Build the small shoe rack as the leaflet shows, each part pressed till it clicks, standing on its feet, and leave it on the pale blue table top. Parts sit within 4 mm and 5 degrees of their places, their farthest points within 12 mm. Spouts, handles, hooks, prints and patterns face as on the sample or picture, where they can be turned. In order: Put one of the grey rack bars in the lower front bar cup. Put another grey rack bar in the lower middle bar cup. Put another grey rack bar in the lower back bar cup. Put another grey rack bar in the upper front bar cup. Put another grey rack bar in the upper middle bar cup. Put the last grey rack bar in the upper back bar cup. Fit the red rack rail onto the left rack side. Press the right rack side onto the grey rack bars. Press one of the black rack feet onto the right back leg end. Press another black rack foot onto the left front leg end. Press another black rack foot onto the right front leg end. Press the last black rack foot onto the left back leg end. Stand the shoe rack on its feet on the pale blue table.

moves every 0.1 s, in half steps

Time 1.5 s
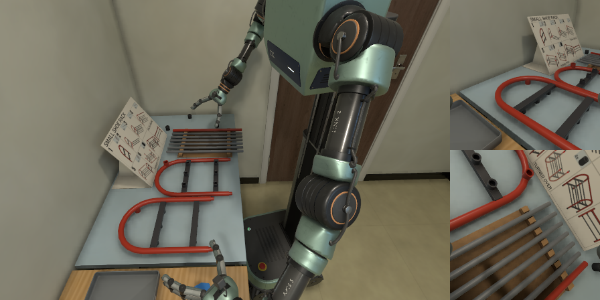C539 R476655512440573469424458549126t500425646i512574647m488574647e553556569 L476653327433507574574506566126t500575645i512426647m488426647e552597330

R503498500 L502498501
L500498500
L492494497498498503500
L480488493496494509500
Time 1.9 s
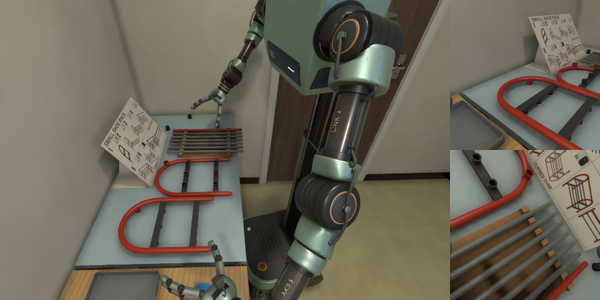C539 R476655512440573469424458549126t500425646i512574647m488574647e553556569 L475653326432507573574508567126t500575645i512426647m488426647e552596330

L467482488492488514500
L454474482490482517500
L443464476489478522500
L434456472487474525500
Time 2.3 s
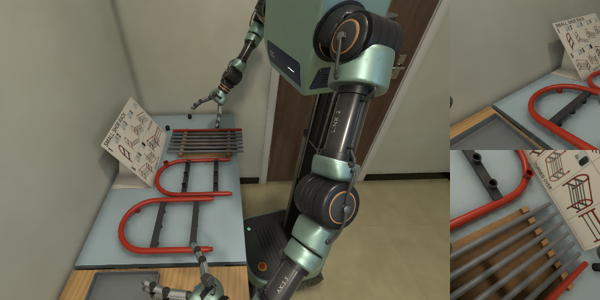C539 R476655512440573469424458549126t500425646i512574647m488574647e553556569 L464647322422502563562523575126t500575645i512426647m488426647e552597331

L424446465485470528500
L419434459483464530500
L418422453485460531500
L422416451488458531500
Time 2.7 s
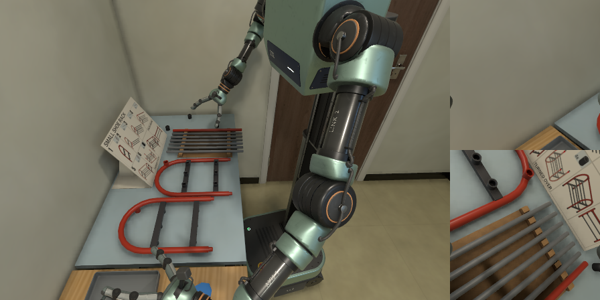C539 R476655512440573469423458549126t500425646i512574647m488574647e553556569 L446632312410489541533543584126t500575645i512426647m488426647e551597332

L427412447490454527500
L433406447494452525500
L443408446498454520500
L449408448501454516500
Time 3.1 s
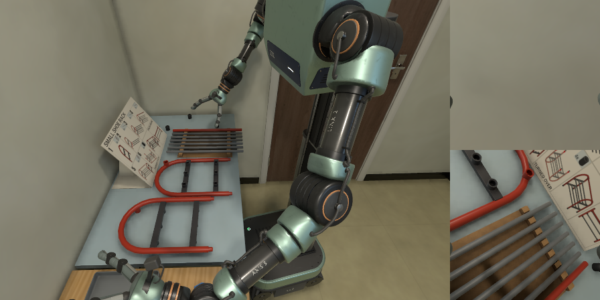C539 R476655512440573469424458549126t500425646i512574647m488574647e553556569 L431612299404474510496549587126t500575645i512426647m488426647e550598333

L458414452505456511500
L466424461508460506500
L472434470512466501500
L474444481515472496500
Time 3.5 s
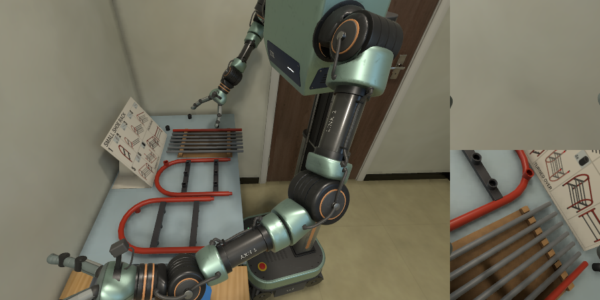C539 R476655512440573469424458549126t500425646i512574647m488574647e553556569 L423597291406472482471543586126t500575645i512426647m488426647e550599335

L476452492517478493500
L481462506517486490500
L483468517517492487500
L484474526513498485500
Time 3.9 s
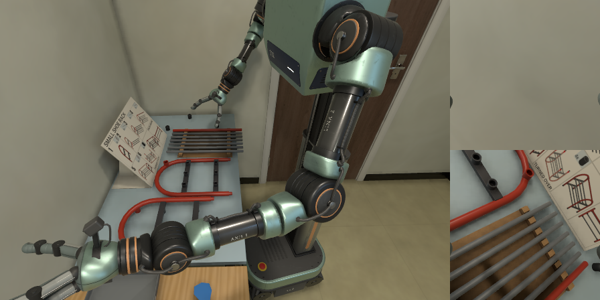C539 R476655512440573469424458549126t500425646i512574647m488574647e553556569 L419589293406483471466535587126t500575645i512426647m488426647e549600337

L485478534513504485500
L490480542513506485500
L492482546511510485500
L495484545507512487500
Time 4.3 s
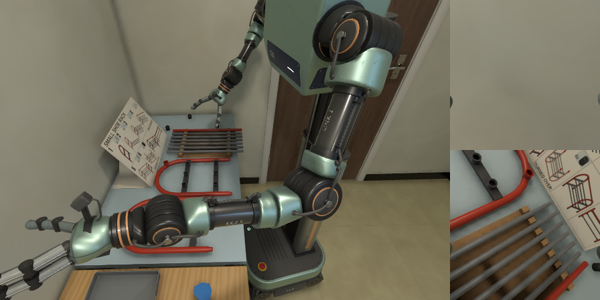C539 R476655512440573469424458549126t500425646i512574647m488574647e553556569 L416586302403496475475531592126t500575645i512426647m488426647e548601339

L497484542504512491500
L500486537505512494500
L501490530504510495500
L502494518501506496500
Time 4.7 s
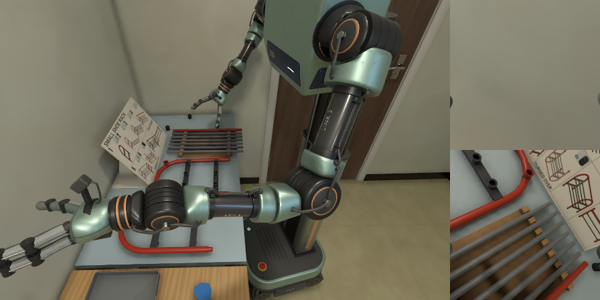C539 R476655512440573469424458549126t500425646i512574647m488574647e553556569 L415584309402501482483529594126t500575645i512426647m488426647e547601339

L501494508
L503496502501502498500
hold
hold
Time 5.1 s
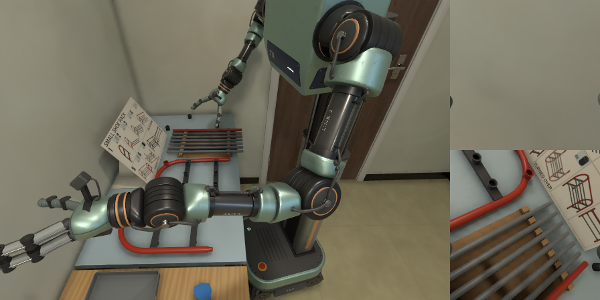C539 R476655512440573469424458549126t500425646i512574647m488574647e553556569 L415584310401503483485529594126t500575645i512426647m488426647e547601339

hold
hold
hold
L506498499
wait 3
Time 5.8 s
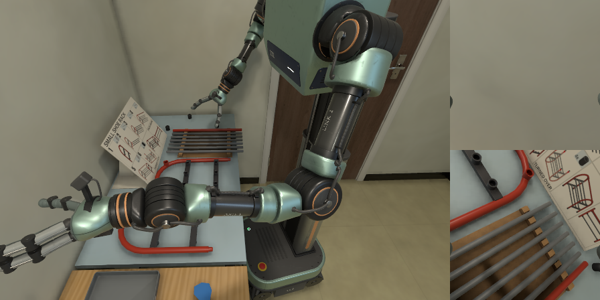C539 R476655512440573469424458549126t500425646i512574647m488574647e553556569 L415584310401503483485529594126t500575645i512426647m488426647e548601339

R497494500500504500500t500506500i500494500m500494500
R491488499501508498500t500512500i500488500m500488500
R481478496504516498500i500489500m500489500
R474470496504520498500t500510499i500490499m500490499
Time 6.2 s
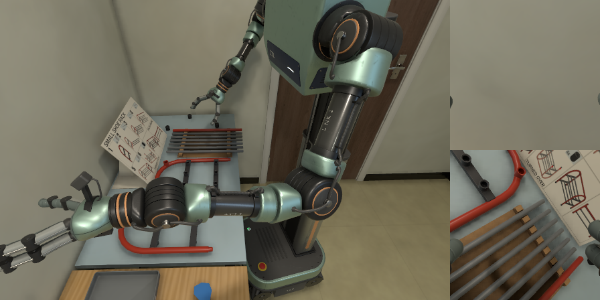C539 R474653512439574474426458553111t500435646i512563647m488563647e551556569 L415584310401503483485529594126t500575645i512426647m488426647e548601339

R472468495504522498500t500507500i500490500m500489500
R476472495504520498500t500506500i500489500m500489500
R486480495504514498500t500505500i500488500m500488500 L503496500
R494488498503508500500t500506500i500489500m500489500
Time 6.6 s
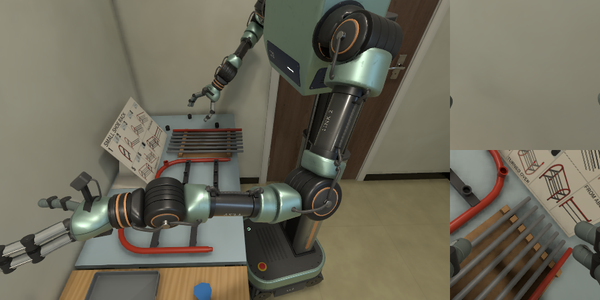C539 R468647511437576485434457562088t500444646i512549647m488549647e550558568 L415584310401503483485529594126t500575645i512426647m488426647e548601339

R498492499500504500500t500507500i500489500m500489500
Rt500508500i500488500m500488500
Rt500509500i500488500m500488500
Rt500509500i500488500m500488500
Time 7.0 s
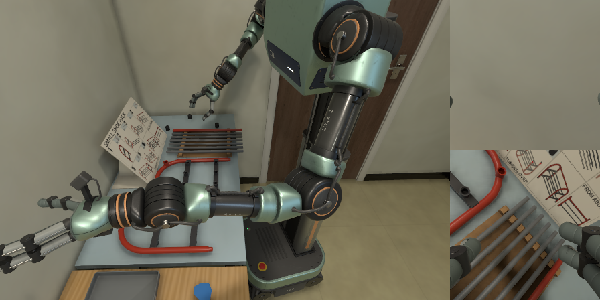C539 R468647511437576486434458562066t500453646i512536647m488536647e550559568 L415584310401503483485529594126t500575645i512426647m488426647e548601339

Rt500509500i500488500m500488500
Rt500509500i500488500m500488500
Rt500511500i500487500m500487500
R504496501t500512500i500494500m500494500
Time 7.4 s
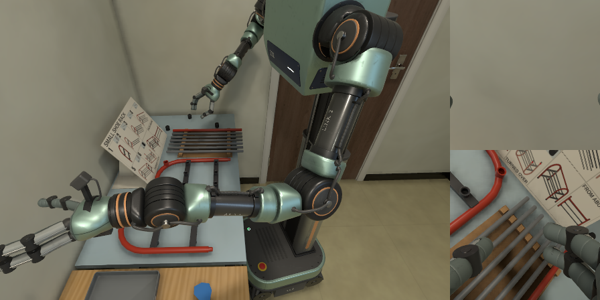C539 R468647511437576486434458563040t500464646i512522647m488522647e550559568 L415584310401503483485529594126t500575645i512426647m488426647e548601339

Rt500512500i500494500m500494500
Rt500513500
Rt500504499i500495499m500495499
Rt500515494i500487495m500487495
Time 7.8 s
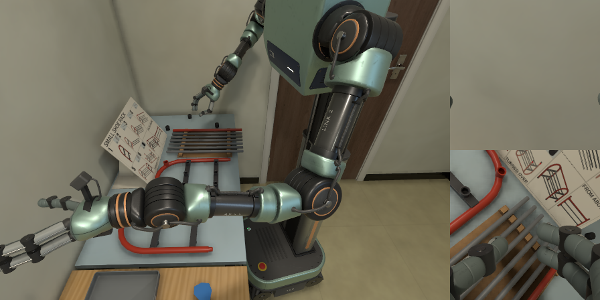C539 R468647511437576486434458562024t500476645i512517647m488517647e549558568 L415584310401503483485529594126t500575645i512426647m488426647e548601339

Rt500504499i500498499m500498499 B497504497
Rt500515496i500491497m500491497 B490514488
Rt500497503i500506503m500507503 B482526478
Rt500497502i500506502m500506502 B476535471
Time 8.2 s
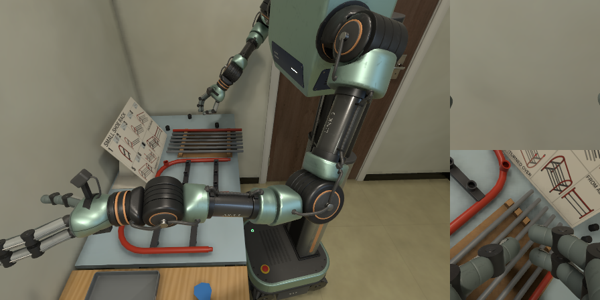C539 R477648510437577488437458565010t500485644i512513645m488513645e558558565 L415584312401503488489530595126t500575645i512426647m488426647e550601335

Ri500507502 B474538469
B477532473
B486519484
hold
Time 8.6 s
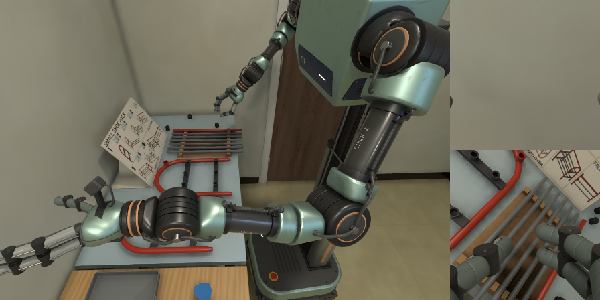C539 R496645504435576493442457569020t500481645i512518646m488518647e580558554 L421583310400502494495529596126t500575645i512426647m488426647e554601327

hold
hold
R498500503
hold
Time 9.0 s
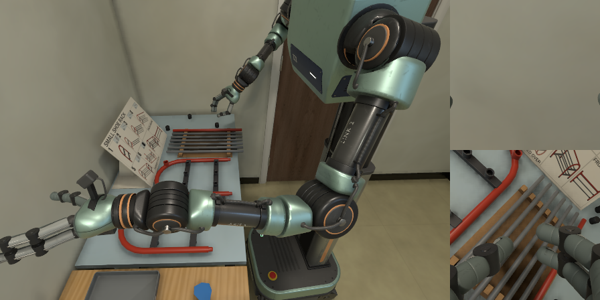C539 R491647507436576492441458569020t500481645i512518647m488518647e580558555 L417584314400503494495530595126t500575645i512426647m488426647e553601327

hold
hold
hold
hold
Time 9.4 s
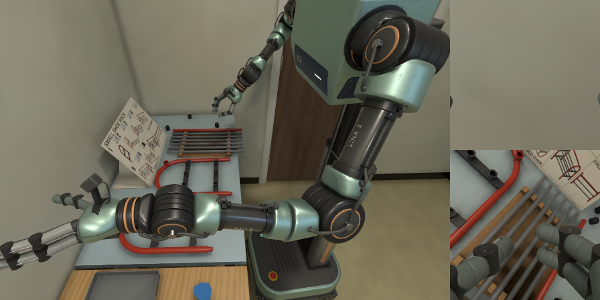C539 R493646506436576493442457569020t500481645i512518647m488518647e580558555 L419584312400503494495529596126t500575645i512426647m488426647e553601327

hold
R503500500e500502500 L503500500
R507508497e500512500 L507508497e500512500
R504522498e500526500 L507522497e500524500
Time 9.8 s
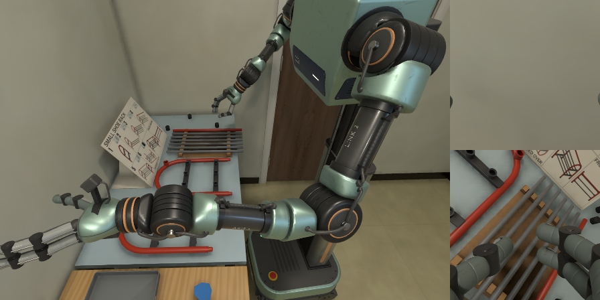C539 R493648506436576492442458569020t500481645i512518647m488518647e580559555 L418585312400503494495529595126t500575645i512426647m488426647e553602327

R503536500e503542500 L504536498e499538502
R500548500e516560492 L500548500e499544502
R500552500e525570486 L500552500e500544503
R500546500e514558491 L503546500e500542503
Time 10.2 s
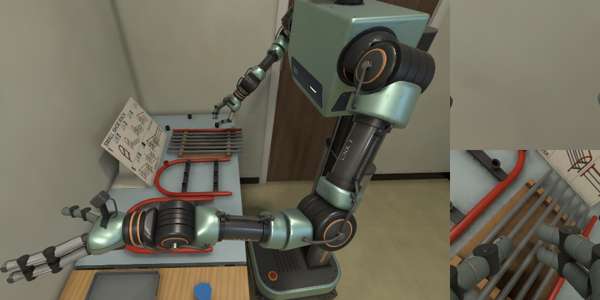C539 R493658506436576492442458569020t500481645i512518647m488518647e583571553 L418595312400503494495529595126t500575645i512426647m488426647e554610327

R503540500e504546498 L504542498e500542500
R504536498e499540502 L503536500e497540500
R503538500e499540502 L503538500e497540500
R503540500e497540500 L503538500e500542500
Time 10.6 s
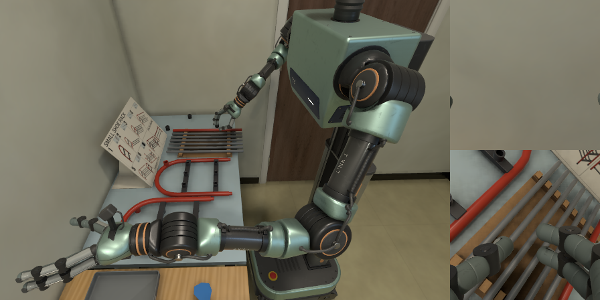C539 R493668506436576493442458569020t500481645i512518647m488518647e584581552 L418605312400503494495529595126t500575645i512426647m488426647e554620327

R500540500e499542502 L503540500e498542499
R501538498e497540500 L503538500e497542500
R503540500e497540500 L503540500e497542500
R503540500e499540502 L503540500e497542500
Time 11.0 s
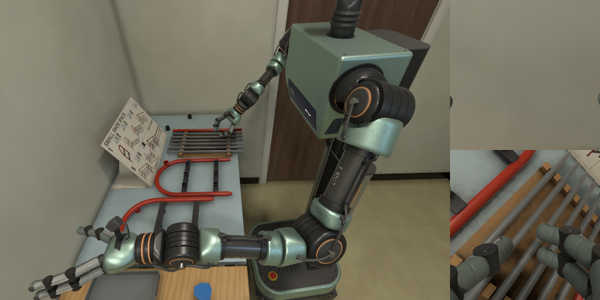C539 R493677506436576492442458569020t500481645i512518647m488518647e583589553 L419614312400503494495529595126t500575645i512426647m488426647e554629327

R503534500e488530506 L501534498e498540499
R503522500e471508516 L501522498e497534498
R502510501e476498512 L503508500e497518498
Re492498504
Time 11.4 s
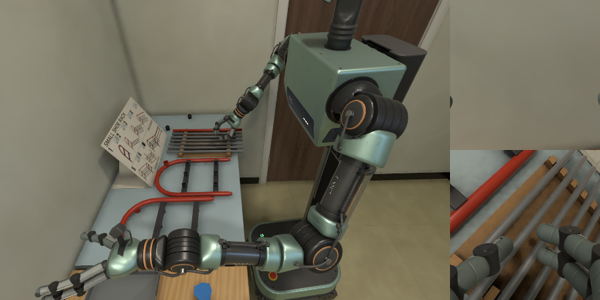C539 R493682506436576493442458569020t500481645i512518647m488518647e579593555 L418618312400503494495529595126t500575645i512426647m488426647e553636327

hold
hold
R503498500 L503500500
Lt500497500i500504500m500503500
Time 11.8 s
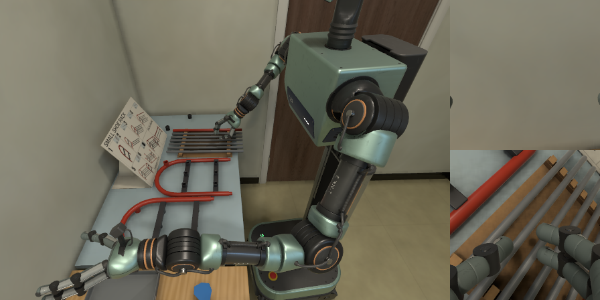C539 R493681506436576493442458569020t500481645i512518647m488518647e580593555 L419618312400503494495529595126t500575645i512426647m488426647e553636327

R501500498501504498500 L508490499500502497500t500488500i500512500m500512500
R502502497502508497500 L518476496497506493500t500488500i500512500m500512500
R506506495503516492500 L535452488495512486500t500490500i500511500m500511500
R508510489504524488500 L552432483492518480500t500493500i500511500m500511500
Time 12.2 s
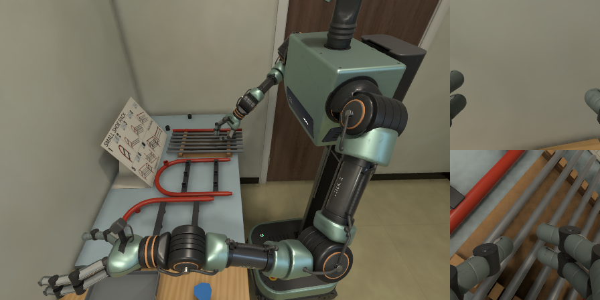C539 R493683506439579500446459574020t500481645i512518647m488518647e586601550 L423611311401510500503532595105t500562646i512440647m488440647e556633320

R509510484506528485500 L560422482492522477500t500494500i500511500m500511500
R509512484504530484500 L562418483490524476500t500494500i500511500m500511500
R506514485504532484500 L562414483491526474500t500494500i500511500m500511500
R505516486506532482500 L560414484491524474500t500493500i500511500m500511500
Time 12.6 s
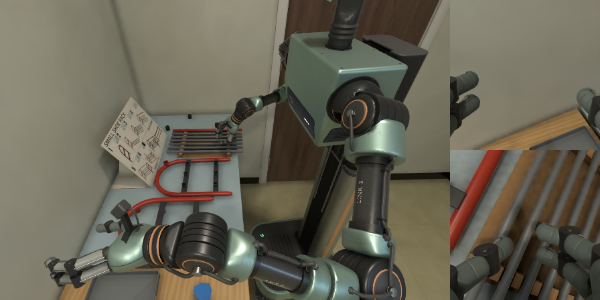C539 R495686503450585515459462583020t500481645i512518647m488518647e596625529 L437595307406529516526535590085t500555646i512453647m488453647e563615298

R507516487506532482500 L562412486490524473500t500492500i500511500m500511500
R508516486506532482500 L562414486490524473500t500491500i500505500m500504500
R507516487506532485500 L557424486492522477500t500491500i500504500m500504500
R507516487507532483500 L547432489494520481500t500491500
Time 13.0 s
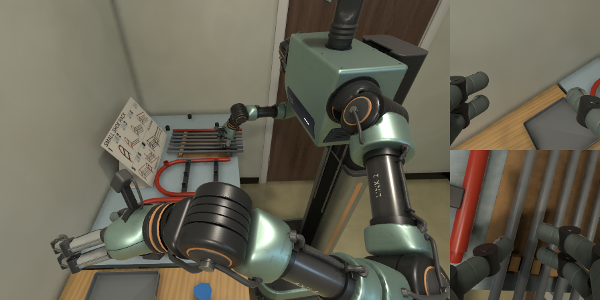C539 R496690500467590529475462589020t500481645i512518647m488518647e594640504 L449578304416547528547535581067t500545646i512461647m488460647e565595287

R507514487507532483500 L533452495495514486500t500500499i500504500m500503500
R505514489504532484500 L521472498496508492500t500487498i500513498m500514498
R505516489504532484500 L512486501498504496500t500499500i500501500m500501500
R505516489506530485500 Lt500484498i500509499m500509499
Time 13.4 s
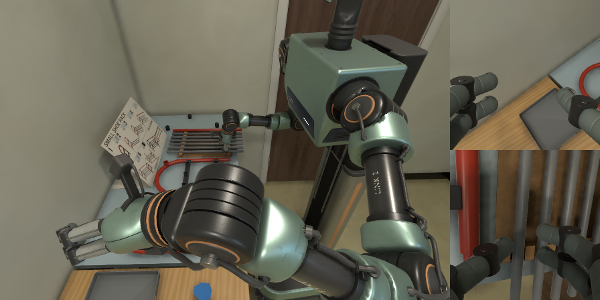C539 R498693497486591538491460591020t500481645i512518647m488518647e585646487 L453573303421552532553534578053t500538645i512467646m488467646e562591286

R505514489506528485500 Lt500502500i500494500m500494500
R506510492505524486500 Li500495500m500495500
R504508495501516491500
R503506500501510496500
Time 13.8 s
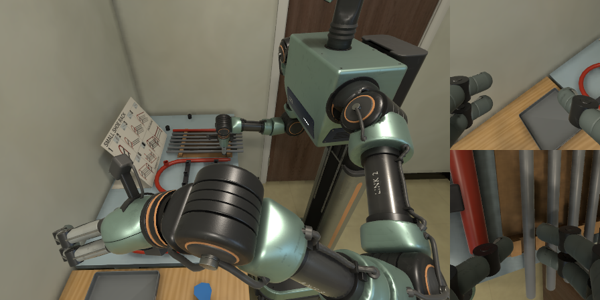C539 R499695496500591542501458591020t500481645i512518647m488518647e578648480 L453573303421552532553533578057t500538645i512464646m488463646e562591286

R502502501
hold
R502498501500500500500
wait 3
R502500504 L502496504
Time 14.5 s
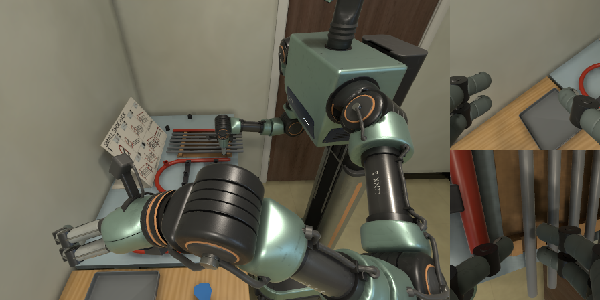C539 R499696496501591542503458591020t500481645i512518647m488518647e577648479 L453573303421552532553534578059t500539645i512463646m488462646e562591286

R502502504 L501496506
hold
hold
hold
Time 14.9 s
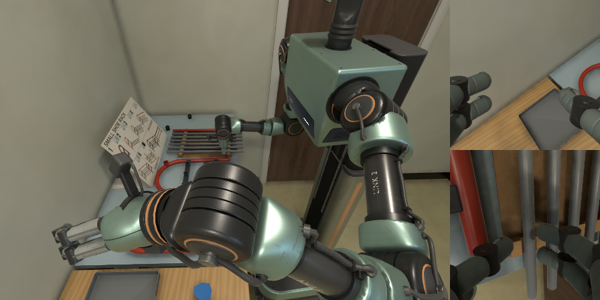C539 R499696496501591542503458591020t500481645i512518647m488518647e577648480 L453573304421552532553533578059t500539645i512463646m488462646e561592286

R498504506
R497512510
R497520515
R496528519
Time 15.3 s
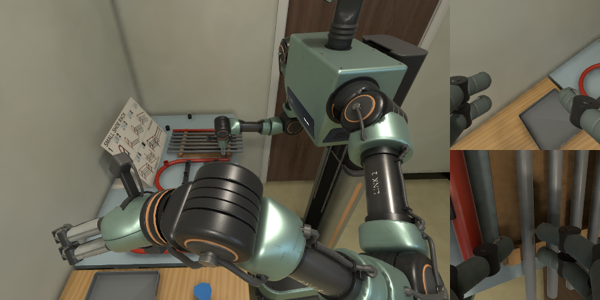C539 R498699498501591542503458591020t500481645i512518647m488518647e576648482 L453573304421552532553534578059t500539645i512463646m488462646e561591286

R499528519
R501524516t500504500i500496500m500496500
R502514511i500495500m500495500
Rt500504500m500495500
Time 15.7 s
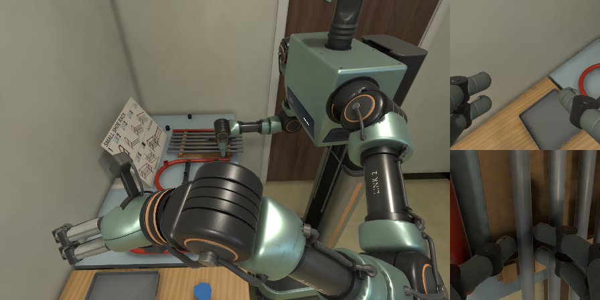C539 R498704501501591542503458591014t500484645i512515647m488515647e576648485 L453573304421552532553534578059t500539645i512463646m488462646e562591286

Rt500504500i500495500m500495500
Rt500504500i500495500m500495500
Rt500501500i500499500m500499500
Rt500506498i500495498m500495498
Rt500514494i500490495m500489495
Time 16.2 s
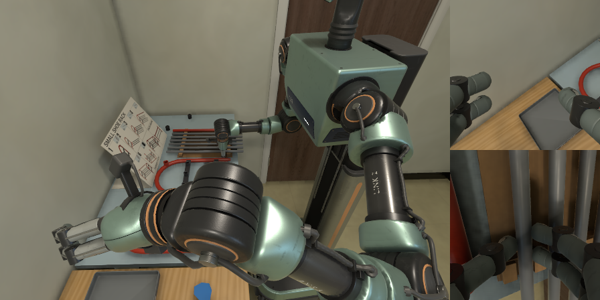C539 R498704501501591542503458591010t500485646i512513647m488513647e576648485 L453573304421552532553534578059t500539645i512463646m488462646e562591286

R502490501t500525486i500480490m500480490
R502476501t500535476i500472484m500472484
R501460498498496503500m500472484
R501450496494494505500i500471484m500471484
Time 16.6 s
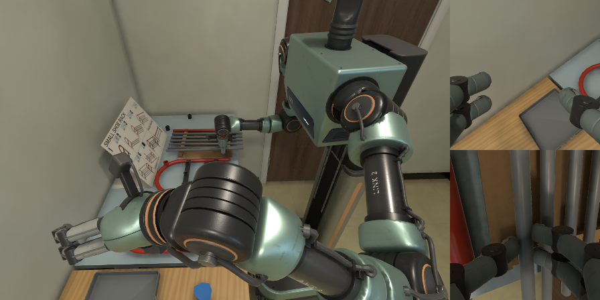C539 R498698500499591541502459591006t500488644i512512646m488512646e576648486 L452573304421552532553533578059t500539645i512463646m488462646e562591286

R501454488489488509500m500470484
R500466480485484511500t500532479
R499474474479478515500
R498480472476476517500
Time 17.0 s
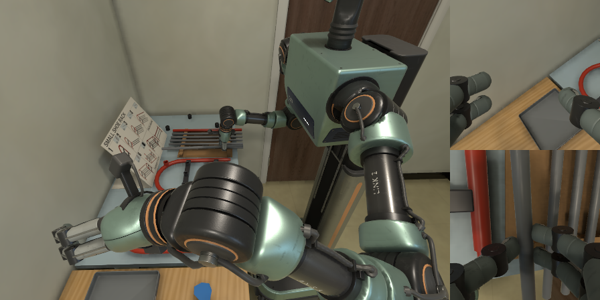C539 R497691496489594531494468595006t500488644i512512646m488512646e582646490 L453573304421552532553534578059t500539645i512463646m488462646e562591286

R498484472474476519500
R497484473474476519500
R497484473476476517500
R497484470476476517500
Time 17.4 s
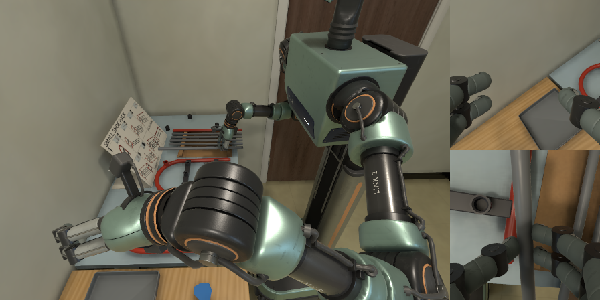C539 R496688488471595507478486597006t500488644i512512646m488512646e588642502 L453573304421552532553534578059t500539645i512463646m488462646e561592286

R497484470474476519500
R498482472474474519500
R498482472474474519500
R498484472474476519500
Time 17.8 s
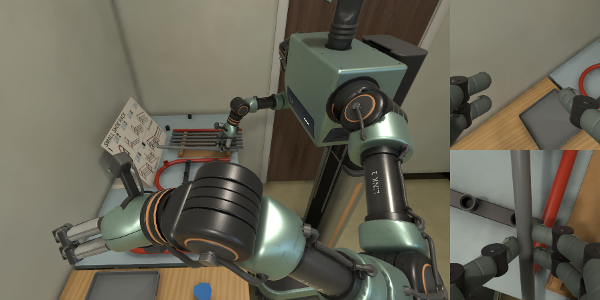C539 R495684481460590483461500592006t500488644i512512646m488512646e592634518 L453573304421552532553534578059t500539645i512463646m488462646e561592286

R497484470474476519500
R497486470474476519500
R497486470474474519500
R495486472476476517500
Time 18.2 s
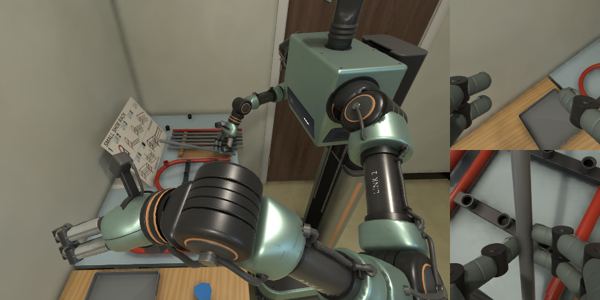C539 R493681473454579460444510582006t500488644i512512646m488512646e592625530 L453573304421552532553534578059t500539645i512463646m488462646e561592286

R495484472476476517500
R497484470474474519500
R497486470474474519500
R497486470474476519500
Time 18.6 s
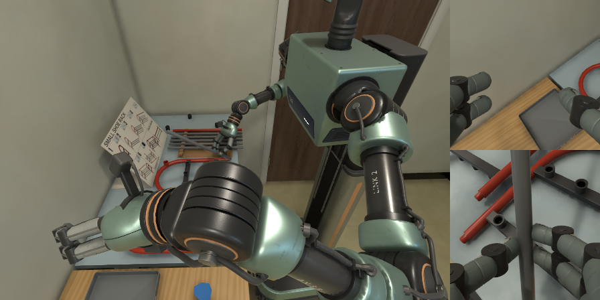C539 R492678466454564438429516568006t500488644i512512646m488512646e590622534 L453573304421552532553534578059t500539645i512463646m488462646e561592286

R495484469476476517500
R495484469476476517500t500532480i500470483m500470483
R495484469474474519500
R496486468474474519500
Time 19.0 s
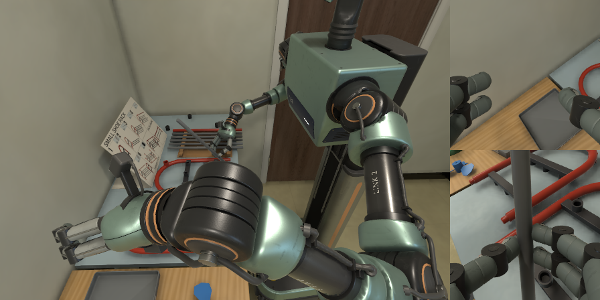C539 R491674459460545420416517551006t500488644i512512646m488512646e588627530 L453573304421552532553534578059t500539645i512463646m488462646e561592286

R495484467474474519500
R495484469476476517500
R495484469474476519500
R493484468474474519500
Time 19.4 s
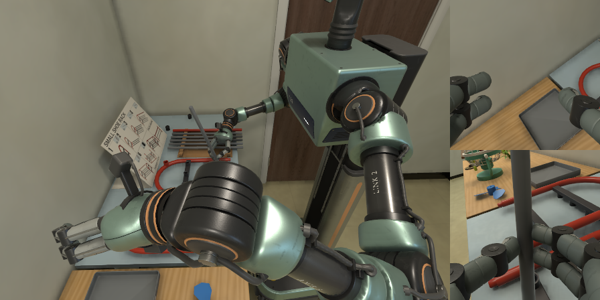C539 R490671452471524407406513532006t500488644i512512646m488512646e583635521 L453573304421552532553534578059t500539645i512463646m488462646e561592286

R493484468476474517500
R493486468476476517500
R495488469476476517500
R495490469478476516500
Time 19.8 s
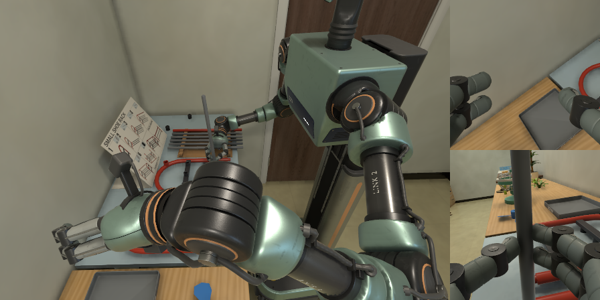C539 R488668445487504401401505513006t500488644i512512646m488512646e573642510 L453573304421552532553534578059t500539645i512463646m488462646e561592286

R496502478483482513500
R498514486489488509500
R500516493495494504500
R501514498
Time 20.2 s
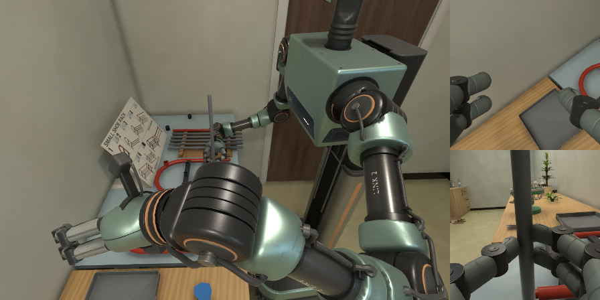C539 R488670442495496400400500505006t500488644i512512646m488512646e566645502 L452573304421552532553534578059t500539645i512463646m488462646e562591286

R503508502
hold
hold
hold
R500502503
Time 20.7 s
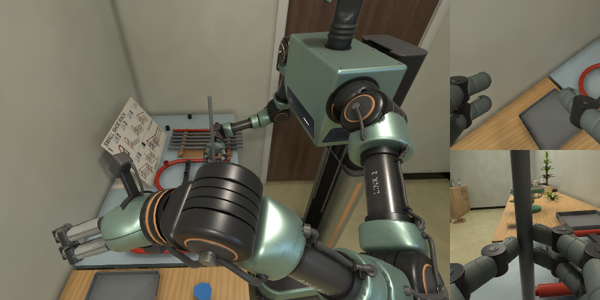C539 R488671442495497400400500505006t500488644i512512646m488512646e565645502 L453573304421552532553534578059t500539645i512463646m488462646e562591286

R500506503
R500512503
R502516504503500500500
R502520504
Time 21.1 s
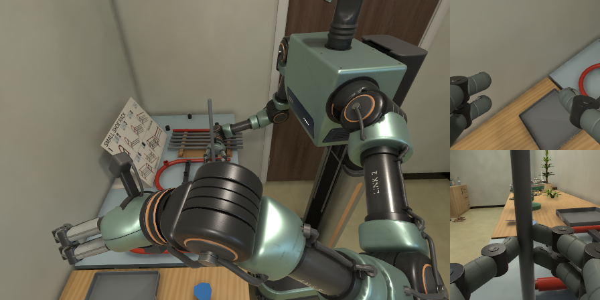C539 R488674442495498400400500505006t500488644i512512646m488512646e564645502 L453573304421552532553534578059t500539645i512463646m488462646e562591286

R503522502
R502524501
R502524501
R500524500
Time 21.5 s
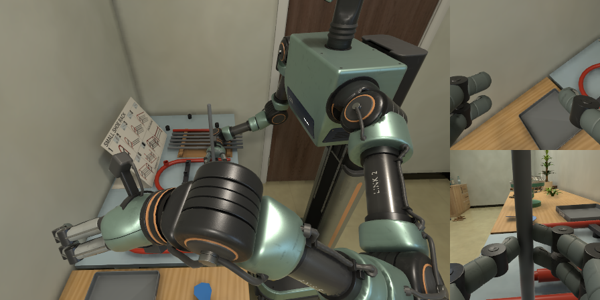C539 R488679442495497400400500505006t500488644i512512646m488512646e562645500 L453573304421552532553534578059t500539645i512463646m488462646e562591286

R502526501 L503498502
R505526504t500533478i500471484m500471484
R504522505
R502504504
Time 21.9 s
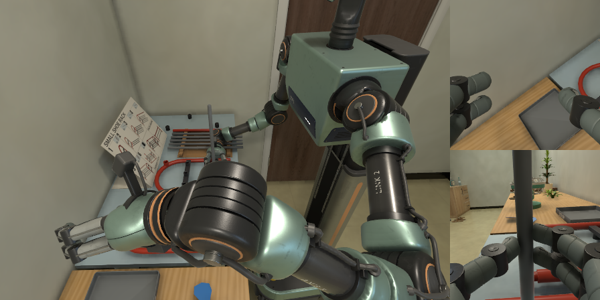C539 R488679442495496400400499505006t500488644i512512646m488512646e561645499 L453573304421552532553534578059t500539645i512463646m488462646e562592286

R502488504
R500486503
hold
hold
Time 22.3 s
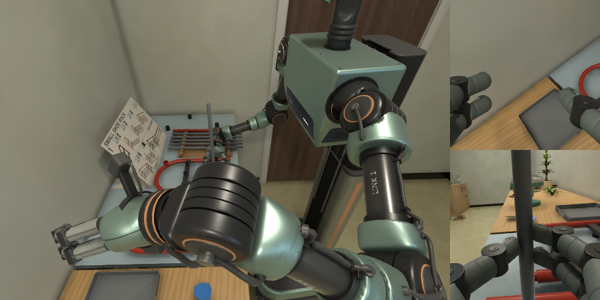C539 R487678442495498400400501505006t500489644i512512646m488512646e563646501 L452573304421552532553533578059t500539645i512463646m488462646e561592286

hold
hold
hold
hold
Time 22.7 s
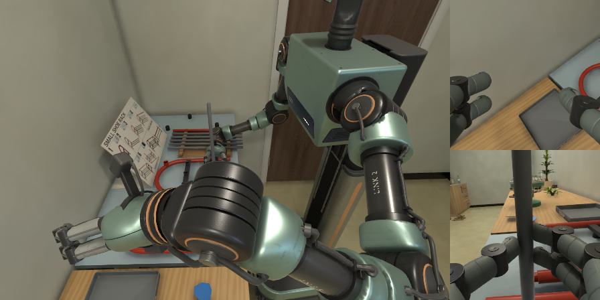C539 R488678442495498400400500505006t500488644i512512646m488512646e563645501 L453573304421552532553534578059t500539645i512463646m488462646e562591286

hold
R502496501
hold
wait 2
R502500501t500518491i500484493m500484493
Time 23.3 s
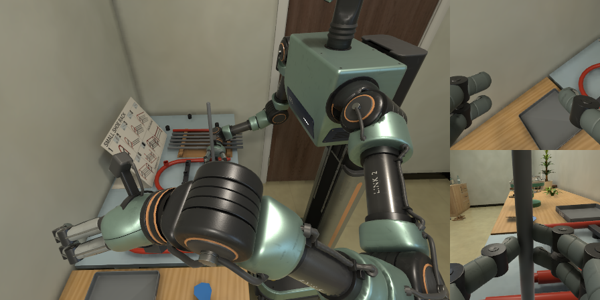C539 R488677442495498400400500505006t500488644i512512646m488512646e563645501 L453573304421552532553534578059t500539645i512463646m488462646e562591286

R502502501t500501500i500499500m500499500
R502504501t500499500i500501500m500501500
R502506501t500498500i500503500m500502500
R502506501t500497499i500503499m500503499
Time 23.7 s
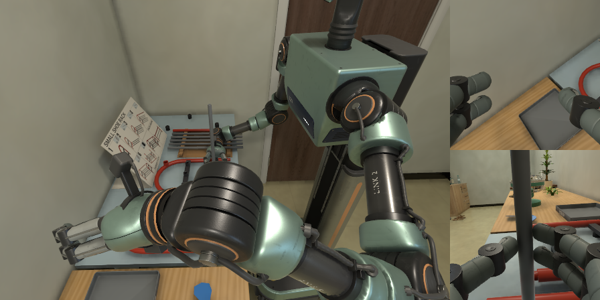C539 R488678442495498400400500505011t500486645i512514647m488514647e563645500 L453573304421552532553534578059t500539645i512463646m488462646e562591286

Rt500493500i500507500m500507500
R502500511t500491501m500507500
R502498521500502500500t500494501
R504500535502504497500
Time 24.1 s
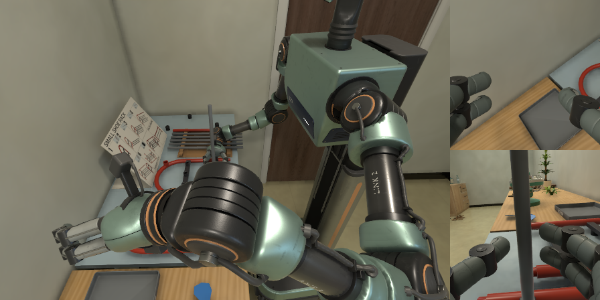C539 R488679445494498400400501506026t500478645i512521647m488521647e562645502 L453573304421552532553534578059t500539645i512463646m488462646e562591286

R507502545506508495500t500503501i500498500m500497500
R509504546514514491500t500507498i500493498m500493498
R510506541519518487500t500502500i500497500m500497500
R510504534521522485500t500510497i500492498m500492498
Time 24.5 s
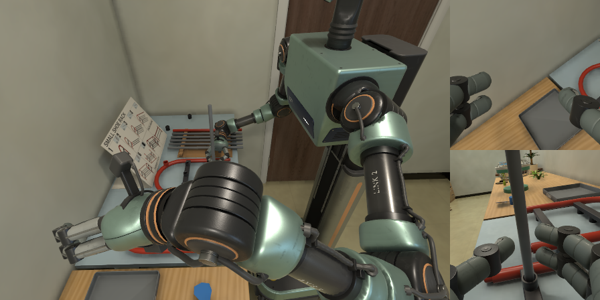C539 R489680453485508401401506515017t500482644i512517646m488517646e570642510 L453573304421552532553534578059t500539645i512463646m488462646e562591286

R509504531523524485500t500499501i500501501m500501501
R509506531524526483500t500498501
R509506531524526483500
R509506531524524483500
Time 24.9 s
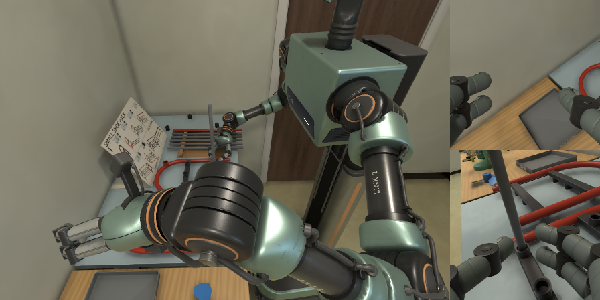C539 R490682461468531410408514537018t500481645i512517647m488517647e581636521 L453573304421552532553534578059t500539645i512463646m488462646e562591286

R509506531524524483500
R508508533524526483500
R509506531524526483500
R508506530523524482500
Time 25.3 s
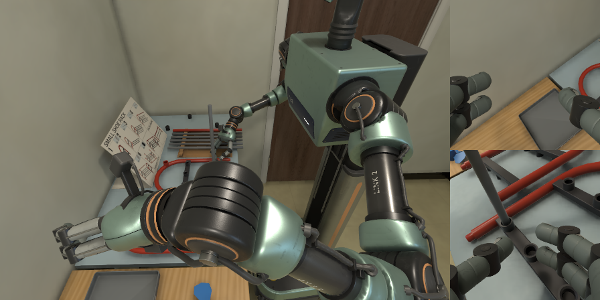C539 R492684468458551425419517556019t500481645i512517647m488517647e588628529 L453573304421552532553534578059t500539645i512463646m488462646e562591286

R508506530523524482500
R508506530524526483500
R508506530526526481500
R508506530524526483500
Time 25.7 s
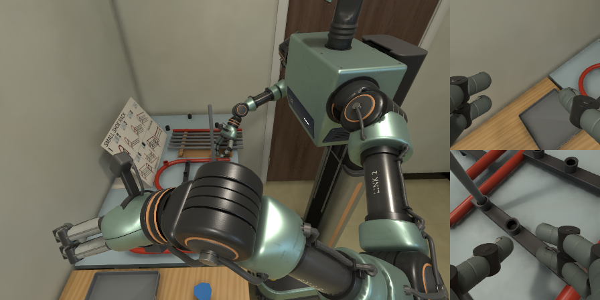C539 R493686474455567441431515571019t500481645i512517647m488517647e590622534 L453573304421552532553534578059t500539645i512463646m488462646e562591286

R508506530524526483500
R506508529524526483500
R505508531526526481500
R505508531526526481500
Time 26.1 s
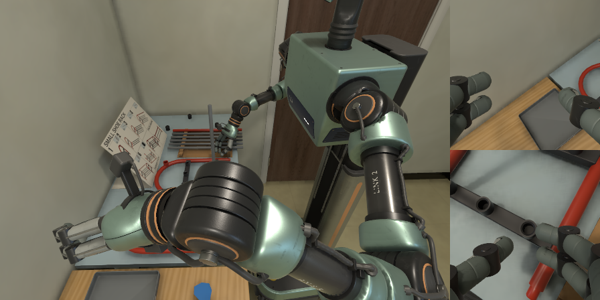C539 R494688481456583466449508586019t500481645i512517647m488517647e591623533 L453573304421552532553534578059t500539645i512463646m488462646e562591286

R507506532526526481500
R507506532524526483500
R506508529524524483500
R506508529526524481500
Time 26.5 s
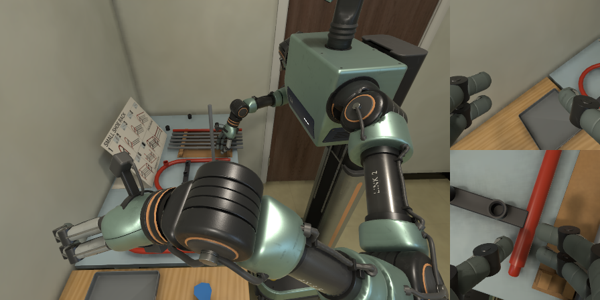C539 R495691488463592490466497594019t500481645i512517647m488517647e591630524 L453573304421552532553534578059t500539645i512463646m488462646e562591286

R506508529526526481500
R506508529524524483500
R506508529524524483500
R505508528526524481500
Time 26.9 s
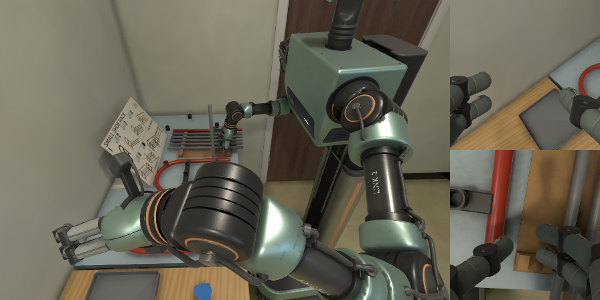C539 R496693495475596513483482597019t500481645i512517647m488518647e588639510 L453573304421552532553534578059t500539645i512463646m488462646e562591286

R505510528526524481500
R505510531526524481500
R505510531524524483500
R505508528523522485500
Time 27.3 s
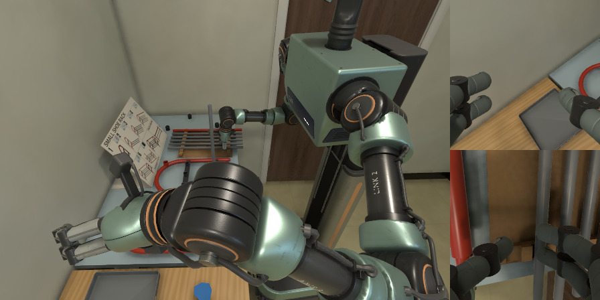C539 R497695502492594533497466594019t500481645i512517647m488518647e581645497 L453573304421552532553534578059t500539645i512463646m488462646e562591286

R504506522519520487500
R503504517514514491500
R502502511509508494500
hold
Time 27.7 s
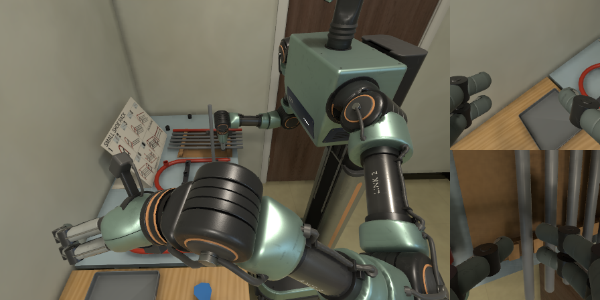C539 R498696505502591542503458590019t500481645i512517647m488518647e576647492 L453573304421552532553534578059t500539645i512463646m488462646e562591286

R503500502
hold
hold
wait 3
R502500504
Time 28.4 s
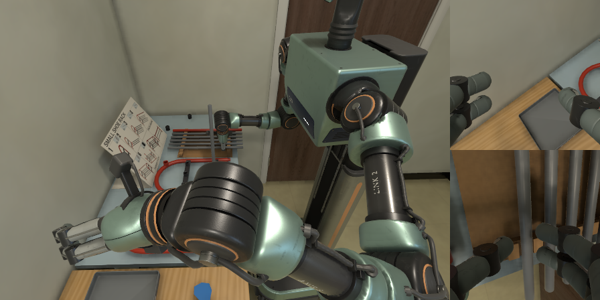C539 R498696505501591542503457590019t500481645i512517647m488518647e576647492 L453573304421552532553534578059t500539645i512463646m488462646e562591286

hold
R502500501
hold
hold
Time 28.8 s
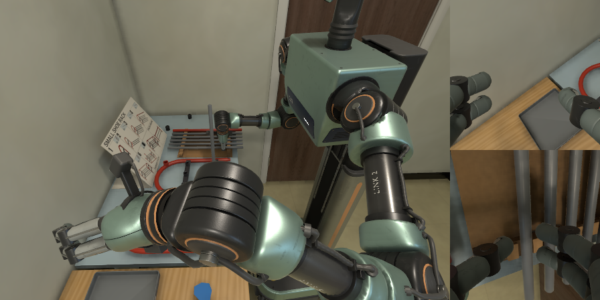C539 R498696505501591542503458590019t500481645i512517647m488518647e576647492 L453573304421552532553534578059t500539645i512463646m488462646e562591286

R500504503
R501510506
R500520510
R501526513
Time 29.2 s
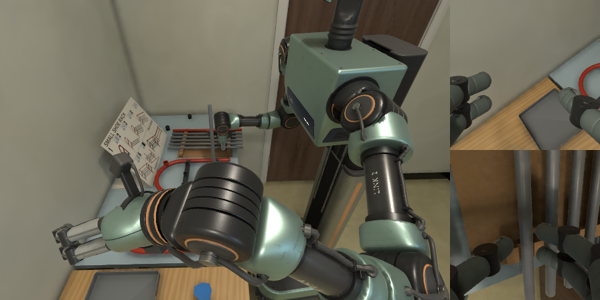C539 R498698506502590543503457590019t500481645i512517647m488518647e576647493 L453573304421552532553534578059t500539645i512463646m488462646e562591286

R499528514
R499526514t500504500i500495500m500496500
R502516511m500495500
R503506507t500505500i500494500m500495500
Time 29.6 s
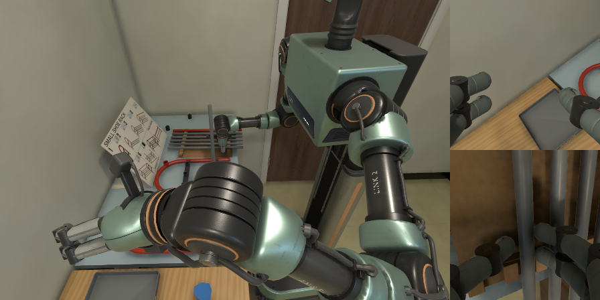C539 R498704509502590543503457590014t500483645i512515647m488515647e575646495 L453573304421552532553534578059t500539645i512463646m488462646e562591286

Rt500505500i500494500m500494500
R502500501t500499500i500499500m500494500
Rt500505498i500495498m500495498
Rt500511495i500490495m500491495
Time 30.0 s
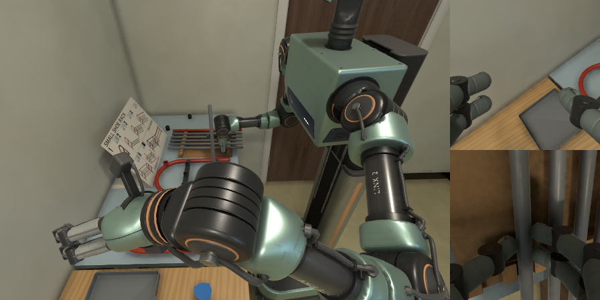C539 R498704509501590543503457590011t500485646i512513647m488512648e576646495 L453573304421552532553534578059t500539645i512463646m488462646e562591286

R502498501t500519491i500485493m500487493
R502488501t500529483i500477488m500478488
R502476501499500502500t500535477i500472484m500473485
R501462496498498503500
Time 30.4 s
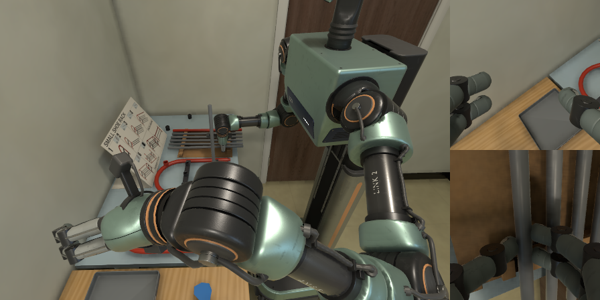C539 R498702509501591542503458591007t500487644i512511646m488511646e576646496 L453573304421552532553533578059t500539645i512463646m488462646e562591286

R499450492495494504500i500471484m500472485
R494454484487488508500
R491464474482482512500t500533479
R490476466478478514500
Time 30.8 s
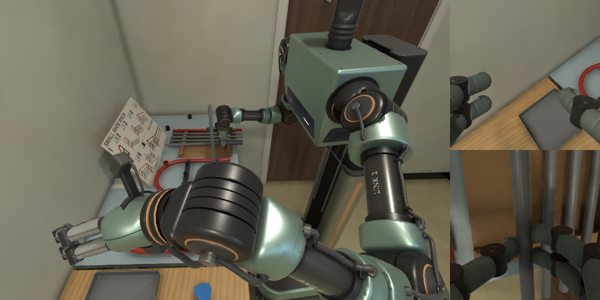C539 R497693505495593536498464593006t500488644i512511646m488511646e578645500 L453573304421552532553534578059t500539645i512463646m488462646e562591286

R489482460477476515500
R489482460474474516500
R489484460474476516500
R488484462474476516500
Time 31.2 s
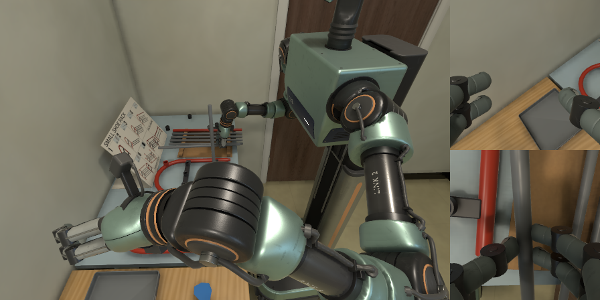C539 R493689495478597514482482597006t500488644i512511646m488511646e582642508 L453573304421552532553534578059t500539645i512463646m488462646e562591286

R488484462474474516500
R488484462474474516500
R488484462474476516500
R488484462474474516500
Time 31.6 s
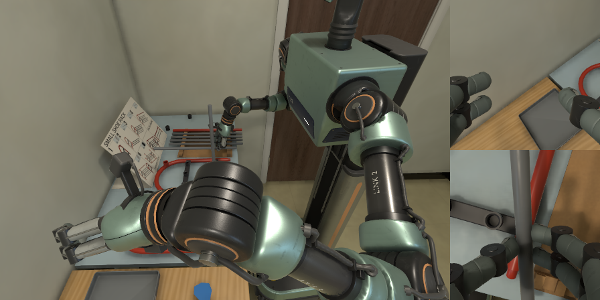C539 R490686486467594491466497594006t500488644i512511646m488511646e584637518 L453573304421552532553534578059t500539645i512463646m488462646e562591286

R490484463476474517500
R490486466476476517500
R492486470474476516500
R494486474474476516500
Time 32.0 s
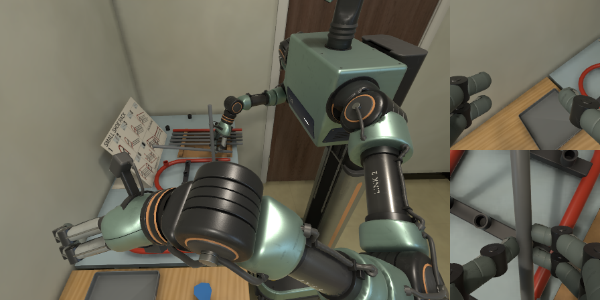C539 R488683478460586468448508585006t500488644i512511646m488511646e585631527 L453573304421552532553534578059t500539645i512463646m488462646e562591286

R496484475473474517500
R498484476474474519500
R498484479474476519500
R500484483473478517500
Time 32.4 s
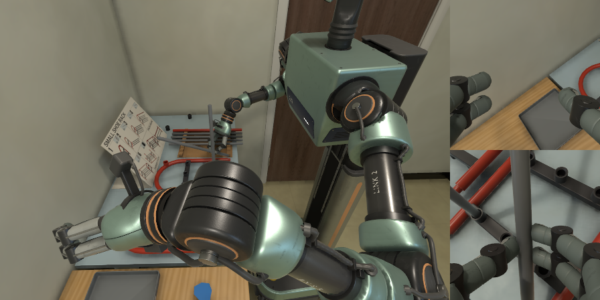C539 R487679472458572445432516572006t500488644i512512646m488511646e584625534 L453573304421552532553534578059t500539645i512463646m488462646e562591286

R502484487473478517500
R502484487473476520500
R502484487473476520500
R502484487474476519500
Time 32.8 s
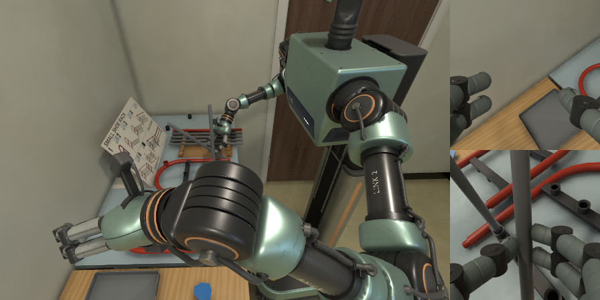C539 R487676469461555426419518556006t500488644i512512646m488511646e582623536 L453573304421552532553534578059t500539645i512463646m488462646e562591286

R502484487473476517500
R502484487472478519500
R503484485473478520500
R503482485473476520500
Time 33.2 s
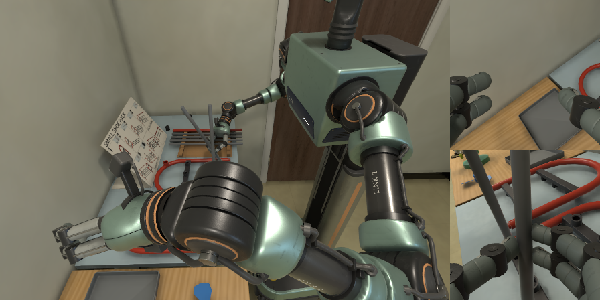C539 R487673465468534411409516538006t500488644i512512646m488511646e580628531 L453573304421552532553534578059t500539645i512463646m488462646e562591286

R501482486474476519500
R501484486474476519500
R502486487474478519500
R502488487474478519500
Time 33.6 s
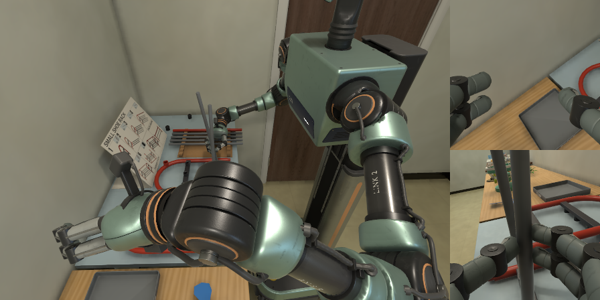C539 R487669462481512402402508520006t500488644i512512646m488511646e573635523 L453573304421552532553534578059t500539645i512463646m488462646e562591286

R501490488478478516500
R500500490482482512500
R500512493487488508500
R502518497494494505500
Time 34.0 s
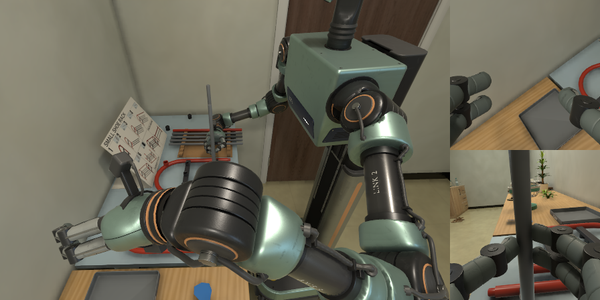C539 R487669460494497400400501506006t500488644i512511646m488511646e564640515 L453573304421552532553534578059t500539645i512463646m488462646e562591286

R503516500
Rt500532480i500470483m500471484
R503502500
hold
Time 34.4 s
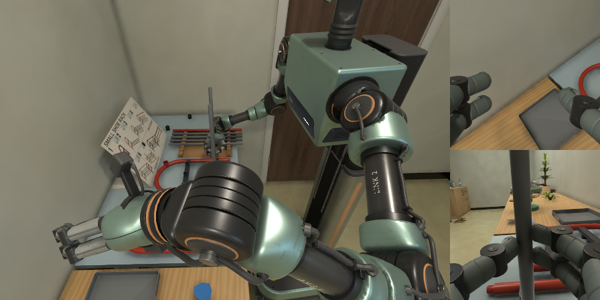C539 R487671459494496400400500506006t500488644i512511646m488511646e563641513 L453573304421552532553534578059t500539645i512463646m488462646e562591286

hold
R502504504
R502508504503500500500
R502514504
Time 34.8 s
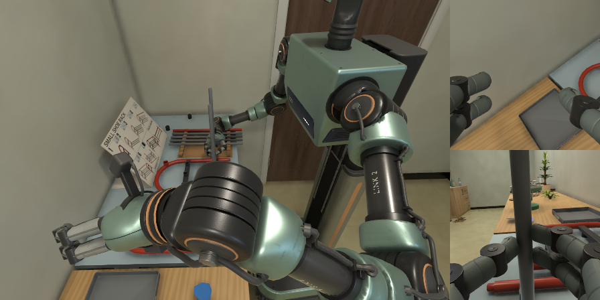C539 R487672460494497400400500506006t500488644i512511646m488511646e563641513 L453573304421552532553534578059t500539645i512463646m488462646e562591286

R503520502503502500500
R503526502503502500500
R502528501
R502528501
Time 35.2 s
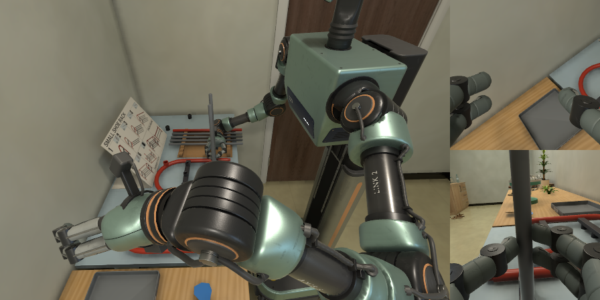C539 R488678460494499400400500506006t500488644i512511646m488511646e561641511 L453573304421552532553534578059t500539645i512463646m488462646e562591286

R502526501
R503526502
R503522502t500533478i500471484m500472484
R503504502
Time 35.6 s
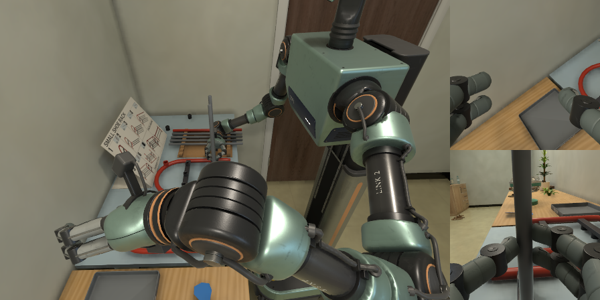C539 R487679460494497400400499506006t500488644i512512646m488511646e559642510 L454573304421552532553534578059t500539645i512463646m488462646e562591286

R503488502
R502486501
hold
hold
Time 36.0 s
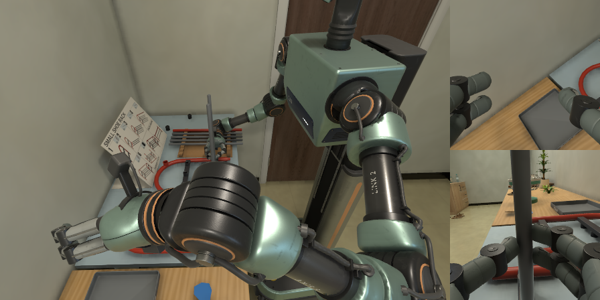C539 R487678460494499400400500506006t500488644i512512646m488511646e562642512 L452573304421552532553533578059t500539645i512463646m488462646e562592286

hold
hold
hold
Rt500526485i500478489m500478489
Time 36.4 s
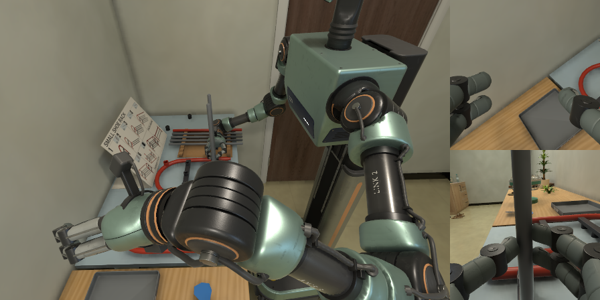C539 R488677460494499400400500506006t500488644i512512646m488511646e562641512 L453573304421552532553534578059t500539645i512463646m488462646e562591286

R502500501t500509496i500492497m500492497
R502504501t500499500i500501500m500501500
R502506501t500498500i500502500m500502500
R502504501t500497500i500503500m500503500
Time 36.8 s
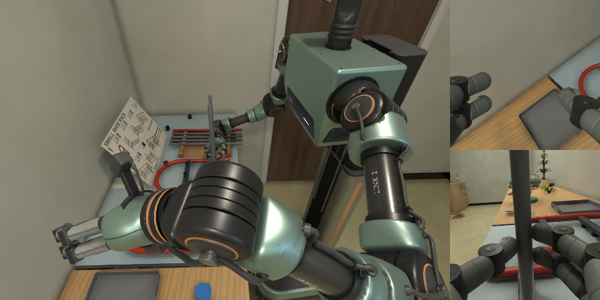C539 R488678460494499400400500506011t500485644i512513647m488513647e561642511 L453573304421552532553534578059t500539645i512463646m488462646e562591286

Rt500497500i500504500m500504500
R503500510t500492501i500508500m500507500
R503500520
R504502532502502497500t500496501m500505500
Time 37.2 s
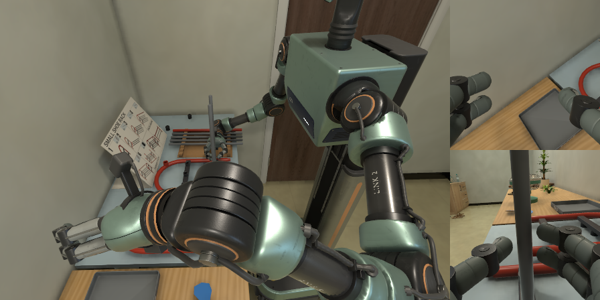C539 R488679462494499400400500506023t500479645i512520647m488519646e561641512 L453573304421552532553534578059t500539645i512463646m488462646e562591286

R504502540506506495500t500502501i500498500m500499500
R504504535514512491500t500507498i500493498m500493498
R505504523519518487500t500502500i500497500m500497500
R506506516524520483500t500510497i500493498m500493498
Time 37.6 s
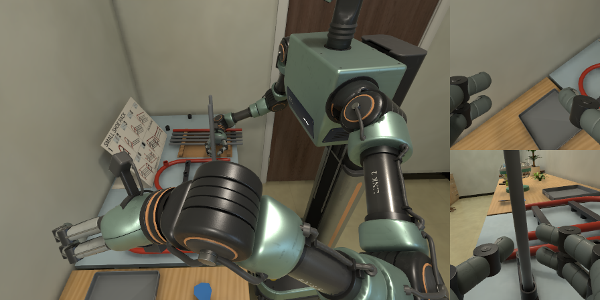C539 R488680469486509401401506515017t500482644i512517646m488516646e567638519 L453573304421552532553534578059t500539645i512463646m488462646e562591286

R503506512526522481500t500499501i500501501m500502501
R502506511526524481500t500498501
R503506510524524483500
R503506510526522481500
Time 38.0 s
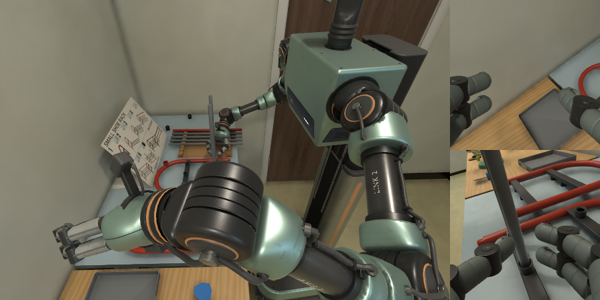C539 R488682471472530409407515533018t500482645i512517647m488517646e577632527 L453573304421552532553534578059t500539645i512463646m488462646e562591286

R502506511526522481500
R502506511527522483500
R503508510527522483500
R503506510526524481500
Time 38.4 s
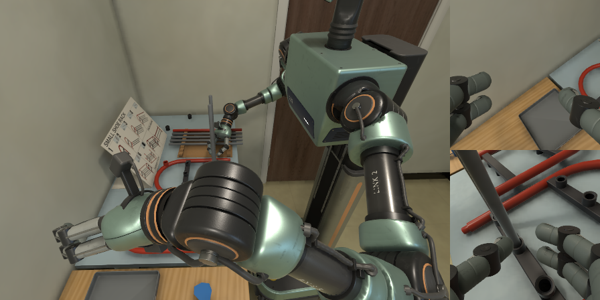C539 R488684473464552422416518551019t500481645i512517647m488518646e582626533 L453573304421552532553534578059t500539645i512463646m488462646e562591286

R502506511526524481500
R502506511526522481500
R502508514526524481500
R504508518526524481500
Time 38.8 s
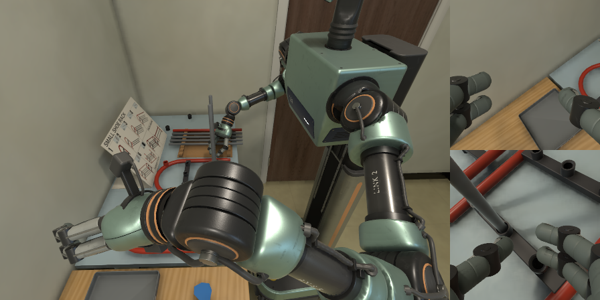C539 R488686476461570440428517568019t500481645i512517647m488518646e584624535 L453573304421552532553534578059t500539645i512463646m488462646e562591286

R506508519526524481500
R508506523526524484500
R507506527526526484500
R509508531526526484500
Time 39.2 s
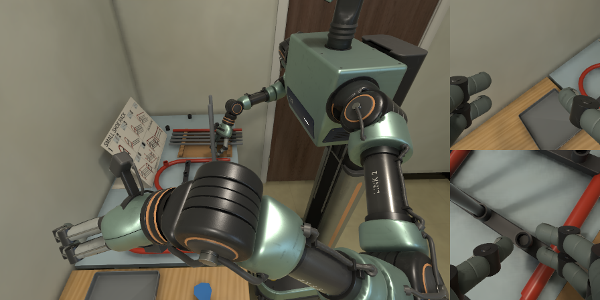C539 R489688481461584462444511582019t500481645i512517647m488518646e585626532 L453573304421552532553534578059t500539645i512463646m488462646e562591286

R510508534526526484500
R512506538526526484500
R514506539526526484500
R514508539526526484500
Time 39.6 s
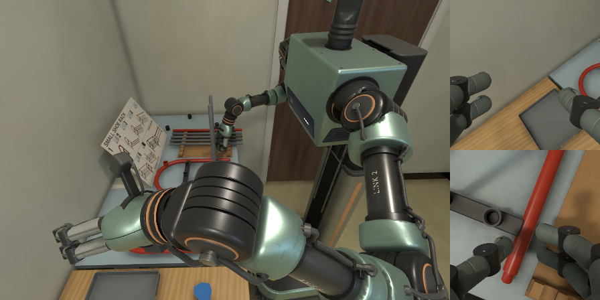C539 R492690490467593486461500592019t500481645i512517647m488518646e585631526 L453573304421552532553534578059t500539645i512463646m488462646e562591286

R514508539526526484500
R514508539525526486500
R514508542527526487500
R514508542528526485500
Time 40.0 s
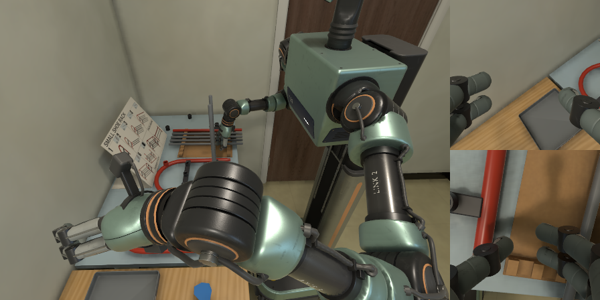C539 R494693499477597510479485597019t500481645i512517647m488518646e584637517 L453573304421552532553534578059t500539645i512463646m488462646e562591286

R514508539526524484500
R512508538526524484500
R511508540525524486500
R510508537524524488500
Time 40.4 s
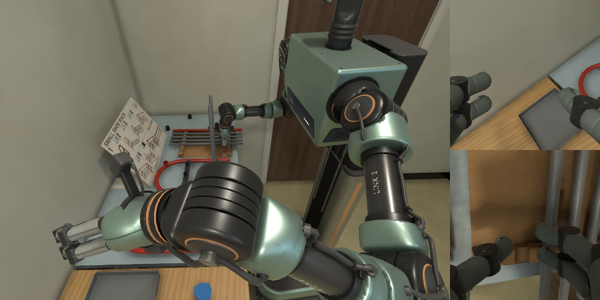C539 R497694508491595531494468595019t500481645i512517647m488518646e580642507 L453573304421552532553534578059t500539645i512463646m488462646e562591286

R511508533520520490500
R508504523513514492500
R505502514509508494500
R503502507
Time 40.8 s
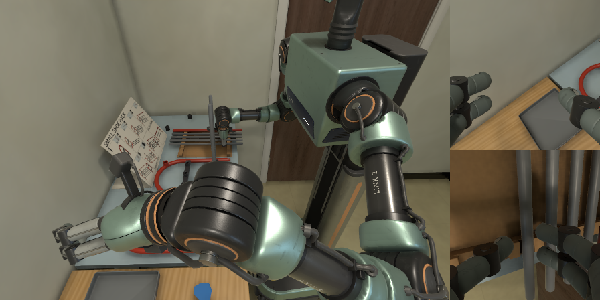C539 R499696513501591542503458591019t500481645i512517647m488518646e576644503 L453573304421552532553534578059t500539645i512463646m488462646e562591286

R502500504
hold
hold
R499512504499500502500
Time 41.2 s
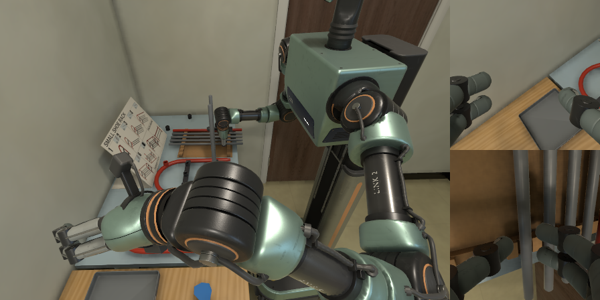C539 R499696513502590543503457590019t500481645i512517647m488518646e576644503 L453573304421552532553534578059t500539645i512463646m488462646e562591286

R497524510
R498534516
R499534519t500504500i500496500m500496500
R501524516499500502500t500505500i500495500m500495500
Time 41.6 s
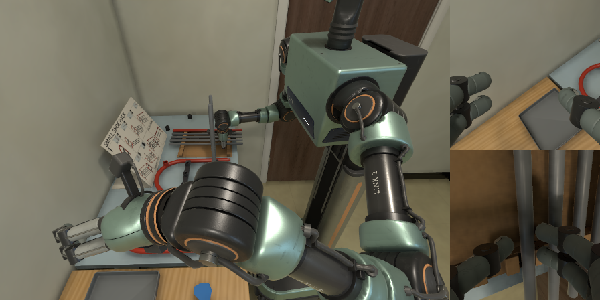C539 R498702516501590543503457590019t500481645i512517647m488518647e576644504 L453573304421552532553534578059t500539645i512463646m488462646e562591286

R501510508i500495500
R502502504t500505500i500495500m500495500
Rt500500501i500499500m500498500
Rt500505498i500495498m500496498
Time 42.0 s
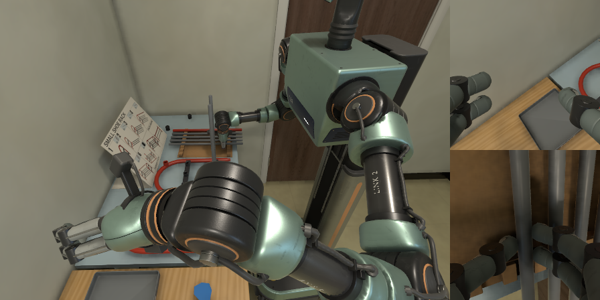C539 R498704517501591542503458591011t500485646i512513647m488514647e576644505 L453573304421552532553534578059t500539645i512463646m488462646e562591286

Rt500511495i500491496m500492496
Rt500519490i500485493m500486494
R502490501t500529483i500477489m500478490
R503476500t500534477i500472484m500473485
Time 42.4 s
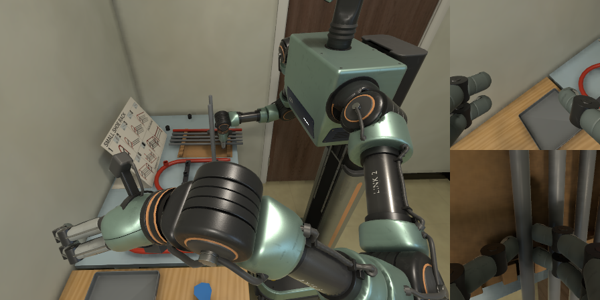C539 R498703517501591542503458591008t500487645i512512646m488512646e576644505 L453573304421552532553534578059t500539645i512463646m488462646e562591286

R501460498497498500500m500472485
R499450494493494503500i500471484
R495454486487488508500
R490464480480482510500
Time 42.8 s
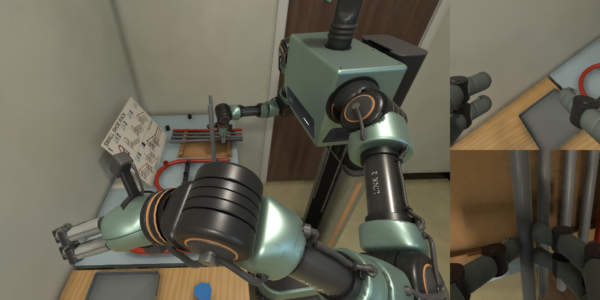C539 R498694515497593537500463593006t500489644i512512646m488512646e577641511 L453573304421552532553534578059t500539645i512463646m488462646e562591286

R489474475475478511500
R488480472473478513500
R489482470473476513500
R488480469472474512500
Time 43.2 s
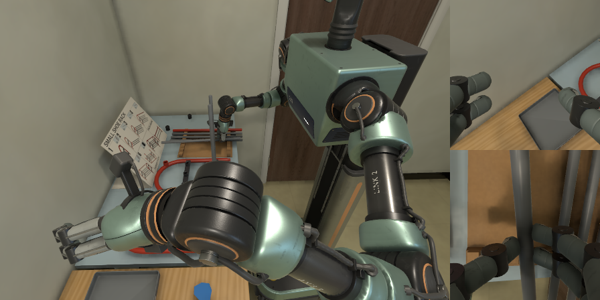C539 R495690510485597521488477597006t500489644i512512646m488512646e579633524 L453573304421552532553534578059t500539645i512463646m488462646e562591286

R488482469472476512500
R487482471471476513500
R487482471471476513500
R487482471471476513500
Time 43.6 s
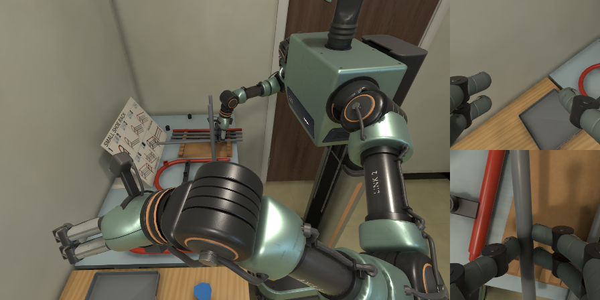C539 R491686501474596494469498595006t500489644i512512646m488512646e578621539 L453573304421552532553534578059t500539645i512463646m488462646e562591286

R488484472472476515500
R487482471472474515500
R488484472472474512500
R488484472471474513500
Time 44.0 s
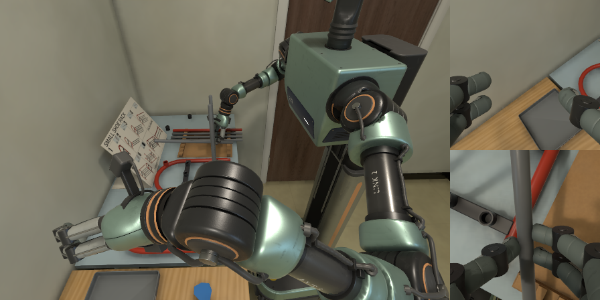C539 R488682494469590469452513587006t500489644i512512646m488512646e575611547 L453573304421552532553534578059t500539645i512463646m488462646e562591286

R490484473472476515500
R493484475472478515500
R495484479473478517500
R496484482472476519500
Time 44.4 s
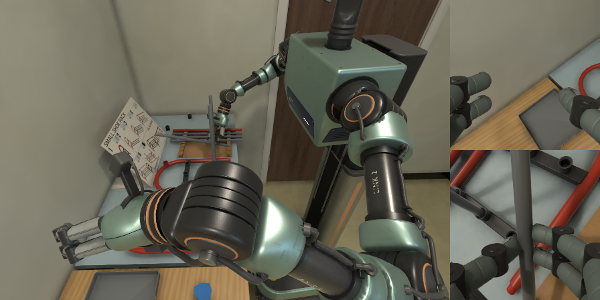C539 R486679488467578447436523573006t500489644i512512646m488512646e574607549 L453573304421552532553534578059t500539645i512463646m488462646e562591286

R498484482472476519500
R499484484473478520500
R502486487473480520500t500532479i500470483m500471484
R505486489473480520500
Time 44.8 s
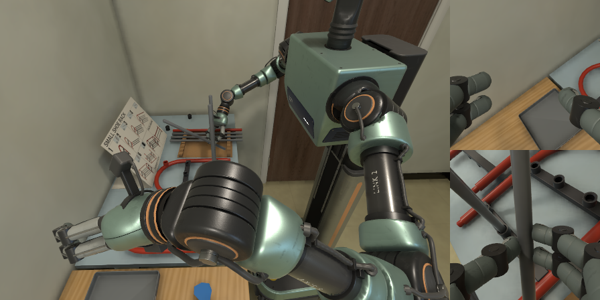C539 R485676485467561427422526557006t500489644i512512646m488512646e575610548 L453573304421552532553534578059t500539645i512463646m488462646e562591286

R505484489474480523500
R504484491474480523500
R504486491474480523500
R504486491474480523500
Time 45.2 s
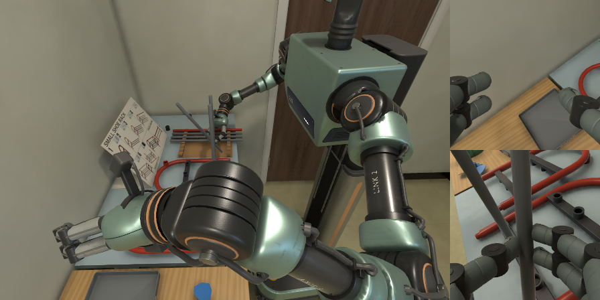C539 R486673482471540413411522540006t500489644i512512646m488512646e575617543 L453573304421552532553534578059t500539645i512463646m488462646e562591286

R504486491474480523500
R504486491474480523500
R505486489475480521500
R505486489475480521500
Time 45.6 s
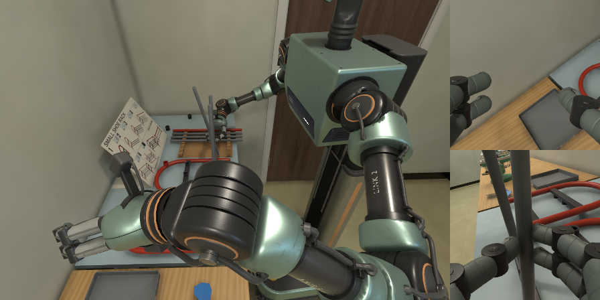C539 R487669480480517404403513522006t500489644i512512646m488512646e571627534 L453573304421552532553534578059t500539645i512463646m488462646e562591286

R504488491476480520500
R501492491476480520500
R502504494481486516500
R502514494487490511500
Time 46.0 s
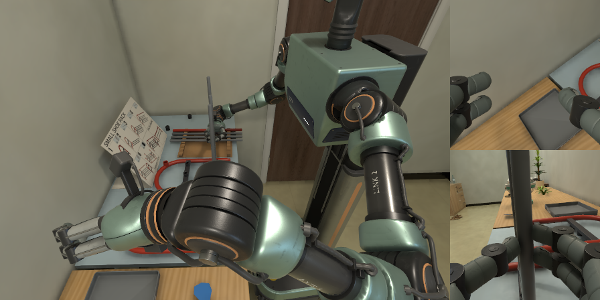C539 R487668478491499400400501509006t500489644i512512646m488512646e563634525 L453573304421552532553534578059t500539645i512463646m488462646e562591286

R504516495
R504514498499498502500
hold
R502502501t500531480
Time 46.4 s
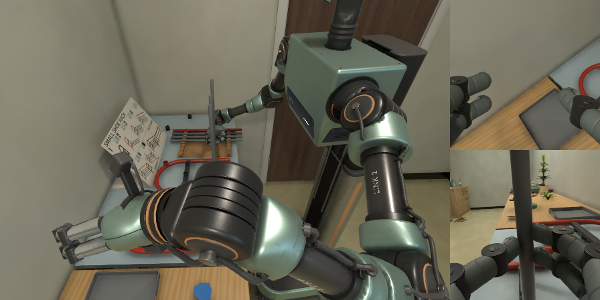C539 R488671477494496400400499506006t500489644i512512646m488512646e560636522 L453573304421552532553534578059t500539645i512463646m488462646e562591286

hold
hold
R502502501501500498500
R503506502
R503510502501500498500
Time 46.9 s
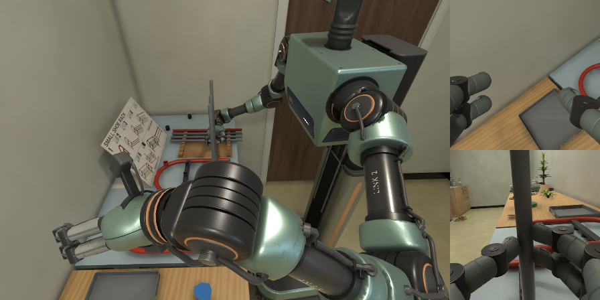C539 R488672478494497400400500506006t500489644i512512646m488512646e559636522 L453573304421552532553534578059t500539645i512463646m488462646e562591286

R503516502504500498500
R502520504
R502522501
R500522500
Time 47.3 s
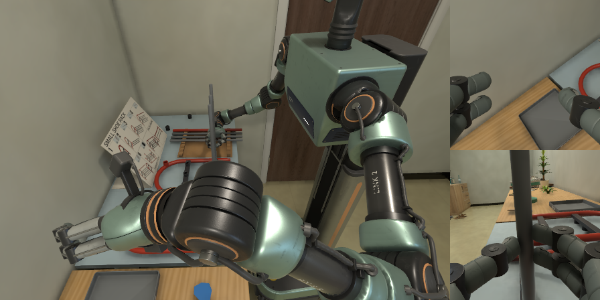C539 R488676478494498400400501506006t500489644i512512646m488512646e558637520 L453573304421552532553534578059t500539645i512463646m488462646e562591286

R502524501
R502524501
R504524501
R504522501t500533478i500471484m500472485
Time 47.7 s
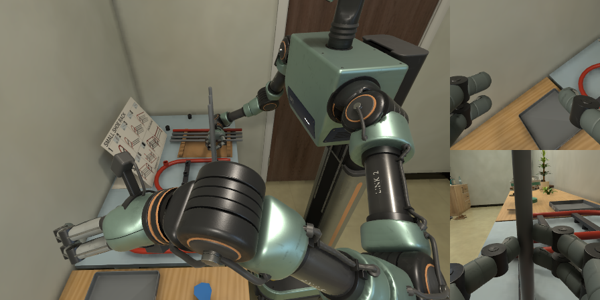C539 R488679478494497400400500506006t500488644i512512646m488512646e554637517 L453573304421552532553534578059t500539645i512463646m488462646e562591286

R502518501
R502502501
R502486501
R502484501
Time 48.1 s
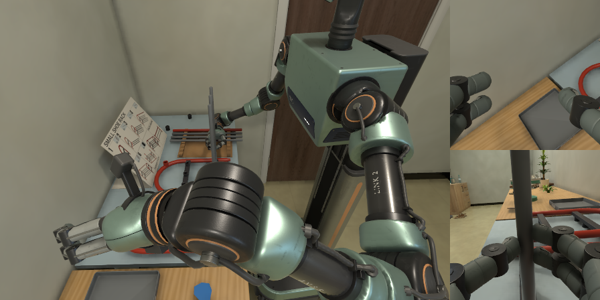C539 R488678478494499400400501506006t500489644i512512646m488512646e556637519 L453573304421552532553533578059t500539645i512463646m488462646e561592286

hold
hold
hold
R503496500
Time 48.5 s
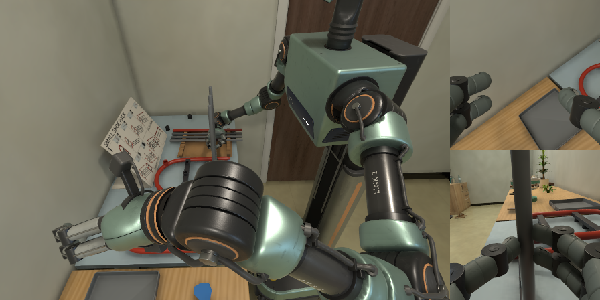C539 R488677478494499400400501506006t500489644i512512646m488512646e557637520 L453573304421552532553534578059t500539645i512463646m488462646e562591286

hold
hold
R502500501t500526485i500477489m500478490
R502502501t500509496i500492497m500492497
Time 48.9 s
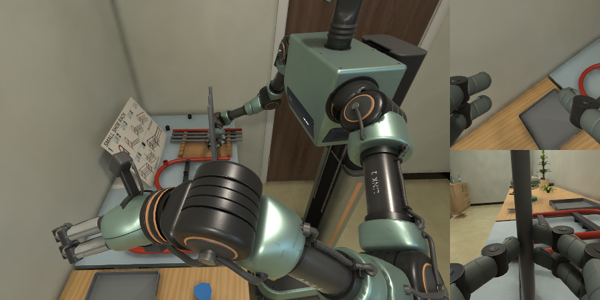C539 R488677478494499400400501506007t500489644i512512646m488512646e557637520 L453573304421552532553534578059t500539645i512463646m488462646e562591286

R503504500t500499500i500501500m500501500
R503506500t500498500i500502500m500502500
R501504498t500497500i500503500m500503500
R500500500t500497500i500504500m500504500
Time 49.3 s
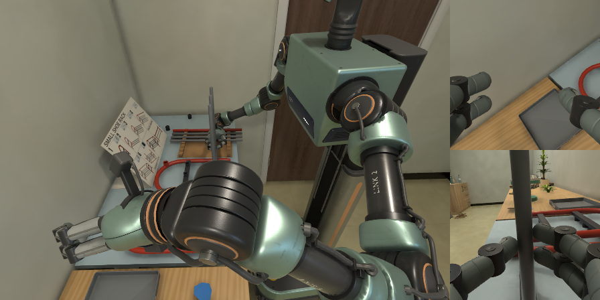C539 R488678478494498400400501506012t500485644i512515647m488515646e556637519 L453573304421552532553534578059t500539645i512463646m488462646e562591286

R501500508t500492501i500507500m500506500
R502500521t500492501
R504500532502502497500t500495501
R505502538507506493500t500499500i500499499m500500501
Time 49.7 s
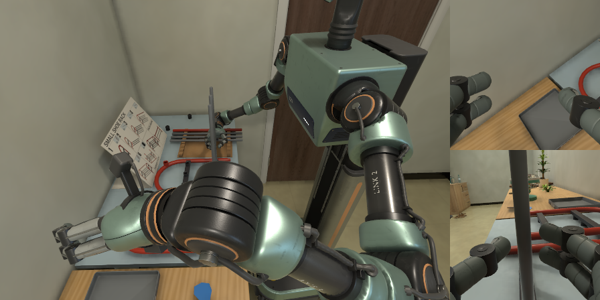C539 R488679482493499400400502507025t500478645i512521647m488520646e556636520 L453573304421552532553534578059t500539645i512463646m488462646e562591286

R504506535515510489500t500508498i500492498m500494499
R504508525521516485500t500503500i500497500m500497500
R503508517524518483500t500509497i500493498m500492497
R502508514526520481500t500518492i500486495m500485494
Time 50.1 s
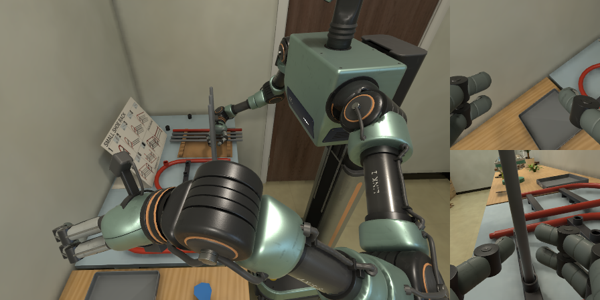C539 R488681487484514402402510517016t500483644i512516646m488516646e564632528 L453573304421552532553534578059t500539645i512463646m488462646e562591286

R501508513528520481500t500498501i500502501m500502501
R502510511527520480500
R502510511527520480500
R501508513527520480500i500504501
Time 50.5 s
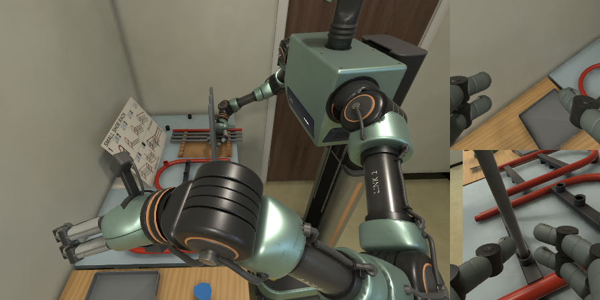C539 R488684490474537411408519535017t500483645i512517646m488517647e573624536 L453573304421552532553534578059t500539645i512463646m488462646e562591286

R501508513528520481500
R502510511528520481500
R502510511527520480500
R501508513527522480500
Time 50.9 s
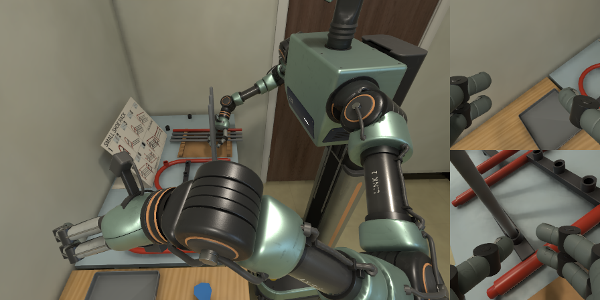C539 R488687493469558425418523552020t500481645i512518647m488518647e576616543 L453573304421552532553534578059t500539645i512463646m488462646e562591286

R501508513527522483500
R503508512527522483500
R504508515526522481500
R506508516527522483500
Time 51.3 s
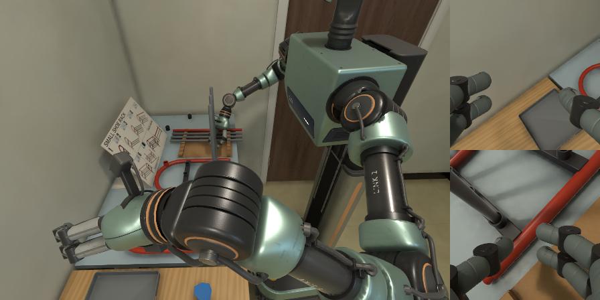C539 R488689496467576444431521569020t500481645i512518647m488518647e577611547 L453573304421552532553534578059t500539645i512463646m488462646e562591286

R509508519527524483500
R509506521527526483500
R510504524528524485500
R511504525527524487500
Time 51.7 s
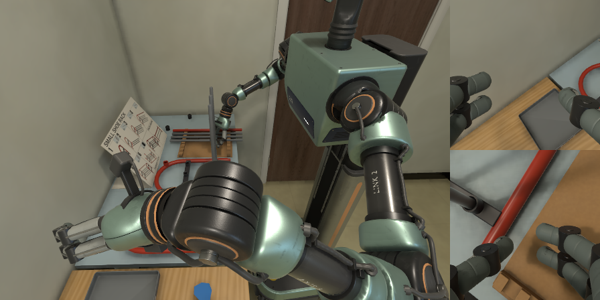C539 R489691501469589466446513583020t500481645i512518647m488518647e577611547 L453573304421552532553534578059t500539645i512463646m488462646e562591286

R513506527527526487500
R515506528528528488500
R515504528528528488500
R515504528528526488500
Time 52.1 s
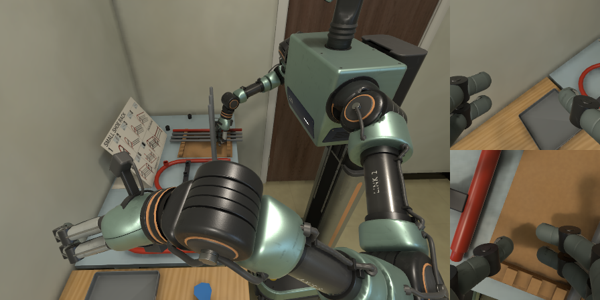C539 R492692507473596490464500593020t500481645i512518647m488518647e579617542 L453573304421552532553534578059t500539645i512463646m488462646e562591286

R516504526527524487500
R514504525527526487500
R513506527528526488500
R515506528528526488500
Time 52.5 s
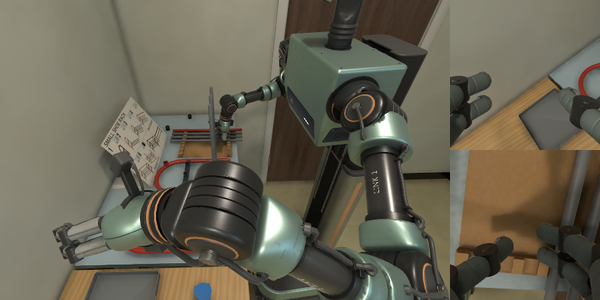C539 R495694513483597514482483597020t500481645i512518647m488518647e580628531 L453573304421552532553534578059t500539645i512463646m488462646e562591286

R515506528527524487500
R513506527527524487500
R512506524524522490500
R512506521521520491500
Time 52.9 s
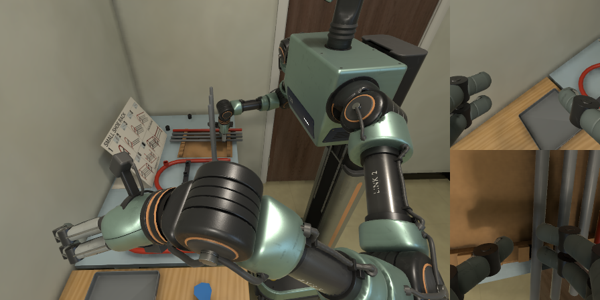C539 R498695519495594534496466594020t500481645i512518647m488518647e577637519 L453573304421552532553534578059t500539645i512463646m488462646e562591286

R508504516517516493500
R506500509511510495500
R504500505
hold
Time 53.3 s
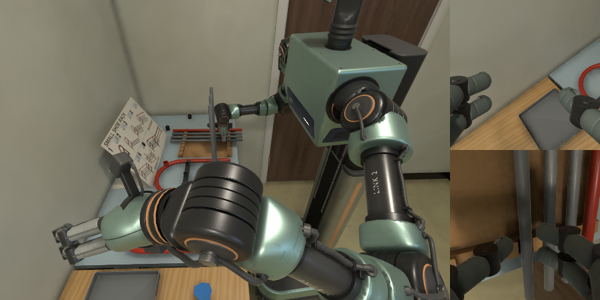C539 R499696522502591542503458591020t500481645i512518647m488518647e575640514 L453573304421552532553534578059t500539645i512463646m488462646e562591286

hold
R502498501
hold
R502504504
R501510506
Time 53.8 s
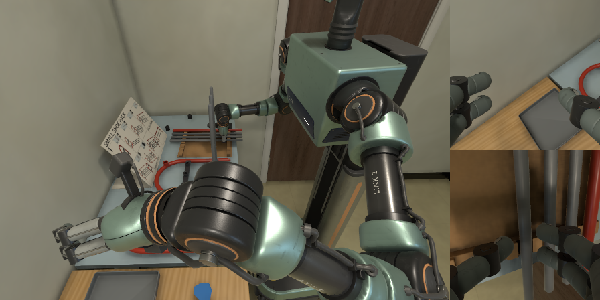C539 R499696522502591542502458591020t500481645i512518647m488518647e576640514 L453573304421552532553534578059t500539645i512463646m488462646e562591286

R500518510
R501526513500498503500
R499530514
R501528513t500504500i500496500m500495500
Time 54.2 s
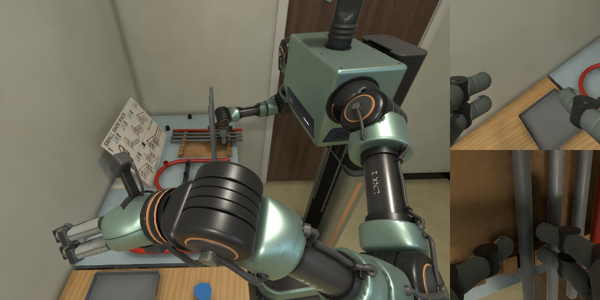C539 R499702524501590543502457590020t500481645i512518647m488518647e576640514 L453573304421552532553534578059t500539645i512463646m488462646e562591286

R500516510i500495500m500494500
R500506507t500504500
Rt500504500i500495500m500494499
Rt500499500i500495500m500499499
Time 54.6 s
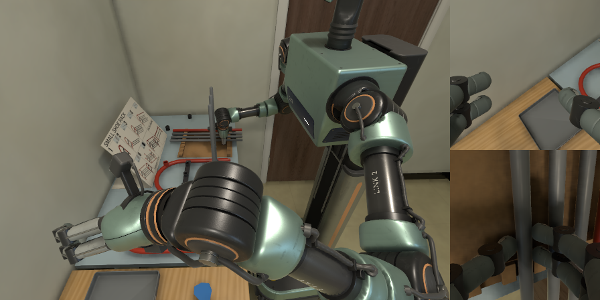C539 R499704526501590543502457590011t500485646i512513647m488513647e576640514 L453573304421552532553534578059t500539645i512463646m488462646e562591286

Rt500501500i500499500m500498500
Rt500507497i500496498m500494498
Rt500515493i500491495m500489495
R502490501t500526486i500481490m500480490
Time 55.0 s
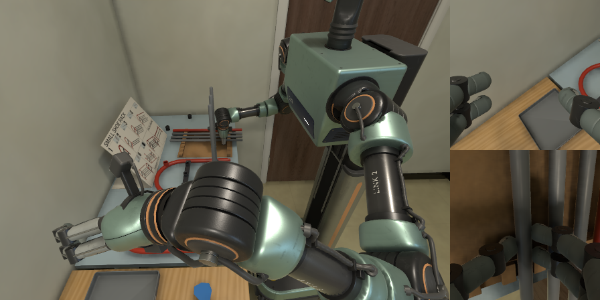C539 R499704526501590543502457590009t500486645i512512646m488512647e576640514 L453573304421552532553534578059t500539645i512463646m488462646e562591286

R503478500499500502500t500535477i500472484m500471484
R498462496498498503500
R493450490495496506500
R482452480490490510500m500471484
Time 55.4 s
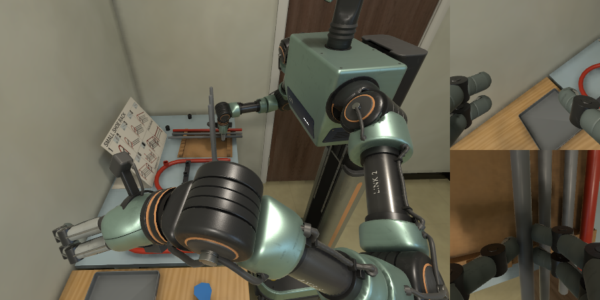C539 R497695524497591540501460592006t500488644i512512646m488512646e576638518 L453573304421552532553534578059t500539645i512463646m488462646e562591286

R472460470485486514500t500532479
R463468459481482516500
R459476454479478519500
R456478451479478522500
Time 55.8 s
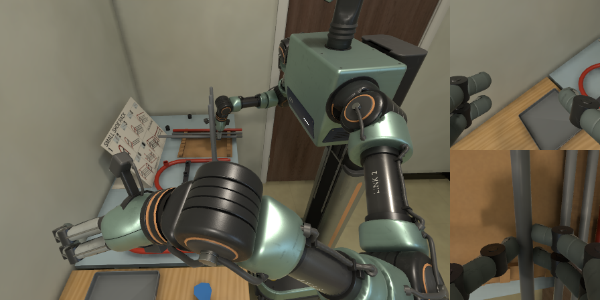C539 R488689514480595525492473596006t500488644i512512646m488511646e576635523 L453573304421552532553534578059t500539645i512463646m488462646e562591286

R457478454479478522500
R457480454478478521500
R458480452476478522500
R458478452476478522500
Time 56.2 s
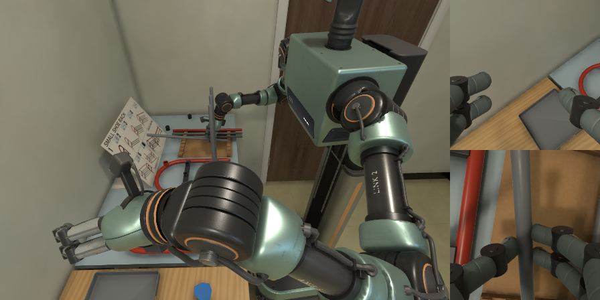C539 R478685503463593506480486597006t500488644i512512646m488511646e575633526 L453573304421552532553534578059t500539645i512463646m488462646e562591286

R457478454478478521500
R457480454478478521500
R455480453476478522500
R455480453476478522500
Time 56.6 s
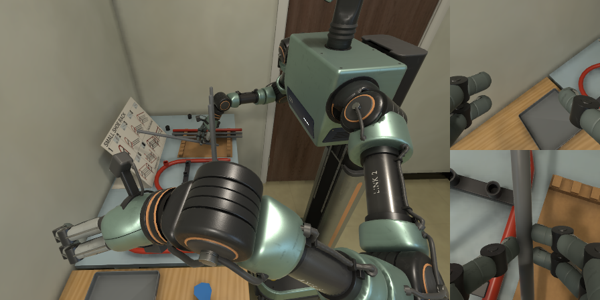C539 R468681492450585484465498594006t500488644i512512646m488511646e573632527 L453573304421552532553534578059t500539645i512463646m488462646e562591286

R455480453476478522500
R459480454479478522500
R461480452479478522500
R465482453478478521500
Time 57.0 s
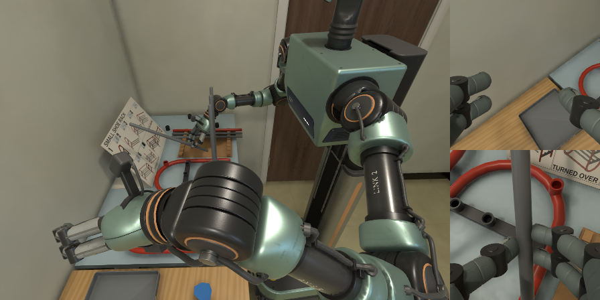C539 R460677483443574465452505587006t500488644i512512646m488511646e570635524 L453573304421552532553534578059t500539645i512463646m488462646e562591286

R469482453476478522500
R473482451478478524500
R479484450478480524500
R483486451478480524500
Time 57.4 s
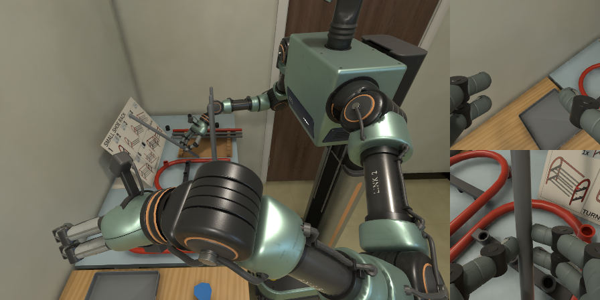C539 R453673470439555442436510576006t500488644i512512646m488511646e567638519 L453573304421552532553534578059t500539645i512463646m488462646e562591286

R488486452478478524500
R495486449478478524500
R499488450477480525500
R502488450477482525500
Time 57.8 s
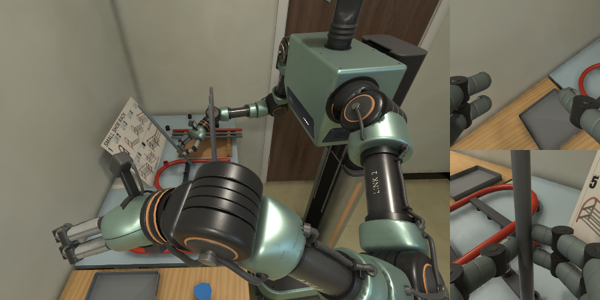C539 R451671459441533426424509564006t500488644i512512646m488511646e565641512 L453573304421552532553534578059t500539645i512463646m488462646e562591286

R503488451478482524500
R505488449478480524500t500532480i500471484
R505490449478480524500
R502490452478480524500
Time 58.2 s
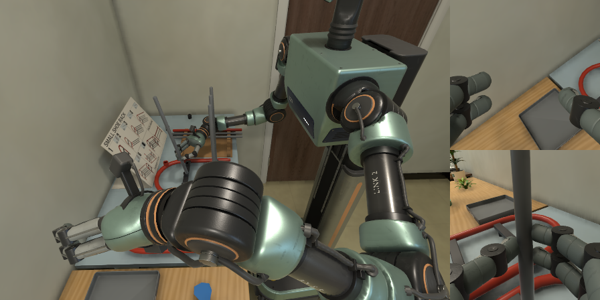C539 R452668448449511415415505552006t500488644i512512646m488511646e561645503 L453573304421552532553534578059t500539645i512463646m488462646e562591286

R503494455479482522500
R503504465484486518500
R502514477491492513500
R501516491
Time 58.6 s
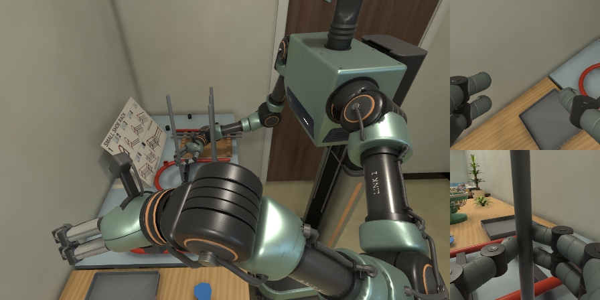C539 R452669441456496410410499544006t500488644i512512646m488511646e554646495 L453573304421552532553534578059t500539645i512463646m488462646e562591286

R503514500499498502500
R503508502
hold
hold
R500502503501500498500
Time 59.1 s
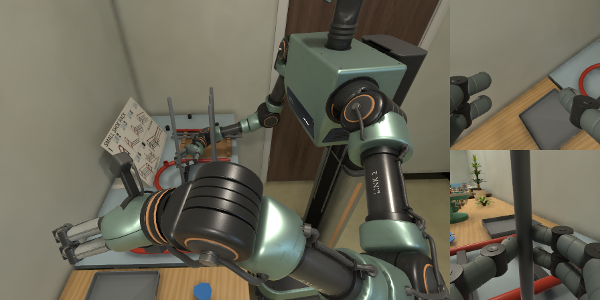C539 R452671441456496410410499544006t500488644i512512646m488511646e552646494 L453573304421552532553534578059t500539645i512463646m488462646e562591286

R500506503
R502512504501502498500
R501516506502502497500
R502520504
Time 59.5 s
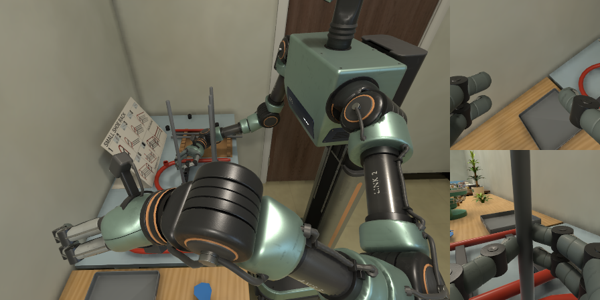C539 R452674442455498411411500545006t500488644i512512646m488511646e552646494 L453573304421552532553534578059t500539645i512463646m488462646e562591286

R500520503
R502524501
R502524501
R502524501
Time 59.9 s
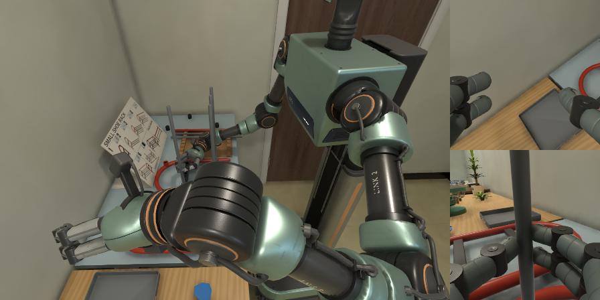C539 R452679441455497411410500545006t500488644i512512646m488511646e550645493 L453573304421552532553534578059t500539645i512463646m488462646e562591286

R503526502
R505526504
R505522504t500533478i500472484
R504506505
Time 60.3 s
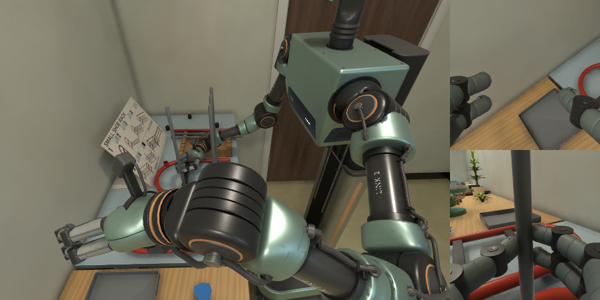C539 R452679441456497410410500544006t500488644i512512646m488511646e548645492 L453573304421552532553534578059t500539645i512463646m488462646e562592286

R505488506
R505486504
R503488502
hold
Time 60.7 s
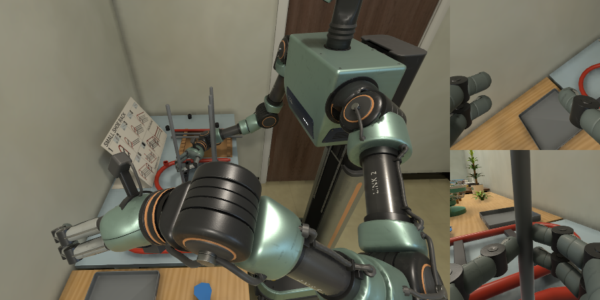C539 R452678442455498411411501545006t500488644i512512646m488512646e551645494 L452573304421552532553534578059t500539645i512463646m488462646e562591286

hold
hold
hold
R502492501
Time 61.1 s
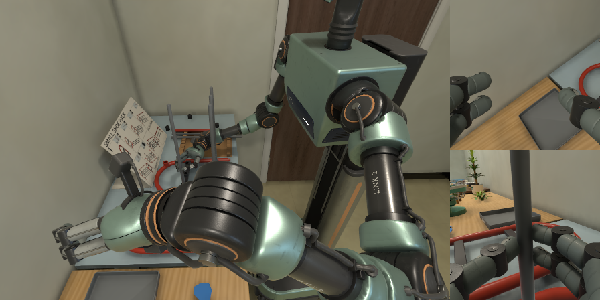C539 R452677442455498411411500545006t500488644i512512646m488512646e551645494 L453573304421552532553534578059t500539645i512463646m488462646e562591286

R502486501
R502478501
R502474501
R502478501
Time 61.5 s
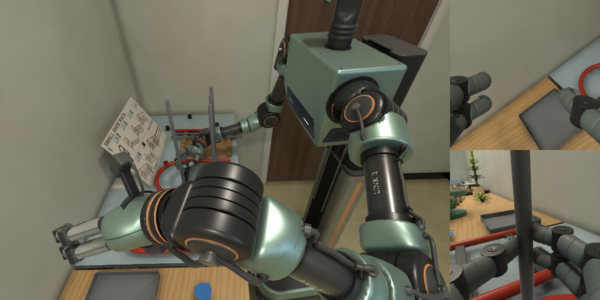C539 R452673442455498411410500545006t500488644i512512646m488512646e552646495 L453573304421552532553534578059t500539645i512463646m488462646e562591286

R500486503
R500492503
hold
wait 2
R504502501
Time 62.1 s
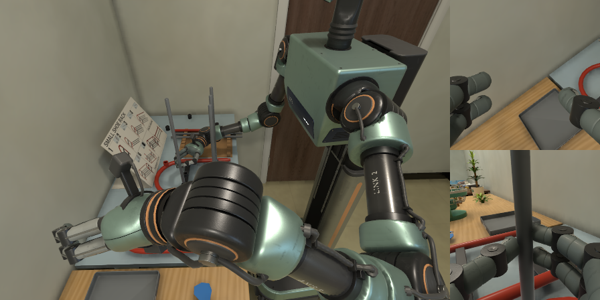C539 R452672442455498411411500545006t500488644i512512646m488512646e553645495 L453573304421552532553534578059t500539645i512463646m488462646e562591286

R504508501
R503514500500500503500
R502514501
R502516501
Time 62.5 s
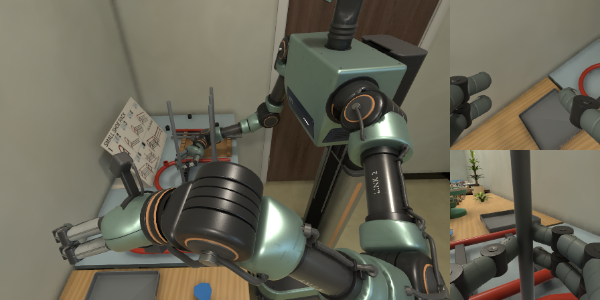C539 R452675442455498411411499545006t500488644i512512646m488512646e552646494 L453573304421552532553534578059t500539645i512463646m488462646e562591286

R502514501
R502508501
hold
hold
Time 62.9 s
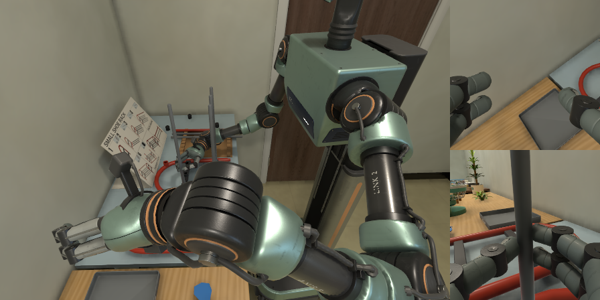C539 R452677441455498411411499545006t500488644i512512646m488512646e551645494 L453573304421552532553534578059t500539645i512463646m488462646e562591286

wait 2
R502500501
R502502501
R502506501
R502510501
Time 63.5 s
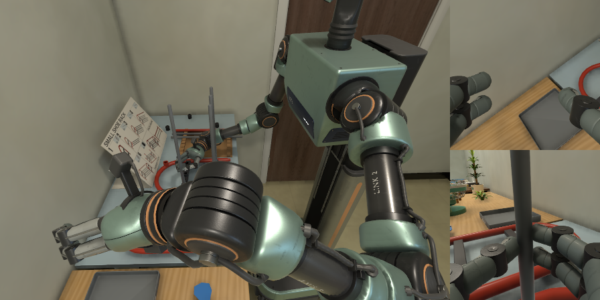C539 R452678441455498411411499545006t500488644i512512646m488512646e551645493 L453573304421552532553534578059t500539645i512463646m488462646e562591286

R502514501
R502514501
R503514502
hold
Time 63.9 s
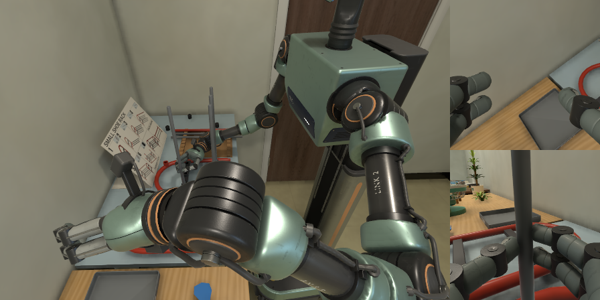C539 R452679441455497411411499545006t500488644i512512646m488512646e549645493 L453573304421552532553534578059t500539645i512463646m488462646e562591286

hold
hold
R505516504
R505518504
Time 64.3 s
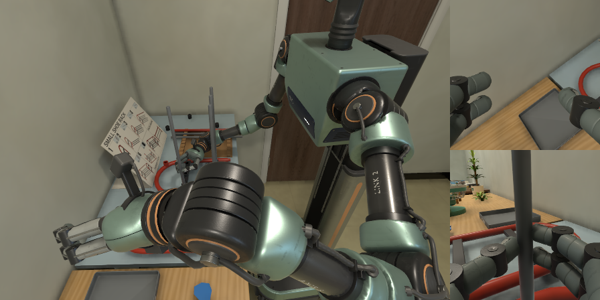C539 R452679441455497411410499545006t500488644i512512646m488512646e549645493 L453573304421552532553534578059t500539645i512463646m488462646e562592286

R505524504
R505528504
R505530504
R505528506
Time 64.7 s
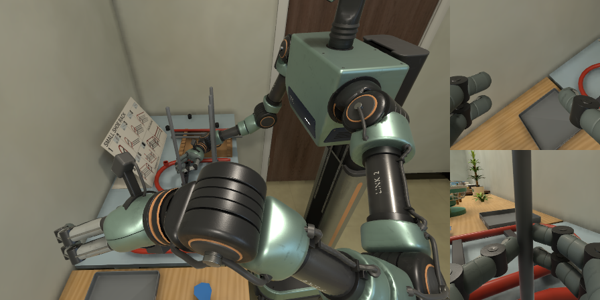C539 R452679441456496410410498544006t500488644i512512646m488511646e547645492 L453573304421552532553534578059t500539645i512463646m488462646e561592286

hold
hold
R503528502
R503530502
hold
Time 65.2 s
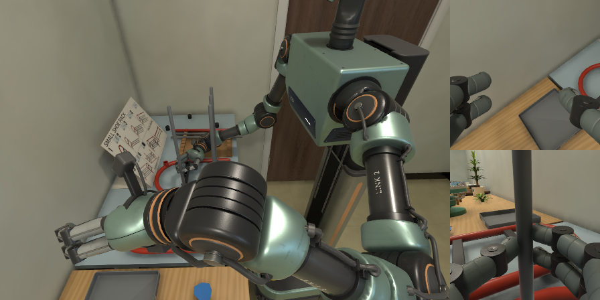C539 R452679442456496410410498544006t500488643i512512646m488511646e547645492 L454573304421552532553534578059t500539645i512463646m488462646e561592286

hold
hold
R505524504
R505516504
R503502502
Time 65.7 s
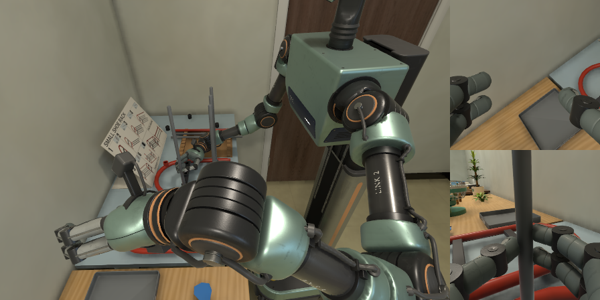C539 R452679442456496410410498544006t500488643i512512646m488512646e548645493 L453573304421552532553534578059t500539645i512463646m488462646e561592286

R504488501
R504486501
hold
hold
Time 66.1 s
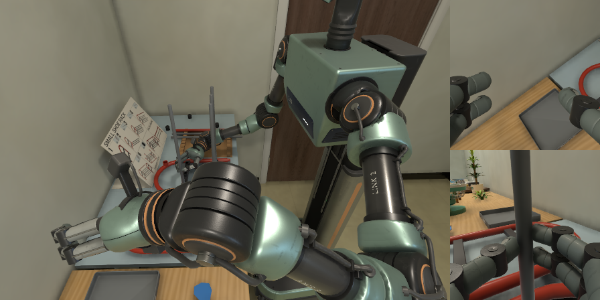C539 R452678441455498411411499545006t500488643i512512646m488512646e551646493 L452573304421552532553533578059t500539645i512463646m488462646e562591286

hold
hold
hold
R500500503t500526486i500478490m500477489
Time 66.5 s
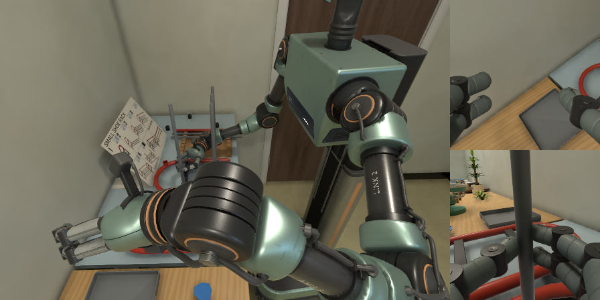C539 R452678441455498411411499545006t500488643i512512646m488512646e551645493 L453573304421552532553534578059t500539645i512463646m488462646e562591286

R500502503t500509496i500492497m500492497
R502506501t500499500i500501500m500501500
R503508502t500498500i500502500m500502500
R503506502t500497500i500503500m500503500
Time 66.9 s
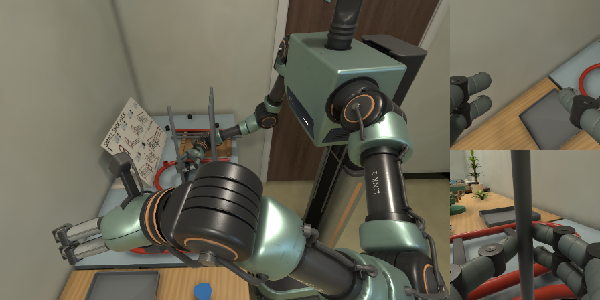C539 R452679442455498411411499545011t500486644i512514647m488514647e550645493 L453573304421552532553534578059t500539645i512463646m488462646e562591286

Rt500497500i500503500m500504500
R506500509t500492501i500507500m500507500
R509500519t500494501i500506500
R515502533502502497500
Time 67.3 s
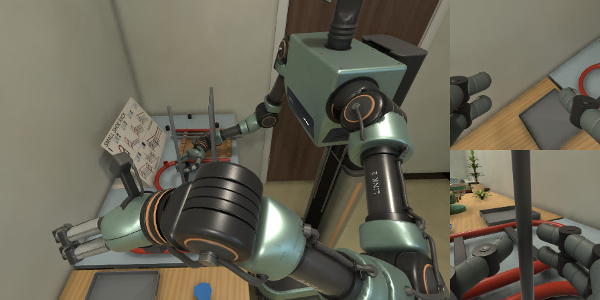C539 R453679443455498411411499545023t500480645i512519647m488519647e550645494 L453573304421552532553533578059t500539645i512463646m488462646e562591286

R519502546505504494500i500499500m500499500
R515504551511510488500t500506498i500493498m500493498
R510508554516516484500t500502501i500497500m500497500
R507508555518518481500t500508498i500494498m500493498
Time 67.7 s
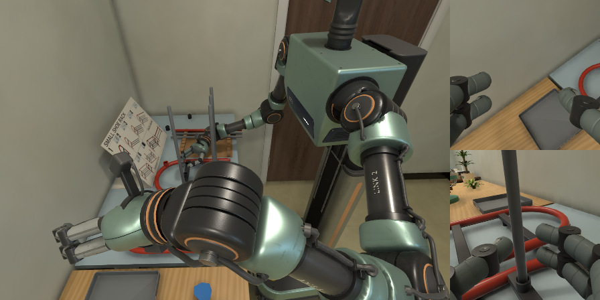C539 R456681453450509414414503551018t500482644i512517646m488517646e558645502 L453573304421552532553534578059t500539645i512463646m488462646e562591286

R506508553519520477500t500517493i500487495m500486495
R503510551519520477500t500499501i500502501m500502501
R504510552522522476500i500505502
R503508551522522476500m500509503
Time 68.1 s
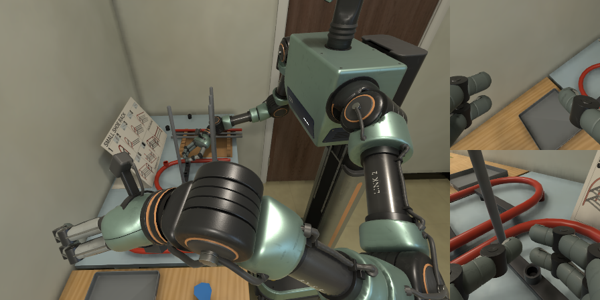C539 R456684465441531425423508564011t500486644i512514645m488514646e567642511 L453573304421552532553534578059t500539645i512463646m488462646e562591286

R504508552522522476500
R507510552521520478500
R508510550521520478500t500499500
R513510551521522478500
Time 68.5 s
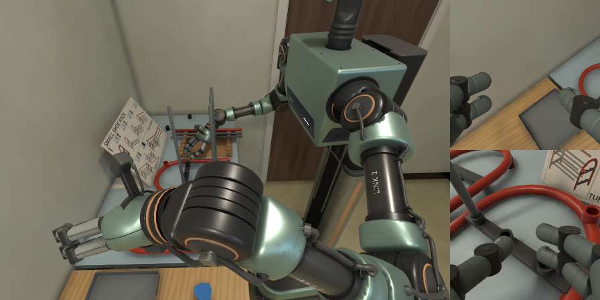C539 R457687476438552441436509576019t500481646i512518646m488518647e571638518 L453573304421552532553534578059t500539645i512463646m488462646e562591286

R515508551521522478500
R523508551522522476500
R527506549522522476500
R531506549522522476500
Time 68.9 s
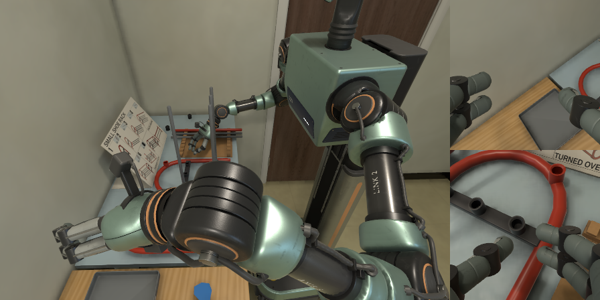C539 R461689487440570461449505586020t500481646i512518646m488518647e574635524 L453573304421552532553534578059t500539645i512463646m488462646e562591286

R535506550522524476500
R539506548522524479500
R542506548522522479500
R545506547521522478500
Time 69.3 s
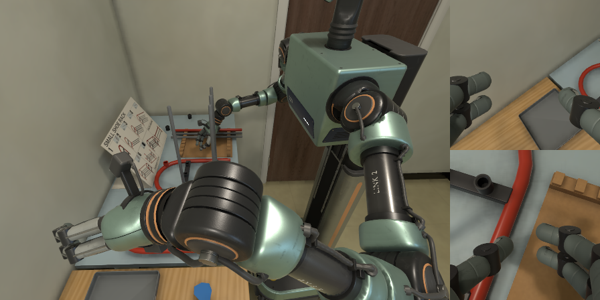C539 R469691498448584483465497594020t500481646i512518646m488518647e576631528 L453573304421552532553534578059t500539645i512463646m488462646e562591286

R545506547521522478500
R547506548521522478500
R547506548524522478500
R545506547524522478500
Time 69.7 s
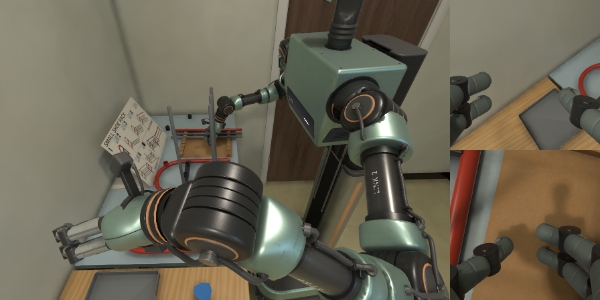C539 R479692509461592505479486597020t500481646i512518646m488518647e578630529 L453573304421552532553534578059t500539645i512463646m488462646e562591286

R544506544521522478500
R543506546521522478500
R545506547521522478500
R545508547522522479500
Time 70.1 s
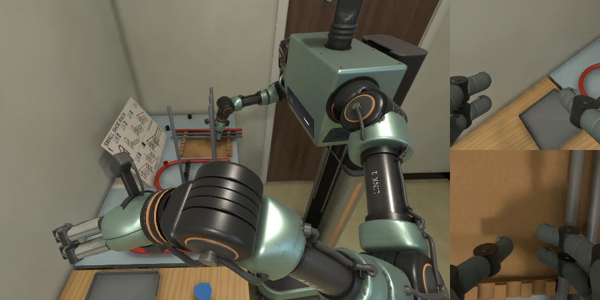C539 R489694519479595524492474596020t500481646i512518646m488518647e577631528 L453573304421552532553534578059t500539645i512463646m488462646e562591286

R544508544522522479500
R540506541520520480500
R533504536517516483500
R524504525511512488500
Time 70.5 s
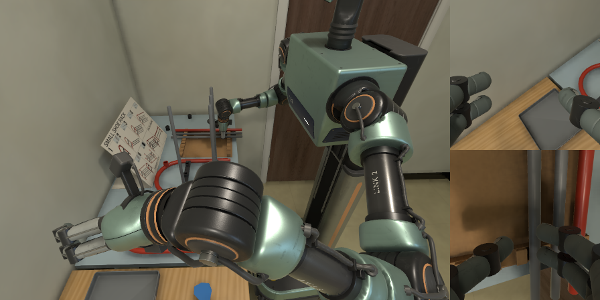C539 R498695528497592540501460592020t500481646i512518646m488518647e576634524 L453573304421552532553534578059t500539645i512463646m488462646e562591286

R515502513507508493500
R509500509
hold
hold
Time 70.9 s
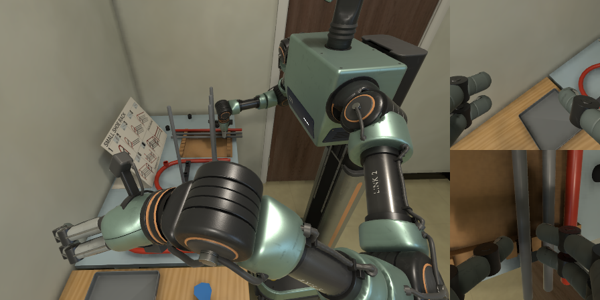C539 R500696530501590543503457590020t500481646i512518646m488518647e576634524 L453573304421552532553534578059t500539645i512463646m488462646e562591286

hold
R498512503
R497524508
R498534513
R500536517497498500500t500504500i500496500m500495500
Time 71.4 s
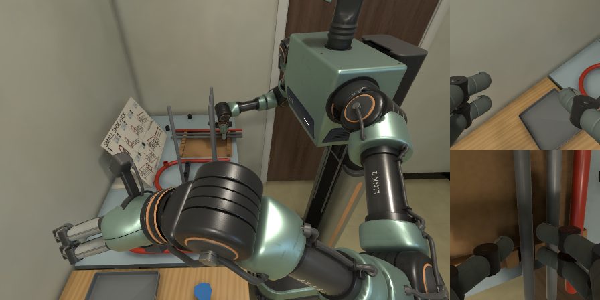C539 R499700532501590543503457590020t500481646i512518646m488518647e575636522 L453573304421552532553534578059t500539645i512463646m488462646e562591286

R501526513t500505500
R501512508500500500500t500505500i500495500m500495500
R502502504t500505500i500495500m500494500
Rt500503500i500500501m500499500
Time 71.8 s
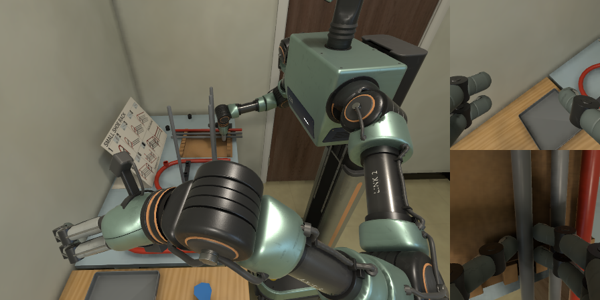C539 R499704534501591542502458591011t500485646i512514647m488514647e575636522 L453573304421552532553534578059t500539645i512463646m488462646e562591286

R502500501t500506497i500496498m500495498
Rt500511495i500492496m500491496
R502498501t500518491i500485493m500485493
R502490501t500524487i500481491m500480490
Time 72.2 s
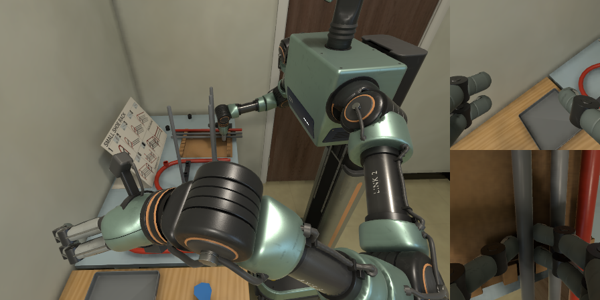C539 R499704534501591542502458591008t500487645i512513646m488513647e575636522 L453573304421552532553534578059t500539645i512463646m488462646e562591286

R502478501t500525486i500480491m500479490
R498462496498498503500i500480491m500479490
R493450490494496505500
R485452479490490510500
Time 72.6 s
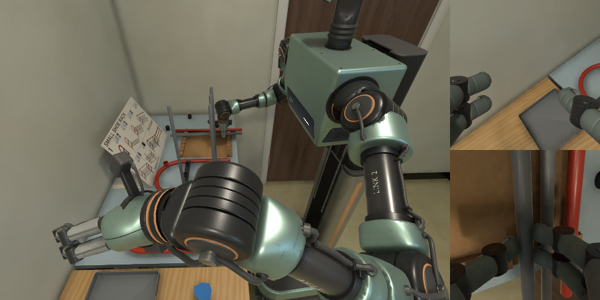C539 R498697532499591540502460591007t500488644i512513646m488513646e575632527 L453573304421552532553534578059t500539645i512463646m488462646e562591286

R479462468485486514500t500526485i500478490m500477489
R473472459480482518500t500529482i500475487m500475487
R469478453479480519500t500532479i500473485m500472485
R467480449478478521500t500533477i500472484m500471484
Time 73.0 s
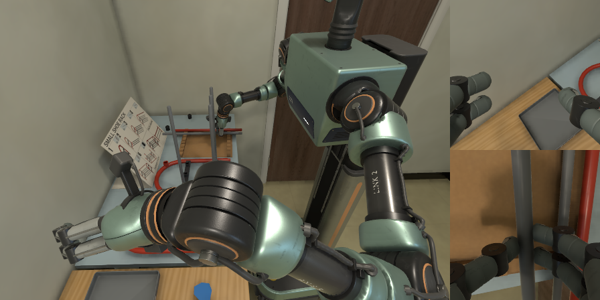C539 R492691524483595527494471596007t500489644i512513646m488512646e576627533 L453573304421552532553534578059t500539645i512463646m488462646e562591286

R467480449478478521500
R466480451476478522500t500530481i500474486m500473486
R466482451478478521500t500532478i500471484m500470484
R466482451478478521500t500529482i500474486m500473486
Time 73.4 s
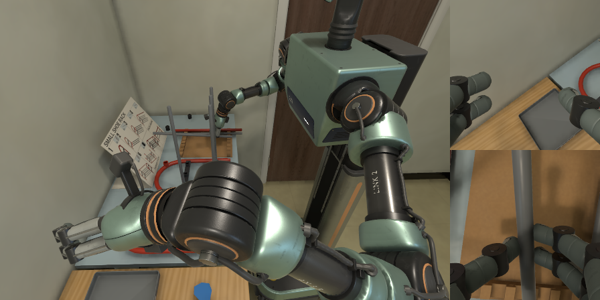C539 R484687512466594507481486597006t500489644i512513646m488513646e577622538 L453573304421552532553534578059t500539645i512463646m488462646e562591286

R466482451476478522500
R465480450476478522500
R466482451478478521500t500532479i500471484m500470484
R465482453478478521500t500531480i500473485m500472485
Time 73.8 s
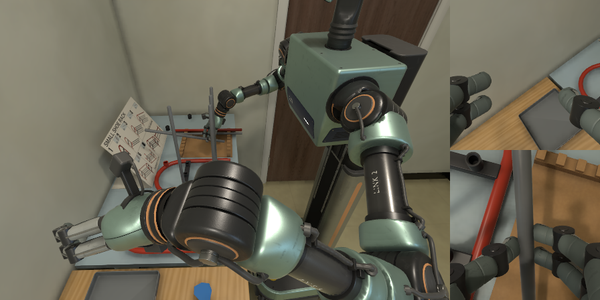C539 R476683501453587486467497594006t500489644i512513646m488513646e576621539 L453573304421552532553534578059t500539645i512463646m488462646e562591286

R466482451476478522500t500526485i500477488m500476488
R466482451476478522500t500523488i500479490m500478490
R469484453478480521500t500525486i500478489m500477489
R471482455476478522500t500523488i500479490m500478490
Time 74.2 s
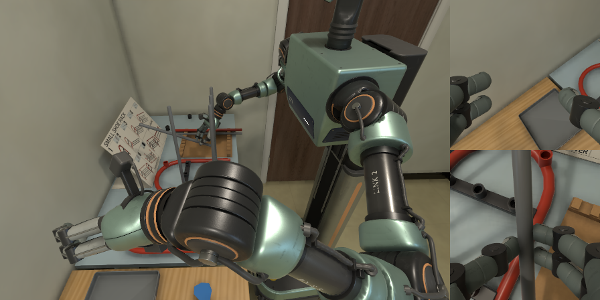C539 R468679490444575464452507587007t500488644i512513646m488512646e575624536 L453573304421552532553534578059t500539645i512463646m488462646e562591286

R473482456478478524500t500524487
R475484460478480524500t500525486i500478489m500477489
R478484459478480524500t500524487i500479490m500478490
R479484460478480524500
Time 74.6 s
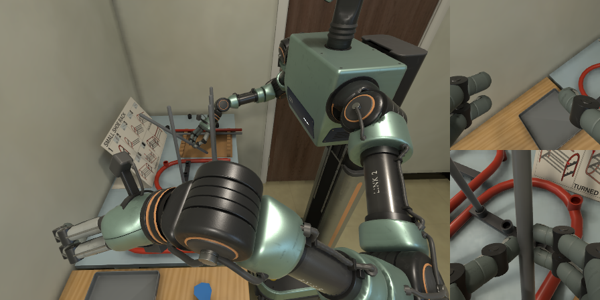C539 R462676480440557444438511578007t500488644i512513646m488512646e574630531 L453573304421552532553534578059t500539645i512463646m488462646e562591286

R482484463478480524500
R485484467478480524500
R485484467477480525500
R485486467477482525500
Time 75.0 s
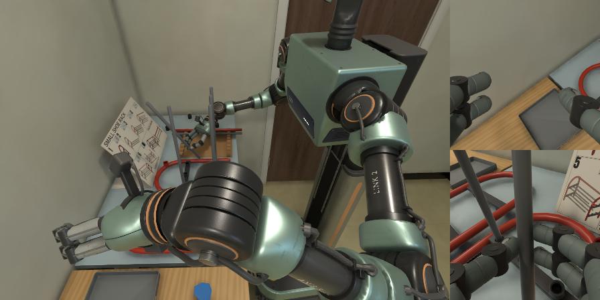C539 R458672472441537428426511566007t500488644i512513646m488513646e570635524 L453573304421552532553534578059t500539645i512463646m488462646e562591286

R486484465479482526500
R487484466480480525500
R486484468478480524500
R485486467478482524500
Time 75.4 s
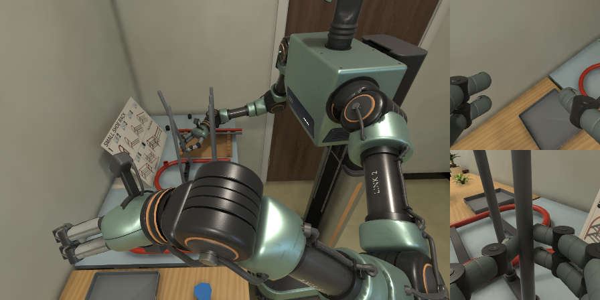C539 R455669465447516417417507555007t500488644i512513646m488513646e562640515 L453573304421552532553534578059t500539645i512463646m488462646e562591286

R485490469481484523500
R489502477486488517500
R495514486490492510500
R500516493495496506500
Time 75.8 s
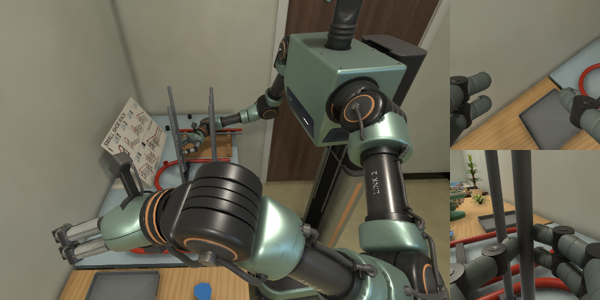C539 R452669459455497411411501545007t500488644i512513646m488513646e552642506 L453573304421552532553534578059t500539645i512463646m488462646e562591286

R501514498
hold
hold
hold
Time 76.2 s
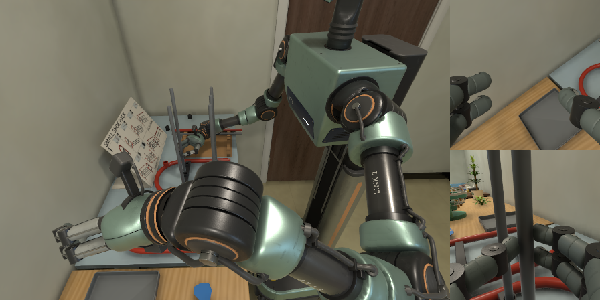C539 R452671459456496410410500544007t500488644i512513646m488513646e551642505 L453573304421552532553534578059t500539645i512463646m488462646e562591286

R503502502
R503508502501498498500
R502514504504498498500
R502516504
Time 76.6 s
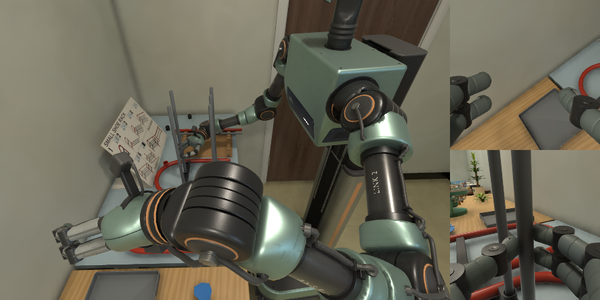C539 R452674459456498410410500544007t500488644i512513646m488513646e550642505 L453573304421552532553534578059t500539645i512463646m488462646e562591286

R503520502
R503522502
R502524501
R502524501
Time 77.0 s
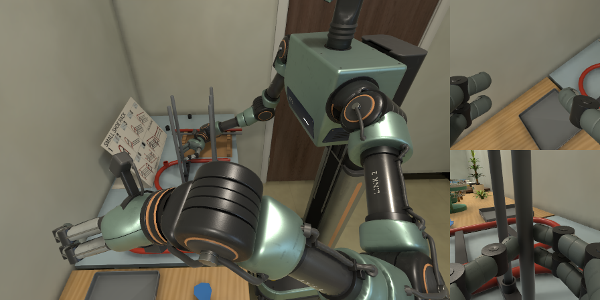C539 R452679459456498410410500544007t500488644i512513646m488513646e548642503 L453573304421552532553534578059t500539645i512463646m488462646e562591286

R502526501
R503528502t500525486i500477488m500477488
Rt500529482i500476488m500475488
R505518504t500532479i500473486m500472486
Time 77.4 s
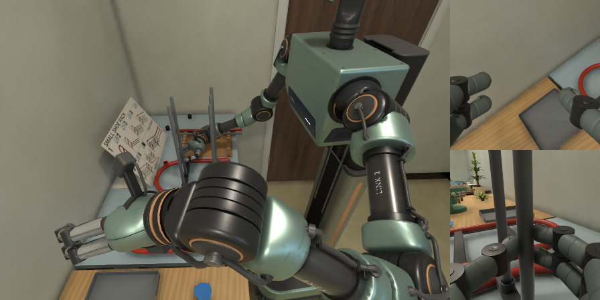C539 R452679459457496410410499543007t500489644i512513646m488512646e544641502 L454573304421552532553534578059t500539645i512463646m488462646e562591286

R504502505t500534477i500472485m500471484
R504486505
R503482502
R503484502500500500500t500531479i500474486m500472485
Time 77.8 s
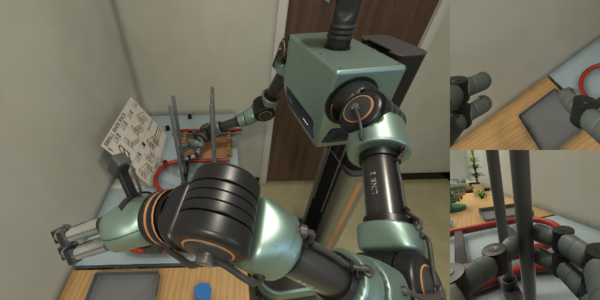C539 R452678459456498410410500544006t500489644i512512646m488513646e548642504 L452573304421552532553533578059t500539645i512463646m488462646e561592286

Rt500532479
Rt500533477i500473485m500471484
hold
Rm500470484
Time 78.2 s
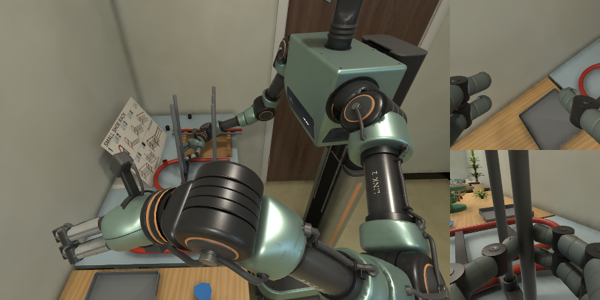C539 R452677459456498410410500544006t500489644i512512646m488513646e549642504 L453573304421552532553534578059t500539645i512463646m488462646e562591286

Rt500526485i500479490m500477489
R502498501t500509496i500492497m500492497
R502500501t500499500i500501500m500501500
R503504500t500498500i500502500m500502500
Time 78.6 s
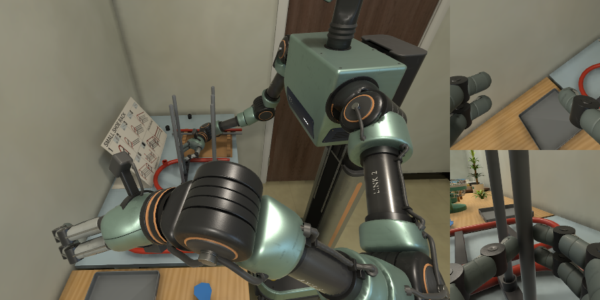C539 R452678459456498410410500544010t500487644i512514646m488514647e548642504 L453573304421552532553534578059t500539645i512463646m488462646e562591286

R503508500t500497500i500503500m500503500
Rt500496500i500503500m500503500
R503502502t500492501i500506500m500506500
R506500509
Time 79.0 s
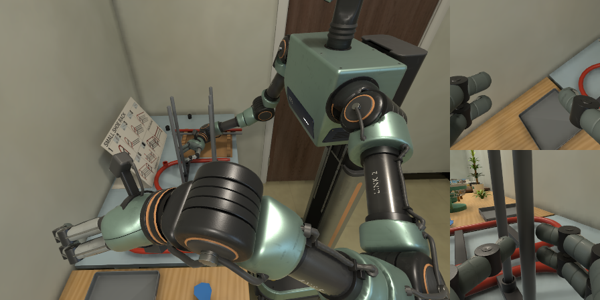C539 R452679459456498410410500544020t500481645i512519646m488519647e547642503 L453573304421552532553534578059t500539645i512463646m488462646e562591286

R510500520
R517502532502502497500
R521502542506504495500t500502500i500497500m500497499
R522504548511510488500t500507498i500494499m500493498
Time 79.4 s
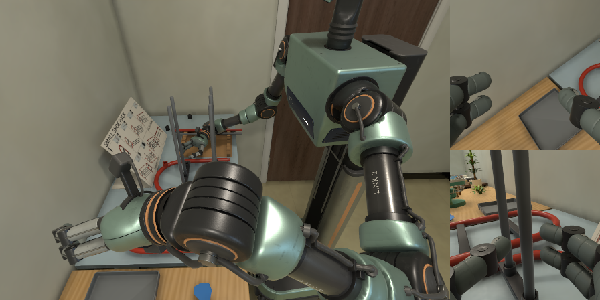C539 R456680467454503411411501546023t500479645i512520646m488520647e551641508 L453573304421552532553533578059t500539645i512463646m488462646e562591286

R521506547516514482500t500502500i500497500m500497500
R518508543521516478500t500509497i500493498m500493498
R517508542522518476500t500498501i500501501m500501501
R517508542522518476500
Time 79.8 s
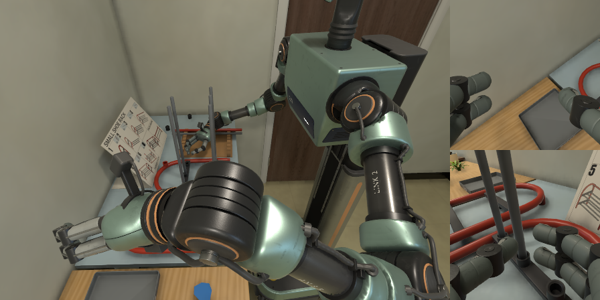C539 R459682475447521418417507555012t500485644i512515646m488515645e563639518 L453573304421552532553534578059t500539645i512463646m488462646e562591286

R517508542522518476500i500503501
R517508542522518476500
R517508542523518475500
R517508542523518475500
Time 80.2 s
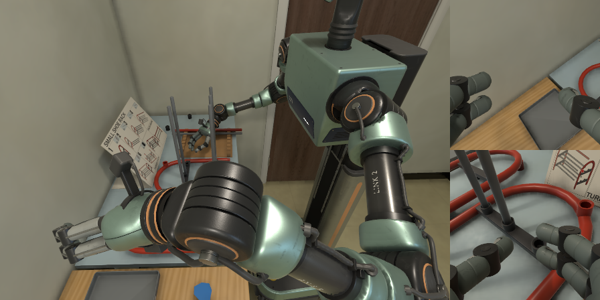C539 R462685485443547433428511569019t500481645i512518647m488517647e570633527 L453573304421552532553534578059t500539645i512463646m488462646e562591286

R515508541522518476500
R515510541522520476500
R517510542522520476500
R520508541522520476500
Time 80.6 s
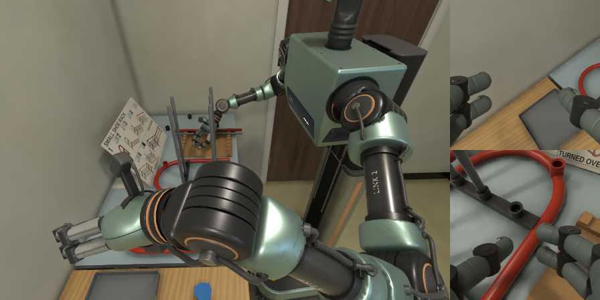C539 R466687494444567450440510580020t500481645i512518647m488517647e573626534 L453573304421552532553534578059t500539645i512463646m488462646e562591286

R522508541522518476500
R526508543524520478500
R527508544524522478500
R529506545522522479500
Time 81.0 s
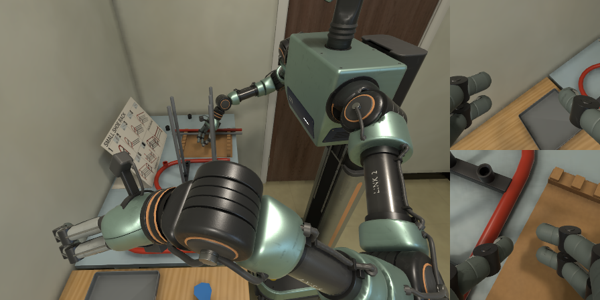C539 R471690503451582471454505589020t500481645i512518647m488517647e574622539 L453573304421552532553534578059t500539645i512463646m488462646e562591286

R530506544522522479500
R534506545524522480500
R537506544524522480500
R541506546524524480500
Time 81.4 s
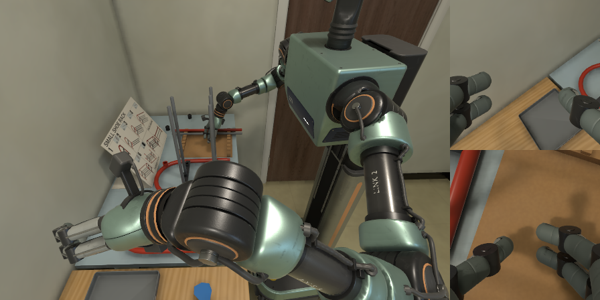C539 R478692514461592493469494595020t500481645i512518647m488517647e575619541 L453573304421552532553534578059t500539645i512463646m488462646e562591286

R539504545524524480500
R537504544523522482500
R539506545523522482500
R539508545524524480500
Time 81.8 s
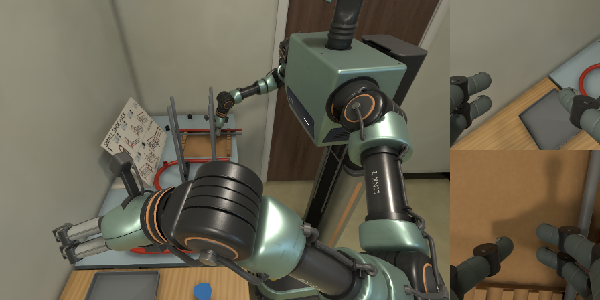C539 R487693524475596515484480597020t500481645i512518647m488517647e575620540 L453573304421552532553534578059t500539645i512463646m488462646e562591286

R539506545524524480500
R539506545524522480500
R539506545523522482500
R534506539522520484500
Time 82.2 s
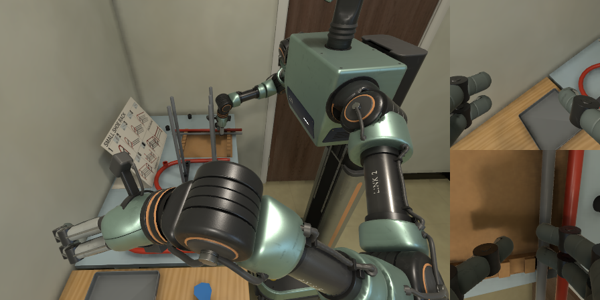C539 R494694533490594532495467594020t500481645i512518647m488518647e575625536 L453573304421552532553534578059t500539645i512463646m488462646e562591286

R530506534518518486500
R522504524513512489500
R514502515509508494500
R507500507
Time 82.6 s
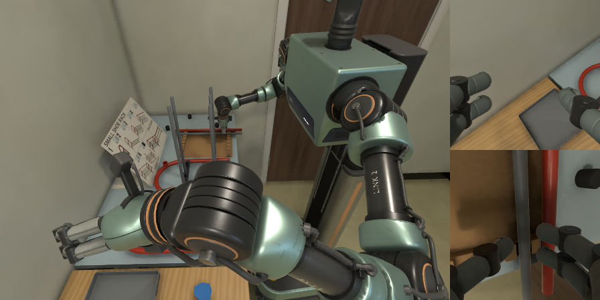C539 R499696539501590543502457590020t500481645i512518647m488518647e575628532 L453573304421552532553534578059t500539645i512463646m488462646e562591286

hold
hold
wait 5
R502510501
R502524504
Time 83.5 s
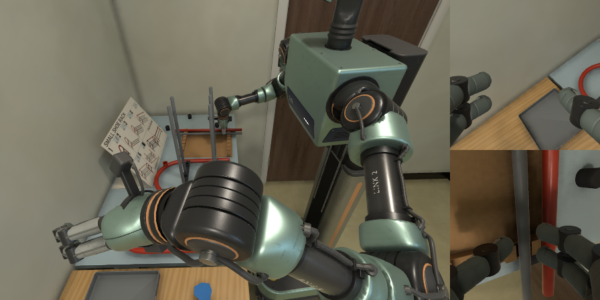C539 R499697539501590543502457590020t500481645i512518647m488518647e575629531 L453573304421552532553534578059t500539645i512463646m488462646e562591286

R505536511
R504538515t500504500i500496500m500496500
R502526514i500495500m500495500
R500512510499500502500t500504500i500495500m500495500
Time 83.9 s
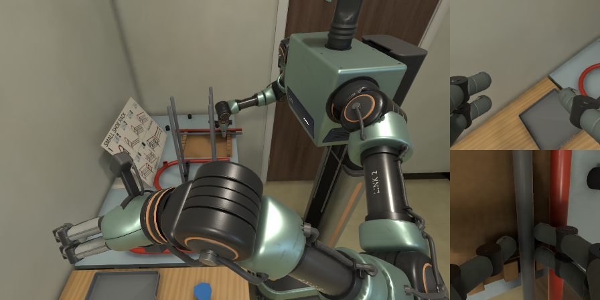C539 R499704541501590543502457590014t500484645i512515647m488515647e575631529 L453573304421552532553534578059t500539645i512463646m488462646e562591286

Rt500504500i500495500m500495500
Rt500504500i500500499m500500499
R503500500t500502499i500498499m500497499
Rt500508496i500493497m500492497
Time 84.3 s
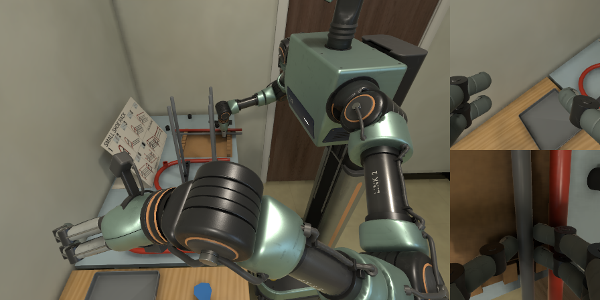C539 R499704542501591542502458591011t500486645i512514646m488514647e575631529 L453573304421552532553534578059t500539645i512463646m488462646e562591286

Rt500513493i500488495m500487495
Rt500514494i500487495m500487495
R502494501t500522488i500481491m500480491
R502484501t500532479i500472485m500472484
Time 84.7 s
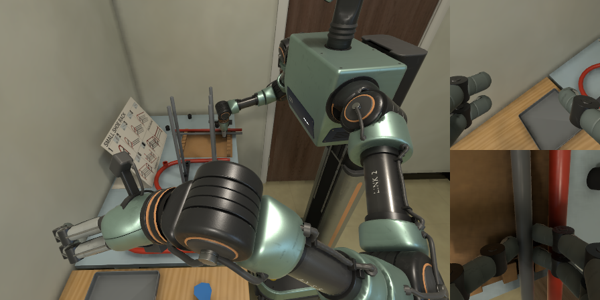C539 R499703542501591542502458591007t500487644i512512646m488512646e575630529 L453573304421552532553534578059t500539645i512463646m488462646e562591286

R498470499t500533478i500472485m500471484
R495454494496498502500
R488450486493492507500i500472485
R480460476486486512500
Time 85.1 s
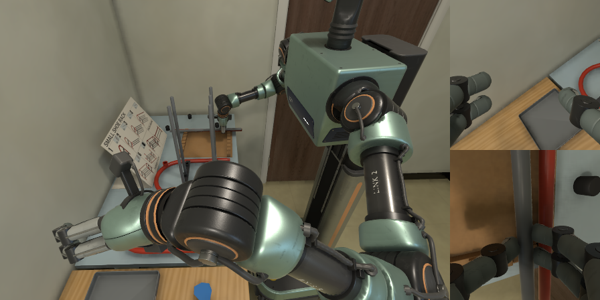C539 R498696540498592540501460592006t500488644i512512646m488512646e574625535 L453573304421552532553534578059t500539645i512463646m488462646e562591286

R473468466481484516500
R466476458479480519500
R462482453479478519500
R462484453477478518500
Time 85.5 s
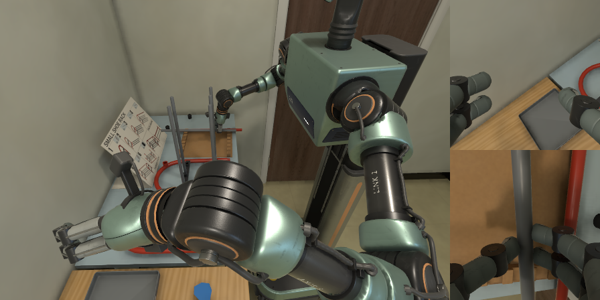C539 R489690530480595523490475596006t500488644i512512646m488512646e574617542 L453573304421552532553534578059t500539645i512463646m488462646e562591286

R461482452475478521500
R461482455476478522500
R461484455478478521500
R461484455478478521500
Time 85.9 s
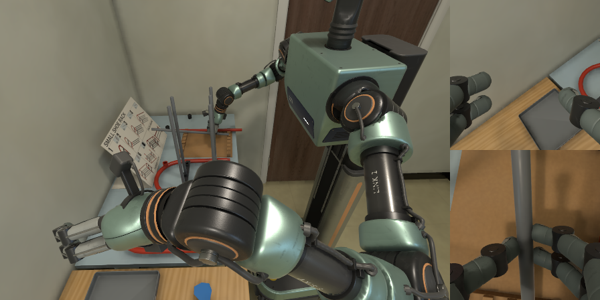C539 R480687519464593502477489597006t500488644i512512646m488512646e573612546 L453573304421552532553534578059t500539645i512463646m488462646e562591286

R459482454476476522500
R461484455475476521500
R461484455476478520500
R461484455478478521500
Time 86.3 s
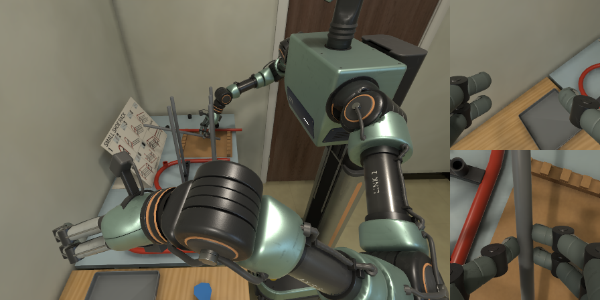C539 R471684509452585479462501592006t500488644i512512646m488512646e572613546 L453573304421552532553534578059t500539645i512463646m488462646e562591286

R463484456478478521500
R467484457476478522500
R470484459476480522500
R474484461476480522500
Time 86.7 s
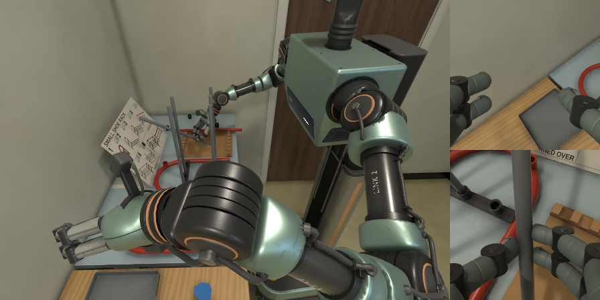C539 R463680499444571458447509584006t500488644i512512646m488512646e571618542 L453573304421552532553534578059t500539645i512463646m488462646e562591286

R476482465478480524500
R479484468478480524500
R482484470478480524500
R487482471478480524500
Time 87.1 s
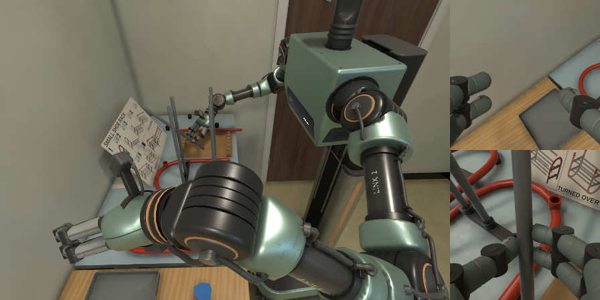C539 R459677492441555441435512575006t500488644i512512646m488512646e569624537 L453573304421552532553534578059t500539645i512463646m488462646e562591286

R488482472478482524500
R488482472477482525500
R490482473477482525500t500531480i500471484
R489480475477482525500
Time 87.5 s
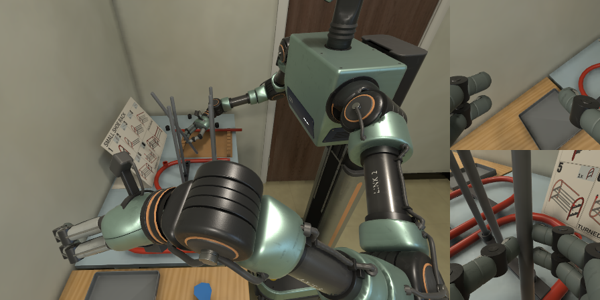C539 R456673485443531424423510562006t500488644i512512646m488512646e566630530 L453573304421552532553534578059t500539645i512463646m488462646e562591286

R490482476479482526500
R489482475479482526500
R489482475478482524500
R489484475479482522500
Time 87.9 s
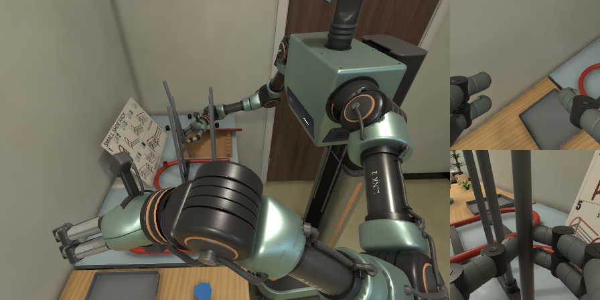C539 R453669480450507414414505550006t500488644i512512646m488512646e557635522 L453573304421552532553534578059t500539645i512463646m488462646e562591286

R491494479483486520500
R494508484488490513500
R499514492493494507500
R501516496
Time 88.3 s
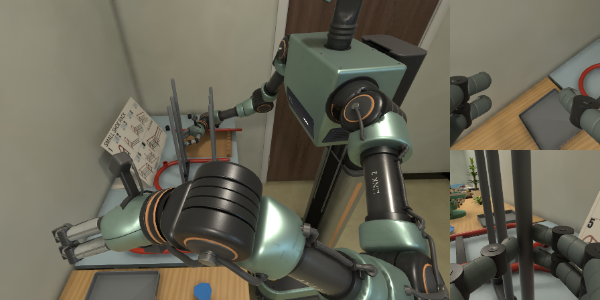C539 R452670477456496410410501544006t500488644i512512646m488512646e548638515 L453573304421552532553534578059t500539645i512463646m488462646e562591286

R503510500
hold
R503500502
R502500501
hold
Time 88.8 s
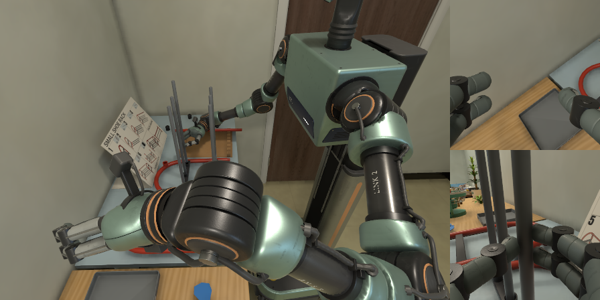C539 R452671476456496410410501544006t500488644i512512646m488512646e547638514 L453573304421552532553534578059t500539645i512463646m488462646e562591286

R502500501
R503502502502500501500
R502508504
R501514506502500501500
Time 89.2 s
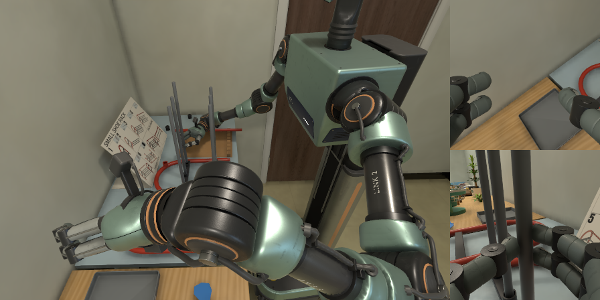C539 R452673477456497410410500544006t500488644i512512646m488512646e546638513 L453573304421552532553534578059t500539645i512463646m488462646e562591286

R500520503503500500500
R502522501
R502524501
R502524501
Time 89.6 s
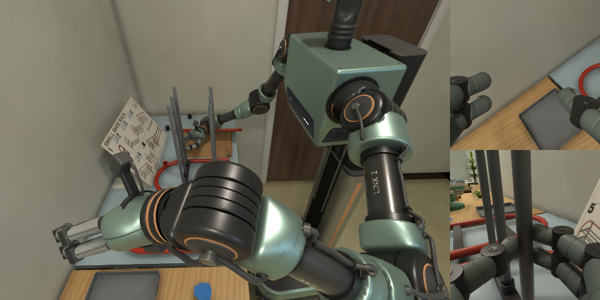C539 R452678477456498410410500544006t500488644i512512646m488512646e543638512 L453573304421552532553534578059t500539645i512463646m488462646e562591286

R502526501
R502528501
R504530501
R503526502t500532479i500472485
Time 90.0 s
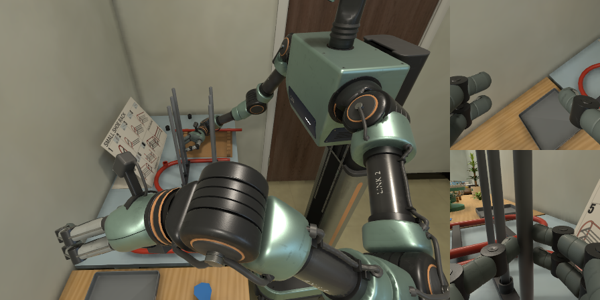C539 R451679477456496410410498544006t500488644i512512646m488512646e538636509 L454573304420552532553534578059t500539645i512463646m488462646e562591286

R503514502
R503494502
R503486502
R503486502
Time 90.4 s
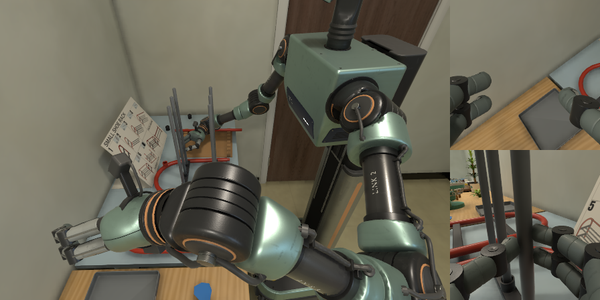C539 R451678477456498410410500544006t500488644i512512646m488512646e542638511 L452573304421552532553533578059t500539645i512463646m488462646e561592286

hold
hold
hold
hold
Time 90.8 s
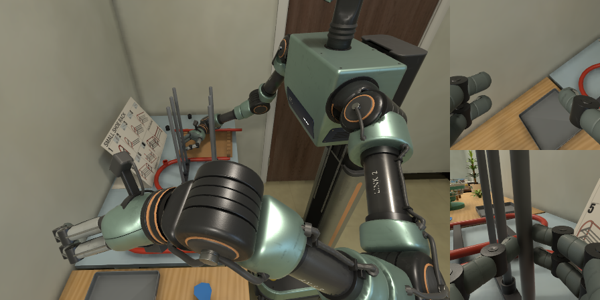C539 R452678477456498410410499544006t500488644i512512646m488512646e543638512 L453573304421552532553534578059t500539645i512463646m488462646e562591286

hold
R500498500499500502500t500518491i500485493m500485493
R501500498t500501500i500499500m500499500
R503504500t500499500i500501500m500501500
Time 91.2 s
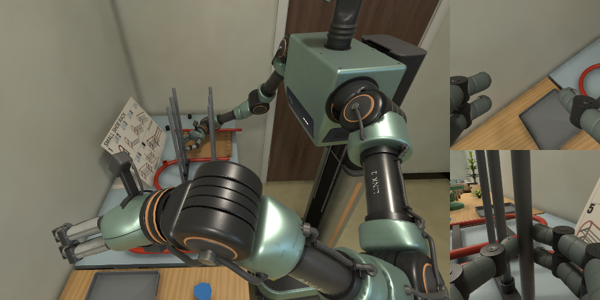C539 R452678477456498410410499544009t500487644i512513647m488513647e543638511 L453573304421552532553534578059t500539645i512463646m488462646e562591286

R504506501t500497500i500502500m500502500
R503504500t500497499i500503499m500503499
R502502501t500493500i500506499m500507499
R506500509t500493501i500507500m500507500
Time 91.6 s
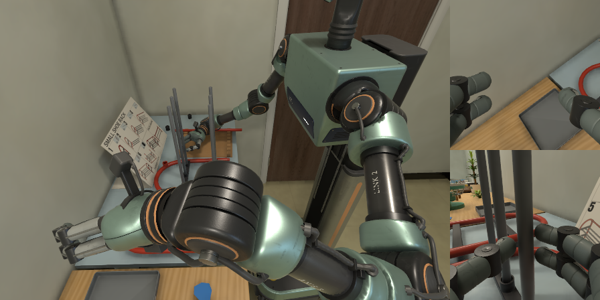C539 R452679478456497410410499544018t500482644i512518646m488518646e542637511 L453573304421552532553534578059t500539645i512463646m488462646e562591286

R510500517i500505501
R516500529502502497500t500497501m500502501
R521502540507504493500
R521504540512510487500
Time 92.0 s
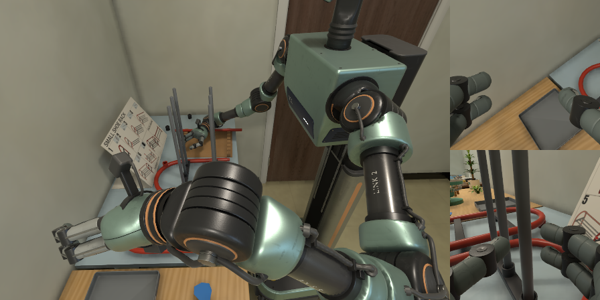C539 R455680484454503411411501546026t500478645i512521647m488521647e545637515 L453573304421552532553534578059t500539645i512463646m488462646e562591286

R518506533516514482500
R516506529519516477500
R513506527522516476500
R511506525522518476500
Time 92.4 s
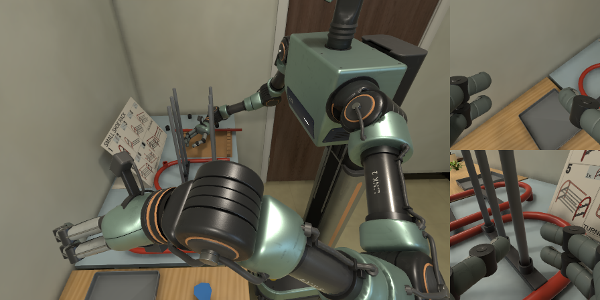C539 R457682490446524419418507557026t500478645i512521647m488521647e558634523 L453573304421552532553534578059t500539645i512463646m488462646e562591286

R511508525520518475500
R512508524521518474500
R512508524523518475500
R514506525522516476500
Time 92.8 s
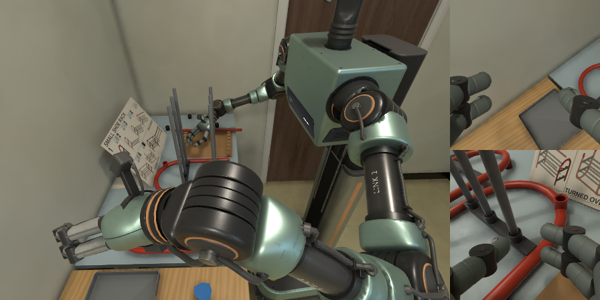C539 R460685496443547433428512569026t500478645i512521647m488521647e567629531 L453573304421552532553534578059t500539645i512463646m488462646e562591286

R513506527520518475500
R515508528520518475500
R518508530522520476500
R523506534522520476500
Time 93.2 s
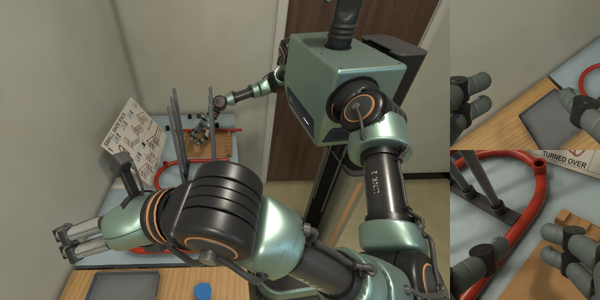C539 R463687502445566449441511580026t500478645i512521647m488521647e570623537 L453573304421552532553534578059t500539645i512463646m488462646e562591286

R527506534522520476500
R529506538524522478500
R531506539522522479500
R536506543522522479500
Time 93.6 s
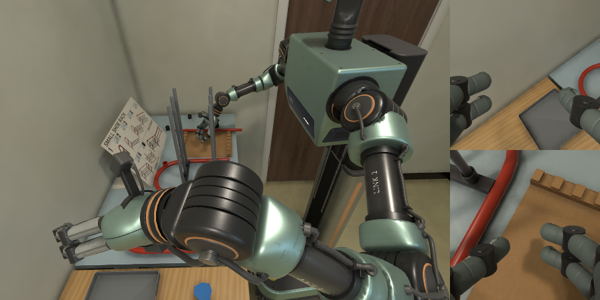C539 R469689510450581470455506589026t500478645i512521647m488521647e572617543 L453573304421552532553534578059t500539645i512463646m488462646e562591286

R539508545524522480500
R541508546524524480500
R542508548524524480500
R542506548524524480500
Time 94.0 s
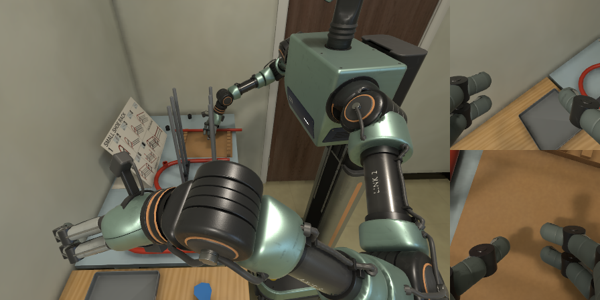C539 R478691521460591493471494595026t500478645i512521647m488521647e573612547 L453573304421552532553534578059t500539645i512463646m488462646e562591286

R541506546524522480500
R542508548524522480500
R542508548524524480500
R541508546524524480500
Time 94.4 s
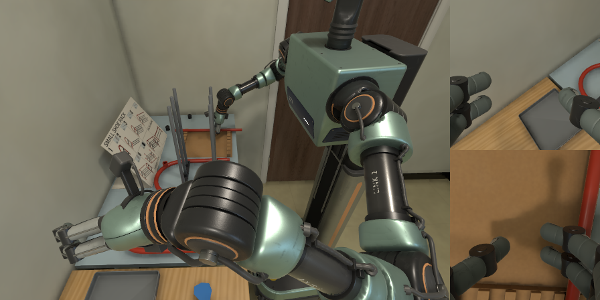C539 R487693532474595516486480597026t500478645i512521647m488521647e574612546 L453573304421552532553534578059t500539645i512463646m488462646e562591286

R541508546523522482500
R541508546523522482500
R540508544521522481500
R535508540520520482500
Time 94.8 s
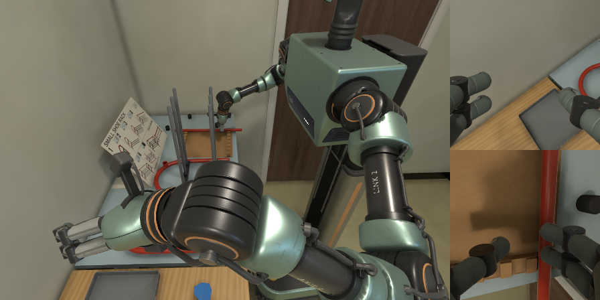C539 R495695542491594534498466594026t500478645i512521647m488521647e574617543 L453573304421552532553534578059t500539645i512463646m488462646e562591286

R532506535519518484500
R522504524513512489500
R514502515509508494500
R507500507
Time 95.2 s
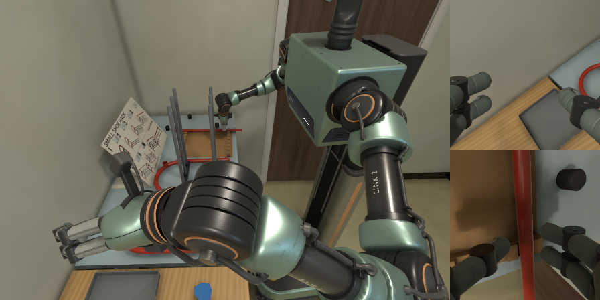C539 R499696547501591542503458591026t500478645i512521647m488521647e574621539 L453573304421552532553534578059t500539645i512463646m488462646e562591286

hold
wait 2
R503504502
R502510504
R501518508498500499500
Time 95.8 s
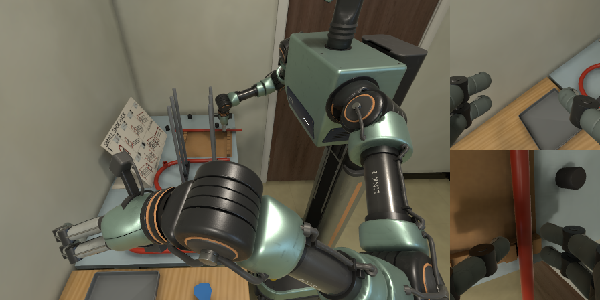C539 R500697547501590543503457590026t500478645i512521647m488521647e574622538 L453573304421552532553534578059t500539645i512463646m488462646e562591286

R502526511
R502530511
R502526511t500503501i500495500m500495500
R501516508t500504501
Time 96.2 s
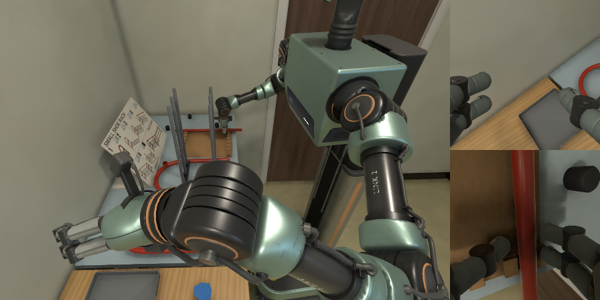C539 R500703550501591542503458591025t500478645i512521647m488521647e574625535 L453573304421552532553534578059t500539645i512463646m488462646e562591286

R501506506i500495500m500495500
Rt500505500i500494500m500494500
Rt500506500i500495500
Rt500506500i500494500m500494500
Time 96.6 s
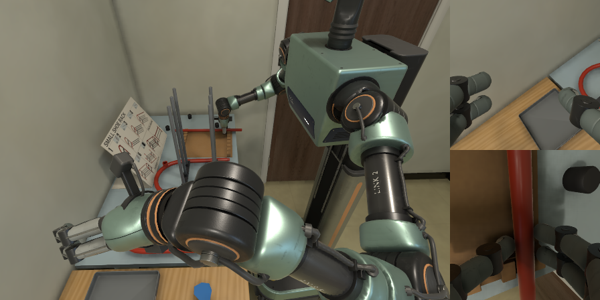C539 R500703550501591542503458591015t500483646i512515647m488517647e574625535 L453573304421552532553534578059t500539645i512463646m488462646e562591286

Rt500501499i500499499m500493499
R502500501i500499499m500493499
R502492501m500492499
R501480498m500492499
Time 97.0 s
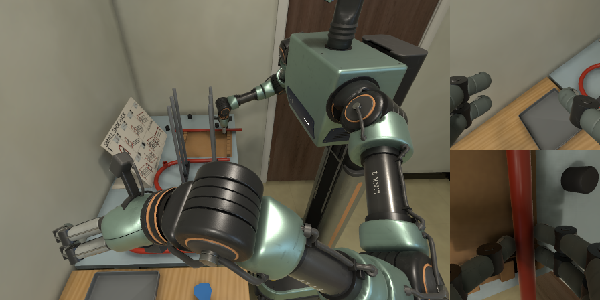C539 R500703550501591542503458591014t500483646i512515647m488514648e574625536 L453573304421552532553534578059t500539645i512463646m488462646e562592286

R496462495498496503500t500506498i500495498m500496498
R487450491495494506500t500520491i500486494m500487493
R474452481489490512500t500532482i500476489m500477488
R461462475486486517500t500537476i500472485m500471484
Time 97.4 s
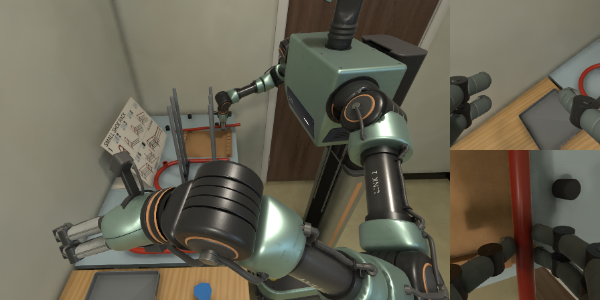C539 R496694548495592538500462592010t500485645i512513646m488513647e573617543 L453573304421552532553534578059t500539645i512463646m488462646e562591286

R452472468482482522500i500471485
R445478463480480525500
R445480460479478526500t500534478i500471484
R445482460479478526500
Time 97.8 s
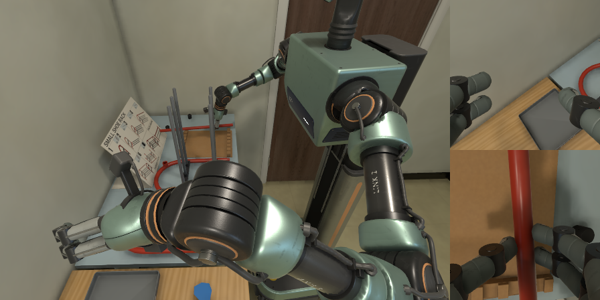C539 R485690540475594523492474596009t500486644i512513646m488513646e571609548 L453573304421552532553534578059t500539645i512463646m488462646e562591286

R444482462479478526500
R442482464479478526500
R442482464479478526500
R442482461479478526500
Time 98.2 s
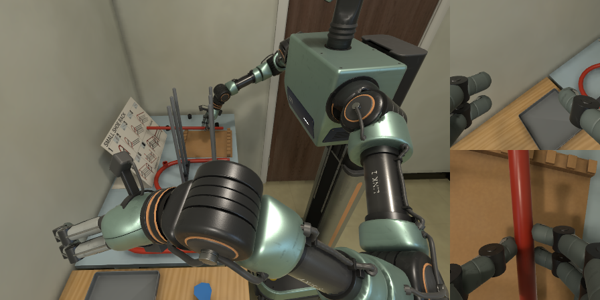C539 R472686531456590503480487597009t500486644i512513646m488513646e570607550 L453573304421552532553534578059t500539645i512463646m488462646e562591286

R445482460479478526500
R446482461479480526500
R446482459479480526500
R446482456480480528500
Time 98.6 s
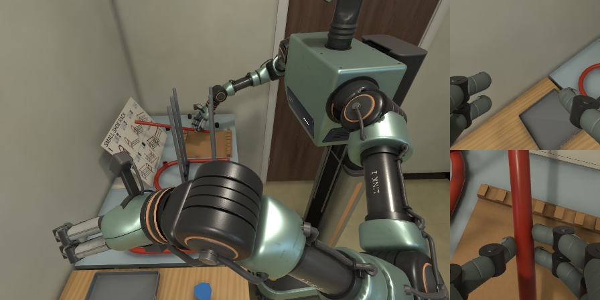C539 R459682522441579481466497594009t500486644i512513646m488513646e568613546 L453573304421552532553534578059t500539645i512463646m488462646e562591286

R450482457480482528500
R452482453479482529500
R453480449481484530500
R455480446481484530500
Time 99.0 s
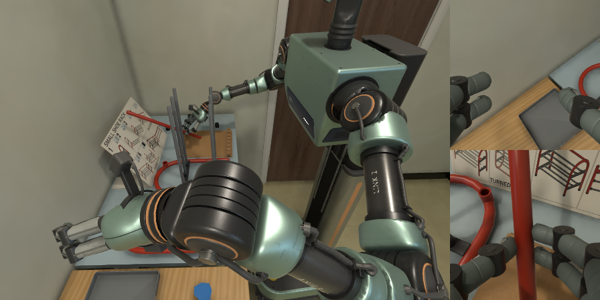C539 R449679513431564465456502590009t500486644i512513646m488513646e565623538 L453573304421552532553534578059t500539645i512463646m488462646e562591286

R458480445481486530500
R459480444479486532500
R460480439479488532500
R461478438481488533500
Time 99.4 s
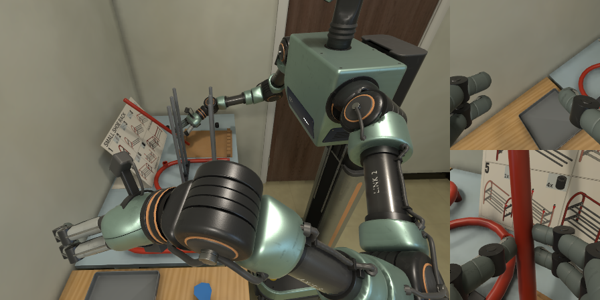C539 R438674499423538448446505584009t500486644i512513646m488513646e560632527 L453573304421552532553534578059t500539645i512463646m488462646e562591286

R461478438481488533500
R462478440479488532500
R460480439479488532500
R464484444483490530500
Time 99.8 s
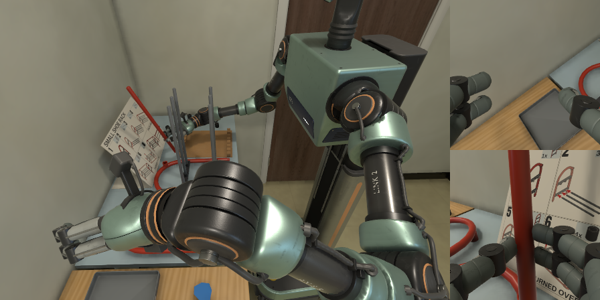C539 R429669485423510438437503578009t500486644i512513646m488513646e549638514 L453573304421552532553534578059t500539645i512463646m488462646e562591286

R472496457486492522500
R482508470491494516500
R493514485496498509500t500534479i500470483
R500514497
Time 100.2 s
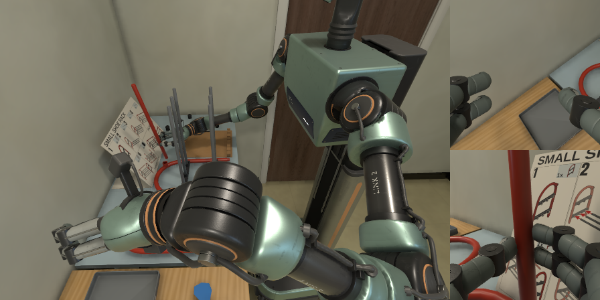C539 R424670478425496434434500575009t500486644i512513646m488513646e540639505 L452573304421552532553534578059t500539645i512463646m488462646e562591286

R502508501
hold
hold
R503492502
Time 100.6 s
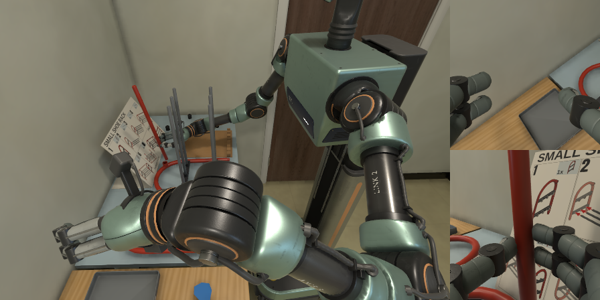C539 R424671478425496434434500575009t500486644i512513646m488513646e539639505 L453573304421552532553534578059t500539645i512463646m488462646e562591286

R503482502497500500500
R502468504495500504500
R502454504493500507500
R504446505490500510500
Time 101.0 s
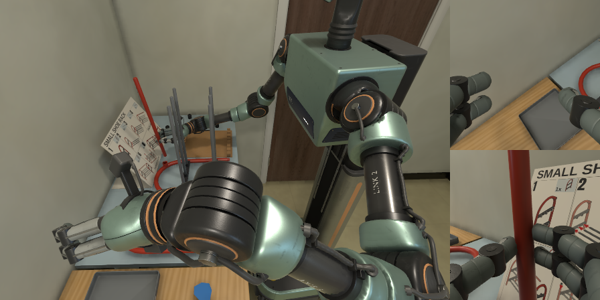C539 R424664479425491435434501575009t500486644i512513646m488513647e541639506 L453573304421552532553534578059t500539645i512463646m488462646e562591286

R504448505489500512500
R501458506490500510500
R502472504493500507500
R502484504
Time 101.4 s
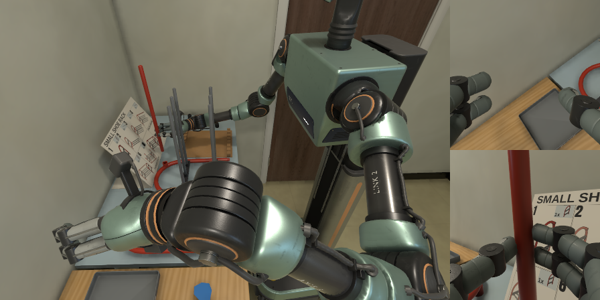C539 R424656479426482435434502575009t500486644i512513646m488513647e542639507 L453573304421552532553534578059t500539645i512463646m488462646e562591286

hold
hold
hold
R503502500 L504502501
R503514500e495518496 L504516501e496522502
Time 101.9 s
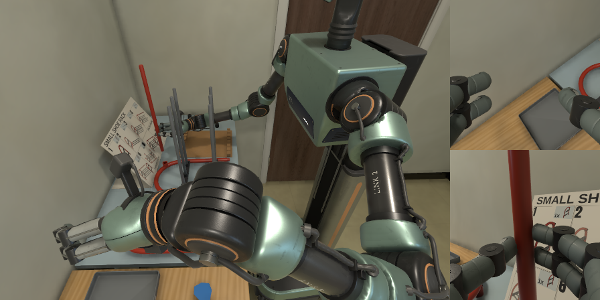C539 R424657479426482435434502575009t500486644i512513646m488513647e542639507 L453574304421552531553534578059t500539645i512463646m488462646e562591286

R502532501e496534499 L503532502e493540503
R502546501e492544497 L502546501e496548502
R500546500e491540496 L502546501e503544500
R502542501e492540497 L503542502e502542501
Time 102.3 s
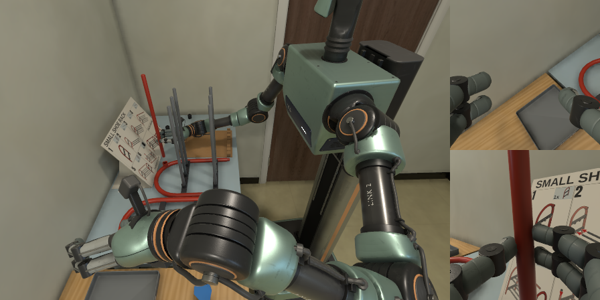C539 R424667479426482435434502575009t500486644i512513646m488513647e541647507 L452584304421552532553534578059t500539645i512463646m488462646e563599286

R502538501e494540498 L504538501e497542500
R503530502i500469482e499540502 L504530501e490544503
R502516501e502532504 L503516502e484536506
hold
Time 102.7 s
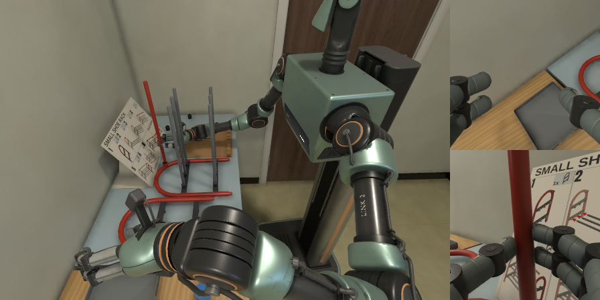C539 R424672479426482435434502575009t500486644i512513646m488513647e542655507 L453589304421552532553534578059t500539645i512463646m488462646e562607286

hold
hold
hold
R503502500
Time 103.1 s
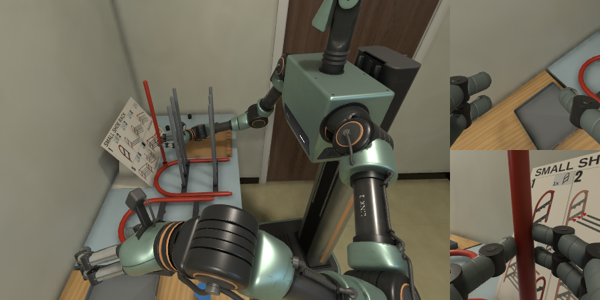C539 R424672479426482435434502575009t500486644i512513646m488513646e542655508 L453589304421552532553534578059t500539645i512463646m488462646e562608286

R503508500
R501514498
R501518498
R503522500
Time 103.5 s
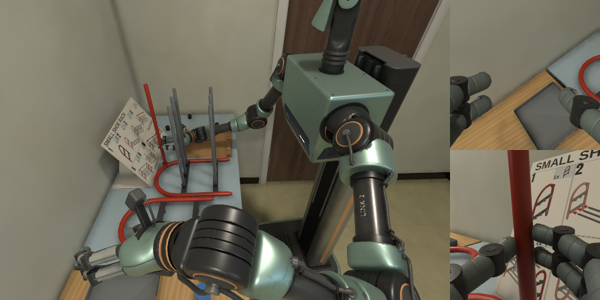C539 R424676479426482435434502575009t500486644i512513646m488513647e541655506 L453589304421552532553534578059t500539645i512463646m488462646e562608286

R503524500
R503526500
R502526501
R502528501
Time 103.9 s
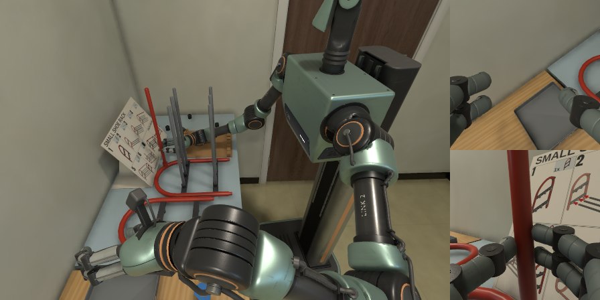C539 R424680479426481435434501575009t500486644i512513646m488513647e537654504 L453589304421552532553534578059t500539645i512463646m488462646e562608286

R503532502
R505530504t500534478i500472485m500470484
R505520504
R505502504
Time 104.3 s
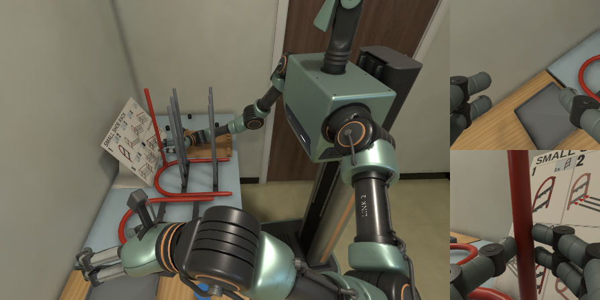C539 R424680479426480435434501575009t500486644i512513646m488513647e535654503 L453589304421552532553534578059t500539645i512463646m488462646e561608287

R505486504
R505484504
R504484501
hold
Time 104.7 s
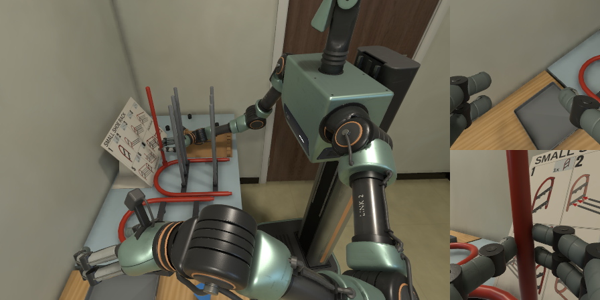C539 R424678479426483435434502575009t500486644i512513646m488513647e539655505 L452589304421552532553534578059t500539645i512463646m488462646e562608286

R503492500
R502496501
hold
hold
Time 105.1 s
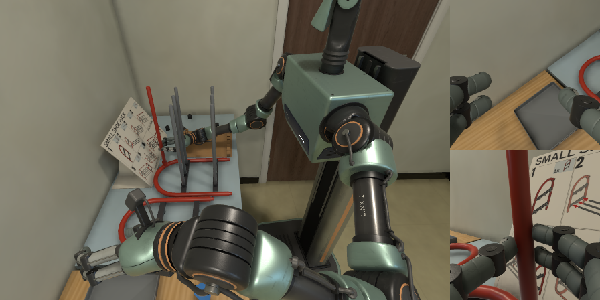C539 R424678479426482435434502575009t500486644i512513646m488513647e540655505 L452589304421552532553534578059t500539645i512463646m488462646e562608286

R502498501t500527485i500478490m500477489
R502500501t500510496i500492497m500492497
R503504500t500499500i500501500m500501500
R503508500t500498500i500502500m500502500
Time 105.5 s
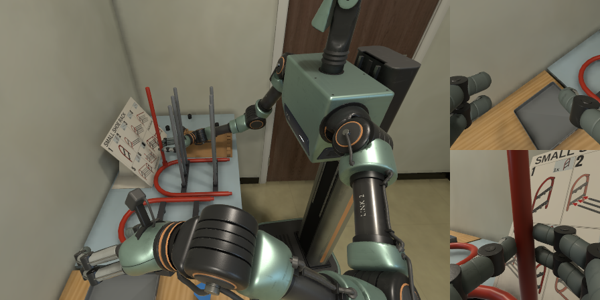C539 R424679479426482436434502575013t500485645i512515647m488515647e539655505 L453589304421552532553534578059t500539645i512463646m488462646e562608286

Rt500497500i500503500m500503500
R503500502t500496500i500503500m500503500
R510502507500498500500t500491500i500508499m500509499
R517504514t500494501i500506500m500507500
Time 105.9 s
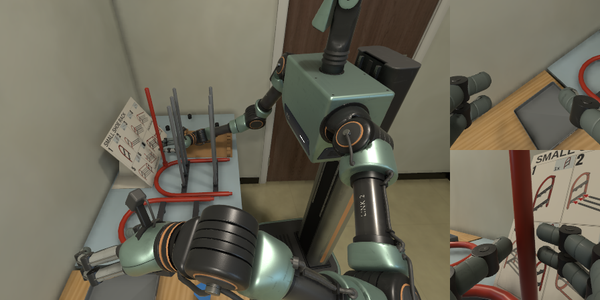C539 R425680480426482435434502575024t500478645i512520646m488520647e539655505 L453589304421552532553534578059t500539645i512463646m488462646e562608286

R527502524504502498500
R535498533511506495500m500501500
R537492534519508494500
R534486532526510491500
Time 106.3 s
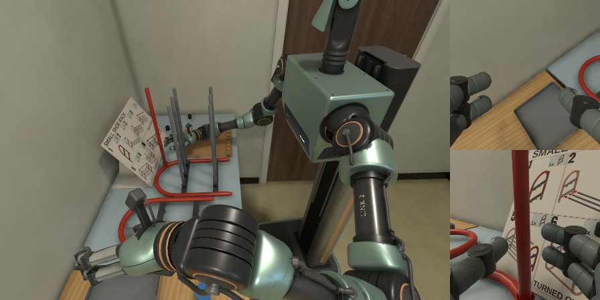C539 R432679486423492437437496578029t500476645i512522646m488523647e549655512 L453589304421552532553534578059t500539645i512463646m488462646e562608286

R531480529533512489500 L503498500
R529478528535514488500
R527478527535514488500
R526478526534512487500
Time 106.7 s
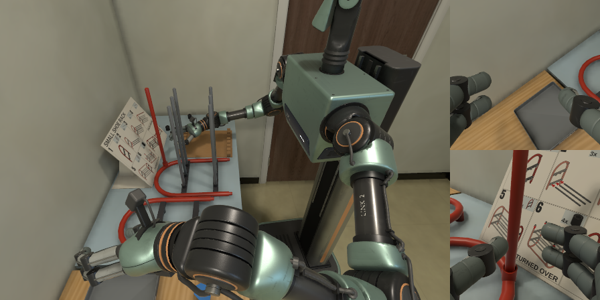C539 R438676492417515446444481580029t500476645i512522646m488523647e562650525 L453589304421552532553534578059t500539645i512463646m488462646e562608286

R525480523531512488500t500499500
R522482521526510491500
R517486514519508494500
R510490510511504495500
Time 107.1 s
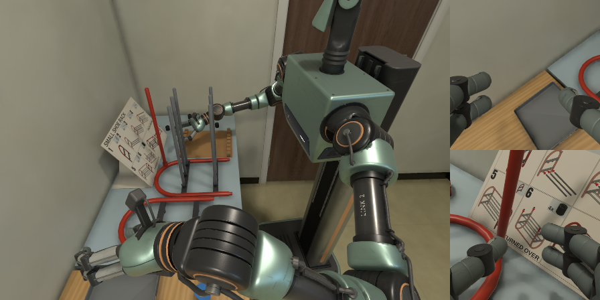C539 R442673496415529455448470580030t500476645i512522646m488523647e568642535 L453589304421552532553534578059t500539645i512463646m488462646e562608286

R504494505504502498500
R502498501
hold
hold
hold
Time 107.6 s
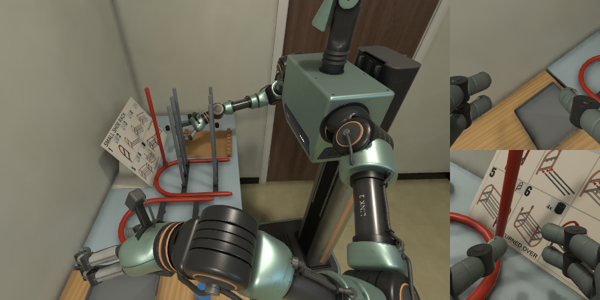C539 R442673496415529456448470580030t500476645i512522646m488523647e568641537 L453589304421552532553534578059t500539645i512463646m488462646e561608286

R502492501e500496497 L504492501e499496502
R502482501e498484499 L503480502e499484502
R502468501e500472497 L502468501e499472502
R502458501e500462497 L503458500e497462500
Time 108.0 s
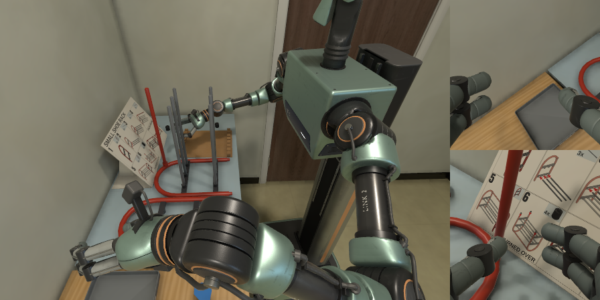C539 R442669496415529456448470580030t500476645i512522646m488523647e568637537 L453585304421552532553534578059t500539645i512463646m488462646e561604286

R503450500e499454502 L503450500e493458503
R503444500e498450506 L504444501e488460503
R502448501e499454504 L502448501e490460503
R502458501e498460499 L502458501e496462502
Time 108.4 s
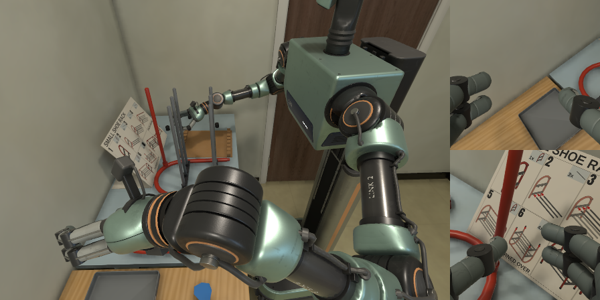C539 R442657496415530456448470580030t500476645i512522646m488523647e568627538 L453573304421552532553534578059t500539645i512463646m488462646e560595287

R502458501e500460497 L502458501e499460502
R502456501e500460497 L504456501e499460502
R502454501e498460499 L504454501e497460500
R503456500e500460500 L503456502e496462502
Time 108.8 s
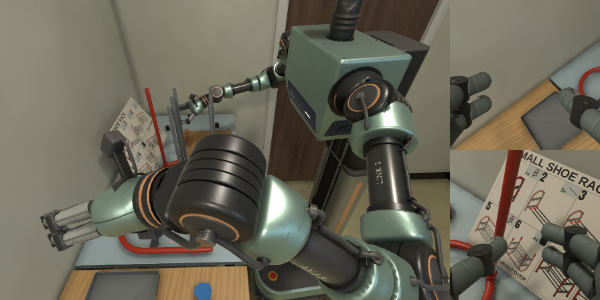C539 R442648496415529456448470580030t500476645i512522646m488523647e568617538 L453564304421552532553534578059t500539645i512463646m488462646e560586287

R503458500e500460497 L502458501e496462502
R502458501e500460497 L502458501e499460502
R502456501e500460497 L503456500e499458502
R503456500e500460497 L504456501e500458500
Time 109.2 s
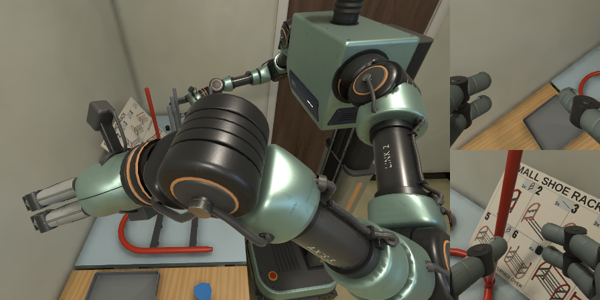C539 R442639496415529456448470580030t500476645i512522646m488523647e568608538 L453555304421552532553534578059t500539645i512463646m488462646e560577287

R503458500e500460497 L504458501e500460500
R502456501e500460497 L503456502e497460500
R502460501e499462494 L502460501e502460501
R502472501e500472490 L502472501e508462499
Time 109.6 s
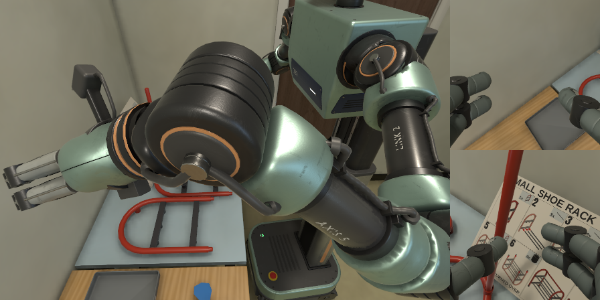C539 R442630496415529456448470580030t500476645i512522646m488523647e568600537 L453547304421552532553534578059t500539645i512463646m488462646e561568287

R502484501e500484493 L503484500e506478499
hold
hold
hold
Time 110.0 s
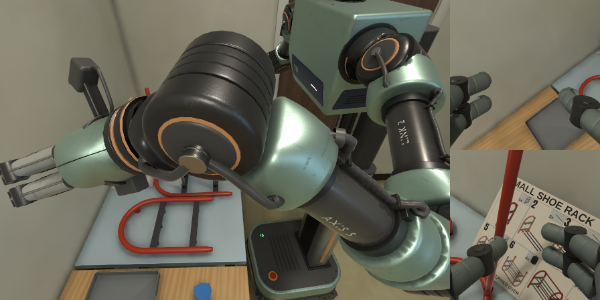C539 R442629496415530456448470580030t500476645i512522646m488523647e568598536 L453546304421552532553534578059t500539645i512463646m488462646e562564286

hold
hold
B500500498
B499501492
B498502483
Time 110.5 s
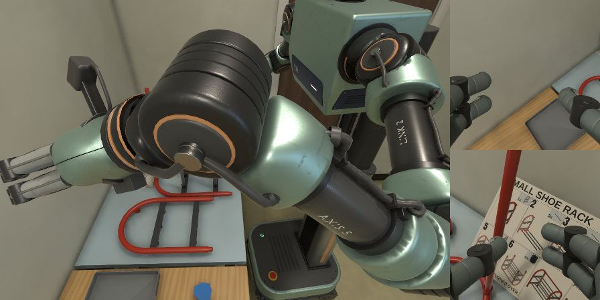C539 R442629498415530457449470580030t500476645i512522646m488523647e569597537 L452546305421552532554534577059t500539645i512463646m488462646e560564287

B497502474
B497502465
B496503456
B496504449
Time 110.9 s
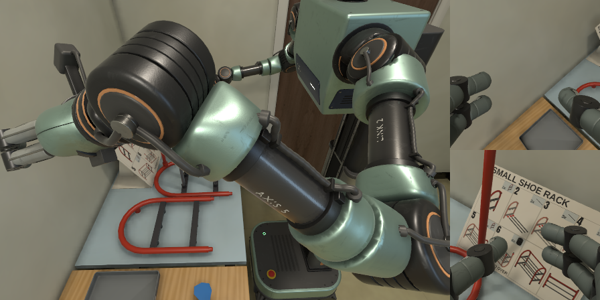C539 R452629511411530465457470585030t500476645i512522646m488523647e583597537 L442546319425552540561534572059t500539645i512463646m488462646e549564289

B495504442
R503498500 B495505435
L504498501 B494505430
B493506427
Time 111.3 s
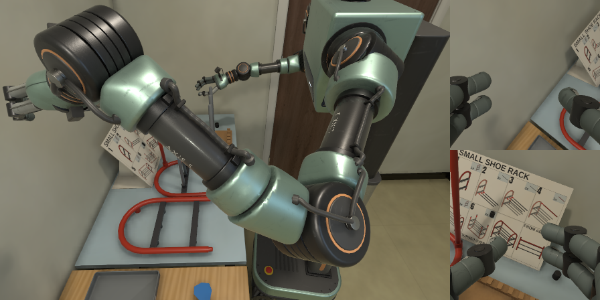C539 R474629534406530483473470592030t500476645i512522646m488523647e607597535 L428546347433552553574534559059t500539645i512463646m488462646e527564298

B493506422
B493506419
B493506417
B493506417
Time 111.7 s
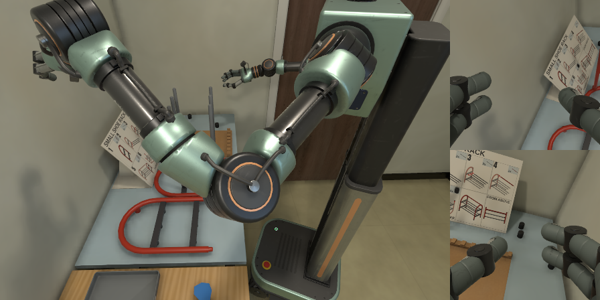C539 R507629556405530506496470595030t500476645i512522646m488523647e637597526 L418546386448552568586534539059t500539645i512463646m488462646e502564314

B493507418
B493506420
B493506423
B494506426
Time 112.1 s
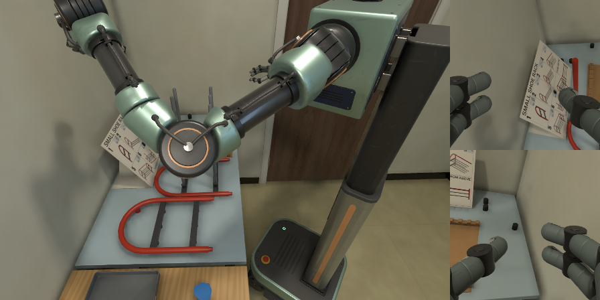C539 R545629570409529528519470593030t500476645i512522646m488523647e663597509 L417546426466552578592534518059t500539645i512463646m488462646e482564336

B494506429
B495505434
B495504443
B496503449
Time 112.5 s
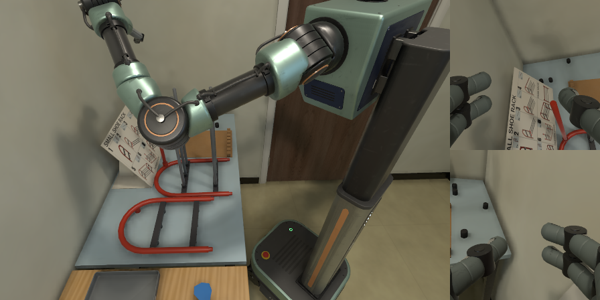C539 R577629574416529546537470588030t500476645i512522646m488523647e681597492 L424546458482552583594534499059t500539645i512463646m488462646e470565358

B496503456
B497503464
B497502473
B498501482
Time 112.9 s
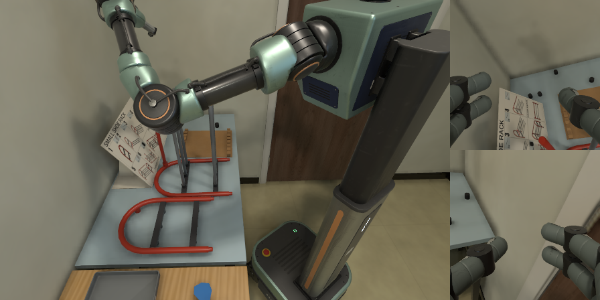C539 R596629574422529555547470583030t500476645i512522646m488523647e690597480 L431546476491552585594534489059t500539645i512463646m488462646e465564371

B499500492
hold
hold
hold
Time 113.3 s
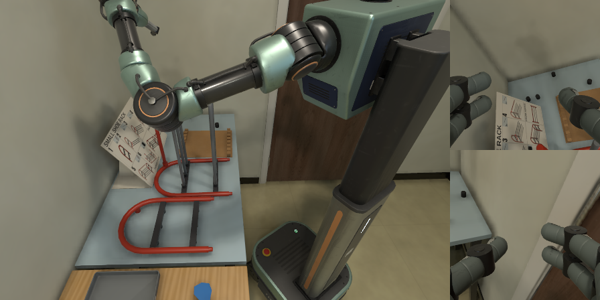C539 R599629574422529556548470582030t500476645i512522646m488523647e691598478 L432546478493552585593534487059t500539645i512463646m488462646e465564372

hold
R494504488496500502500 L501510491497500498500t500499500i500502500m500502500
R483512476490502503500 L501528486492498497500t500490500i500510500m500510500
R470524456483504503500 L500554476486498492500t500495500i500504500m500504500
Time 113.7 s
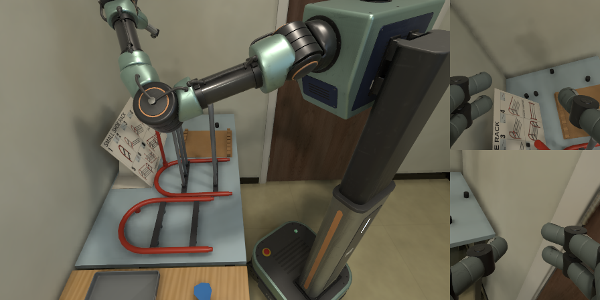C539 R597631571422530555549473583030t500476645i512522646m488523647e690599477 L432549477493555583594532487055t500537645i512465646m488464646e465564370

R460532442476506502500 L499574467481498489500t500482497i500513498m500513498
R460532436473510503500 L496588460477496488500t500496500i500505500m500505500
R467526437473514503500 L498596459475496487500t500499500i500501500m500501500
R482516440476518502500 L499596460475496487500t500488497i500511498m500511498
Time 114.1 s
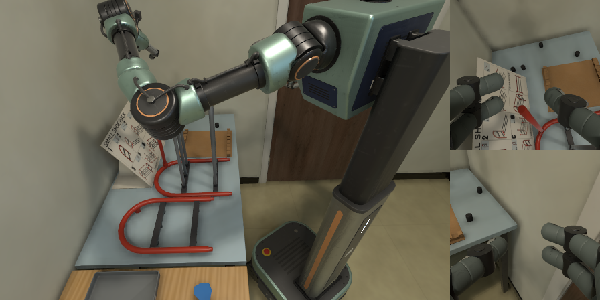C539 R589638559426539554555490583030t500476645i512522646m488523647e684607467 L431568469496568574597521485037t500527645i512473646m488473646e467562362

R494508447478520499500 L498594462475498487500t500501501i500500501m500500501
R509500453482524497500 L498594462475498487500t500491498i500508499m500508499
R520490458484528496500 L499596460475496487500t500507502i500495501m500496501
R529482467487528493500 L500596458477496488500
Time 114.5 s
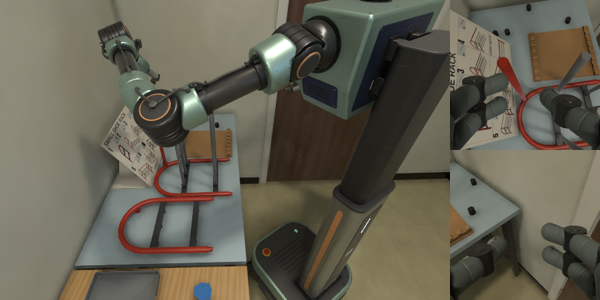C539 R590638548436548560569500573030t500476645i512522646m488523647e682609456 L430589461502580560598509485027t500521644i512478646m488478646e469565360

R532480476492526494500 L502594457478496489500
R526484484495520496500 L501594454481496492500
R517488490497512498500 L501590451483496493500
L500590448485496494500
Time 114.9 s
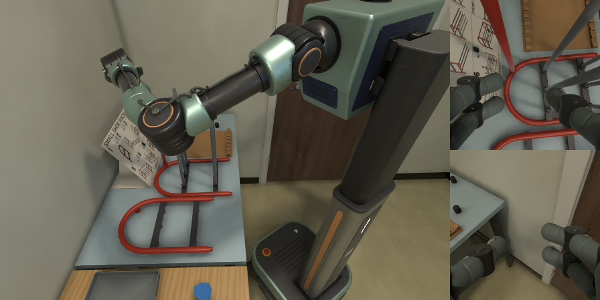C539 R595635545447553567579500562030t500476645i512522646m488523647e683609451 L430610451507587549599500487037t500528645i512473646m488474646e471568358

R504498498 L501588447488496496500
L504586444491496499500
L503584441493496500500
L503582438
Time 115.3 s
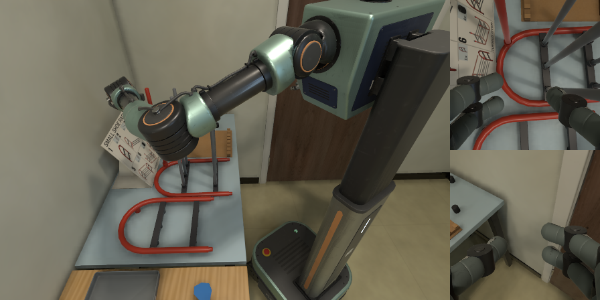C539 R595635544448553567579500562030t500476645i512522646m488523647e683609451 L430629439507590542599497490037t500528645i512473646m488474646e473565351

L504582436497496500500
L505582435496496502500
L505584435496496502500
L506582437
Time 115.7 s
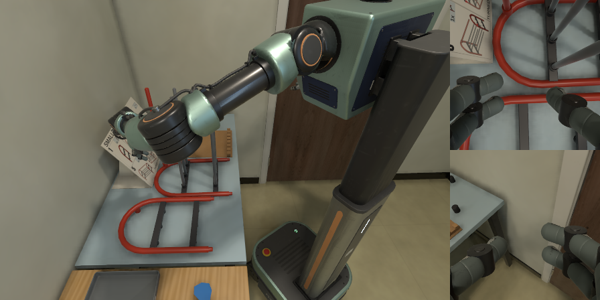C539 R595635544448553567579500562030t500476645i512522646m488523647e683609451 L430648425506591540600497493037t500528645i512473646m488474646e475564347

L504580436499496502500
L505584435496496502500
L505584435496496502500
L506582437498496503500
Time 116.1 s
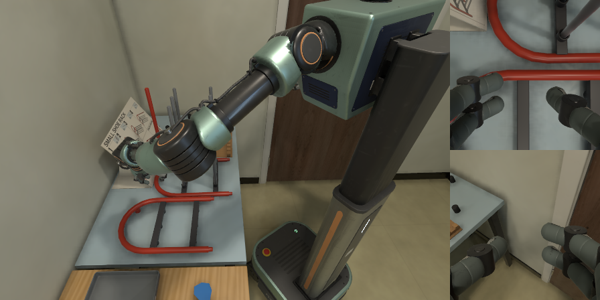C539 R595635544448553567579500562030t500476645i512522646m488523647e683609451 L431667412504592539600498495037t500528645i512473646m488474646e482574344

L504580436498496503500
L504582436496496502500
L504582436497496500500
L504574444499496502500
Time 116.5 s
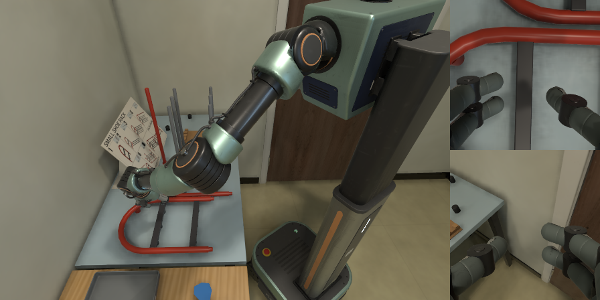C539 R595635544448553567579500562030t500476645i512522646m488523647e683609451 L431685398502593538600499498037t500528645i512473646m488474646e489586346

L502562452
L502542467498498503500
L504524481
L503510490
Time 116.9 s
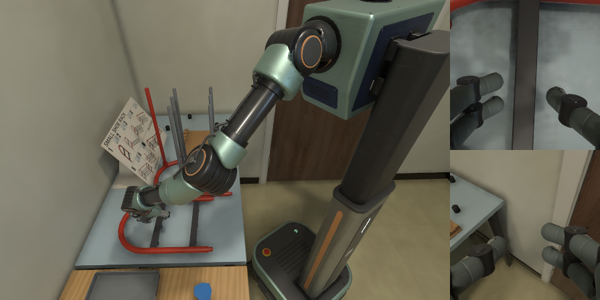C539 R595635544448553567579500562030t500476645i512522646m488523647e683609451 L431695390500593537600500500037t500528645i512473646m488474646e492592350

hold
hold
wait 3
L500496500
hold
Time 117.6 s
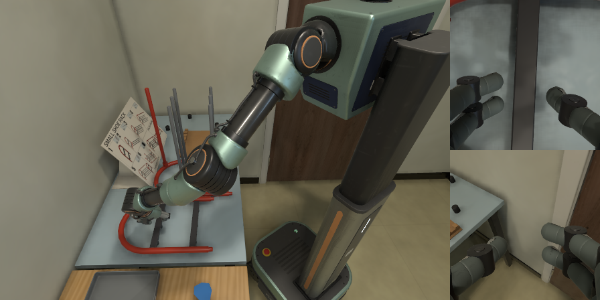C539 R595635544448553567579500562030t500476645i512522646m488523647e683609451 L431695390500593537600500500037t500528645i512473646m488474646e492592350

hold
hold
L502506501
L502514501
L502526501
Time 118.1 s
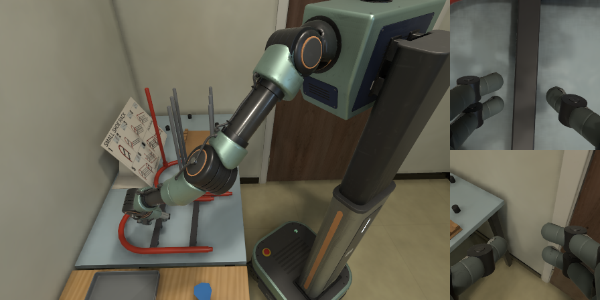C539 R595635544448553567579500562030t500476645i512522646m488523647e683609451 L431697390500593537600500500037t500528645i512473646m488474646e492594352

L503534500t500496500i500503500m500503500
L504530501i500504500m500504500
L503520502t500496500
L502508501t500496500i500504500m500504500
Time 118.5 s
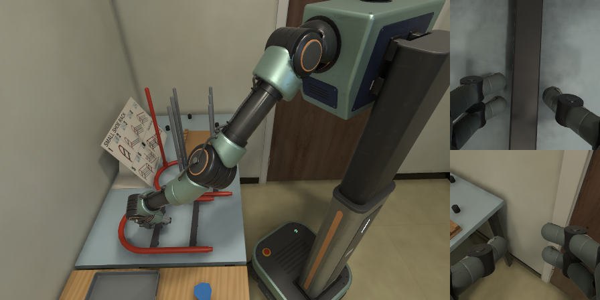C539 R595635544448553567579500562030t500476645i512522646m488523647e683609451 L431703390500593537600500500031t500524645i512476646m488477646e492598359

L503502500t500496500i500504500m500504500
Lt500496500i500504500m500504500
Lt500496500i500504500m500504500
Lt500496500i500504500m500504500
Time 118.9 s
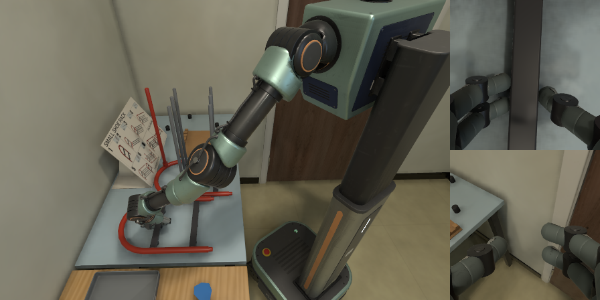C539 R595635544448553567579500562030t500476645i512522646m488523647e683609451 L431704390500593537600500500022t500520645i512480646m488480646e492599360

L500496500t500501500i500504500m500499500
L501488498t500487495i500509497m500510497
L501476498t500473486i500520491m500521491
L498456499501502498500t500463477i500528486m500529486
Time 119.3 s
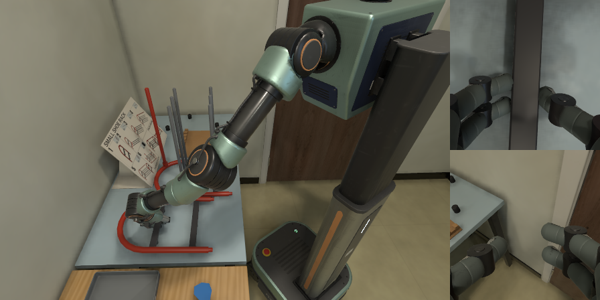C539 R595635544448553567579500562030t500476645i512522646m488523647e683609451 L431701390500593537600500500018t500518645i512483646m488483646e492597357

L497436500502502497500
L492418501503506492500m500528487
L488408503507510487500t500465479
L479400505509512484500
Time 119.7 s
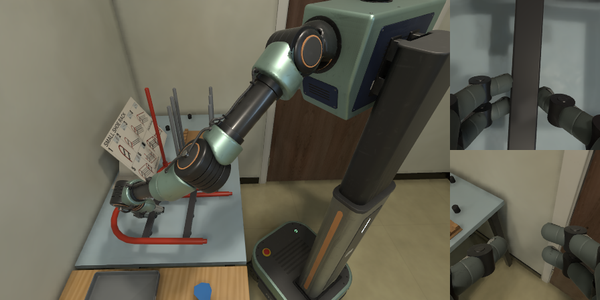C539 R595635544448553567579500562030t500476645i512522646m488523647e683609451 L429686391506592539600495495017t500517644i512483646m488482646e488587348

L475396504509514484500
L472392505510514483500
L475392504510514483500
L477394505510514483500
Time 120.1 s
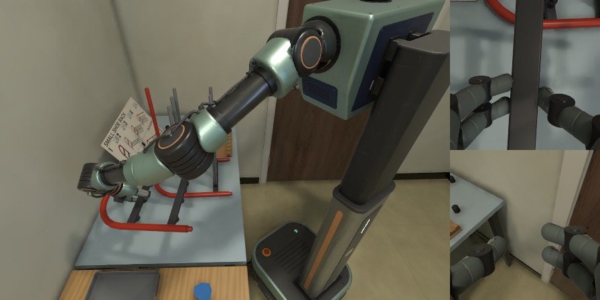C539 R595635544448553567579500562030t500476645i512522646m488523647e683609451 L423661392523587544597483483017t500517644i512483646m488482646e480576349

L477394508510514483500
L479394512507510483500
L482396514504506484500
L488398521502502484500
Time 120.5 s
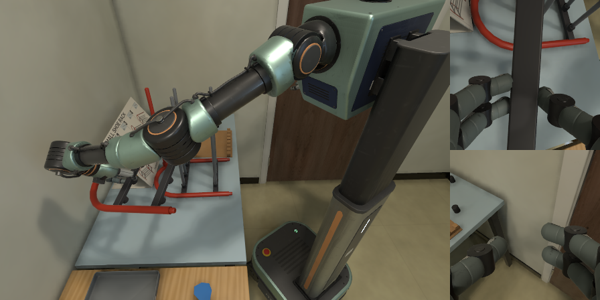C539 R595635544448553567579500562030t500476645i512522646m488523647e683609451 L418640395536581547593472476017t500517644i512483646m488482646e474571355

L491398526498498486500
L497398532493494485500
L499400536491490486500
L503402544488484486500
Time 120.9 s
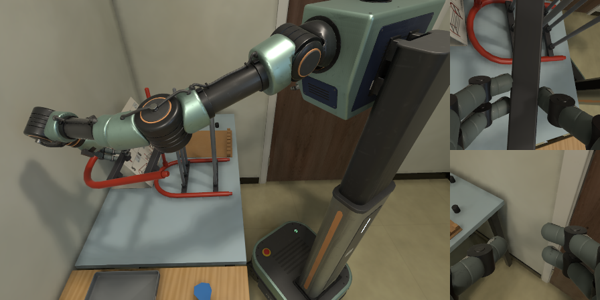C539 R595635544448553567579500562030t500476645i512522646m488523647e683609451 L417619402542579544591461483017t500517644i512483646m488482646e470565358

L505402551484480488500
L510406554483480490500
L515412555483480493500
L521420557484480496500
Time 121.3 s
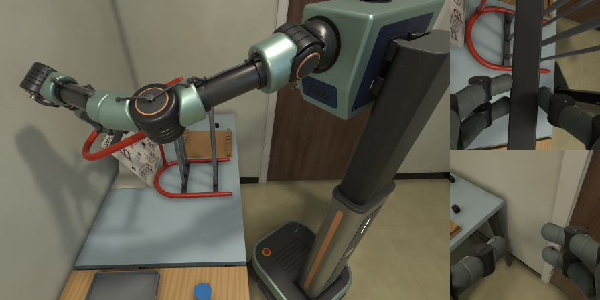C539 R595635544448553567579500562030t500476645i512522646m488523647e683609451 L418600414541582540589455502017t500517644i512483646m488482646e468560359

L527428559486482499500
L533440561489488505500
L540448561491492509500
L546460563495494514500
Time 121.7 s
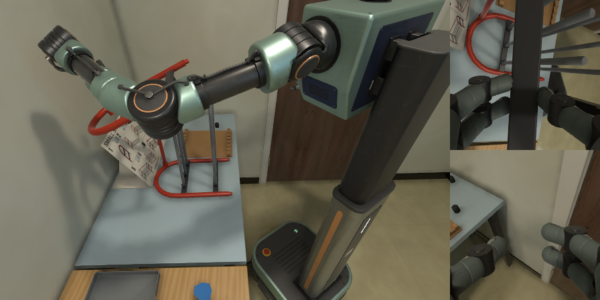C539 R595635544448553567579500562030t500476645i512522646m488523647e683609451 L425588427533587536591460513017t500517644i512483646m488482646e467559360

L552468565498498516500
L558478564500504520500
L563484567503508527500
L568492566503510530500
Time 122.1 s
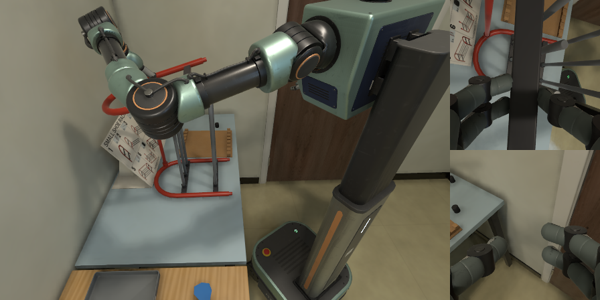C539 R595635544448553567579500562030t500476645i512522646m488523647e683609451 L437585442518592535597477510017t500517644i512483646m488482646e467557359

L569496565505510528500
L566500562505510528500
L560504558504510525500
L541510542503508517500
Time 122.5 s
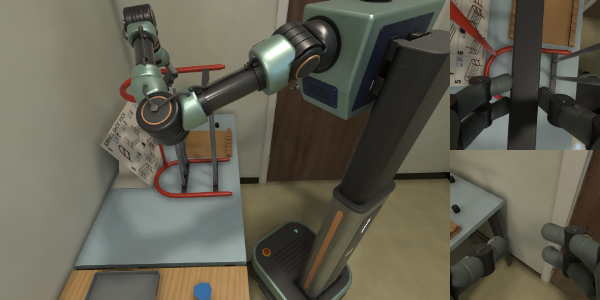C539 R595635544448553567579500562030t500476645i512522646m488523647e683609451 L449586455503593536600496503017t500517644i512483646m488482646e468567365

R503498500 L529518525503504510500
L513518509502502504500
L506512499
L502504497500500500500
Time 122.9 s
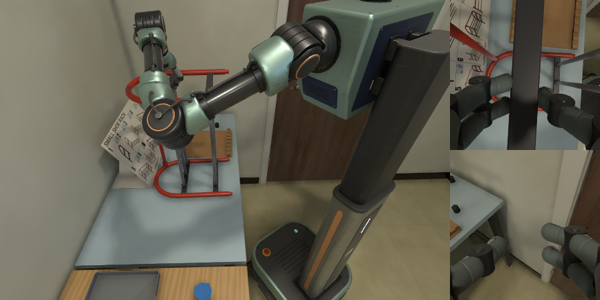C539 R595635544448553567579500562030t500476645i512522646m488523647e684608451 L451590457500593537600499502017t500517644i512483646m488482646e469573368

L502500497
hold
hold
hold
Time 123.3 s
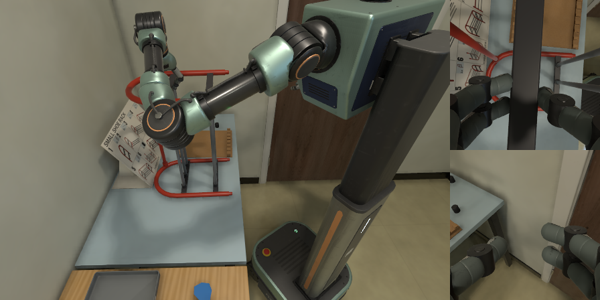C539 R595635545448553567579500562030t500476645i512522646m488523647e684608451 L451590457500593537600499502017t500517644i512483646m488482646e469573368

hold
hold
L505496496
hold
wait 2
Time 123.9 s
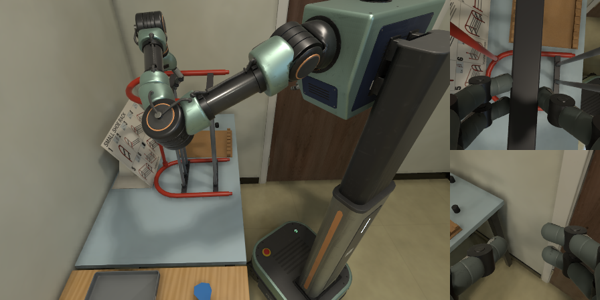C539 R595635545448553567579500562030t500476645i512522646m488523647e684608451 L452590457500593537600499502017t500517644i512483646m488482646e469573367

L501500498
L501504498
L504512498497498500500
L504518498
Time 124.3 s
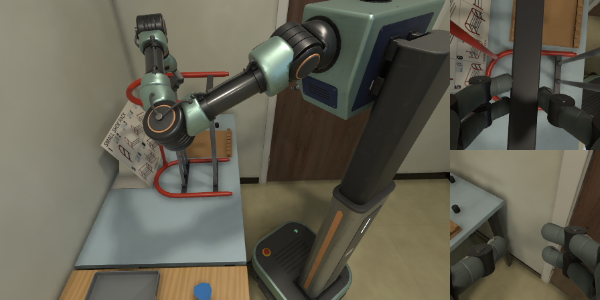C539 R595635544448553567579500562030t500476645i512522646m488523647e684608451 L451592457499593536600500502017t500517644i512483646m488482646e470574368

L504518498
L503518500
L502520497
L502524497
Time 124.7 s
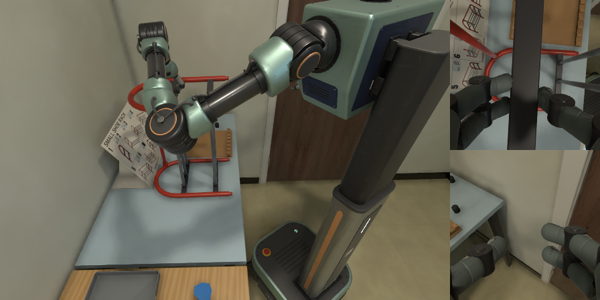C539 R595635545448553567579500562030t500476645i512522646m488523647e684608451 L451597457499593536600500503017t500517644i512483646m488482646e471575366

L502526497
L502532497t500466480i500528486m500529486
L501542498
L500550497
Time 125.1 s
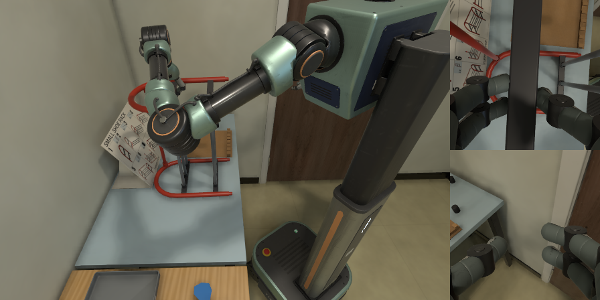C539 R596635544447553567579500562030t500476645i512522646m488523647e683608451 L452598457497593538600502503017t500515643i512481645m488481645e471575365

hold
L498538496i500529488m500530487
L497506498
L496478502t500471483m500520491
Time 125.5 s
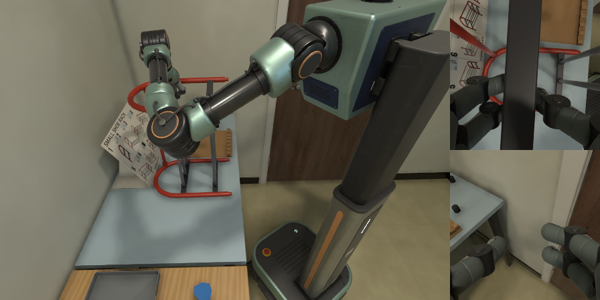C539 R595635544448553567579500562030t500476645i512522646m488523647e684609451 L452601456499593536600500503009t500511642i512481645m488490643e472576364

L499476504
L504480501t500472483i500530486
hold
hold
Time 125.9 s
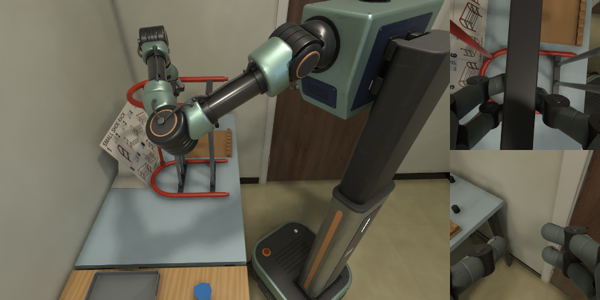C539 R595635545448553567579500562030t500476645i512522646m488523647e684608451 L451599457500594535600499503009t500511642i512481646m488490643e471576366

hold
hold
hold
hold
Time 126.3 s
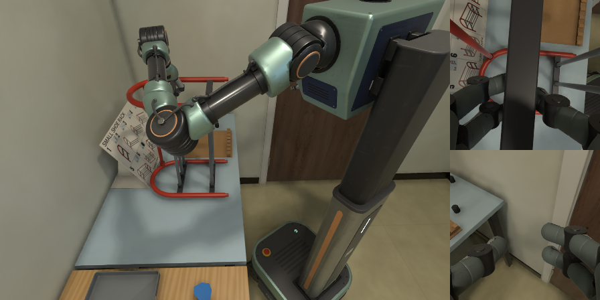C539 R595635545448553567579500562030t500476645i512522646m488523647e684608451 L451599457500593536600499502009t500511642i512481646m488490643e471576366

hold
hold
hold
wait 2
L504488498
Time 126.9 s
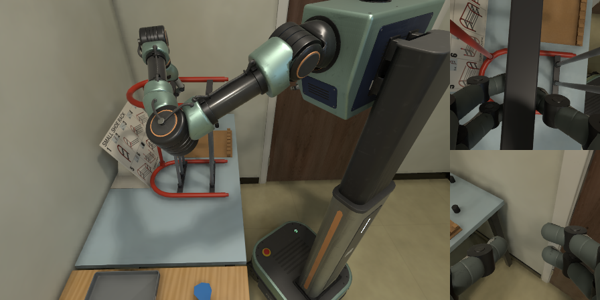C539 R595635545448553567579500562030t500476645i512522646m488523647e684608451 L451599457500593536600499503009t500511642i512481646m488490643e471576366

L504482498
L504474498
L504468498
L504464495
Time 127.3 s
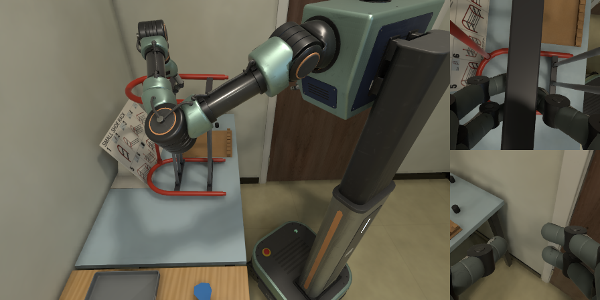C539 R595635545448553567579500562030t500476645i512522646m488523647e684608451 L451595457499593536600500503009t500512643i512481646m488490643e470575367

L504466498
L504474498
L504484498
L504490498
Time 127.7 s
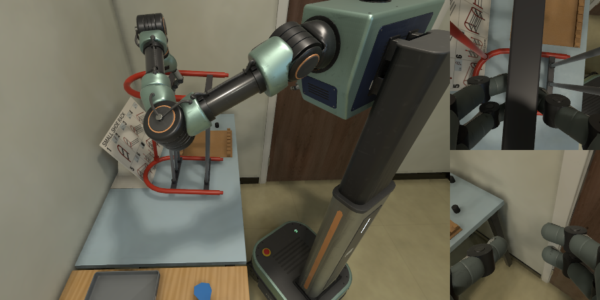C539 R595635545448553567579500562030t500476645i512522646m488523647e684608451 L451591457499593536600500503009t500512643i512482646m488490643e470574368

hold
hold
hold
hold
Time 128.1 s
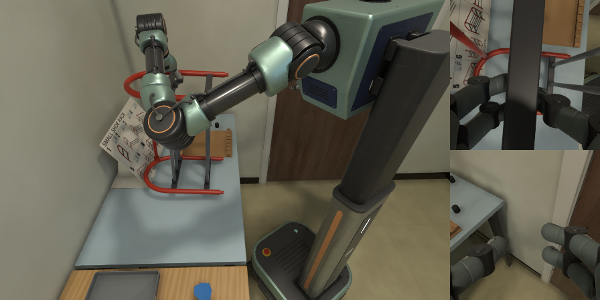C539 R595635545448553567579500562030t500476645i512522646m488523647e684608451 L451591457499593536600500503009t500512643i512482646m488490643e470574368

hold
L507492497
hold
hold
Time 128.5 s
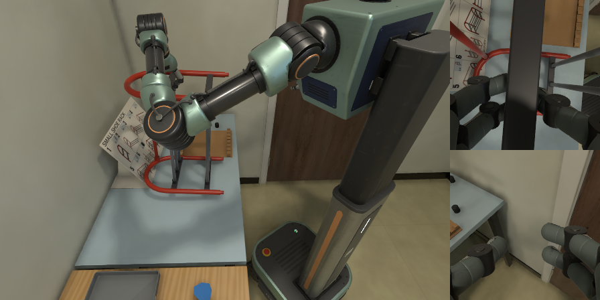C539 R595635545448553567579500562030t500476645i512522646m488523647e684608451 L451591457499593536600500502009t500512643i512482646m488490643e470574368

hold
hold
hold
hold
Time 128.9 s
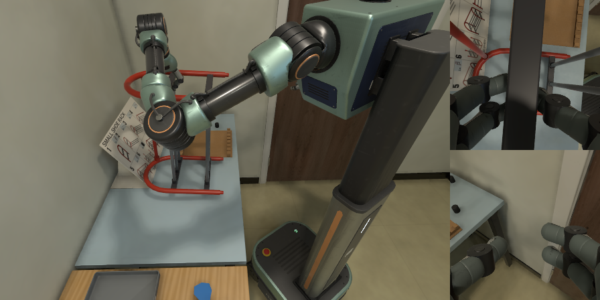C539 R595635545448553567579500562030t500476645i512522646m488523647e684608451 L451591457499593536600500503009t500512643i512482646m488490643e470574368

hold
hold
hold
hold
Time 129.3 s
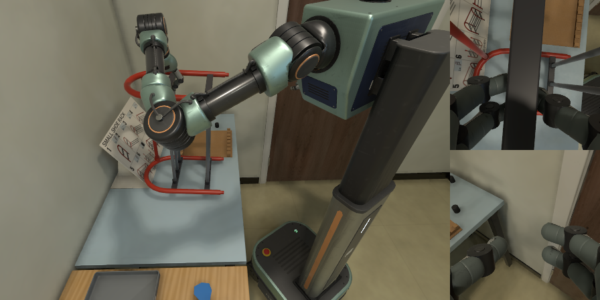C539 R595635545448553567579500562030t500476645i512522646m488523647e684608451 L451591457499593536600500503009t500512643i512482646m488490643e470574368

hold
hold
hold
L507492497
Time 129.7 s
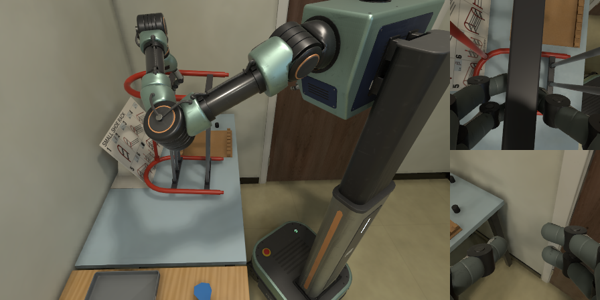C539 R595635545448553567579500562030t500476645i512522646m488523647e684608451 L451591457499593536600500503009t500512643i512482646m488490643e470574368

L512492497
L521494498
L528494498
L534494497501500498500
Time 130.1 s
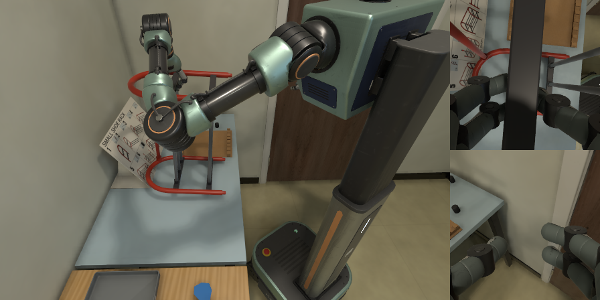C539 R595635545448553567579500562030t500476645i512522646m488523647e684608451 L455591457499593536600500503009t500512643i512482646m488490643e470574368

L538494495502498497500
L541496495504500495500
L542500496502500494500
L542500496502500494500
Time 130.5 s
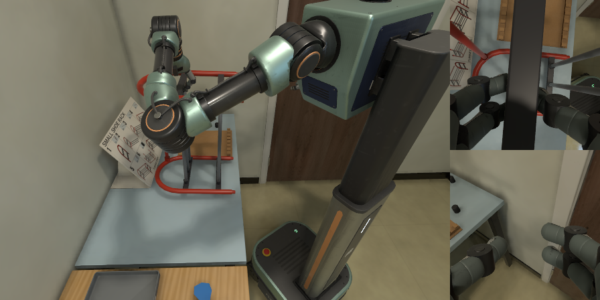C539 R595635544448553567579500562030t500476645i512522646m488523647e684608451 L464593457501593537600497503009t500512643i512482646m488490643e470572364

L544502497502500494500
L542500496502500494500
L540500496504500495500
L535498496504500495500
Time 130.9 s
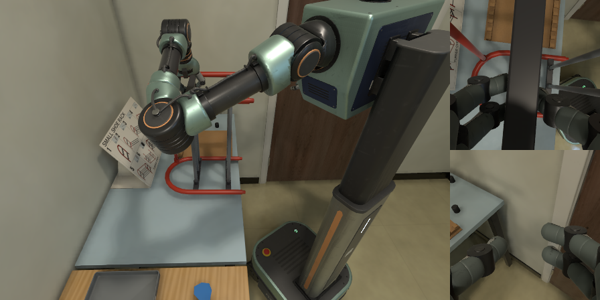C539 R595635545448553567579500562030t500476645i512522646m488523647e684608451 L472594456504592538600494503009t500512643i512482646m488490643e470569360

L528498495
L520496497501500496500
L511496498
L506494499
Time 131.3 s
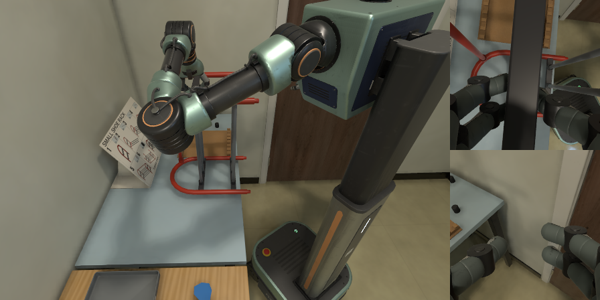C539 R595635545448553567579500562030t500476645i512522646m488523647e684608451 L475595456506592539600492503009t500512643i512482646m488490643e470568359

L506494499501500498500
L504492498t500470481i500528487
hold
hold
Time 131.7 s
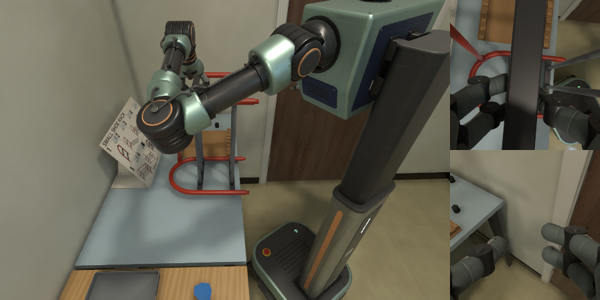C539 R595635545448553567579500562030t500476645i512522646m488523647e684608451 L475595456506592539600492503009t500512643i512482646m488491643e470567358

hold
hold
hold
hold
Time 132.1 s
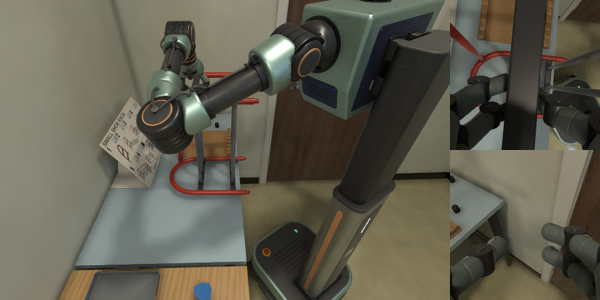C539 R595635545448553567579500562030t500476645i512522646m488523647e684608451 L475595456506592539600492503009t500512643i512482646m488491643e470567358

L504496498501500498500
L504500498
L504506498504500498500
L504510498505500496500
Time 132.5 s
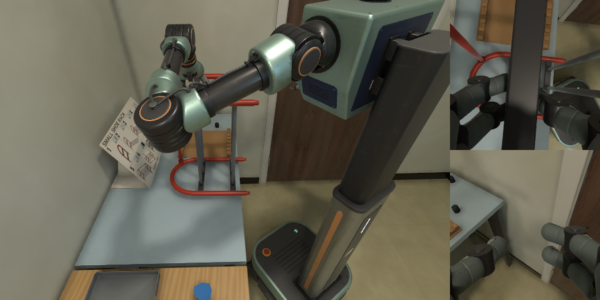C539 R595635545448553567579500562030t500476645i512522646m488523647e684608451 L475597456507591540600491503009t500512643i512482646m488491643e470564356

L504512498
L504512498502498497500
L503514500
L503512500501500498500
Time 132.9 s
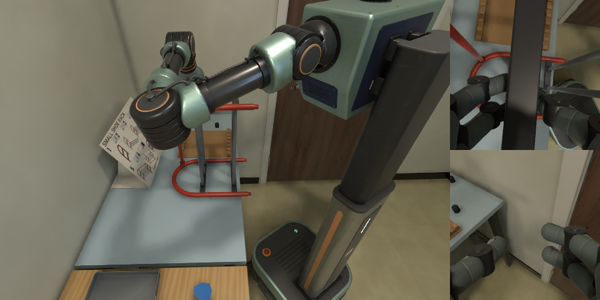C539 R595635545448553567579500562030t500476645i512522646m488523647e684608451 L475601456508591541599490504009t500512643i512482646m488491643e470559353

L504506498
hold
hold
hold
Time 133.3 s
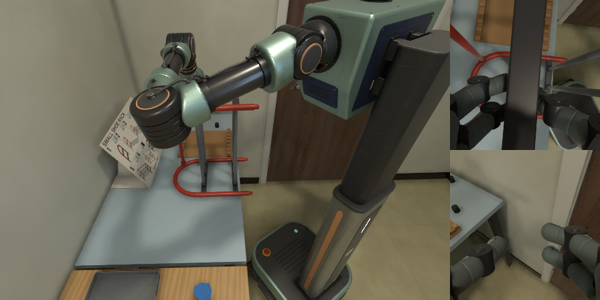C539 R595635545448553567579500562030t500476645i512522646m488523647e684608451 L475601456508591542599490503008t500512643i512482646m488491643e470558353

L503504500500500500500t500477486i500522491m500514493
Lt500492496i500508498m500505498
Lt500501500i500499500m500499500
Lt500502500i500498500m500498500
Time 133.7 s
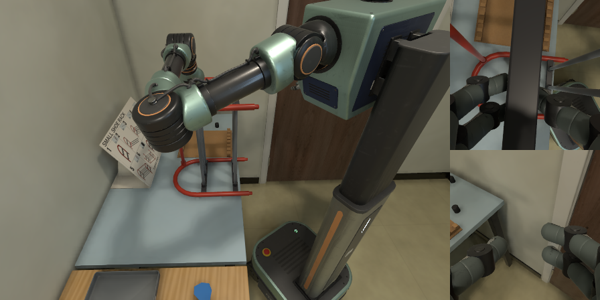C539 R595635544448553567579500562030t500476645i512522646m488523647e683608451 L475601456507591542600491503011t500514643i512480646m488490643e470561354

Lt500503500i500497500m500497501
Lt500503500i500497500m500496501
Lt500514501i500489500m500483503
Lt500513502i500491500m500478504
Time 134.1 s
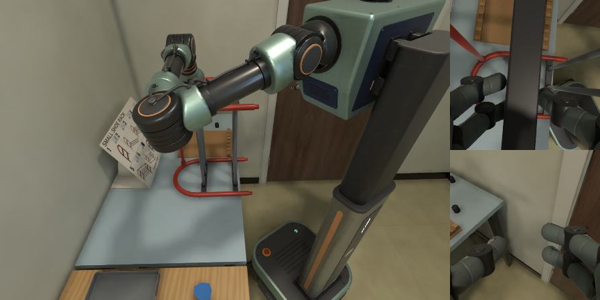C539 R595635544448553567579500562030t500476645i512522646m488523647e684608451 L475602456507591542599490503020t500518643i512476646m488487643e471561354

Lt500511502i500495501m500477504
L501498498m500490501
Li500501500m500499500
Lt500501500m500504500
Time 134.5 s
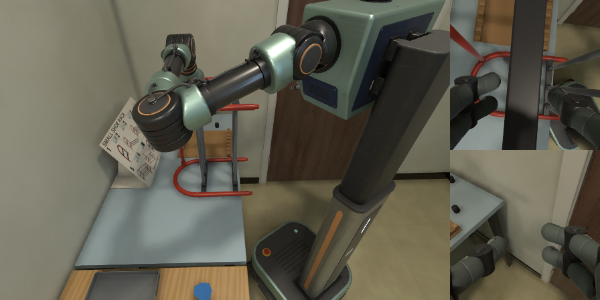C539 R595635545448553567579500562030t500476645i512522646m488523647e684608451 L475602456508591542599490503042t500529645i512471647m488468646e470561354

L502496497t500501500
hold
hold
hold
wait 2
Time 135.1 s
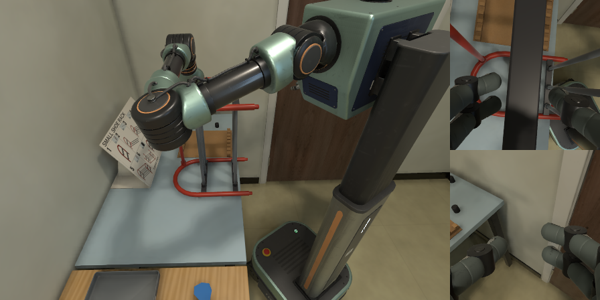C539 R595635545448553567579500562030t500476645i512522646m488523647e684608451 L475602456508591542599490503041t500530645i512471646m488471647e470560353

L503496500
L503488500
L503478500
L500460500
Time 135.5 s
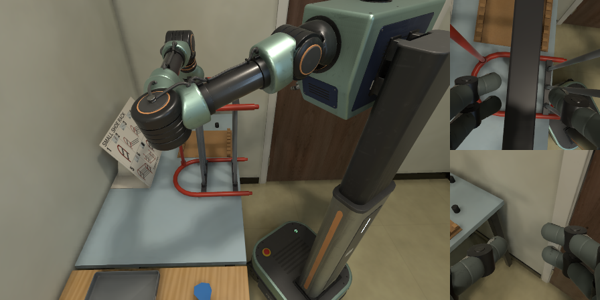C539 R595635545448553567579500562030t500476645i512522646m488523647e684608451 L475599457508591542599490504041t500530645i512471646m488471647e470560354

L498446503503500500500
L488442516508500496500
L474444533512500494500
L463448555517502490500
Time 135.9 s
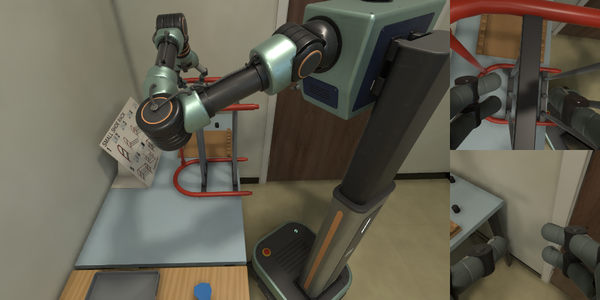C539 R595635544448553567579500562030t500476645i512522646m488523647e684608451 L472588460510588546599487503041t500530645i512471646m488471647e469566360

L457454573522502486500
L463460586523502485500
L472460593523504482500
L486460596521506481500
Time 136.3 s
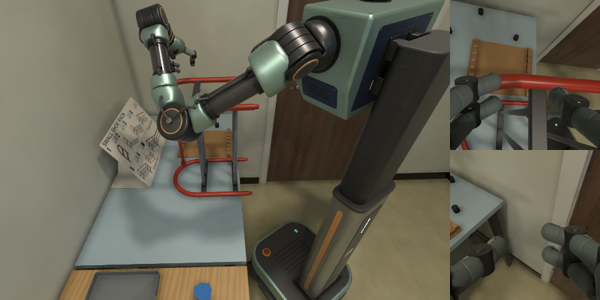C539 R595635545448553567579500562030t500476645i512522646m488523647e683608451 L463578481524576561596473496041t500530645i512471646m488471647e472584386

L495464590517506483500
L501476557511502491500
L503490520505500496500
L501496496
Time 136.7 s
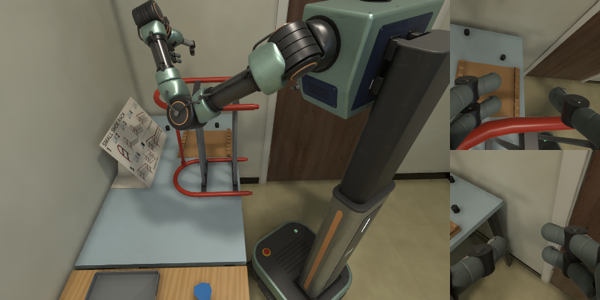C539 R595635545448553567579500562030t500476645i512522646m488523647e684608451 L463574492530570565594467492041t500530645i512471646m488471647e475586402

hold
B501500501
B508504509
B522510525
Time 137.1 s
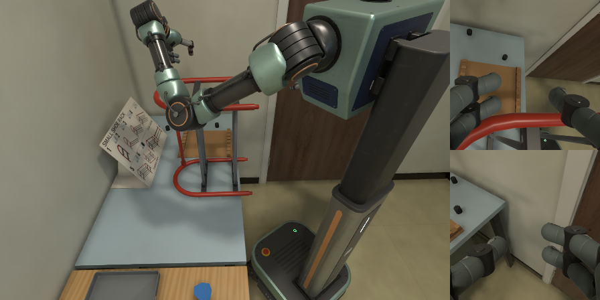C539 R593635545447553566578500562030t500476645i512522646m488523647e682608453 L462573490529570565594467493041t500530645i512471646m488471647e474586402

B536516541
B545520551
B548523554
B543521549
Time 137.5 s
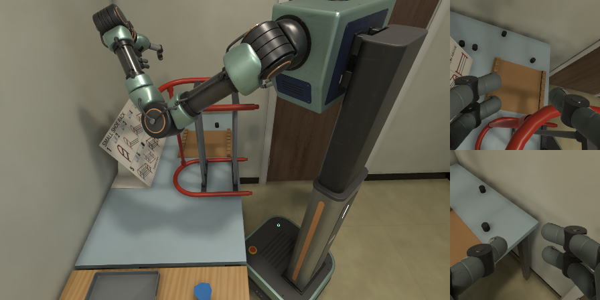C539 R557635553438553558569500573030t500476645i512522646m488523647e658609474 L434574481520570568594467507041t500530645i512471646m488471647e459586394

B533515538
B519508523
hold
hold
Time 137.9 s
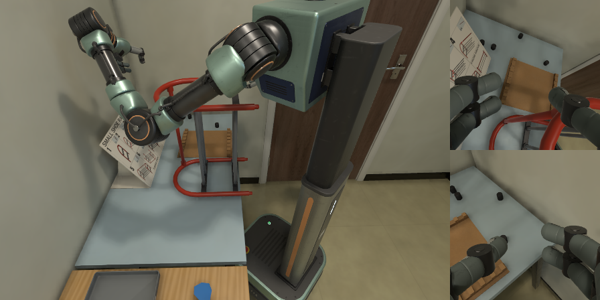C539 R537635554434553553563500578030t500476645i512522646m488523647e645608484 L420574473515570570593467513041t500530645i512471646m488471647e451586388

hold
hold
hold
hold
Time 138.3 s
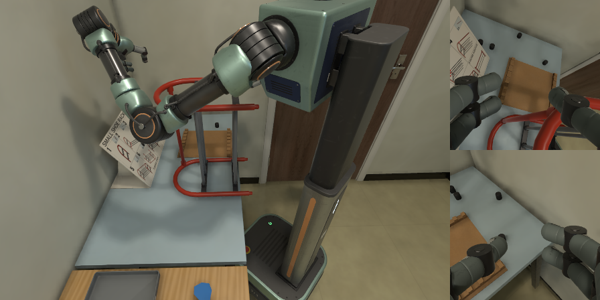C539 R538635555434553553563500578030t500476645i512522646m488523647e645608483 L421574474515570570593467513041t500530645i512471646m488471647e452586389

hold
hold
hold
hold
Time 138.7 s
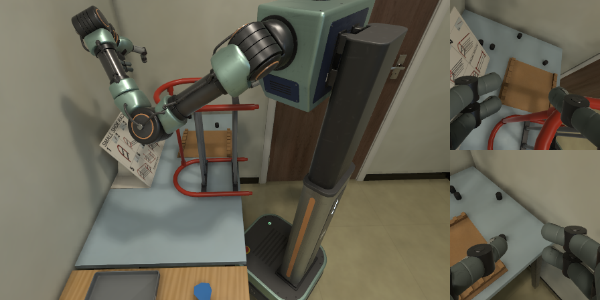C539 R538635555434553553563500578030t500476645i512522646m488523647e645608483 L421574473514570570594467513041t500530645i512471646m488471647e452586389

R500504500 L500504500
R499516502e497518500 L499516502e499516504
R500530500e499534502 L500532500e500534503
R501544498e498544499 L502544497e501546498
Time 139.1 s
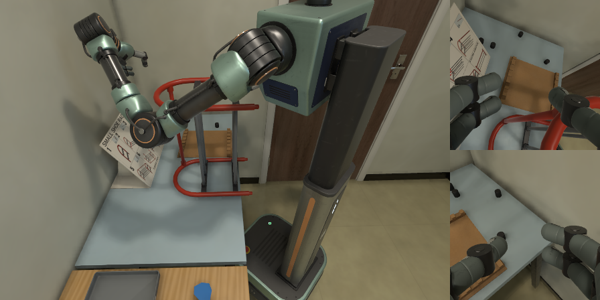C539 R537640555434553553563500578030t500476645i512522646m488523647e645612483 L420579474515570570593467513041t500530645i512471646m488471647e452590389

R504550498e496546495 L504548498e502546497
R504544498e498542496 L504542498e502544501
R503542500e498544499 L504542498e500544503
R501540498e497544500 L501540498e500542503
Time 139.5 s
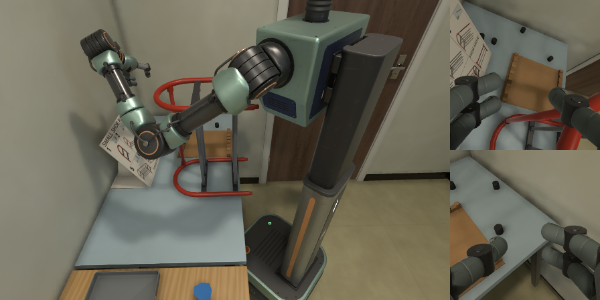C539 R538650555434553554563500578030t500476645i512522646m488523647e644621482 L421589473515570570594467513041t500530645i512471646m488471647e452599388

R501534498e499542504 L501534498e498540506
R501518498e503530510 L501518498e495528506
hold
hold
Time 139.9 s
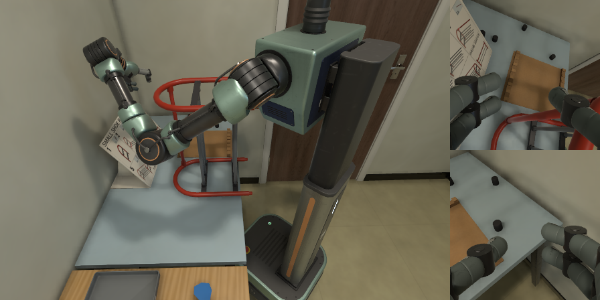C539 R538654555434553553563500578030t500476645i512522646m488523647e645627484 L421593474515570570594467513041t500530645i512471646m488471647e452605389

R503498500
hold
Ri500501500m500501500
R494504501498500499500t500494500i500507500m500506500
R485512504496498495500 L503498500
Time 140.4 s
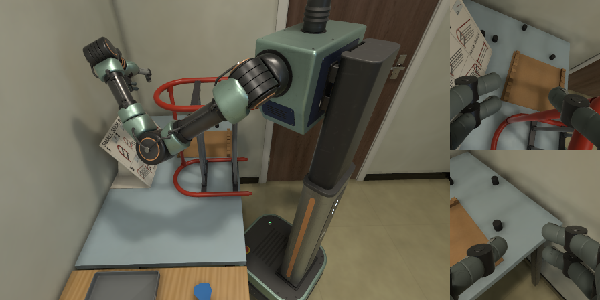C539 R537654555434554553563500578032t500475645i512524647m488524647e644628483 L421593473515570570594467513041t500530645i512471646m488471647e452605389

R470526508494496488500
R451542514490494483500
R436554518487492481500
R427560519485490477500
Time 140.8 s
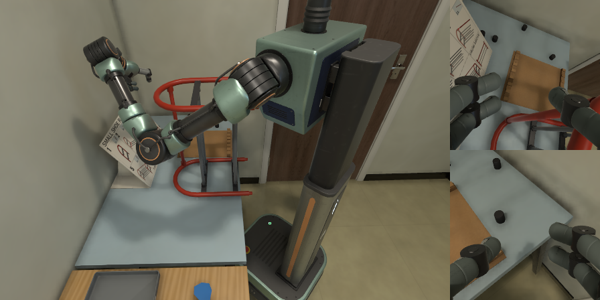C539 R527663558439564547560499580042t500470645i512529647m488528647e625637482 L421593473514570570594467513041t500530645i512471646m488471647e452605389

R424562520485490477500
R424562520485490477500
R427560519485490477500
R427560519485490477500
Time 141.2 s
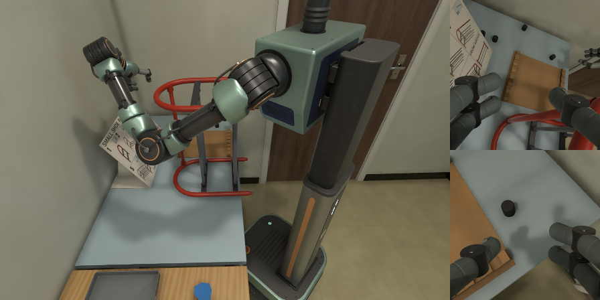C539 R511678562448579534553498585042t500470645i512529647m488529647e598640487 L421593474515570570594467513041t500530645i512471646m488471647e452605389

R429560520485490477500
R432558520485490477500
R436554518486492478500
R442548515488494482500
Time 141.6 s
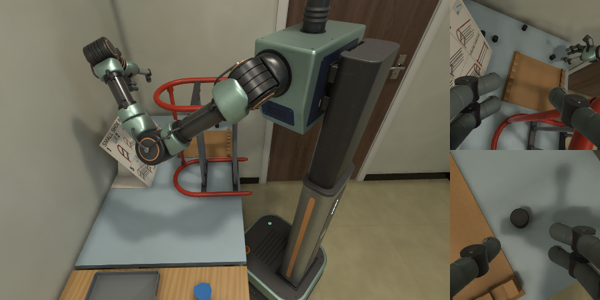C539 R495691566461589522547499588042t500470645i512529647m488529647e576633498 L420593474515570570594467513041t500530645i512471646m488471647e452605389

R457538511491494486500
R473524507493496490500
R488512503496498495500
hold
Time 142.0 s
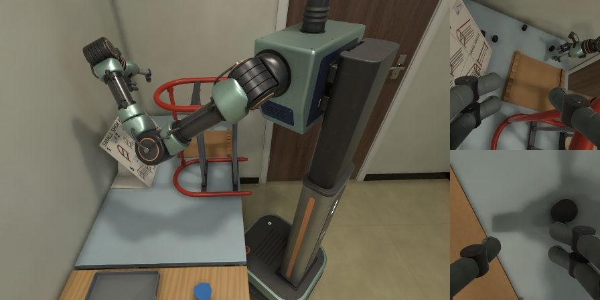C539 R488697568468593515544500590042t500470645i512529647m488529647e565625506 L420593474515570570594467513041t500530645i512471646m488471647e452605389

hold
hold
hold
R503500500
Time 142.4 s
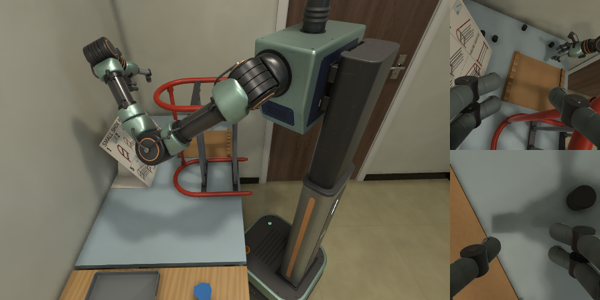C539 R488697568468593516544500590042t500470645i512529647m488529647e565625506 L421593473515570570594467513041t500530645i512471646m488471647e452605389

R501498498 L502496501
R495496494500496500500 L492490504502502501500
R486494485498492503500 L477482511504506501500
R471490475497484508500 L453468521507512500500
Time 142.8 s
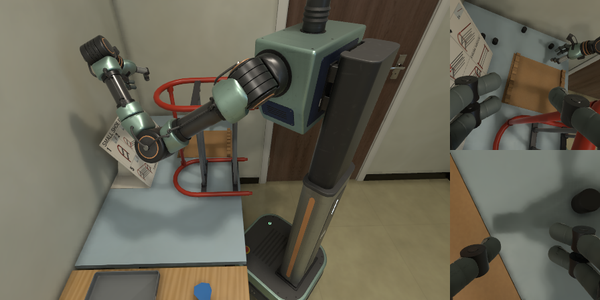C539 R487697567466593514541501591042t500470645i512529647m488529647e564624506 L418591475516569571594467511041t500530645i512471646m488471647e451603391

R457486464496478509500 L432456530510516500500
R448484460495474511500 L427452536510518500500
R444482458495472511500 L434454541509518501500
R450484459495474511500 L447458546506516505500
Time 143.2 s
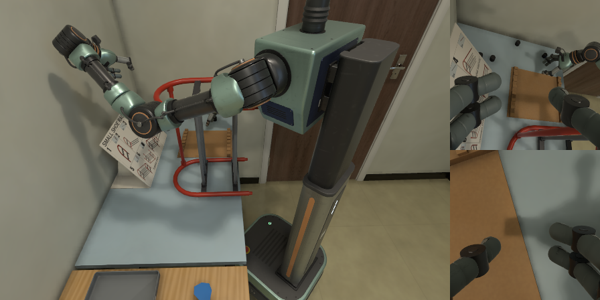C539 R476694558458591504524507597042t500470645i512529647m488529647e559622506 L403582482526564573594466496041t500530645i512471646m488471647e445589407

R460484464496478509500 L461466551503512507500
R474488474497484508500 L478474555496510509500
R485490487498490506500 L494482560492506511500
R495496494 L513492568489504515500
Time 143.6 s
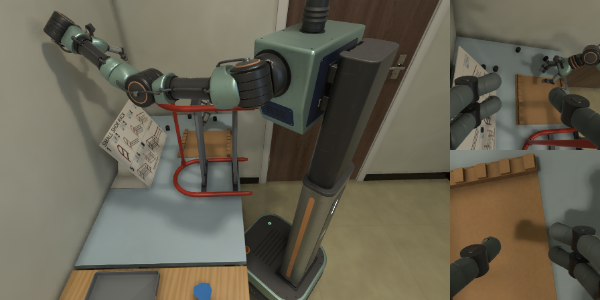C539 R468692553453588496511510599042t500470645i512529647m488529647e556619506 L397576494529566569595471488041t500530645i512471646m488471647e445572422

R501496498 L526502573486502517500
L542510579480498520500
L554516579478496521500
L564522583476494522500
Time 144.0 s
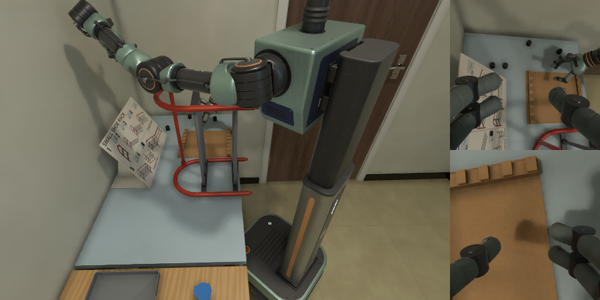C539 R468692552453588496511510599042t500470645i512529647m488529647e556619506 L404579510519578559598482491041t500530645i512471646m488471647e451569435

L567524585476494522500
L563522577478496521500
L557518565480496518500
L541512546486496512500
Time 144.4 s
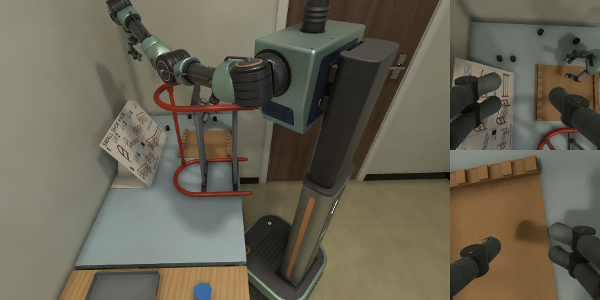C539 R468692553453588496511510599042t500470645i512529647m488529647e556619506 L416585527505589546600496496041t500530645i512471646m488471647e463568449

L524508525491498509500
L511502508
hold
hold
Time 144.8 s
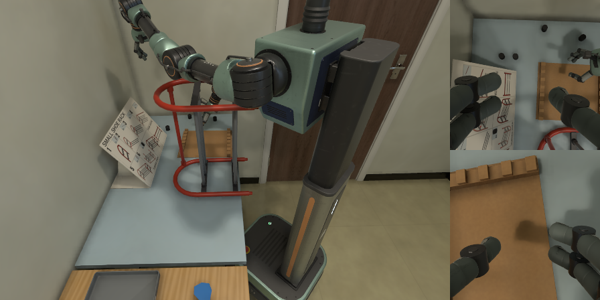C539 R468692553453588496511510599042t500470645i512529647m488529647e556619506 L419586531501591542600500497041t500530645i512471646m488471647e466567452

hold
hold
hold
L501500496
R502496497
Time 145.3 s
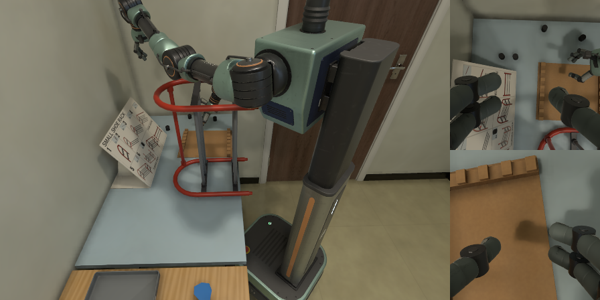C539 R468692553453588496511510599042t500470645i512529647m488529647e556619506 L419586531501591542600500497041t500530645i512471646m488471647e466567452

hold
hold
hold
B501497500
B502485502
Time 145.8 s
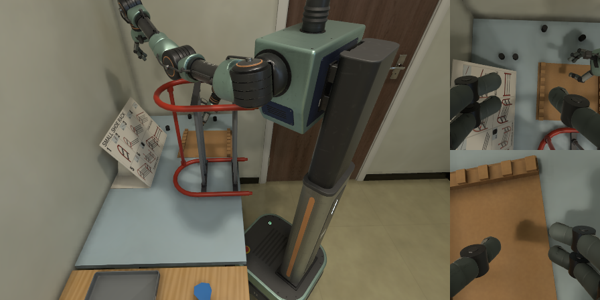C539 R468692553453588496511510599042t500470645i512529647m488529647e556619507 L419586531502591543600500497041t500530645i512471646m488471647e466567452

L504498498 B505469504
B506458505
B506458504
B505466503
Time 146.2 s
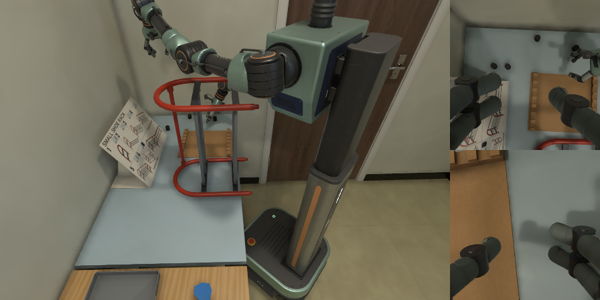C539 R478692567453588495510511599042t500470645i512529647m488529647e564619519 L429586545501591542600500499041t500530645i512471646m488471647e475567463

B503482502
B506494502
B516497503
B530492504
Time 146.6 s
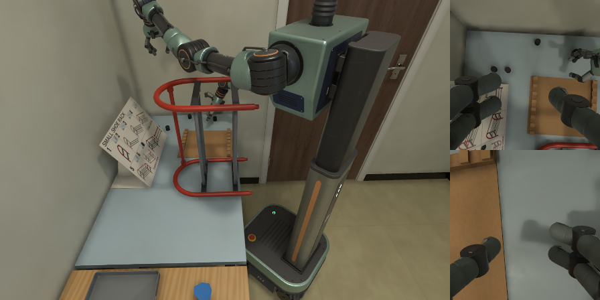C539 R475691569453588496509509599042t500470645i512529647m488529647e565619525 L426585545500590543600500500041t500530645i512471646m488471647e476567469

B537487505
B536486504
B526489503
B511495501
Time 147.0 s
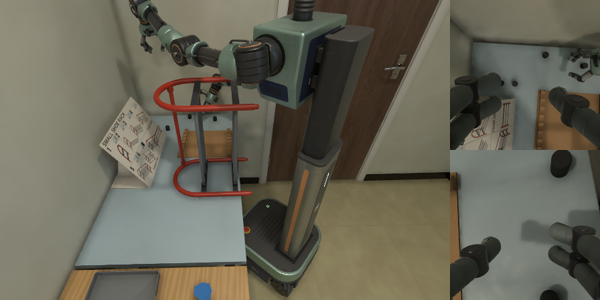C539 R467694585454588494508511599042t500470645i512529647m488529647e557619539 L418588563500591541600499500041t500530645i512471646m488471647e469566481

hold
hold
R504492491
hold
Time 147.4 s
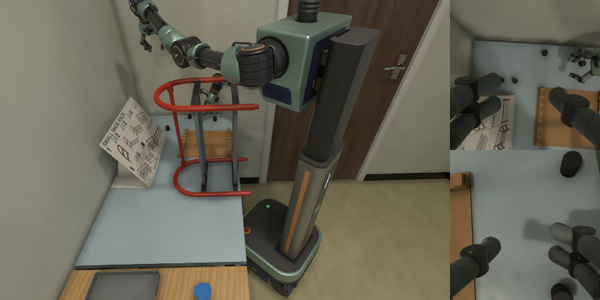C539 R468691580453588495508510599042t500470645i512529647m488529647e557620538 L419585557500590543600500501041t500530645i512471646m488471647e469567481

hold
hold
hold
hold
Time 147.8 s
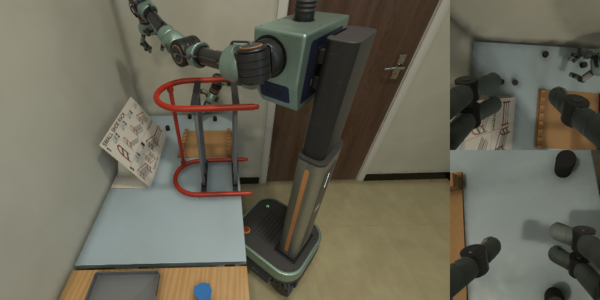C539 R468692582453588494508510599042t500470645i512529647m488529647e557619539 L418586559500591542600500501041t500530645i512471646m488471647e468567481

hold
R512500501501496498500
R524506508504492495500
R545510513507488493500
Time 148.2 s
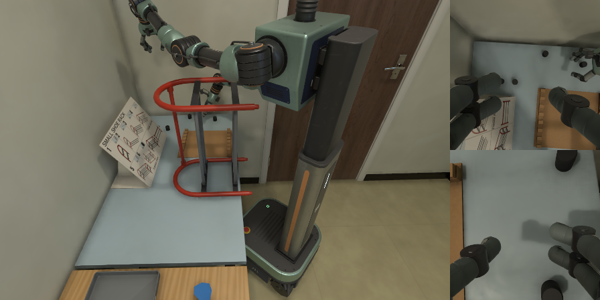C539 R470692583455589494505509599042t500470645i512529647m488529647e558620539 L419586559500591542600500501041t500530645i512471646m488471647e468567481

R563514516510482490500
R566514515511482488500
R558512512510482490500
R540508509507488493500
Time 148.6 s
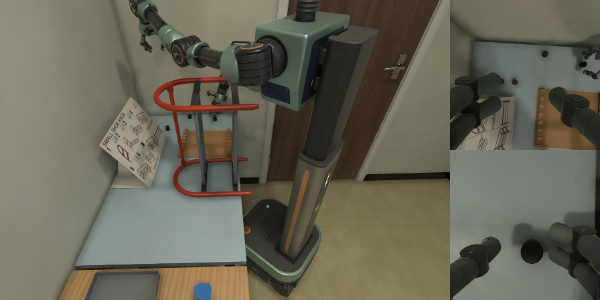C539 R484696586463593496491501600042t500470645i512529647m488529647e564625538 L419586559500591542600500501041t500530645i512471646m488471647e468567481

R525504506505492496500
R512502501
hold
hold
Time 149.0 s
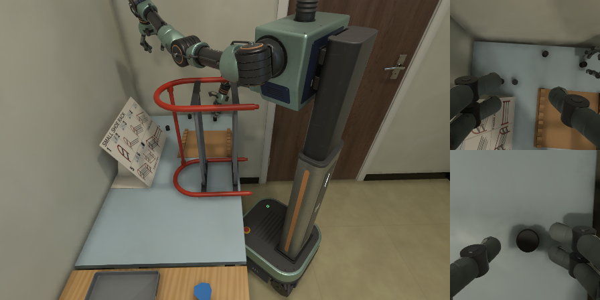C539 R486697587464593496489500599042t500470645i512529647m488529647e566626538 L419586559500591542600500501041t500530645i512471646m488471647e468567481

R501502498 L504484501502500504500
R501510498 L506472505504500505500t500494499i500504499m500505499
R501522498 L510464507505500506500t500498500i500502500m500502500
R500532500 L510468507505500506500t500491498i500506499m500507499
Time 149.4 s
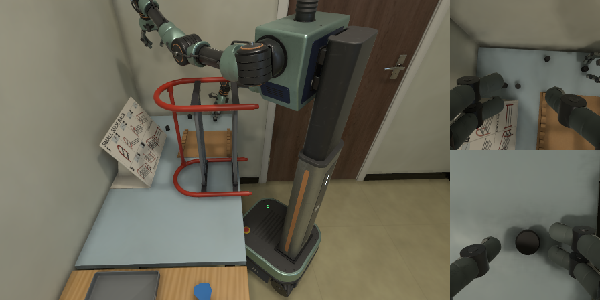C539 R486701587464593496489500599042t500470645i512529647m488529647e566625539 L420581560497589545600503501036t500527645i512473646m488474646e469566482

R501534498500500497500 L506480505t500501501i500500501m500499501
R503528500 L503490500
R501512498
Lm500499500
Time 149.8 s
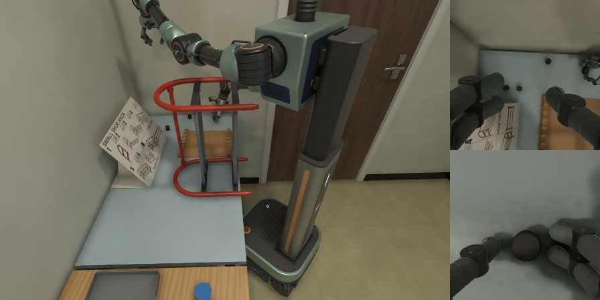C539 R485706587465594496489500599042t500470645i512529647m488528647e563622541 L420579561496589546600504501037t500527646i512474647m488473647e470565482

R502498497m500501500 Lt500501500
Rt500504500i500496500m500496500
Rt500505500i500495500m500495500
R501498498t500505500
Rt500505500i500495500m500495500
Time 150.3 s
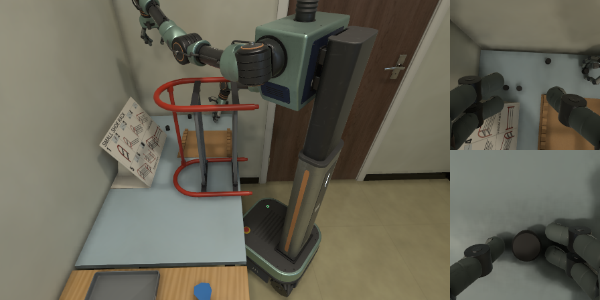C539 R485706587465594496489500599034t500474645i512525647m488525647e563622541 L420579561496589546600504501037t500528646i512474647m488473647e469565482

Rt500505500i500495500m500495500
Rt500505500i500495500m500495500
Rt500505500i500495500m500495500
Rt500505500i500495500m500495500
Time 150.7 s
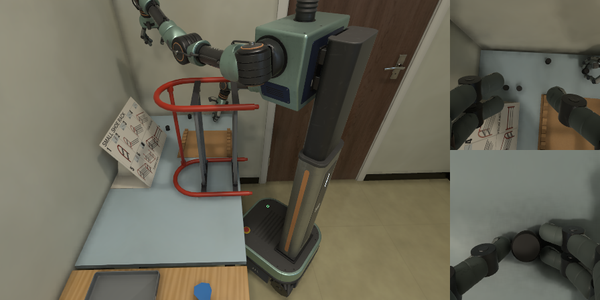C539 R485706587465594496489500599025t500479645i512521647m488521647e563622541 L420579561496589546600504501037t500528646i512474647m488473647e469565482

Rt500505500i500495500m500495500
Rt500505500i500495500m500495500
Rt500501500i500499500m500499500
Rt500507497i500495498m500495498
Rt500513494i500491496m500491496
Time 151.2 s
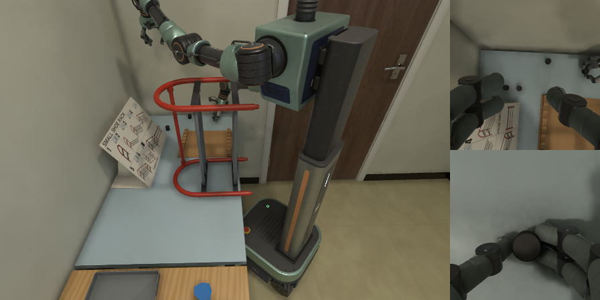C539 R485706587465594496489500599018t500482646i512517647m488518647e563622541 L420579561496589546600504501037t500528646i512474647m488473647e469565482

Rt500516492i500488495m500488495
hold
Rt500513495i500489497m500490497
Rt500510496i500491497m500491497
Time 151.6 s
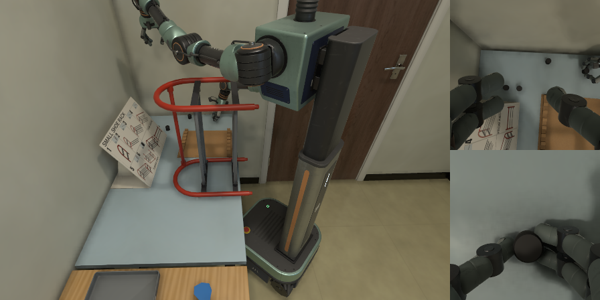C539 R485706587465594496489500599015t500484645i512516646m488517646e563622541 L420579561496589546600504501037t500528646i512474647m488473647e469565482

hold
hold
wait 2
R501488498
R502478497
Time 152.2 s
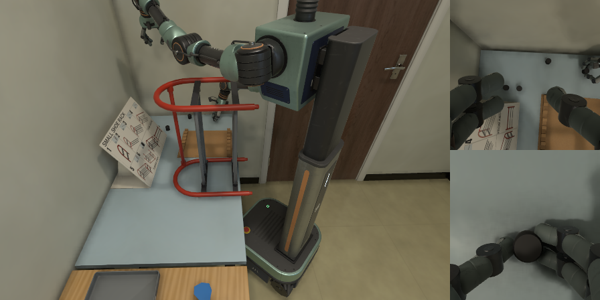C539 R485705587465594496489500599016t500484645i512516646m488517646e563622541 L420579561496589546600504501037t500528646i512474647m488473647e469565482

R502462497500500503500
R505450494501500506500
R508446489500500510500
R513448482500500517500t500511496
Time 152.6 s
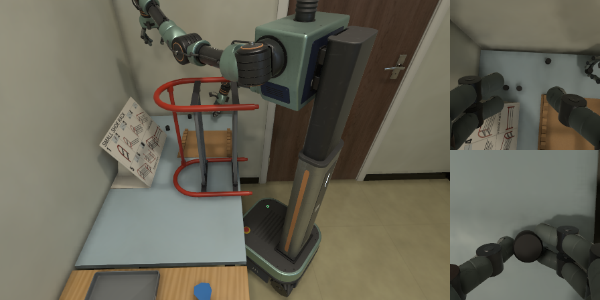C539 R486696586461592496489499599016t500484645i512516646m488517646e568627537 L420579561496589546600504501037t500528646i512474647m488473647e469565482

R518454476501498526500
R518462471502496528500t500513495i500489496m500490497
R518468471502498528500t500514494i500488495m500489496
R515472476500498524500t500513495i500489496m500490497
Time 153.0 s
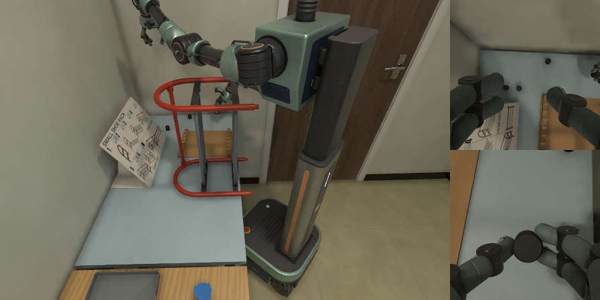C539 R489687581444583497488496599015t500484645i512516646m488517646e581635529 L420579561496589546600504501037t500528646i512474647m488473647e469565482

R510482483500498517500t500514494i500488495m500489496
R505490489500500510500t500513495i500490496
R502494494501500506500t500510496i500492497m500492497
hold
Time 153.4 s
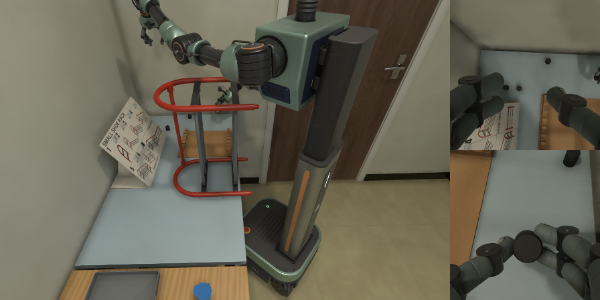C539 R490685578437578497488495599015t500484645i512516646m488517646e586637526 L420579561496589546600504501037t500528646i512474647m488473647e469565482

hold
Ri500491497
hold
hold
hold
R500500500
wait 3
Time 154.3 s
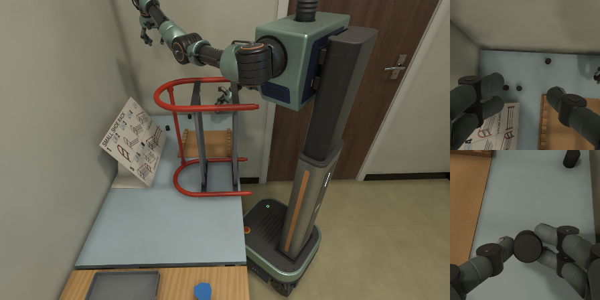C539 R490685578437578497488494599016t500484645i512516646m488517646e586637526 L420579561496589546600504501037t500528646i512474647m488473647e469565482

B498500500
B491502500
B481505500
B471509500
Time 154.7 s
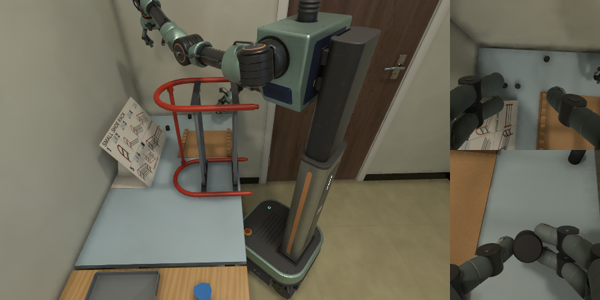C539 R493685575437578496488495599016t500484645i512516646m488517646e588637523 L422580558496589545600504501037t500528646i512474647m488473647e472565479

B462511500
B454513500
B447515500
B441517500
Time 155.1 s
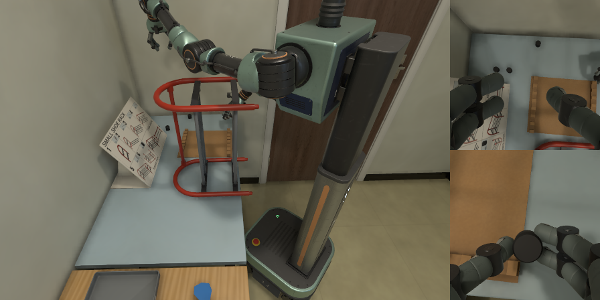C539 R504685556437578497488495599016t500484645i512516646m488517646e598637506 L434579538496589545600504501037t500528646i512474647m488473647e482565462

B438518500
B436518501
B435518501
B435518500
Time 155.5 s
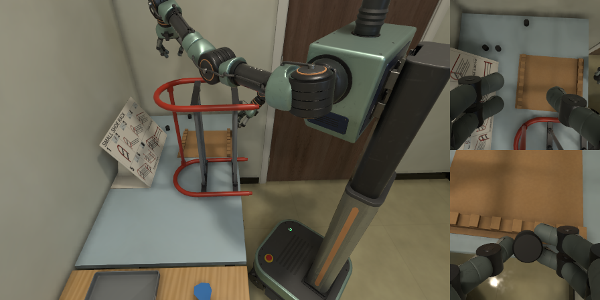C539 R519685531437578497488494599016t500484645i512516646m488517646e613637482 L449579513496589546600504501037t500528646i512474647m488473647e497565437

B437518500
B441517500
B445516500
B452514500
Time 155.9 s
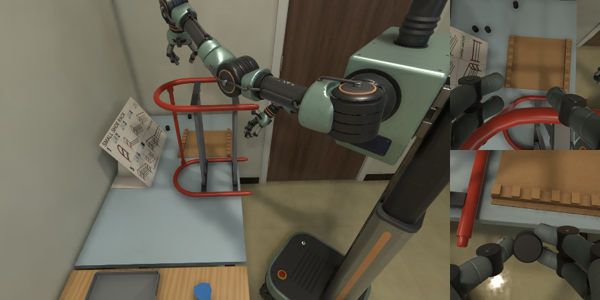C539 R533685508437578497488494599016t500484645i512516646m488517646e627637459 L463579491496589546600504501037t500528646i512474647m488473647e511565415

B458512500
B468509500
B477506500
B487503500
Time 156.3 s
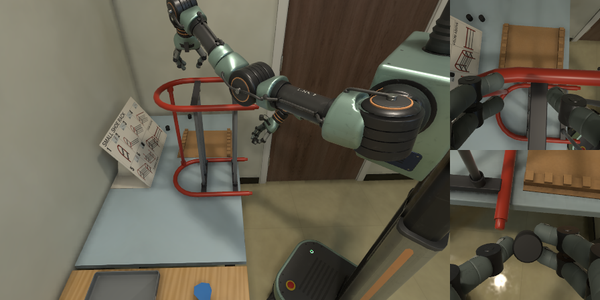C539 R540684497437578497488494599016t500484645i512516646m488517646e635637446 L470579479496589546600504501037t500528646i512474647m488473647e519564402

hold
hold
hold
hold
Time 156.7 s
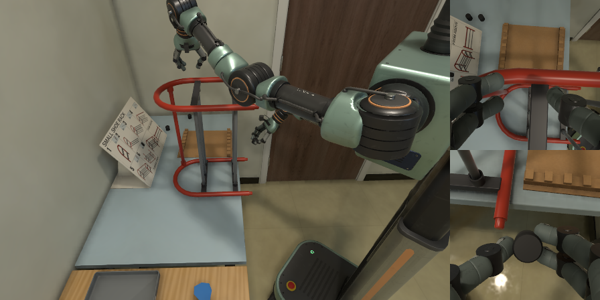C539 R540685498437578496488495599016t500484645i512516646m488517646e636637445 L469580480496589545600504501037t500528646i512474647m488473647e520565401

hold
R505482494501500506500 L510504490498500499500
R504466495501500513500 L513516489494500498500
R505444494504498522500 L517532490490500497500
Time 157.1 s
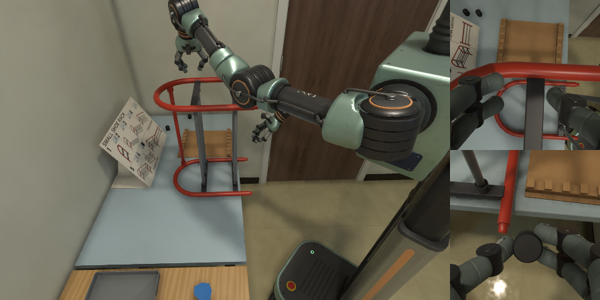C539 R540681497434575497488494599016t500484645i512516646m488517646e638637444 L471581479497590544600503501037t500528646i512474647m488473647e520566401

R507424490505498531500 L521540488486500495500
R509410487503498537500t500511496m500491497 L521536488489500495500
R508402486504498540500t500512495i500489496m500489496 L515520489492500497500
R508402486504498540500t500514495i500488496m500488496 L510510493
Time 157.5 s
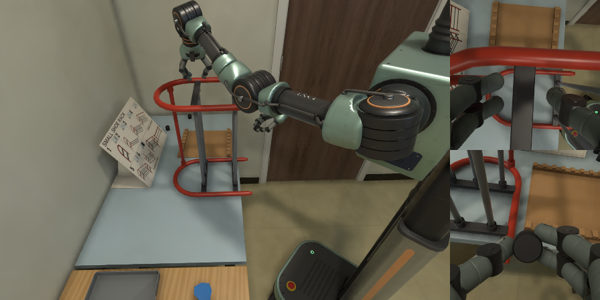C539 R541660494415553498489487599015t500484645i512516646m488517646e648639442 L475588476499593536600500501037t500528646i512474647m488473647e522570402

R508402486504498540500t500515494
R507404487504498540500
R505406486504498540500
R505406486505498538500
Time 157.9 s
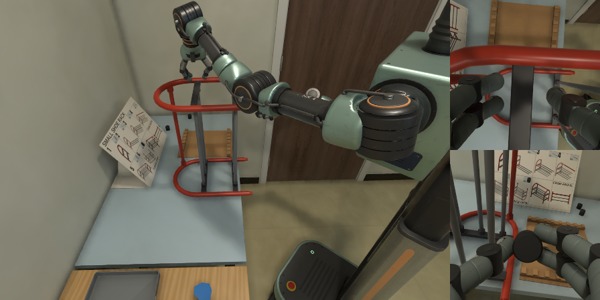C539 R542640491404527498493482598015t500484645i512516646m488516646e657639442 L475589477500593536600500501037t500528646i512474647m488473647e522571402

R505406486505498538500
R506402485505498541500t500512495i500489496m500490496
R506404485505498541500t500514495i500488496m500489496
R505402486505496541500t500512495i500489496m500490496
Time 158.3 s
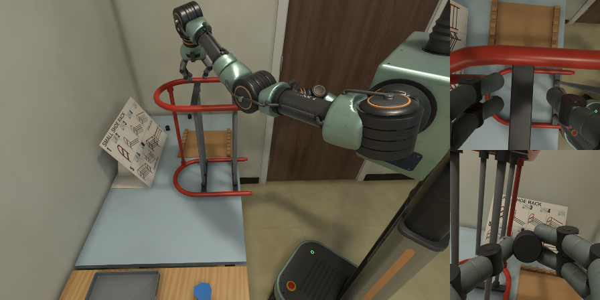C539 R543618489400499497497476597015t500484645i512516646m488516646e662639442 L475589477499593536600500501037t500528646i512474647m488473647e522571402

R505408486505496538500t500514495i500488496m500489496
R499412487503498537500t500510496i500492497m500492497
R494424488502500531500
R485446489504498522500
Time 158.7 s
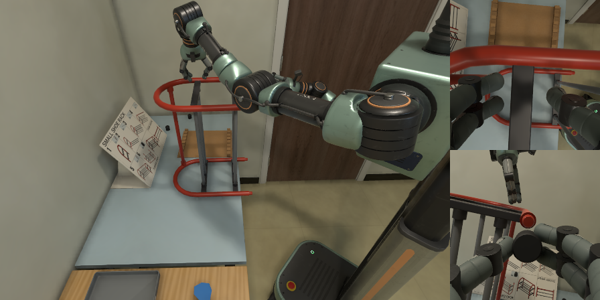C539 R543601487403475495502474596016t500483645i512516646m488516646e659639441 L475589477499593536600500501037t500528646i512474647m488473647e522570402

R479468492502498514500
R481486496
R487494498
R494498498
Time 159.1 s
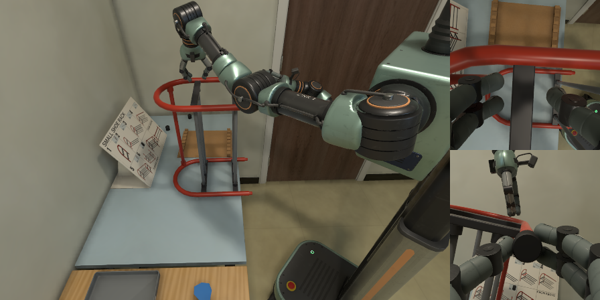C539 R539598486405471494502473596016t500483645i512516646m488516646e652640440 L475589477499593536600500501037t500528646i512474647m488473647e522571402

hold
hold
hold
L500506497
R498498499 L500514497
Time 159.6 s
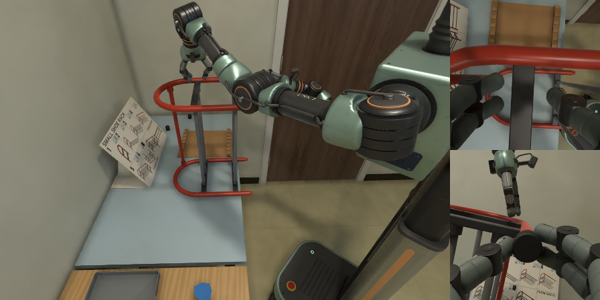C539 R539598486404471494502473596016t500483645i512516646m488516646e652640440 L475590477499593536600500501037t500528646i512474647m488473647e522571402

R496498499 L500528497500502500500
R496500499500500503500 L500538500t500495500i500505500m500505500
R496500499 L501532498
R494500498500498503500 L501518498t500495500i500505500m500505500
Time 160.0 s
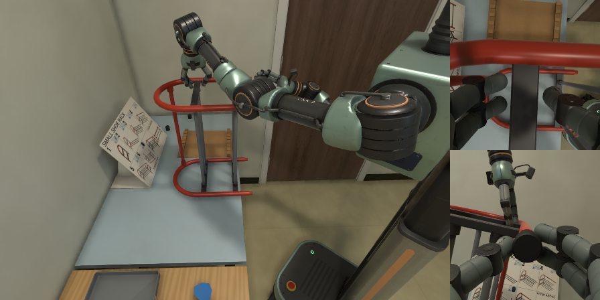C539 R537598487405470494503473596016t500483645i512516646m488516646e650640440 L474597477500593536600500500030t500524646i512477647m488477647e522575401

R494498498500498503500 Lt500495500i500505500m500505500
R496498499 Lt500495500i500505500m500505500
R496498499500500503500 Lt500495500i500505500m500505500
R494500498 L502498497t500495500i500506500m500505500
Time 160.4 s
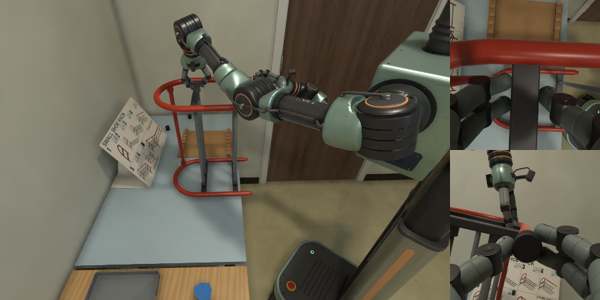C539 R536598487406468493503473596016t500483645i512516646m488516646e648639440 L474597477500593536600500500021t500520646i512481647m488481647e523576401

R492498497 L502504497t500492497i500506498m500506498
R492498497 L502510497498500499500t500478490i500517493m500517493
R493498500 L502518497t500466480i500527487m500527487
R493498500 L502522497t500464477i500530485m500529485
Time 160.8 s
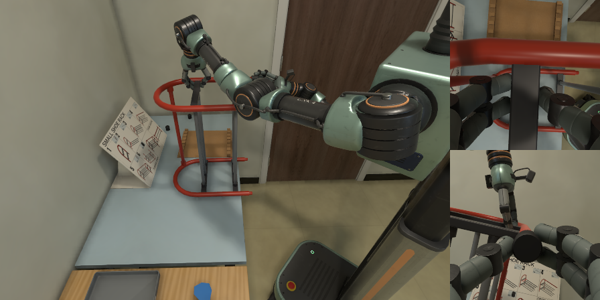C539 R534598487406468493503473596016t500483645i512516646m488516646e646639439 L474598477500593536600501500017t500517645i512483646m488483646e523576401

R491498499 L502522497t500464477i500530485m500530485
R490500497 Lt500465478
R490500500
R493500500
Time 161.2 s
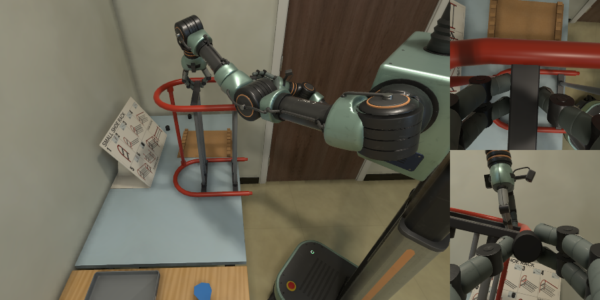C539 R533598487406468493503473596016t500483645i512516646m488516646e644639439 L474598477499593537600501500017t500517644i512483646m488483646e523576401

hold
R498498499
hold
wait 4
R496500499
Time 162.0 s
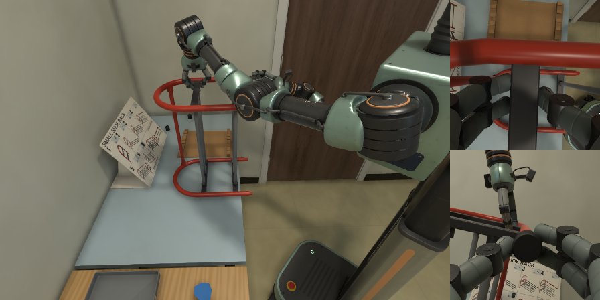C539 R532598487406468493503473596016t500483645i512516646m488516646e644639439 L474598477499593537600501500017t500517644i512483646m488483646e523576401

hold
hold
hold
R496498499t500517493i500486495m500486495 L502522497
R493498500t500526487i500479491m500480492 L507522497
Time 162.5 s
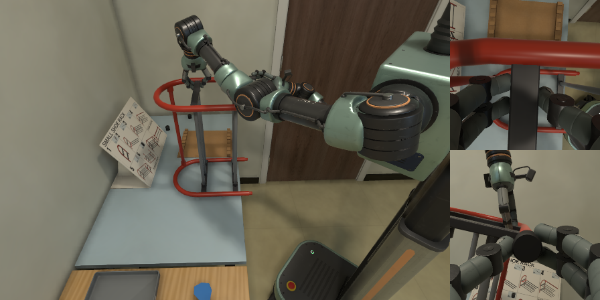C539 R532599487406468493503473596016t500483645i512516646m488516646e643639439 L474598477499593537600501500017t500517644i512483646m488483646e523576401

R487498498m500479491 L512522497
R481500499t500526486 L518522496
R477500498t500527486i500477490m500478491 L524520498
R470500498t500530483i500475488m500475489 L527520497
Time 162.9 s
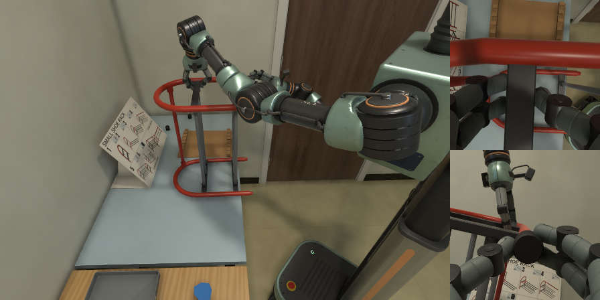C539 R530598487406467494503473596014t500485644i512516646m488516646e641639439 L475598477497593536600503501017t500513643i512479646m488479646e524579401

R468498497t500533480i500472487m500473487 L530520499
R468498497t500534478i500471486m500471486 L530520502
L533520506t500473482
hold
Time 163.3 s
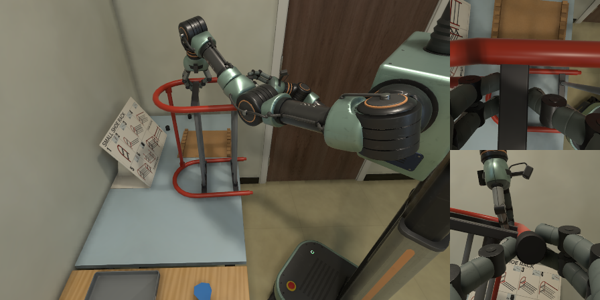C539 R528599487406467494503473596013t500487643i512517646m488517645e639639438 L475598476495593536600504503017t500509642i512474647m488475647e524580401

hold
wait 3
R475498497 L533518506
hold
R474498496
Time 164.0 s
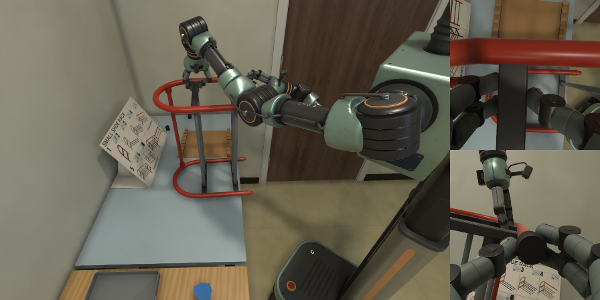C539 R528599487406467494503473596013t500487643i512517646m488518646e639639438 L475598476495593536600504503017t500508642i512473647m488474648e525581401

R474498496 L534518507
hold
hold
R478498496 L530518507
R481498496 L525518506
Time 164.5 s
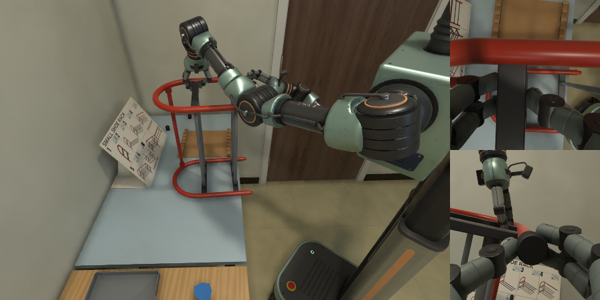C539 R528599487406467494504473596013t500488642i512518646m488518646e639638438 L475598476495593536600504503017t500507641i512472647m488474648e525581401

R488498496 L518518506
R495498496 L508518506
R501498496 L501518506
R505498496 L496518505
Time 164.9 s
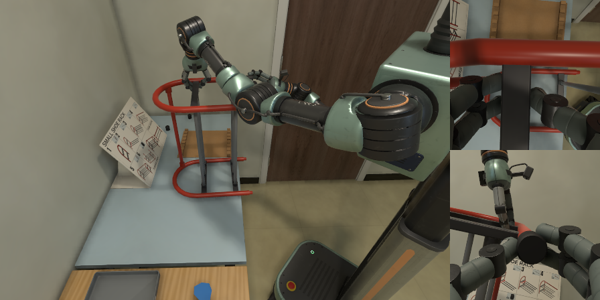C539 R528599487406468494503473596013t500487643i512517646m488518646e640639438 L474598476497593536600502502017t500511642i512477646m488478647e523578401

L499518502499504494500t500471481i500535486m500534485
L502518501
Li500531487m500530486
Rt500529483i500472487m500472488
Rt500532480i500470485m500470486
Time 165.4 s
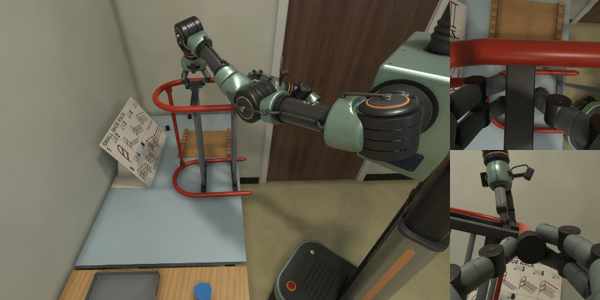C539 R529599487406468494503473596013t500487643i512517646m488518646e640639438 L474598476499593537600501501017t500513643i512479646m488480647e523577401

L506518502
R496498499 L509518501
R491498499 L516518502
R487498501 L523518502t500468479
R481498499 L529518501t500470481i500534486m500533485
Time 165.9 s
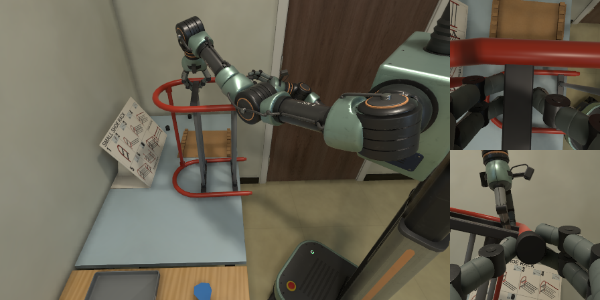C539 R528598487406468494503473596013t500487643i512517646m488518646e640639438 L474598476497593537600502502017t500511642i512477646m488478647e523579401

R477498498 L533518502
R475498497 L535518503
R475498497 L538518502
R475498497
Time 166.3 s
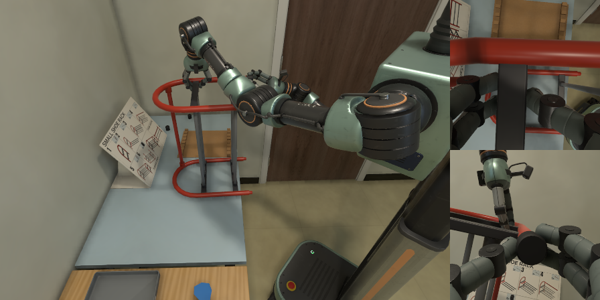C539 R528599487406467494503473596013t500487643i512517646m488518646e639638438 L475598476495593537600504503017t500507641i512472647m488474648e525581401

Lt500476484i500541484m500539483
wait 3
R475498497
R474498496 L535518506
R472498495
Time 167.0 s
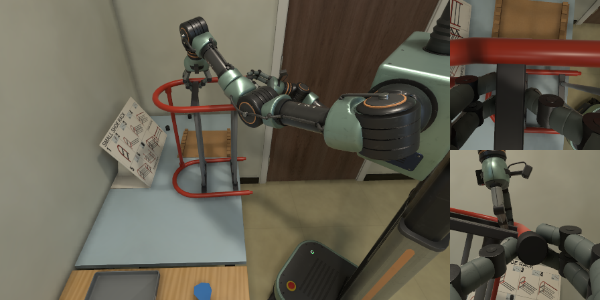C539 R527599487406467494503473596013t500488642i512518646m488518646e639638438 L476598476495593537600504503017t500506641i512471647m488473648e525582401

R472498495 L537518507
hold
hold
R476498495 L533518506
R479498495 L528518505
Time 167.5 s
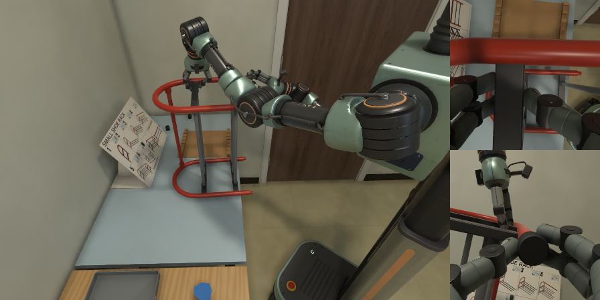C539 R527599487406467494504473596013t500488642i512518646m488519646e638638438 L476598476494593537600505504017t500505641i512471647m488472648e525582401

R486498495 L518518506
R494498495 L508518506
R498498496 L501518506
R502498497 L496518505
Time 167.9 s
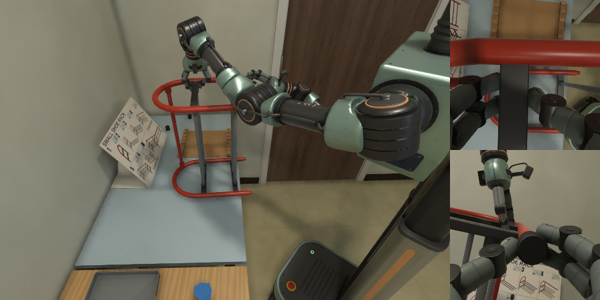C539 R528598487406468494503473596013t500488642i512518646m488518646e639639438 L474598476497593537600503502016t500509642i512475647m488476647e524579401

R501498498 L499518504t500473481i500537485m500536484
R500498500500498500500
Li500533487m500532486
hold
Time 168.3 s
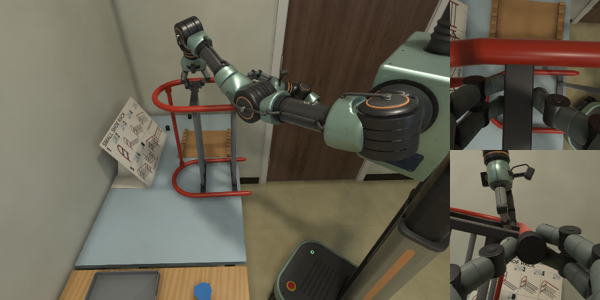C539 R528598486405468493502473596013t500487643i512517646m488518646e639639438 L474598476498593537600501501017t500512643i512478646m488479647e523577401

hold
R498498499 L509518501
R496498499 L510518503
R492498501 L518518503
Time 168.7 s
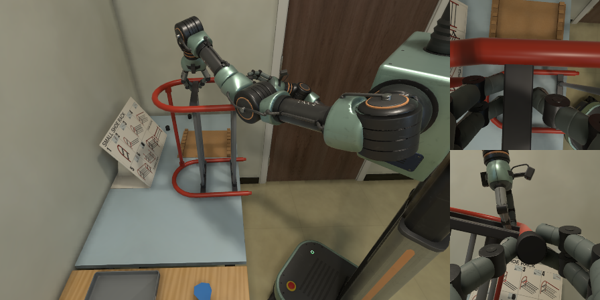C539 R528598486406468493502473596013t500487643i512517646m488518646e639639438 L474598476498593537600502501016t500512642i512477646m488479647e523578401

R486498499 L525518503t500469480
R480498500 L532518503t500471482i500536485m500535484
R476498500 L539518504
R474498499 L542518503
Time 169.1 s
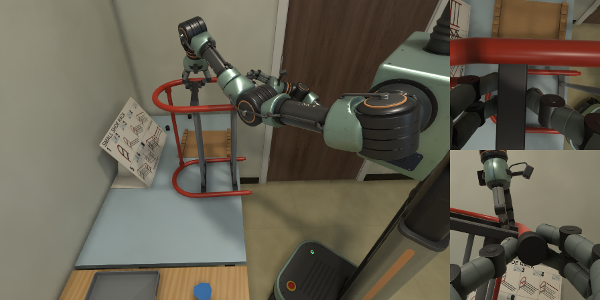C539 R527598487406468494503473596013t500488642i512518646m488518646e638638438 L475598476495593537600504503016t500506641i512472647m488474648e524581401

R474498496 L542518503
hold
hold
L537518507t500479484i500543483m500541482
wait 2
R474498496 Lt500479485
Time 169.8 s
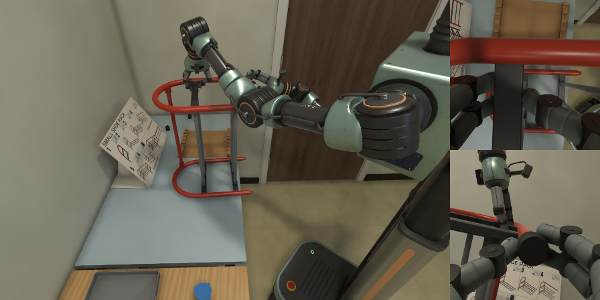C539 R527598487406467494503473596013t500488642i512518646m488519646e638638438 L476598476494593537600505504017t500504640i512470647m488471648e525582401

L537518507
R472498495 L538518505m500542482
R470498493 L540518506
hold
R472498495
hold
R472498495
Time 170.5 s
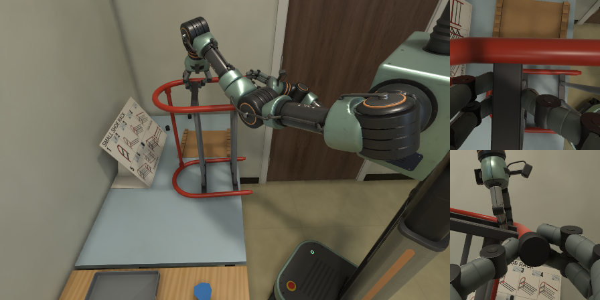C539 R526598487406467494503473596013t500489641i512518646m488519646e638638438 L476598476494593537600505504017t500503640i512469647m488471648e525582401

hold
hold
R474500496 L536518508
R476500495 L531518508
R484498496 L521518508
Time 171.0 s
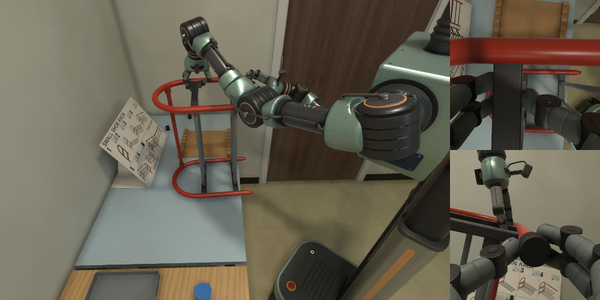C539 R526598487406467494503473596013t500489641i512518646m488520646e638638438 L476598476495593537600505503017t500504640i512469647m488471648e525582401

R489498495 L510518507
R494500495 L501518506
R498500496 L495518506
hold
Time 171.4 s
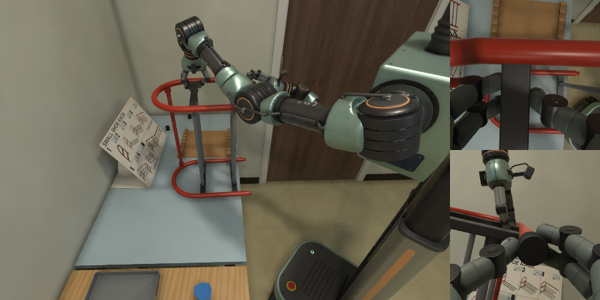C539 R527598486406468494503473596013t500488642i512518646m488519646e638638438 L474598476498593537600502501016t500510642i512476646m488477648e523578401

Lt500473482i500536485m500535484
hold
hold
R497500500t500524487i500476491m500476491 L506514502
R498500499t500509497i500492498m500491498 L504510501
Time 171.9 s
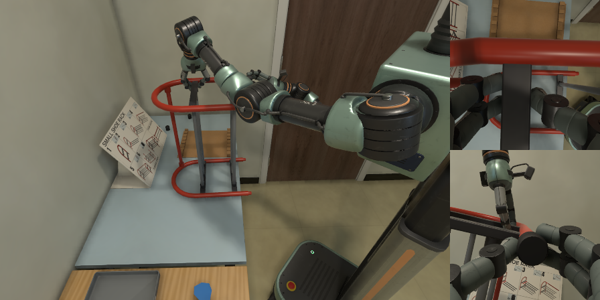C539 R527598486406468494503473596013t500488642i512518646m488519646e638638438 L474598476498593537600502501016t500510642i512476646m488477648e523577401

R498500499500500500500t500499500i500501500m500501500 L504504498500502497500
R500500497t500498500i500502500m500502500 L502496497500502500500t500477487i500527491m500526490
R501500496t500497499i500503499m500503499 Lt500492496i500510498m500509497
Rt500497500i500503500m500504500 L504496498500500500500t500501500i500499500m500499500
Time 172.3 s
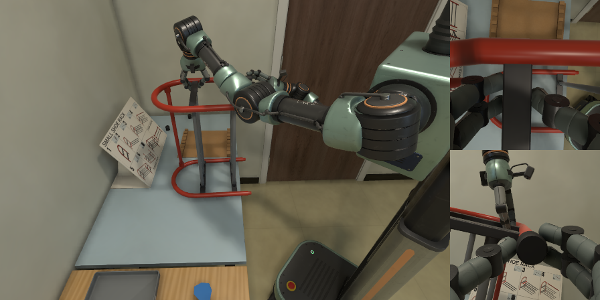C539 R527599486406468494503473596019t500485643i512520646m488521646e638639438 L473598476498593537600502500017t500511642i512476647m488477648e523578401

Rt500491501i500506500m500506500 Lt500502500i500498500m500498500
R506498499t500491502 L505494496t500502500i500497500m500497500
R513498499t500492502m500502500 L504488498t500503500i500496500m500497500
R524500498501502498500i500501500 L504480498t500512502i500493500m500495499
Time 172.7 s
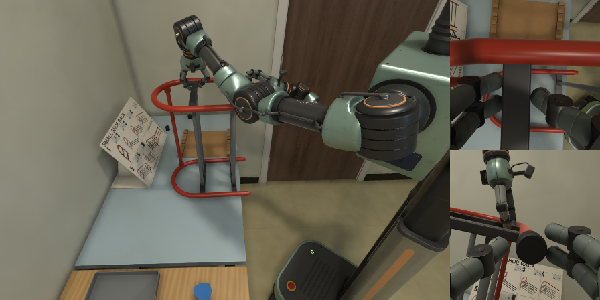C539 R528599486405468493502473596033t500476644i512526647m488526646e639639438 L473597476499593537600501501024t500514642i512472647m488473648e523577401

R541506495498504496500t500497501 L504464498t500513502i500495499m500497498
R556516491495506494500t500495501i500503500m500503500 L503450500502498501500i500499500m500499499
R567530482491508489500 L500436507505494504500t500506501i500503499
R572544475488512482500 L497434515505490504500t500503501i500504500m500501500
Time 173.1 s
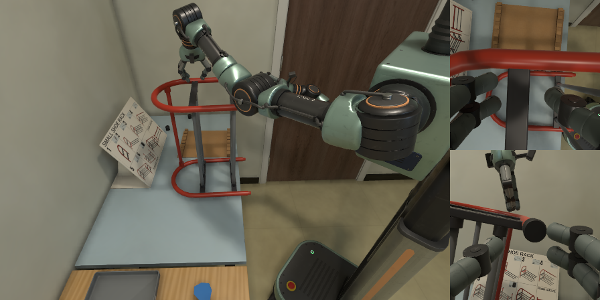C539 R536601485404472497505475597038t500472645i512527647m488527646e652640434 L473589477498593538600502502039t500526644i512468647m488471647e522571402

R567550472485516479500 L497444518506490502500t500502501
R556548474487516481500 L498462513506492502500
R540536479491510486500 L498480506t500501500
R522522486494506491500
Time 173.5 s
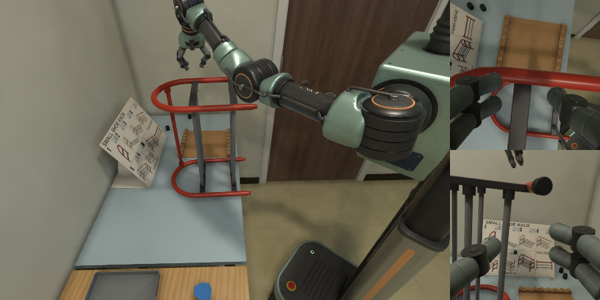C539 R550613480401487510512484598042t500470646i512529647m488529646e666639423 L473579480493591541600503508040t500529645i512472646m488472647e522563403

R510510493
hold
hold
hold
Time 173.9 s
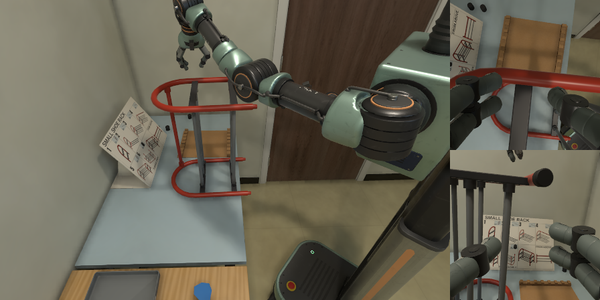C539 R551614479401489512513485598042t500470646i512529647m488529646e668639422 L472579481493591541600503508040t500529645i512472646m488472647e522563403

hold
hold
R502500497
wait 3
B502499501
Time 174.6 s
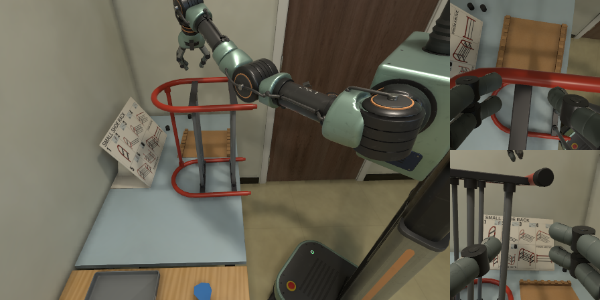C539 R552614479401489512513485598042t500470646i512529647m488529646e668639421 L472579481493591541600503508040t500529645i512472646m488472647e522563403

B508497503
B516494506
B524490508
B531487511
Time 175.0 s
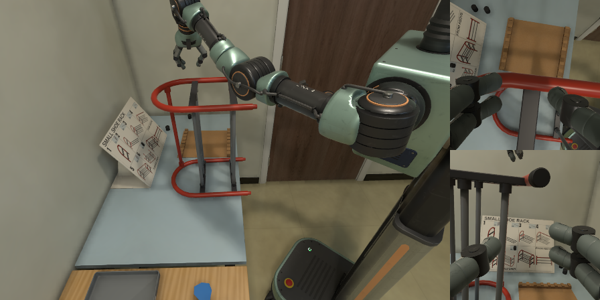C539 R547614483401489510512485598042t500470646i512529647m488529646e664639428 L468579483493591541599503510040t500529645i512472646m488472647e519562407

B539485514
B545483517
B551480519
B555479521
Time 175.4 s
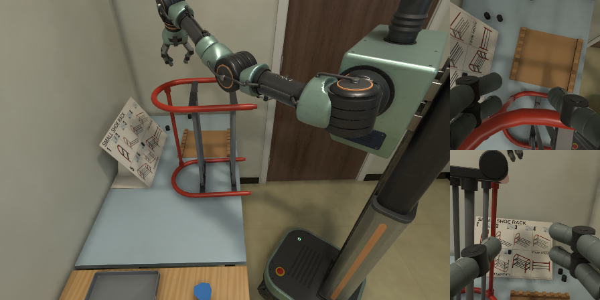C539 R533614498401489505507485599042t500470646i512529647m488529646e652639448 L454579494491591541599503515040t500529645i512472646m488472647e508562420

B559478522
B562476523
B565475524
B565475524
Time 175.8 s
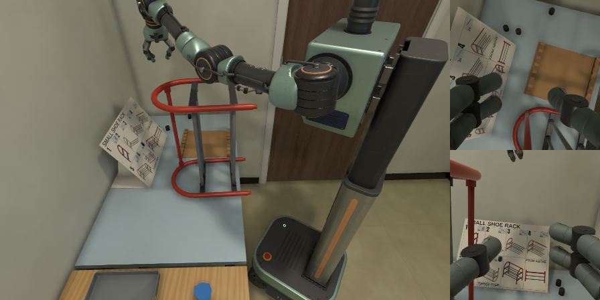C539 R511614516401489499500485599042t500470646i512529647m488529646e634639475 L433579507488591540598503522040t500529645i512472646m488472647e492563437

B565475524
B562476523
B561477523
B556479521
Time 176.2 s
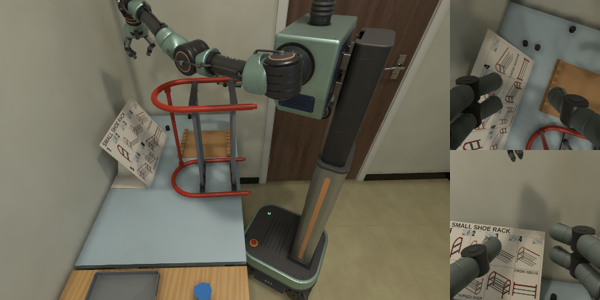C539 R488615534401489492493485599042t500470646i512529647m488529646e614639501 L410579520486591539596503528040t500529645i512472646m488472647e475563453

B554479520
B549481518
B541484515
B535486513
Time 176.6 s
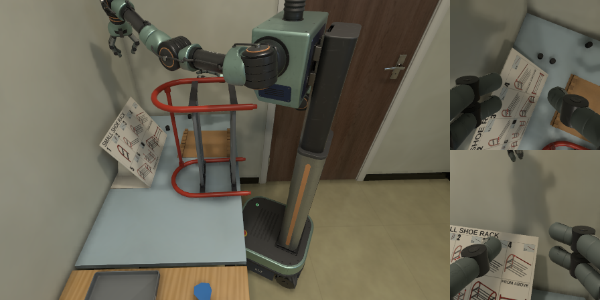C539 R469615547402489486488485598042t500470646i512529647m488529646e597639520 L392579528483591538594503533040t500529645i512472646m488472647e460563465

B527489510
B519493507
B512496505
hold
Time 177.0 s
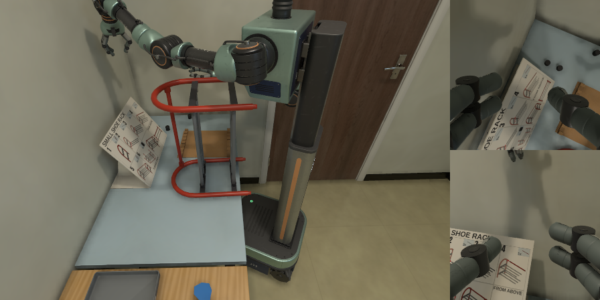C539 R461614551402489484485485598042t500470646i512529647m488529646e589639528 L384579531482591537593503536040t500529645i512472646m488472647e453563469

hold
hold
hold
hold
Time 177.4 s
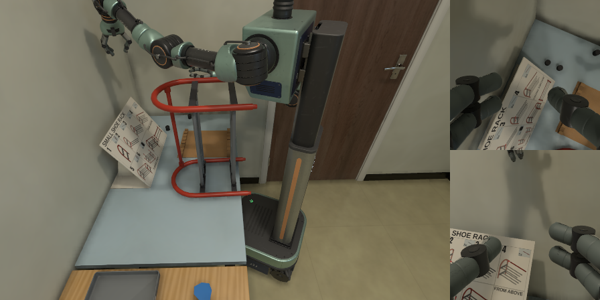C539 R461614551402489484485485598042t500470646i512529647m488529646e589639528 L385579530482591538593503536040t500529645i512472646m488472647e453563469

hold
hold
hold
hold
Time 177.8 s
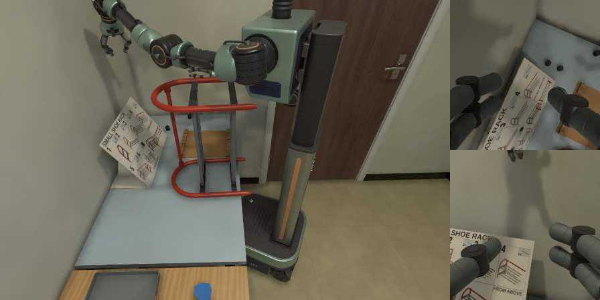C539 R460614551402489484485485598042t500470646i512529647m488529646e589639528 L384579530482591538593503536040t500529645i512472646m488472647e453563469

hold
R501508506498502496500
R498524513497504490500
R496544526494508484500
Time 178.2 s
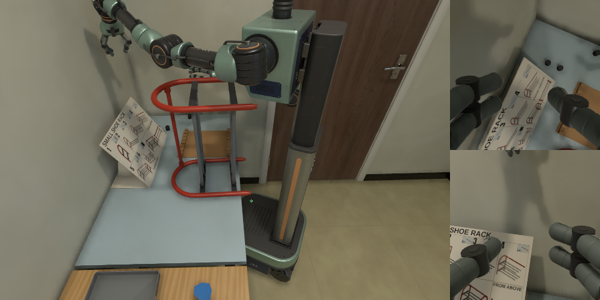C539 R460617552401492485486487598042t500470646i512529647m488529646e589639529 L384579530482591538593503536040t500529645i512472646m488472647e453563469

R495560538492514477500
R493574544491516471500
R492578546491516469500
R492580549489516467500
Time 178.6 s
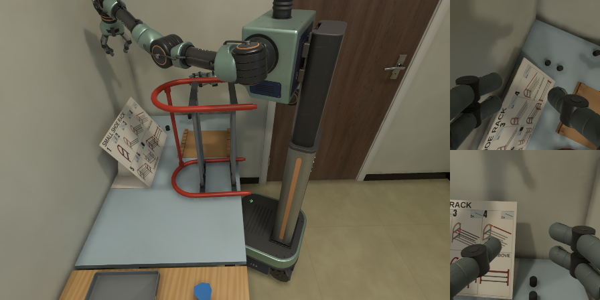C539 R458633562401511495495495600042t500470646i512529647m488529646e589639533 L384579530482591538593503536040t500529645i512472646m488472647e453563469

R491578547489518467500
R491576543491518469500
R490572542491516469500
R488570541489516467500
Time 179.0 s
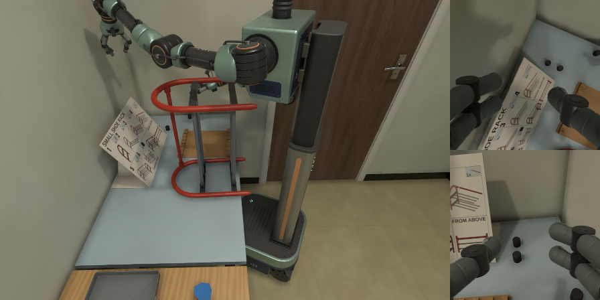C539 R457648571405531504505502600042t500470646i512529647m488529646e583639537 L384579530482591537593503536040t500529645i512472646m488472647e453563469

R488566538491518469500
R485564534491518469500
R484560533491518469500
R483558530491518469500
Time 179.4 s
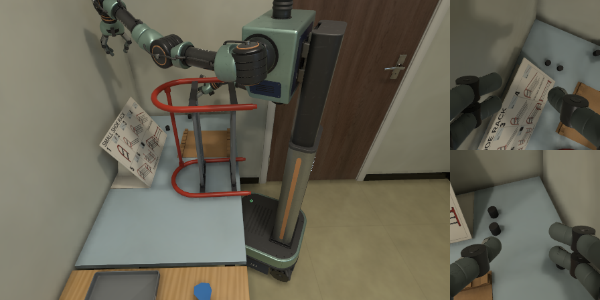C539 R453665581418555513521507598042t500470646i512529647m488529646e573640539 L384579530482591537593503536040t500529645i512472646m488472647e453563469

R483556527491516469500
R481554526491516469500
R481552526491518469500
R480552525492518467500
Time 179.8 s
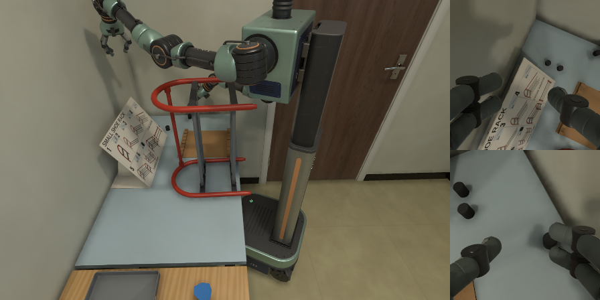C539 R449678587435573518534508594042t500470646i512529647m488529646e559639541 L384579530482591537593503536040t500529645i512472646m488472647e453563469

R480552525492518467500
R480552525491518469500
R481550526492516470500
R482544522494514474500
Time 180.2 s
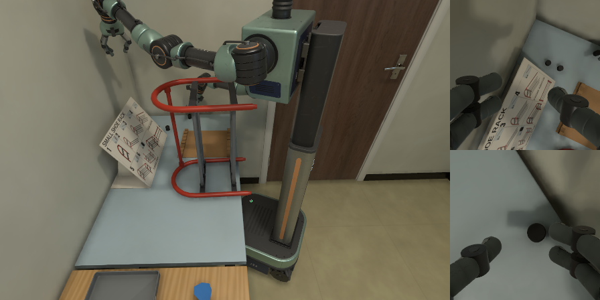C539 R445690593456588520547504588042t500470646i512529647m488529646e542633546 L384579530482591537593503536040t500529645i512472646m488472647e453563469

R486538517495512477500
R492524511494508484500
R495512506497506490500
R500504503
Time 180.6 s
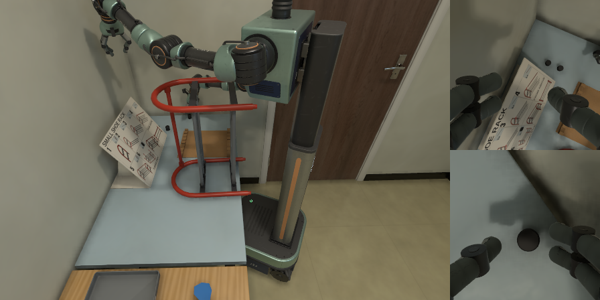C539 R443697596469593519554501584042t500470646i512529647m488529646e531626550 L384579530482591537593503536040t500529645i512472646m488472647e453563469

hold
R503498500
hold
hold
R501502498
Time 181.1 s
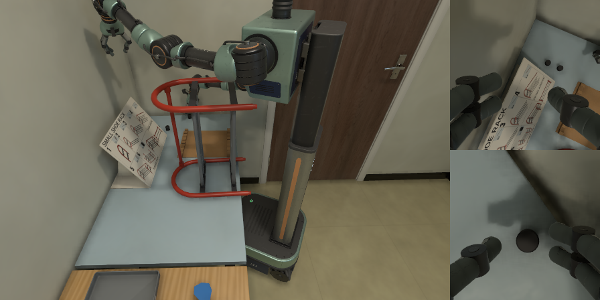C539 R443697596469593519554500584042t500470646i512529647m488529646e531626550 L384579530482591538593503536040t500529645i512472646m488472647e453563469

R501510498
R503522500501500498500
R503532500
R501532498
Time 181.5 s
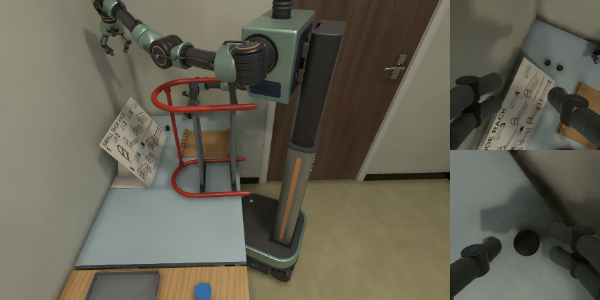C539 R443702596470593520554500584042t500470646i512529647m488529646e529625551 L384579530482591538593503536040t500529645i512472646m488472647e453563469

R501528498
R503514500
hold
Rm500500501
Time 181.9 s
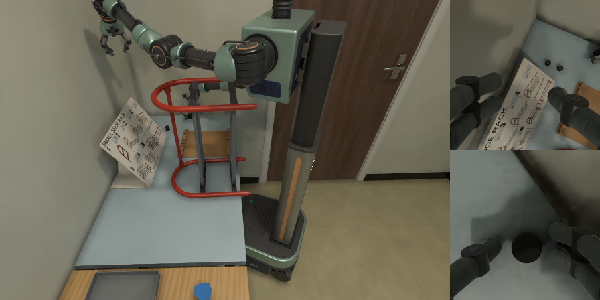C539 R443706597470593520554500584041t500470646i512529647m488529646e528623552 L384579530482591538593503536040t500529645i512472646m488472647e453563469

Rt500505500i500496500m500497501
Ri500495500m500496501
Rt500505500i500495500m500495500
R502500497t500505500i500495500m500495500
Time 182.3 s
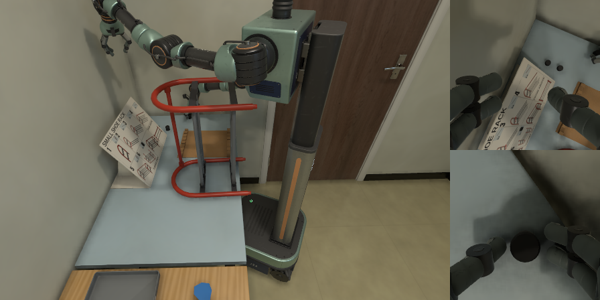C539 R443706597470593520554499584033t500475646i512524647m488526647e528623552 L384579530482591538593503536040t500529645i512472646m488472647e453563469

Rt500505500i500495500m500495500
Rt500505500i500495500m500495500
Rt500505500i500495500m500495500
Rt500505500i500495500m500495500
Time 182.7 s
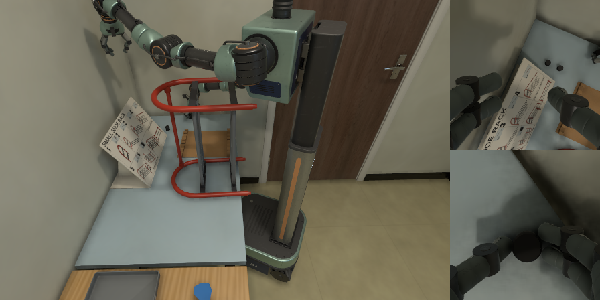C539 R443706597470593520554499584022t500481646i512519647m488522647e528623552 L384579530482591538593503536040t500529645i512472646m488472647e453563469

Rt500505500i500495500m500495500
Rt500503500i500495500m500495500
Rt500500499i500500499m500495500
Rt500502499i500498499m500499500
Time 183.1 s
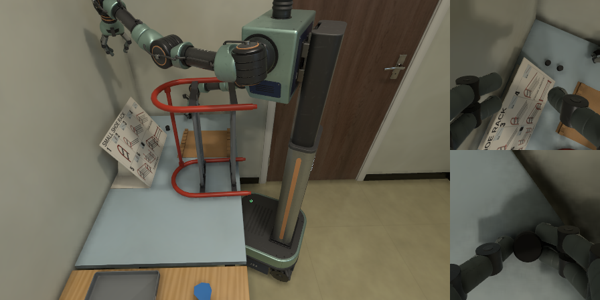C539 R443706597470593520554499584019t500482646i512518647m488519647e528623552 L384579530482591538593503536040t500529645i512472646m488472647e453563469

Rt500508497i500494498m500496499
Rt500515495i500489497m500492497
Rt500518493i500486496m500488496
Ri500486495
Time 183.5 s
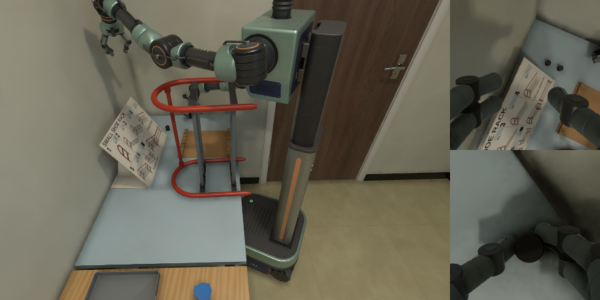C539 R443706597470593520554499584016t500485645i512517647m488518646e528623552 L384579530482591538593503536040t500529645i512472646m488472647e453563469

Rm500488496
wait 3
R502498497
R502490497
R504478498t500513495i500488496m500490497
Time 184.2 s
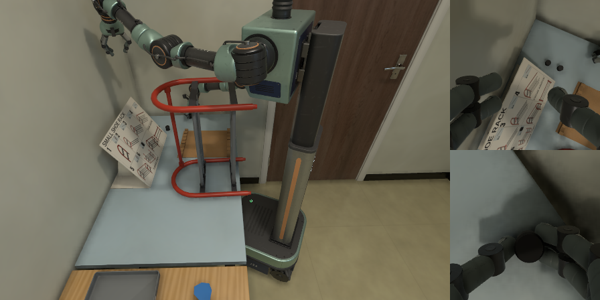C539 R443706596470593520554499584015t500485645i512517647m488518646e528624552 L384579530482591538593503536040t500529645i512472646m488472647e453563469

R508458496497502500500t500511496i500490497m500492498
R517448493494504501500
R538452485488508503500m500492497
R555462478482512504500t500513495i500488496m500491497
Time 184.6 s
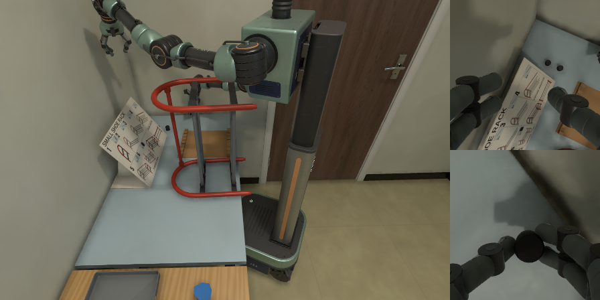C539 R447697595470594516557504582016t500485646i512517647m488518647e535629550 L384579530482591538593503536040t500529645i512472646m488472647e453563469

R574474469477516505500t500514494i500487495m500489496
R585486465473520507500t500516493i500486495m500488496
R591492462470520508500
R590490464471520506500
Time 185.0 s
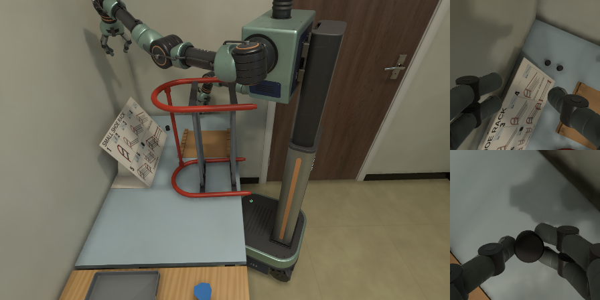C539 R464693587466594502566522571015t500485645i512517647m488518646e554636549 L384579530482591538593503536040t500529645i512472646m488472647e453563469

R594490462468520507500
R592492461468522507500
R594492462468522507500
R591492462470520508500
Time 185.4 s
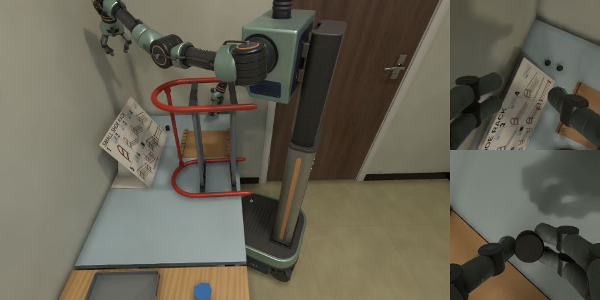C539 R483691579461591487575540553015t500485645i512517647m488518646e578637552 L384579530482591538593503536040t500529645i512472646m488472647e453563469

R594492462470520508500
R590492464470520508500
R579492466472518505500
R568494470477516505500
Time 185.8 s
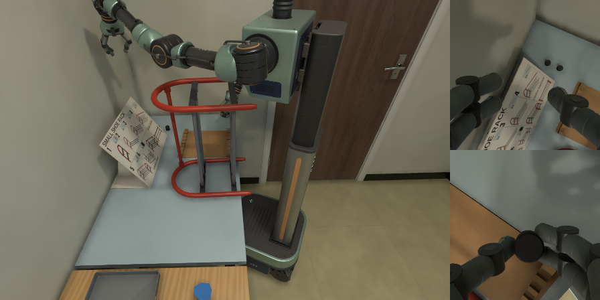C539 R502689571454585474579553532015t500485645i512517647m488518646e603629558 L384579530482591538593503536040t500529645i512472646m488472647e453563469

R548494478482510504500t500511495i500490496m500492497
R529496487490506503500
R513498492
R505498496t500511496
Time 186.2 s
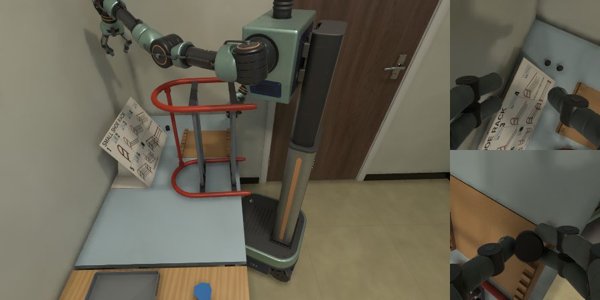C539 R509689568450581470579557522016t500484645i512516647m488518646e612623561 L384579530482591537593503536040t500529645i512472646m488472647e453563469

R501498498498500499500
hold
hold
hold
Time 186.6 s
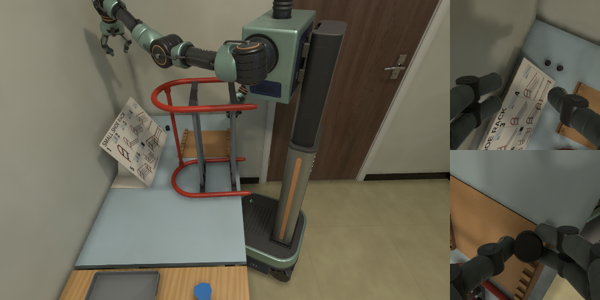C539 R509689568451581470580556522016t500484645i512516646m488518646e612623561 L384579530482591537593503536040t500529645i512472646m488472647e453563469

B495502499
B487505496
B476509493
R505494494502500501500 B467513490
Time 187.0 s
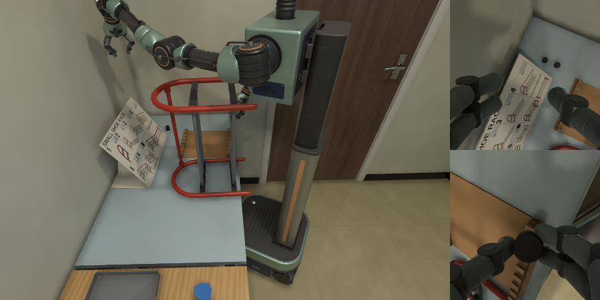C539 R515689564450582470580556521016t500484646i512516646m488518646e617623557 L389580529483591537594503534040t500529645i512472646m488472647e457563467

B458517487
B452520485
B446522484
B442524483
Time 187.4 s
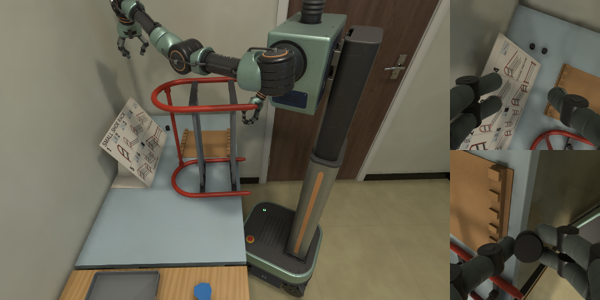C539 R535689548449581473581556517016t500484646i512516646m488518646e634623538 L408579518485591538595503530040t500529645i512472646m488472647e471563455

B438526481
B437526481
B436526480
B438525481
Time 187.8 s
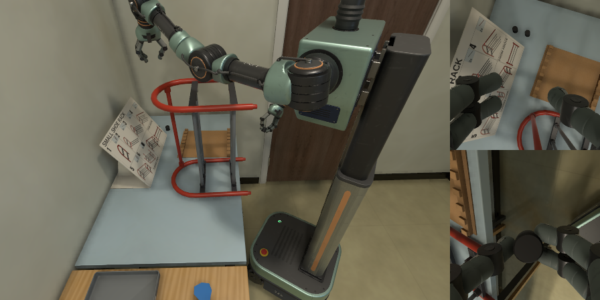C539 R559689527447581476581557513016t500484646i512516646m488518646e657623512 L431579504487591539597503525040t500529645i512472646m488472647e490563438

B442524482
B445522483
B451520485
R501498498 B458517488
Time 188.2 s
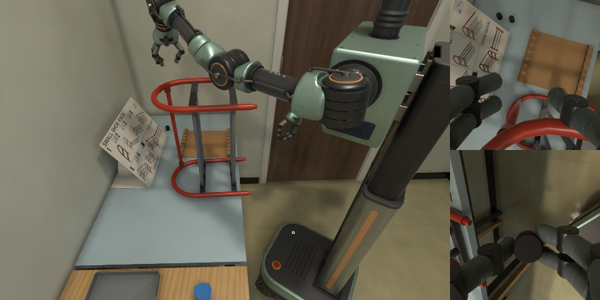C539 R577689508446581478582557509016t500484646i512516646m488518646e676623488 L448579492489591540598503520040t500529645i512472646m488472647e505562422

B466514490
B474510492
B484506495
B493503497
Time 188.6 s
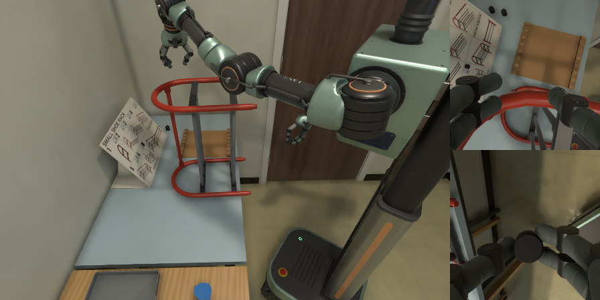C539 R586688500446581480582557507016t500484646i512516646m488518646e685623476 L456579486489591540598504518040t500529645i512472646m488472647e512562414

B496505497
B492513495
B484523491
B476533486
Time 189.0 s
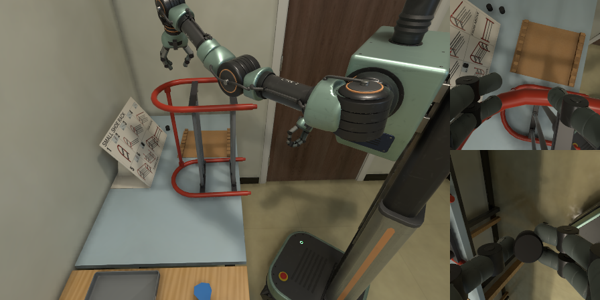C539 R587689494445581480582556505016t500484646i512516646m488518646e686623468 L457580484491591540599503516040t500529645i512472646m488472647e512563410

B470541483
B466548480
B464552478
B463554477
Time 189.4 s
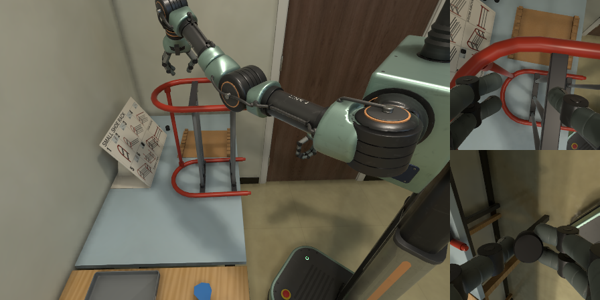C539 R592689469444581484582557500016t500484646i512516646m488518646e690623440 L462579466493591541599503510040t500529645i512472646m488472647e512563392

B462553477
B463552478
B465550479
B468546480
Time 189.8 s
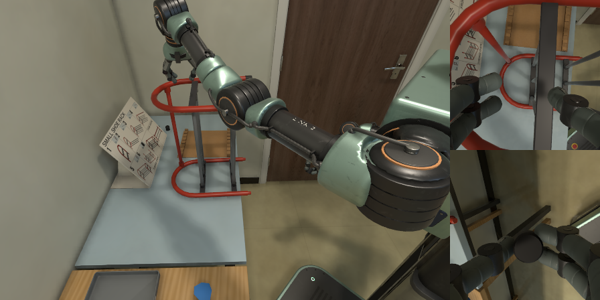C539 R596689443443581488582557495016t500484646i512516646m488518646e691623407 L466579449496591541600503503040t500529645i512472646m488472647e511563371

B473538484
B478532487
B485522490
B491513494
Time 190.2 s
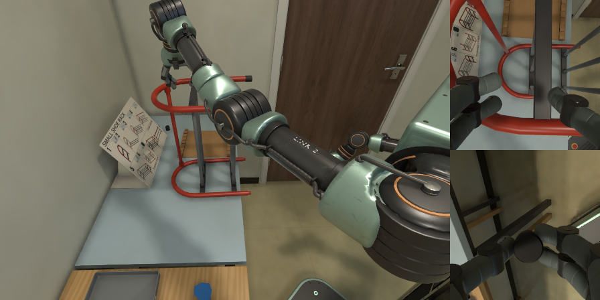C539 R597688429443582490582556492016t500484646i512516646m488518646e690623387 L467579439497591542600503500040t500529645i512472646m488472647e510562358

hold
hold
hold
hold
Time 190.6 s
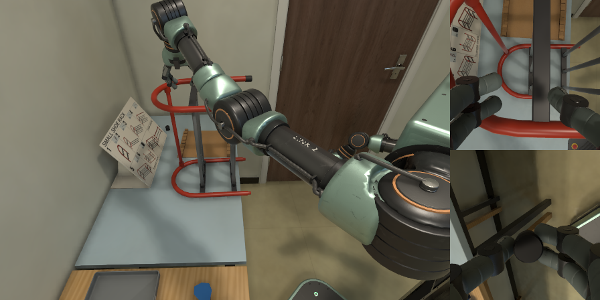C539 R597689430443581490582556492016t500484646i512516646m488518646e691623386 L467579440497591541600503500040t500529645i512472646m488472647e510563358

hold
hold
hold
hold
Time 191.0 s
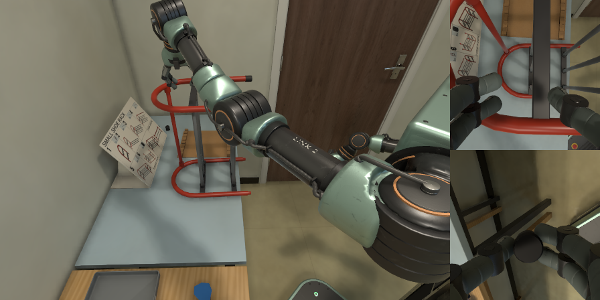C539 R597689429443581490582556492016t500484646i512516646m488518646e691623386 L467579439497591541600503500040t500529645i512472646m488472647e510563358

Ri500491497
hold
R497498498499502502500 L504502495t500499500i500501500m500502500
R490500497496504502500 L508510496498498499500t500494499i500505499m500505499
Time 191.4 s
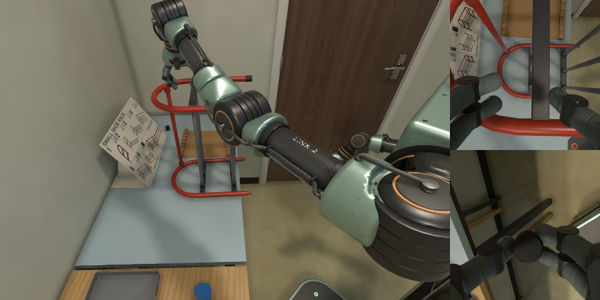C539 R597689429442581490582557491016t500484646i512516646m488518646e691623386 L468579440497591541600503500040t500529645i512472646m488472647e510563358

R481506499491508506500 L514522498494498498500t500498500i500501500m500502500
R468512499483514510500 L523534499491496496500t500500501m500499500
R456516500478520514500 L524540500491496496500m500498501
R448516500475522514500 L520534500492496497500t500502500m500499500
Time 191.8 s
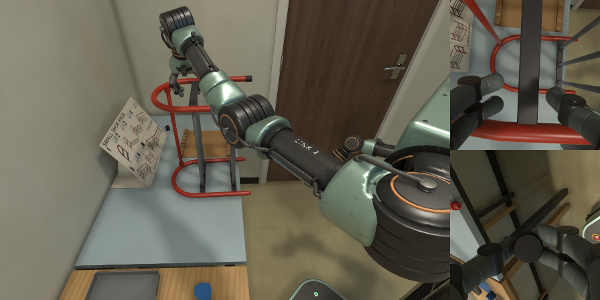C539 R590691429436576487576560477016t500484646i512516646m488518646e684628384 L471586440498593536600501502037t500527646i512474646m488473647e512566359

R446516500474524516500 L514520498t500501500
R446518500474524516500 L506508495498500499500
R447518499474524516500
R447518499474524516500
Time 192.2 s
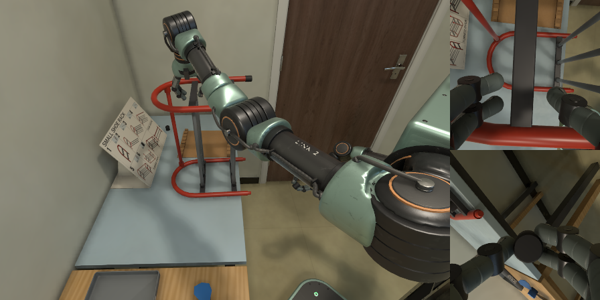C539 R577696430424563485561561449016t500484646i512516646m488518646e673634382 L473589440499594534600500503038t500528646i512473646m488473647e513568359

R448518500474522516500
R448518500474522516500
R448518500474524516500
R447518499474524516500 L502498497
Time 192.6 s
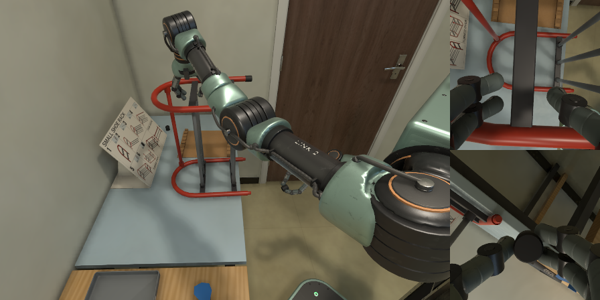C539 R565700430415551487543555428016t500484646i512516646m488518646e662638380 L473589440499594534600500503038t500528646i512473646m488473647e513568359

R447518499472524515500
R447518499472522515500
R447518499474522516500
R447518499474524516500
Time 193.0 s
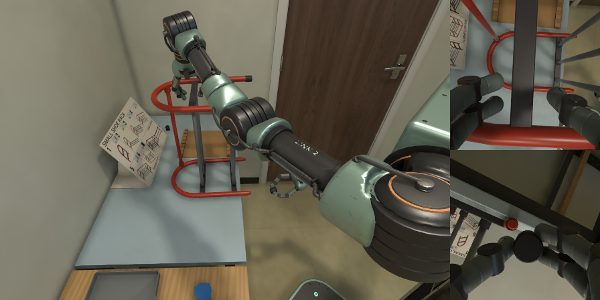C539 R553704430408538493524542412016t500484646i512516646m488518646e650640381 L473589440499594534600500503038t500528646i512473646m488473647e513568359

R447516499475524514500
R450514498479520512500
R450512498483516510500
R455508497488512506500
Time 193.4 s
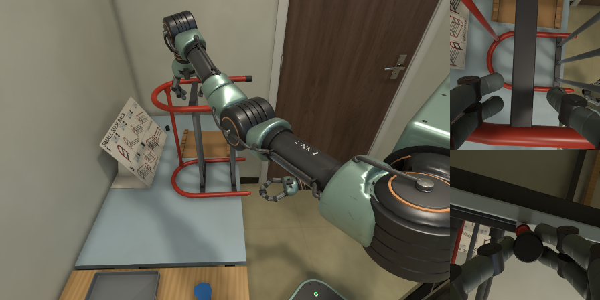C539 R542707431405530501508529405016t500484646i512516646m488518646e639640382 L473589440499594534600500503038t500528646i512473646m488473647e513568359

R464502499492506504500
R477500498
R487498498
hold
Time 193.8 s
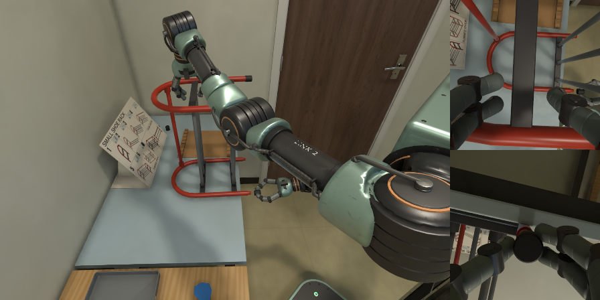C539 R537708431404528502506527404016t500484646i512516646m488518646e633639384 L473589440499594534600500503038t500528646i512473646m488473647e513568359

hold
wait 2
L500504497
R498498499500500497500 L500512497
R497498500501502496500 L501526496
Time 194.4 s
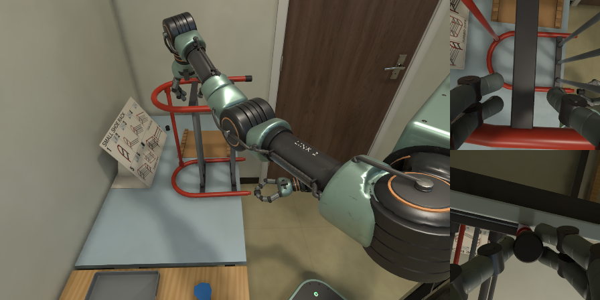C539 R537708431404529502506527404016t500484646i512516646m488518646e633639384 L473591440499594534600500503038t500528646i512473646m488473647e513569359

R496498499501502496500 L500534497t500495500i500504500m500504500
R496498499500502493500 L501532498m500505500
R493496500500502493500 L501518498t500495500i500505500m500505500
R494498498500502493500 Lt500495500i500505500m500505500
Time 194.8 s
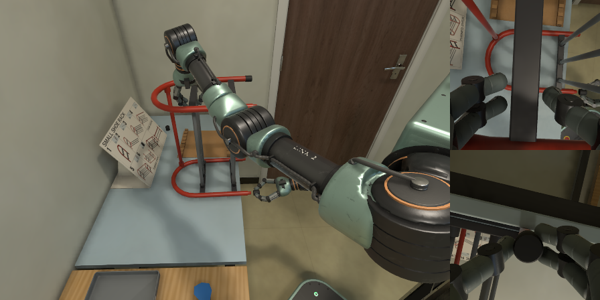C539 R536708431406534504506527404016t500484646i512516646m488518646e634639382 L473597440499594534600500503030t500524646i512477646m488477647e514573359

R494498498 Lt500495500i500504500m500505500
R494498498501500496500 Lt500495500i500504500m500505500
R493498500501500496500 Lt500495500i500504500m500505500
R493498500 L502500497t500499500i500505500m500501500
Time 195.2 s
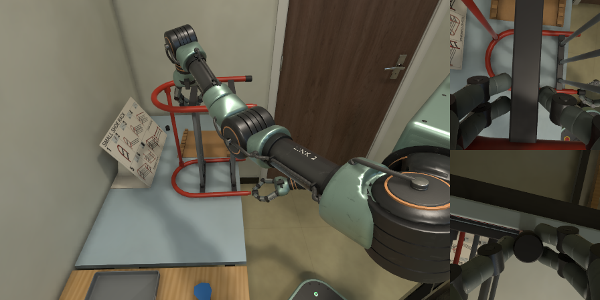C539 R535708431407537504507527404016t500484646i512516646m488518646e633639381 L473597440499594534600500503022t500520646i512481647m488481647e514573359

R491498499 L502504497t500492497i500505498m500506498
R491498499 L502518497t500477489i500516494m500517493
R492498497 L502532497t500465480i500526488m500527487
R492498497 L502538497t500464477i500528486m500529485
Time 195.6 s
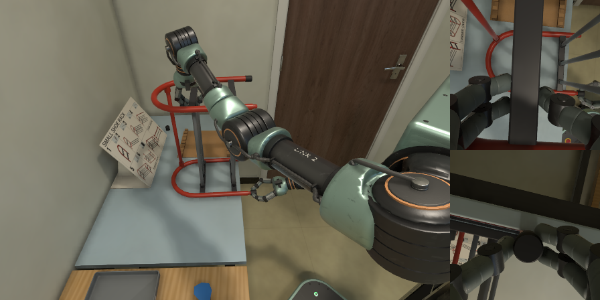C539 R533708431407537504507527404016t500484646i512516646m488518646e631639382 L473598440498594535600501503018t500517645i512482646m488483646e514575359

R491500499 L501544496m500529486
R490500500
R490500500t500514494i500490497m500491497 L500542497t500466479
Rt500512495i500492497m500493497
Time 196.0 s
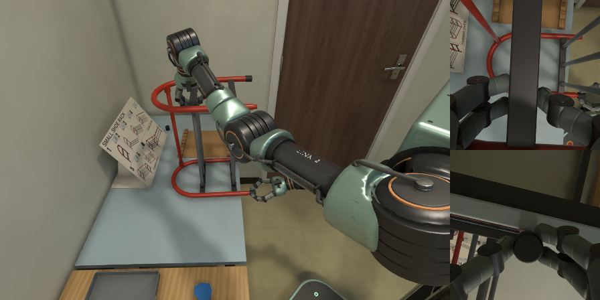C539 R532708431407537504507527404016t500484645i512516646m488518646e629638383 L473598440497593536600502503017t500516643i512482645m488482645e514576359

hold
Ri500491497
hold
Rt500514494i500489496m500490497
R494500501t500523489i500482493m500483494 L501540496
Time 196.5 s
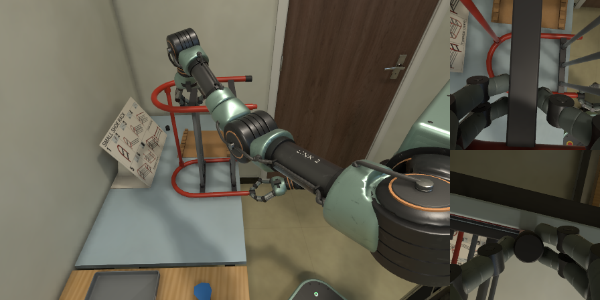C539 R531708431407537504507527404015t500484645i512517646m488518646e629638383 L473598440497593536600502503017t500516643i512482645m488482646e514576359

R490500500t500527486i500479491m500480492 L504542495
R483500500i500478491 L508542496494500495500
R478500499 L512540497
R474500499m500480492 L518540496
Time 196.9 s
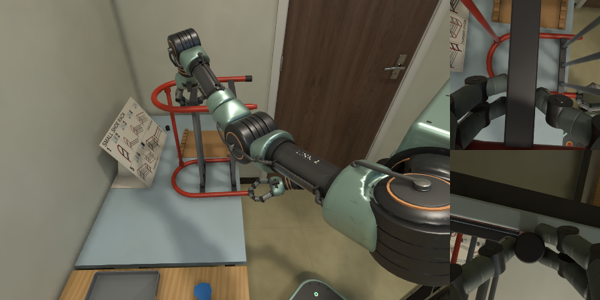C539 R529708431407537504507527404014t500486645i512516646m488517645e628638383 L474599440497593536600502504017t500514642i512480645m488480646e515577359

R467498498t500529483i500475489m500477490 L522540496
R465498497500500500500t500532480i500473487m500475489 L524540498t500470482
R462498498t500535477i500470485m500472487 L518542498
R466496500t500534478 L514544498
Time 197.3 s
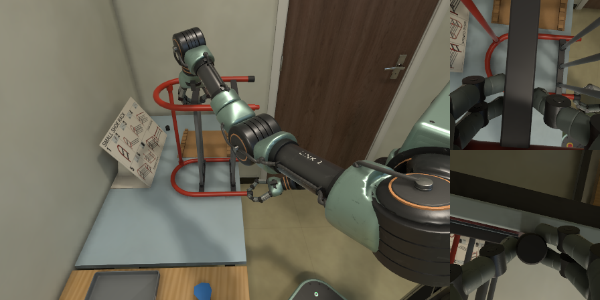C539 R528708431408538504507527404013t500487643i512517646m488519645e625637384 L476598440495593537600504504016t500512642i512478645m488479646e516578359

R470496501
Rm500471488
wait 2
R474496499 L505548496
R478496499 L502548497
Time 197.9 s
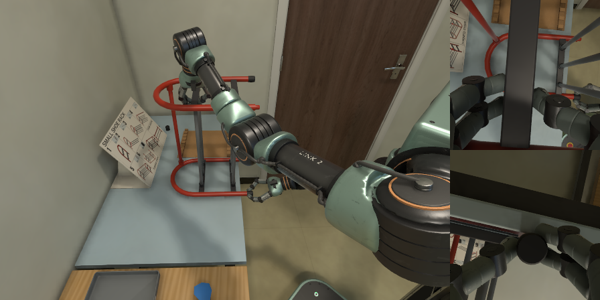C539 R528708431408538504507527404013t500487643i512517646m488519645e625637384 L476598440495593537600504504016t500512642i512478645m488479646e516578359

R486496499 L498546496
R496496499 L495544496
R503498500 L494542495
R507498500 L497538493
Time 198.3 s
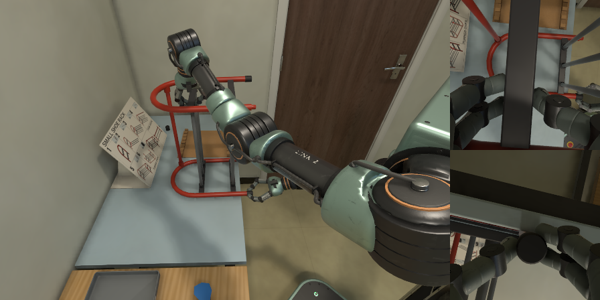C539 R528708431407537504507527404013t500487643i512517647m488519645e627638384 L473599440497593536600502503016t500512642i512479645m488479646e515577359

R507500500 L497538493
hold
hold
Rt500526485i500476489m500478491 L499532494
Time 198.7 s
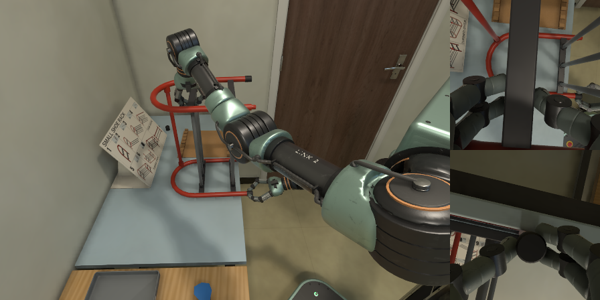C539 R528708430407537504507527404013t500487644i512517647m488518646e627638383 L473599440497593536600502503016t500513642i512479645m488480646e514576359

Rt500510496i500491497m500492498 L499524494495500496500
R504500501t500499500i500501500m500501500 L501510496498500499500
Rt500498500i500502500m500502500 L501498496500500500500t500476487i500524492m500525490
R503500502t500497500i500503500m500503500 L501496496t500491496i500508498m500509497
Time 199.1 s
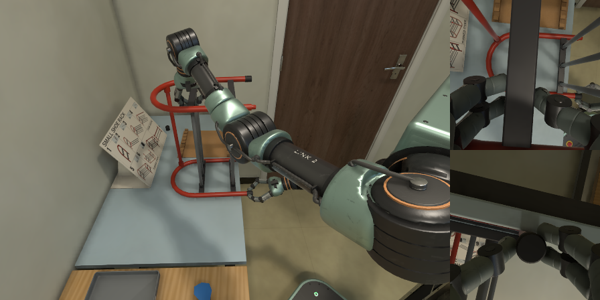C539 R528708431407537504507527404018t500485644i512519647m488521646e627638383 L473598440497593536600502503017t500513643i512479645m488480647e514577359

Rt500497500i500504500m500503500 L501496496500500500500t500501500i500499500m500499500
R503498500502502501500t500490500i500507499m500507500 Lt500501500i500498500m500498500
R501496498t500491501m500508500 Lt500502500i500497500m500497500
Rm500507500 Lt500503500i500496500m500497500
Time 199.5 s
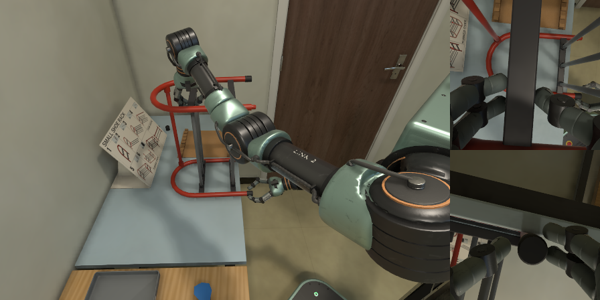C539 R529708431407537505506527404032t500477645i512525647m488527646e628638383 L473598440497593536600502503022t500516643i512477645m488477647e514577359

Rt500496501i500501500m500501500 Lt500510501i500493500m500494499
Rm500497500 Lt500511502i500495501m500496500
Li500498501
Lt500505501m500499500
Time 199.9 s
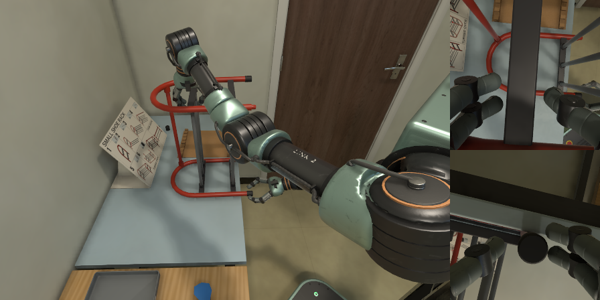C539 R529708431407537505506527404036t500473645i512526647m488527646e628638383 L472598440497593536600502503037t500526645i512471646m488472647e514577359

hold
hold
hold
R508498499 L501492498
R520498500 L501482498
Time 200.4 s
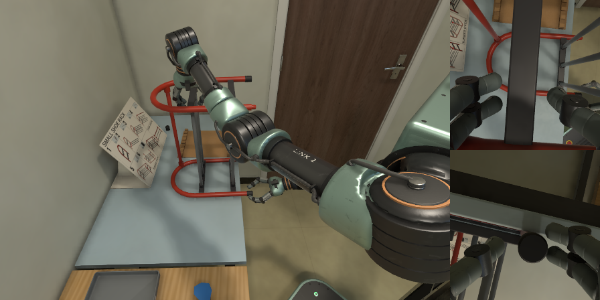C539 R529708431407537505506528404036t500473645i512526647m488526646e628638382 L472597440497593536600502503039t500528645i512472646m488472647e514576359

R540494502502496497500 L502464497
R558486505505494496500t500497500i500503500m500503500 L504448498503502500500
R574474514512490494500 L507434500506506499500
R580464518516484492500 L509430501506512499500
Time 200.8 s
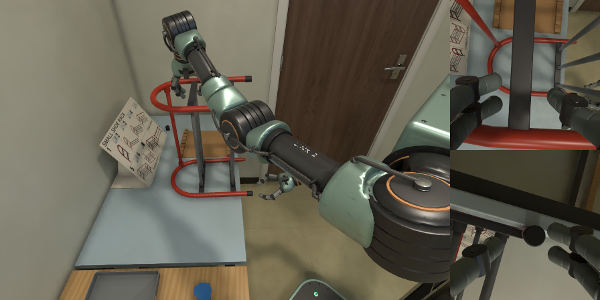C539 R542704433409541502513533406040t500471646i512528647m488529646e638640380 L473586441499592538600501500039t500528645i512472646m488472647e513570359

R586454527519478487500 L508438503507512500500
R588448531522476486500 L506456505506510499500
R587446530523476485500 L504478501504506498500
R585448529523476485500
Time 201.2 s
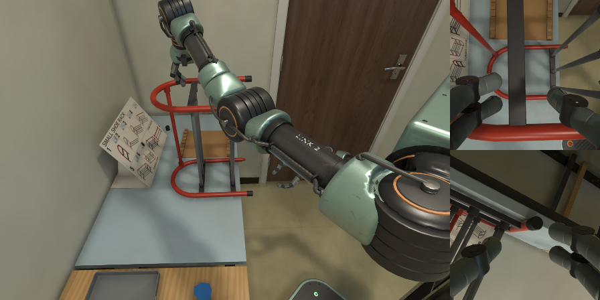C539 R561694439414551494533545417041t500470646i512529647m488529646e656638384 L474578442502591541600501494039t500528645i512472646m488472647e512562359

R589446530523474485500
R585446529522474486500
R579450527522478486500
R565458522518482488500
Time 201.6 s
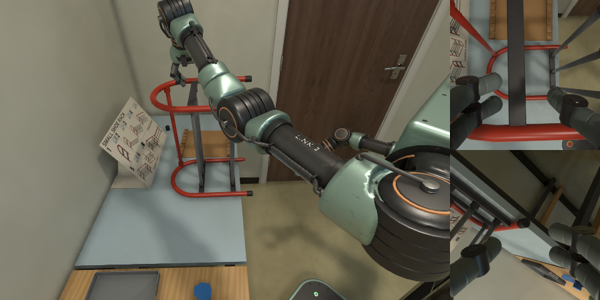C539 R579683446422561489551553432041t500470646i512529647m488529646e674631393 L474578442502591541600500494039t500528645i512472646m488472647e512562359

R545470513512486494500
R527480507508490496500
hold
R503496500
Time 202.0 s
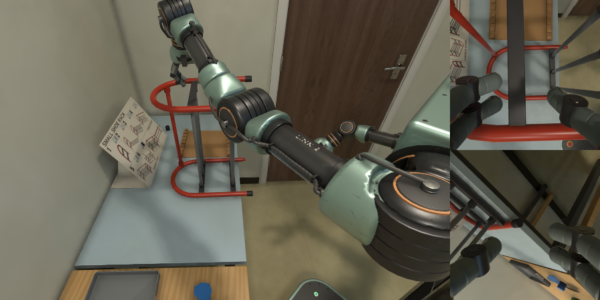C539 R584680447425564487557554438041t500470646i512529647m488529646e681626398 L474578442502591541600500494039t500528645i512472646m488472647e512562359

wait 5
L499498494
hold
hold
hold
B501499501
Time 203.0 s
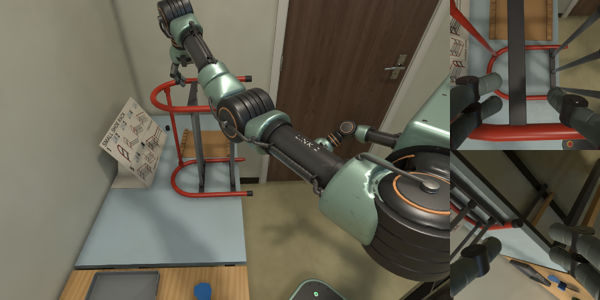C539 R584680447424564487557554438041t500470646i512529647m488529646e681626398 L474578442502591541600500494039t500528645i512472646m488472647e512562359

B505495505
L500500497 B510489512
B515484518
B520479524
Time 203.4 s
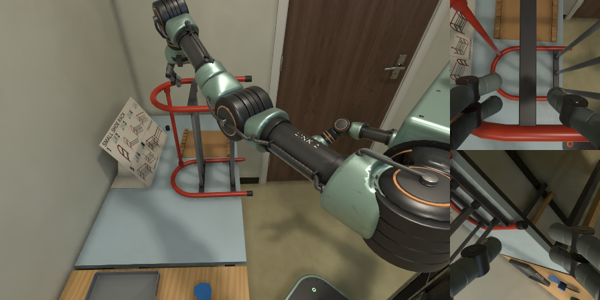C539 R579680453425564484559554440041t500470646i512529647m488529646e679626405 L469578443500591542600500498039t500528645i512472646m488472647e511562361

B526473529
B530468535
B534465539
B538462544
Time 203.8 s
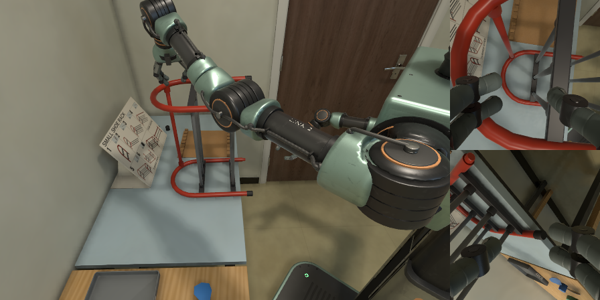C539 R566680468427564476565554447041t500470646i512529647m488529646e670626430 L458578447496591541600501509039t500528645i512472646m488472647e508562369

B541459548
B545456552
B547454553
B550451556
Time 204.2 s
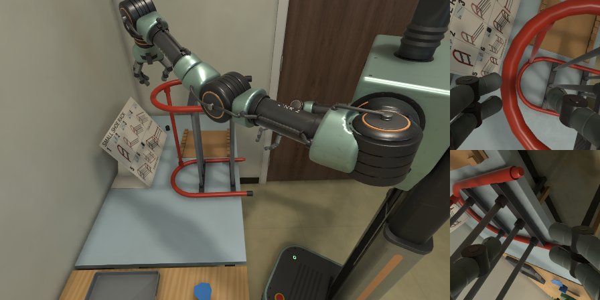C539 R547680484431564466572554456041t500470646i512529647m488529646e653626463 L442578448490591540597500522039t500528645i512472646m488472647e502562379

B551449559
B551450558
B553449560
B552449560
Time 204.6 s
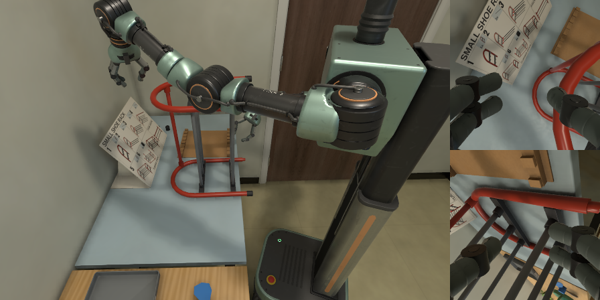C539 R515680503439564453579554471041t500470646i512529647m488529646e628626500 L420578447482591538591501541039t500528645i512472646m488472647e493562390

B551450559
B548452555
B547454553
B544456551
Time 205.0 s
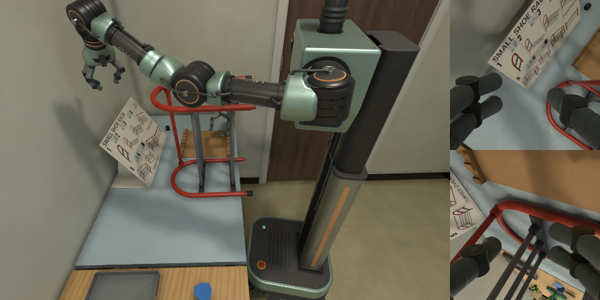C539 R485680514448564444583554485041t500470646i512529647m488529646e597626530 L401578443477591534583501556039t500528645i512472646m488472647e483562399

B540460547
B537463543
B533467538
B528471532
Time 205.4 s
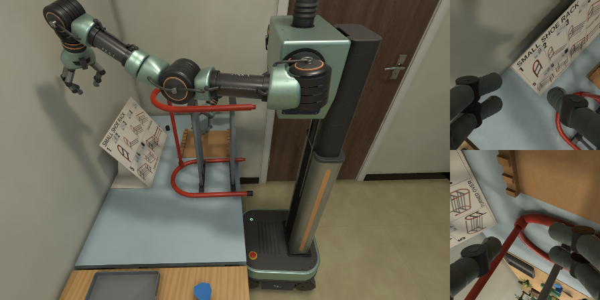C539 R465680519454564438584554494041t500470646i512529647m488529646e570626549 L389579439473591531576500565039t500528645i512472646m488472647e474563404

B523476527
B518480522
B513486516
B509491511
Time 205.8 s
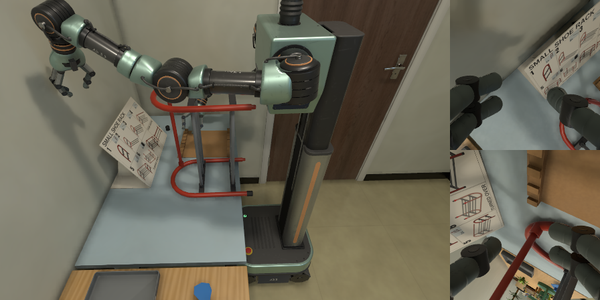C539 R451680520459564435584554500041t500470646i512529647m488529646e555626558 L381578435471591529571500570039t500528645i512472646m488472647e469563407

B503497504
hold
hold
hold
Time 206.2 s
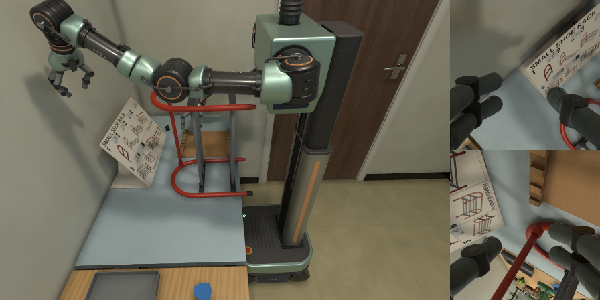C539 R451680520459564435584554501041t500470646i512529647m488529646e553626559 L381578434471591529571500570039t500528645i512472646m488472647e468563407

hold
hold
hold
hold
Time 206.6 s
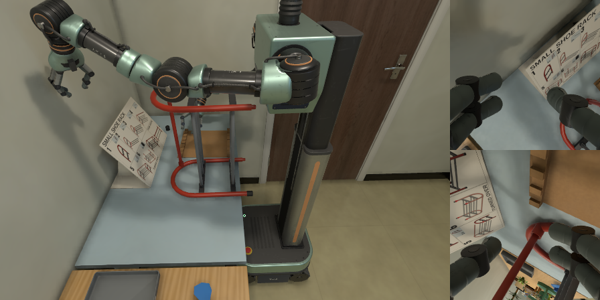C539 R451680520459564435584554500041t500470646i512529647m488529646e553626559 L381579435471591529571500570039t500528645i512472646m488472647e468562407

hold
hold
R498500503504496501500
R490502510509492501500
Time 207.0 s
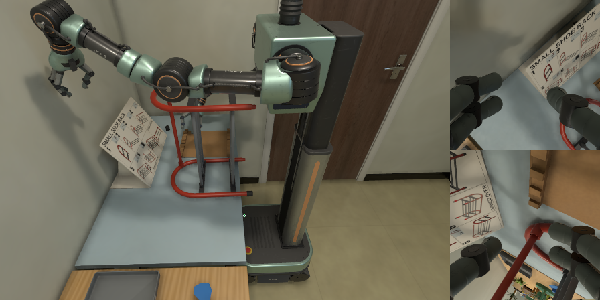C539 R450681521460565436584554503041t500470646i512529647m488529646e552626559 L381578435471591529571500570039t500528645i512472646m488472647e468562407

R482504519516488504500
R476508527523482506500
R472508529524478508500
R468510534529476508500
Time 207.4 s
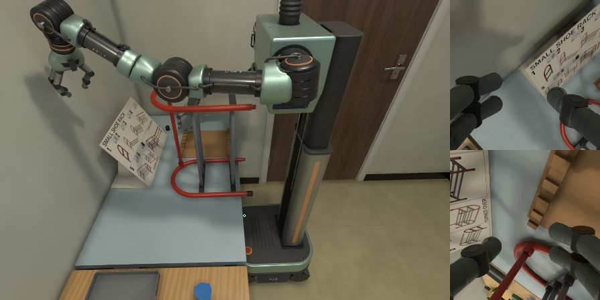C539 R445683527465573442579556523041t500470646i512529647m488529646e545627558 L381578435471591529571500570039t500528645i512472646m488472647e468562407

R468510534529476508500
R469510532529476508500
R469510532529478508500
R469510532529478508500
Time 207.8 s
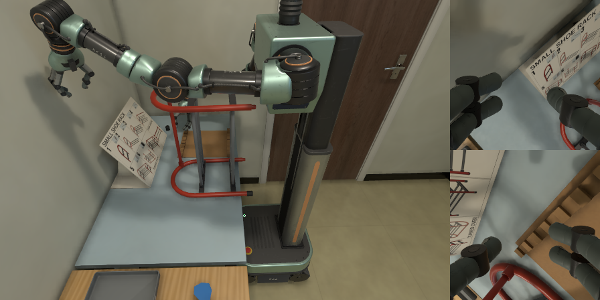C539 R438686534469581451571554545041t500470646i512529647m488529646e535628555 L381578435471591529571500570039t500528645i512472646m488472647e468562407

R469510532529476508500
R469510532529476508500
R468510534529478508500
R468510534529478508500
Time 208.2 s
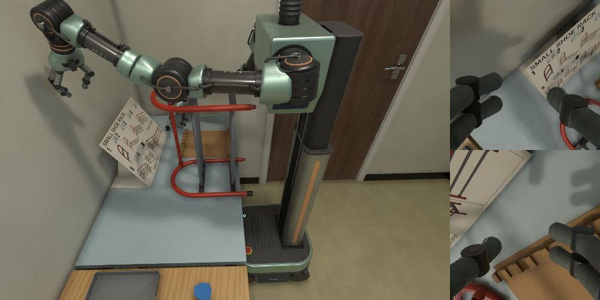C539 R430689543472589465556545569041t500470646i512529647m488529646e526628551 L381578435471591529571500570039t500528645i512472646m488472647e468563407

R469510532529476508500
R471510531529476508500
R469510532529478508500
R471510533529478508500
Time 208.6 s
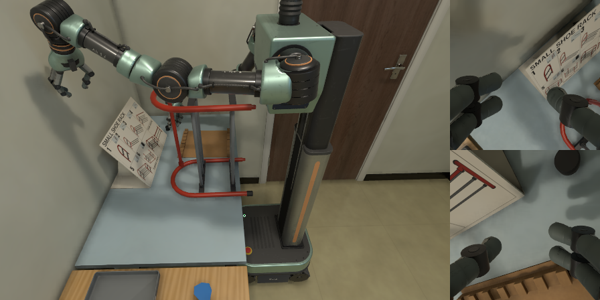C539 R423692550472594479540532586041t500470646i512529647m488529646e519627548 L381578435471591529571500570039t500528645i512472646m488472647e468563407

R468510534530476509500
R469510532529476508500
R471510531529478508500
R472510532529478508500
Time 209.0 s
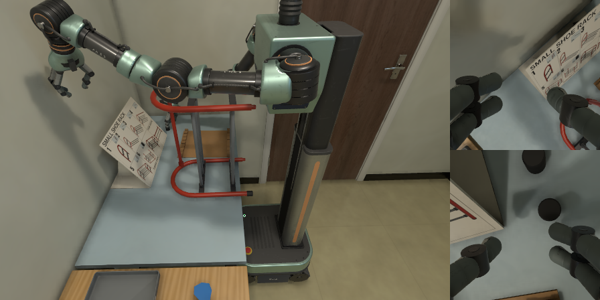C539 R417695558469595494523514596041t500470646i512529647m488529646e512626545 L381578435471591529571500570039t500528645i512472646m488472647e468563407

R475510529526480509500
R478508524523482506500
R486504517516488504500
R493500510509494504500
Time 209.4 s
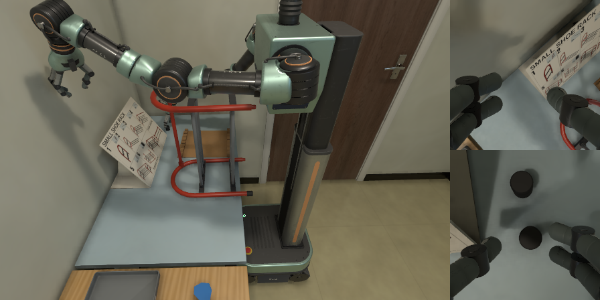C539 R412697563465594503512501599041t500470646i512529647m488529646e508624543 L381578435471591529571500570039t500528645i512472646m488472647e468563407

R498498503503498502500
hold
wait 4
R504496498
hold
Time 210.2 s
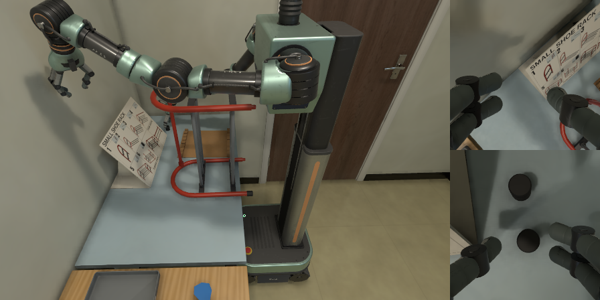C539 R412697564464593504511500599041t500470646i512529647m488529646e508624543 L381578435471591529571500570039t500528645i512472646m488472647e468563407

R504496498
hold
hold
R501502498
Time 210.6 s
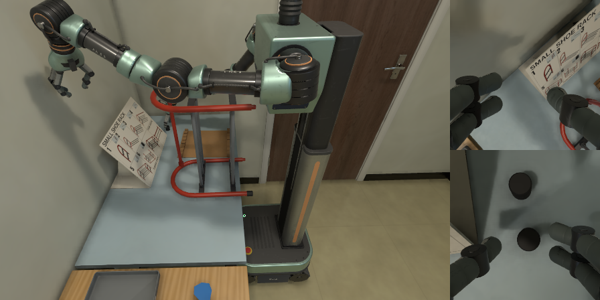C539 R412697564464593504511500599041t500470646i512529647m488529646e509624543 L381578435471591529571500570039t500528645i512472646m488472647e468563407

R501510498
R501522498
R500532500
R502532501
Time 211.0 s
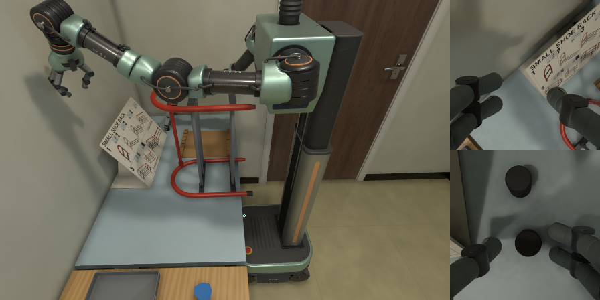C539 R411703564465593504511500599041t500470646i512529647m488529646e506624541 L381578435471591529571500570039t500528645i512472646m488472647e468563407

R502526501
R503512500
hold
hold
Rt500504500i500496500m500497501
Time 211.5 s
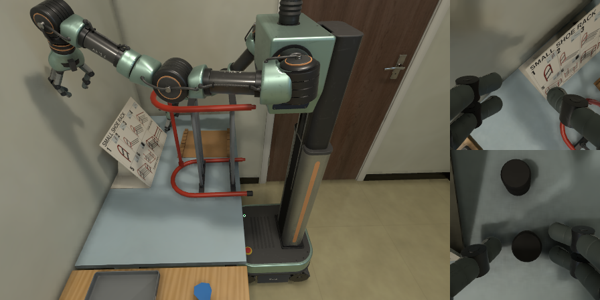C539 R411706564464593504511500599041t500470646i512529647m488529646e504623540 L381578435471591529571500570039t500528645i512472646m488472647e468563407

Rt500505500i500495500m500496501
Rt500505500i500495500m500496500
Rt500505500i500495500m500495500
Rt500505500i500495500m500494500
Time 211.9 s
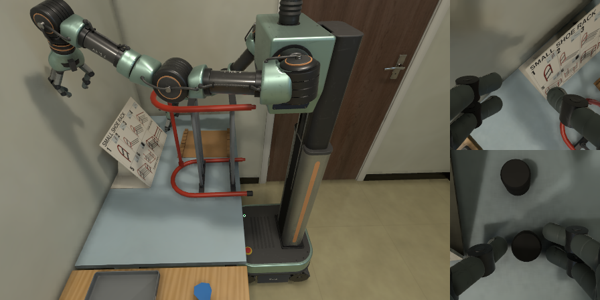C539 R412706564464593504511500599032t500476645i512524647m488526647e504623541 L381578435471591529571500570039t500528645i512472646m488472647e468563407

Rt500505500i500495500
Rt500505500i500495500m500495500
Rt500505500i500495500m500495500
Rt500505500i500495500m500495500
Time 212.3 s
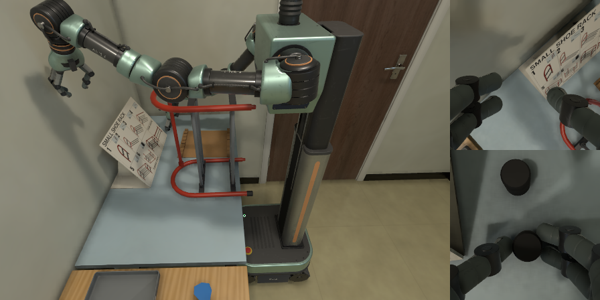C539 R412706564464593504511500599020t500482646i512518647m488521647e504623541 L381578435471591529571500570039t500528645i512472646m488472647e468563407

Rt500502500i500498500m500495500
Rt500499500i500500499m500495500
Rm500495500
Rt500507497i500494498m500496498
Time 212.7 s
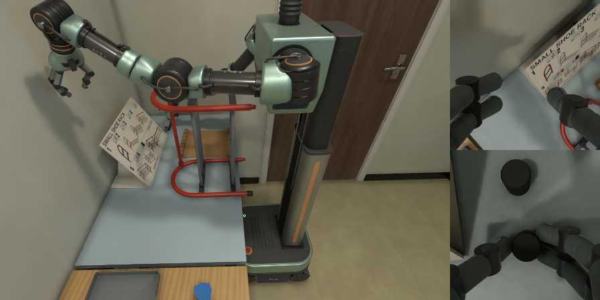C539 R412705564464593504511500599019t500481646i512518646m488517647e504623541 L381578435471591529571500570039t500528645i512472646m488472647e468563407

Rt500515495i500490497m500493497
Rt500519492i500486496m500490496
R501498498t500512496i500491498m500493498
Rt500512496i500489497m500492498
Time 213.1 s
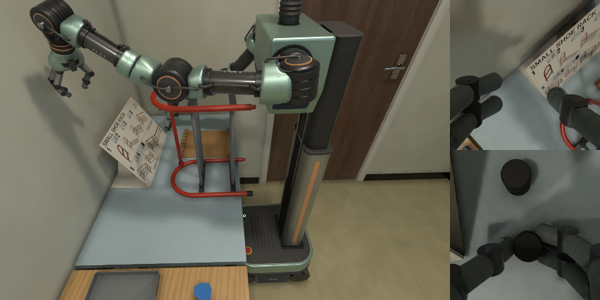C539 R411706564465593504511500599016t500484645i512517647m488517646e504622540 L381578435471591529571500570039t500528645i512472646m488472647e468563407

hold
Rt500514495i500488496m500491497
Rt500515493i500487495m500489496
R501496498t500516493
R501486498
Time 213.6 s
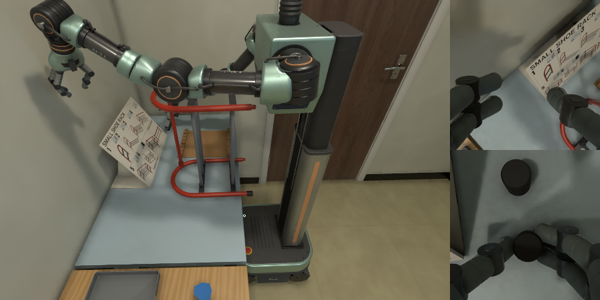C539 R411706564465593504511500599015t500484645i512516647m488517646e504622540 L381578435471591529571500570039t500528645i512472646m488472647e468563407

R503472500t500513495i500488496m500491497
R503448500502498504500t500511496i500490497m500493498
R501430496503494507500
R499422492506490512500i500490496
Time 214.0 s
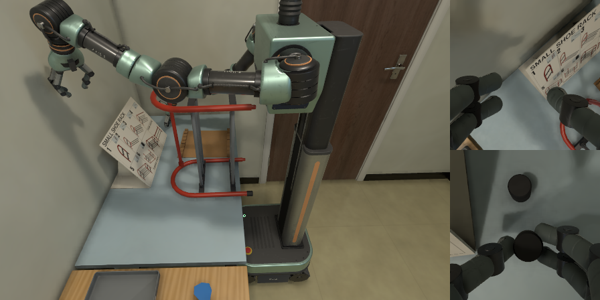C539 R411696564462592504509499600016t500484646i512517647m488517646e509625543 L381578435471591529571500570039t500528645i512472646m488472647e468563407

R498430489507488515500t500513495i500488496m500491497
R499450492505490514500t500514494i500487495m500490496
R497466493505492511500t500513495i500488496m500491497
R498484496t500511495i500490496m500493497
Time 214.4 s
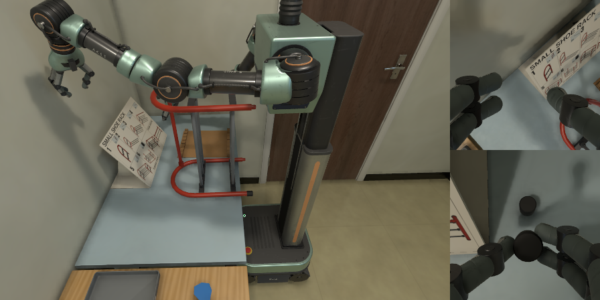C539 R410685562453588505502495600015t500484646i512516647m488517646e516627546 L381578435471591529571500570039t500528645i512472646m488472647e468563407

R500492497m500493498
hold
Rt500511496
hold
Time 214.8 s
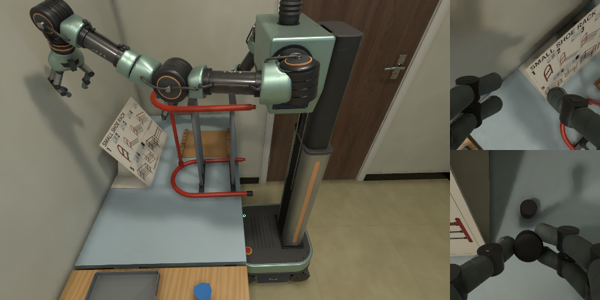C539 R410684562453588505501495600016t500484645i512517646m488517646e516627546 L381578435471591529571500570039t500528645i512472646m488472647e468563407

B497503497
B492508491
B485515484
B480521478
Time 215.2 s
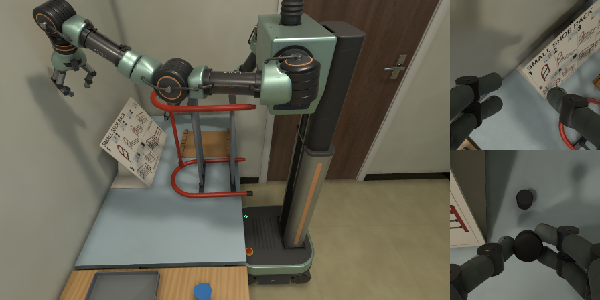C539 R415685563453588506504495600016t500484645i512516646m488517646e522627544 L383579437472591530573500568039t500528645i512472646m488472647e470563406

B474526473
B470531468
B465536462
B462540457
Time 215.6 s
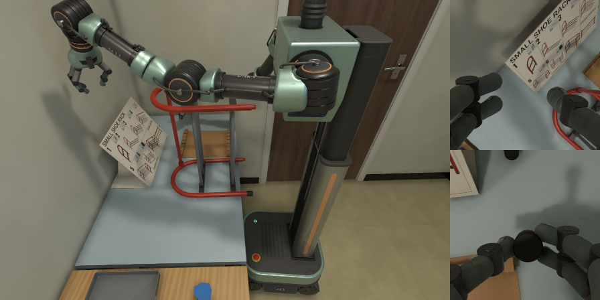C539 R439685563454588510513495599016t500484645i512516646m488517646e543627534 L395578440474591532579500561039t500528645i512472646m488472647e479563402

R502496497 B458544454
B455548450
B454549448
B453551447
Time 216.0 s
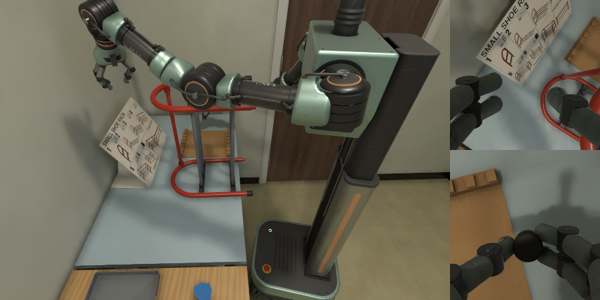C539 R471684561456588516526495597016t500484645i512516646m488517646e574627516 L412578445479591535586500551039t500528645i512472646m488472647e491563395

B452552446
B451553444
B452551446
B453551447
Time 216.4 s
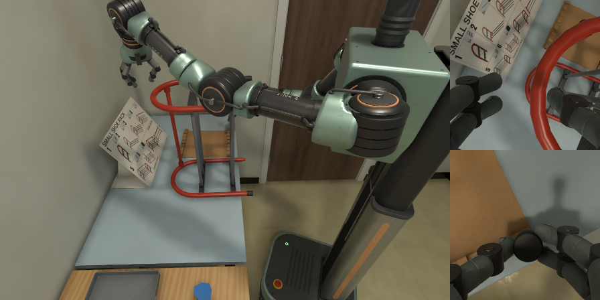C539 R514684550459588524543495590016t500484645i512516646m488517646e604627491 L435578447485591539594500534039t500528645i512472646m488472647e502562385

B454549449
B457546452
B461541456
B465537461
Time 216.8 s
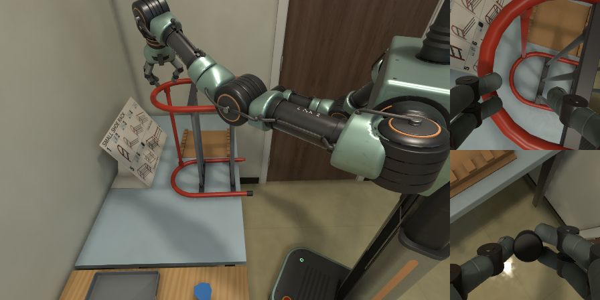C539 R547684536463588530555495583016t500484645i512516646m488517646e627627465 L454578445491591541598501520039t500528645i512472646m488472647e511562375

B469532465
B473527471
B478522476
B484517482
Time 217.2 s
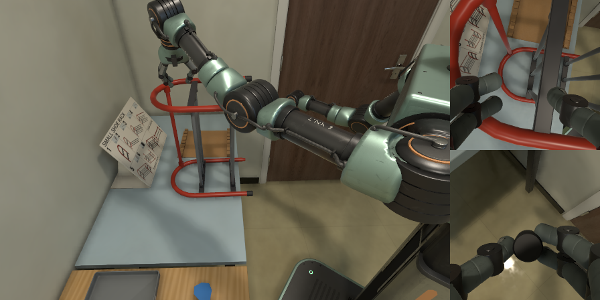C539 R566684525466588533563495578016t500484645i512516646m488517646e639627447 L465578443495591541599500511039t500528645i512472646m488472647e516562368

B490511488
hold
hold
hold
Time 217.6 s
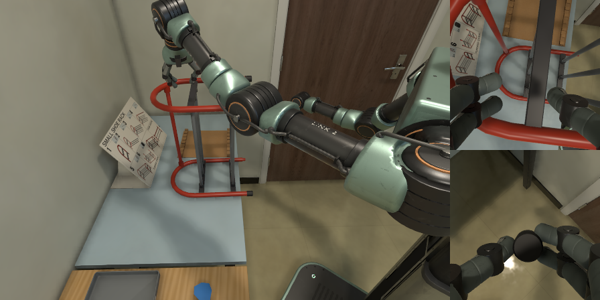C539 R570684522467588534564495576016t500484645i512516646m488517646e642627443 L467578442496591541600500509039t500528645i512472646m488472647e517562366

hold
Ri500489496
hold
hold
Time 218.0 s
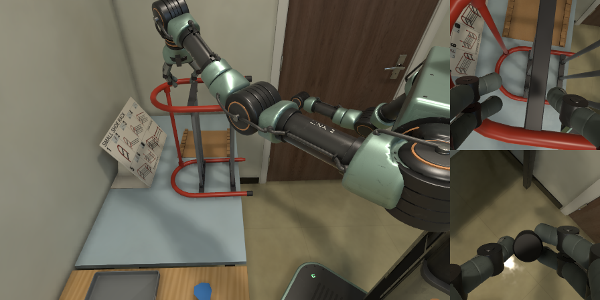C539 R570684523467588534564495576016t500484645i512516646m488517646e642627443 L467578443496591541600500509039t500528645i512472646m488472647e517563366

hold
hold
hold
R498490489503496502500 L507508493498502499500
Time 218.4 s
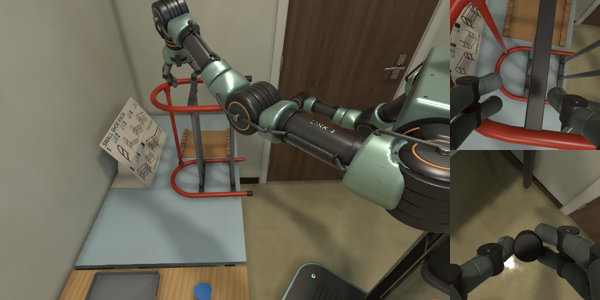C539 R570685523467588534564495576016t500484645i512516646m488517646e642627443 L467579443496591541600500509039t500528645i512472646m488472647e517563366

R496478478508492506500 L513520489497504500500t500497500i500503500m500503500
R494464461515488511500 L519534487496508499500t500501500i500500501m500501500
R490454449519482514500 L522542486493510500500t500495499i500504499m500504499
R486448441523478516500i500488496 L519538487493508500500t500501501i500499500m500499500
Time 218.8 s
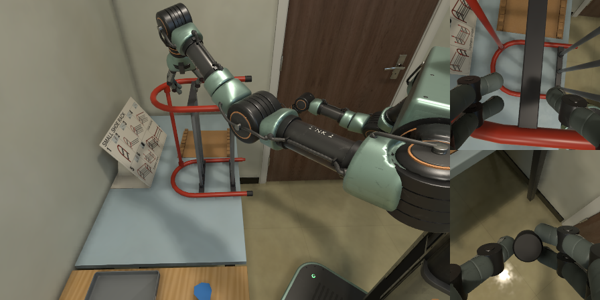C539 R568678516458582538558492581016t500484645i512516646m488517646e651630438 L470585441498593538600500504037t500527645i512473647m488474647e518569367

R484444437523476519500t500513495i500487495m500491497 L514526491496506499500m500499500
R484442437523476519500t500515494i500486494m500490497 L507512493i500499501
R482442436523476519500i500485494 Lt500501500
R484444437523476519500
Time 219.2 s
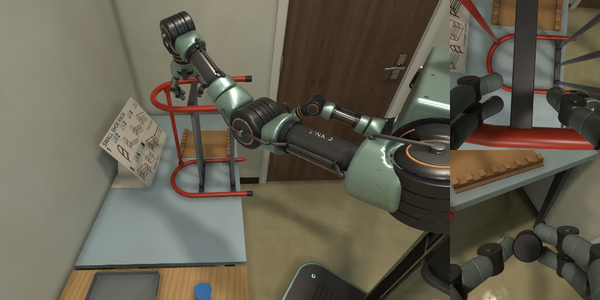C539 R564666503440568543544484588015t500484645i512516646m488517646e663631430 L472589440500593536600500501038t500528646i512473647m488473646e519573367

R486444438524476518500 L501498496
R486444438524476518500t500514494i500487495m500491497
R483444438523476519500t500512495i500488495m500493497
R483444438523476519500t500514494i500487495m500491497
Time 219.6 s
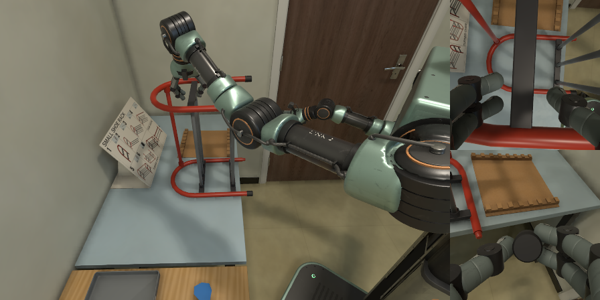C539 R560654490425552541531473591015t500484645i512516646m488517646e672631424 L472589440500593536600500501038t500528646i512473647m488473646e519573367

R484444437524476518500t500511496i500489496m500494498
R484444437524476518500
R483444438523476519500
R483444438523476519500m500493498
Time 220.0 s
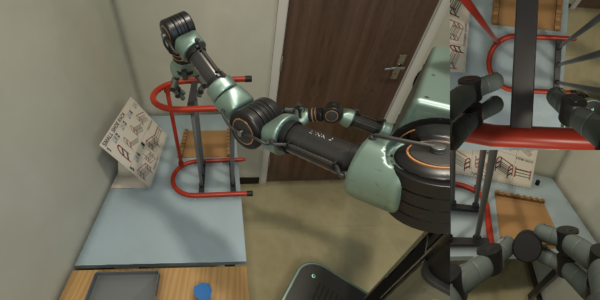C539 R556642476412534535520460589016t500484646i512516646m488517646e677631419 L472589440500593536600500501038t500528646i512473647m488473646e519573367

R484446440523476519500m500494498
R483444438524474518500
R482444440524476518500m500493498
R482444440524476518500m500494498
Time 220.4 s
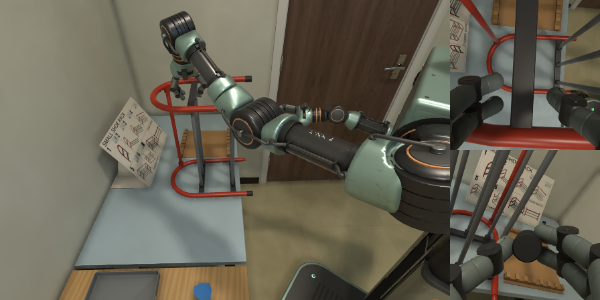C539 R552630463404516523511447584016t500484646i512516646m488517646e678631414 L472589440500593536600500502038t500528646i512473647m488473646e519573367

R484442440524474518500
R483442438526474519500
R483444438525476520500m500493498
R483444438523476519500t500513494i500487495m500492497
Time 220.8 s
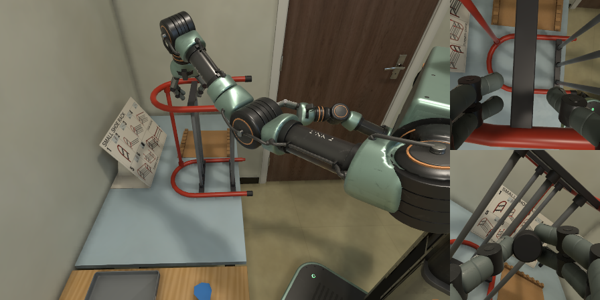C539 R548618450400500507505433574016t500484646i512516646m488517646e675634409 L472589440499593536600500502038t500528646i512473647m488473646e519573367

R482442440524474518500t500512496i500489496m500493498
R480442439526474519500t500511496m500494498
R480446442524476518500t500512496m500493498
R478448445523478516500t500511496m500494498
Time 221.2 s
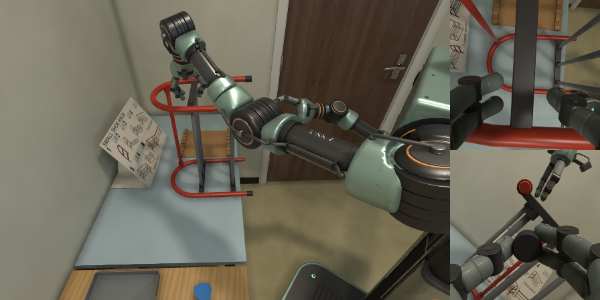C539 R544606437402487488502422562016t500483646i512516646m488517646e666637405 L472589440499593536600500502038t500528646i512473647m488473646e519573367

R478454452519482514500
R475470467513486509500
R472482480506492505500
R477492491503496502500
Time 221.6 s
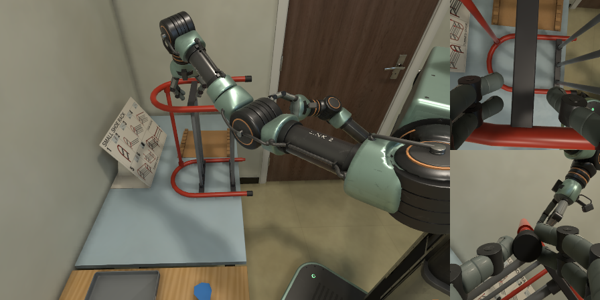C539 R538599430405482476503416554016t500483646i512516646m488517646e653640400 L472589440500593536600500502038t500528646i512473647m488473646e519573367

R486496495
R494498498
hold
hold
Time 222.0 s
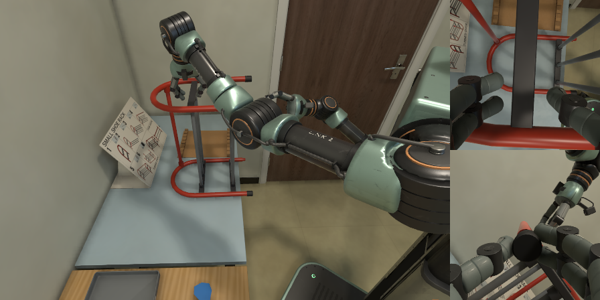C539 R536598429405482476503416553016t500483646i512516646m488517646e650640399 L472589440500593536600500502038t500528646i512473647m488473646e519573367

hold
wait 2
R503500500
hold
hold
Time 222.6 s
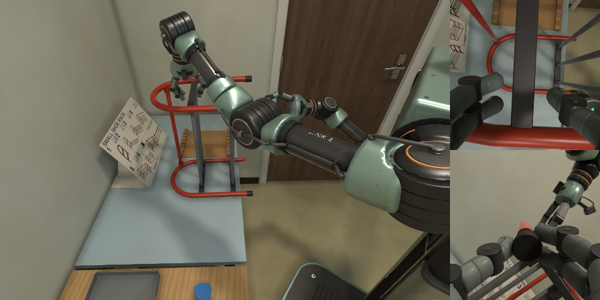C539 R536598430405482475502416553016t500483646i512516646m488517646e650640399 L472589440500593536600500501038t500528646i512473647m488473646e519573367

hold
L501504498
R500498497 L501514498
R497498498501498498500 L501528498
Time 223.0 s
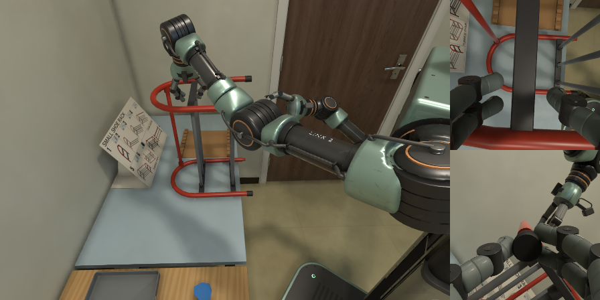C539 R536599429405482475502416553016t500483646i512516646m488517646e650640399 L472591440499593536600500502038t500528646i512473647m488473646e519574367

R496498499 L501536498t500496500i500505499m500504500
R494498498501498498500 L501530498t500495500i500506499m500505500
R495498496500498497500 L502514497t500495500i500506500
R495498496500496497500 L502504497t500495500i500505500m500505500
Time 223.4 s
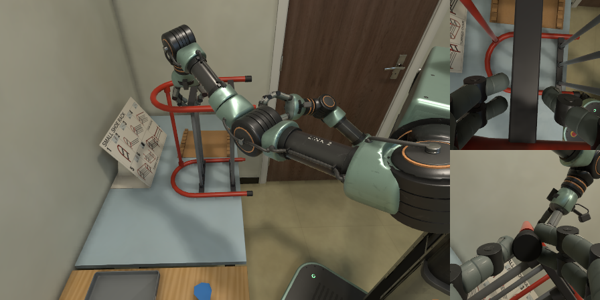C539 R535599429405484474500415553016t500483646i512516646m488517646e648640400 L472597440500593536600500501028t500523645i512479647m488477646e520578366

R496498499501496498500 Lt500495500i500505500m500505500
R494498498 Lt500495500i500505500
R494498498501500498500 Lt500495500i500501500m500505500
R494498498501500498500 L502502497t500499500i500501500m500501500
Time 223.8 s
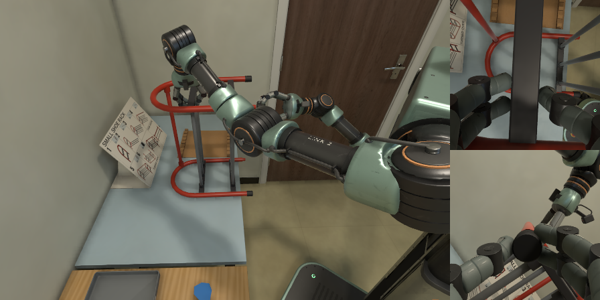C539 R533599429405485472498415553016t500483646i512516646m488517646e646640401 L472597440500593536600500502021t500519646i512481647m488481647e520578366

R494498498 L502510497t500486494i500512496m500511496
R492498497 L502518497t500472485i500523490m500521491
R491498499 L502522497t500464477i500531485m500529486
R491498499 L502520497t500465478
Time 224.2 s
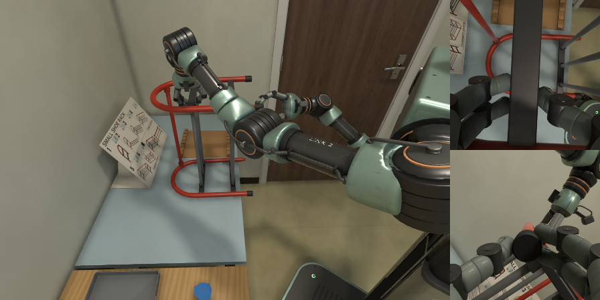C539 R531598429405485472498415552016t500483646i512516646m488517646e643640400 L472598440499593537600501501017t500516644i512482646m488482646e520579366

R490500500 Lt500466479m500529486
R491500499
R494498498
hold
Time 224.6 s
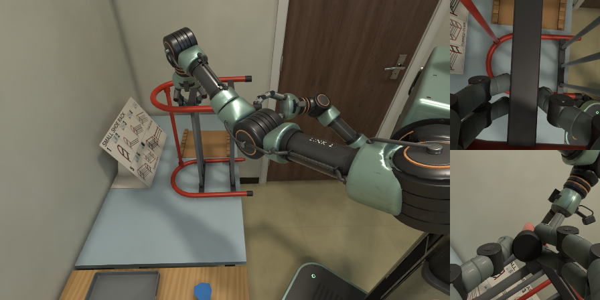C539 R530598429405485472498415552016t500483646i512516646m488517646e641640400 L472598440498593537600501502017t500516644i512482646m488482646e521579366

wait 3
R497500500
hold
R498498499
hold
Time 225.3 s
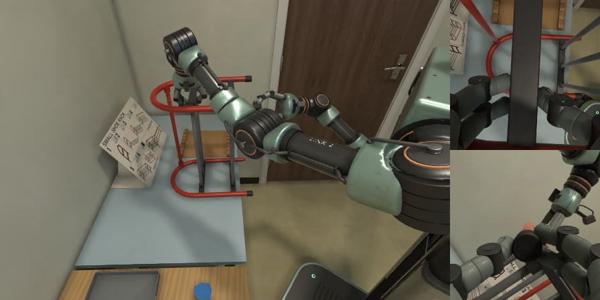C539 R530598429405485472498415552016t500483646i512516646m488517646e641640400 L472598440498593537600501502017t500516644i512482646m488482646e521579366

hold
hold
R496500499t500518492i500484493m500489496 L502520497
R491500499t500527486i500478490m500482493 L507520497
R484498498i500477489 L512518497498502496500
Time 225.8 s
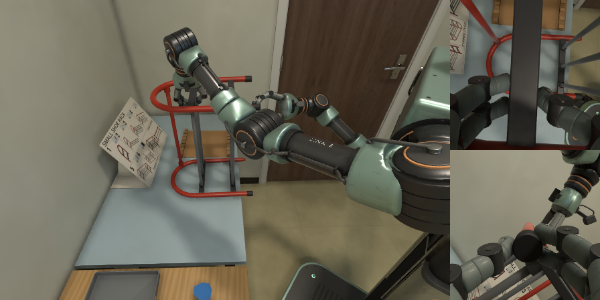C539 R529598429405485472498415552014t500485645i512516646m488516646e640640399 L472598440498593537600501502017t500516644i512482646m488482646e521580366

R480498498m500481493 L520518497498502496500
R476498500t500528485i500476489m500480492 L524518498
R470498501t500532481i500475489m500476489 L531518498
R467500501t500535478i500473488m500475488 L530518499
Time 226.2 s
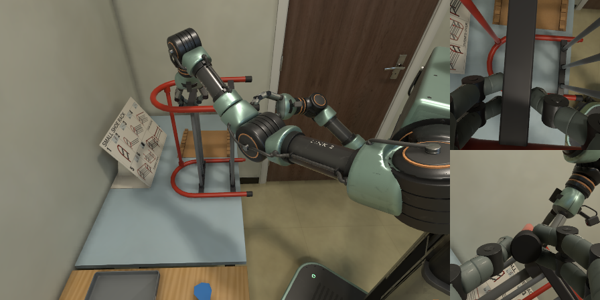C539 R527598429405485471498415552013t500484645i512515645m488514644e637640398 L473598440496593538600503503017t500510642i512476647m488476647e522582366

R466500503t500537476i500472487m500474487 L530518499
Rm500476489 L530518499
Rt500536477 Lt500474483
R478498504
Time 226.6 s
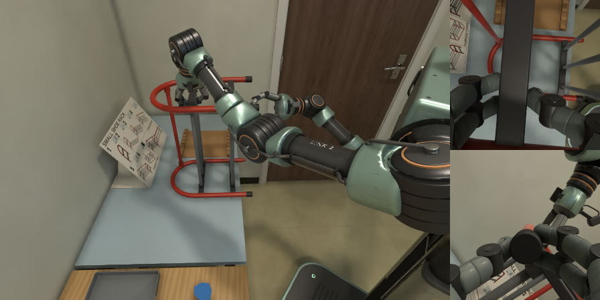C539 R525599429405485471498415552013t500484644i512515645m488513643e635640398 L474598440495592538600504503017t500508642i512474647m488474647e523583367

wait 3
R476498502
R473498503 L529516501
R472498505 L532516501
R472498505
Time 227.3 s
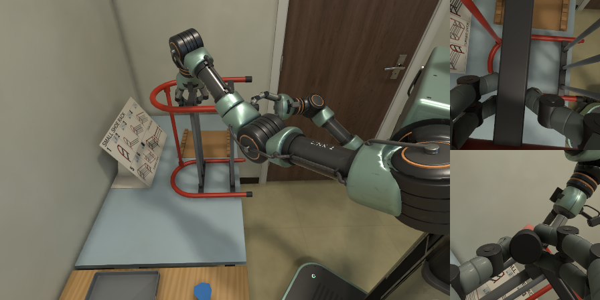C539 R525598429405485471498415552013t500484644i512515645m488513643e635640397 L474598440495592538600504503017t500506641i512472647m488473648e523583367

Lt500477484i500540484
R475498504
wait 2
R475498504
L532516501
R472498505
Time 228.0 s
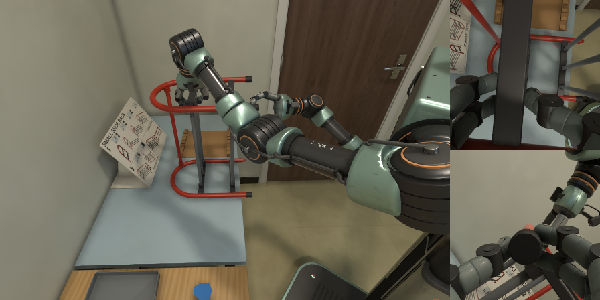C539 R525599429405485471498415552013t500484644i512515645m488512643e634640397 L474598440495592538600504503017t500506641i512472647m488472648e523584367

L533516502
hold
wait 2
L529516501
R483496503 L523516502
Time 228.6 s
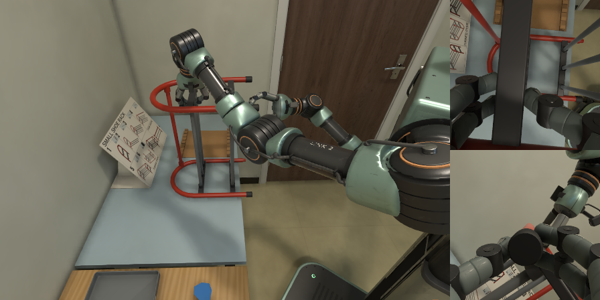C539 R524599429405485472498415552013t500484644i512516646m488512643e633640397 L474598440495592538600504503017t500506641i512472647m488472648e523584367

R490496503 L514516501
R495496504 L503516500
R500496503 L494516501
R505496504 L490516500
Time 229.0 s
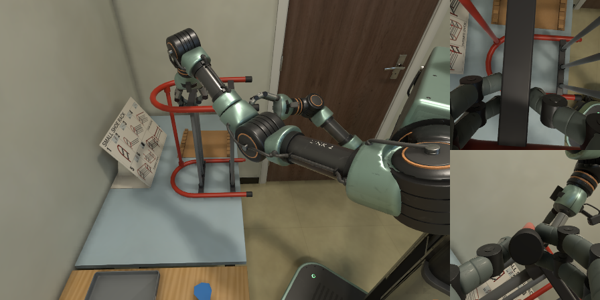C539 R524599429405485472498415552013t500485644i512516646m488513644e634640397 L473598440498593537600502502017t500510642i512477646m488477647e522581366

R504496501 L493516500t500472481i500534487m500533486
Rt500535478i500469484m500476487 Li500531488m500529487
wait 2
R503496500
hold
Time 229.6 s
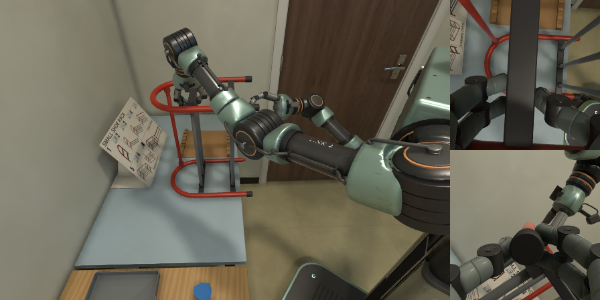C539 R524599429405485472498415553013t500485644i512517646m488513645e634640397 L472598440499593537600500501017t500514643i512480646m488480647e521580366

R506496499
R508498499500500500500
R511498498
R514500498500500500500
hold
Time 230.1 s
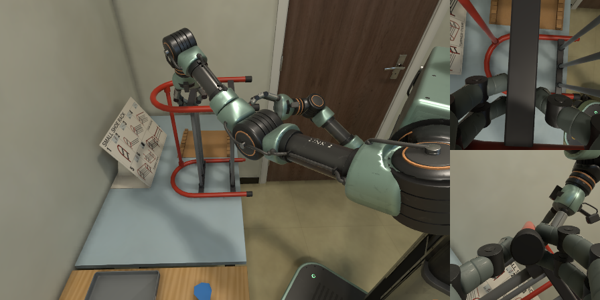C539 R525599429405485473498415553013t500485644i512517647m488513645e635640397 L472598440500593537600500501017t500514643i512480646m488481647e521580366

Rt500534479m500474486 Li500532486m500531485
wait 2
R508498499t500519492i500483494m500486494 L498514499
R506498499t500501500i500499500m500499500 L498510499
R502500497500500500500t500499500i500501500m500502500 L501502498500500500500
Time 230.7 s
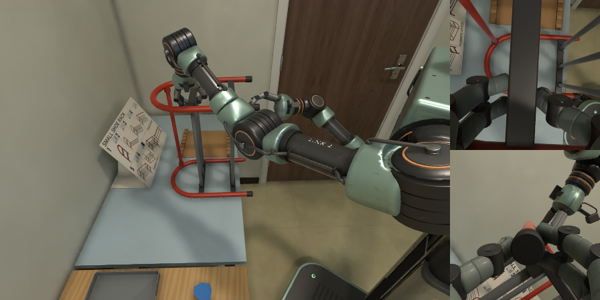C539 R525599429405485473498415553014t500484645i512518647m488513645e635640397 L472598440500593537600500501017t500515643i512481646m488481647e520580366

R498500496t500498499i500502499m500503500 L501496498502500501500t500475487i500524491m500523491
Rt500497499i500503499m500504500 L501494498t500491497i500509498m500508498
R500498497t500491500i500507499m500510500 Lt500501500i500499500m500500499
Rt500491501i500508500m500512501 Lt500502500i500498500m500499500
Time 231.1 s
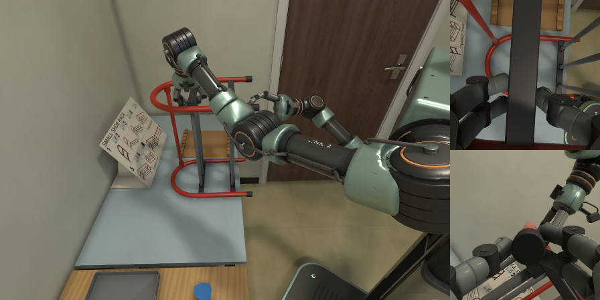C539 R524599429405485473498415553022t500480644i512522646m488518645e635640396 L472598440499592538600500501019t500516644i512480647m488480647e521580366

Ri500506500m500510501 Lt500503499i500497499m500498499
Rt500496501i500502500m500504501 Lt500503499i500497499m500497499
Lt500510501i500493500m500493499
Li500495501
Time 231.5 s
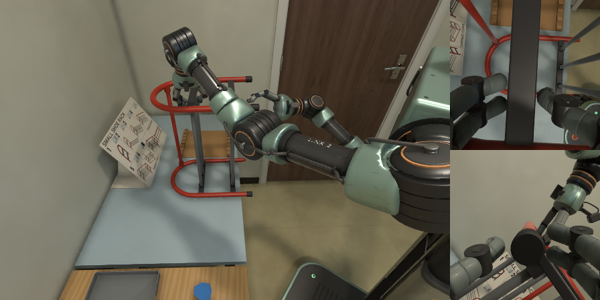C539 R524599429405485473498415553037t500473645i512527646m488527647e635640396 L472598440499593538600500501028t500521643i512476646m488476646e521580366

Lt500508502m500496500
hold
hold
hold
L502496497
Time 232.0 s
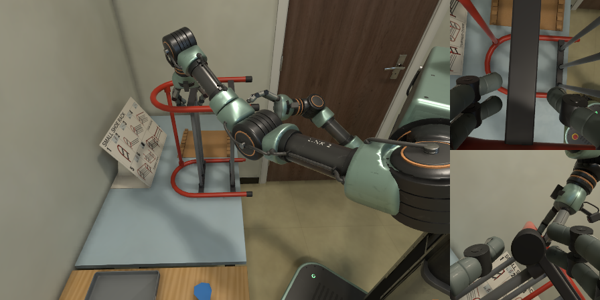C539 R524599429405485473498415553037t500473645i512527646m488526647e635640396 L472598440499593538600500501039t500528645i512472647m488472646e521580366

R508498499 L502488497
R518498498 L501478498
R534500500500502500500 L498460499502500501500
R546502504498502499500 L492442501504500501500t500501500
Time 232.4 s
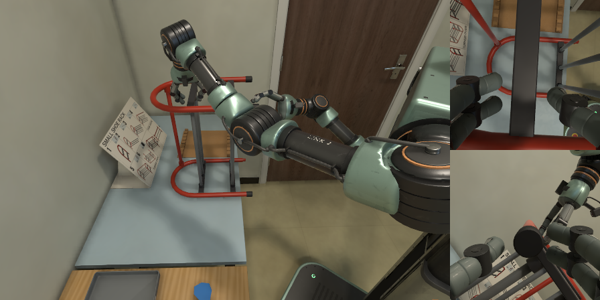C539 R529599429404486474498415553037t500473645i512527646m488526647e639640397 L471592440499592539600501501039t500528645i512472647m488472646e520577366

R545508513495504496500 L481432506509498501500
R537520527493508493500t500497500i500502500m500503500 L469432509512496504500
R523534546488512489500 L467450508510498503500
R510544561483516486500 L474468506509498501500
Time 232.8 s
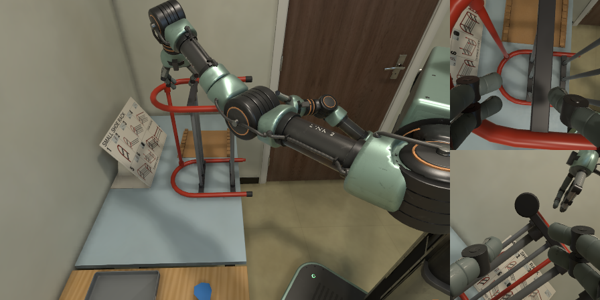C539 R536605437402490481497419559041t500471645i512528646m488529647e653640405 L465580443497589545600502503040t500529645i512472647m488472646e516565365

R500552572481520482500m500501500 L488484503
R500554576480522480500
R498554578480522480500
R498556578478522479500
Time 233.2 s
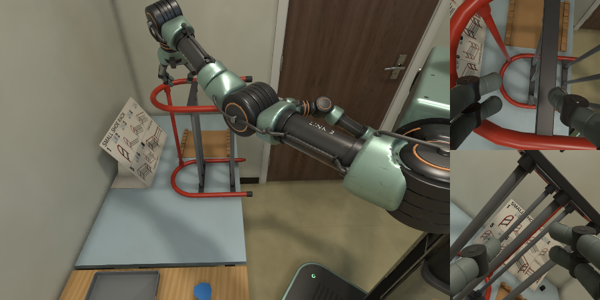C539 R535616452400501495495428570042t500470645i512529646m488529647e658638413 L464578443497589546600502503040t500529645i512472647m488472646e515562365

R497556579479522478500
R496554578481522479500
R496554578480522480500
R498554575480522480500
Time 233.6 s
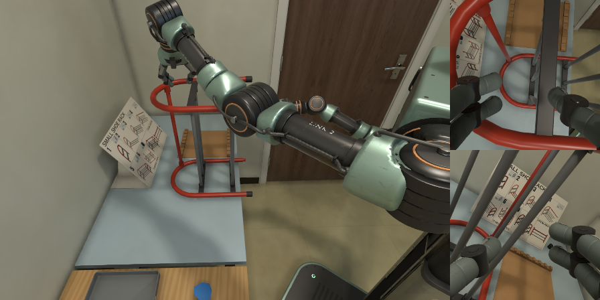C539 R534630472402519511498443582042t500470645i512529646m488529647e656636421 L464578443497589546600502503040t500529645i512472647m488472646e515562365

R498548568481520482500
R497538555486518485500
R498526538491512489500
R500514520495506494500
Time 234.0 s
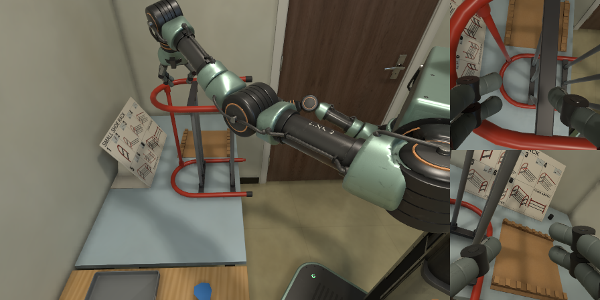C539 R534638483406530518501451587042t500470645i512529646m488529647e652635426 L464579443497589546600502503040t500529645i512472647m488472646e515562365

R501504508498504496500
hold
R501498496500500500500
R501498496
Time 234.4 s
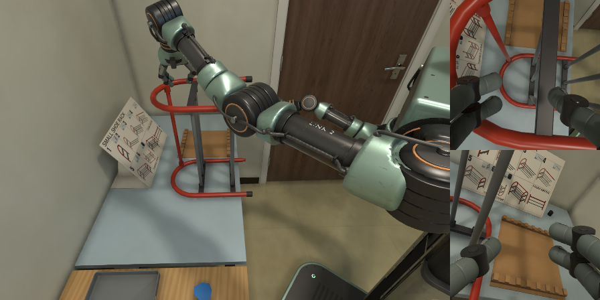C539 R534639484407531519502451587042t500470645i512529646m488529647e651635426 L464578443497589546600502503040t500529645i512472647m488472646e515562365

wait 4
R502496497
hold
hold
hold
B501498502
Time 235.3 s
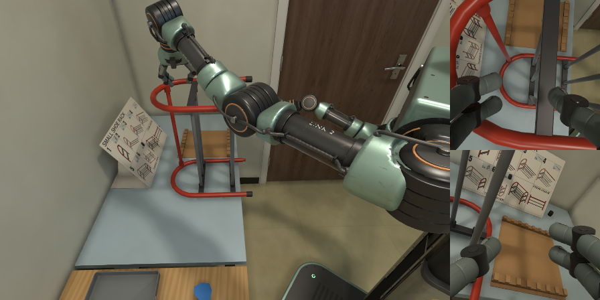C539 R534638484407531519502451587042t500470645i512529646m488529647e651635426 L464578443497589546600502503040t500529645i512472647m488472646e515562365

B504494506
B510488512
B515481519
B520474525
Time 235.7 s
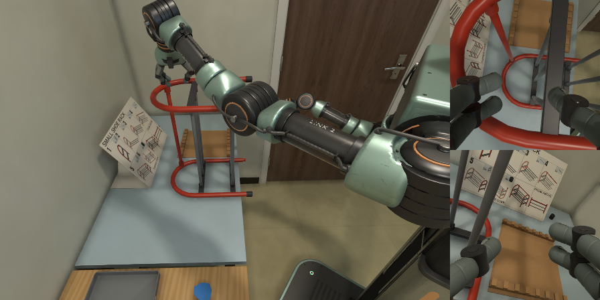C539 R529638486406531516499451587042t500470645i512529646m488529647e648635433 L461578443495588546600502507040t500529645i512472647m488472646e515562367

B525467531
B530462537
B533459541
B537455546
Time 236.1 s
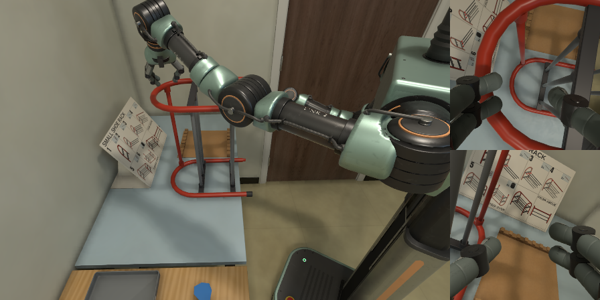C539 R514638496405531506490451587042t500470645i512529646m488529647e638635456 L451578446490589545598502517040t500529645i512472647m488472646e512562375

B539452549
B541449552
B543447553
B544446554
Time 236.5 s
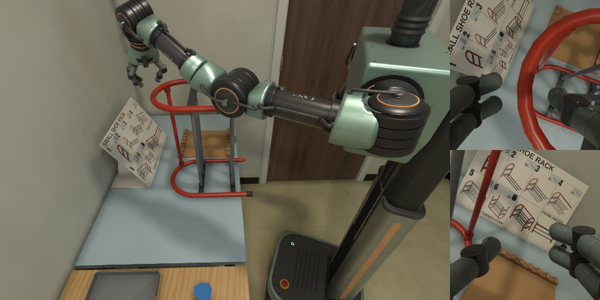C539 R491638506405531491476451584042t500470645i512529646m488529647e620635485 L435578447483589543595502532040t500529645i512472647m488472646e507562386

B545445555
B546444557
B544447554
B543448553
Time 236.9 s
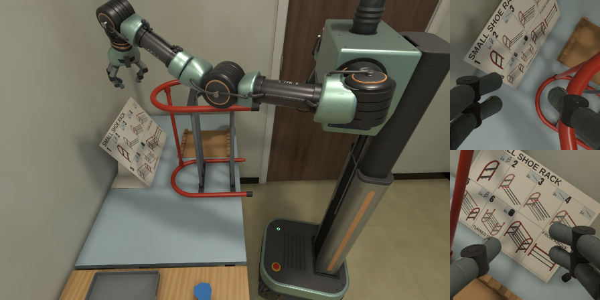C539 R464638513408531475463451579042t500470645i512529646m488529647e594635513 L419578445476589540588502548040t500529645i512472647m488472646e500562397

B539451549
B536454546
B534458542
B530463537
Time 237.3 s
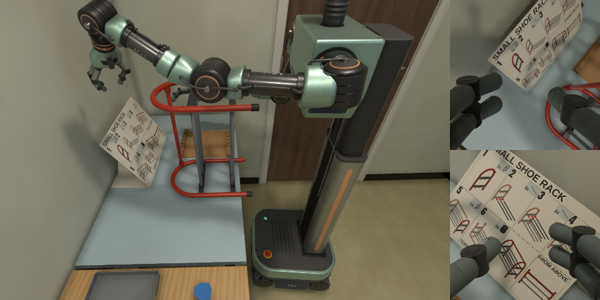C539 R441638515412531463452451573042t500470645i512529646m488529647e570635534 L406578442471589536580502559040t500529645i512472647m488472646e493563406

B525468532
B520474526
B516479521
B510486514
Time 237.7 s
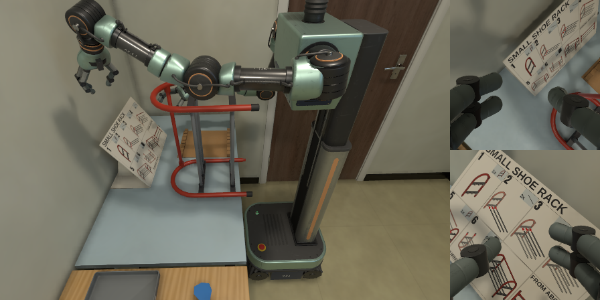C539 R427638514416531456446452569042t500470645i512529646m488529647e555635544 L398579439468589533575502566040t500529645i512472647m488472646e488563410

B505494506
hold
B500499501
B500498502
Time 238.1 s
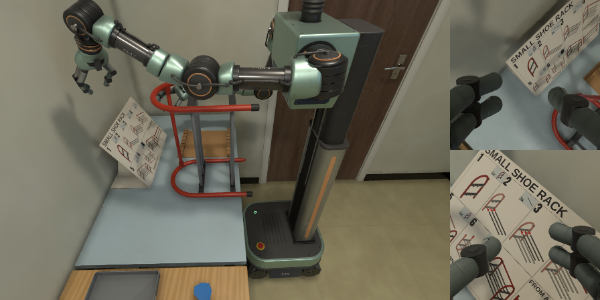C539 R425638514416531455445451568042t500470645i512529646m488529647e552635545 L397578438468589533574502567040t500529645i512472647m488472646e487563410

B502497503
B503497503
B504496504
B504495505
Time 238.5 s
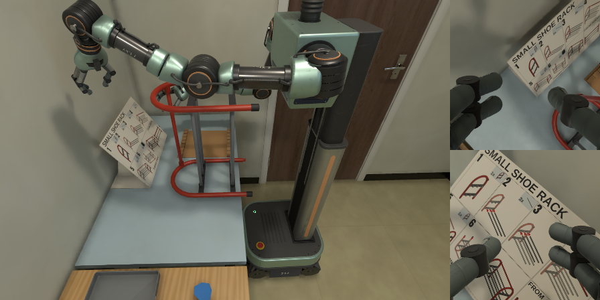C539 R423639514417531454445451568042t500470645i512529646m488529647e550635546 L396579438467589533574502567040t500529645i512472647m488472646e487562411

B504494505
B504493506
B505493507
B506493507
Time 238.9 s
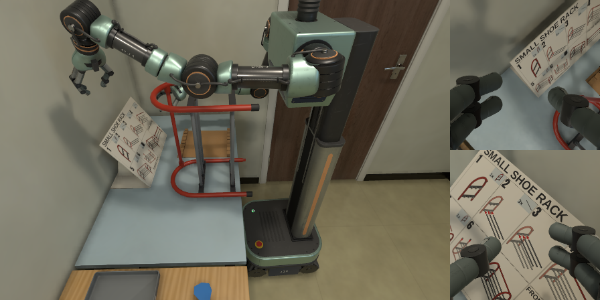C539 R421638514418531452443451567042t500470645i512529646m488529647e547635548 L395578437467589532573502569040t500529645i512472647m488472646e486562412

B506493507
B506492508
B506491508
B506491508
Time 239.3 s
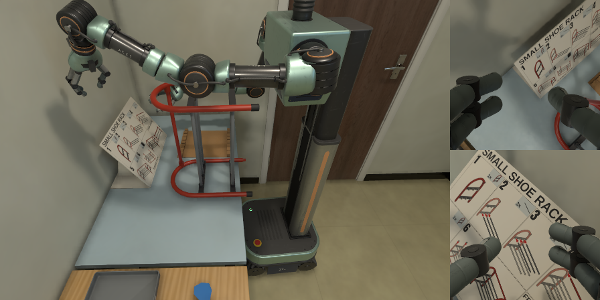C539 R417638513419531451442451565042t500470645i512529646m488529647e542635551 L393579436466589532571502570040t500529645i512472647m488472646e484562413

B506492508
B507492509
B507491509
B506491508
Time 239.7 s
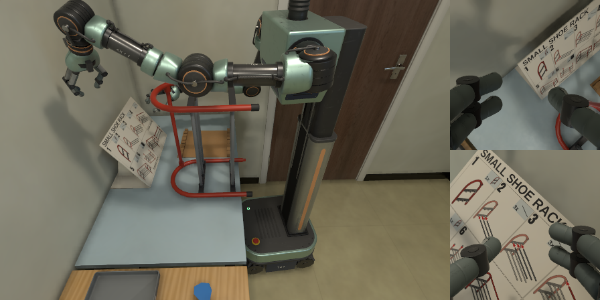C539 R412638512420531448440451564042t500470645i512529646m488529647e537635553 L391578434465589531569502572040t500529645i512472647m488472646e482562414

B506492508
B506492508
B506492508
B505493507
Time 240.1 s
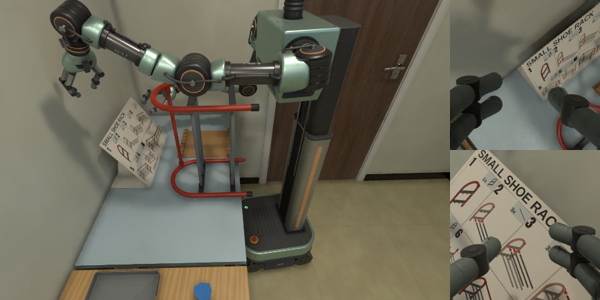C539 R409638512421531447439451562042t500470645i512529646m488529647e532635556 L389578433465589530567502574040t500529645i512472647m488472646e481562415

B505494506
B505494506
B504494505
B503495505
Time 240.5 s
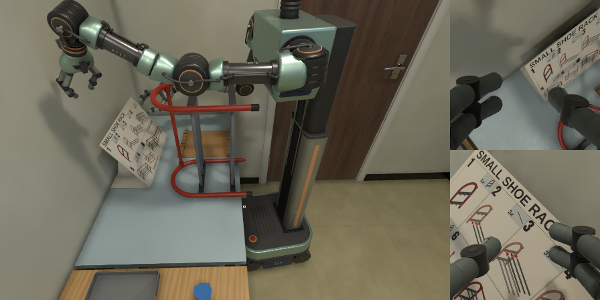C539 R406638511422531445438451561042t500470645i512529646m488529647e528635557 L387579432464589529566502575040t500529645i512472647m488472646e480562416

B503496504
B502497503
B502498502
hold
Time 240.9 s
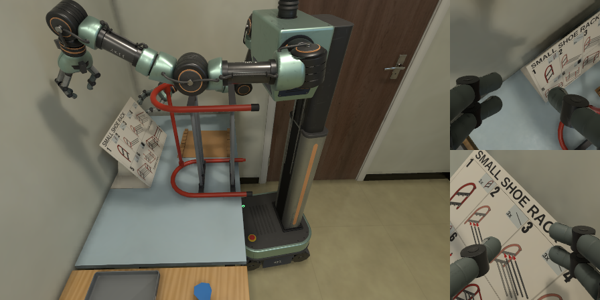C539 R404638511423531444437451561042t500470645i512529646m488529647e526635558 L386578432464589529565502576040t500529645i512472647m488472646e479562416

B501499501
hold
hold
B501498501
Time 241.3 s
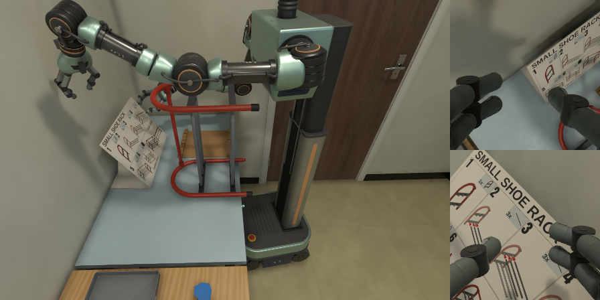C539 R404638511423531444437451560042t500470645i512529646m488529647e526635558 L386578432464589529565502576040t500529645i512472647m488472646e479562416

B502497503
B503496504
B503497504
B503496503
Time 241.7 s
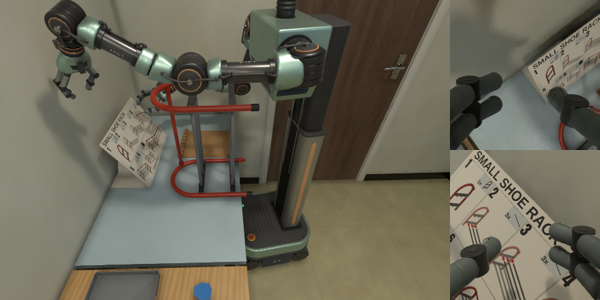C539 R402638511423531444436451560042t500470645i512529646m488529647e524635559 L385579431463589528564502576040t500529645i512472647m488472646e478562417

B503496504
B503496504
B502497503
B502497503
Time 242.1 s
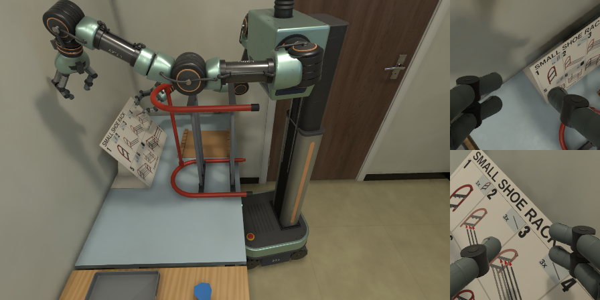C539 R400638510424531443436451559042t500470645i512529646m488529647e522635560 L385578431463589528564502577040t500529645i512472647m488472646e478562417

B502497503
hold
B501499501
hold
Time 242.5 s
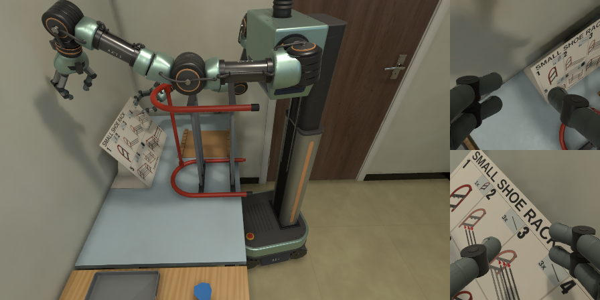C539 R399638510424531442435451559042t500470645i512529646m488529647e520635561 L384579431463589528563502577040t500529645i512472647m488472646e477562417

hold
hold
R503506510500502497500
R505516523500506493500
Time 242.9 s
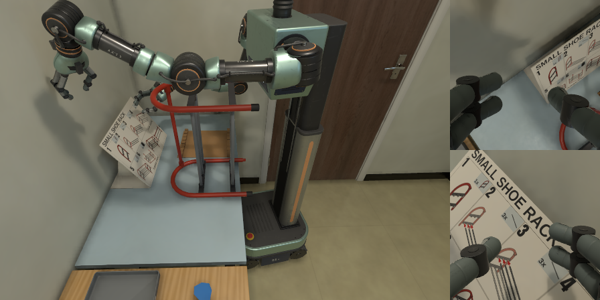C539 R400640511424532443435453560042t500470645i512529646m488529647e520635561 L384578430463589528563502578040t500529645i512472647m488472646e477562417

R507532545500512483500
R508544560499518477500
R509554573500520473500
R510558579501522471500
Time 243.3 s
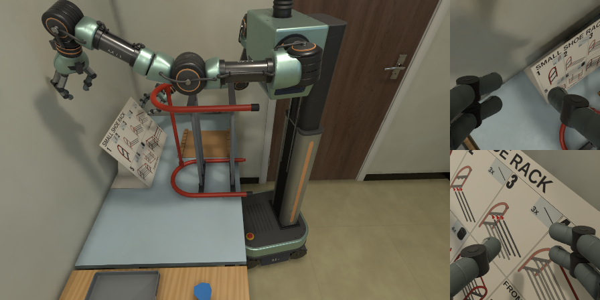C539 R401650525424545452436464568042t500470645i512529646m488529647e523632569 L384578430463589528563502577040t500529645i512472647m488472646e477562417

R510558579501522471500
R510560581501522471500
R509558580501522471500
R508558575499522470500
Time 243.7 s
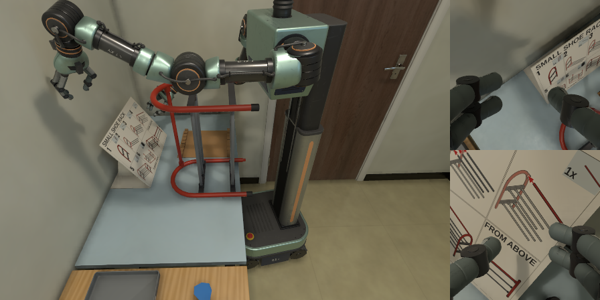C539 R403664543429561465441477578042t500470645i512529646m488529647e523628577 L384578431463589528563502578040t500529645i512472647m488472646e477562417

R505556568500522473500
R503556561501522471500
R499556553501524471500
R496554546501524471500
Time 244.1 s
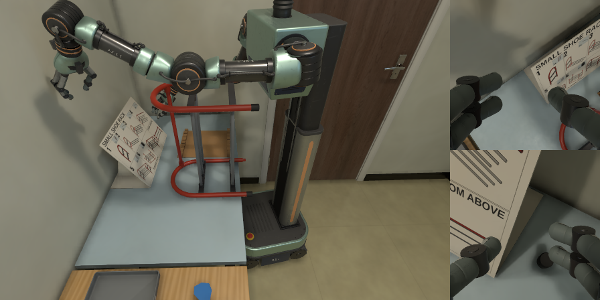C539 R403677556439575476452489587042t500470645i512529646m488529647e519627578 L384578431463589528563502578040t500529645i512472647m488472646e477562417

R493554537501522471500
R489552529503522472500
R485550524504522471500
R482548514504522471500
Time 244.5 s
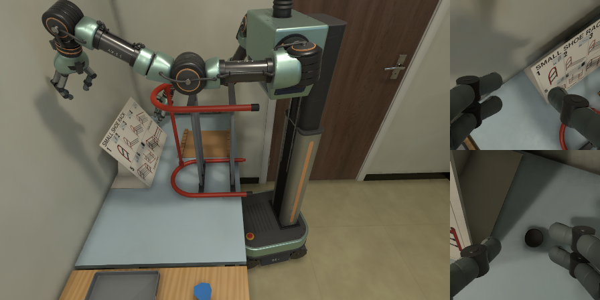C539 R400689563453587485465497594042t500470645i512529646m488529647e508627571 L384578431463589528563502578040t500529645i512472647m488472646e477562417

R483542507503520475500
R486534502502518480500
R490524500502512487500
R494512498503506492500
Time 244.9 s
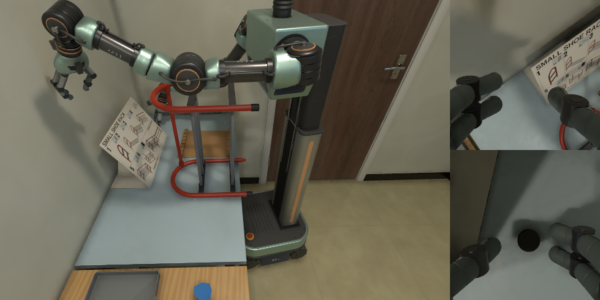C539 R397697564464593491476500597042t500470645i512529646m488529647e496625563 L384578431463589528563502578040t500529645i512472647m488472646e477562417

R498504499502504497500
hold
R503496500500500500500
hold
R503498500
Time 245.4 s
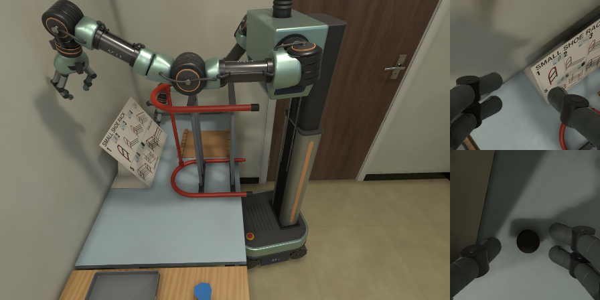C539 R397697564465593492477500597042t500470645i512529646m488529647e495624562 L384578431463589528563502578040t500529645i512472647m488472646e477562417

R503502500
R504510498
R501522498
R503532500
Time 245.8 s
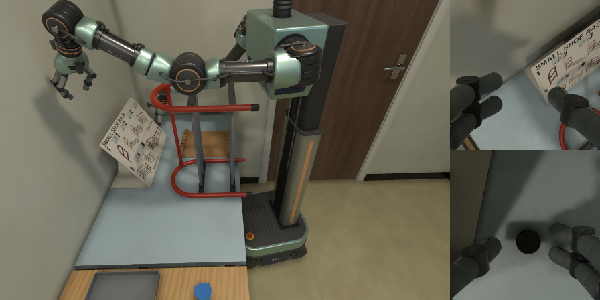C539 R397700564465593492477500597042t500470645i512529646m488529647e494624561 L384578431463589528563502578040t500529645i512472647m488472646e477562417

R503530500
R503524500500500500500
R501512498
R503502500
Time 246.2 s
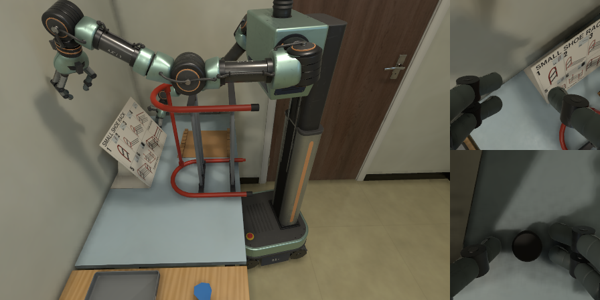C539 R397706564465593492477500597042t500470645i512529646m488529647e491623559 L384578430463589528563502578040t500529645i512472647m488472646e477562417

hold
Rt500504500i500496500m500496500
Rt500505500i500495500m500495500
Rt500505500
Rt500505500i500495500m500495500
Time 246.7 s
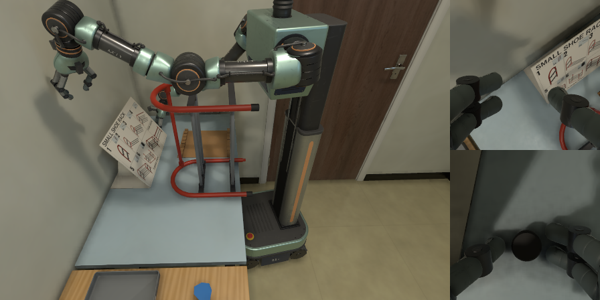C539 R397706564465593492477500597034t500474645i512525646m488526646e491623559 L384578430463589528563502578040t500529645i512472647m488472646e477562417

Rt500505500i500495500m500495500
Rt500505500i500495500
Rt500505500i500495500m500495500
Rt500505500i500495500m500495500
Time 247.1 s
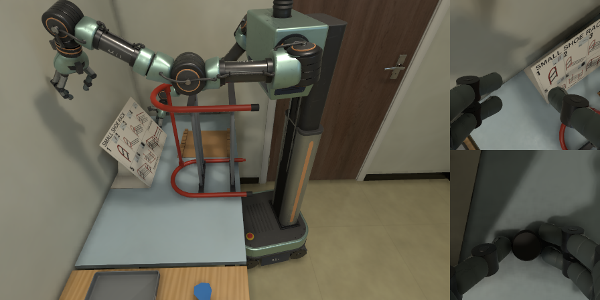C539 R397706564465593492477500597025t500479645i512520646m488522646e491623559 L384578430463589528563502578040t500529645i512472647m488472646e477562417

Rt500505500i500495500
Rt500502500i500499500m500496500
Rt500499500i500501500m500496500
Rm500496501
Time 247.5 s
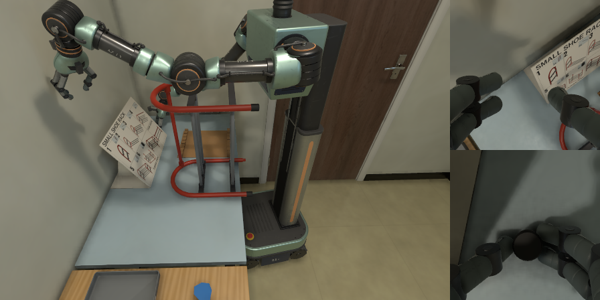C539 R397706564465593492477500597019t500482646i512519647m488518646e491623559 L384578430463589528563502578040t500529645i512472647m488472646e477562417

Rt500501499i500499499m500501500
Rt500508497i500494498m500497499
Rt500515495i500489497m500493497
Rt500517493i500487496m500488496
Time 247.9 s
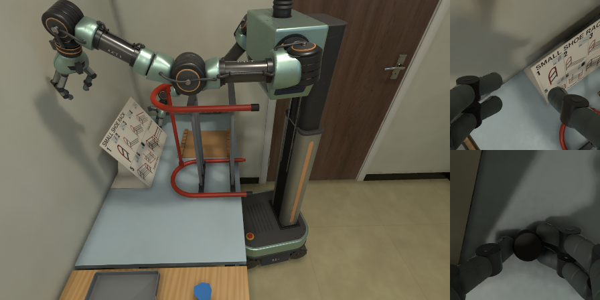C539 R397706564465593492477500597017t500484645i512518646m488517646e491623559 L384578430463589528563502578040t500529645i512472647m488472646e477562417

hold
Rt500514494i500486495m500488496
Rt500513495i500488496m500489496
Rt500514494i500486495m500488496
hold
Rt500509497i500490497m500492498
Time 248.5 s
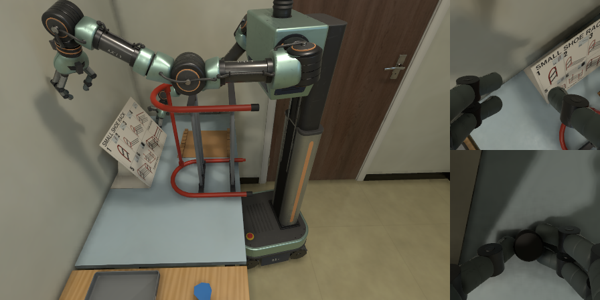C539 R397706564465593492477500597015t500485645i512517646m488517646e491623559 L384578430463589528563502578040t500529645i512472647m488472646e477562417

hold
R501488498t500510496m500492497
R503474500t500513495i500489496m500491497
R506452499497502500500t500510496i500491497m500492497
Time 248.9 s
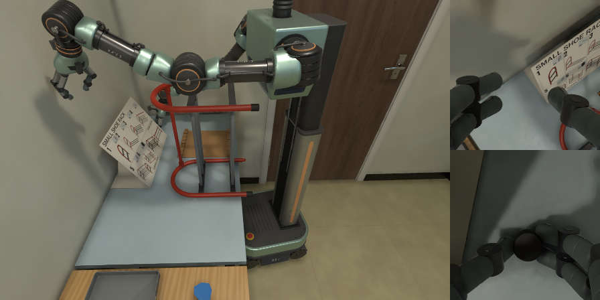C539 R397704564465593492477500597016t500484645i512517647m488516646e493623560 L384578430463589528563502578040t500529645i512472647m488472646e477562417

R514438498494506498500
R527428497490510497500
R538428495485516497500t500512495i500489496m500491497
R545436495482518494500t500514494m500490496
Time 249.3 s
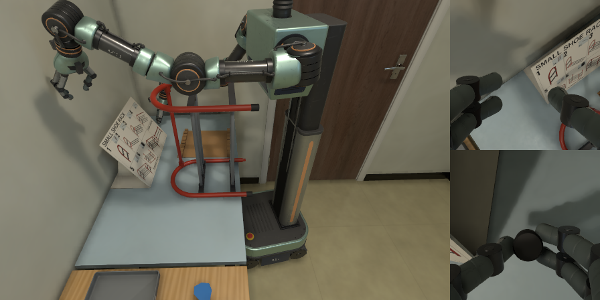C539 R402690564466593488484507598016t500484645i512517647m488516646e501625568 L384578431463589528563502577040t500529645i512472647m488472646e477562417

R545446495482518494500t500515494i500487495m500489496
R535462496485514497500
R522476496490508497500
R510488497t500512495i500489496m500491496
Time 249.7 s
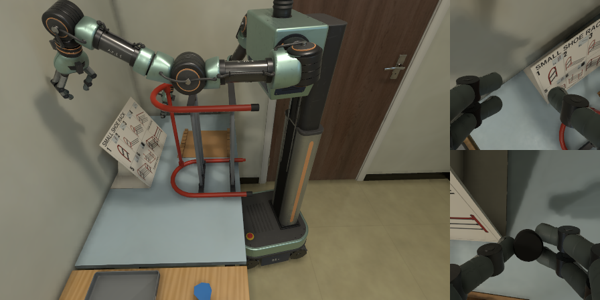C539 R409682563467593481494518598015t500484645i512517646m488516646e508625576 L384578431463589528563502577040t500529645i512472647m488472646e477562417

Rt500510496i500491497m500493497
R502498497
hold
hold
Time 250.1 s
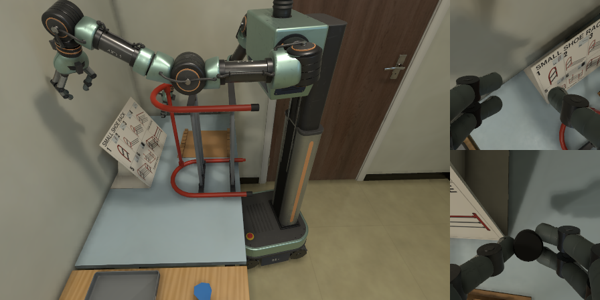C539 R409681563467593481495519598016t500484645i512517646m488517646e508625576 L384578431463589528563502578040t500529645i512472647m488472646e477562417

B497503496
B492508489
B486515480
B481522472
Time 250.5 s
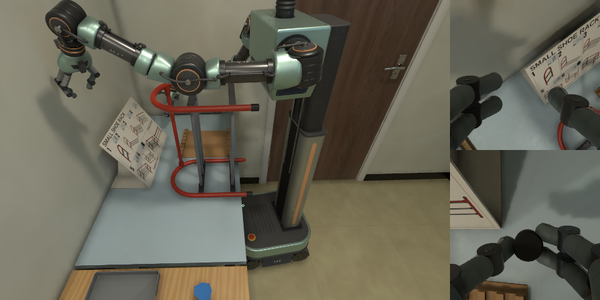C539 R417682566467593482499519598016t500484645i512517646m488517646e515625575 L386579435464589529566502575040t500529645i512472647m488472646e479563418

B475529464
B471534457
B467538452
B463542446
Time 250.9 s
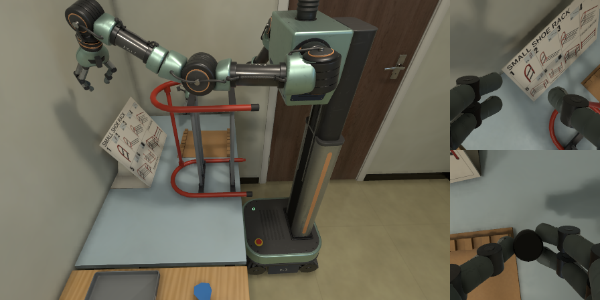C539 R445681571465593487512519598016t500484645i512517646m488517646e541625569 L397578446468589534576502565040t500529645i512472647m488472646e485563416

B460546440
B459549437
B456554433
B456554433
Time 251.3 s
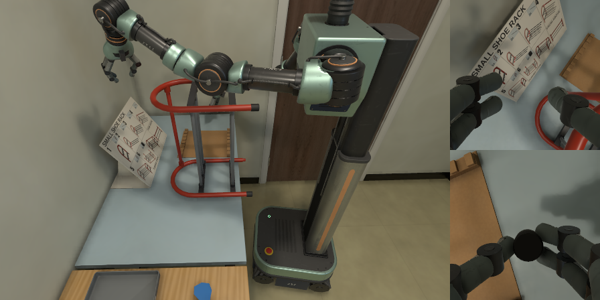C539 R486681574463593493530519593016t500484645i512517646m488517646e578625553 L415578460475589539587502550040t500529645i512472647m488472646e495563414

B455555430
B455555430
B455555431
B457552435
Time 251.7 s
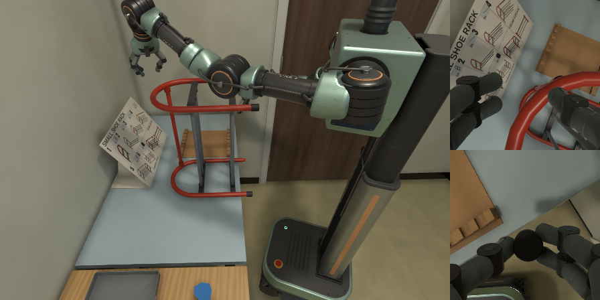C539 R529681567462592501549519585016t500484645i512517646m488517646e615625528 L436578470484589543595502531040t500529645i512472647m488472646e505562409

B459549437
B461547440
B464543445
B468537452
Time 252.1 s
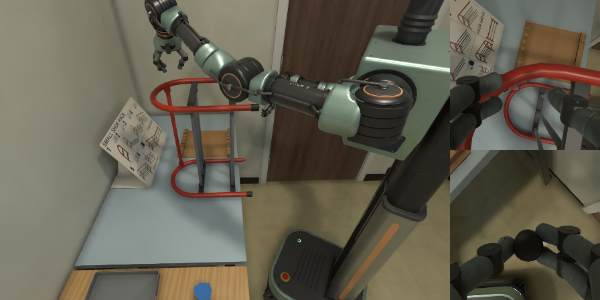C539 R563681555463592508563519575016t500484645i512517646m488517646e642625500 L454578475492589546599502514040t500529645i512472647m488472646e513562403

B472532458
B477526466
B481521472
B486514481
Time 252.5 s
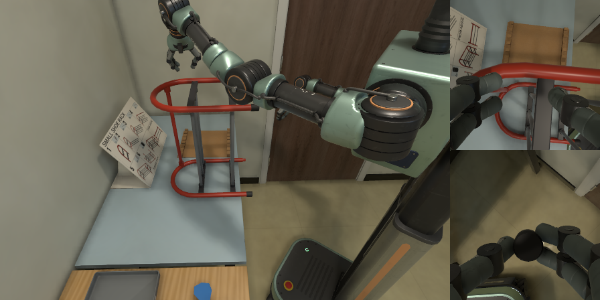C539 R580681546464593511569519570016t500484645i512517646m488517646e655625482 L464578477496589546600502505040t500529645i512472647m488472646e517562399

B492508489
hold
hold
hold
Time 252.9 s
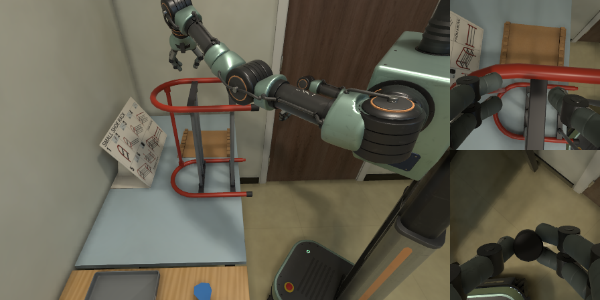C539 R583681544464593512571519568016t500484645i512517646m488517646e658625478 L467578477497589546600502503040t500529645i512472647m488472646e518562398

hold
hold
hold
hold
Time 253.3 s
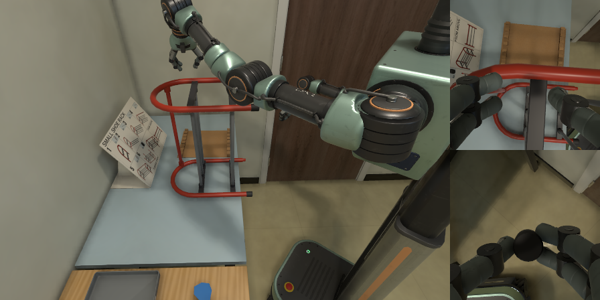C539 R583681544464593512571519568016t500484645i512517646m488517646e658625478 L467578477497589546600502503040t500529645i512472647m488472646e518563398

hold
hold
hold
R497498493496504502500 L506508495498500499500t500499500i500502500m500501500
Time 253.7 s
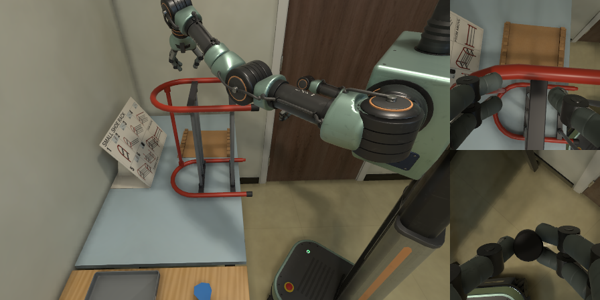C539 R583681544464593512571519568016t500484645i512517646m488517646e658625478 L467579478497589546600502503040t500529645i512472647m488472646e518562398

R493502485492508504500 L511518491494502498500t500494499i500505499m500505499
R486508475486514509500 L519534491490502497500t500497500i500503500m500502500
R479512468481518513500 L520542492487502498500t500500501i500499500m500500501
R477514464476522517500 L520540492488504499500m500498501
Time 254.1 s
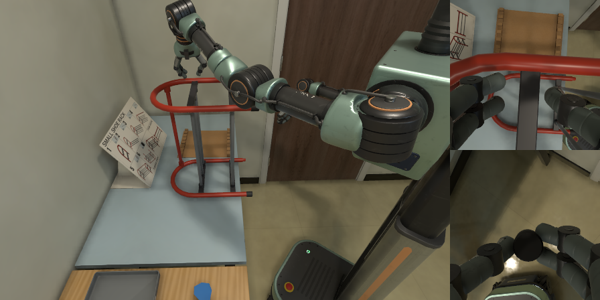C539 R579684539458591505576532557016t500484645i512517646m488517646e657626477 L470587476499592539600500501036t500527645i512475647m488474647e519566399

R475514462476522517500 L515526493493502500500t500502500i500498500
R475514460474524516500t500509497i500490497 L507512493t500501500
R475514460474524516500 L502500494498500499500
R475516460474524519500
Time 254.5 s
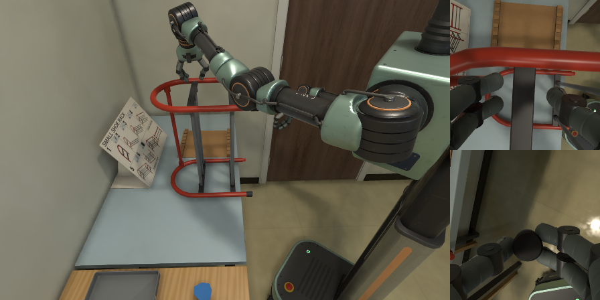C539 R574687531447585496579551534016t500484645i512517646m488516646e657627474 L471589476500593536600500500038t500528646i512473647m488473647e520567400

R475514462476522517500
R475516460474522516500 L504500495
R475516460474524516500
R474516461476524517500
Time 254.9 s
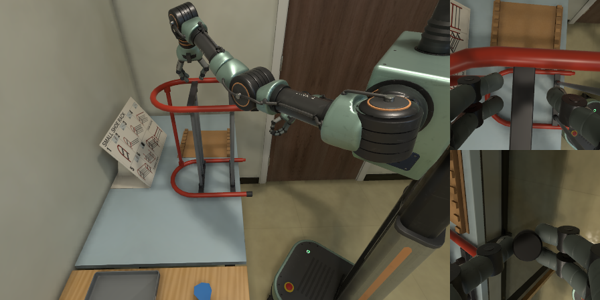C539 R568691523436576491576564509016t500484645i512517646m488516646e657630470 L472589476500593536600500500038t500528646i512473647m488473647e520567400

R475514460474524519500
R475514460474524519500
R473516459476524517500
R475518460474522516500
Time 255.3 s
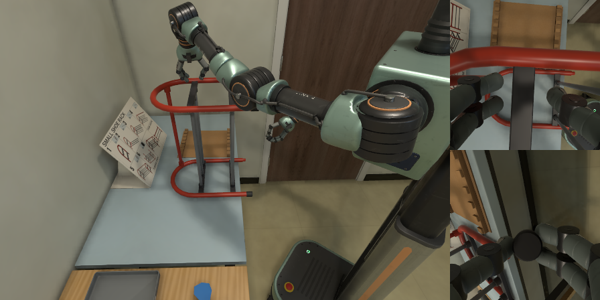C539 R562695514425566490566573484016t500484645i512517646m488516646e657633464 L472589476500593536600500500038t500528646i512473647m488473647e520567400

R475516460474522516500
R475514460476524517500
R474516457476524517500
R473516459476524517500
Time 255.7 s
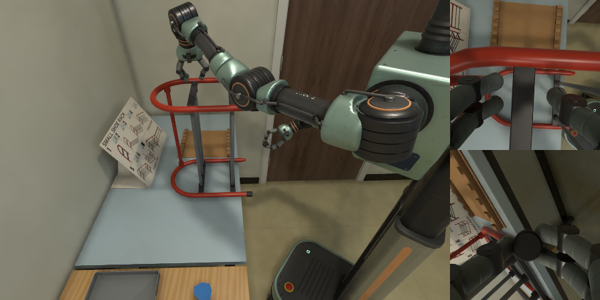C539 R556698506416554492552575459016t500484645i512517646m488516646e655636457 L472589476500593536600500500038t500528646i512473647m488473647e520567400

R474516461474524516500
R475516460474522516500
R473514459474522519500
R473516459474524519500
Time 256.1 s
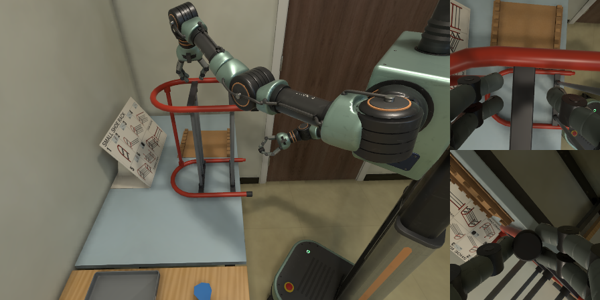C539 R550702498409542498534570437016t500484645i512517646m488516646e652638450 L472589476500593536600500500038t500528646i512473647m488473647e520567400

R473516459474524516500
R473516459474524516500
R475516460476524517500
R474514461477522515500
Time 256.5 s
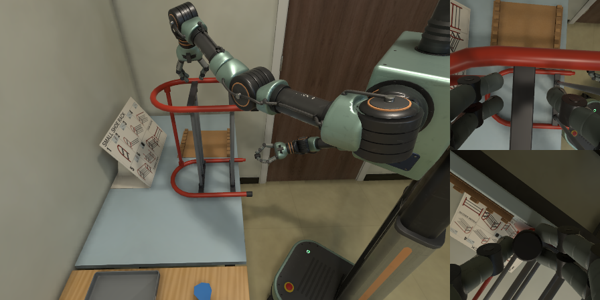C539 R544706490405531508513559420016t500484645i512517646m488516646e647640442 L472589476500593536600500500038t500528646i512473647m488473647e520567400

R470512466481518513500
R468508477487512508500
R468502487492506504500
R475498494
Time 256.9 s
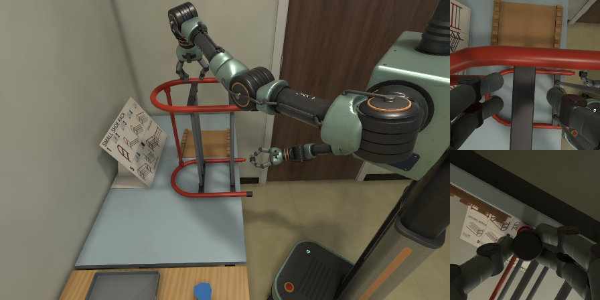C539 R537708486404527512503552414016t500484645i512517646m488516646e640640440 L471589476500593536600500500038t500528646i512473647m488473647e520567400

R485498497
R493498500500500500500
hold
L502498497
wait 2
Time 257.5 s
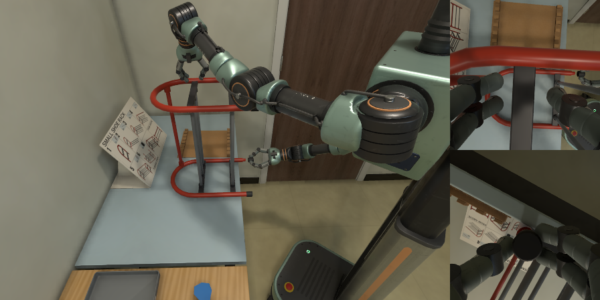C539 R535708486404527512503551414016t500484645i512517646m488516646e637639440 L472589476500593536600500500038t500528646i512473647m488473647e520567400

L502504497
L502512497
R498496499 L501526498
R498496499500500503500 L501534498503502500500t500495500i500504500m500505500
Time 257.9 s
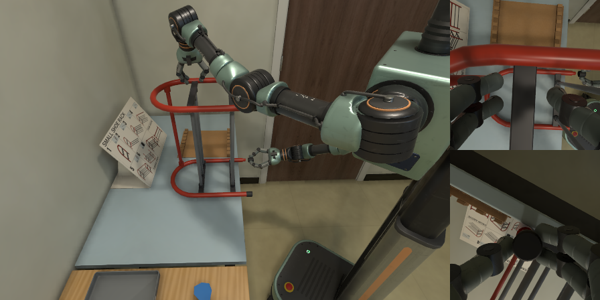C539 R535708486404527512503551414016t500484645i512517646m488516646e637639440 L471592476500593536600500500038t500528646i512473647m488473647e520569400

R497498498500498503500t500510496i500490496m500494498 L502530497i500505500m500506500
R497498498 L502518497t500495500i500505500
R496496499 L502506497t500495500i500505500m500506500
R496496499500498503500 Lt500495500i500505500m500506500
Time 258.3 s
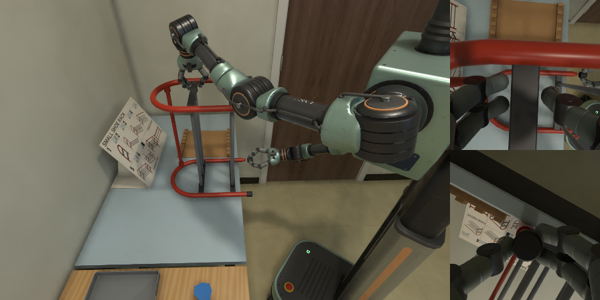C539 R534707486404526512503552414016t500484645i512517646m488516646e636639441 L471597476501593537600500499027t500523646i512478647m488479647e521574400

R496498499 L502498497t500495500i500505500m500506500
R496498499 Lt500495500i500505500m500501500
R494498498 Lt500493498i500505499m500506498
R491496499 L504504498t500479490i500516494m500518493
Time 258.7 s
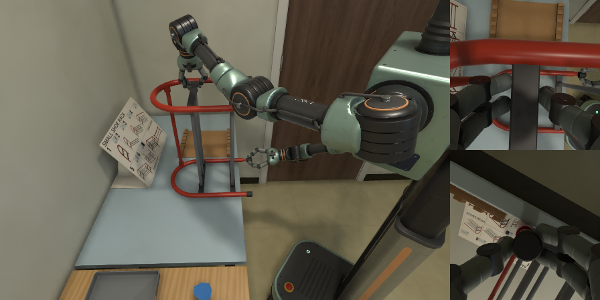C539 R533708486404524511504552415016t500484645i512517646m488516646e634639442 L471597476501593537600500499021t500519646i512481647m488481647e521574400

R491496499 L502518497t500467480i500526487m500528486
R492498497 L502532497t500464477i500529485m500531484
R492498497 L502540497i500529486m500531485
R488498499 L501544498
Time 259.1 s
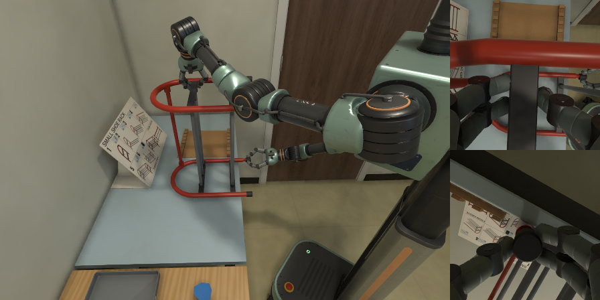C539 R532707486404524511503552415016t500483645i512516646m488516646e632638443 L472598476499592539600501499017t500516644i512482646m488482646e521576399

R487500501t500512496i500489496m500493498 L500544497t500466479
Rt500513495i500488496m500491498 L500544497
Rt500515494i500487495m500491497
hold
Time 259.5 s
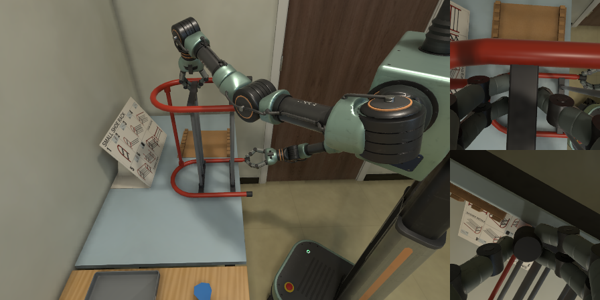C539 R531707486404524511503552415015t500484645i512516646m488515646e631638444 L472598476498592540600502500017t500516643i512482646m488482646e521576399

hold
hold
R491500499t500524488i500480491m500484493 L502544497
R488500499t500535478i500471485m500475487 L504544498
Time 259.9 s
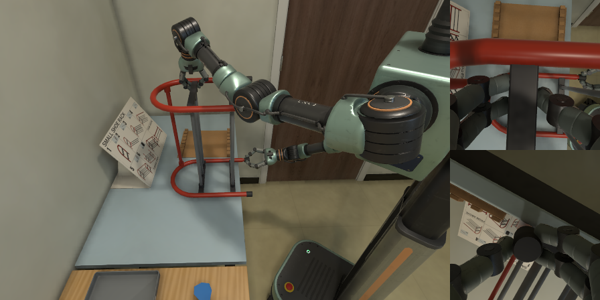C539 R530707486404524511503552415014t500484645i512516645m488514646e630638444 L472598476498592540600502500017t500516643i512482646m488482646e521576399

R481498499t500536478m500475487 L510544497
R477498498i500470485 L515544496
R470498498 L520544497
R467496498 L524542498
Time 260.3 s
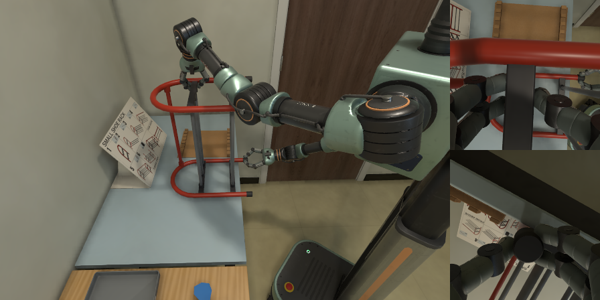C539 R528708486404525511503552415013t500485644i512516645m488514645e628637445 L473598476497592540600503501016t500513642i512479646m488480647e522578400

R465496497t500535478i500472487m500475488 L526542499t500470482
R465496497 L522544501
R465494497 L518546503
R468494497
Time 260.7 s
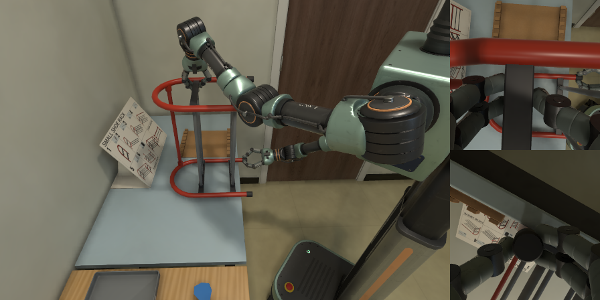C539 R527708486404525511504552415013t500485644i512516645m488514644e625636447 L475598475496592540600504501016t500512642i512478646m488479647e523580400

hold
hold
R472494497 L509548504
R476494495 L506548505
R485494497 L499548504
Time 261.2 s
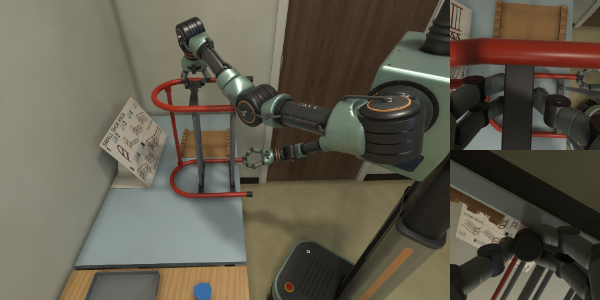C539 R527708486404525511504552415013t500485644i512516646m488514644e625636447 L474598475496592540600504501016t500512642i512478646m488479647e523580400

R495494496 L496546505
R504496495 L498544503
R509496494 L500540500
R508498499i500470485m500473487 L500540500
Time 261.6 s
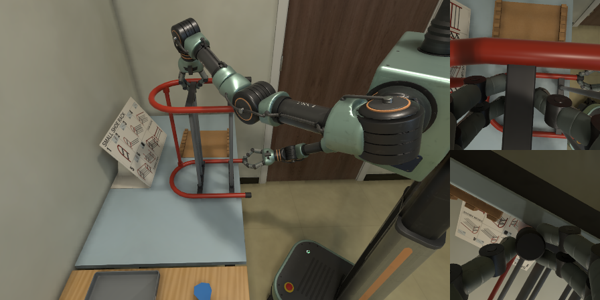C539 R527707485404524510504552415013t500487644i512518647m488516646e628637445 L471599475498592539600502500016t500513642i512479645m488480647e521577399

Rt500533479i500468484m500472486 L500540503
hold
hold
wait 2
R508500503
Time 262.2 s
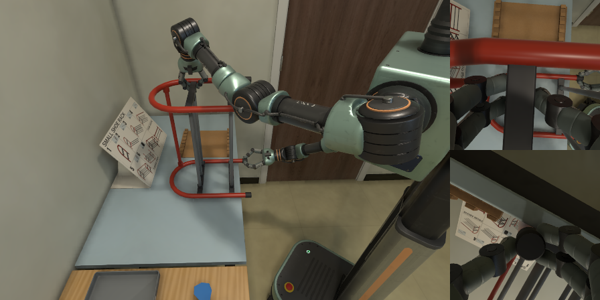C539 R527707485404524510504552415013t500487644i512518647m488516646e628637445 L471599476498592539600502500016t500513642i512480645m488481647e521576399

R512500501
hold
R512500501
hold
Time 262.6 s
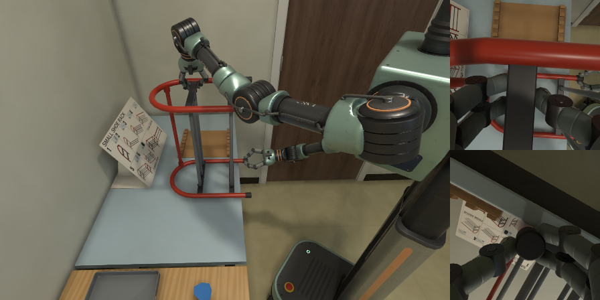C539 R528707485404524511504552415013t500487644i512518647m488515646e629637444 L472599476499592539600502500016t500514642i512480645m488481647e521576399

R509500501
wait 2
Rt500525486i500475488m500478490 L500534500
R506500502t500509496i500491497m500492497 L501524498497500498500
R504500501t500499500i500501500m500501500 L501510498498500499500
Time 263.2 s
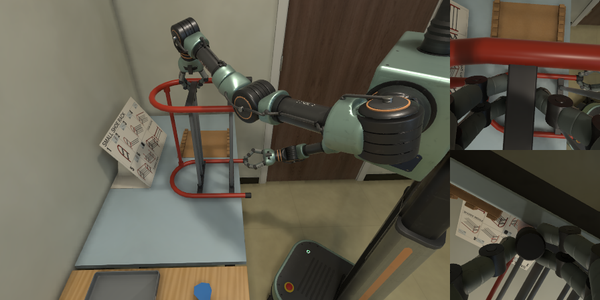C539 R528707485404524511504552415014t500486644i512518647m488515646e629637444 L472598476499592539600502499016t500514642i512480645m488481647e521577399

R503498500t500498500i500502500m500502500 L501498498501502498500t500475487i500524491m500525489
Rt500498500i500503500m500503500 L500496500503502500500t500491496i500509498m500509497
Rt500497500i500504500m500504500 Lt500500499i500499500m500499500
Rt500490500i500507499m500509500 L502498497t500501500i500498500m500498500
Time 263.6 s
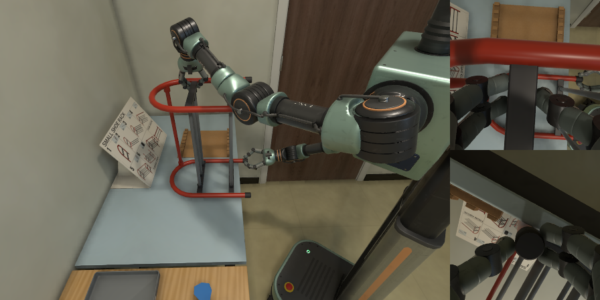C539 R528707485404524511504552415020t500483645i512522647m488519646e630638443 L471598476499591540600501499019t500516643i512480646m488480647e521578399

Lt500502500i500497500m500497500
R501498498t500493501i500503500m500505501 Lt500503500i500496500m500496500
Lt500509501i500493500m500493499
Lt500510501
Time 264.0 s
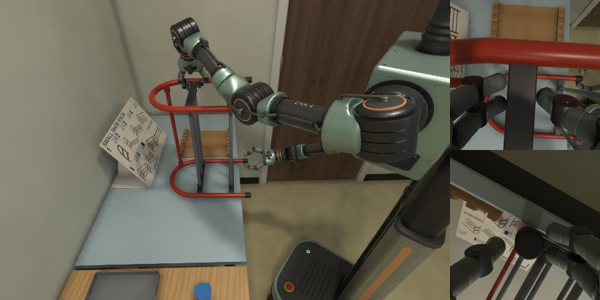C539 R528707485404524511504552415035t500474645i512527647m488526646e630638443 L472598476499592540600501499025t500519643i512476646m488476647e521578399

Rt500499500 Lt500508502i500497501m500496500
Lt500505502m500499500
hold
hold
R503498500 L502496497
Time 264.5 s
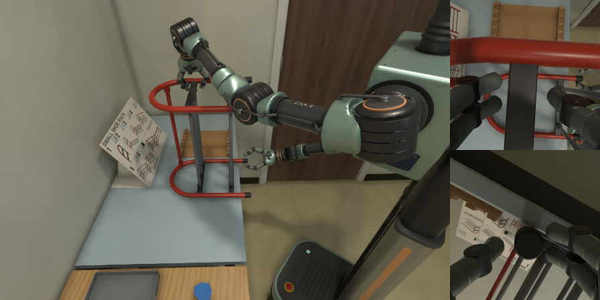C539 R528707485404524511504552415036t500473645i512526647m488526647e630638443 L471598476499592540600501499040t500529646i512472647m488472647e521578399

R508498499 L502490497
R518496498 L502480497
R532490501503498500500 L499464494
R539480508506496502500t500499500i500501500m500501500 L493454490504502501500t500496500i500504500m500504500
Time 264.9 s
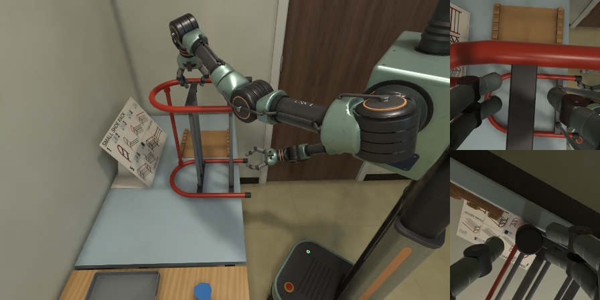C539 R532707485404525510504552415036t500473645i512526647m488526647e634639441 L471594476499592540600501499040t500529646i512472647m488472647e521575399

R533464519510490503500 L481452479513504499500t500490497i500507498m500507498
R522446528516484502500 L466458465520506497500t500497500i500504500m500503500
R508428537522480501500 L451466452525508496500t500490497i500508498m500508498
R497414545525478503500 L439472444532512496500t500503501i500499501m500500501
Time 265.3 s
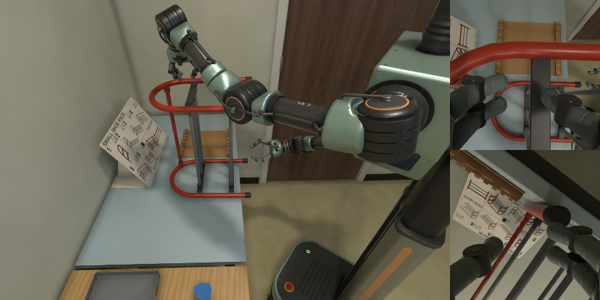C539 R537696491403523503512562422038t500472645i512527647m488527647e643639443 L464585470502585552600500495028t500522645i512478646m488477646e514575393

R492408549526476504500 L436476442535512496500
R495408548528476503500 L438474443535512496500m500497501
R495406551528474503500 L444476448531512498500
R494406550526474504500 L454480455527510497500
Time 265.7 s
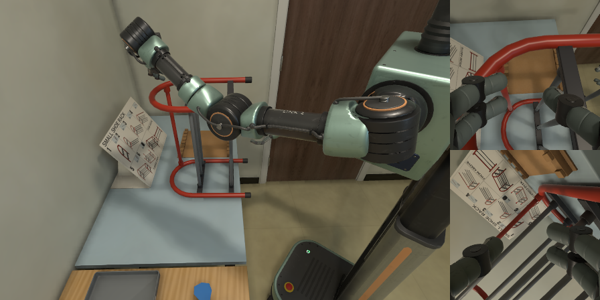C539 R535676501403522489524576439038t500472645i512527647m488527647e645637454 L451580458510570571599500485031t500525645i512476647m488477647e504576379

R494406550526474504500 L468486469520506497500
R495408548526476504500 L480490480513504499500
R496418544525478503500 L494494491
R496430536520482502500
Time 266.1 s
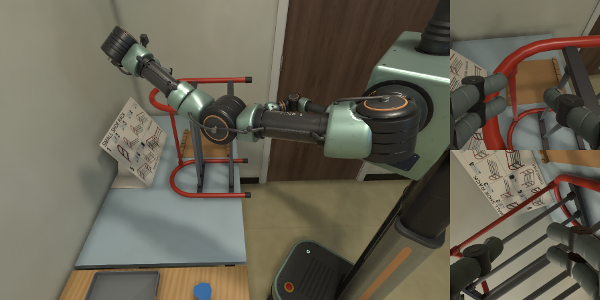C539 R533659510405522478530585458038t500472645i512527647m488527647e643632467 L445577454514562577598501482032t500525645i512476647m488476647e501574374

R500452524513488502500
R501470513509492501500
R499484504
hold
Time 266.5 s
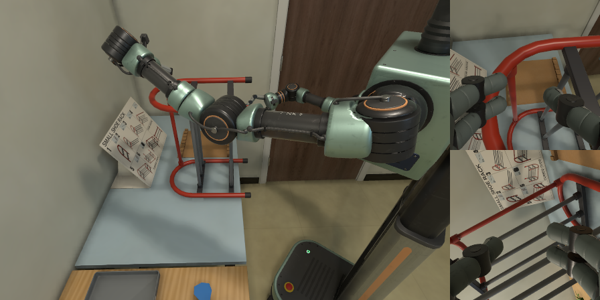C539 R533650515407524472533589469038t500472645i512527647m488527647e641629473 L445577454513563577598501482032t500525645i512476647m488476647e501574374

hold
hold
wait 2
L503498500
hold
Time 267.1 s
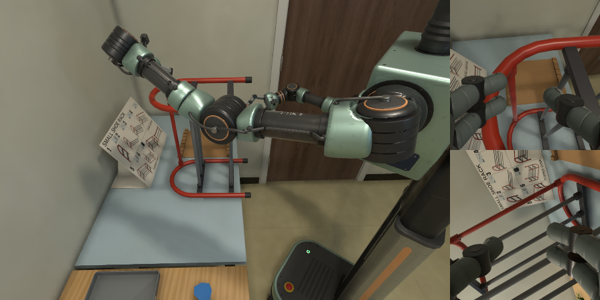C539 R533650515407524472533589469038t500472645i512527647m488527647e641629473 L445577454514563577598501482032t500525645i512476647m488476647e501574374

L504498498
L504498498
hold
hold
B501496504
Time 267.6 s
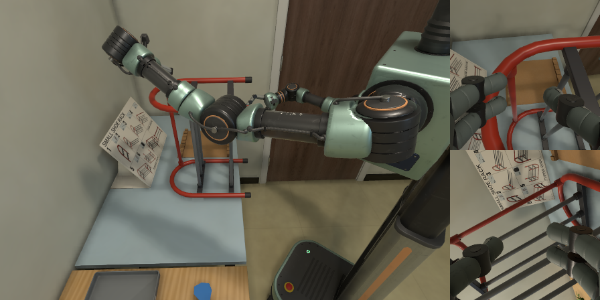C539 R533650515407524472533589469038t500472645i512527647m488527647e641629473 L446577454513563577598501482032t500525645i512476647m488476647e501574374

B501490510
B502483518
B504476525
B506469531
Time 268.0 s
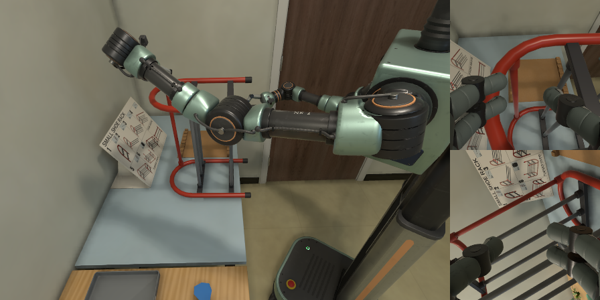C539 R528650516409524466535589471038t500472645i512527647m488527647e639629479 L445577450509562578599501488032t500525645i512476647m488476647e505574374

B507462538
B507457544
B509451551
B510446557
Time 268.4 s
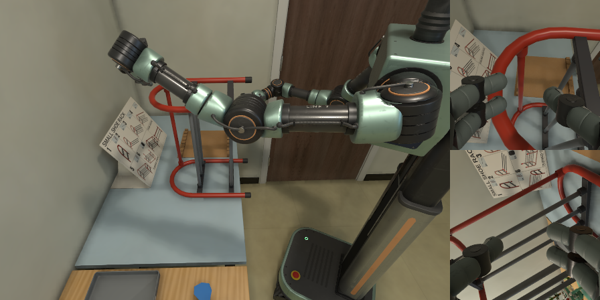C539 R519650519415524454538589476038t500472645i512527647m488527647e634629497 L445577442498562578600501502032t500525645i512476647m488476647e514574375

B511443560
B513437566
B514434569
B514432571
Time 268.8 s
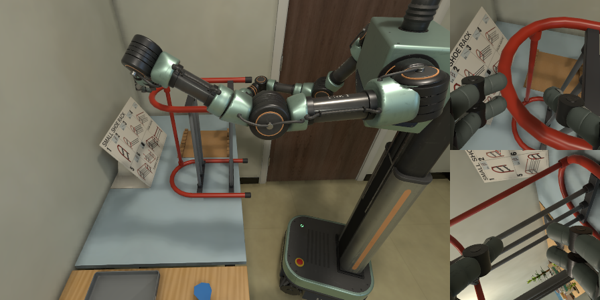C539 R504650521425524438542589484038t500472645i512527647m488527647e622629520 L447577431483563576598501522032t500525645i512476647m488476647e528574378

B514430573
B515429574
B515429574
B515429575
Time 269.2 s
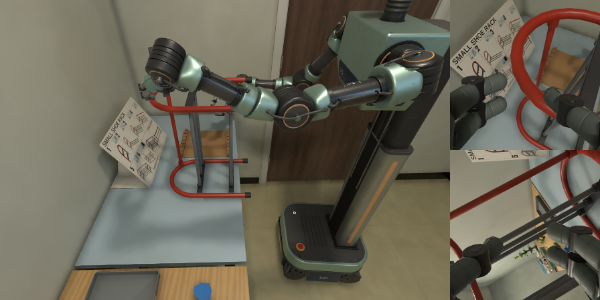C539 R490650520439524425544589492038t500472645i512527647m488527647e603629545 L452577421468563571592501540032t500525645i512476647m488476647e542574386

B515430574
B515432572
B514433570
B513436567
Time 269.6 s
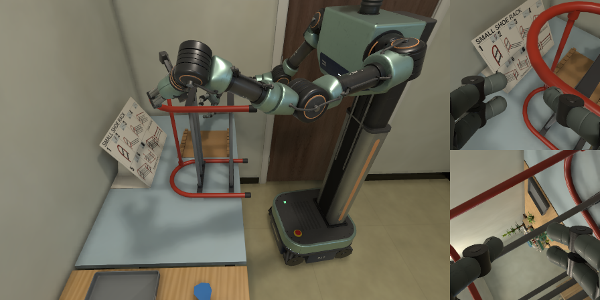C539 R473650514459524412545589503038t500472645i512527647m488527647e579629564 L459577409452563561579501561032t500525645i512476647m488476647e555574395

B512439564
B510445558
B509449553
R504496498 B508455547
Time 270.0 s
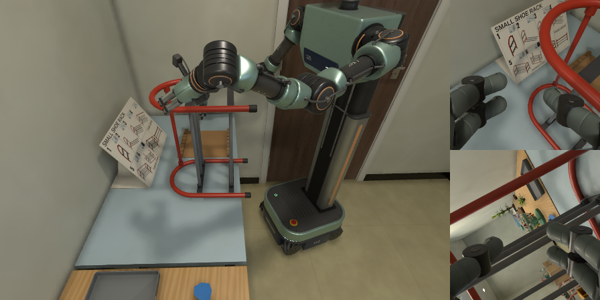C539 R462650508474524406544589511038t500472645i512527647m488527647e557629575 L466577402442563552568501574032t500525645i512476647m488476647e563574405

B508460542
B506466536
B505473528
B503479522
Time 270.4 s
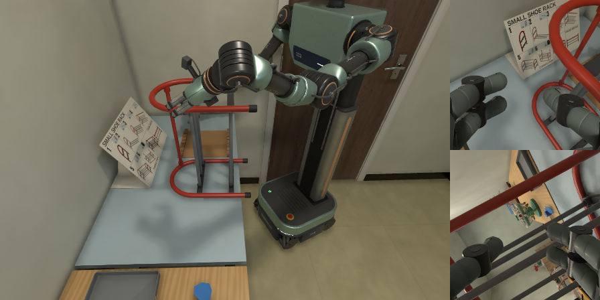C539 R456650504483524404543589515038t500472645i512527647m488527647e543629580 L471578399438563547560501580032t500525645i512476647m488476647e567574412

B502486514
B501493507
hold
hold
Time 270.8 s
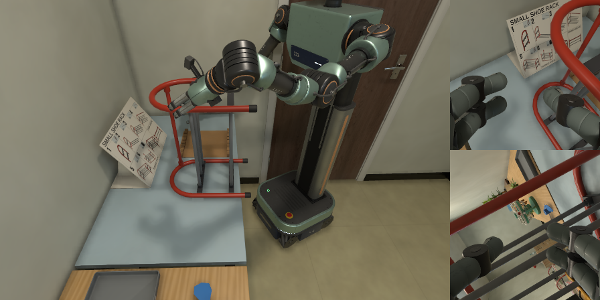C539 R455650502486524404542589516038t500472645i512527647m488527647e539629582 L472577398436563545558501581032t500525645i512476647m488476647e568574413

hold
hold
hold
hold
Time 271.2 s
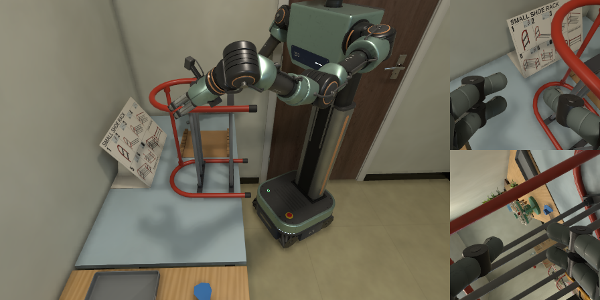C539 R455650502486524404542589516038t500472645i512527647m488527647e539629581 L472577397436563545558501581032t500525645i512476647m488476647e568574413

R502502501 L503502502
R503512500e496514495 L504514501e499510502
R503526500e497530498 L504528501e497524500
R503540500e498540496 L503540500e497536500
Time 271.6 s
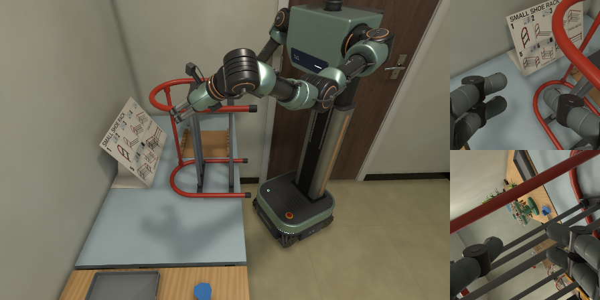C539 R455655502486524404542589516038t500472645i512527647m488527647e539632581 L472582397436563545558501581032t500525645i512476647m488476647e568578413

R502548501e496542495 L502548501e500542500
R502550501e497540493 L503550502e500544500
R502542501e496540495 L504540501e499538502
R503538500e496540495 L504536501e497536500
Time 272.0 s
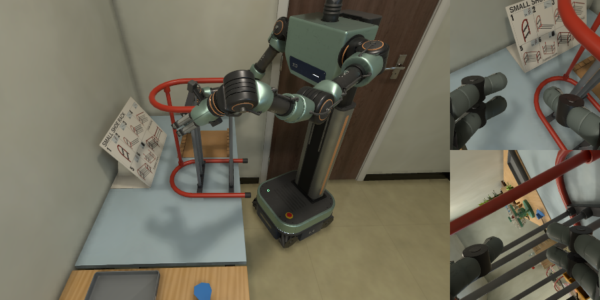C539 R455665502486524404542589516038t500472645i512527647m488527647e539641581 L472592397436563545558501581032t500525645i512476647m488476647e568588414

R503538500e497540498 L503538502e497536500
R502540501e498540496 L503540502e499538502
R502538501e497540498 L503538502e497536500
R502536501e497540498 L504538501e497536500
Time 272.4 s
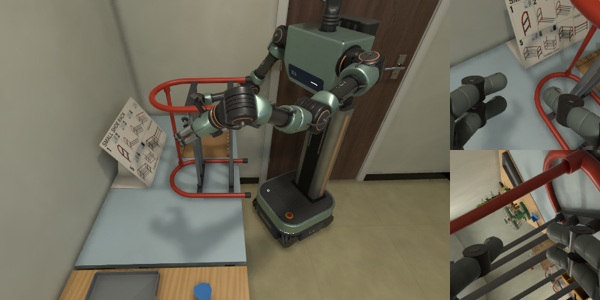C539 R455674502486524404542589516038t500472645i512527647m488527647e539650581 L472602397436563545558501581032t500525645i512476647m488476647e568597414

R503536500e497540498 L504538501e497534500
R503540500e498540496 L503538502e497536500
R502540501e498540496 L502540501e497536500
R502536501e497540498 L502538501e497534500
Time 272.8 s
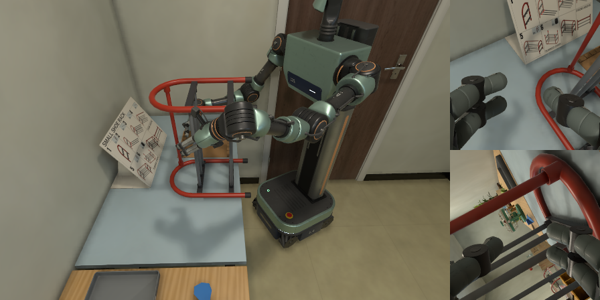C539 R455683502486524404542589516038t500472645i512527647m488527647e539659581 L472611397436563545558501581032t500525645i512476647m488476647e568606414

R502526501e497540500 L503526502e497528500
R502514501e497528500 L503514502e497516500
L504502501
hold
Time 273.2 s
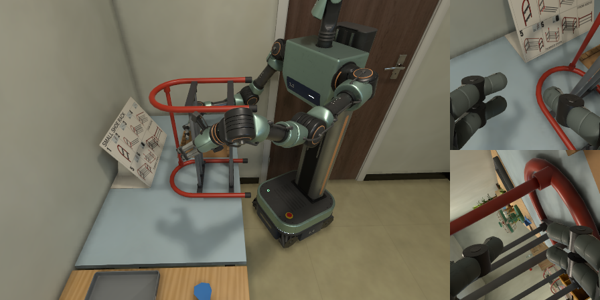C539 R455686502486524404542589516038t500472645i512527647m488527647e539665582 L472613397436563545558501581032t500525645i512476647m488476647e568610413

hold
hold
L502500501
R500492500500500503500 L504506505502500501500
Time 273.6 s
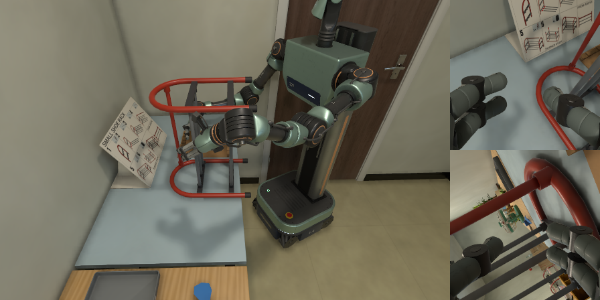C539 R455686502486524404542589516038t500472645i512527647m488527647e539665581 L472614397436562545558501581032t500525645i512476647m488476647e568610413

R497478498503498507500 L506516512504502505500
R490456497507494515500 L509538521509506511500
R482432497511492523500 L514564532517510517500
R476416495512490528500 L518584540522512521500
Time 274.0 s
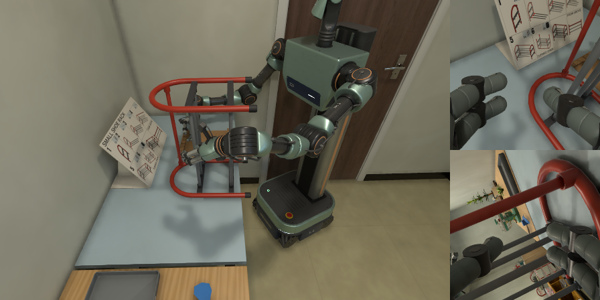C539 R451675502487528405529593523038t500472645i512527647m488527647e536663582 L474624403434552554562499578032t500525645i512476647m488476647e572622414

R475406494512488531500 L519590546524514525500
R473402493514488532500 L519592548526514526500
R472402495514488532500 L518592550526514526500
R472402495514488532500 L518596550524514525500
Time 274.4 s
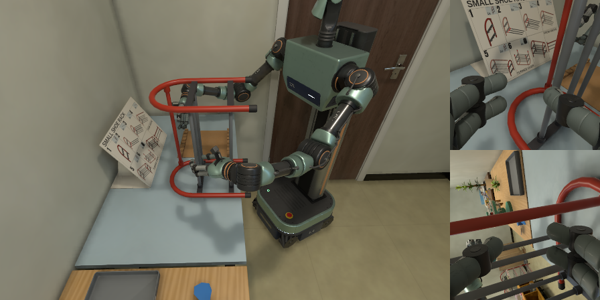C539 R445655500488534407504594534038t500472645i512527647m488527647e527656579 L477644414432528568570498571032t500525645i512476647m488476647e581641417

R475402494514488532500 L518594550524514525500
R475402494514488532500 L514588549522512524500
R473400493514488532500 L508580550521512522500
R474400491514488532500 L501564550517510517500
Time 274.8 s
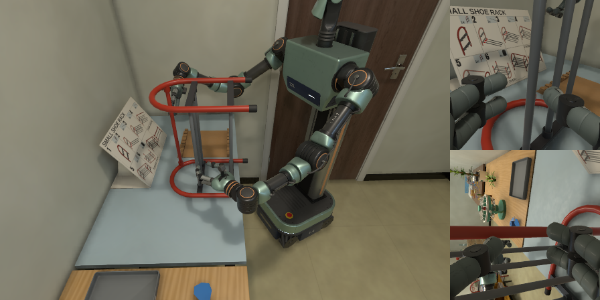C539 R439634499487541410479588543038t500472645i512527647m488527647e516646574 L479662424436505577577499564032t500525645i512476647m488476647e583648423

R479402492515486531500 L490538545510506510500
R483398490517486532500 L488518538504502505500
R485398487515484531500 L489502526
R488398486516484529500 L495498514500500500500
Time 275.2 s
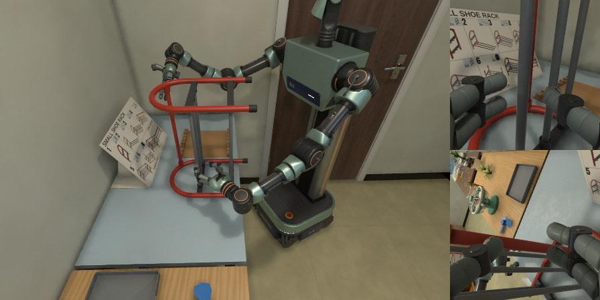C539 R435614496487548413455575548038t500472645i512527647m488527647e507631566 L476666431437500578578500563032t500525645i512476647m488476647e580647427

R490396483519484528500
R495398479520482527500
R502402477520482524500
R509412474520482524500
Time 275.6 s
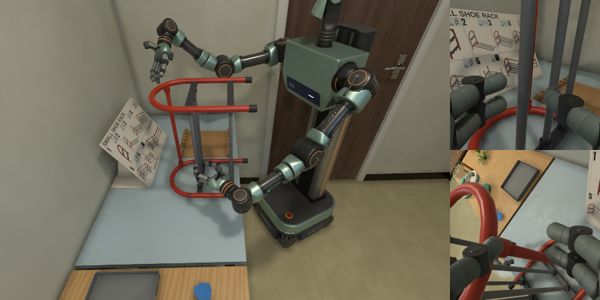C539 R433593492488558419436557551038t500472645i512527647m488527647e501610556 L476666431437500578578500563032t500525645i512476647m488476647e579647427

R515422469520480524500
R522432462521478522500
R530450458520476520500
R538464451519476518500
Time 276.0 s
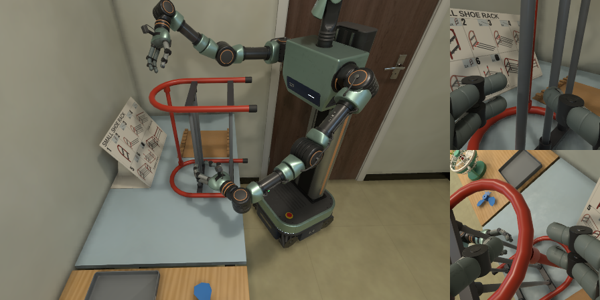C539 R438580483492568427419538545038t500472645i512527647m488527647e503591546 L476666431437500578578500563032t500525645i512476647m488476647e579647427

R544476446519476518500
R549492442519474518500
R558504436520472517500
R563516432520472517500
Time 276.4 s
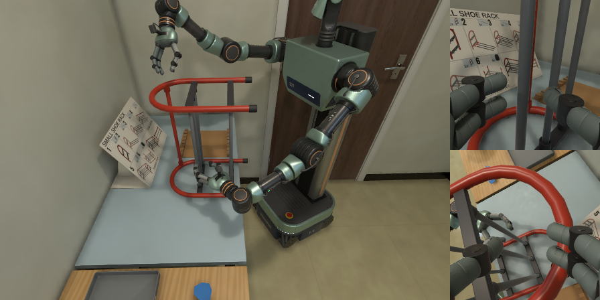C539 R449580470496577437408521532038t500472645i512527647m488527647e507583536 L476666431437500578578500563032t500525645i512476647m488476647e579647427

R565522431518472516500
R565526431518472516500
R567528430519472514500
R565526433518474513500
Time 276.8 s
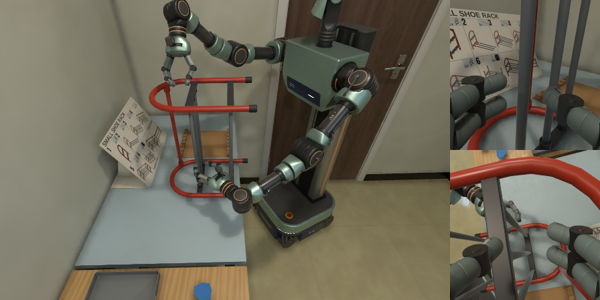C539 R461585457499584446402509516038t500472645i512527647m488527647e514584524 L476666431437500578578500563032t500525645i512476647m488476647e579647427

R558520443515478513500
R546516457512482511500
R529510474508488506500
R515504489503494502500
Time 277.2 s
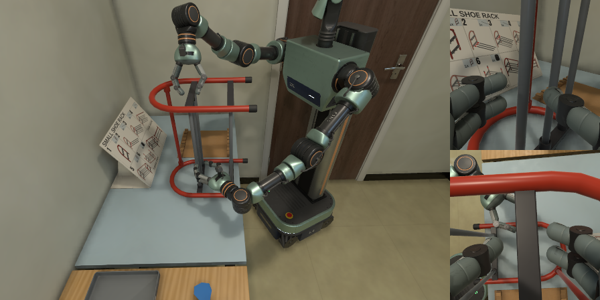C539 R470589446499589455400500503038t500472645i512527647m488527647e520582517 L476666431437500578578500563032t500525645i512476647m488476647e579647427

R507500500
hold
hold
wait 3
R504500505
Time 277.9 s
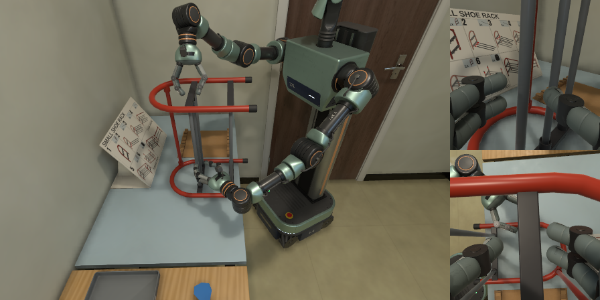C539 R471589446499589455400500503038t500472645i512527647m488527647e520582517 L476666431437500578578500563032t500525645i512476647m488476647e579647427

R503500507
hold
hold
L503496502
R505500504
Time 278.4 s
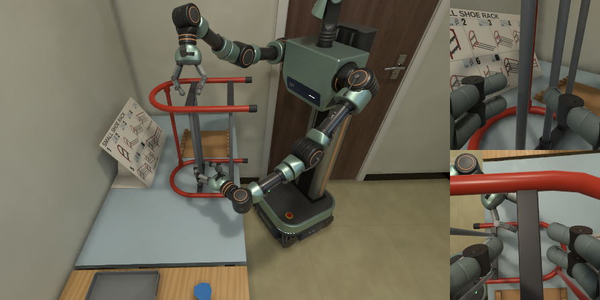C539 R471590446499589455400500503038t500472645i512527647m488527647e520582517 L476666431437500578578500563032t500525645i512476647m488476647e579647427

R501510506 L498496506
R497522508 L492496514
R497530508 L484494526
R499532504t500504500i500495500m500495500 L479494532499502502500t500496500i500505500m500504500
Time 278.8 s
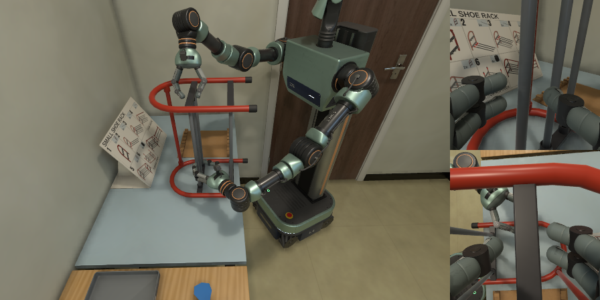C539 R470594447499589455400500503038t500472645i512527647m488527647e520587517 L474666434437500578578500563032t500525645i512476647m488476647e578646428

R503524502t500505500i500494500 L483494527m500505500
R503512502t500505500m500494500 L489494519t500496500i500506500m500505500
Rt500505500i500494500m500494500 Lt500496500i500506500m500505500
Rt500505500i500494500m500494500 L502496504t500496500i500506500m500505500
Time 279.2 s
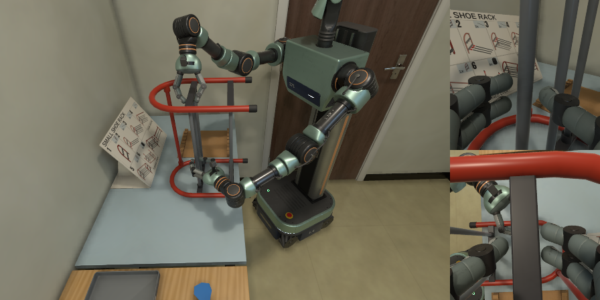C539 R470597447499589455400500503027t500477645i512521647m488521647e520591516 L471665437438500578578500562022t500521645i512482647m488481647e575644430

Rt500505500i500494500m500494500 Lt500496500i500506500m500505500
Rt500505500i500499499m500499499 Lt500496500i500506500m500505500
Rt500501500i500497499m500498499 Lt500496501i500506500m500505500
Rt500514494i500487495m500487495 Lt500496500i500501499m500505500
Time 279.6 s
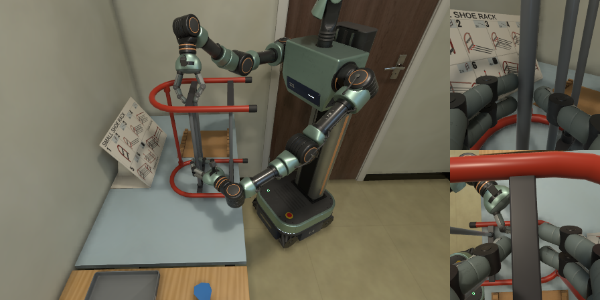C539 R470597447499589455400500503021t500481646i512519647m488519647e520591516 L471665437438500578578500562012t500516645i512487648m488486647e575644429

Rt500528486i500475490m500476490 Lt500495500i500500499m500501500
Rt500536477i500468484m500468484 L504496505t500493497i500509497m500506498
Rm500470485 Lt500479489i500520491m500517492
Rm500470485 Lt500468479i500530485m500528485
Lt500465476i500532482m500530483
hold
hold
R504494505
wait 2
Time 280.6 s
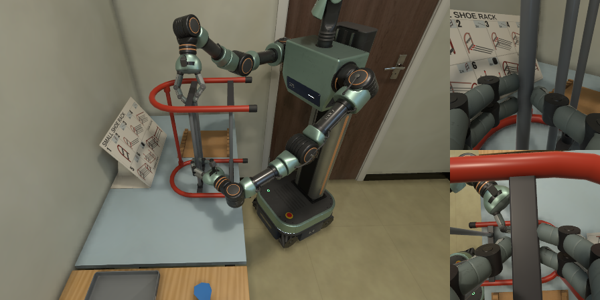C539 R470598447499589455400500503017t500483644i512517646m488517646e520592516 L471665438438500578578500562007t500512644i512489647m488489646e575644430

R504490505 L505490504
R505482504499500502500 L504484501
R503468502498498503500 L501470498499500502500
R504458501495496504500 L498458496496498502500
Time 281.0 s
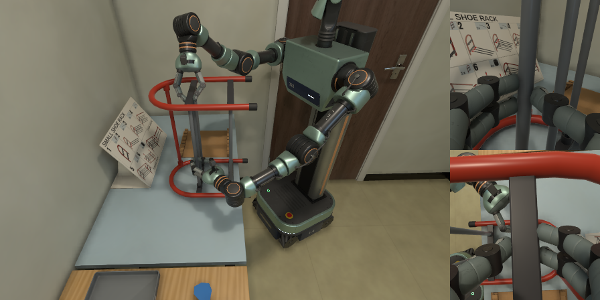C539 R470595447498589454400499502017t500483644i512517646m488517646e520589516 L470663437438500578578501562007t500512644i512489647m488488646e576645430

R503446502493492507500 L492448484493494507500
R502442501489488512500 L481442472489490512500
R500444497485484514500 L472438460485484514500
R497448498481482516500 L469440453483482517500
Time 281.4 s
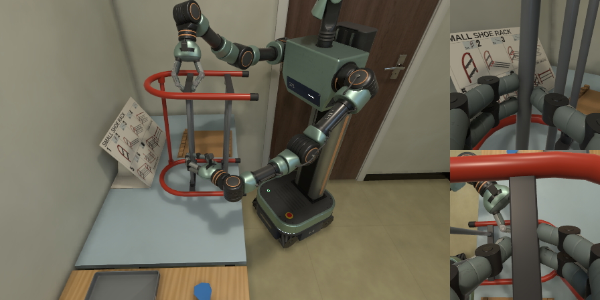C539 R469585445496585448400492495017t500483644i512517646m488517646e519584518 L466651431432501573573511568007t500512644i512489647m488489646e575643428

R499450502480482518500 L469438451482482519500
R499456504479482519500 L471440455482482519500
R503462507480480520500 L474444457480482518500
R504468508482480519500 L478446459480482518500
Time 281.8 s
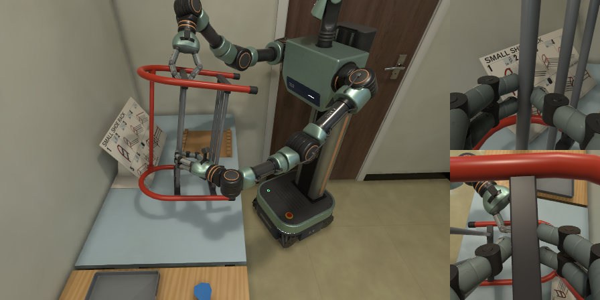C539 R468576445492576435404476484017t500483644i512517646m488517646e517587519 L458639420422501563560530574007t500512644i512489647m488489646e573637424

R502472511480482518500 L481448462480482520500
R502478514480482518500 L483452466480482520500
R504486515482482519500 L485456469482482519500
R504490518480482520500 L486458468480482520500
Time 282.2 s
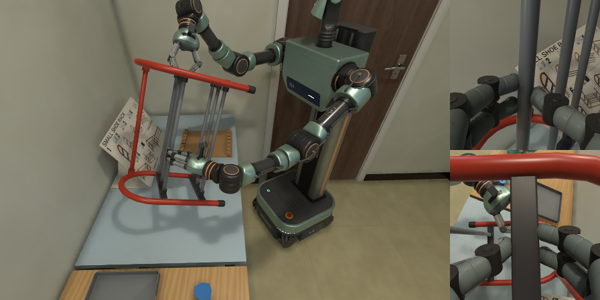C539 R468573446492564424411461476017t500483644i512517646m488517646e515595521 L454630411415497552545548575007t500512644i512489647m488489646e572634423

R505496521480482520500 L491462471480482520500
R505502521482482519500 L494468474480482520500
R506510522482482519500 L498474479482484519500
R505516523480482520500 L500476480480484520500
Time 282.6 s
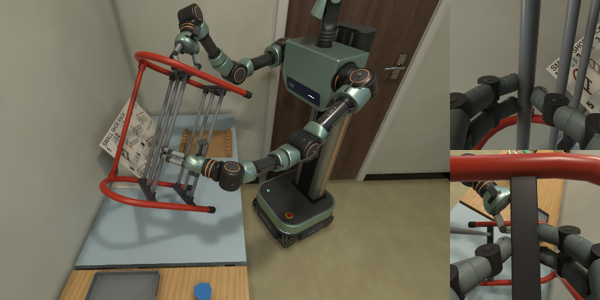C539 R468574449493552415421445472017t500483644i512517646m488517646e514606525 L451623404410491542527564572007t500512644i512489647m488489646e572634422

R507524525480482520500 L503480482480482520500
R506530526482482522500 L503484485482482522500
R507536527482482522500 L508490489482484522500
R509540529482482522500 L510494493482484522500
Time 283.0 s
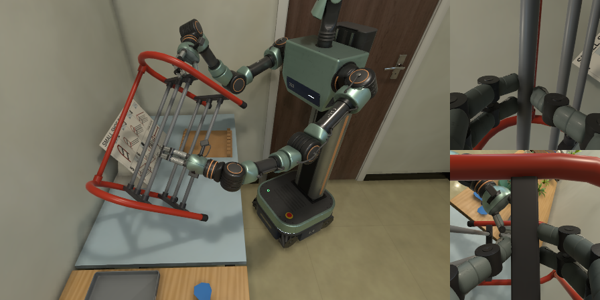C539 R468581453497538408435430472017t500483644i512517647m488517646e514621530 L451621400407482533508576564006t500512644i512489647m488489646e574638423

R511548530482482522500 L515498493482484522500
R509556531482482522500 L518504496481484523500
R509560531482482522500 L520508500481482523500
R511566533482482522500 L523514502481482523500
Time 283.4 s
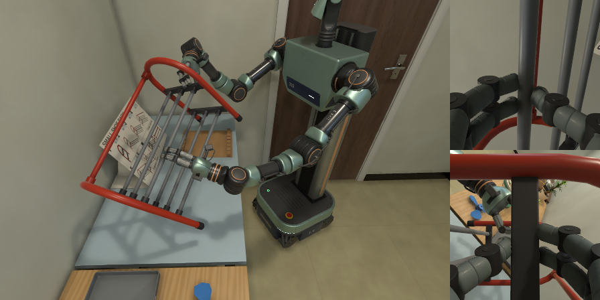C539 R470593459504526403450417476017t500483645i512517647m488516646e517636539 L454622399407472524488584552006t500512644i512489647m488489646e577644426

R513570534484484523500 L527516507482484522500
R513574534484484523500 L530520509484484523500
R514580535482484524500 L533526512482486524500
R517586534482484524500 L537530514482486524500
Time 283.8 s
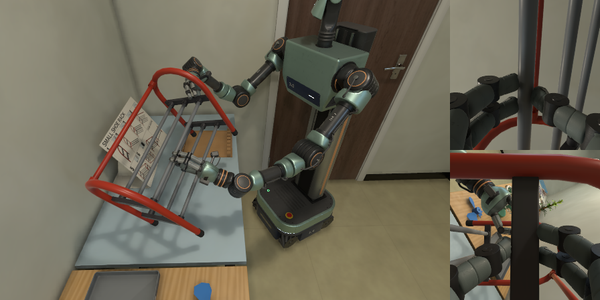C539 R472609465512514402466408483017t500483645i512517647m488516646e523649549 L460628400410460519469587539006t500512644i512489647m488489646e582651429

R517588534485484524500 L540532516482484524500
R517588534485484524500 L542536520484484526500
R519588536485484524500 L545538523485486524500t500467478m500529483
R520590537487484525500 L547540527485488524500
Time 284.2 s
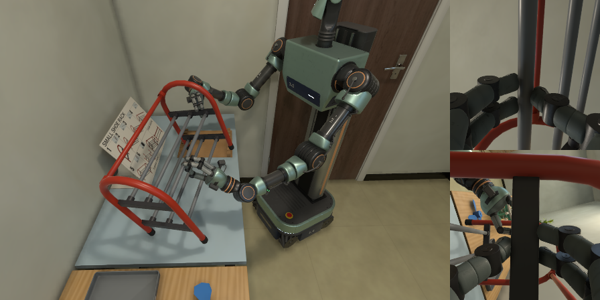C539 R476627471521505402483402491017t500482645i512517647m488516646e529658558 L468637404416448514452584524006t500512644i512489647m488489646e587658434

R522588535488486523500 L549540528485488524500
R519582531488488521500m500472486 L546538525489488522500
R517570524491490516500 L538536520490490517500
R512558518495492514500 L528534515493494513500
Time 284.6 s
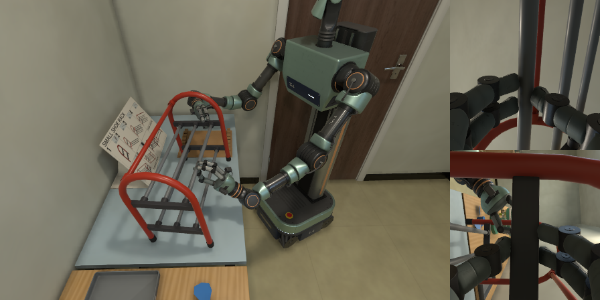C539 R480644477529500404496400499017t500482645i512517646m488516646e534663563 L477648409422438513439579512006t500512644i512489647m488489646e590661438

R506542509 L514526508497498508500
R504536505499498504500 L506524505
R503526502 L503520502
R503514502 L502514501
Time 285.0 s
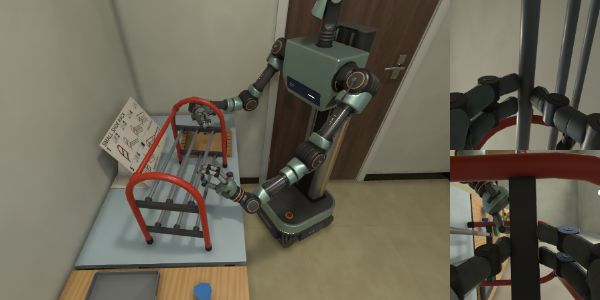C539 R480652478531499405500400501017t500482645i512516646m488516646e535663564 L479654410424436513437577510006t500512644i512489647m488489646e588659437

R502506501 L502506501
R502502501
hold
hold
Rt500519491i500484494m500485494 Lt500482491i500517493m500516493
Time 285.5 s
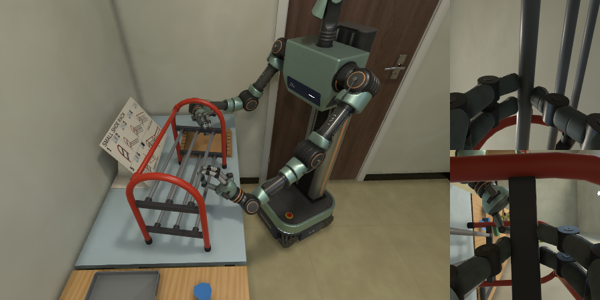C539 R480653478531499405501400501017t500482644i512517646m488517646e535663564 L479654410425435513436576510007t500512644i512489647m488489646e586658437

Rt500499500i500499500m500499500 Lt500501500i500501500m500501500
Rt500498500i500501500m500501500 Lt500502500i500499500m500499500
Rt500497500i500502500m500502500 Lt500503500i500498500m500498500
Rt500497500i500503500m500503500 Lt500503499i500497499m500497499
Rt500492500i500508499m500508499 Lt500508500i500491499m500492499
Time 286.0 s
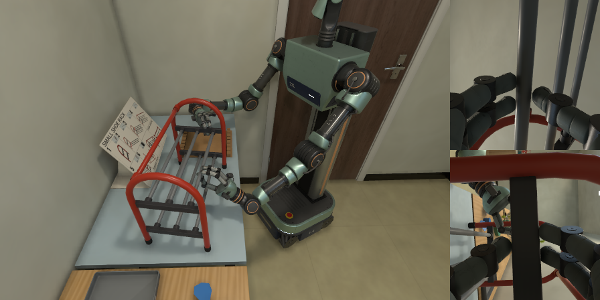C539 R480653479531499405500400501023t500479645i512520647m488520647e535663564 L479655410425436513436577510013t500515644i512485648m488485647e586658437

Rt500492500i500511499m500511499 Lt500511501i500487499m500487499
Rt500493501i500509500 Li500488499
Ri500504500m500504500 Li500494500m500494500
Li500499500
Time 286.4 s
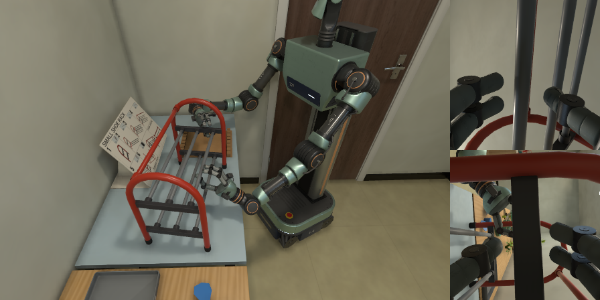C539 R480654478531500405500400500042t500471645i512530647m488530646e535663564 L478655410424436513437577511036t500526645i512473646m488473646e586659437

Lm500501500
R502496501 L503494500t500501500
hold
hold
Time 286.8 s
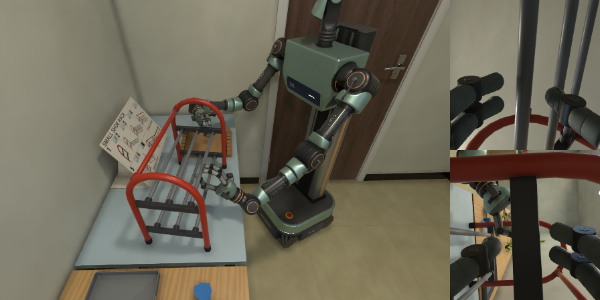C539 R480653479531500405500400500042t500470646i512530646m488529646e535663564 L478654410424436513437577511036t500527645i512473646m488474646e587659437

R500496510 L509502501
R494498525 L518510498
R488498543 L532520496
R484498557 L545524495
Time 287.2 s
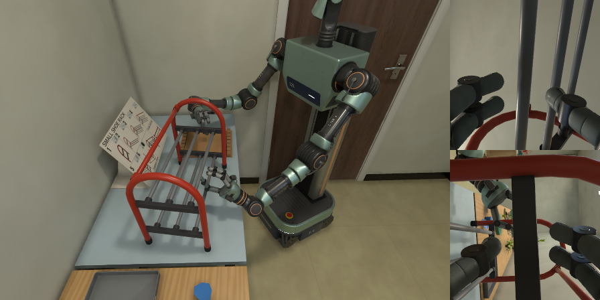C539 R478653485531500405500400500042t500470646i512530646m488529646e534663568 L483658409424436513437577511036t500527645i512474646m488474646e589660437

R483498564 L555524493
R483498564 L560518492
R483498562 L559510493
R483498554 L553502494
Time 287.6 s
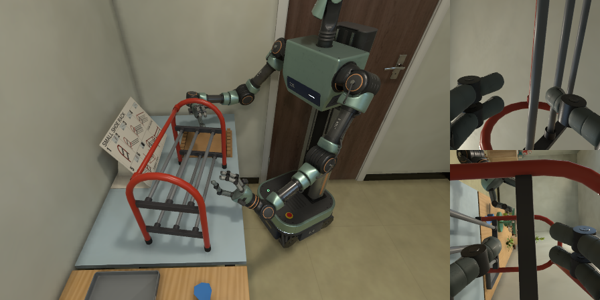C539 R474653498531500405500400500042t500470646i512530646m488529646e532661577 L495662407424436513437577510036t500527645i512474646m488474646e601667438

R488498541 L542498493
R493498527 L528498495
R498498513 L517498497
R501498506
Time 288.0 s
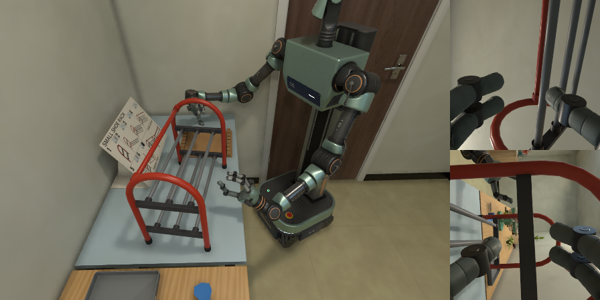C539 R472653503531500405500400500042t500470646i512530646m488529646e530659581 L500662406424436513437577511036t500527645i512474646m488474646e607669438

hold
hold
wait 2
R501500498 L501498498
R501500496
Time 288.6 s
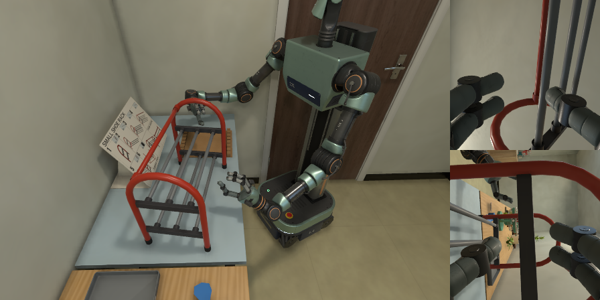C539 R472653503531500405500400500042t500470646i512530646m488529646e530659581 L500662406424436513437577511036t500527645i512474646m488474646e607669438

hold
hold
hold
hold
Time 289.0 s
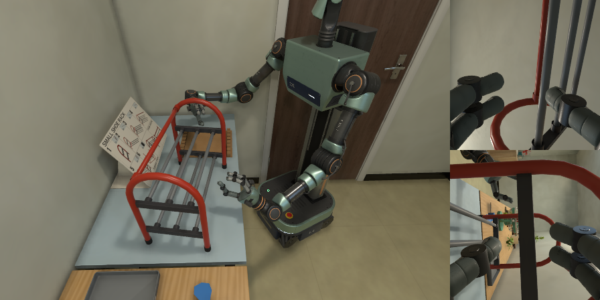C539 R472653503531500405500400500042t500470646i512530646m488529646e530659581 L500662406424436513437577511036t500527645i512474646m488474646e607669437

hold
hold
hold
hold
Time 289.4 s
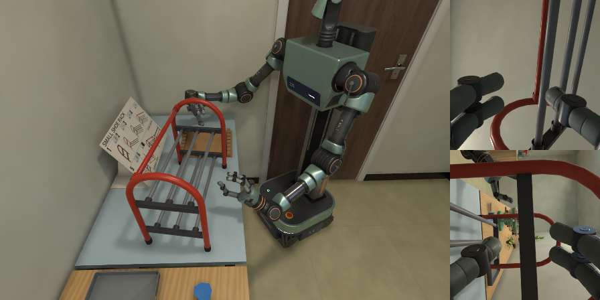C539 R472653503531500405500400500042t500470646i512530646m488529646e530659581 L500662406424436513437577511036t500527645i512474646m488474646e607669437

done
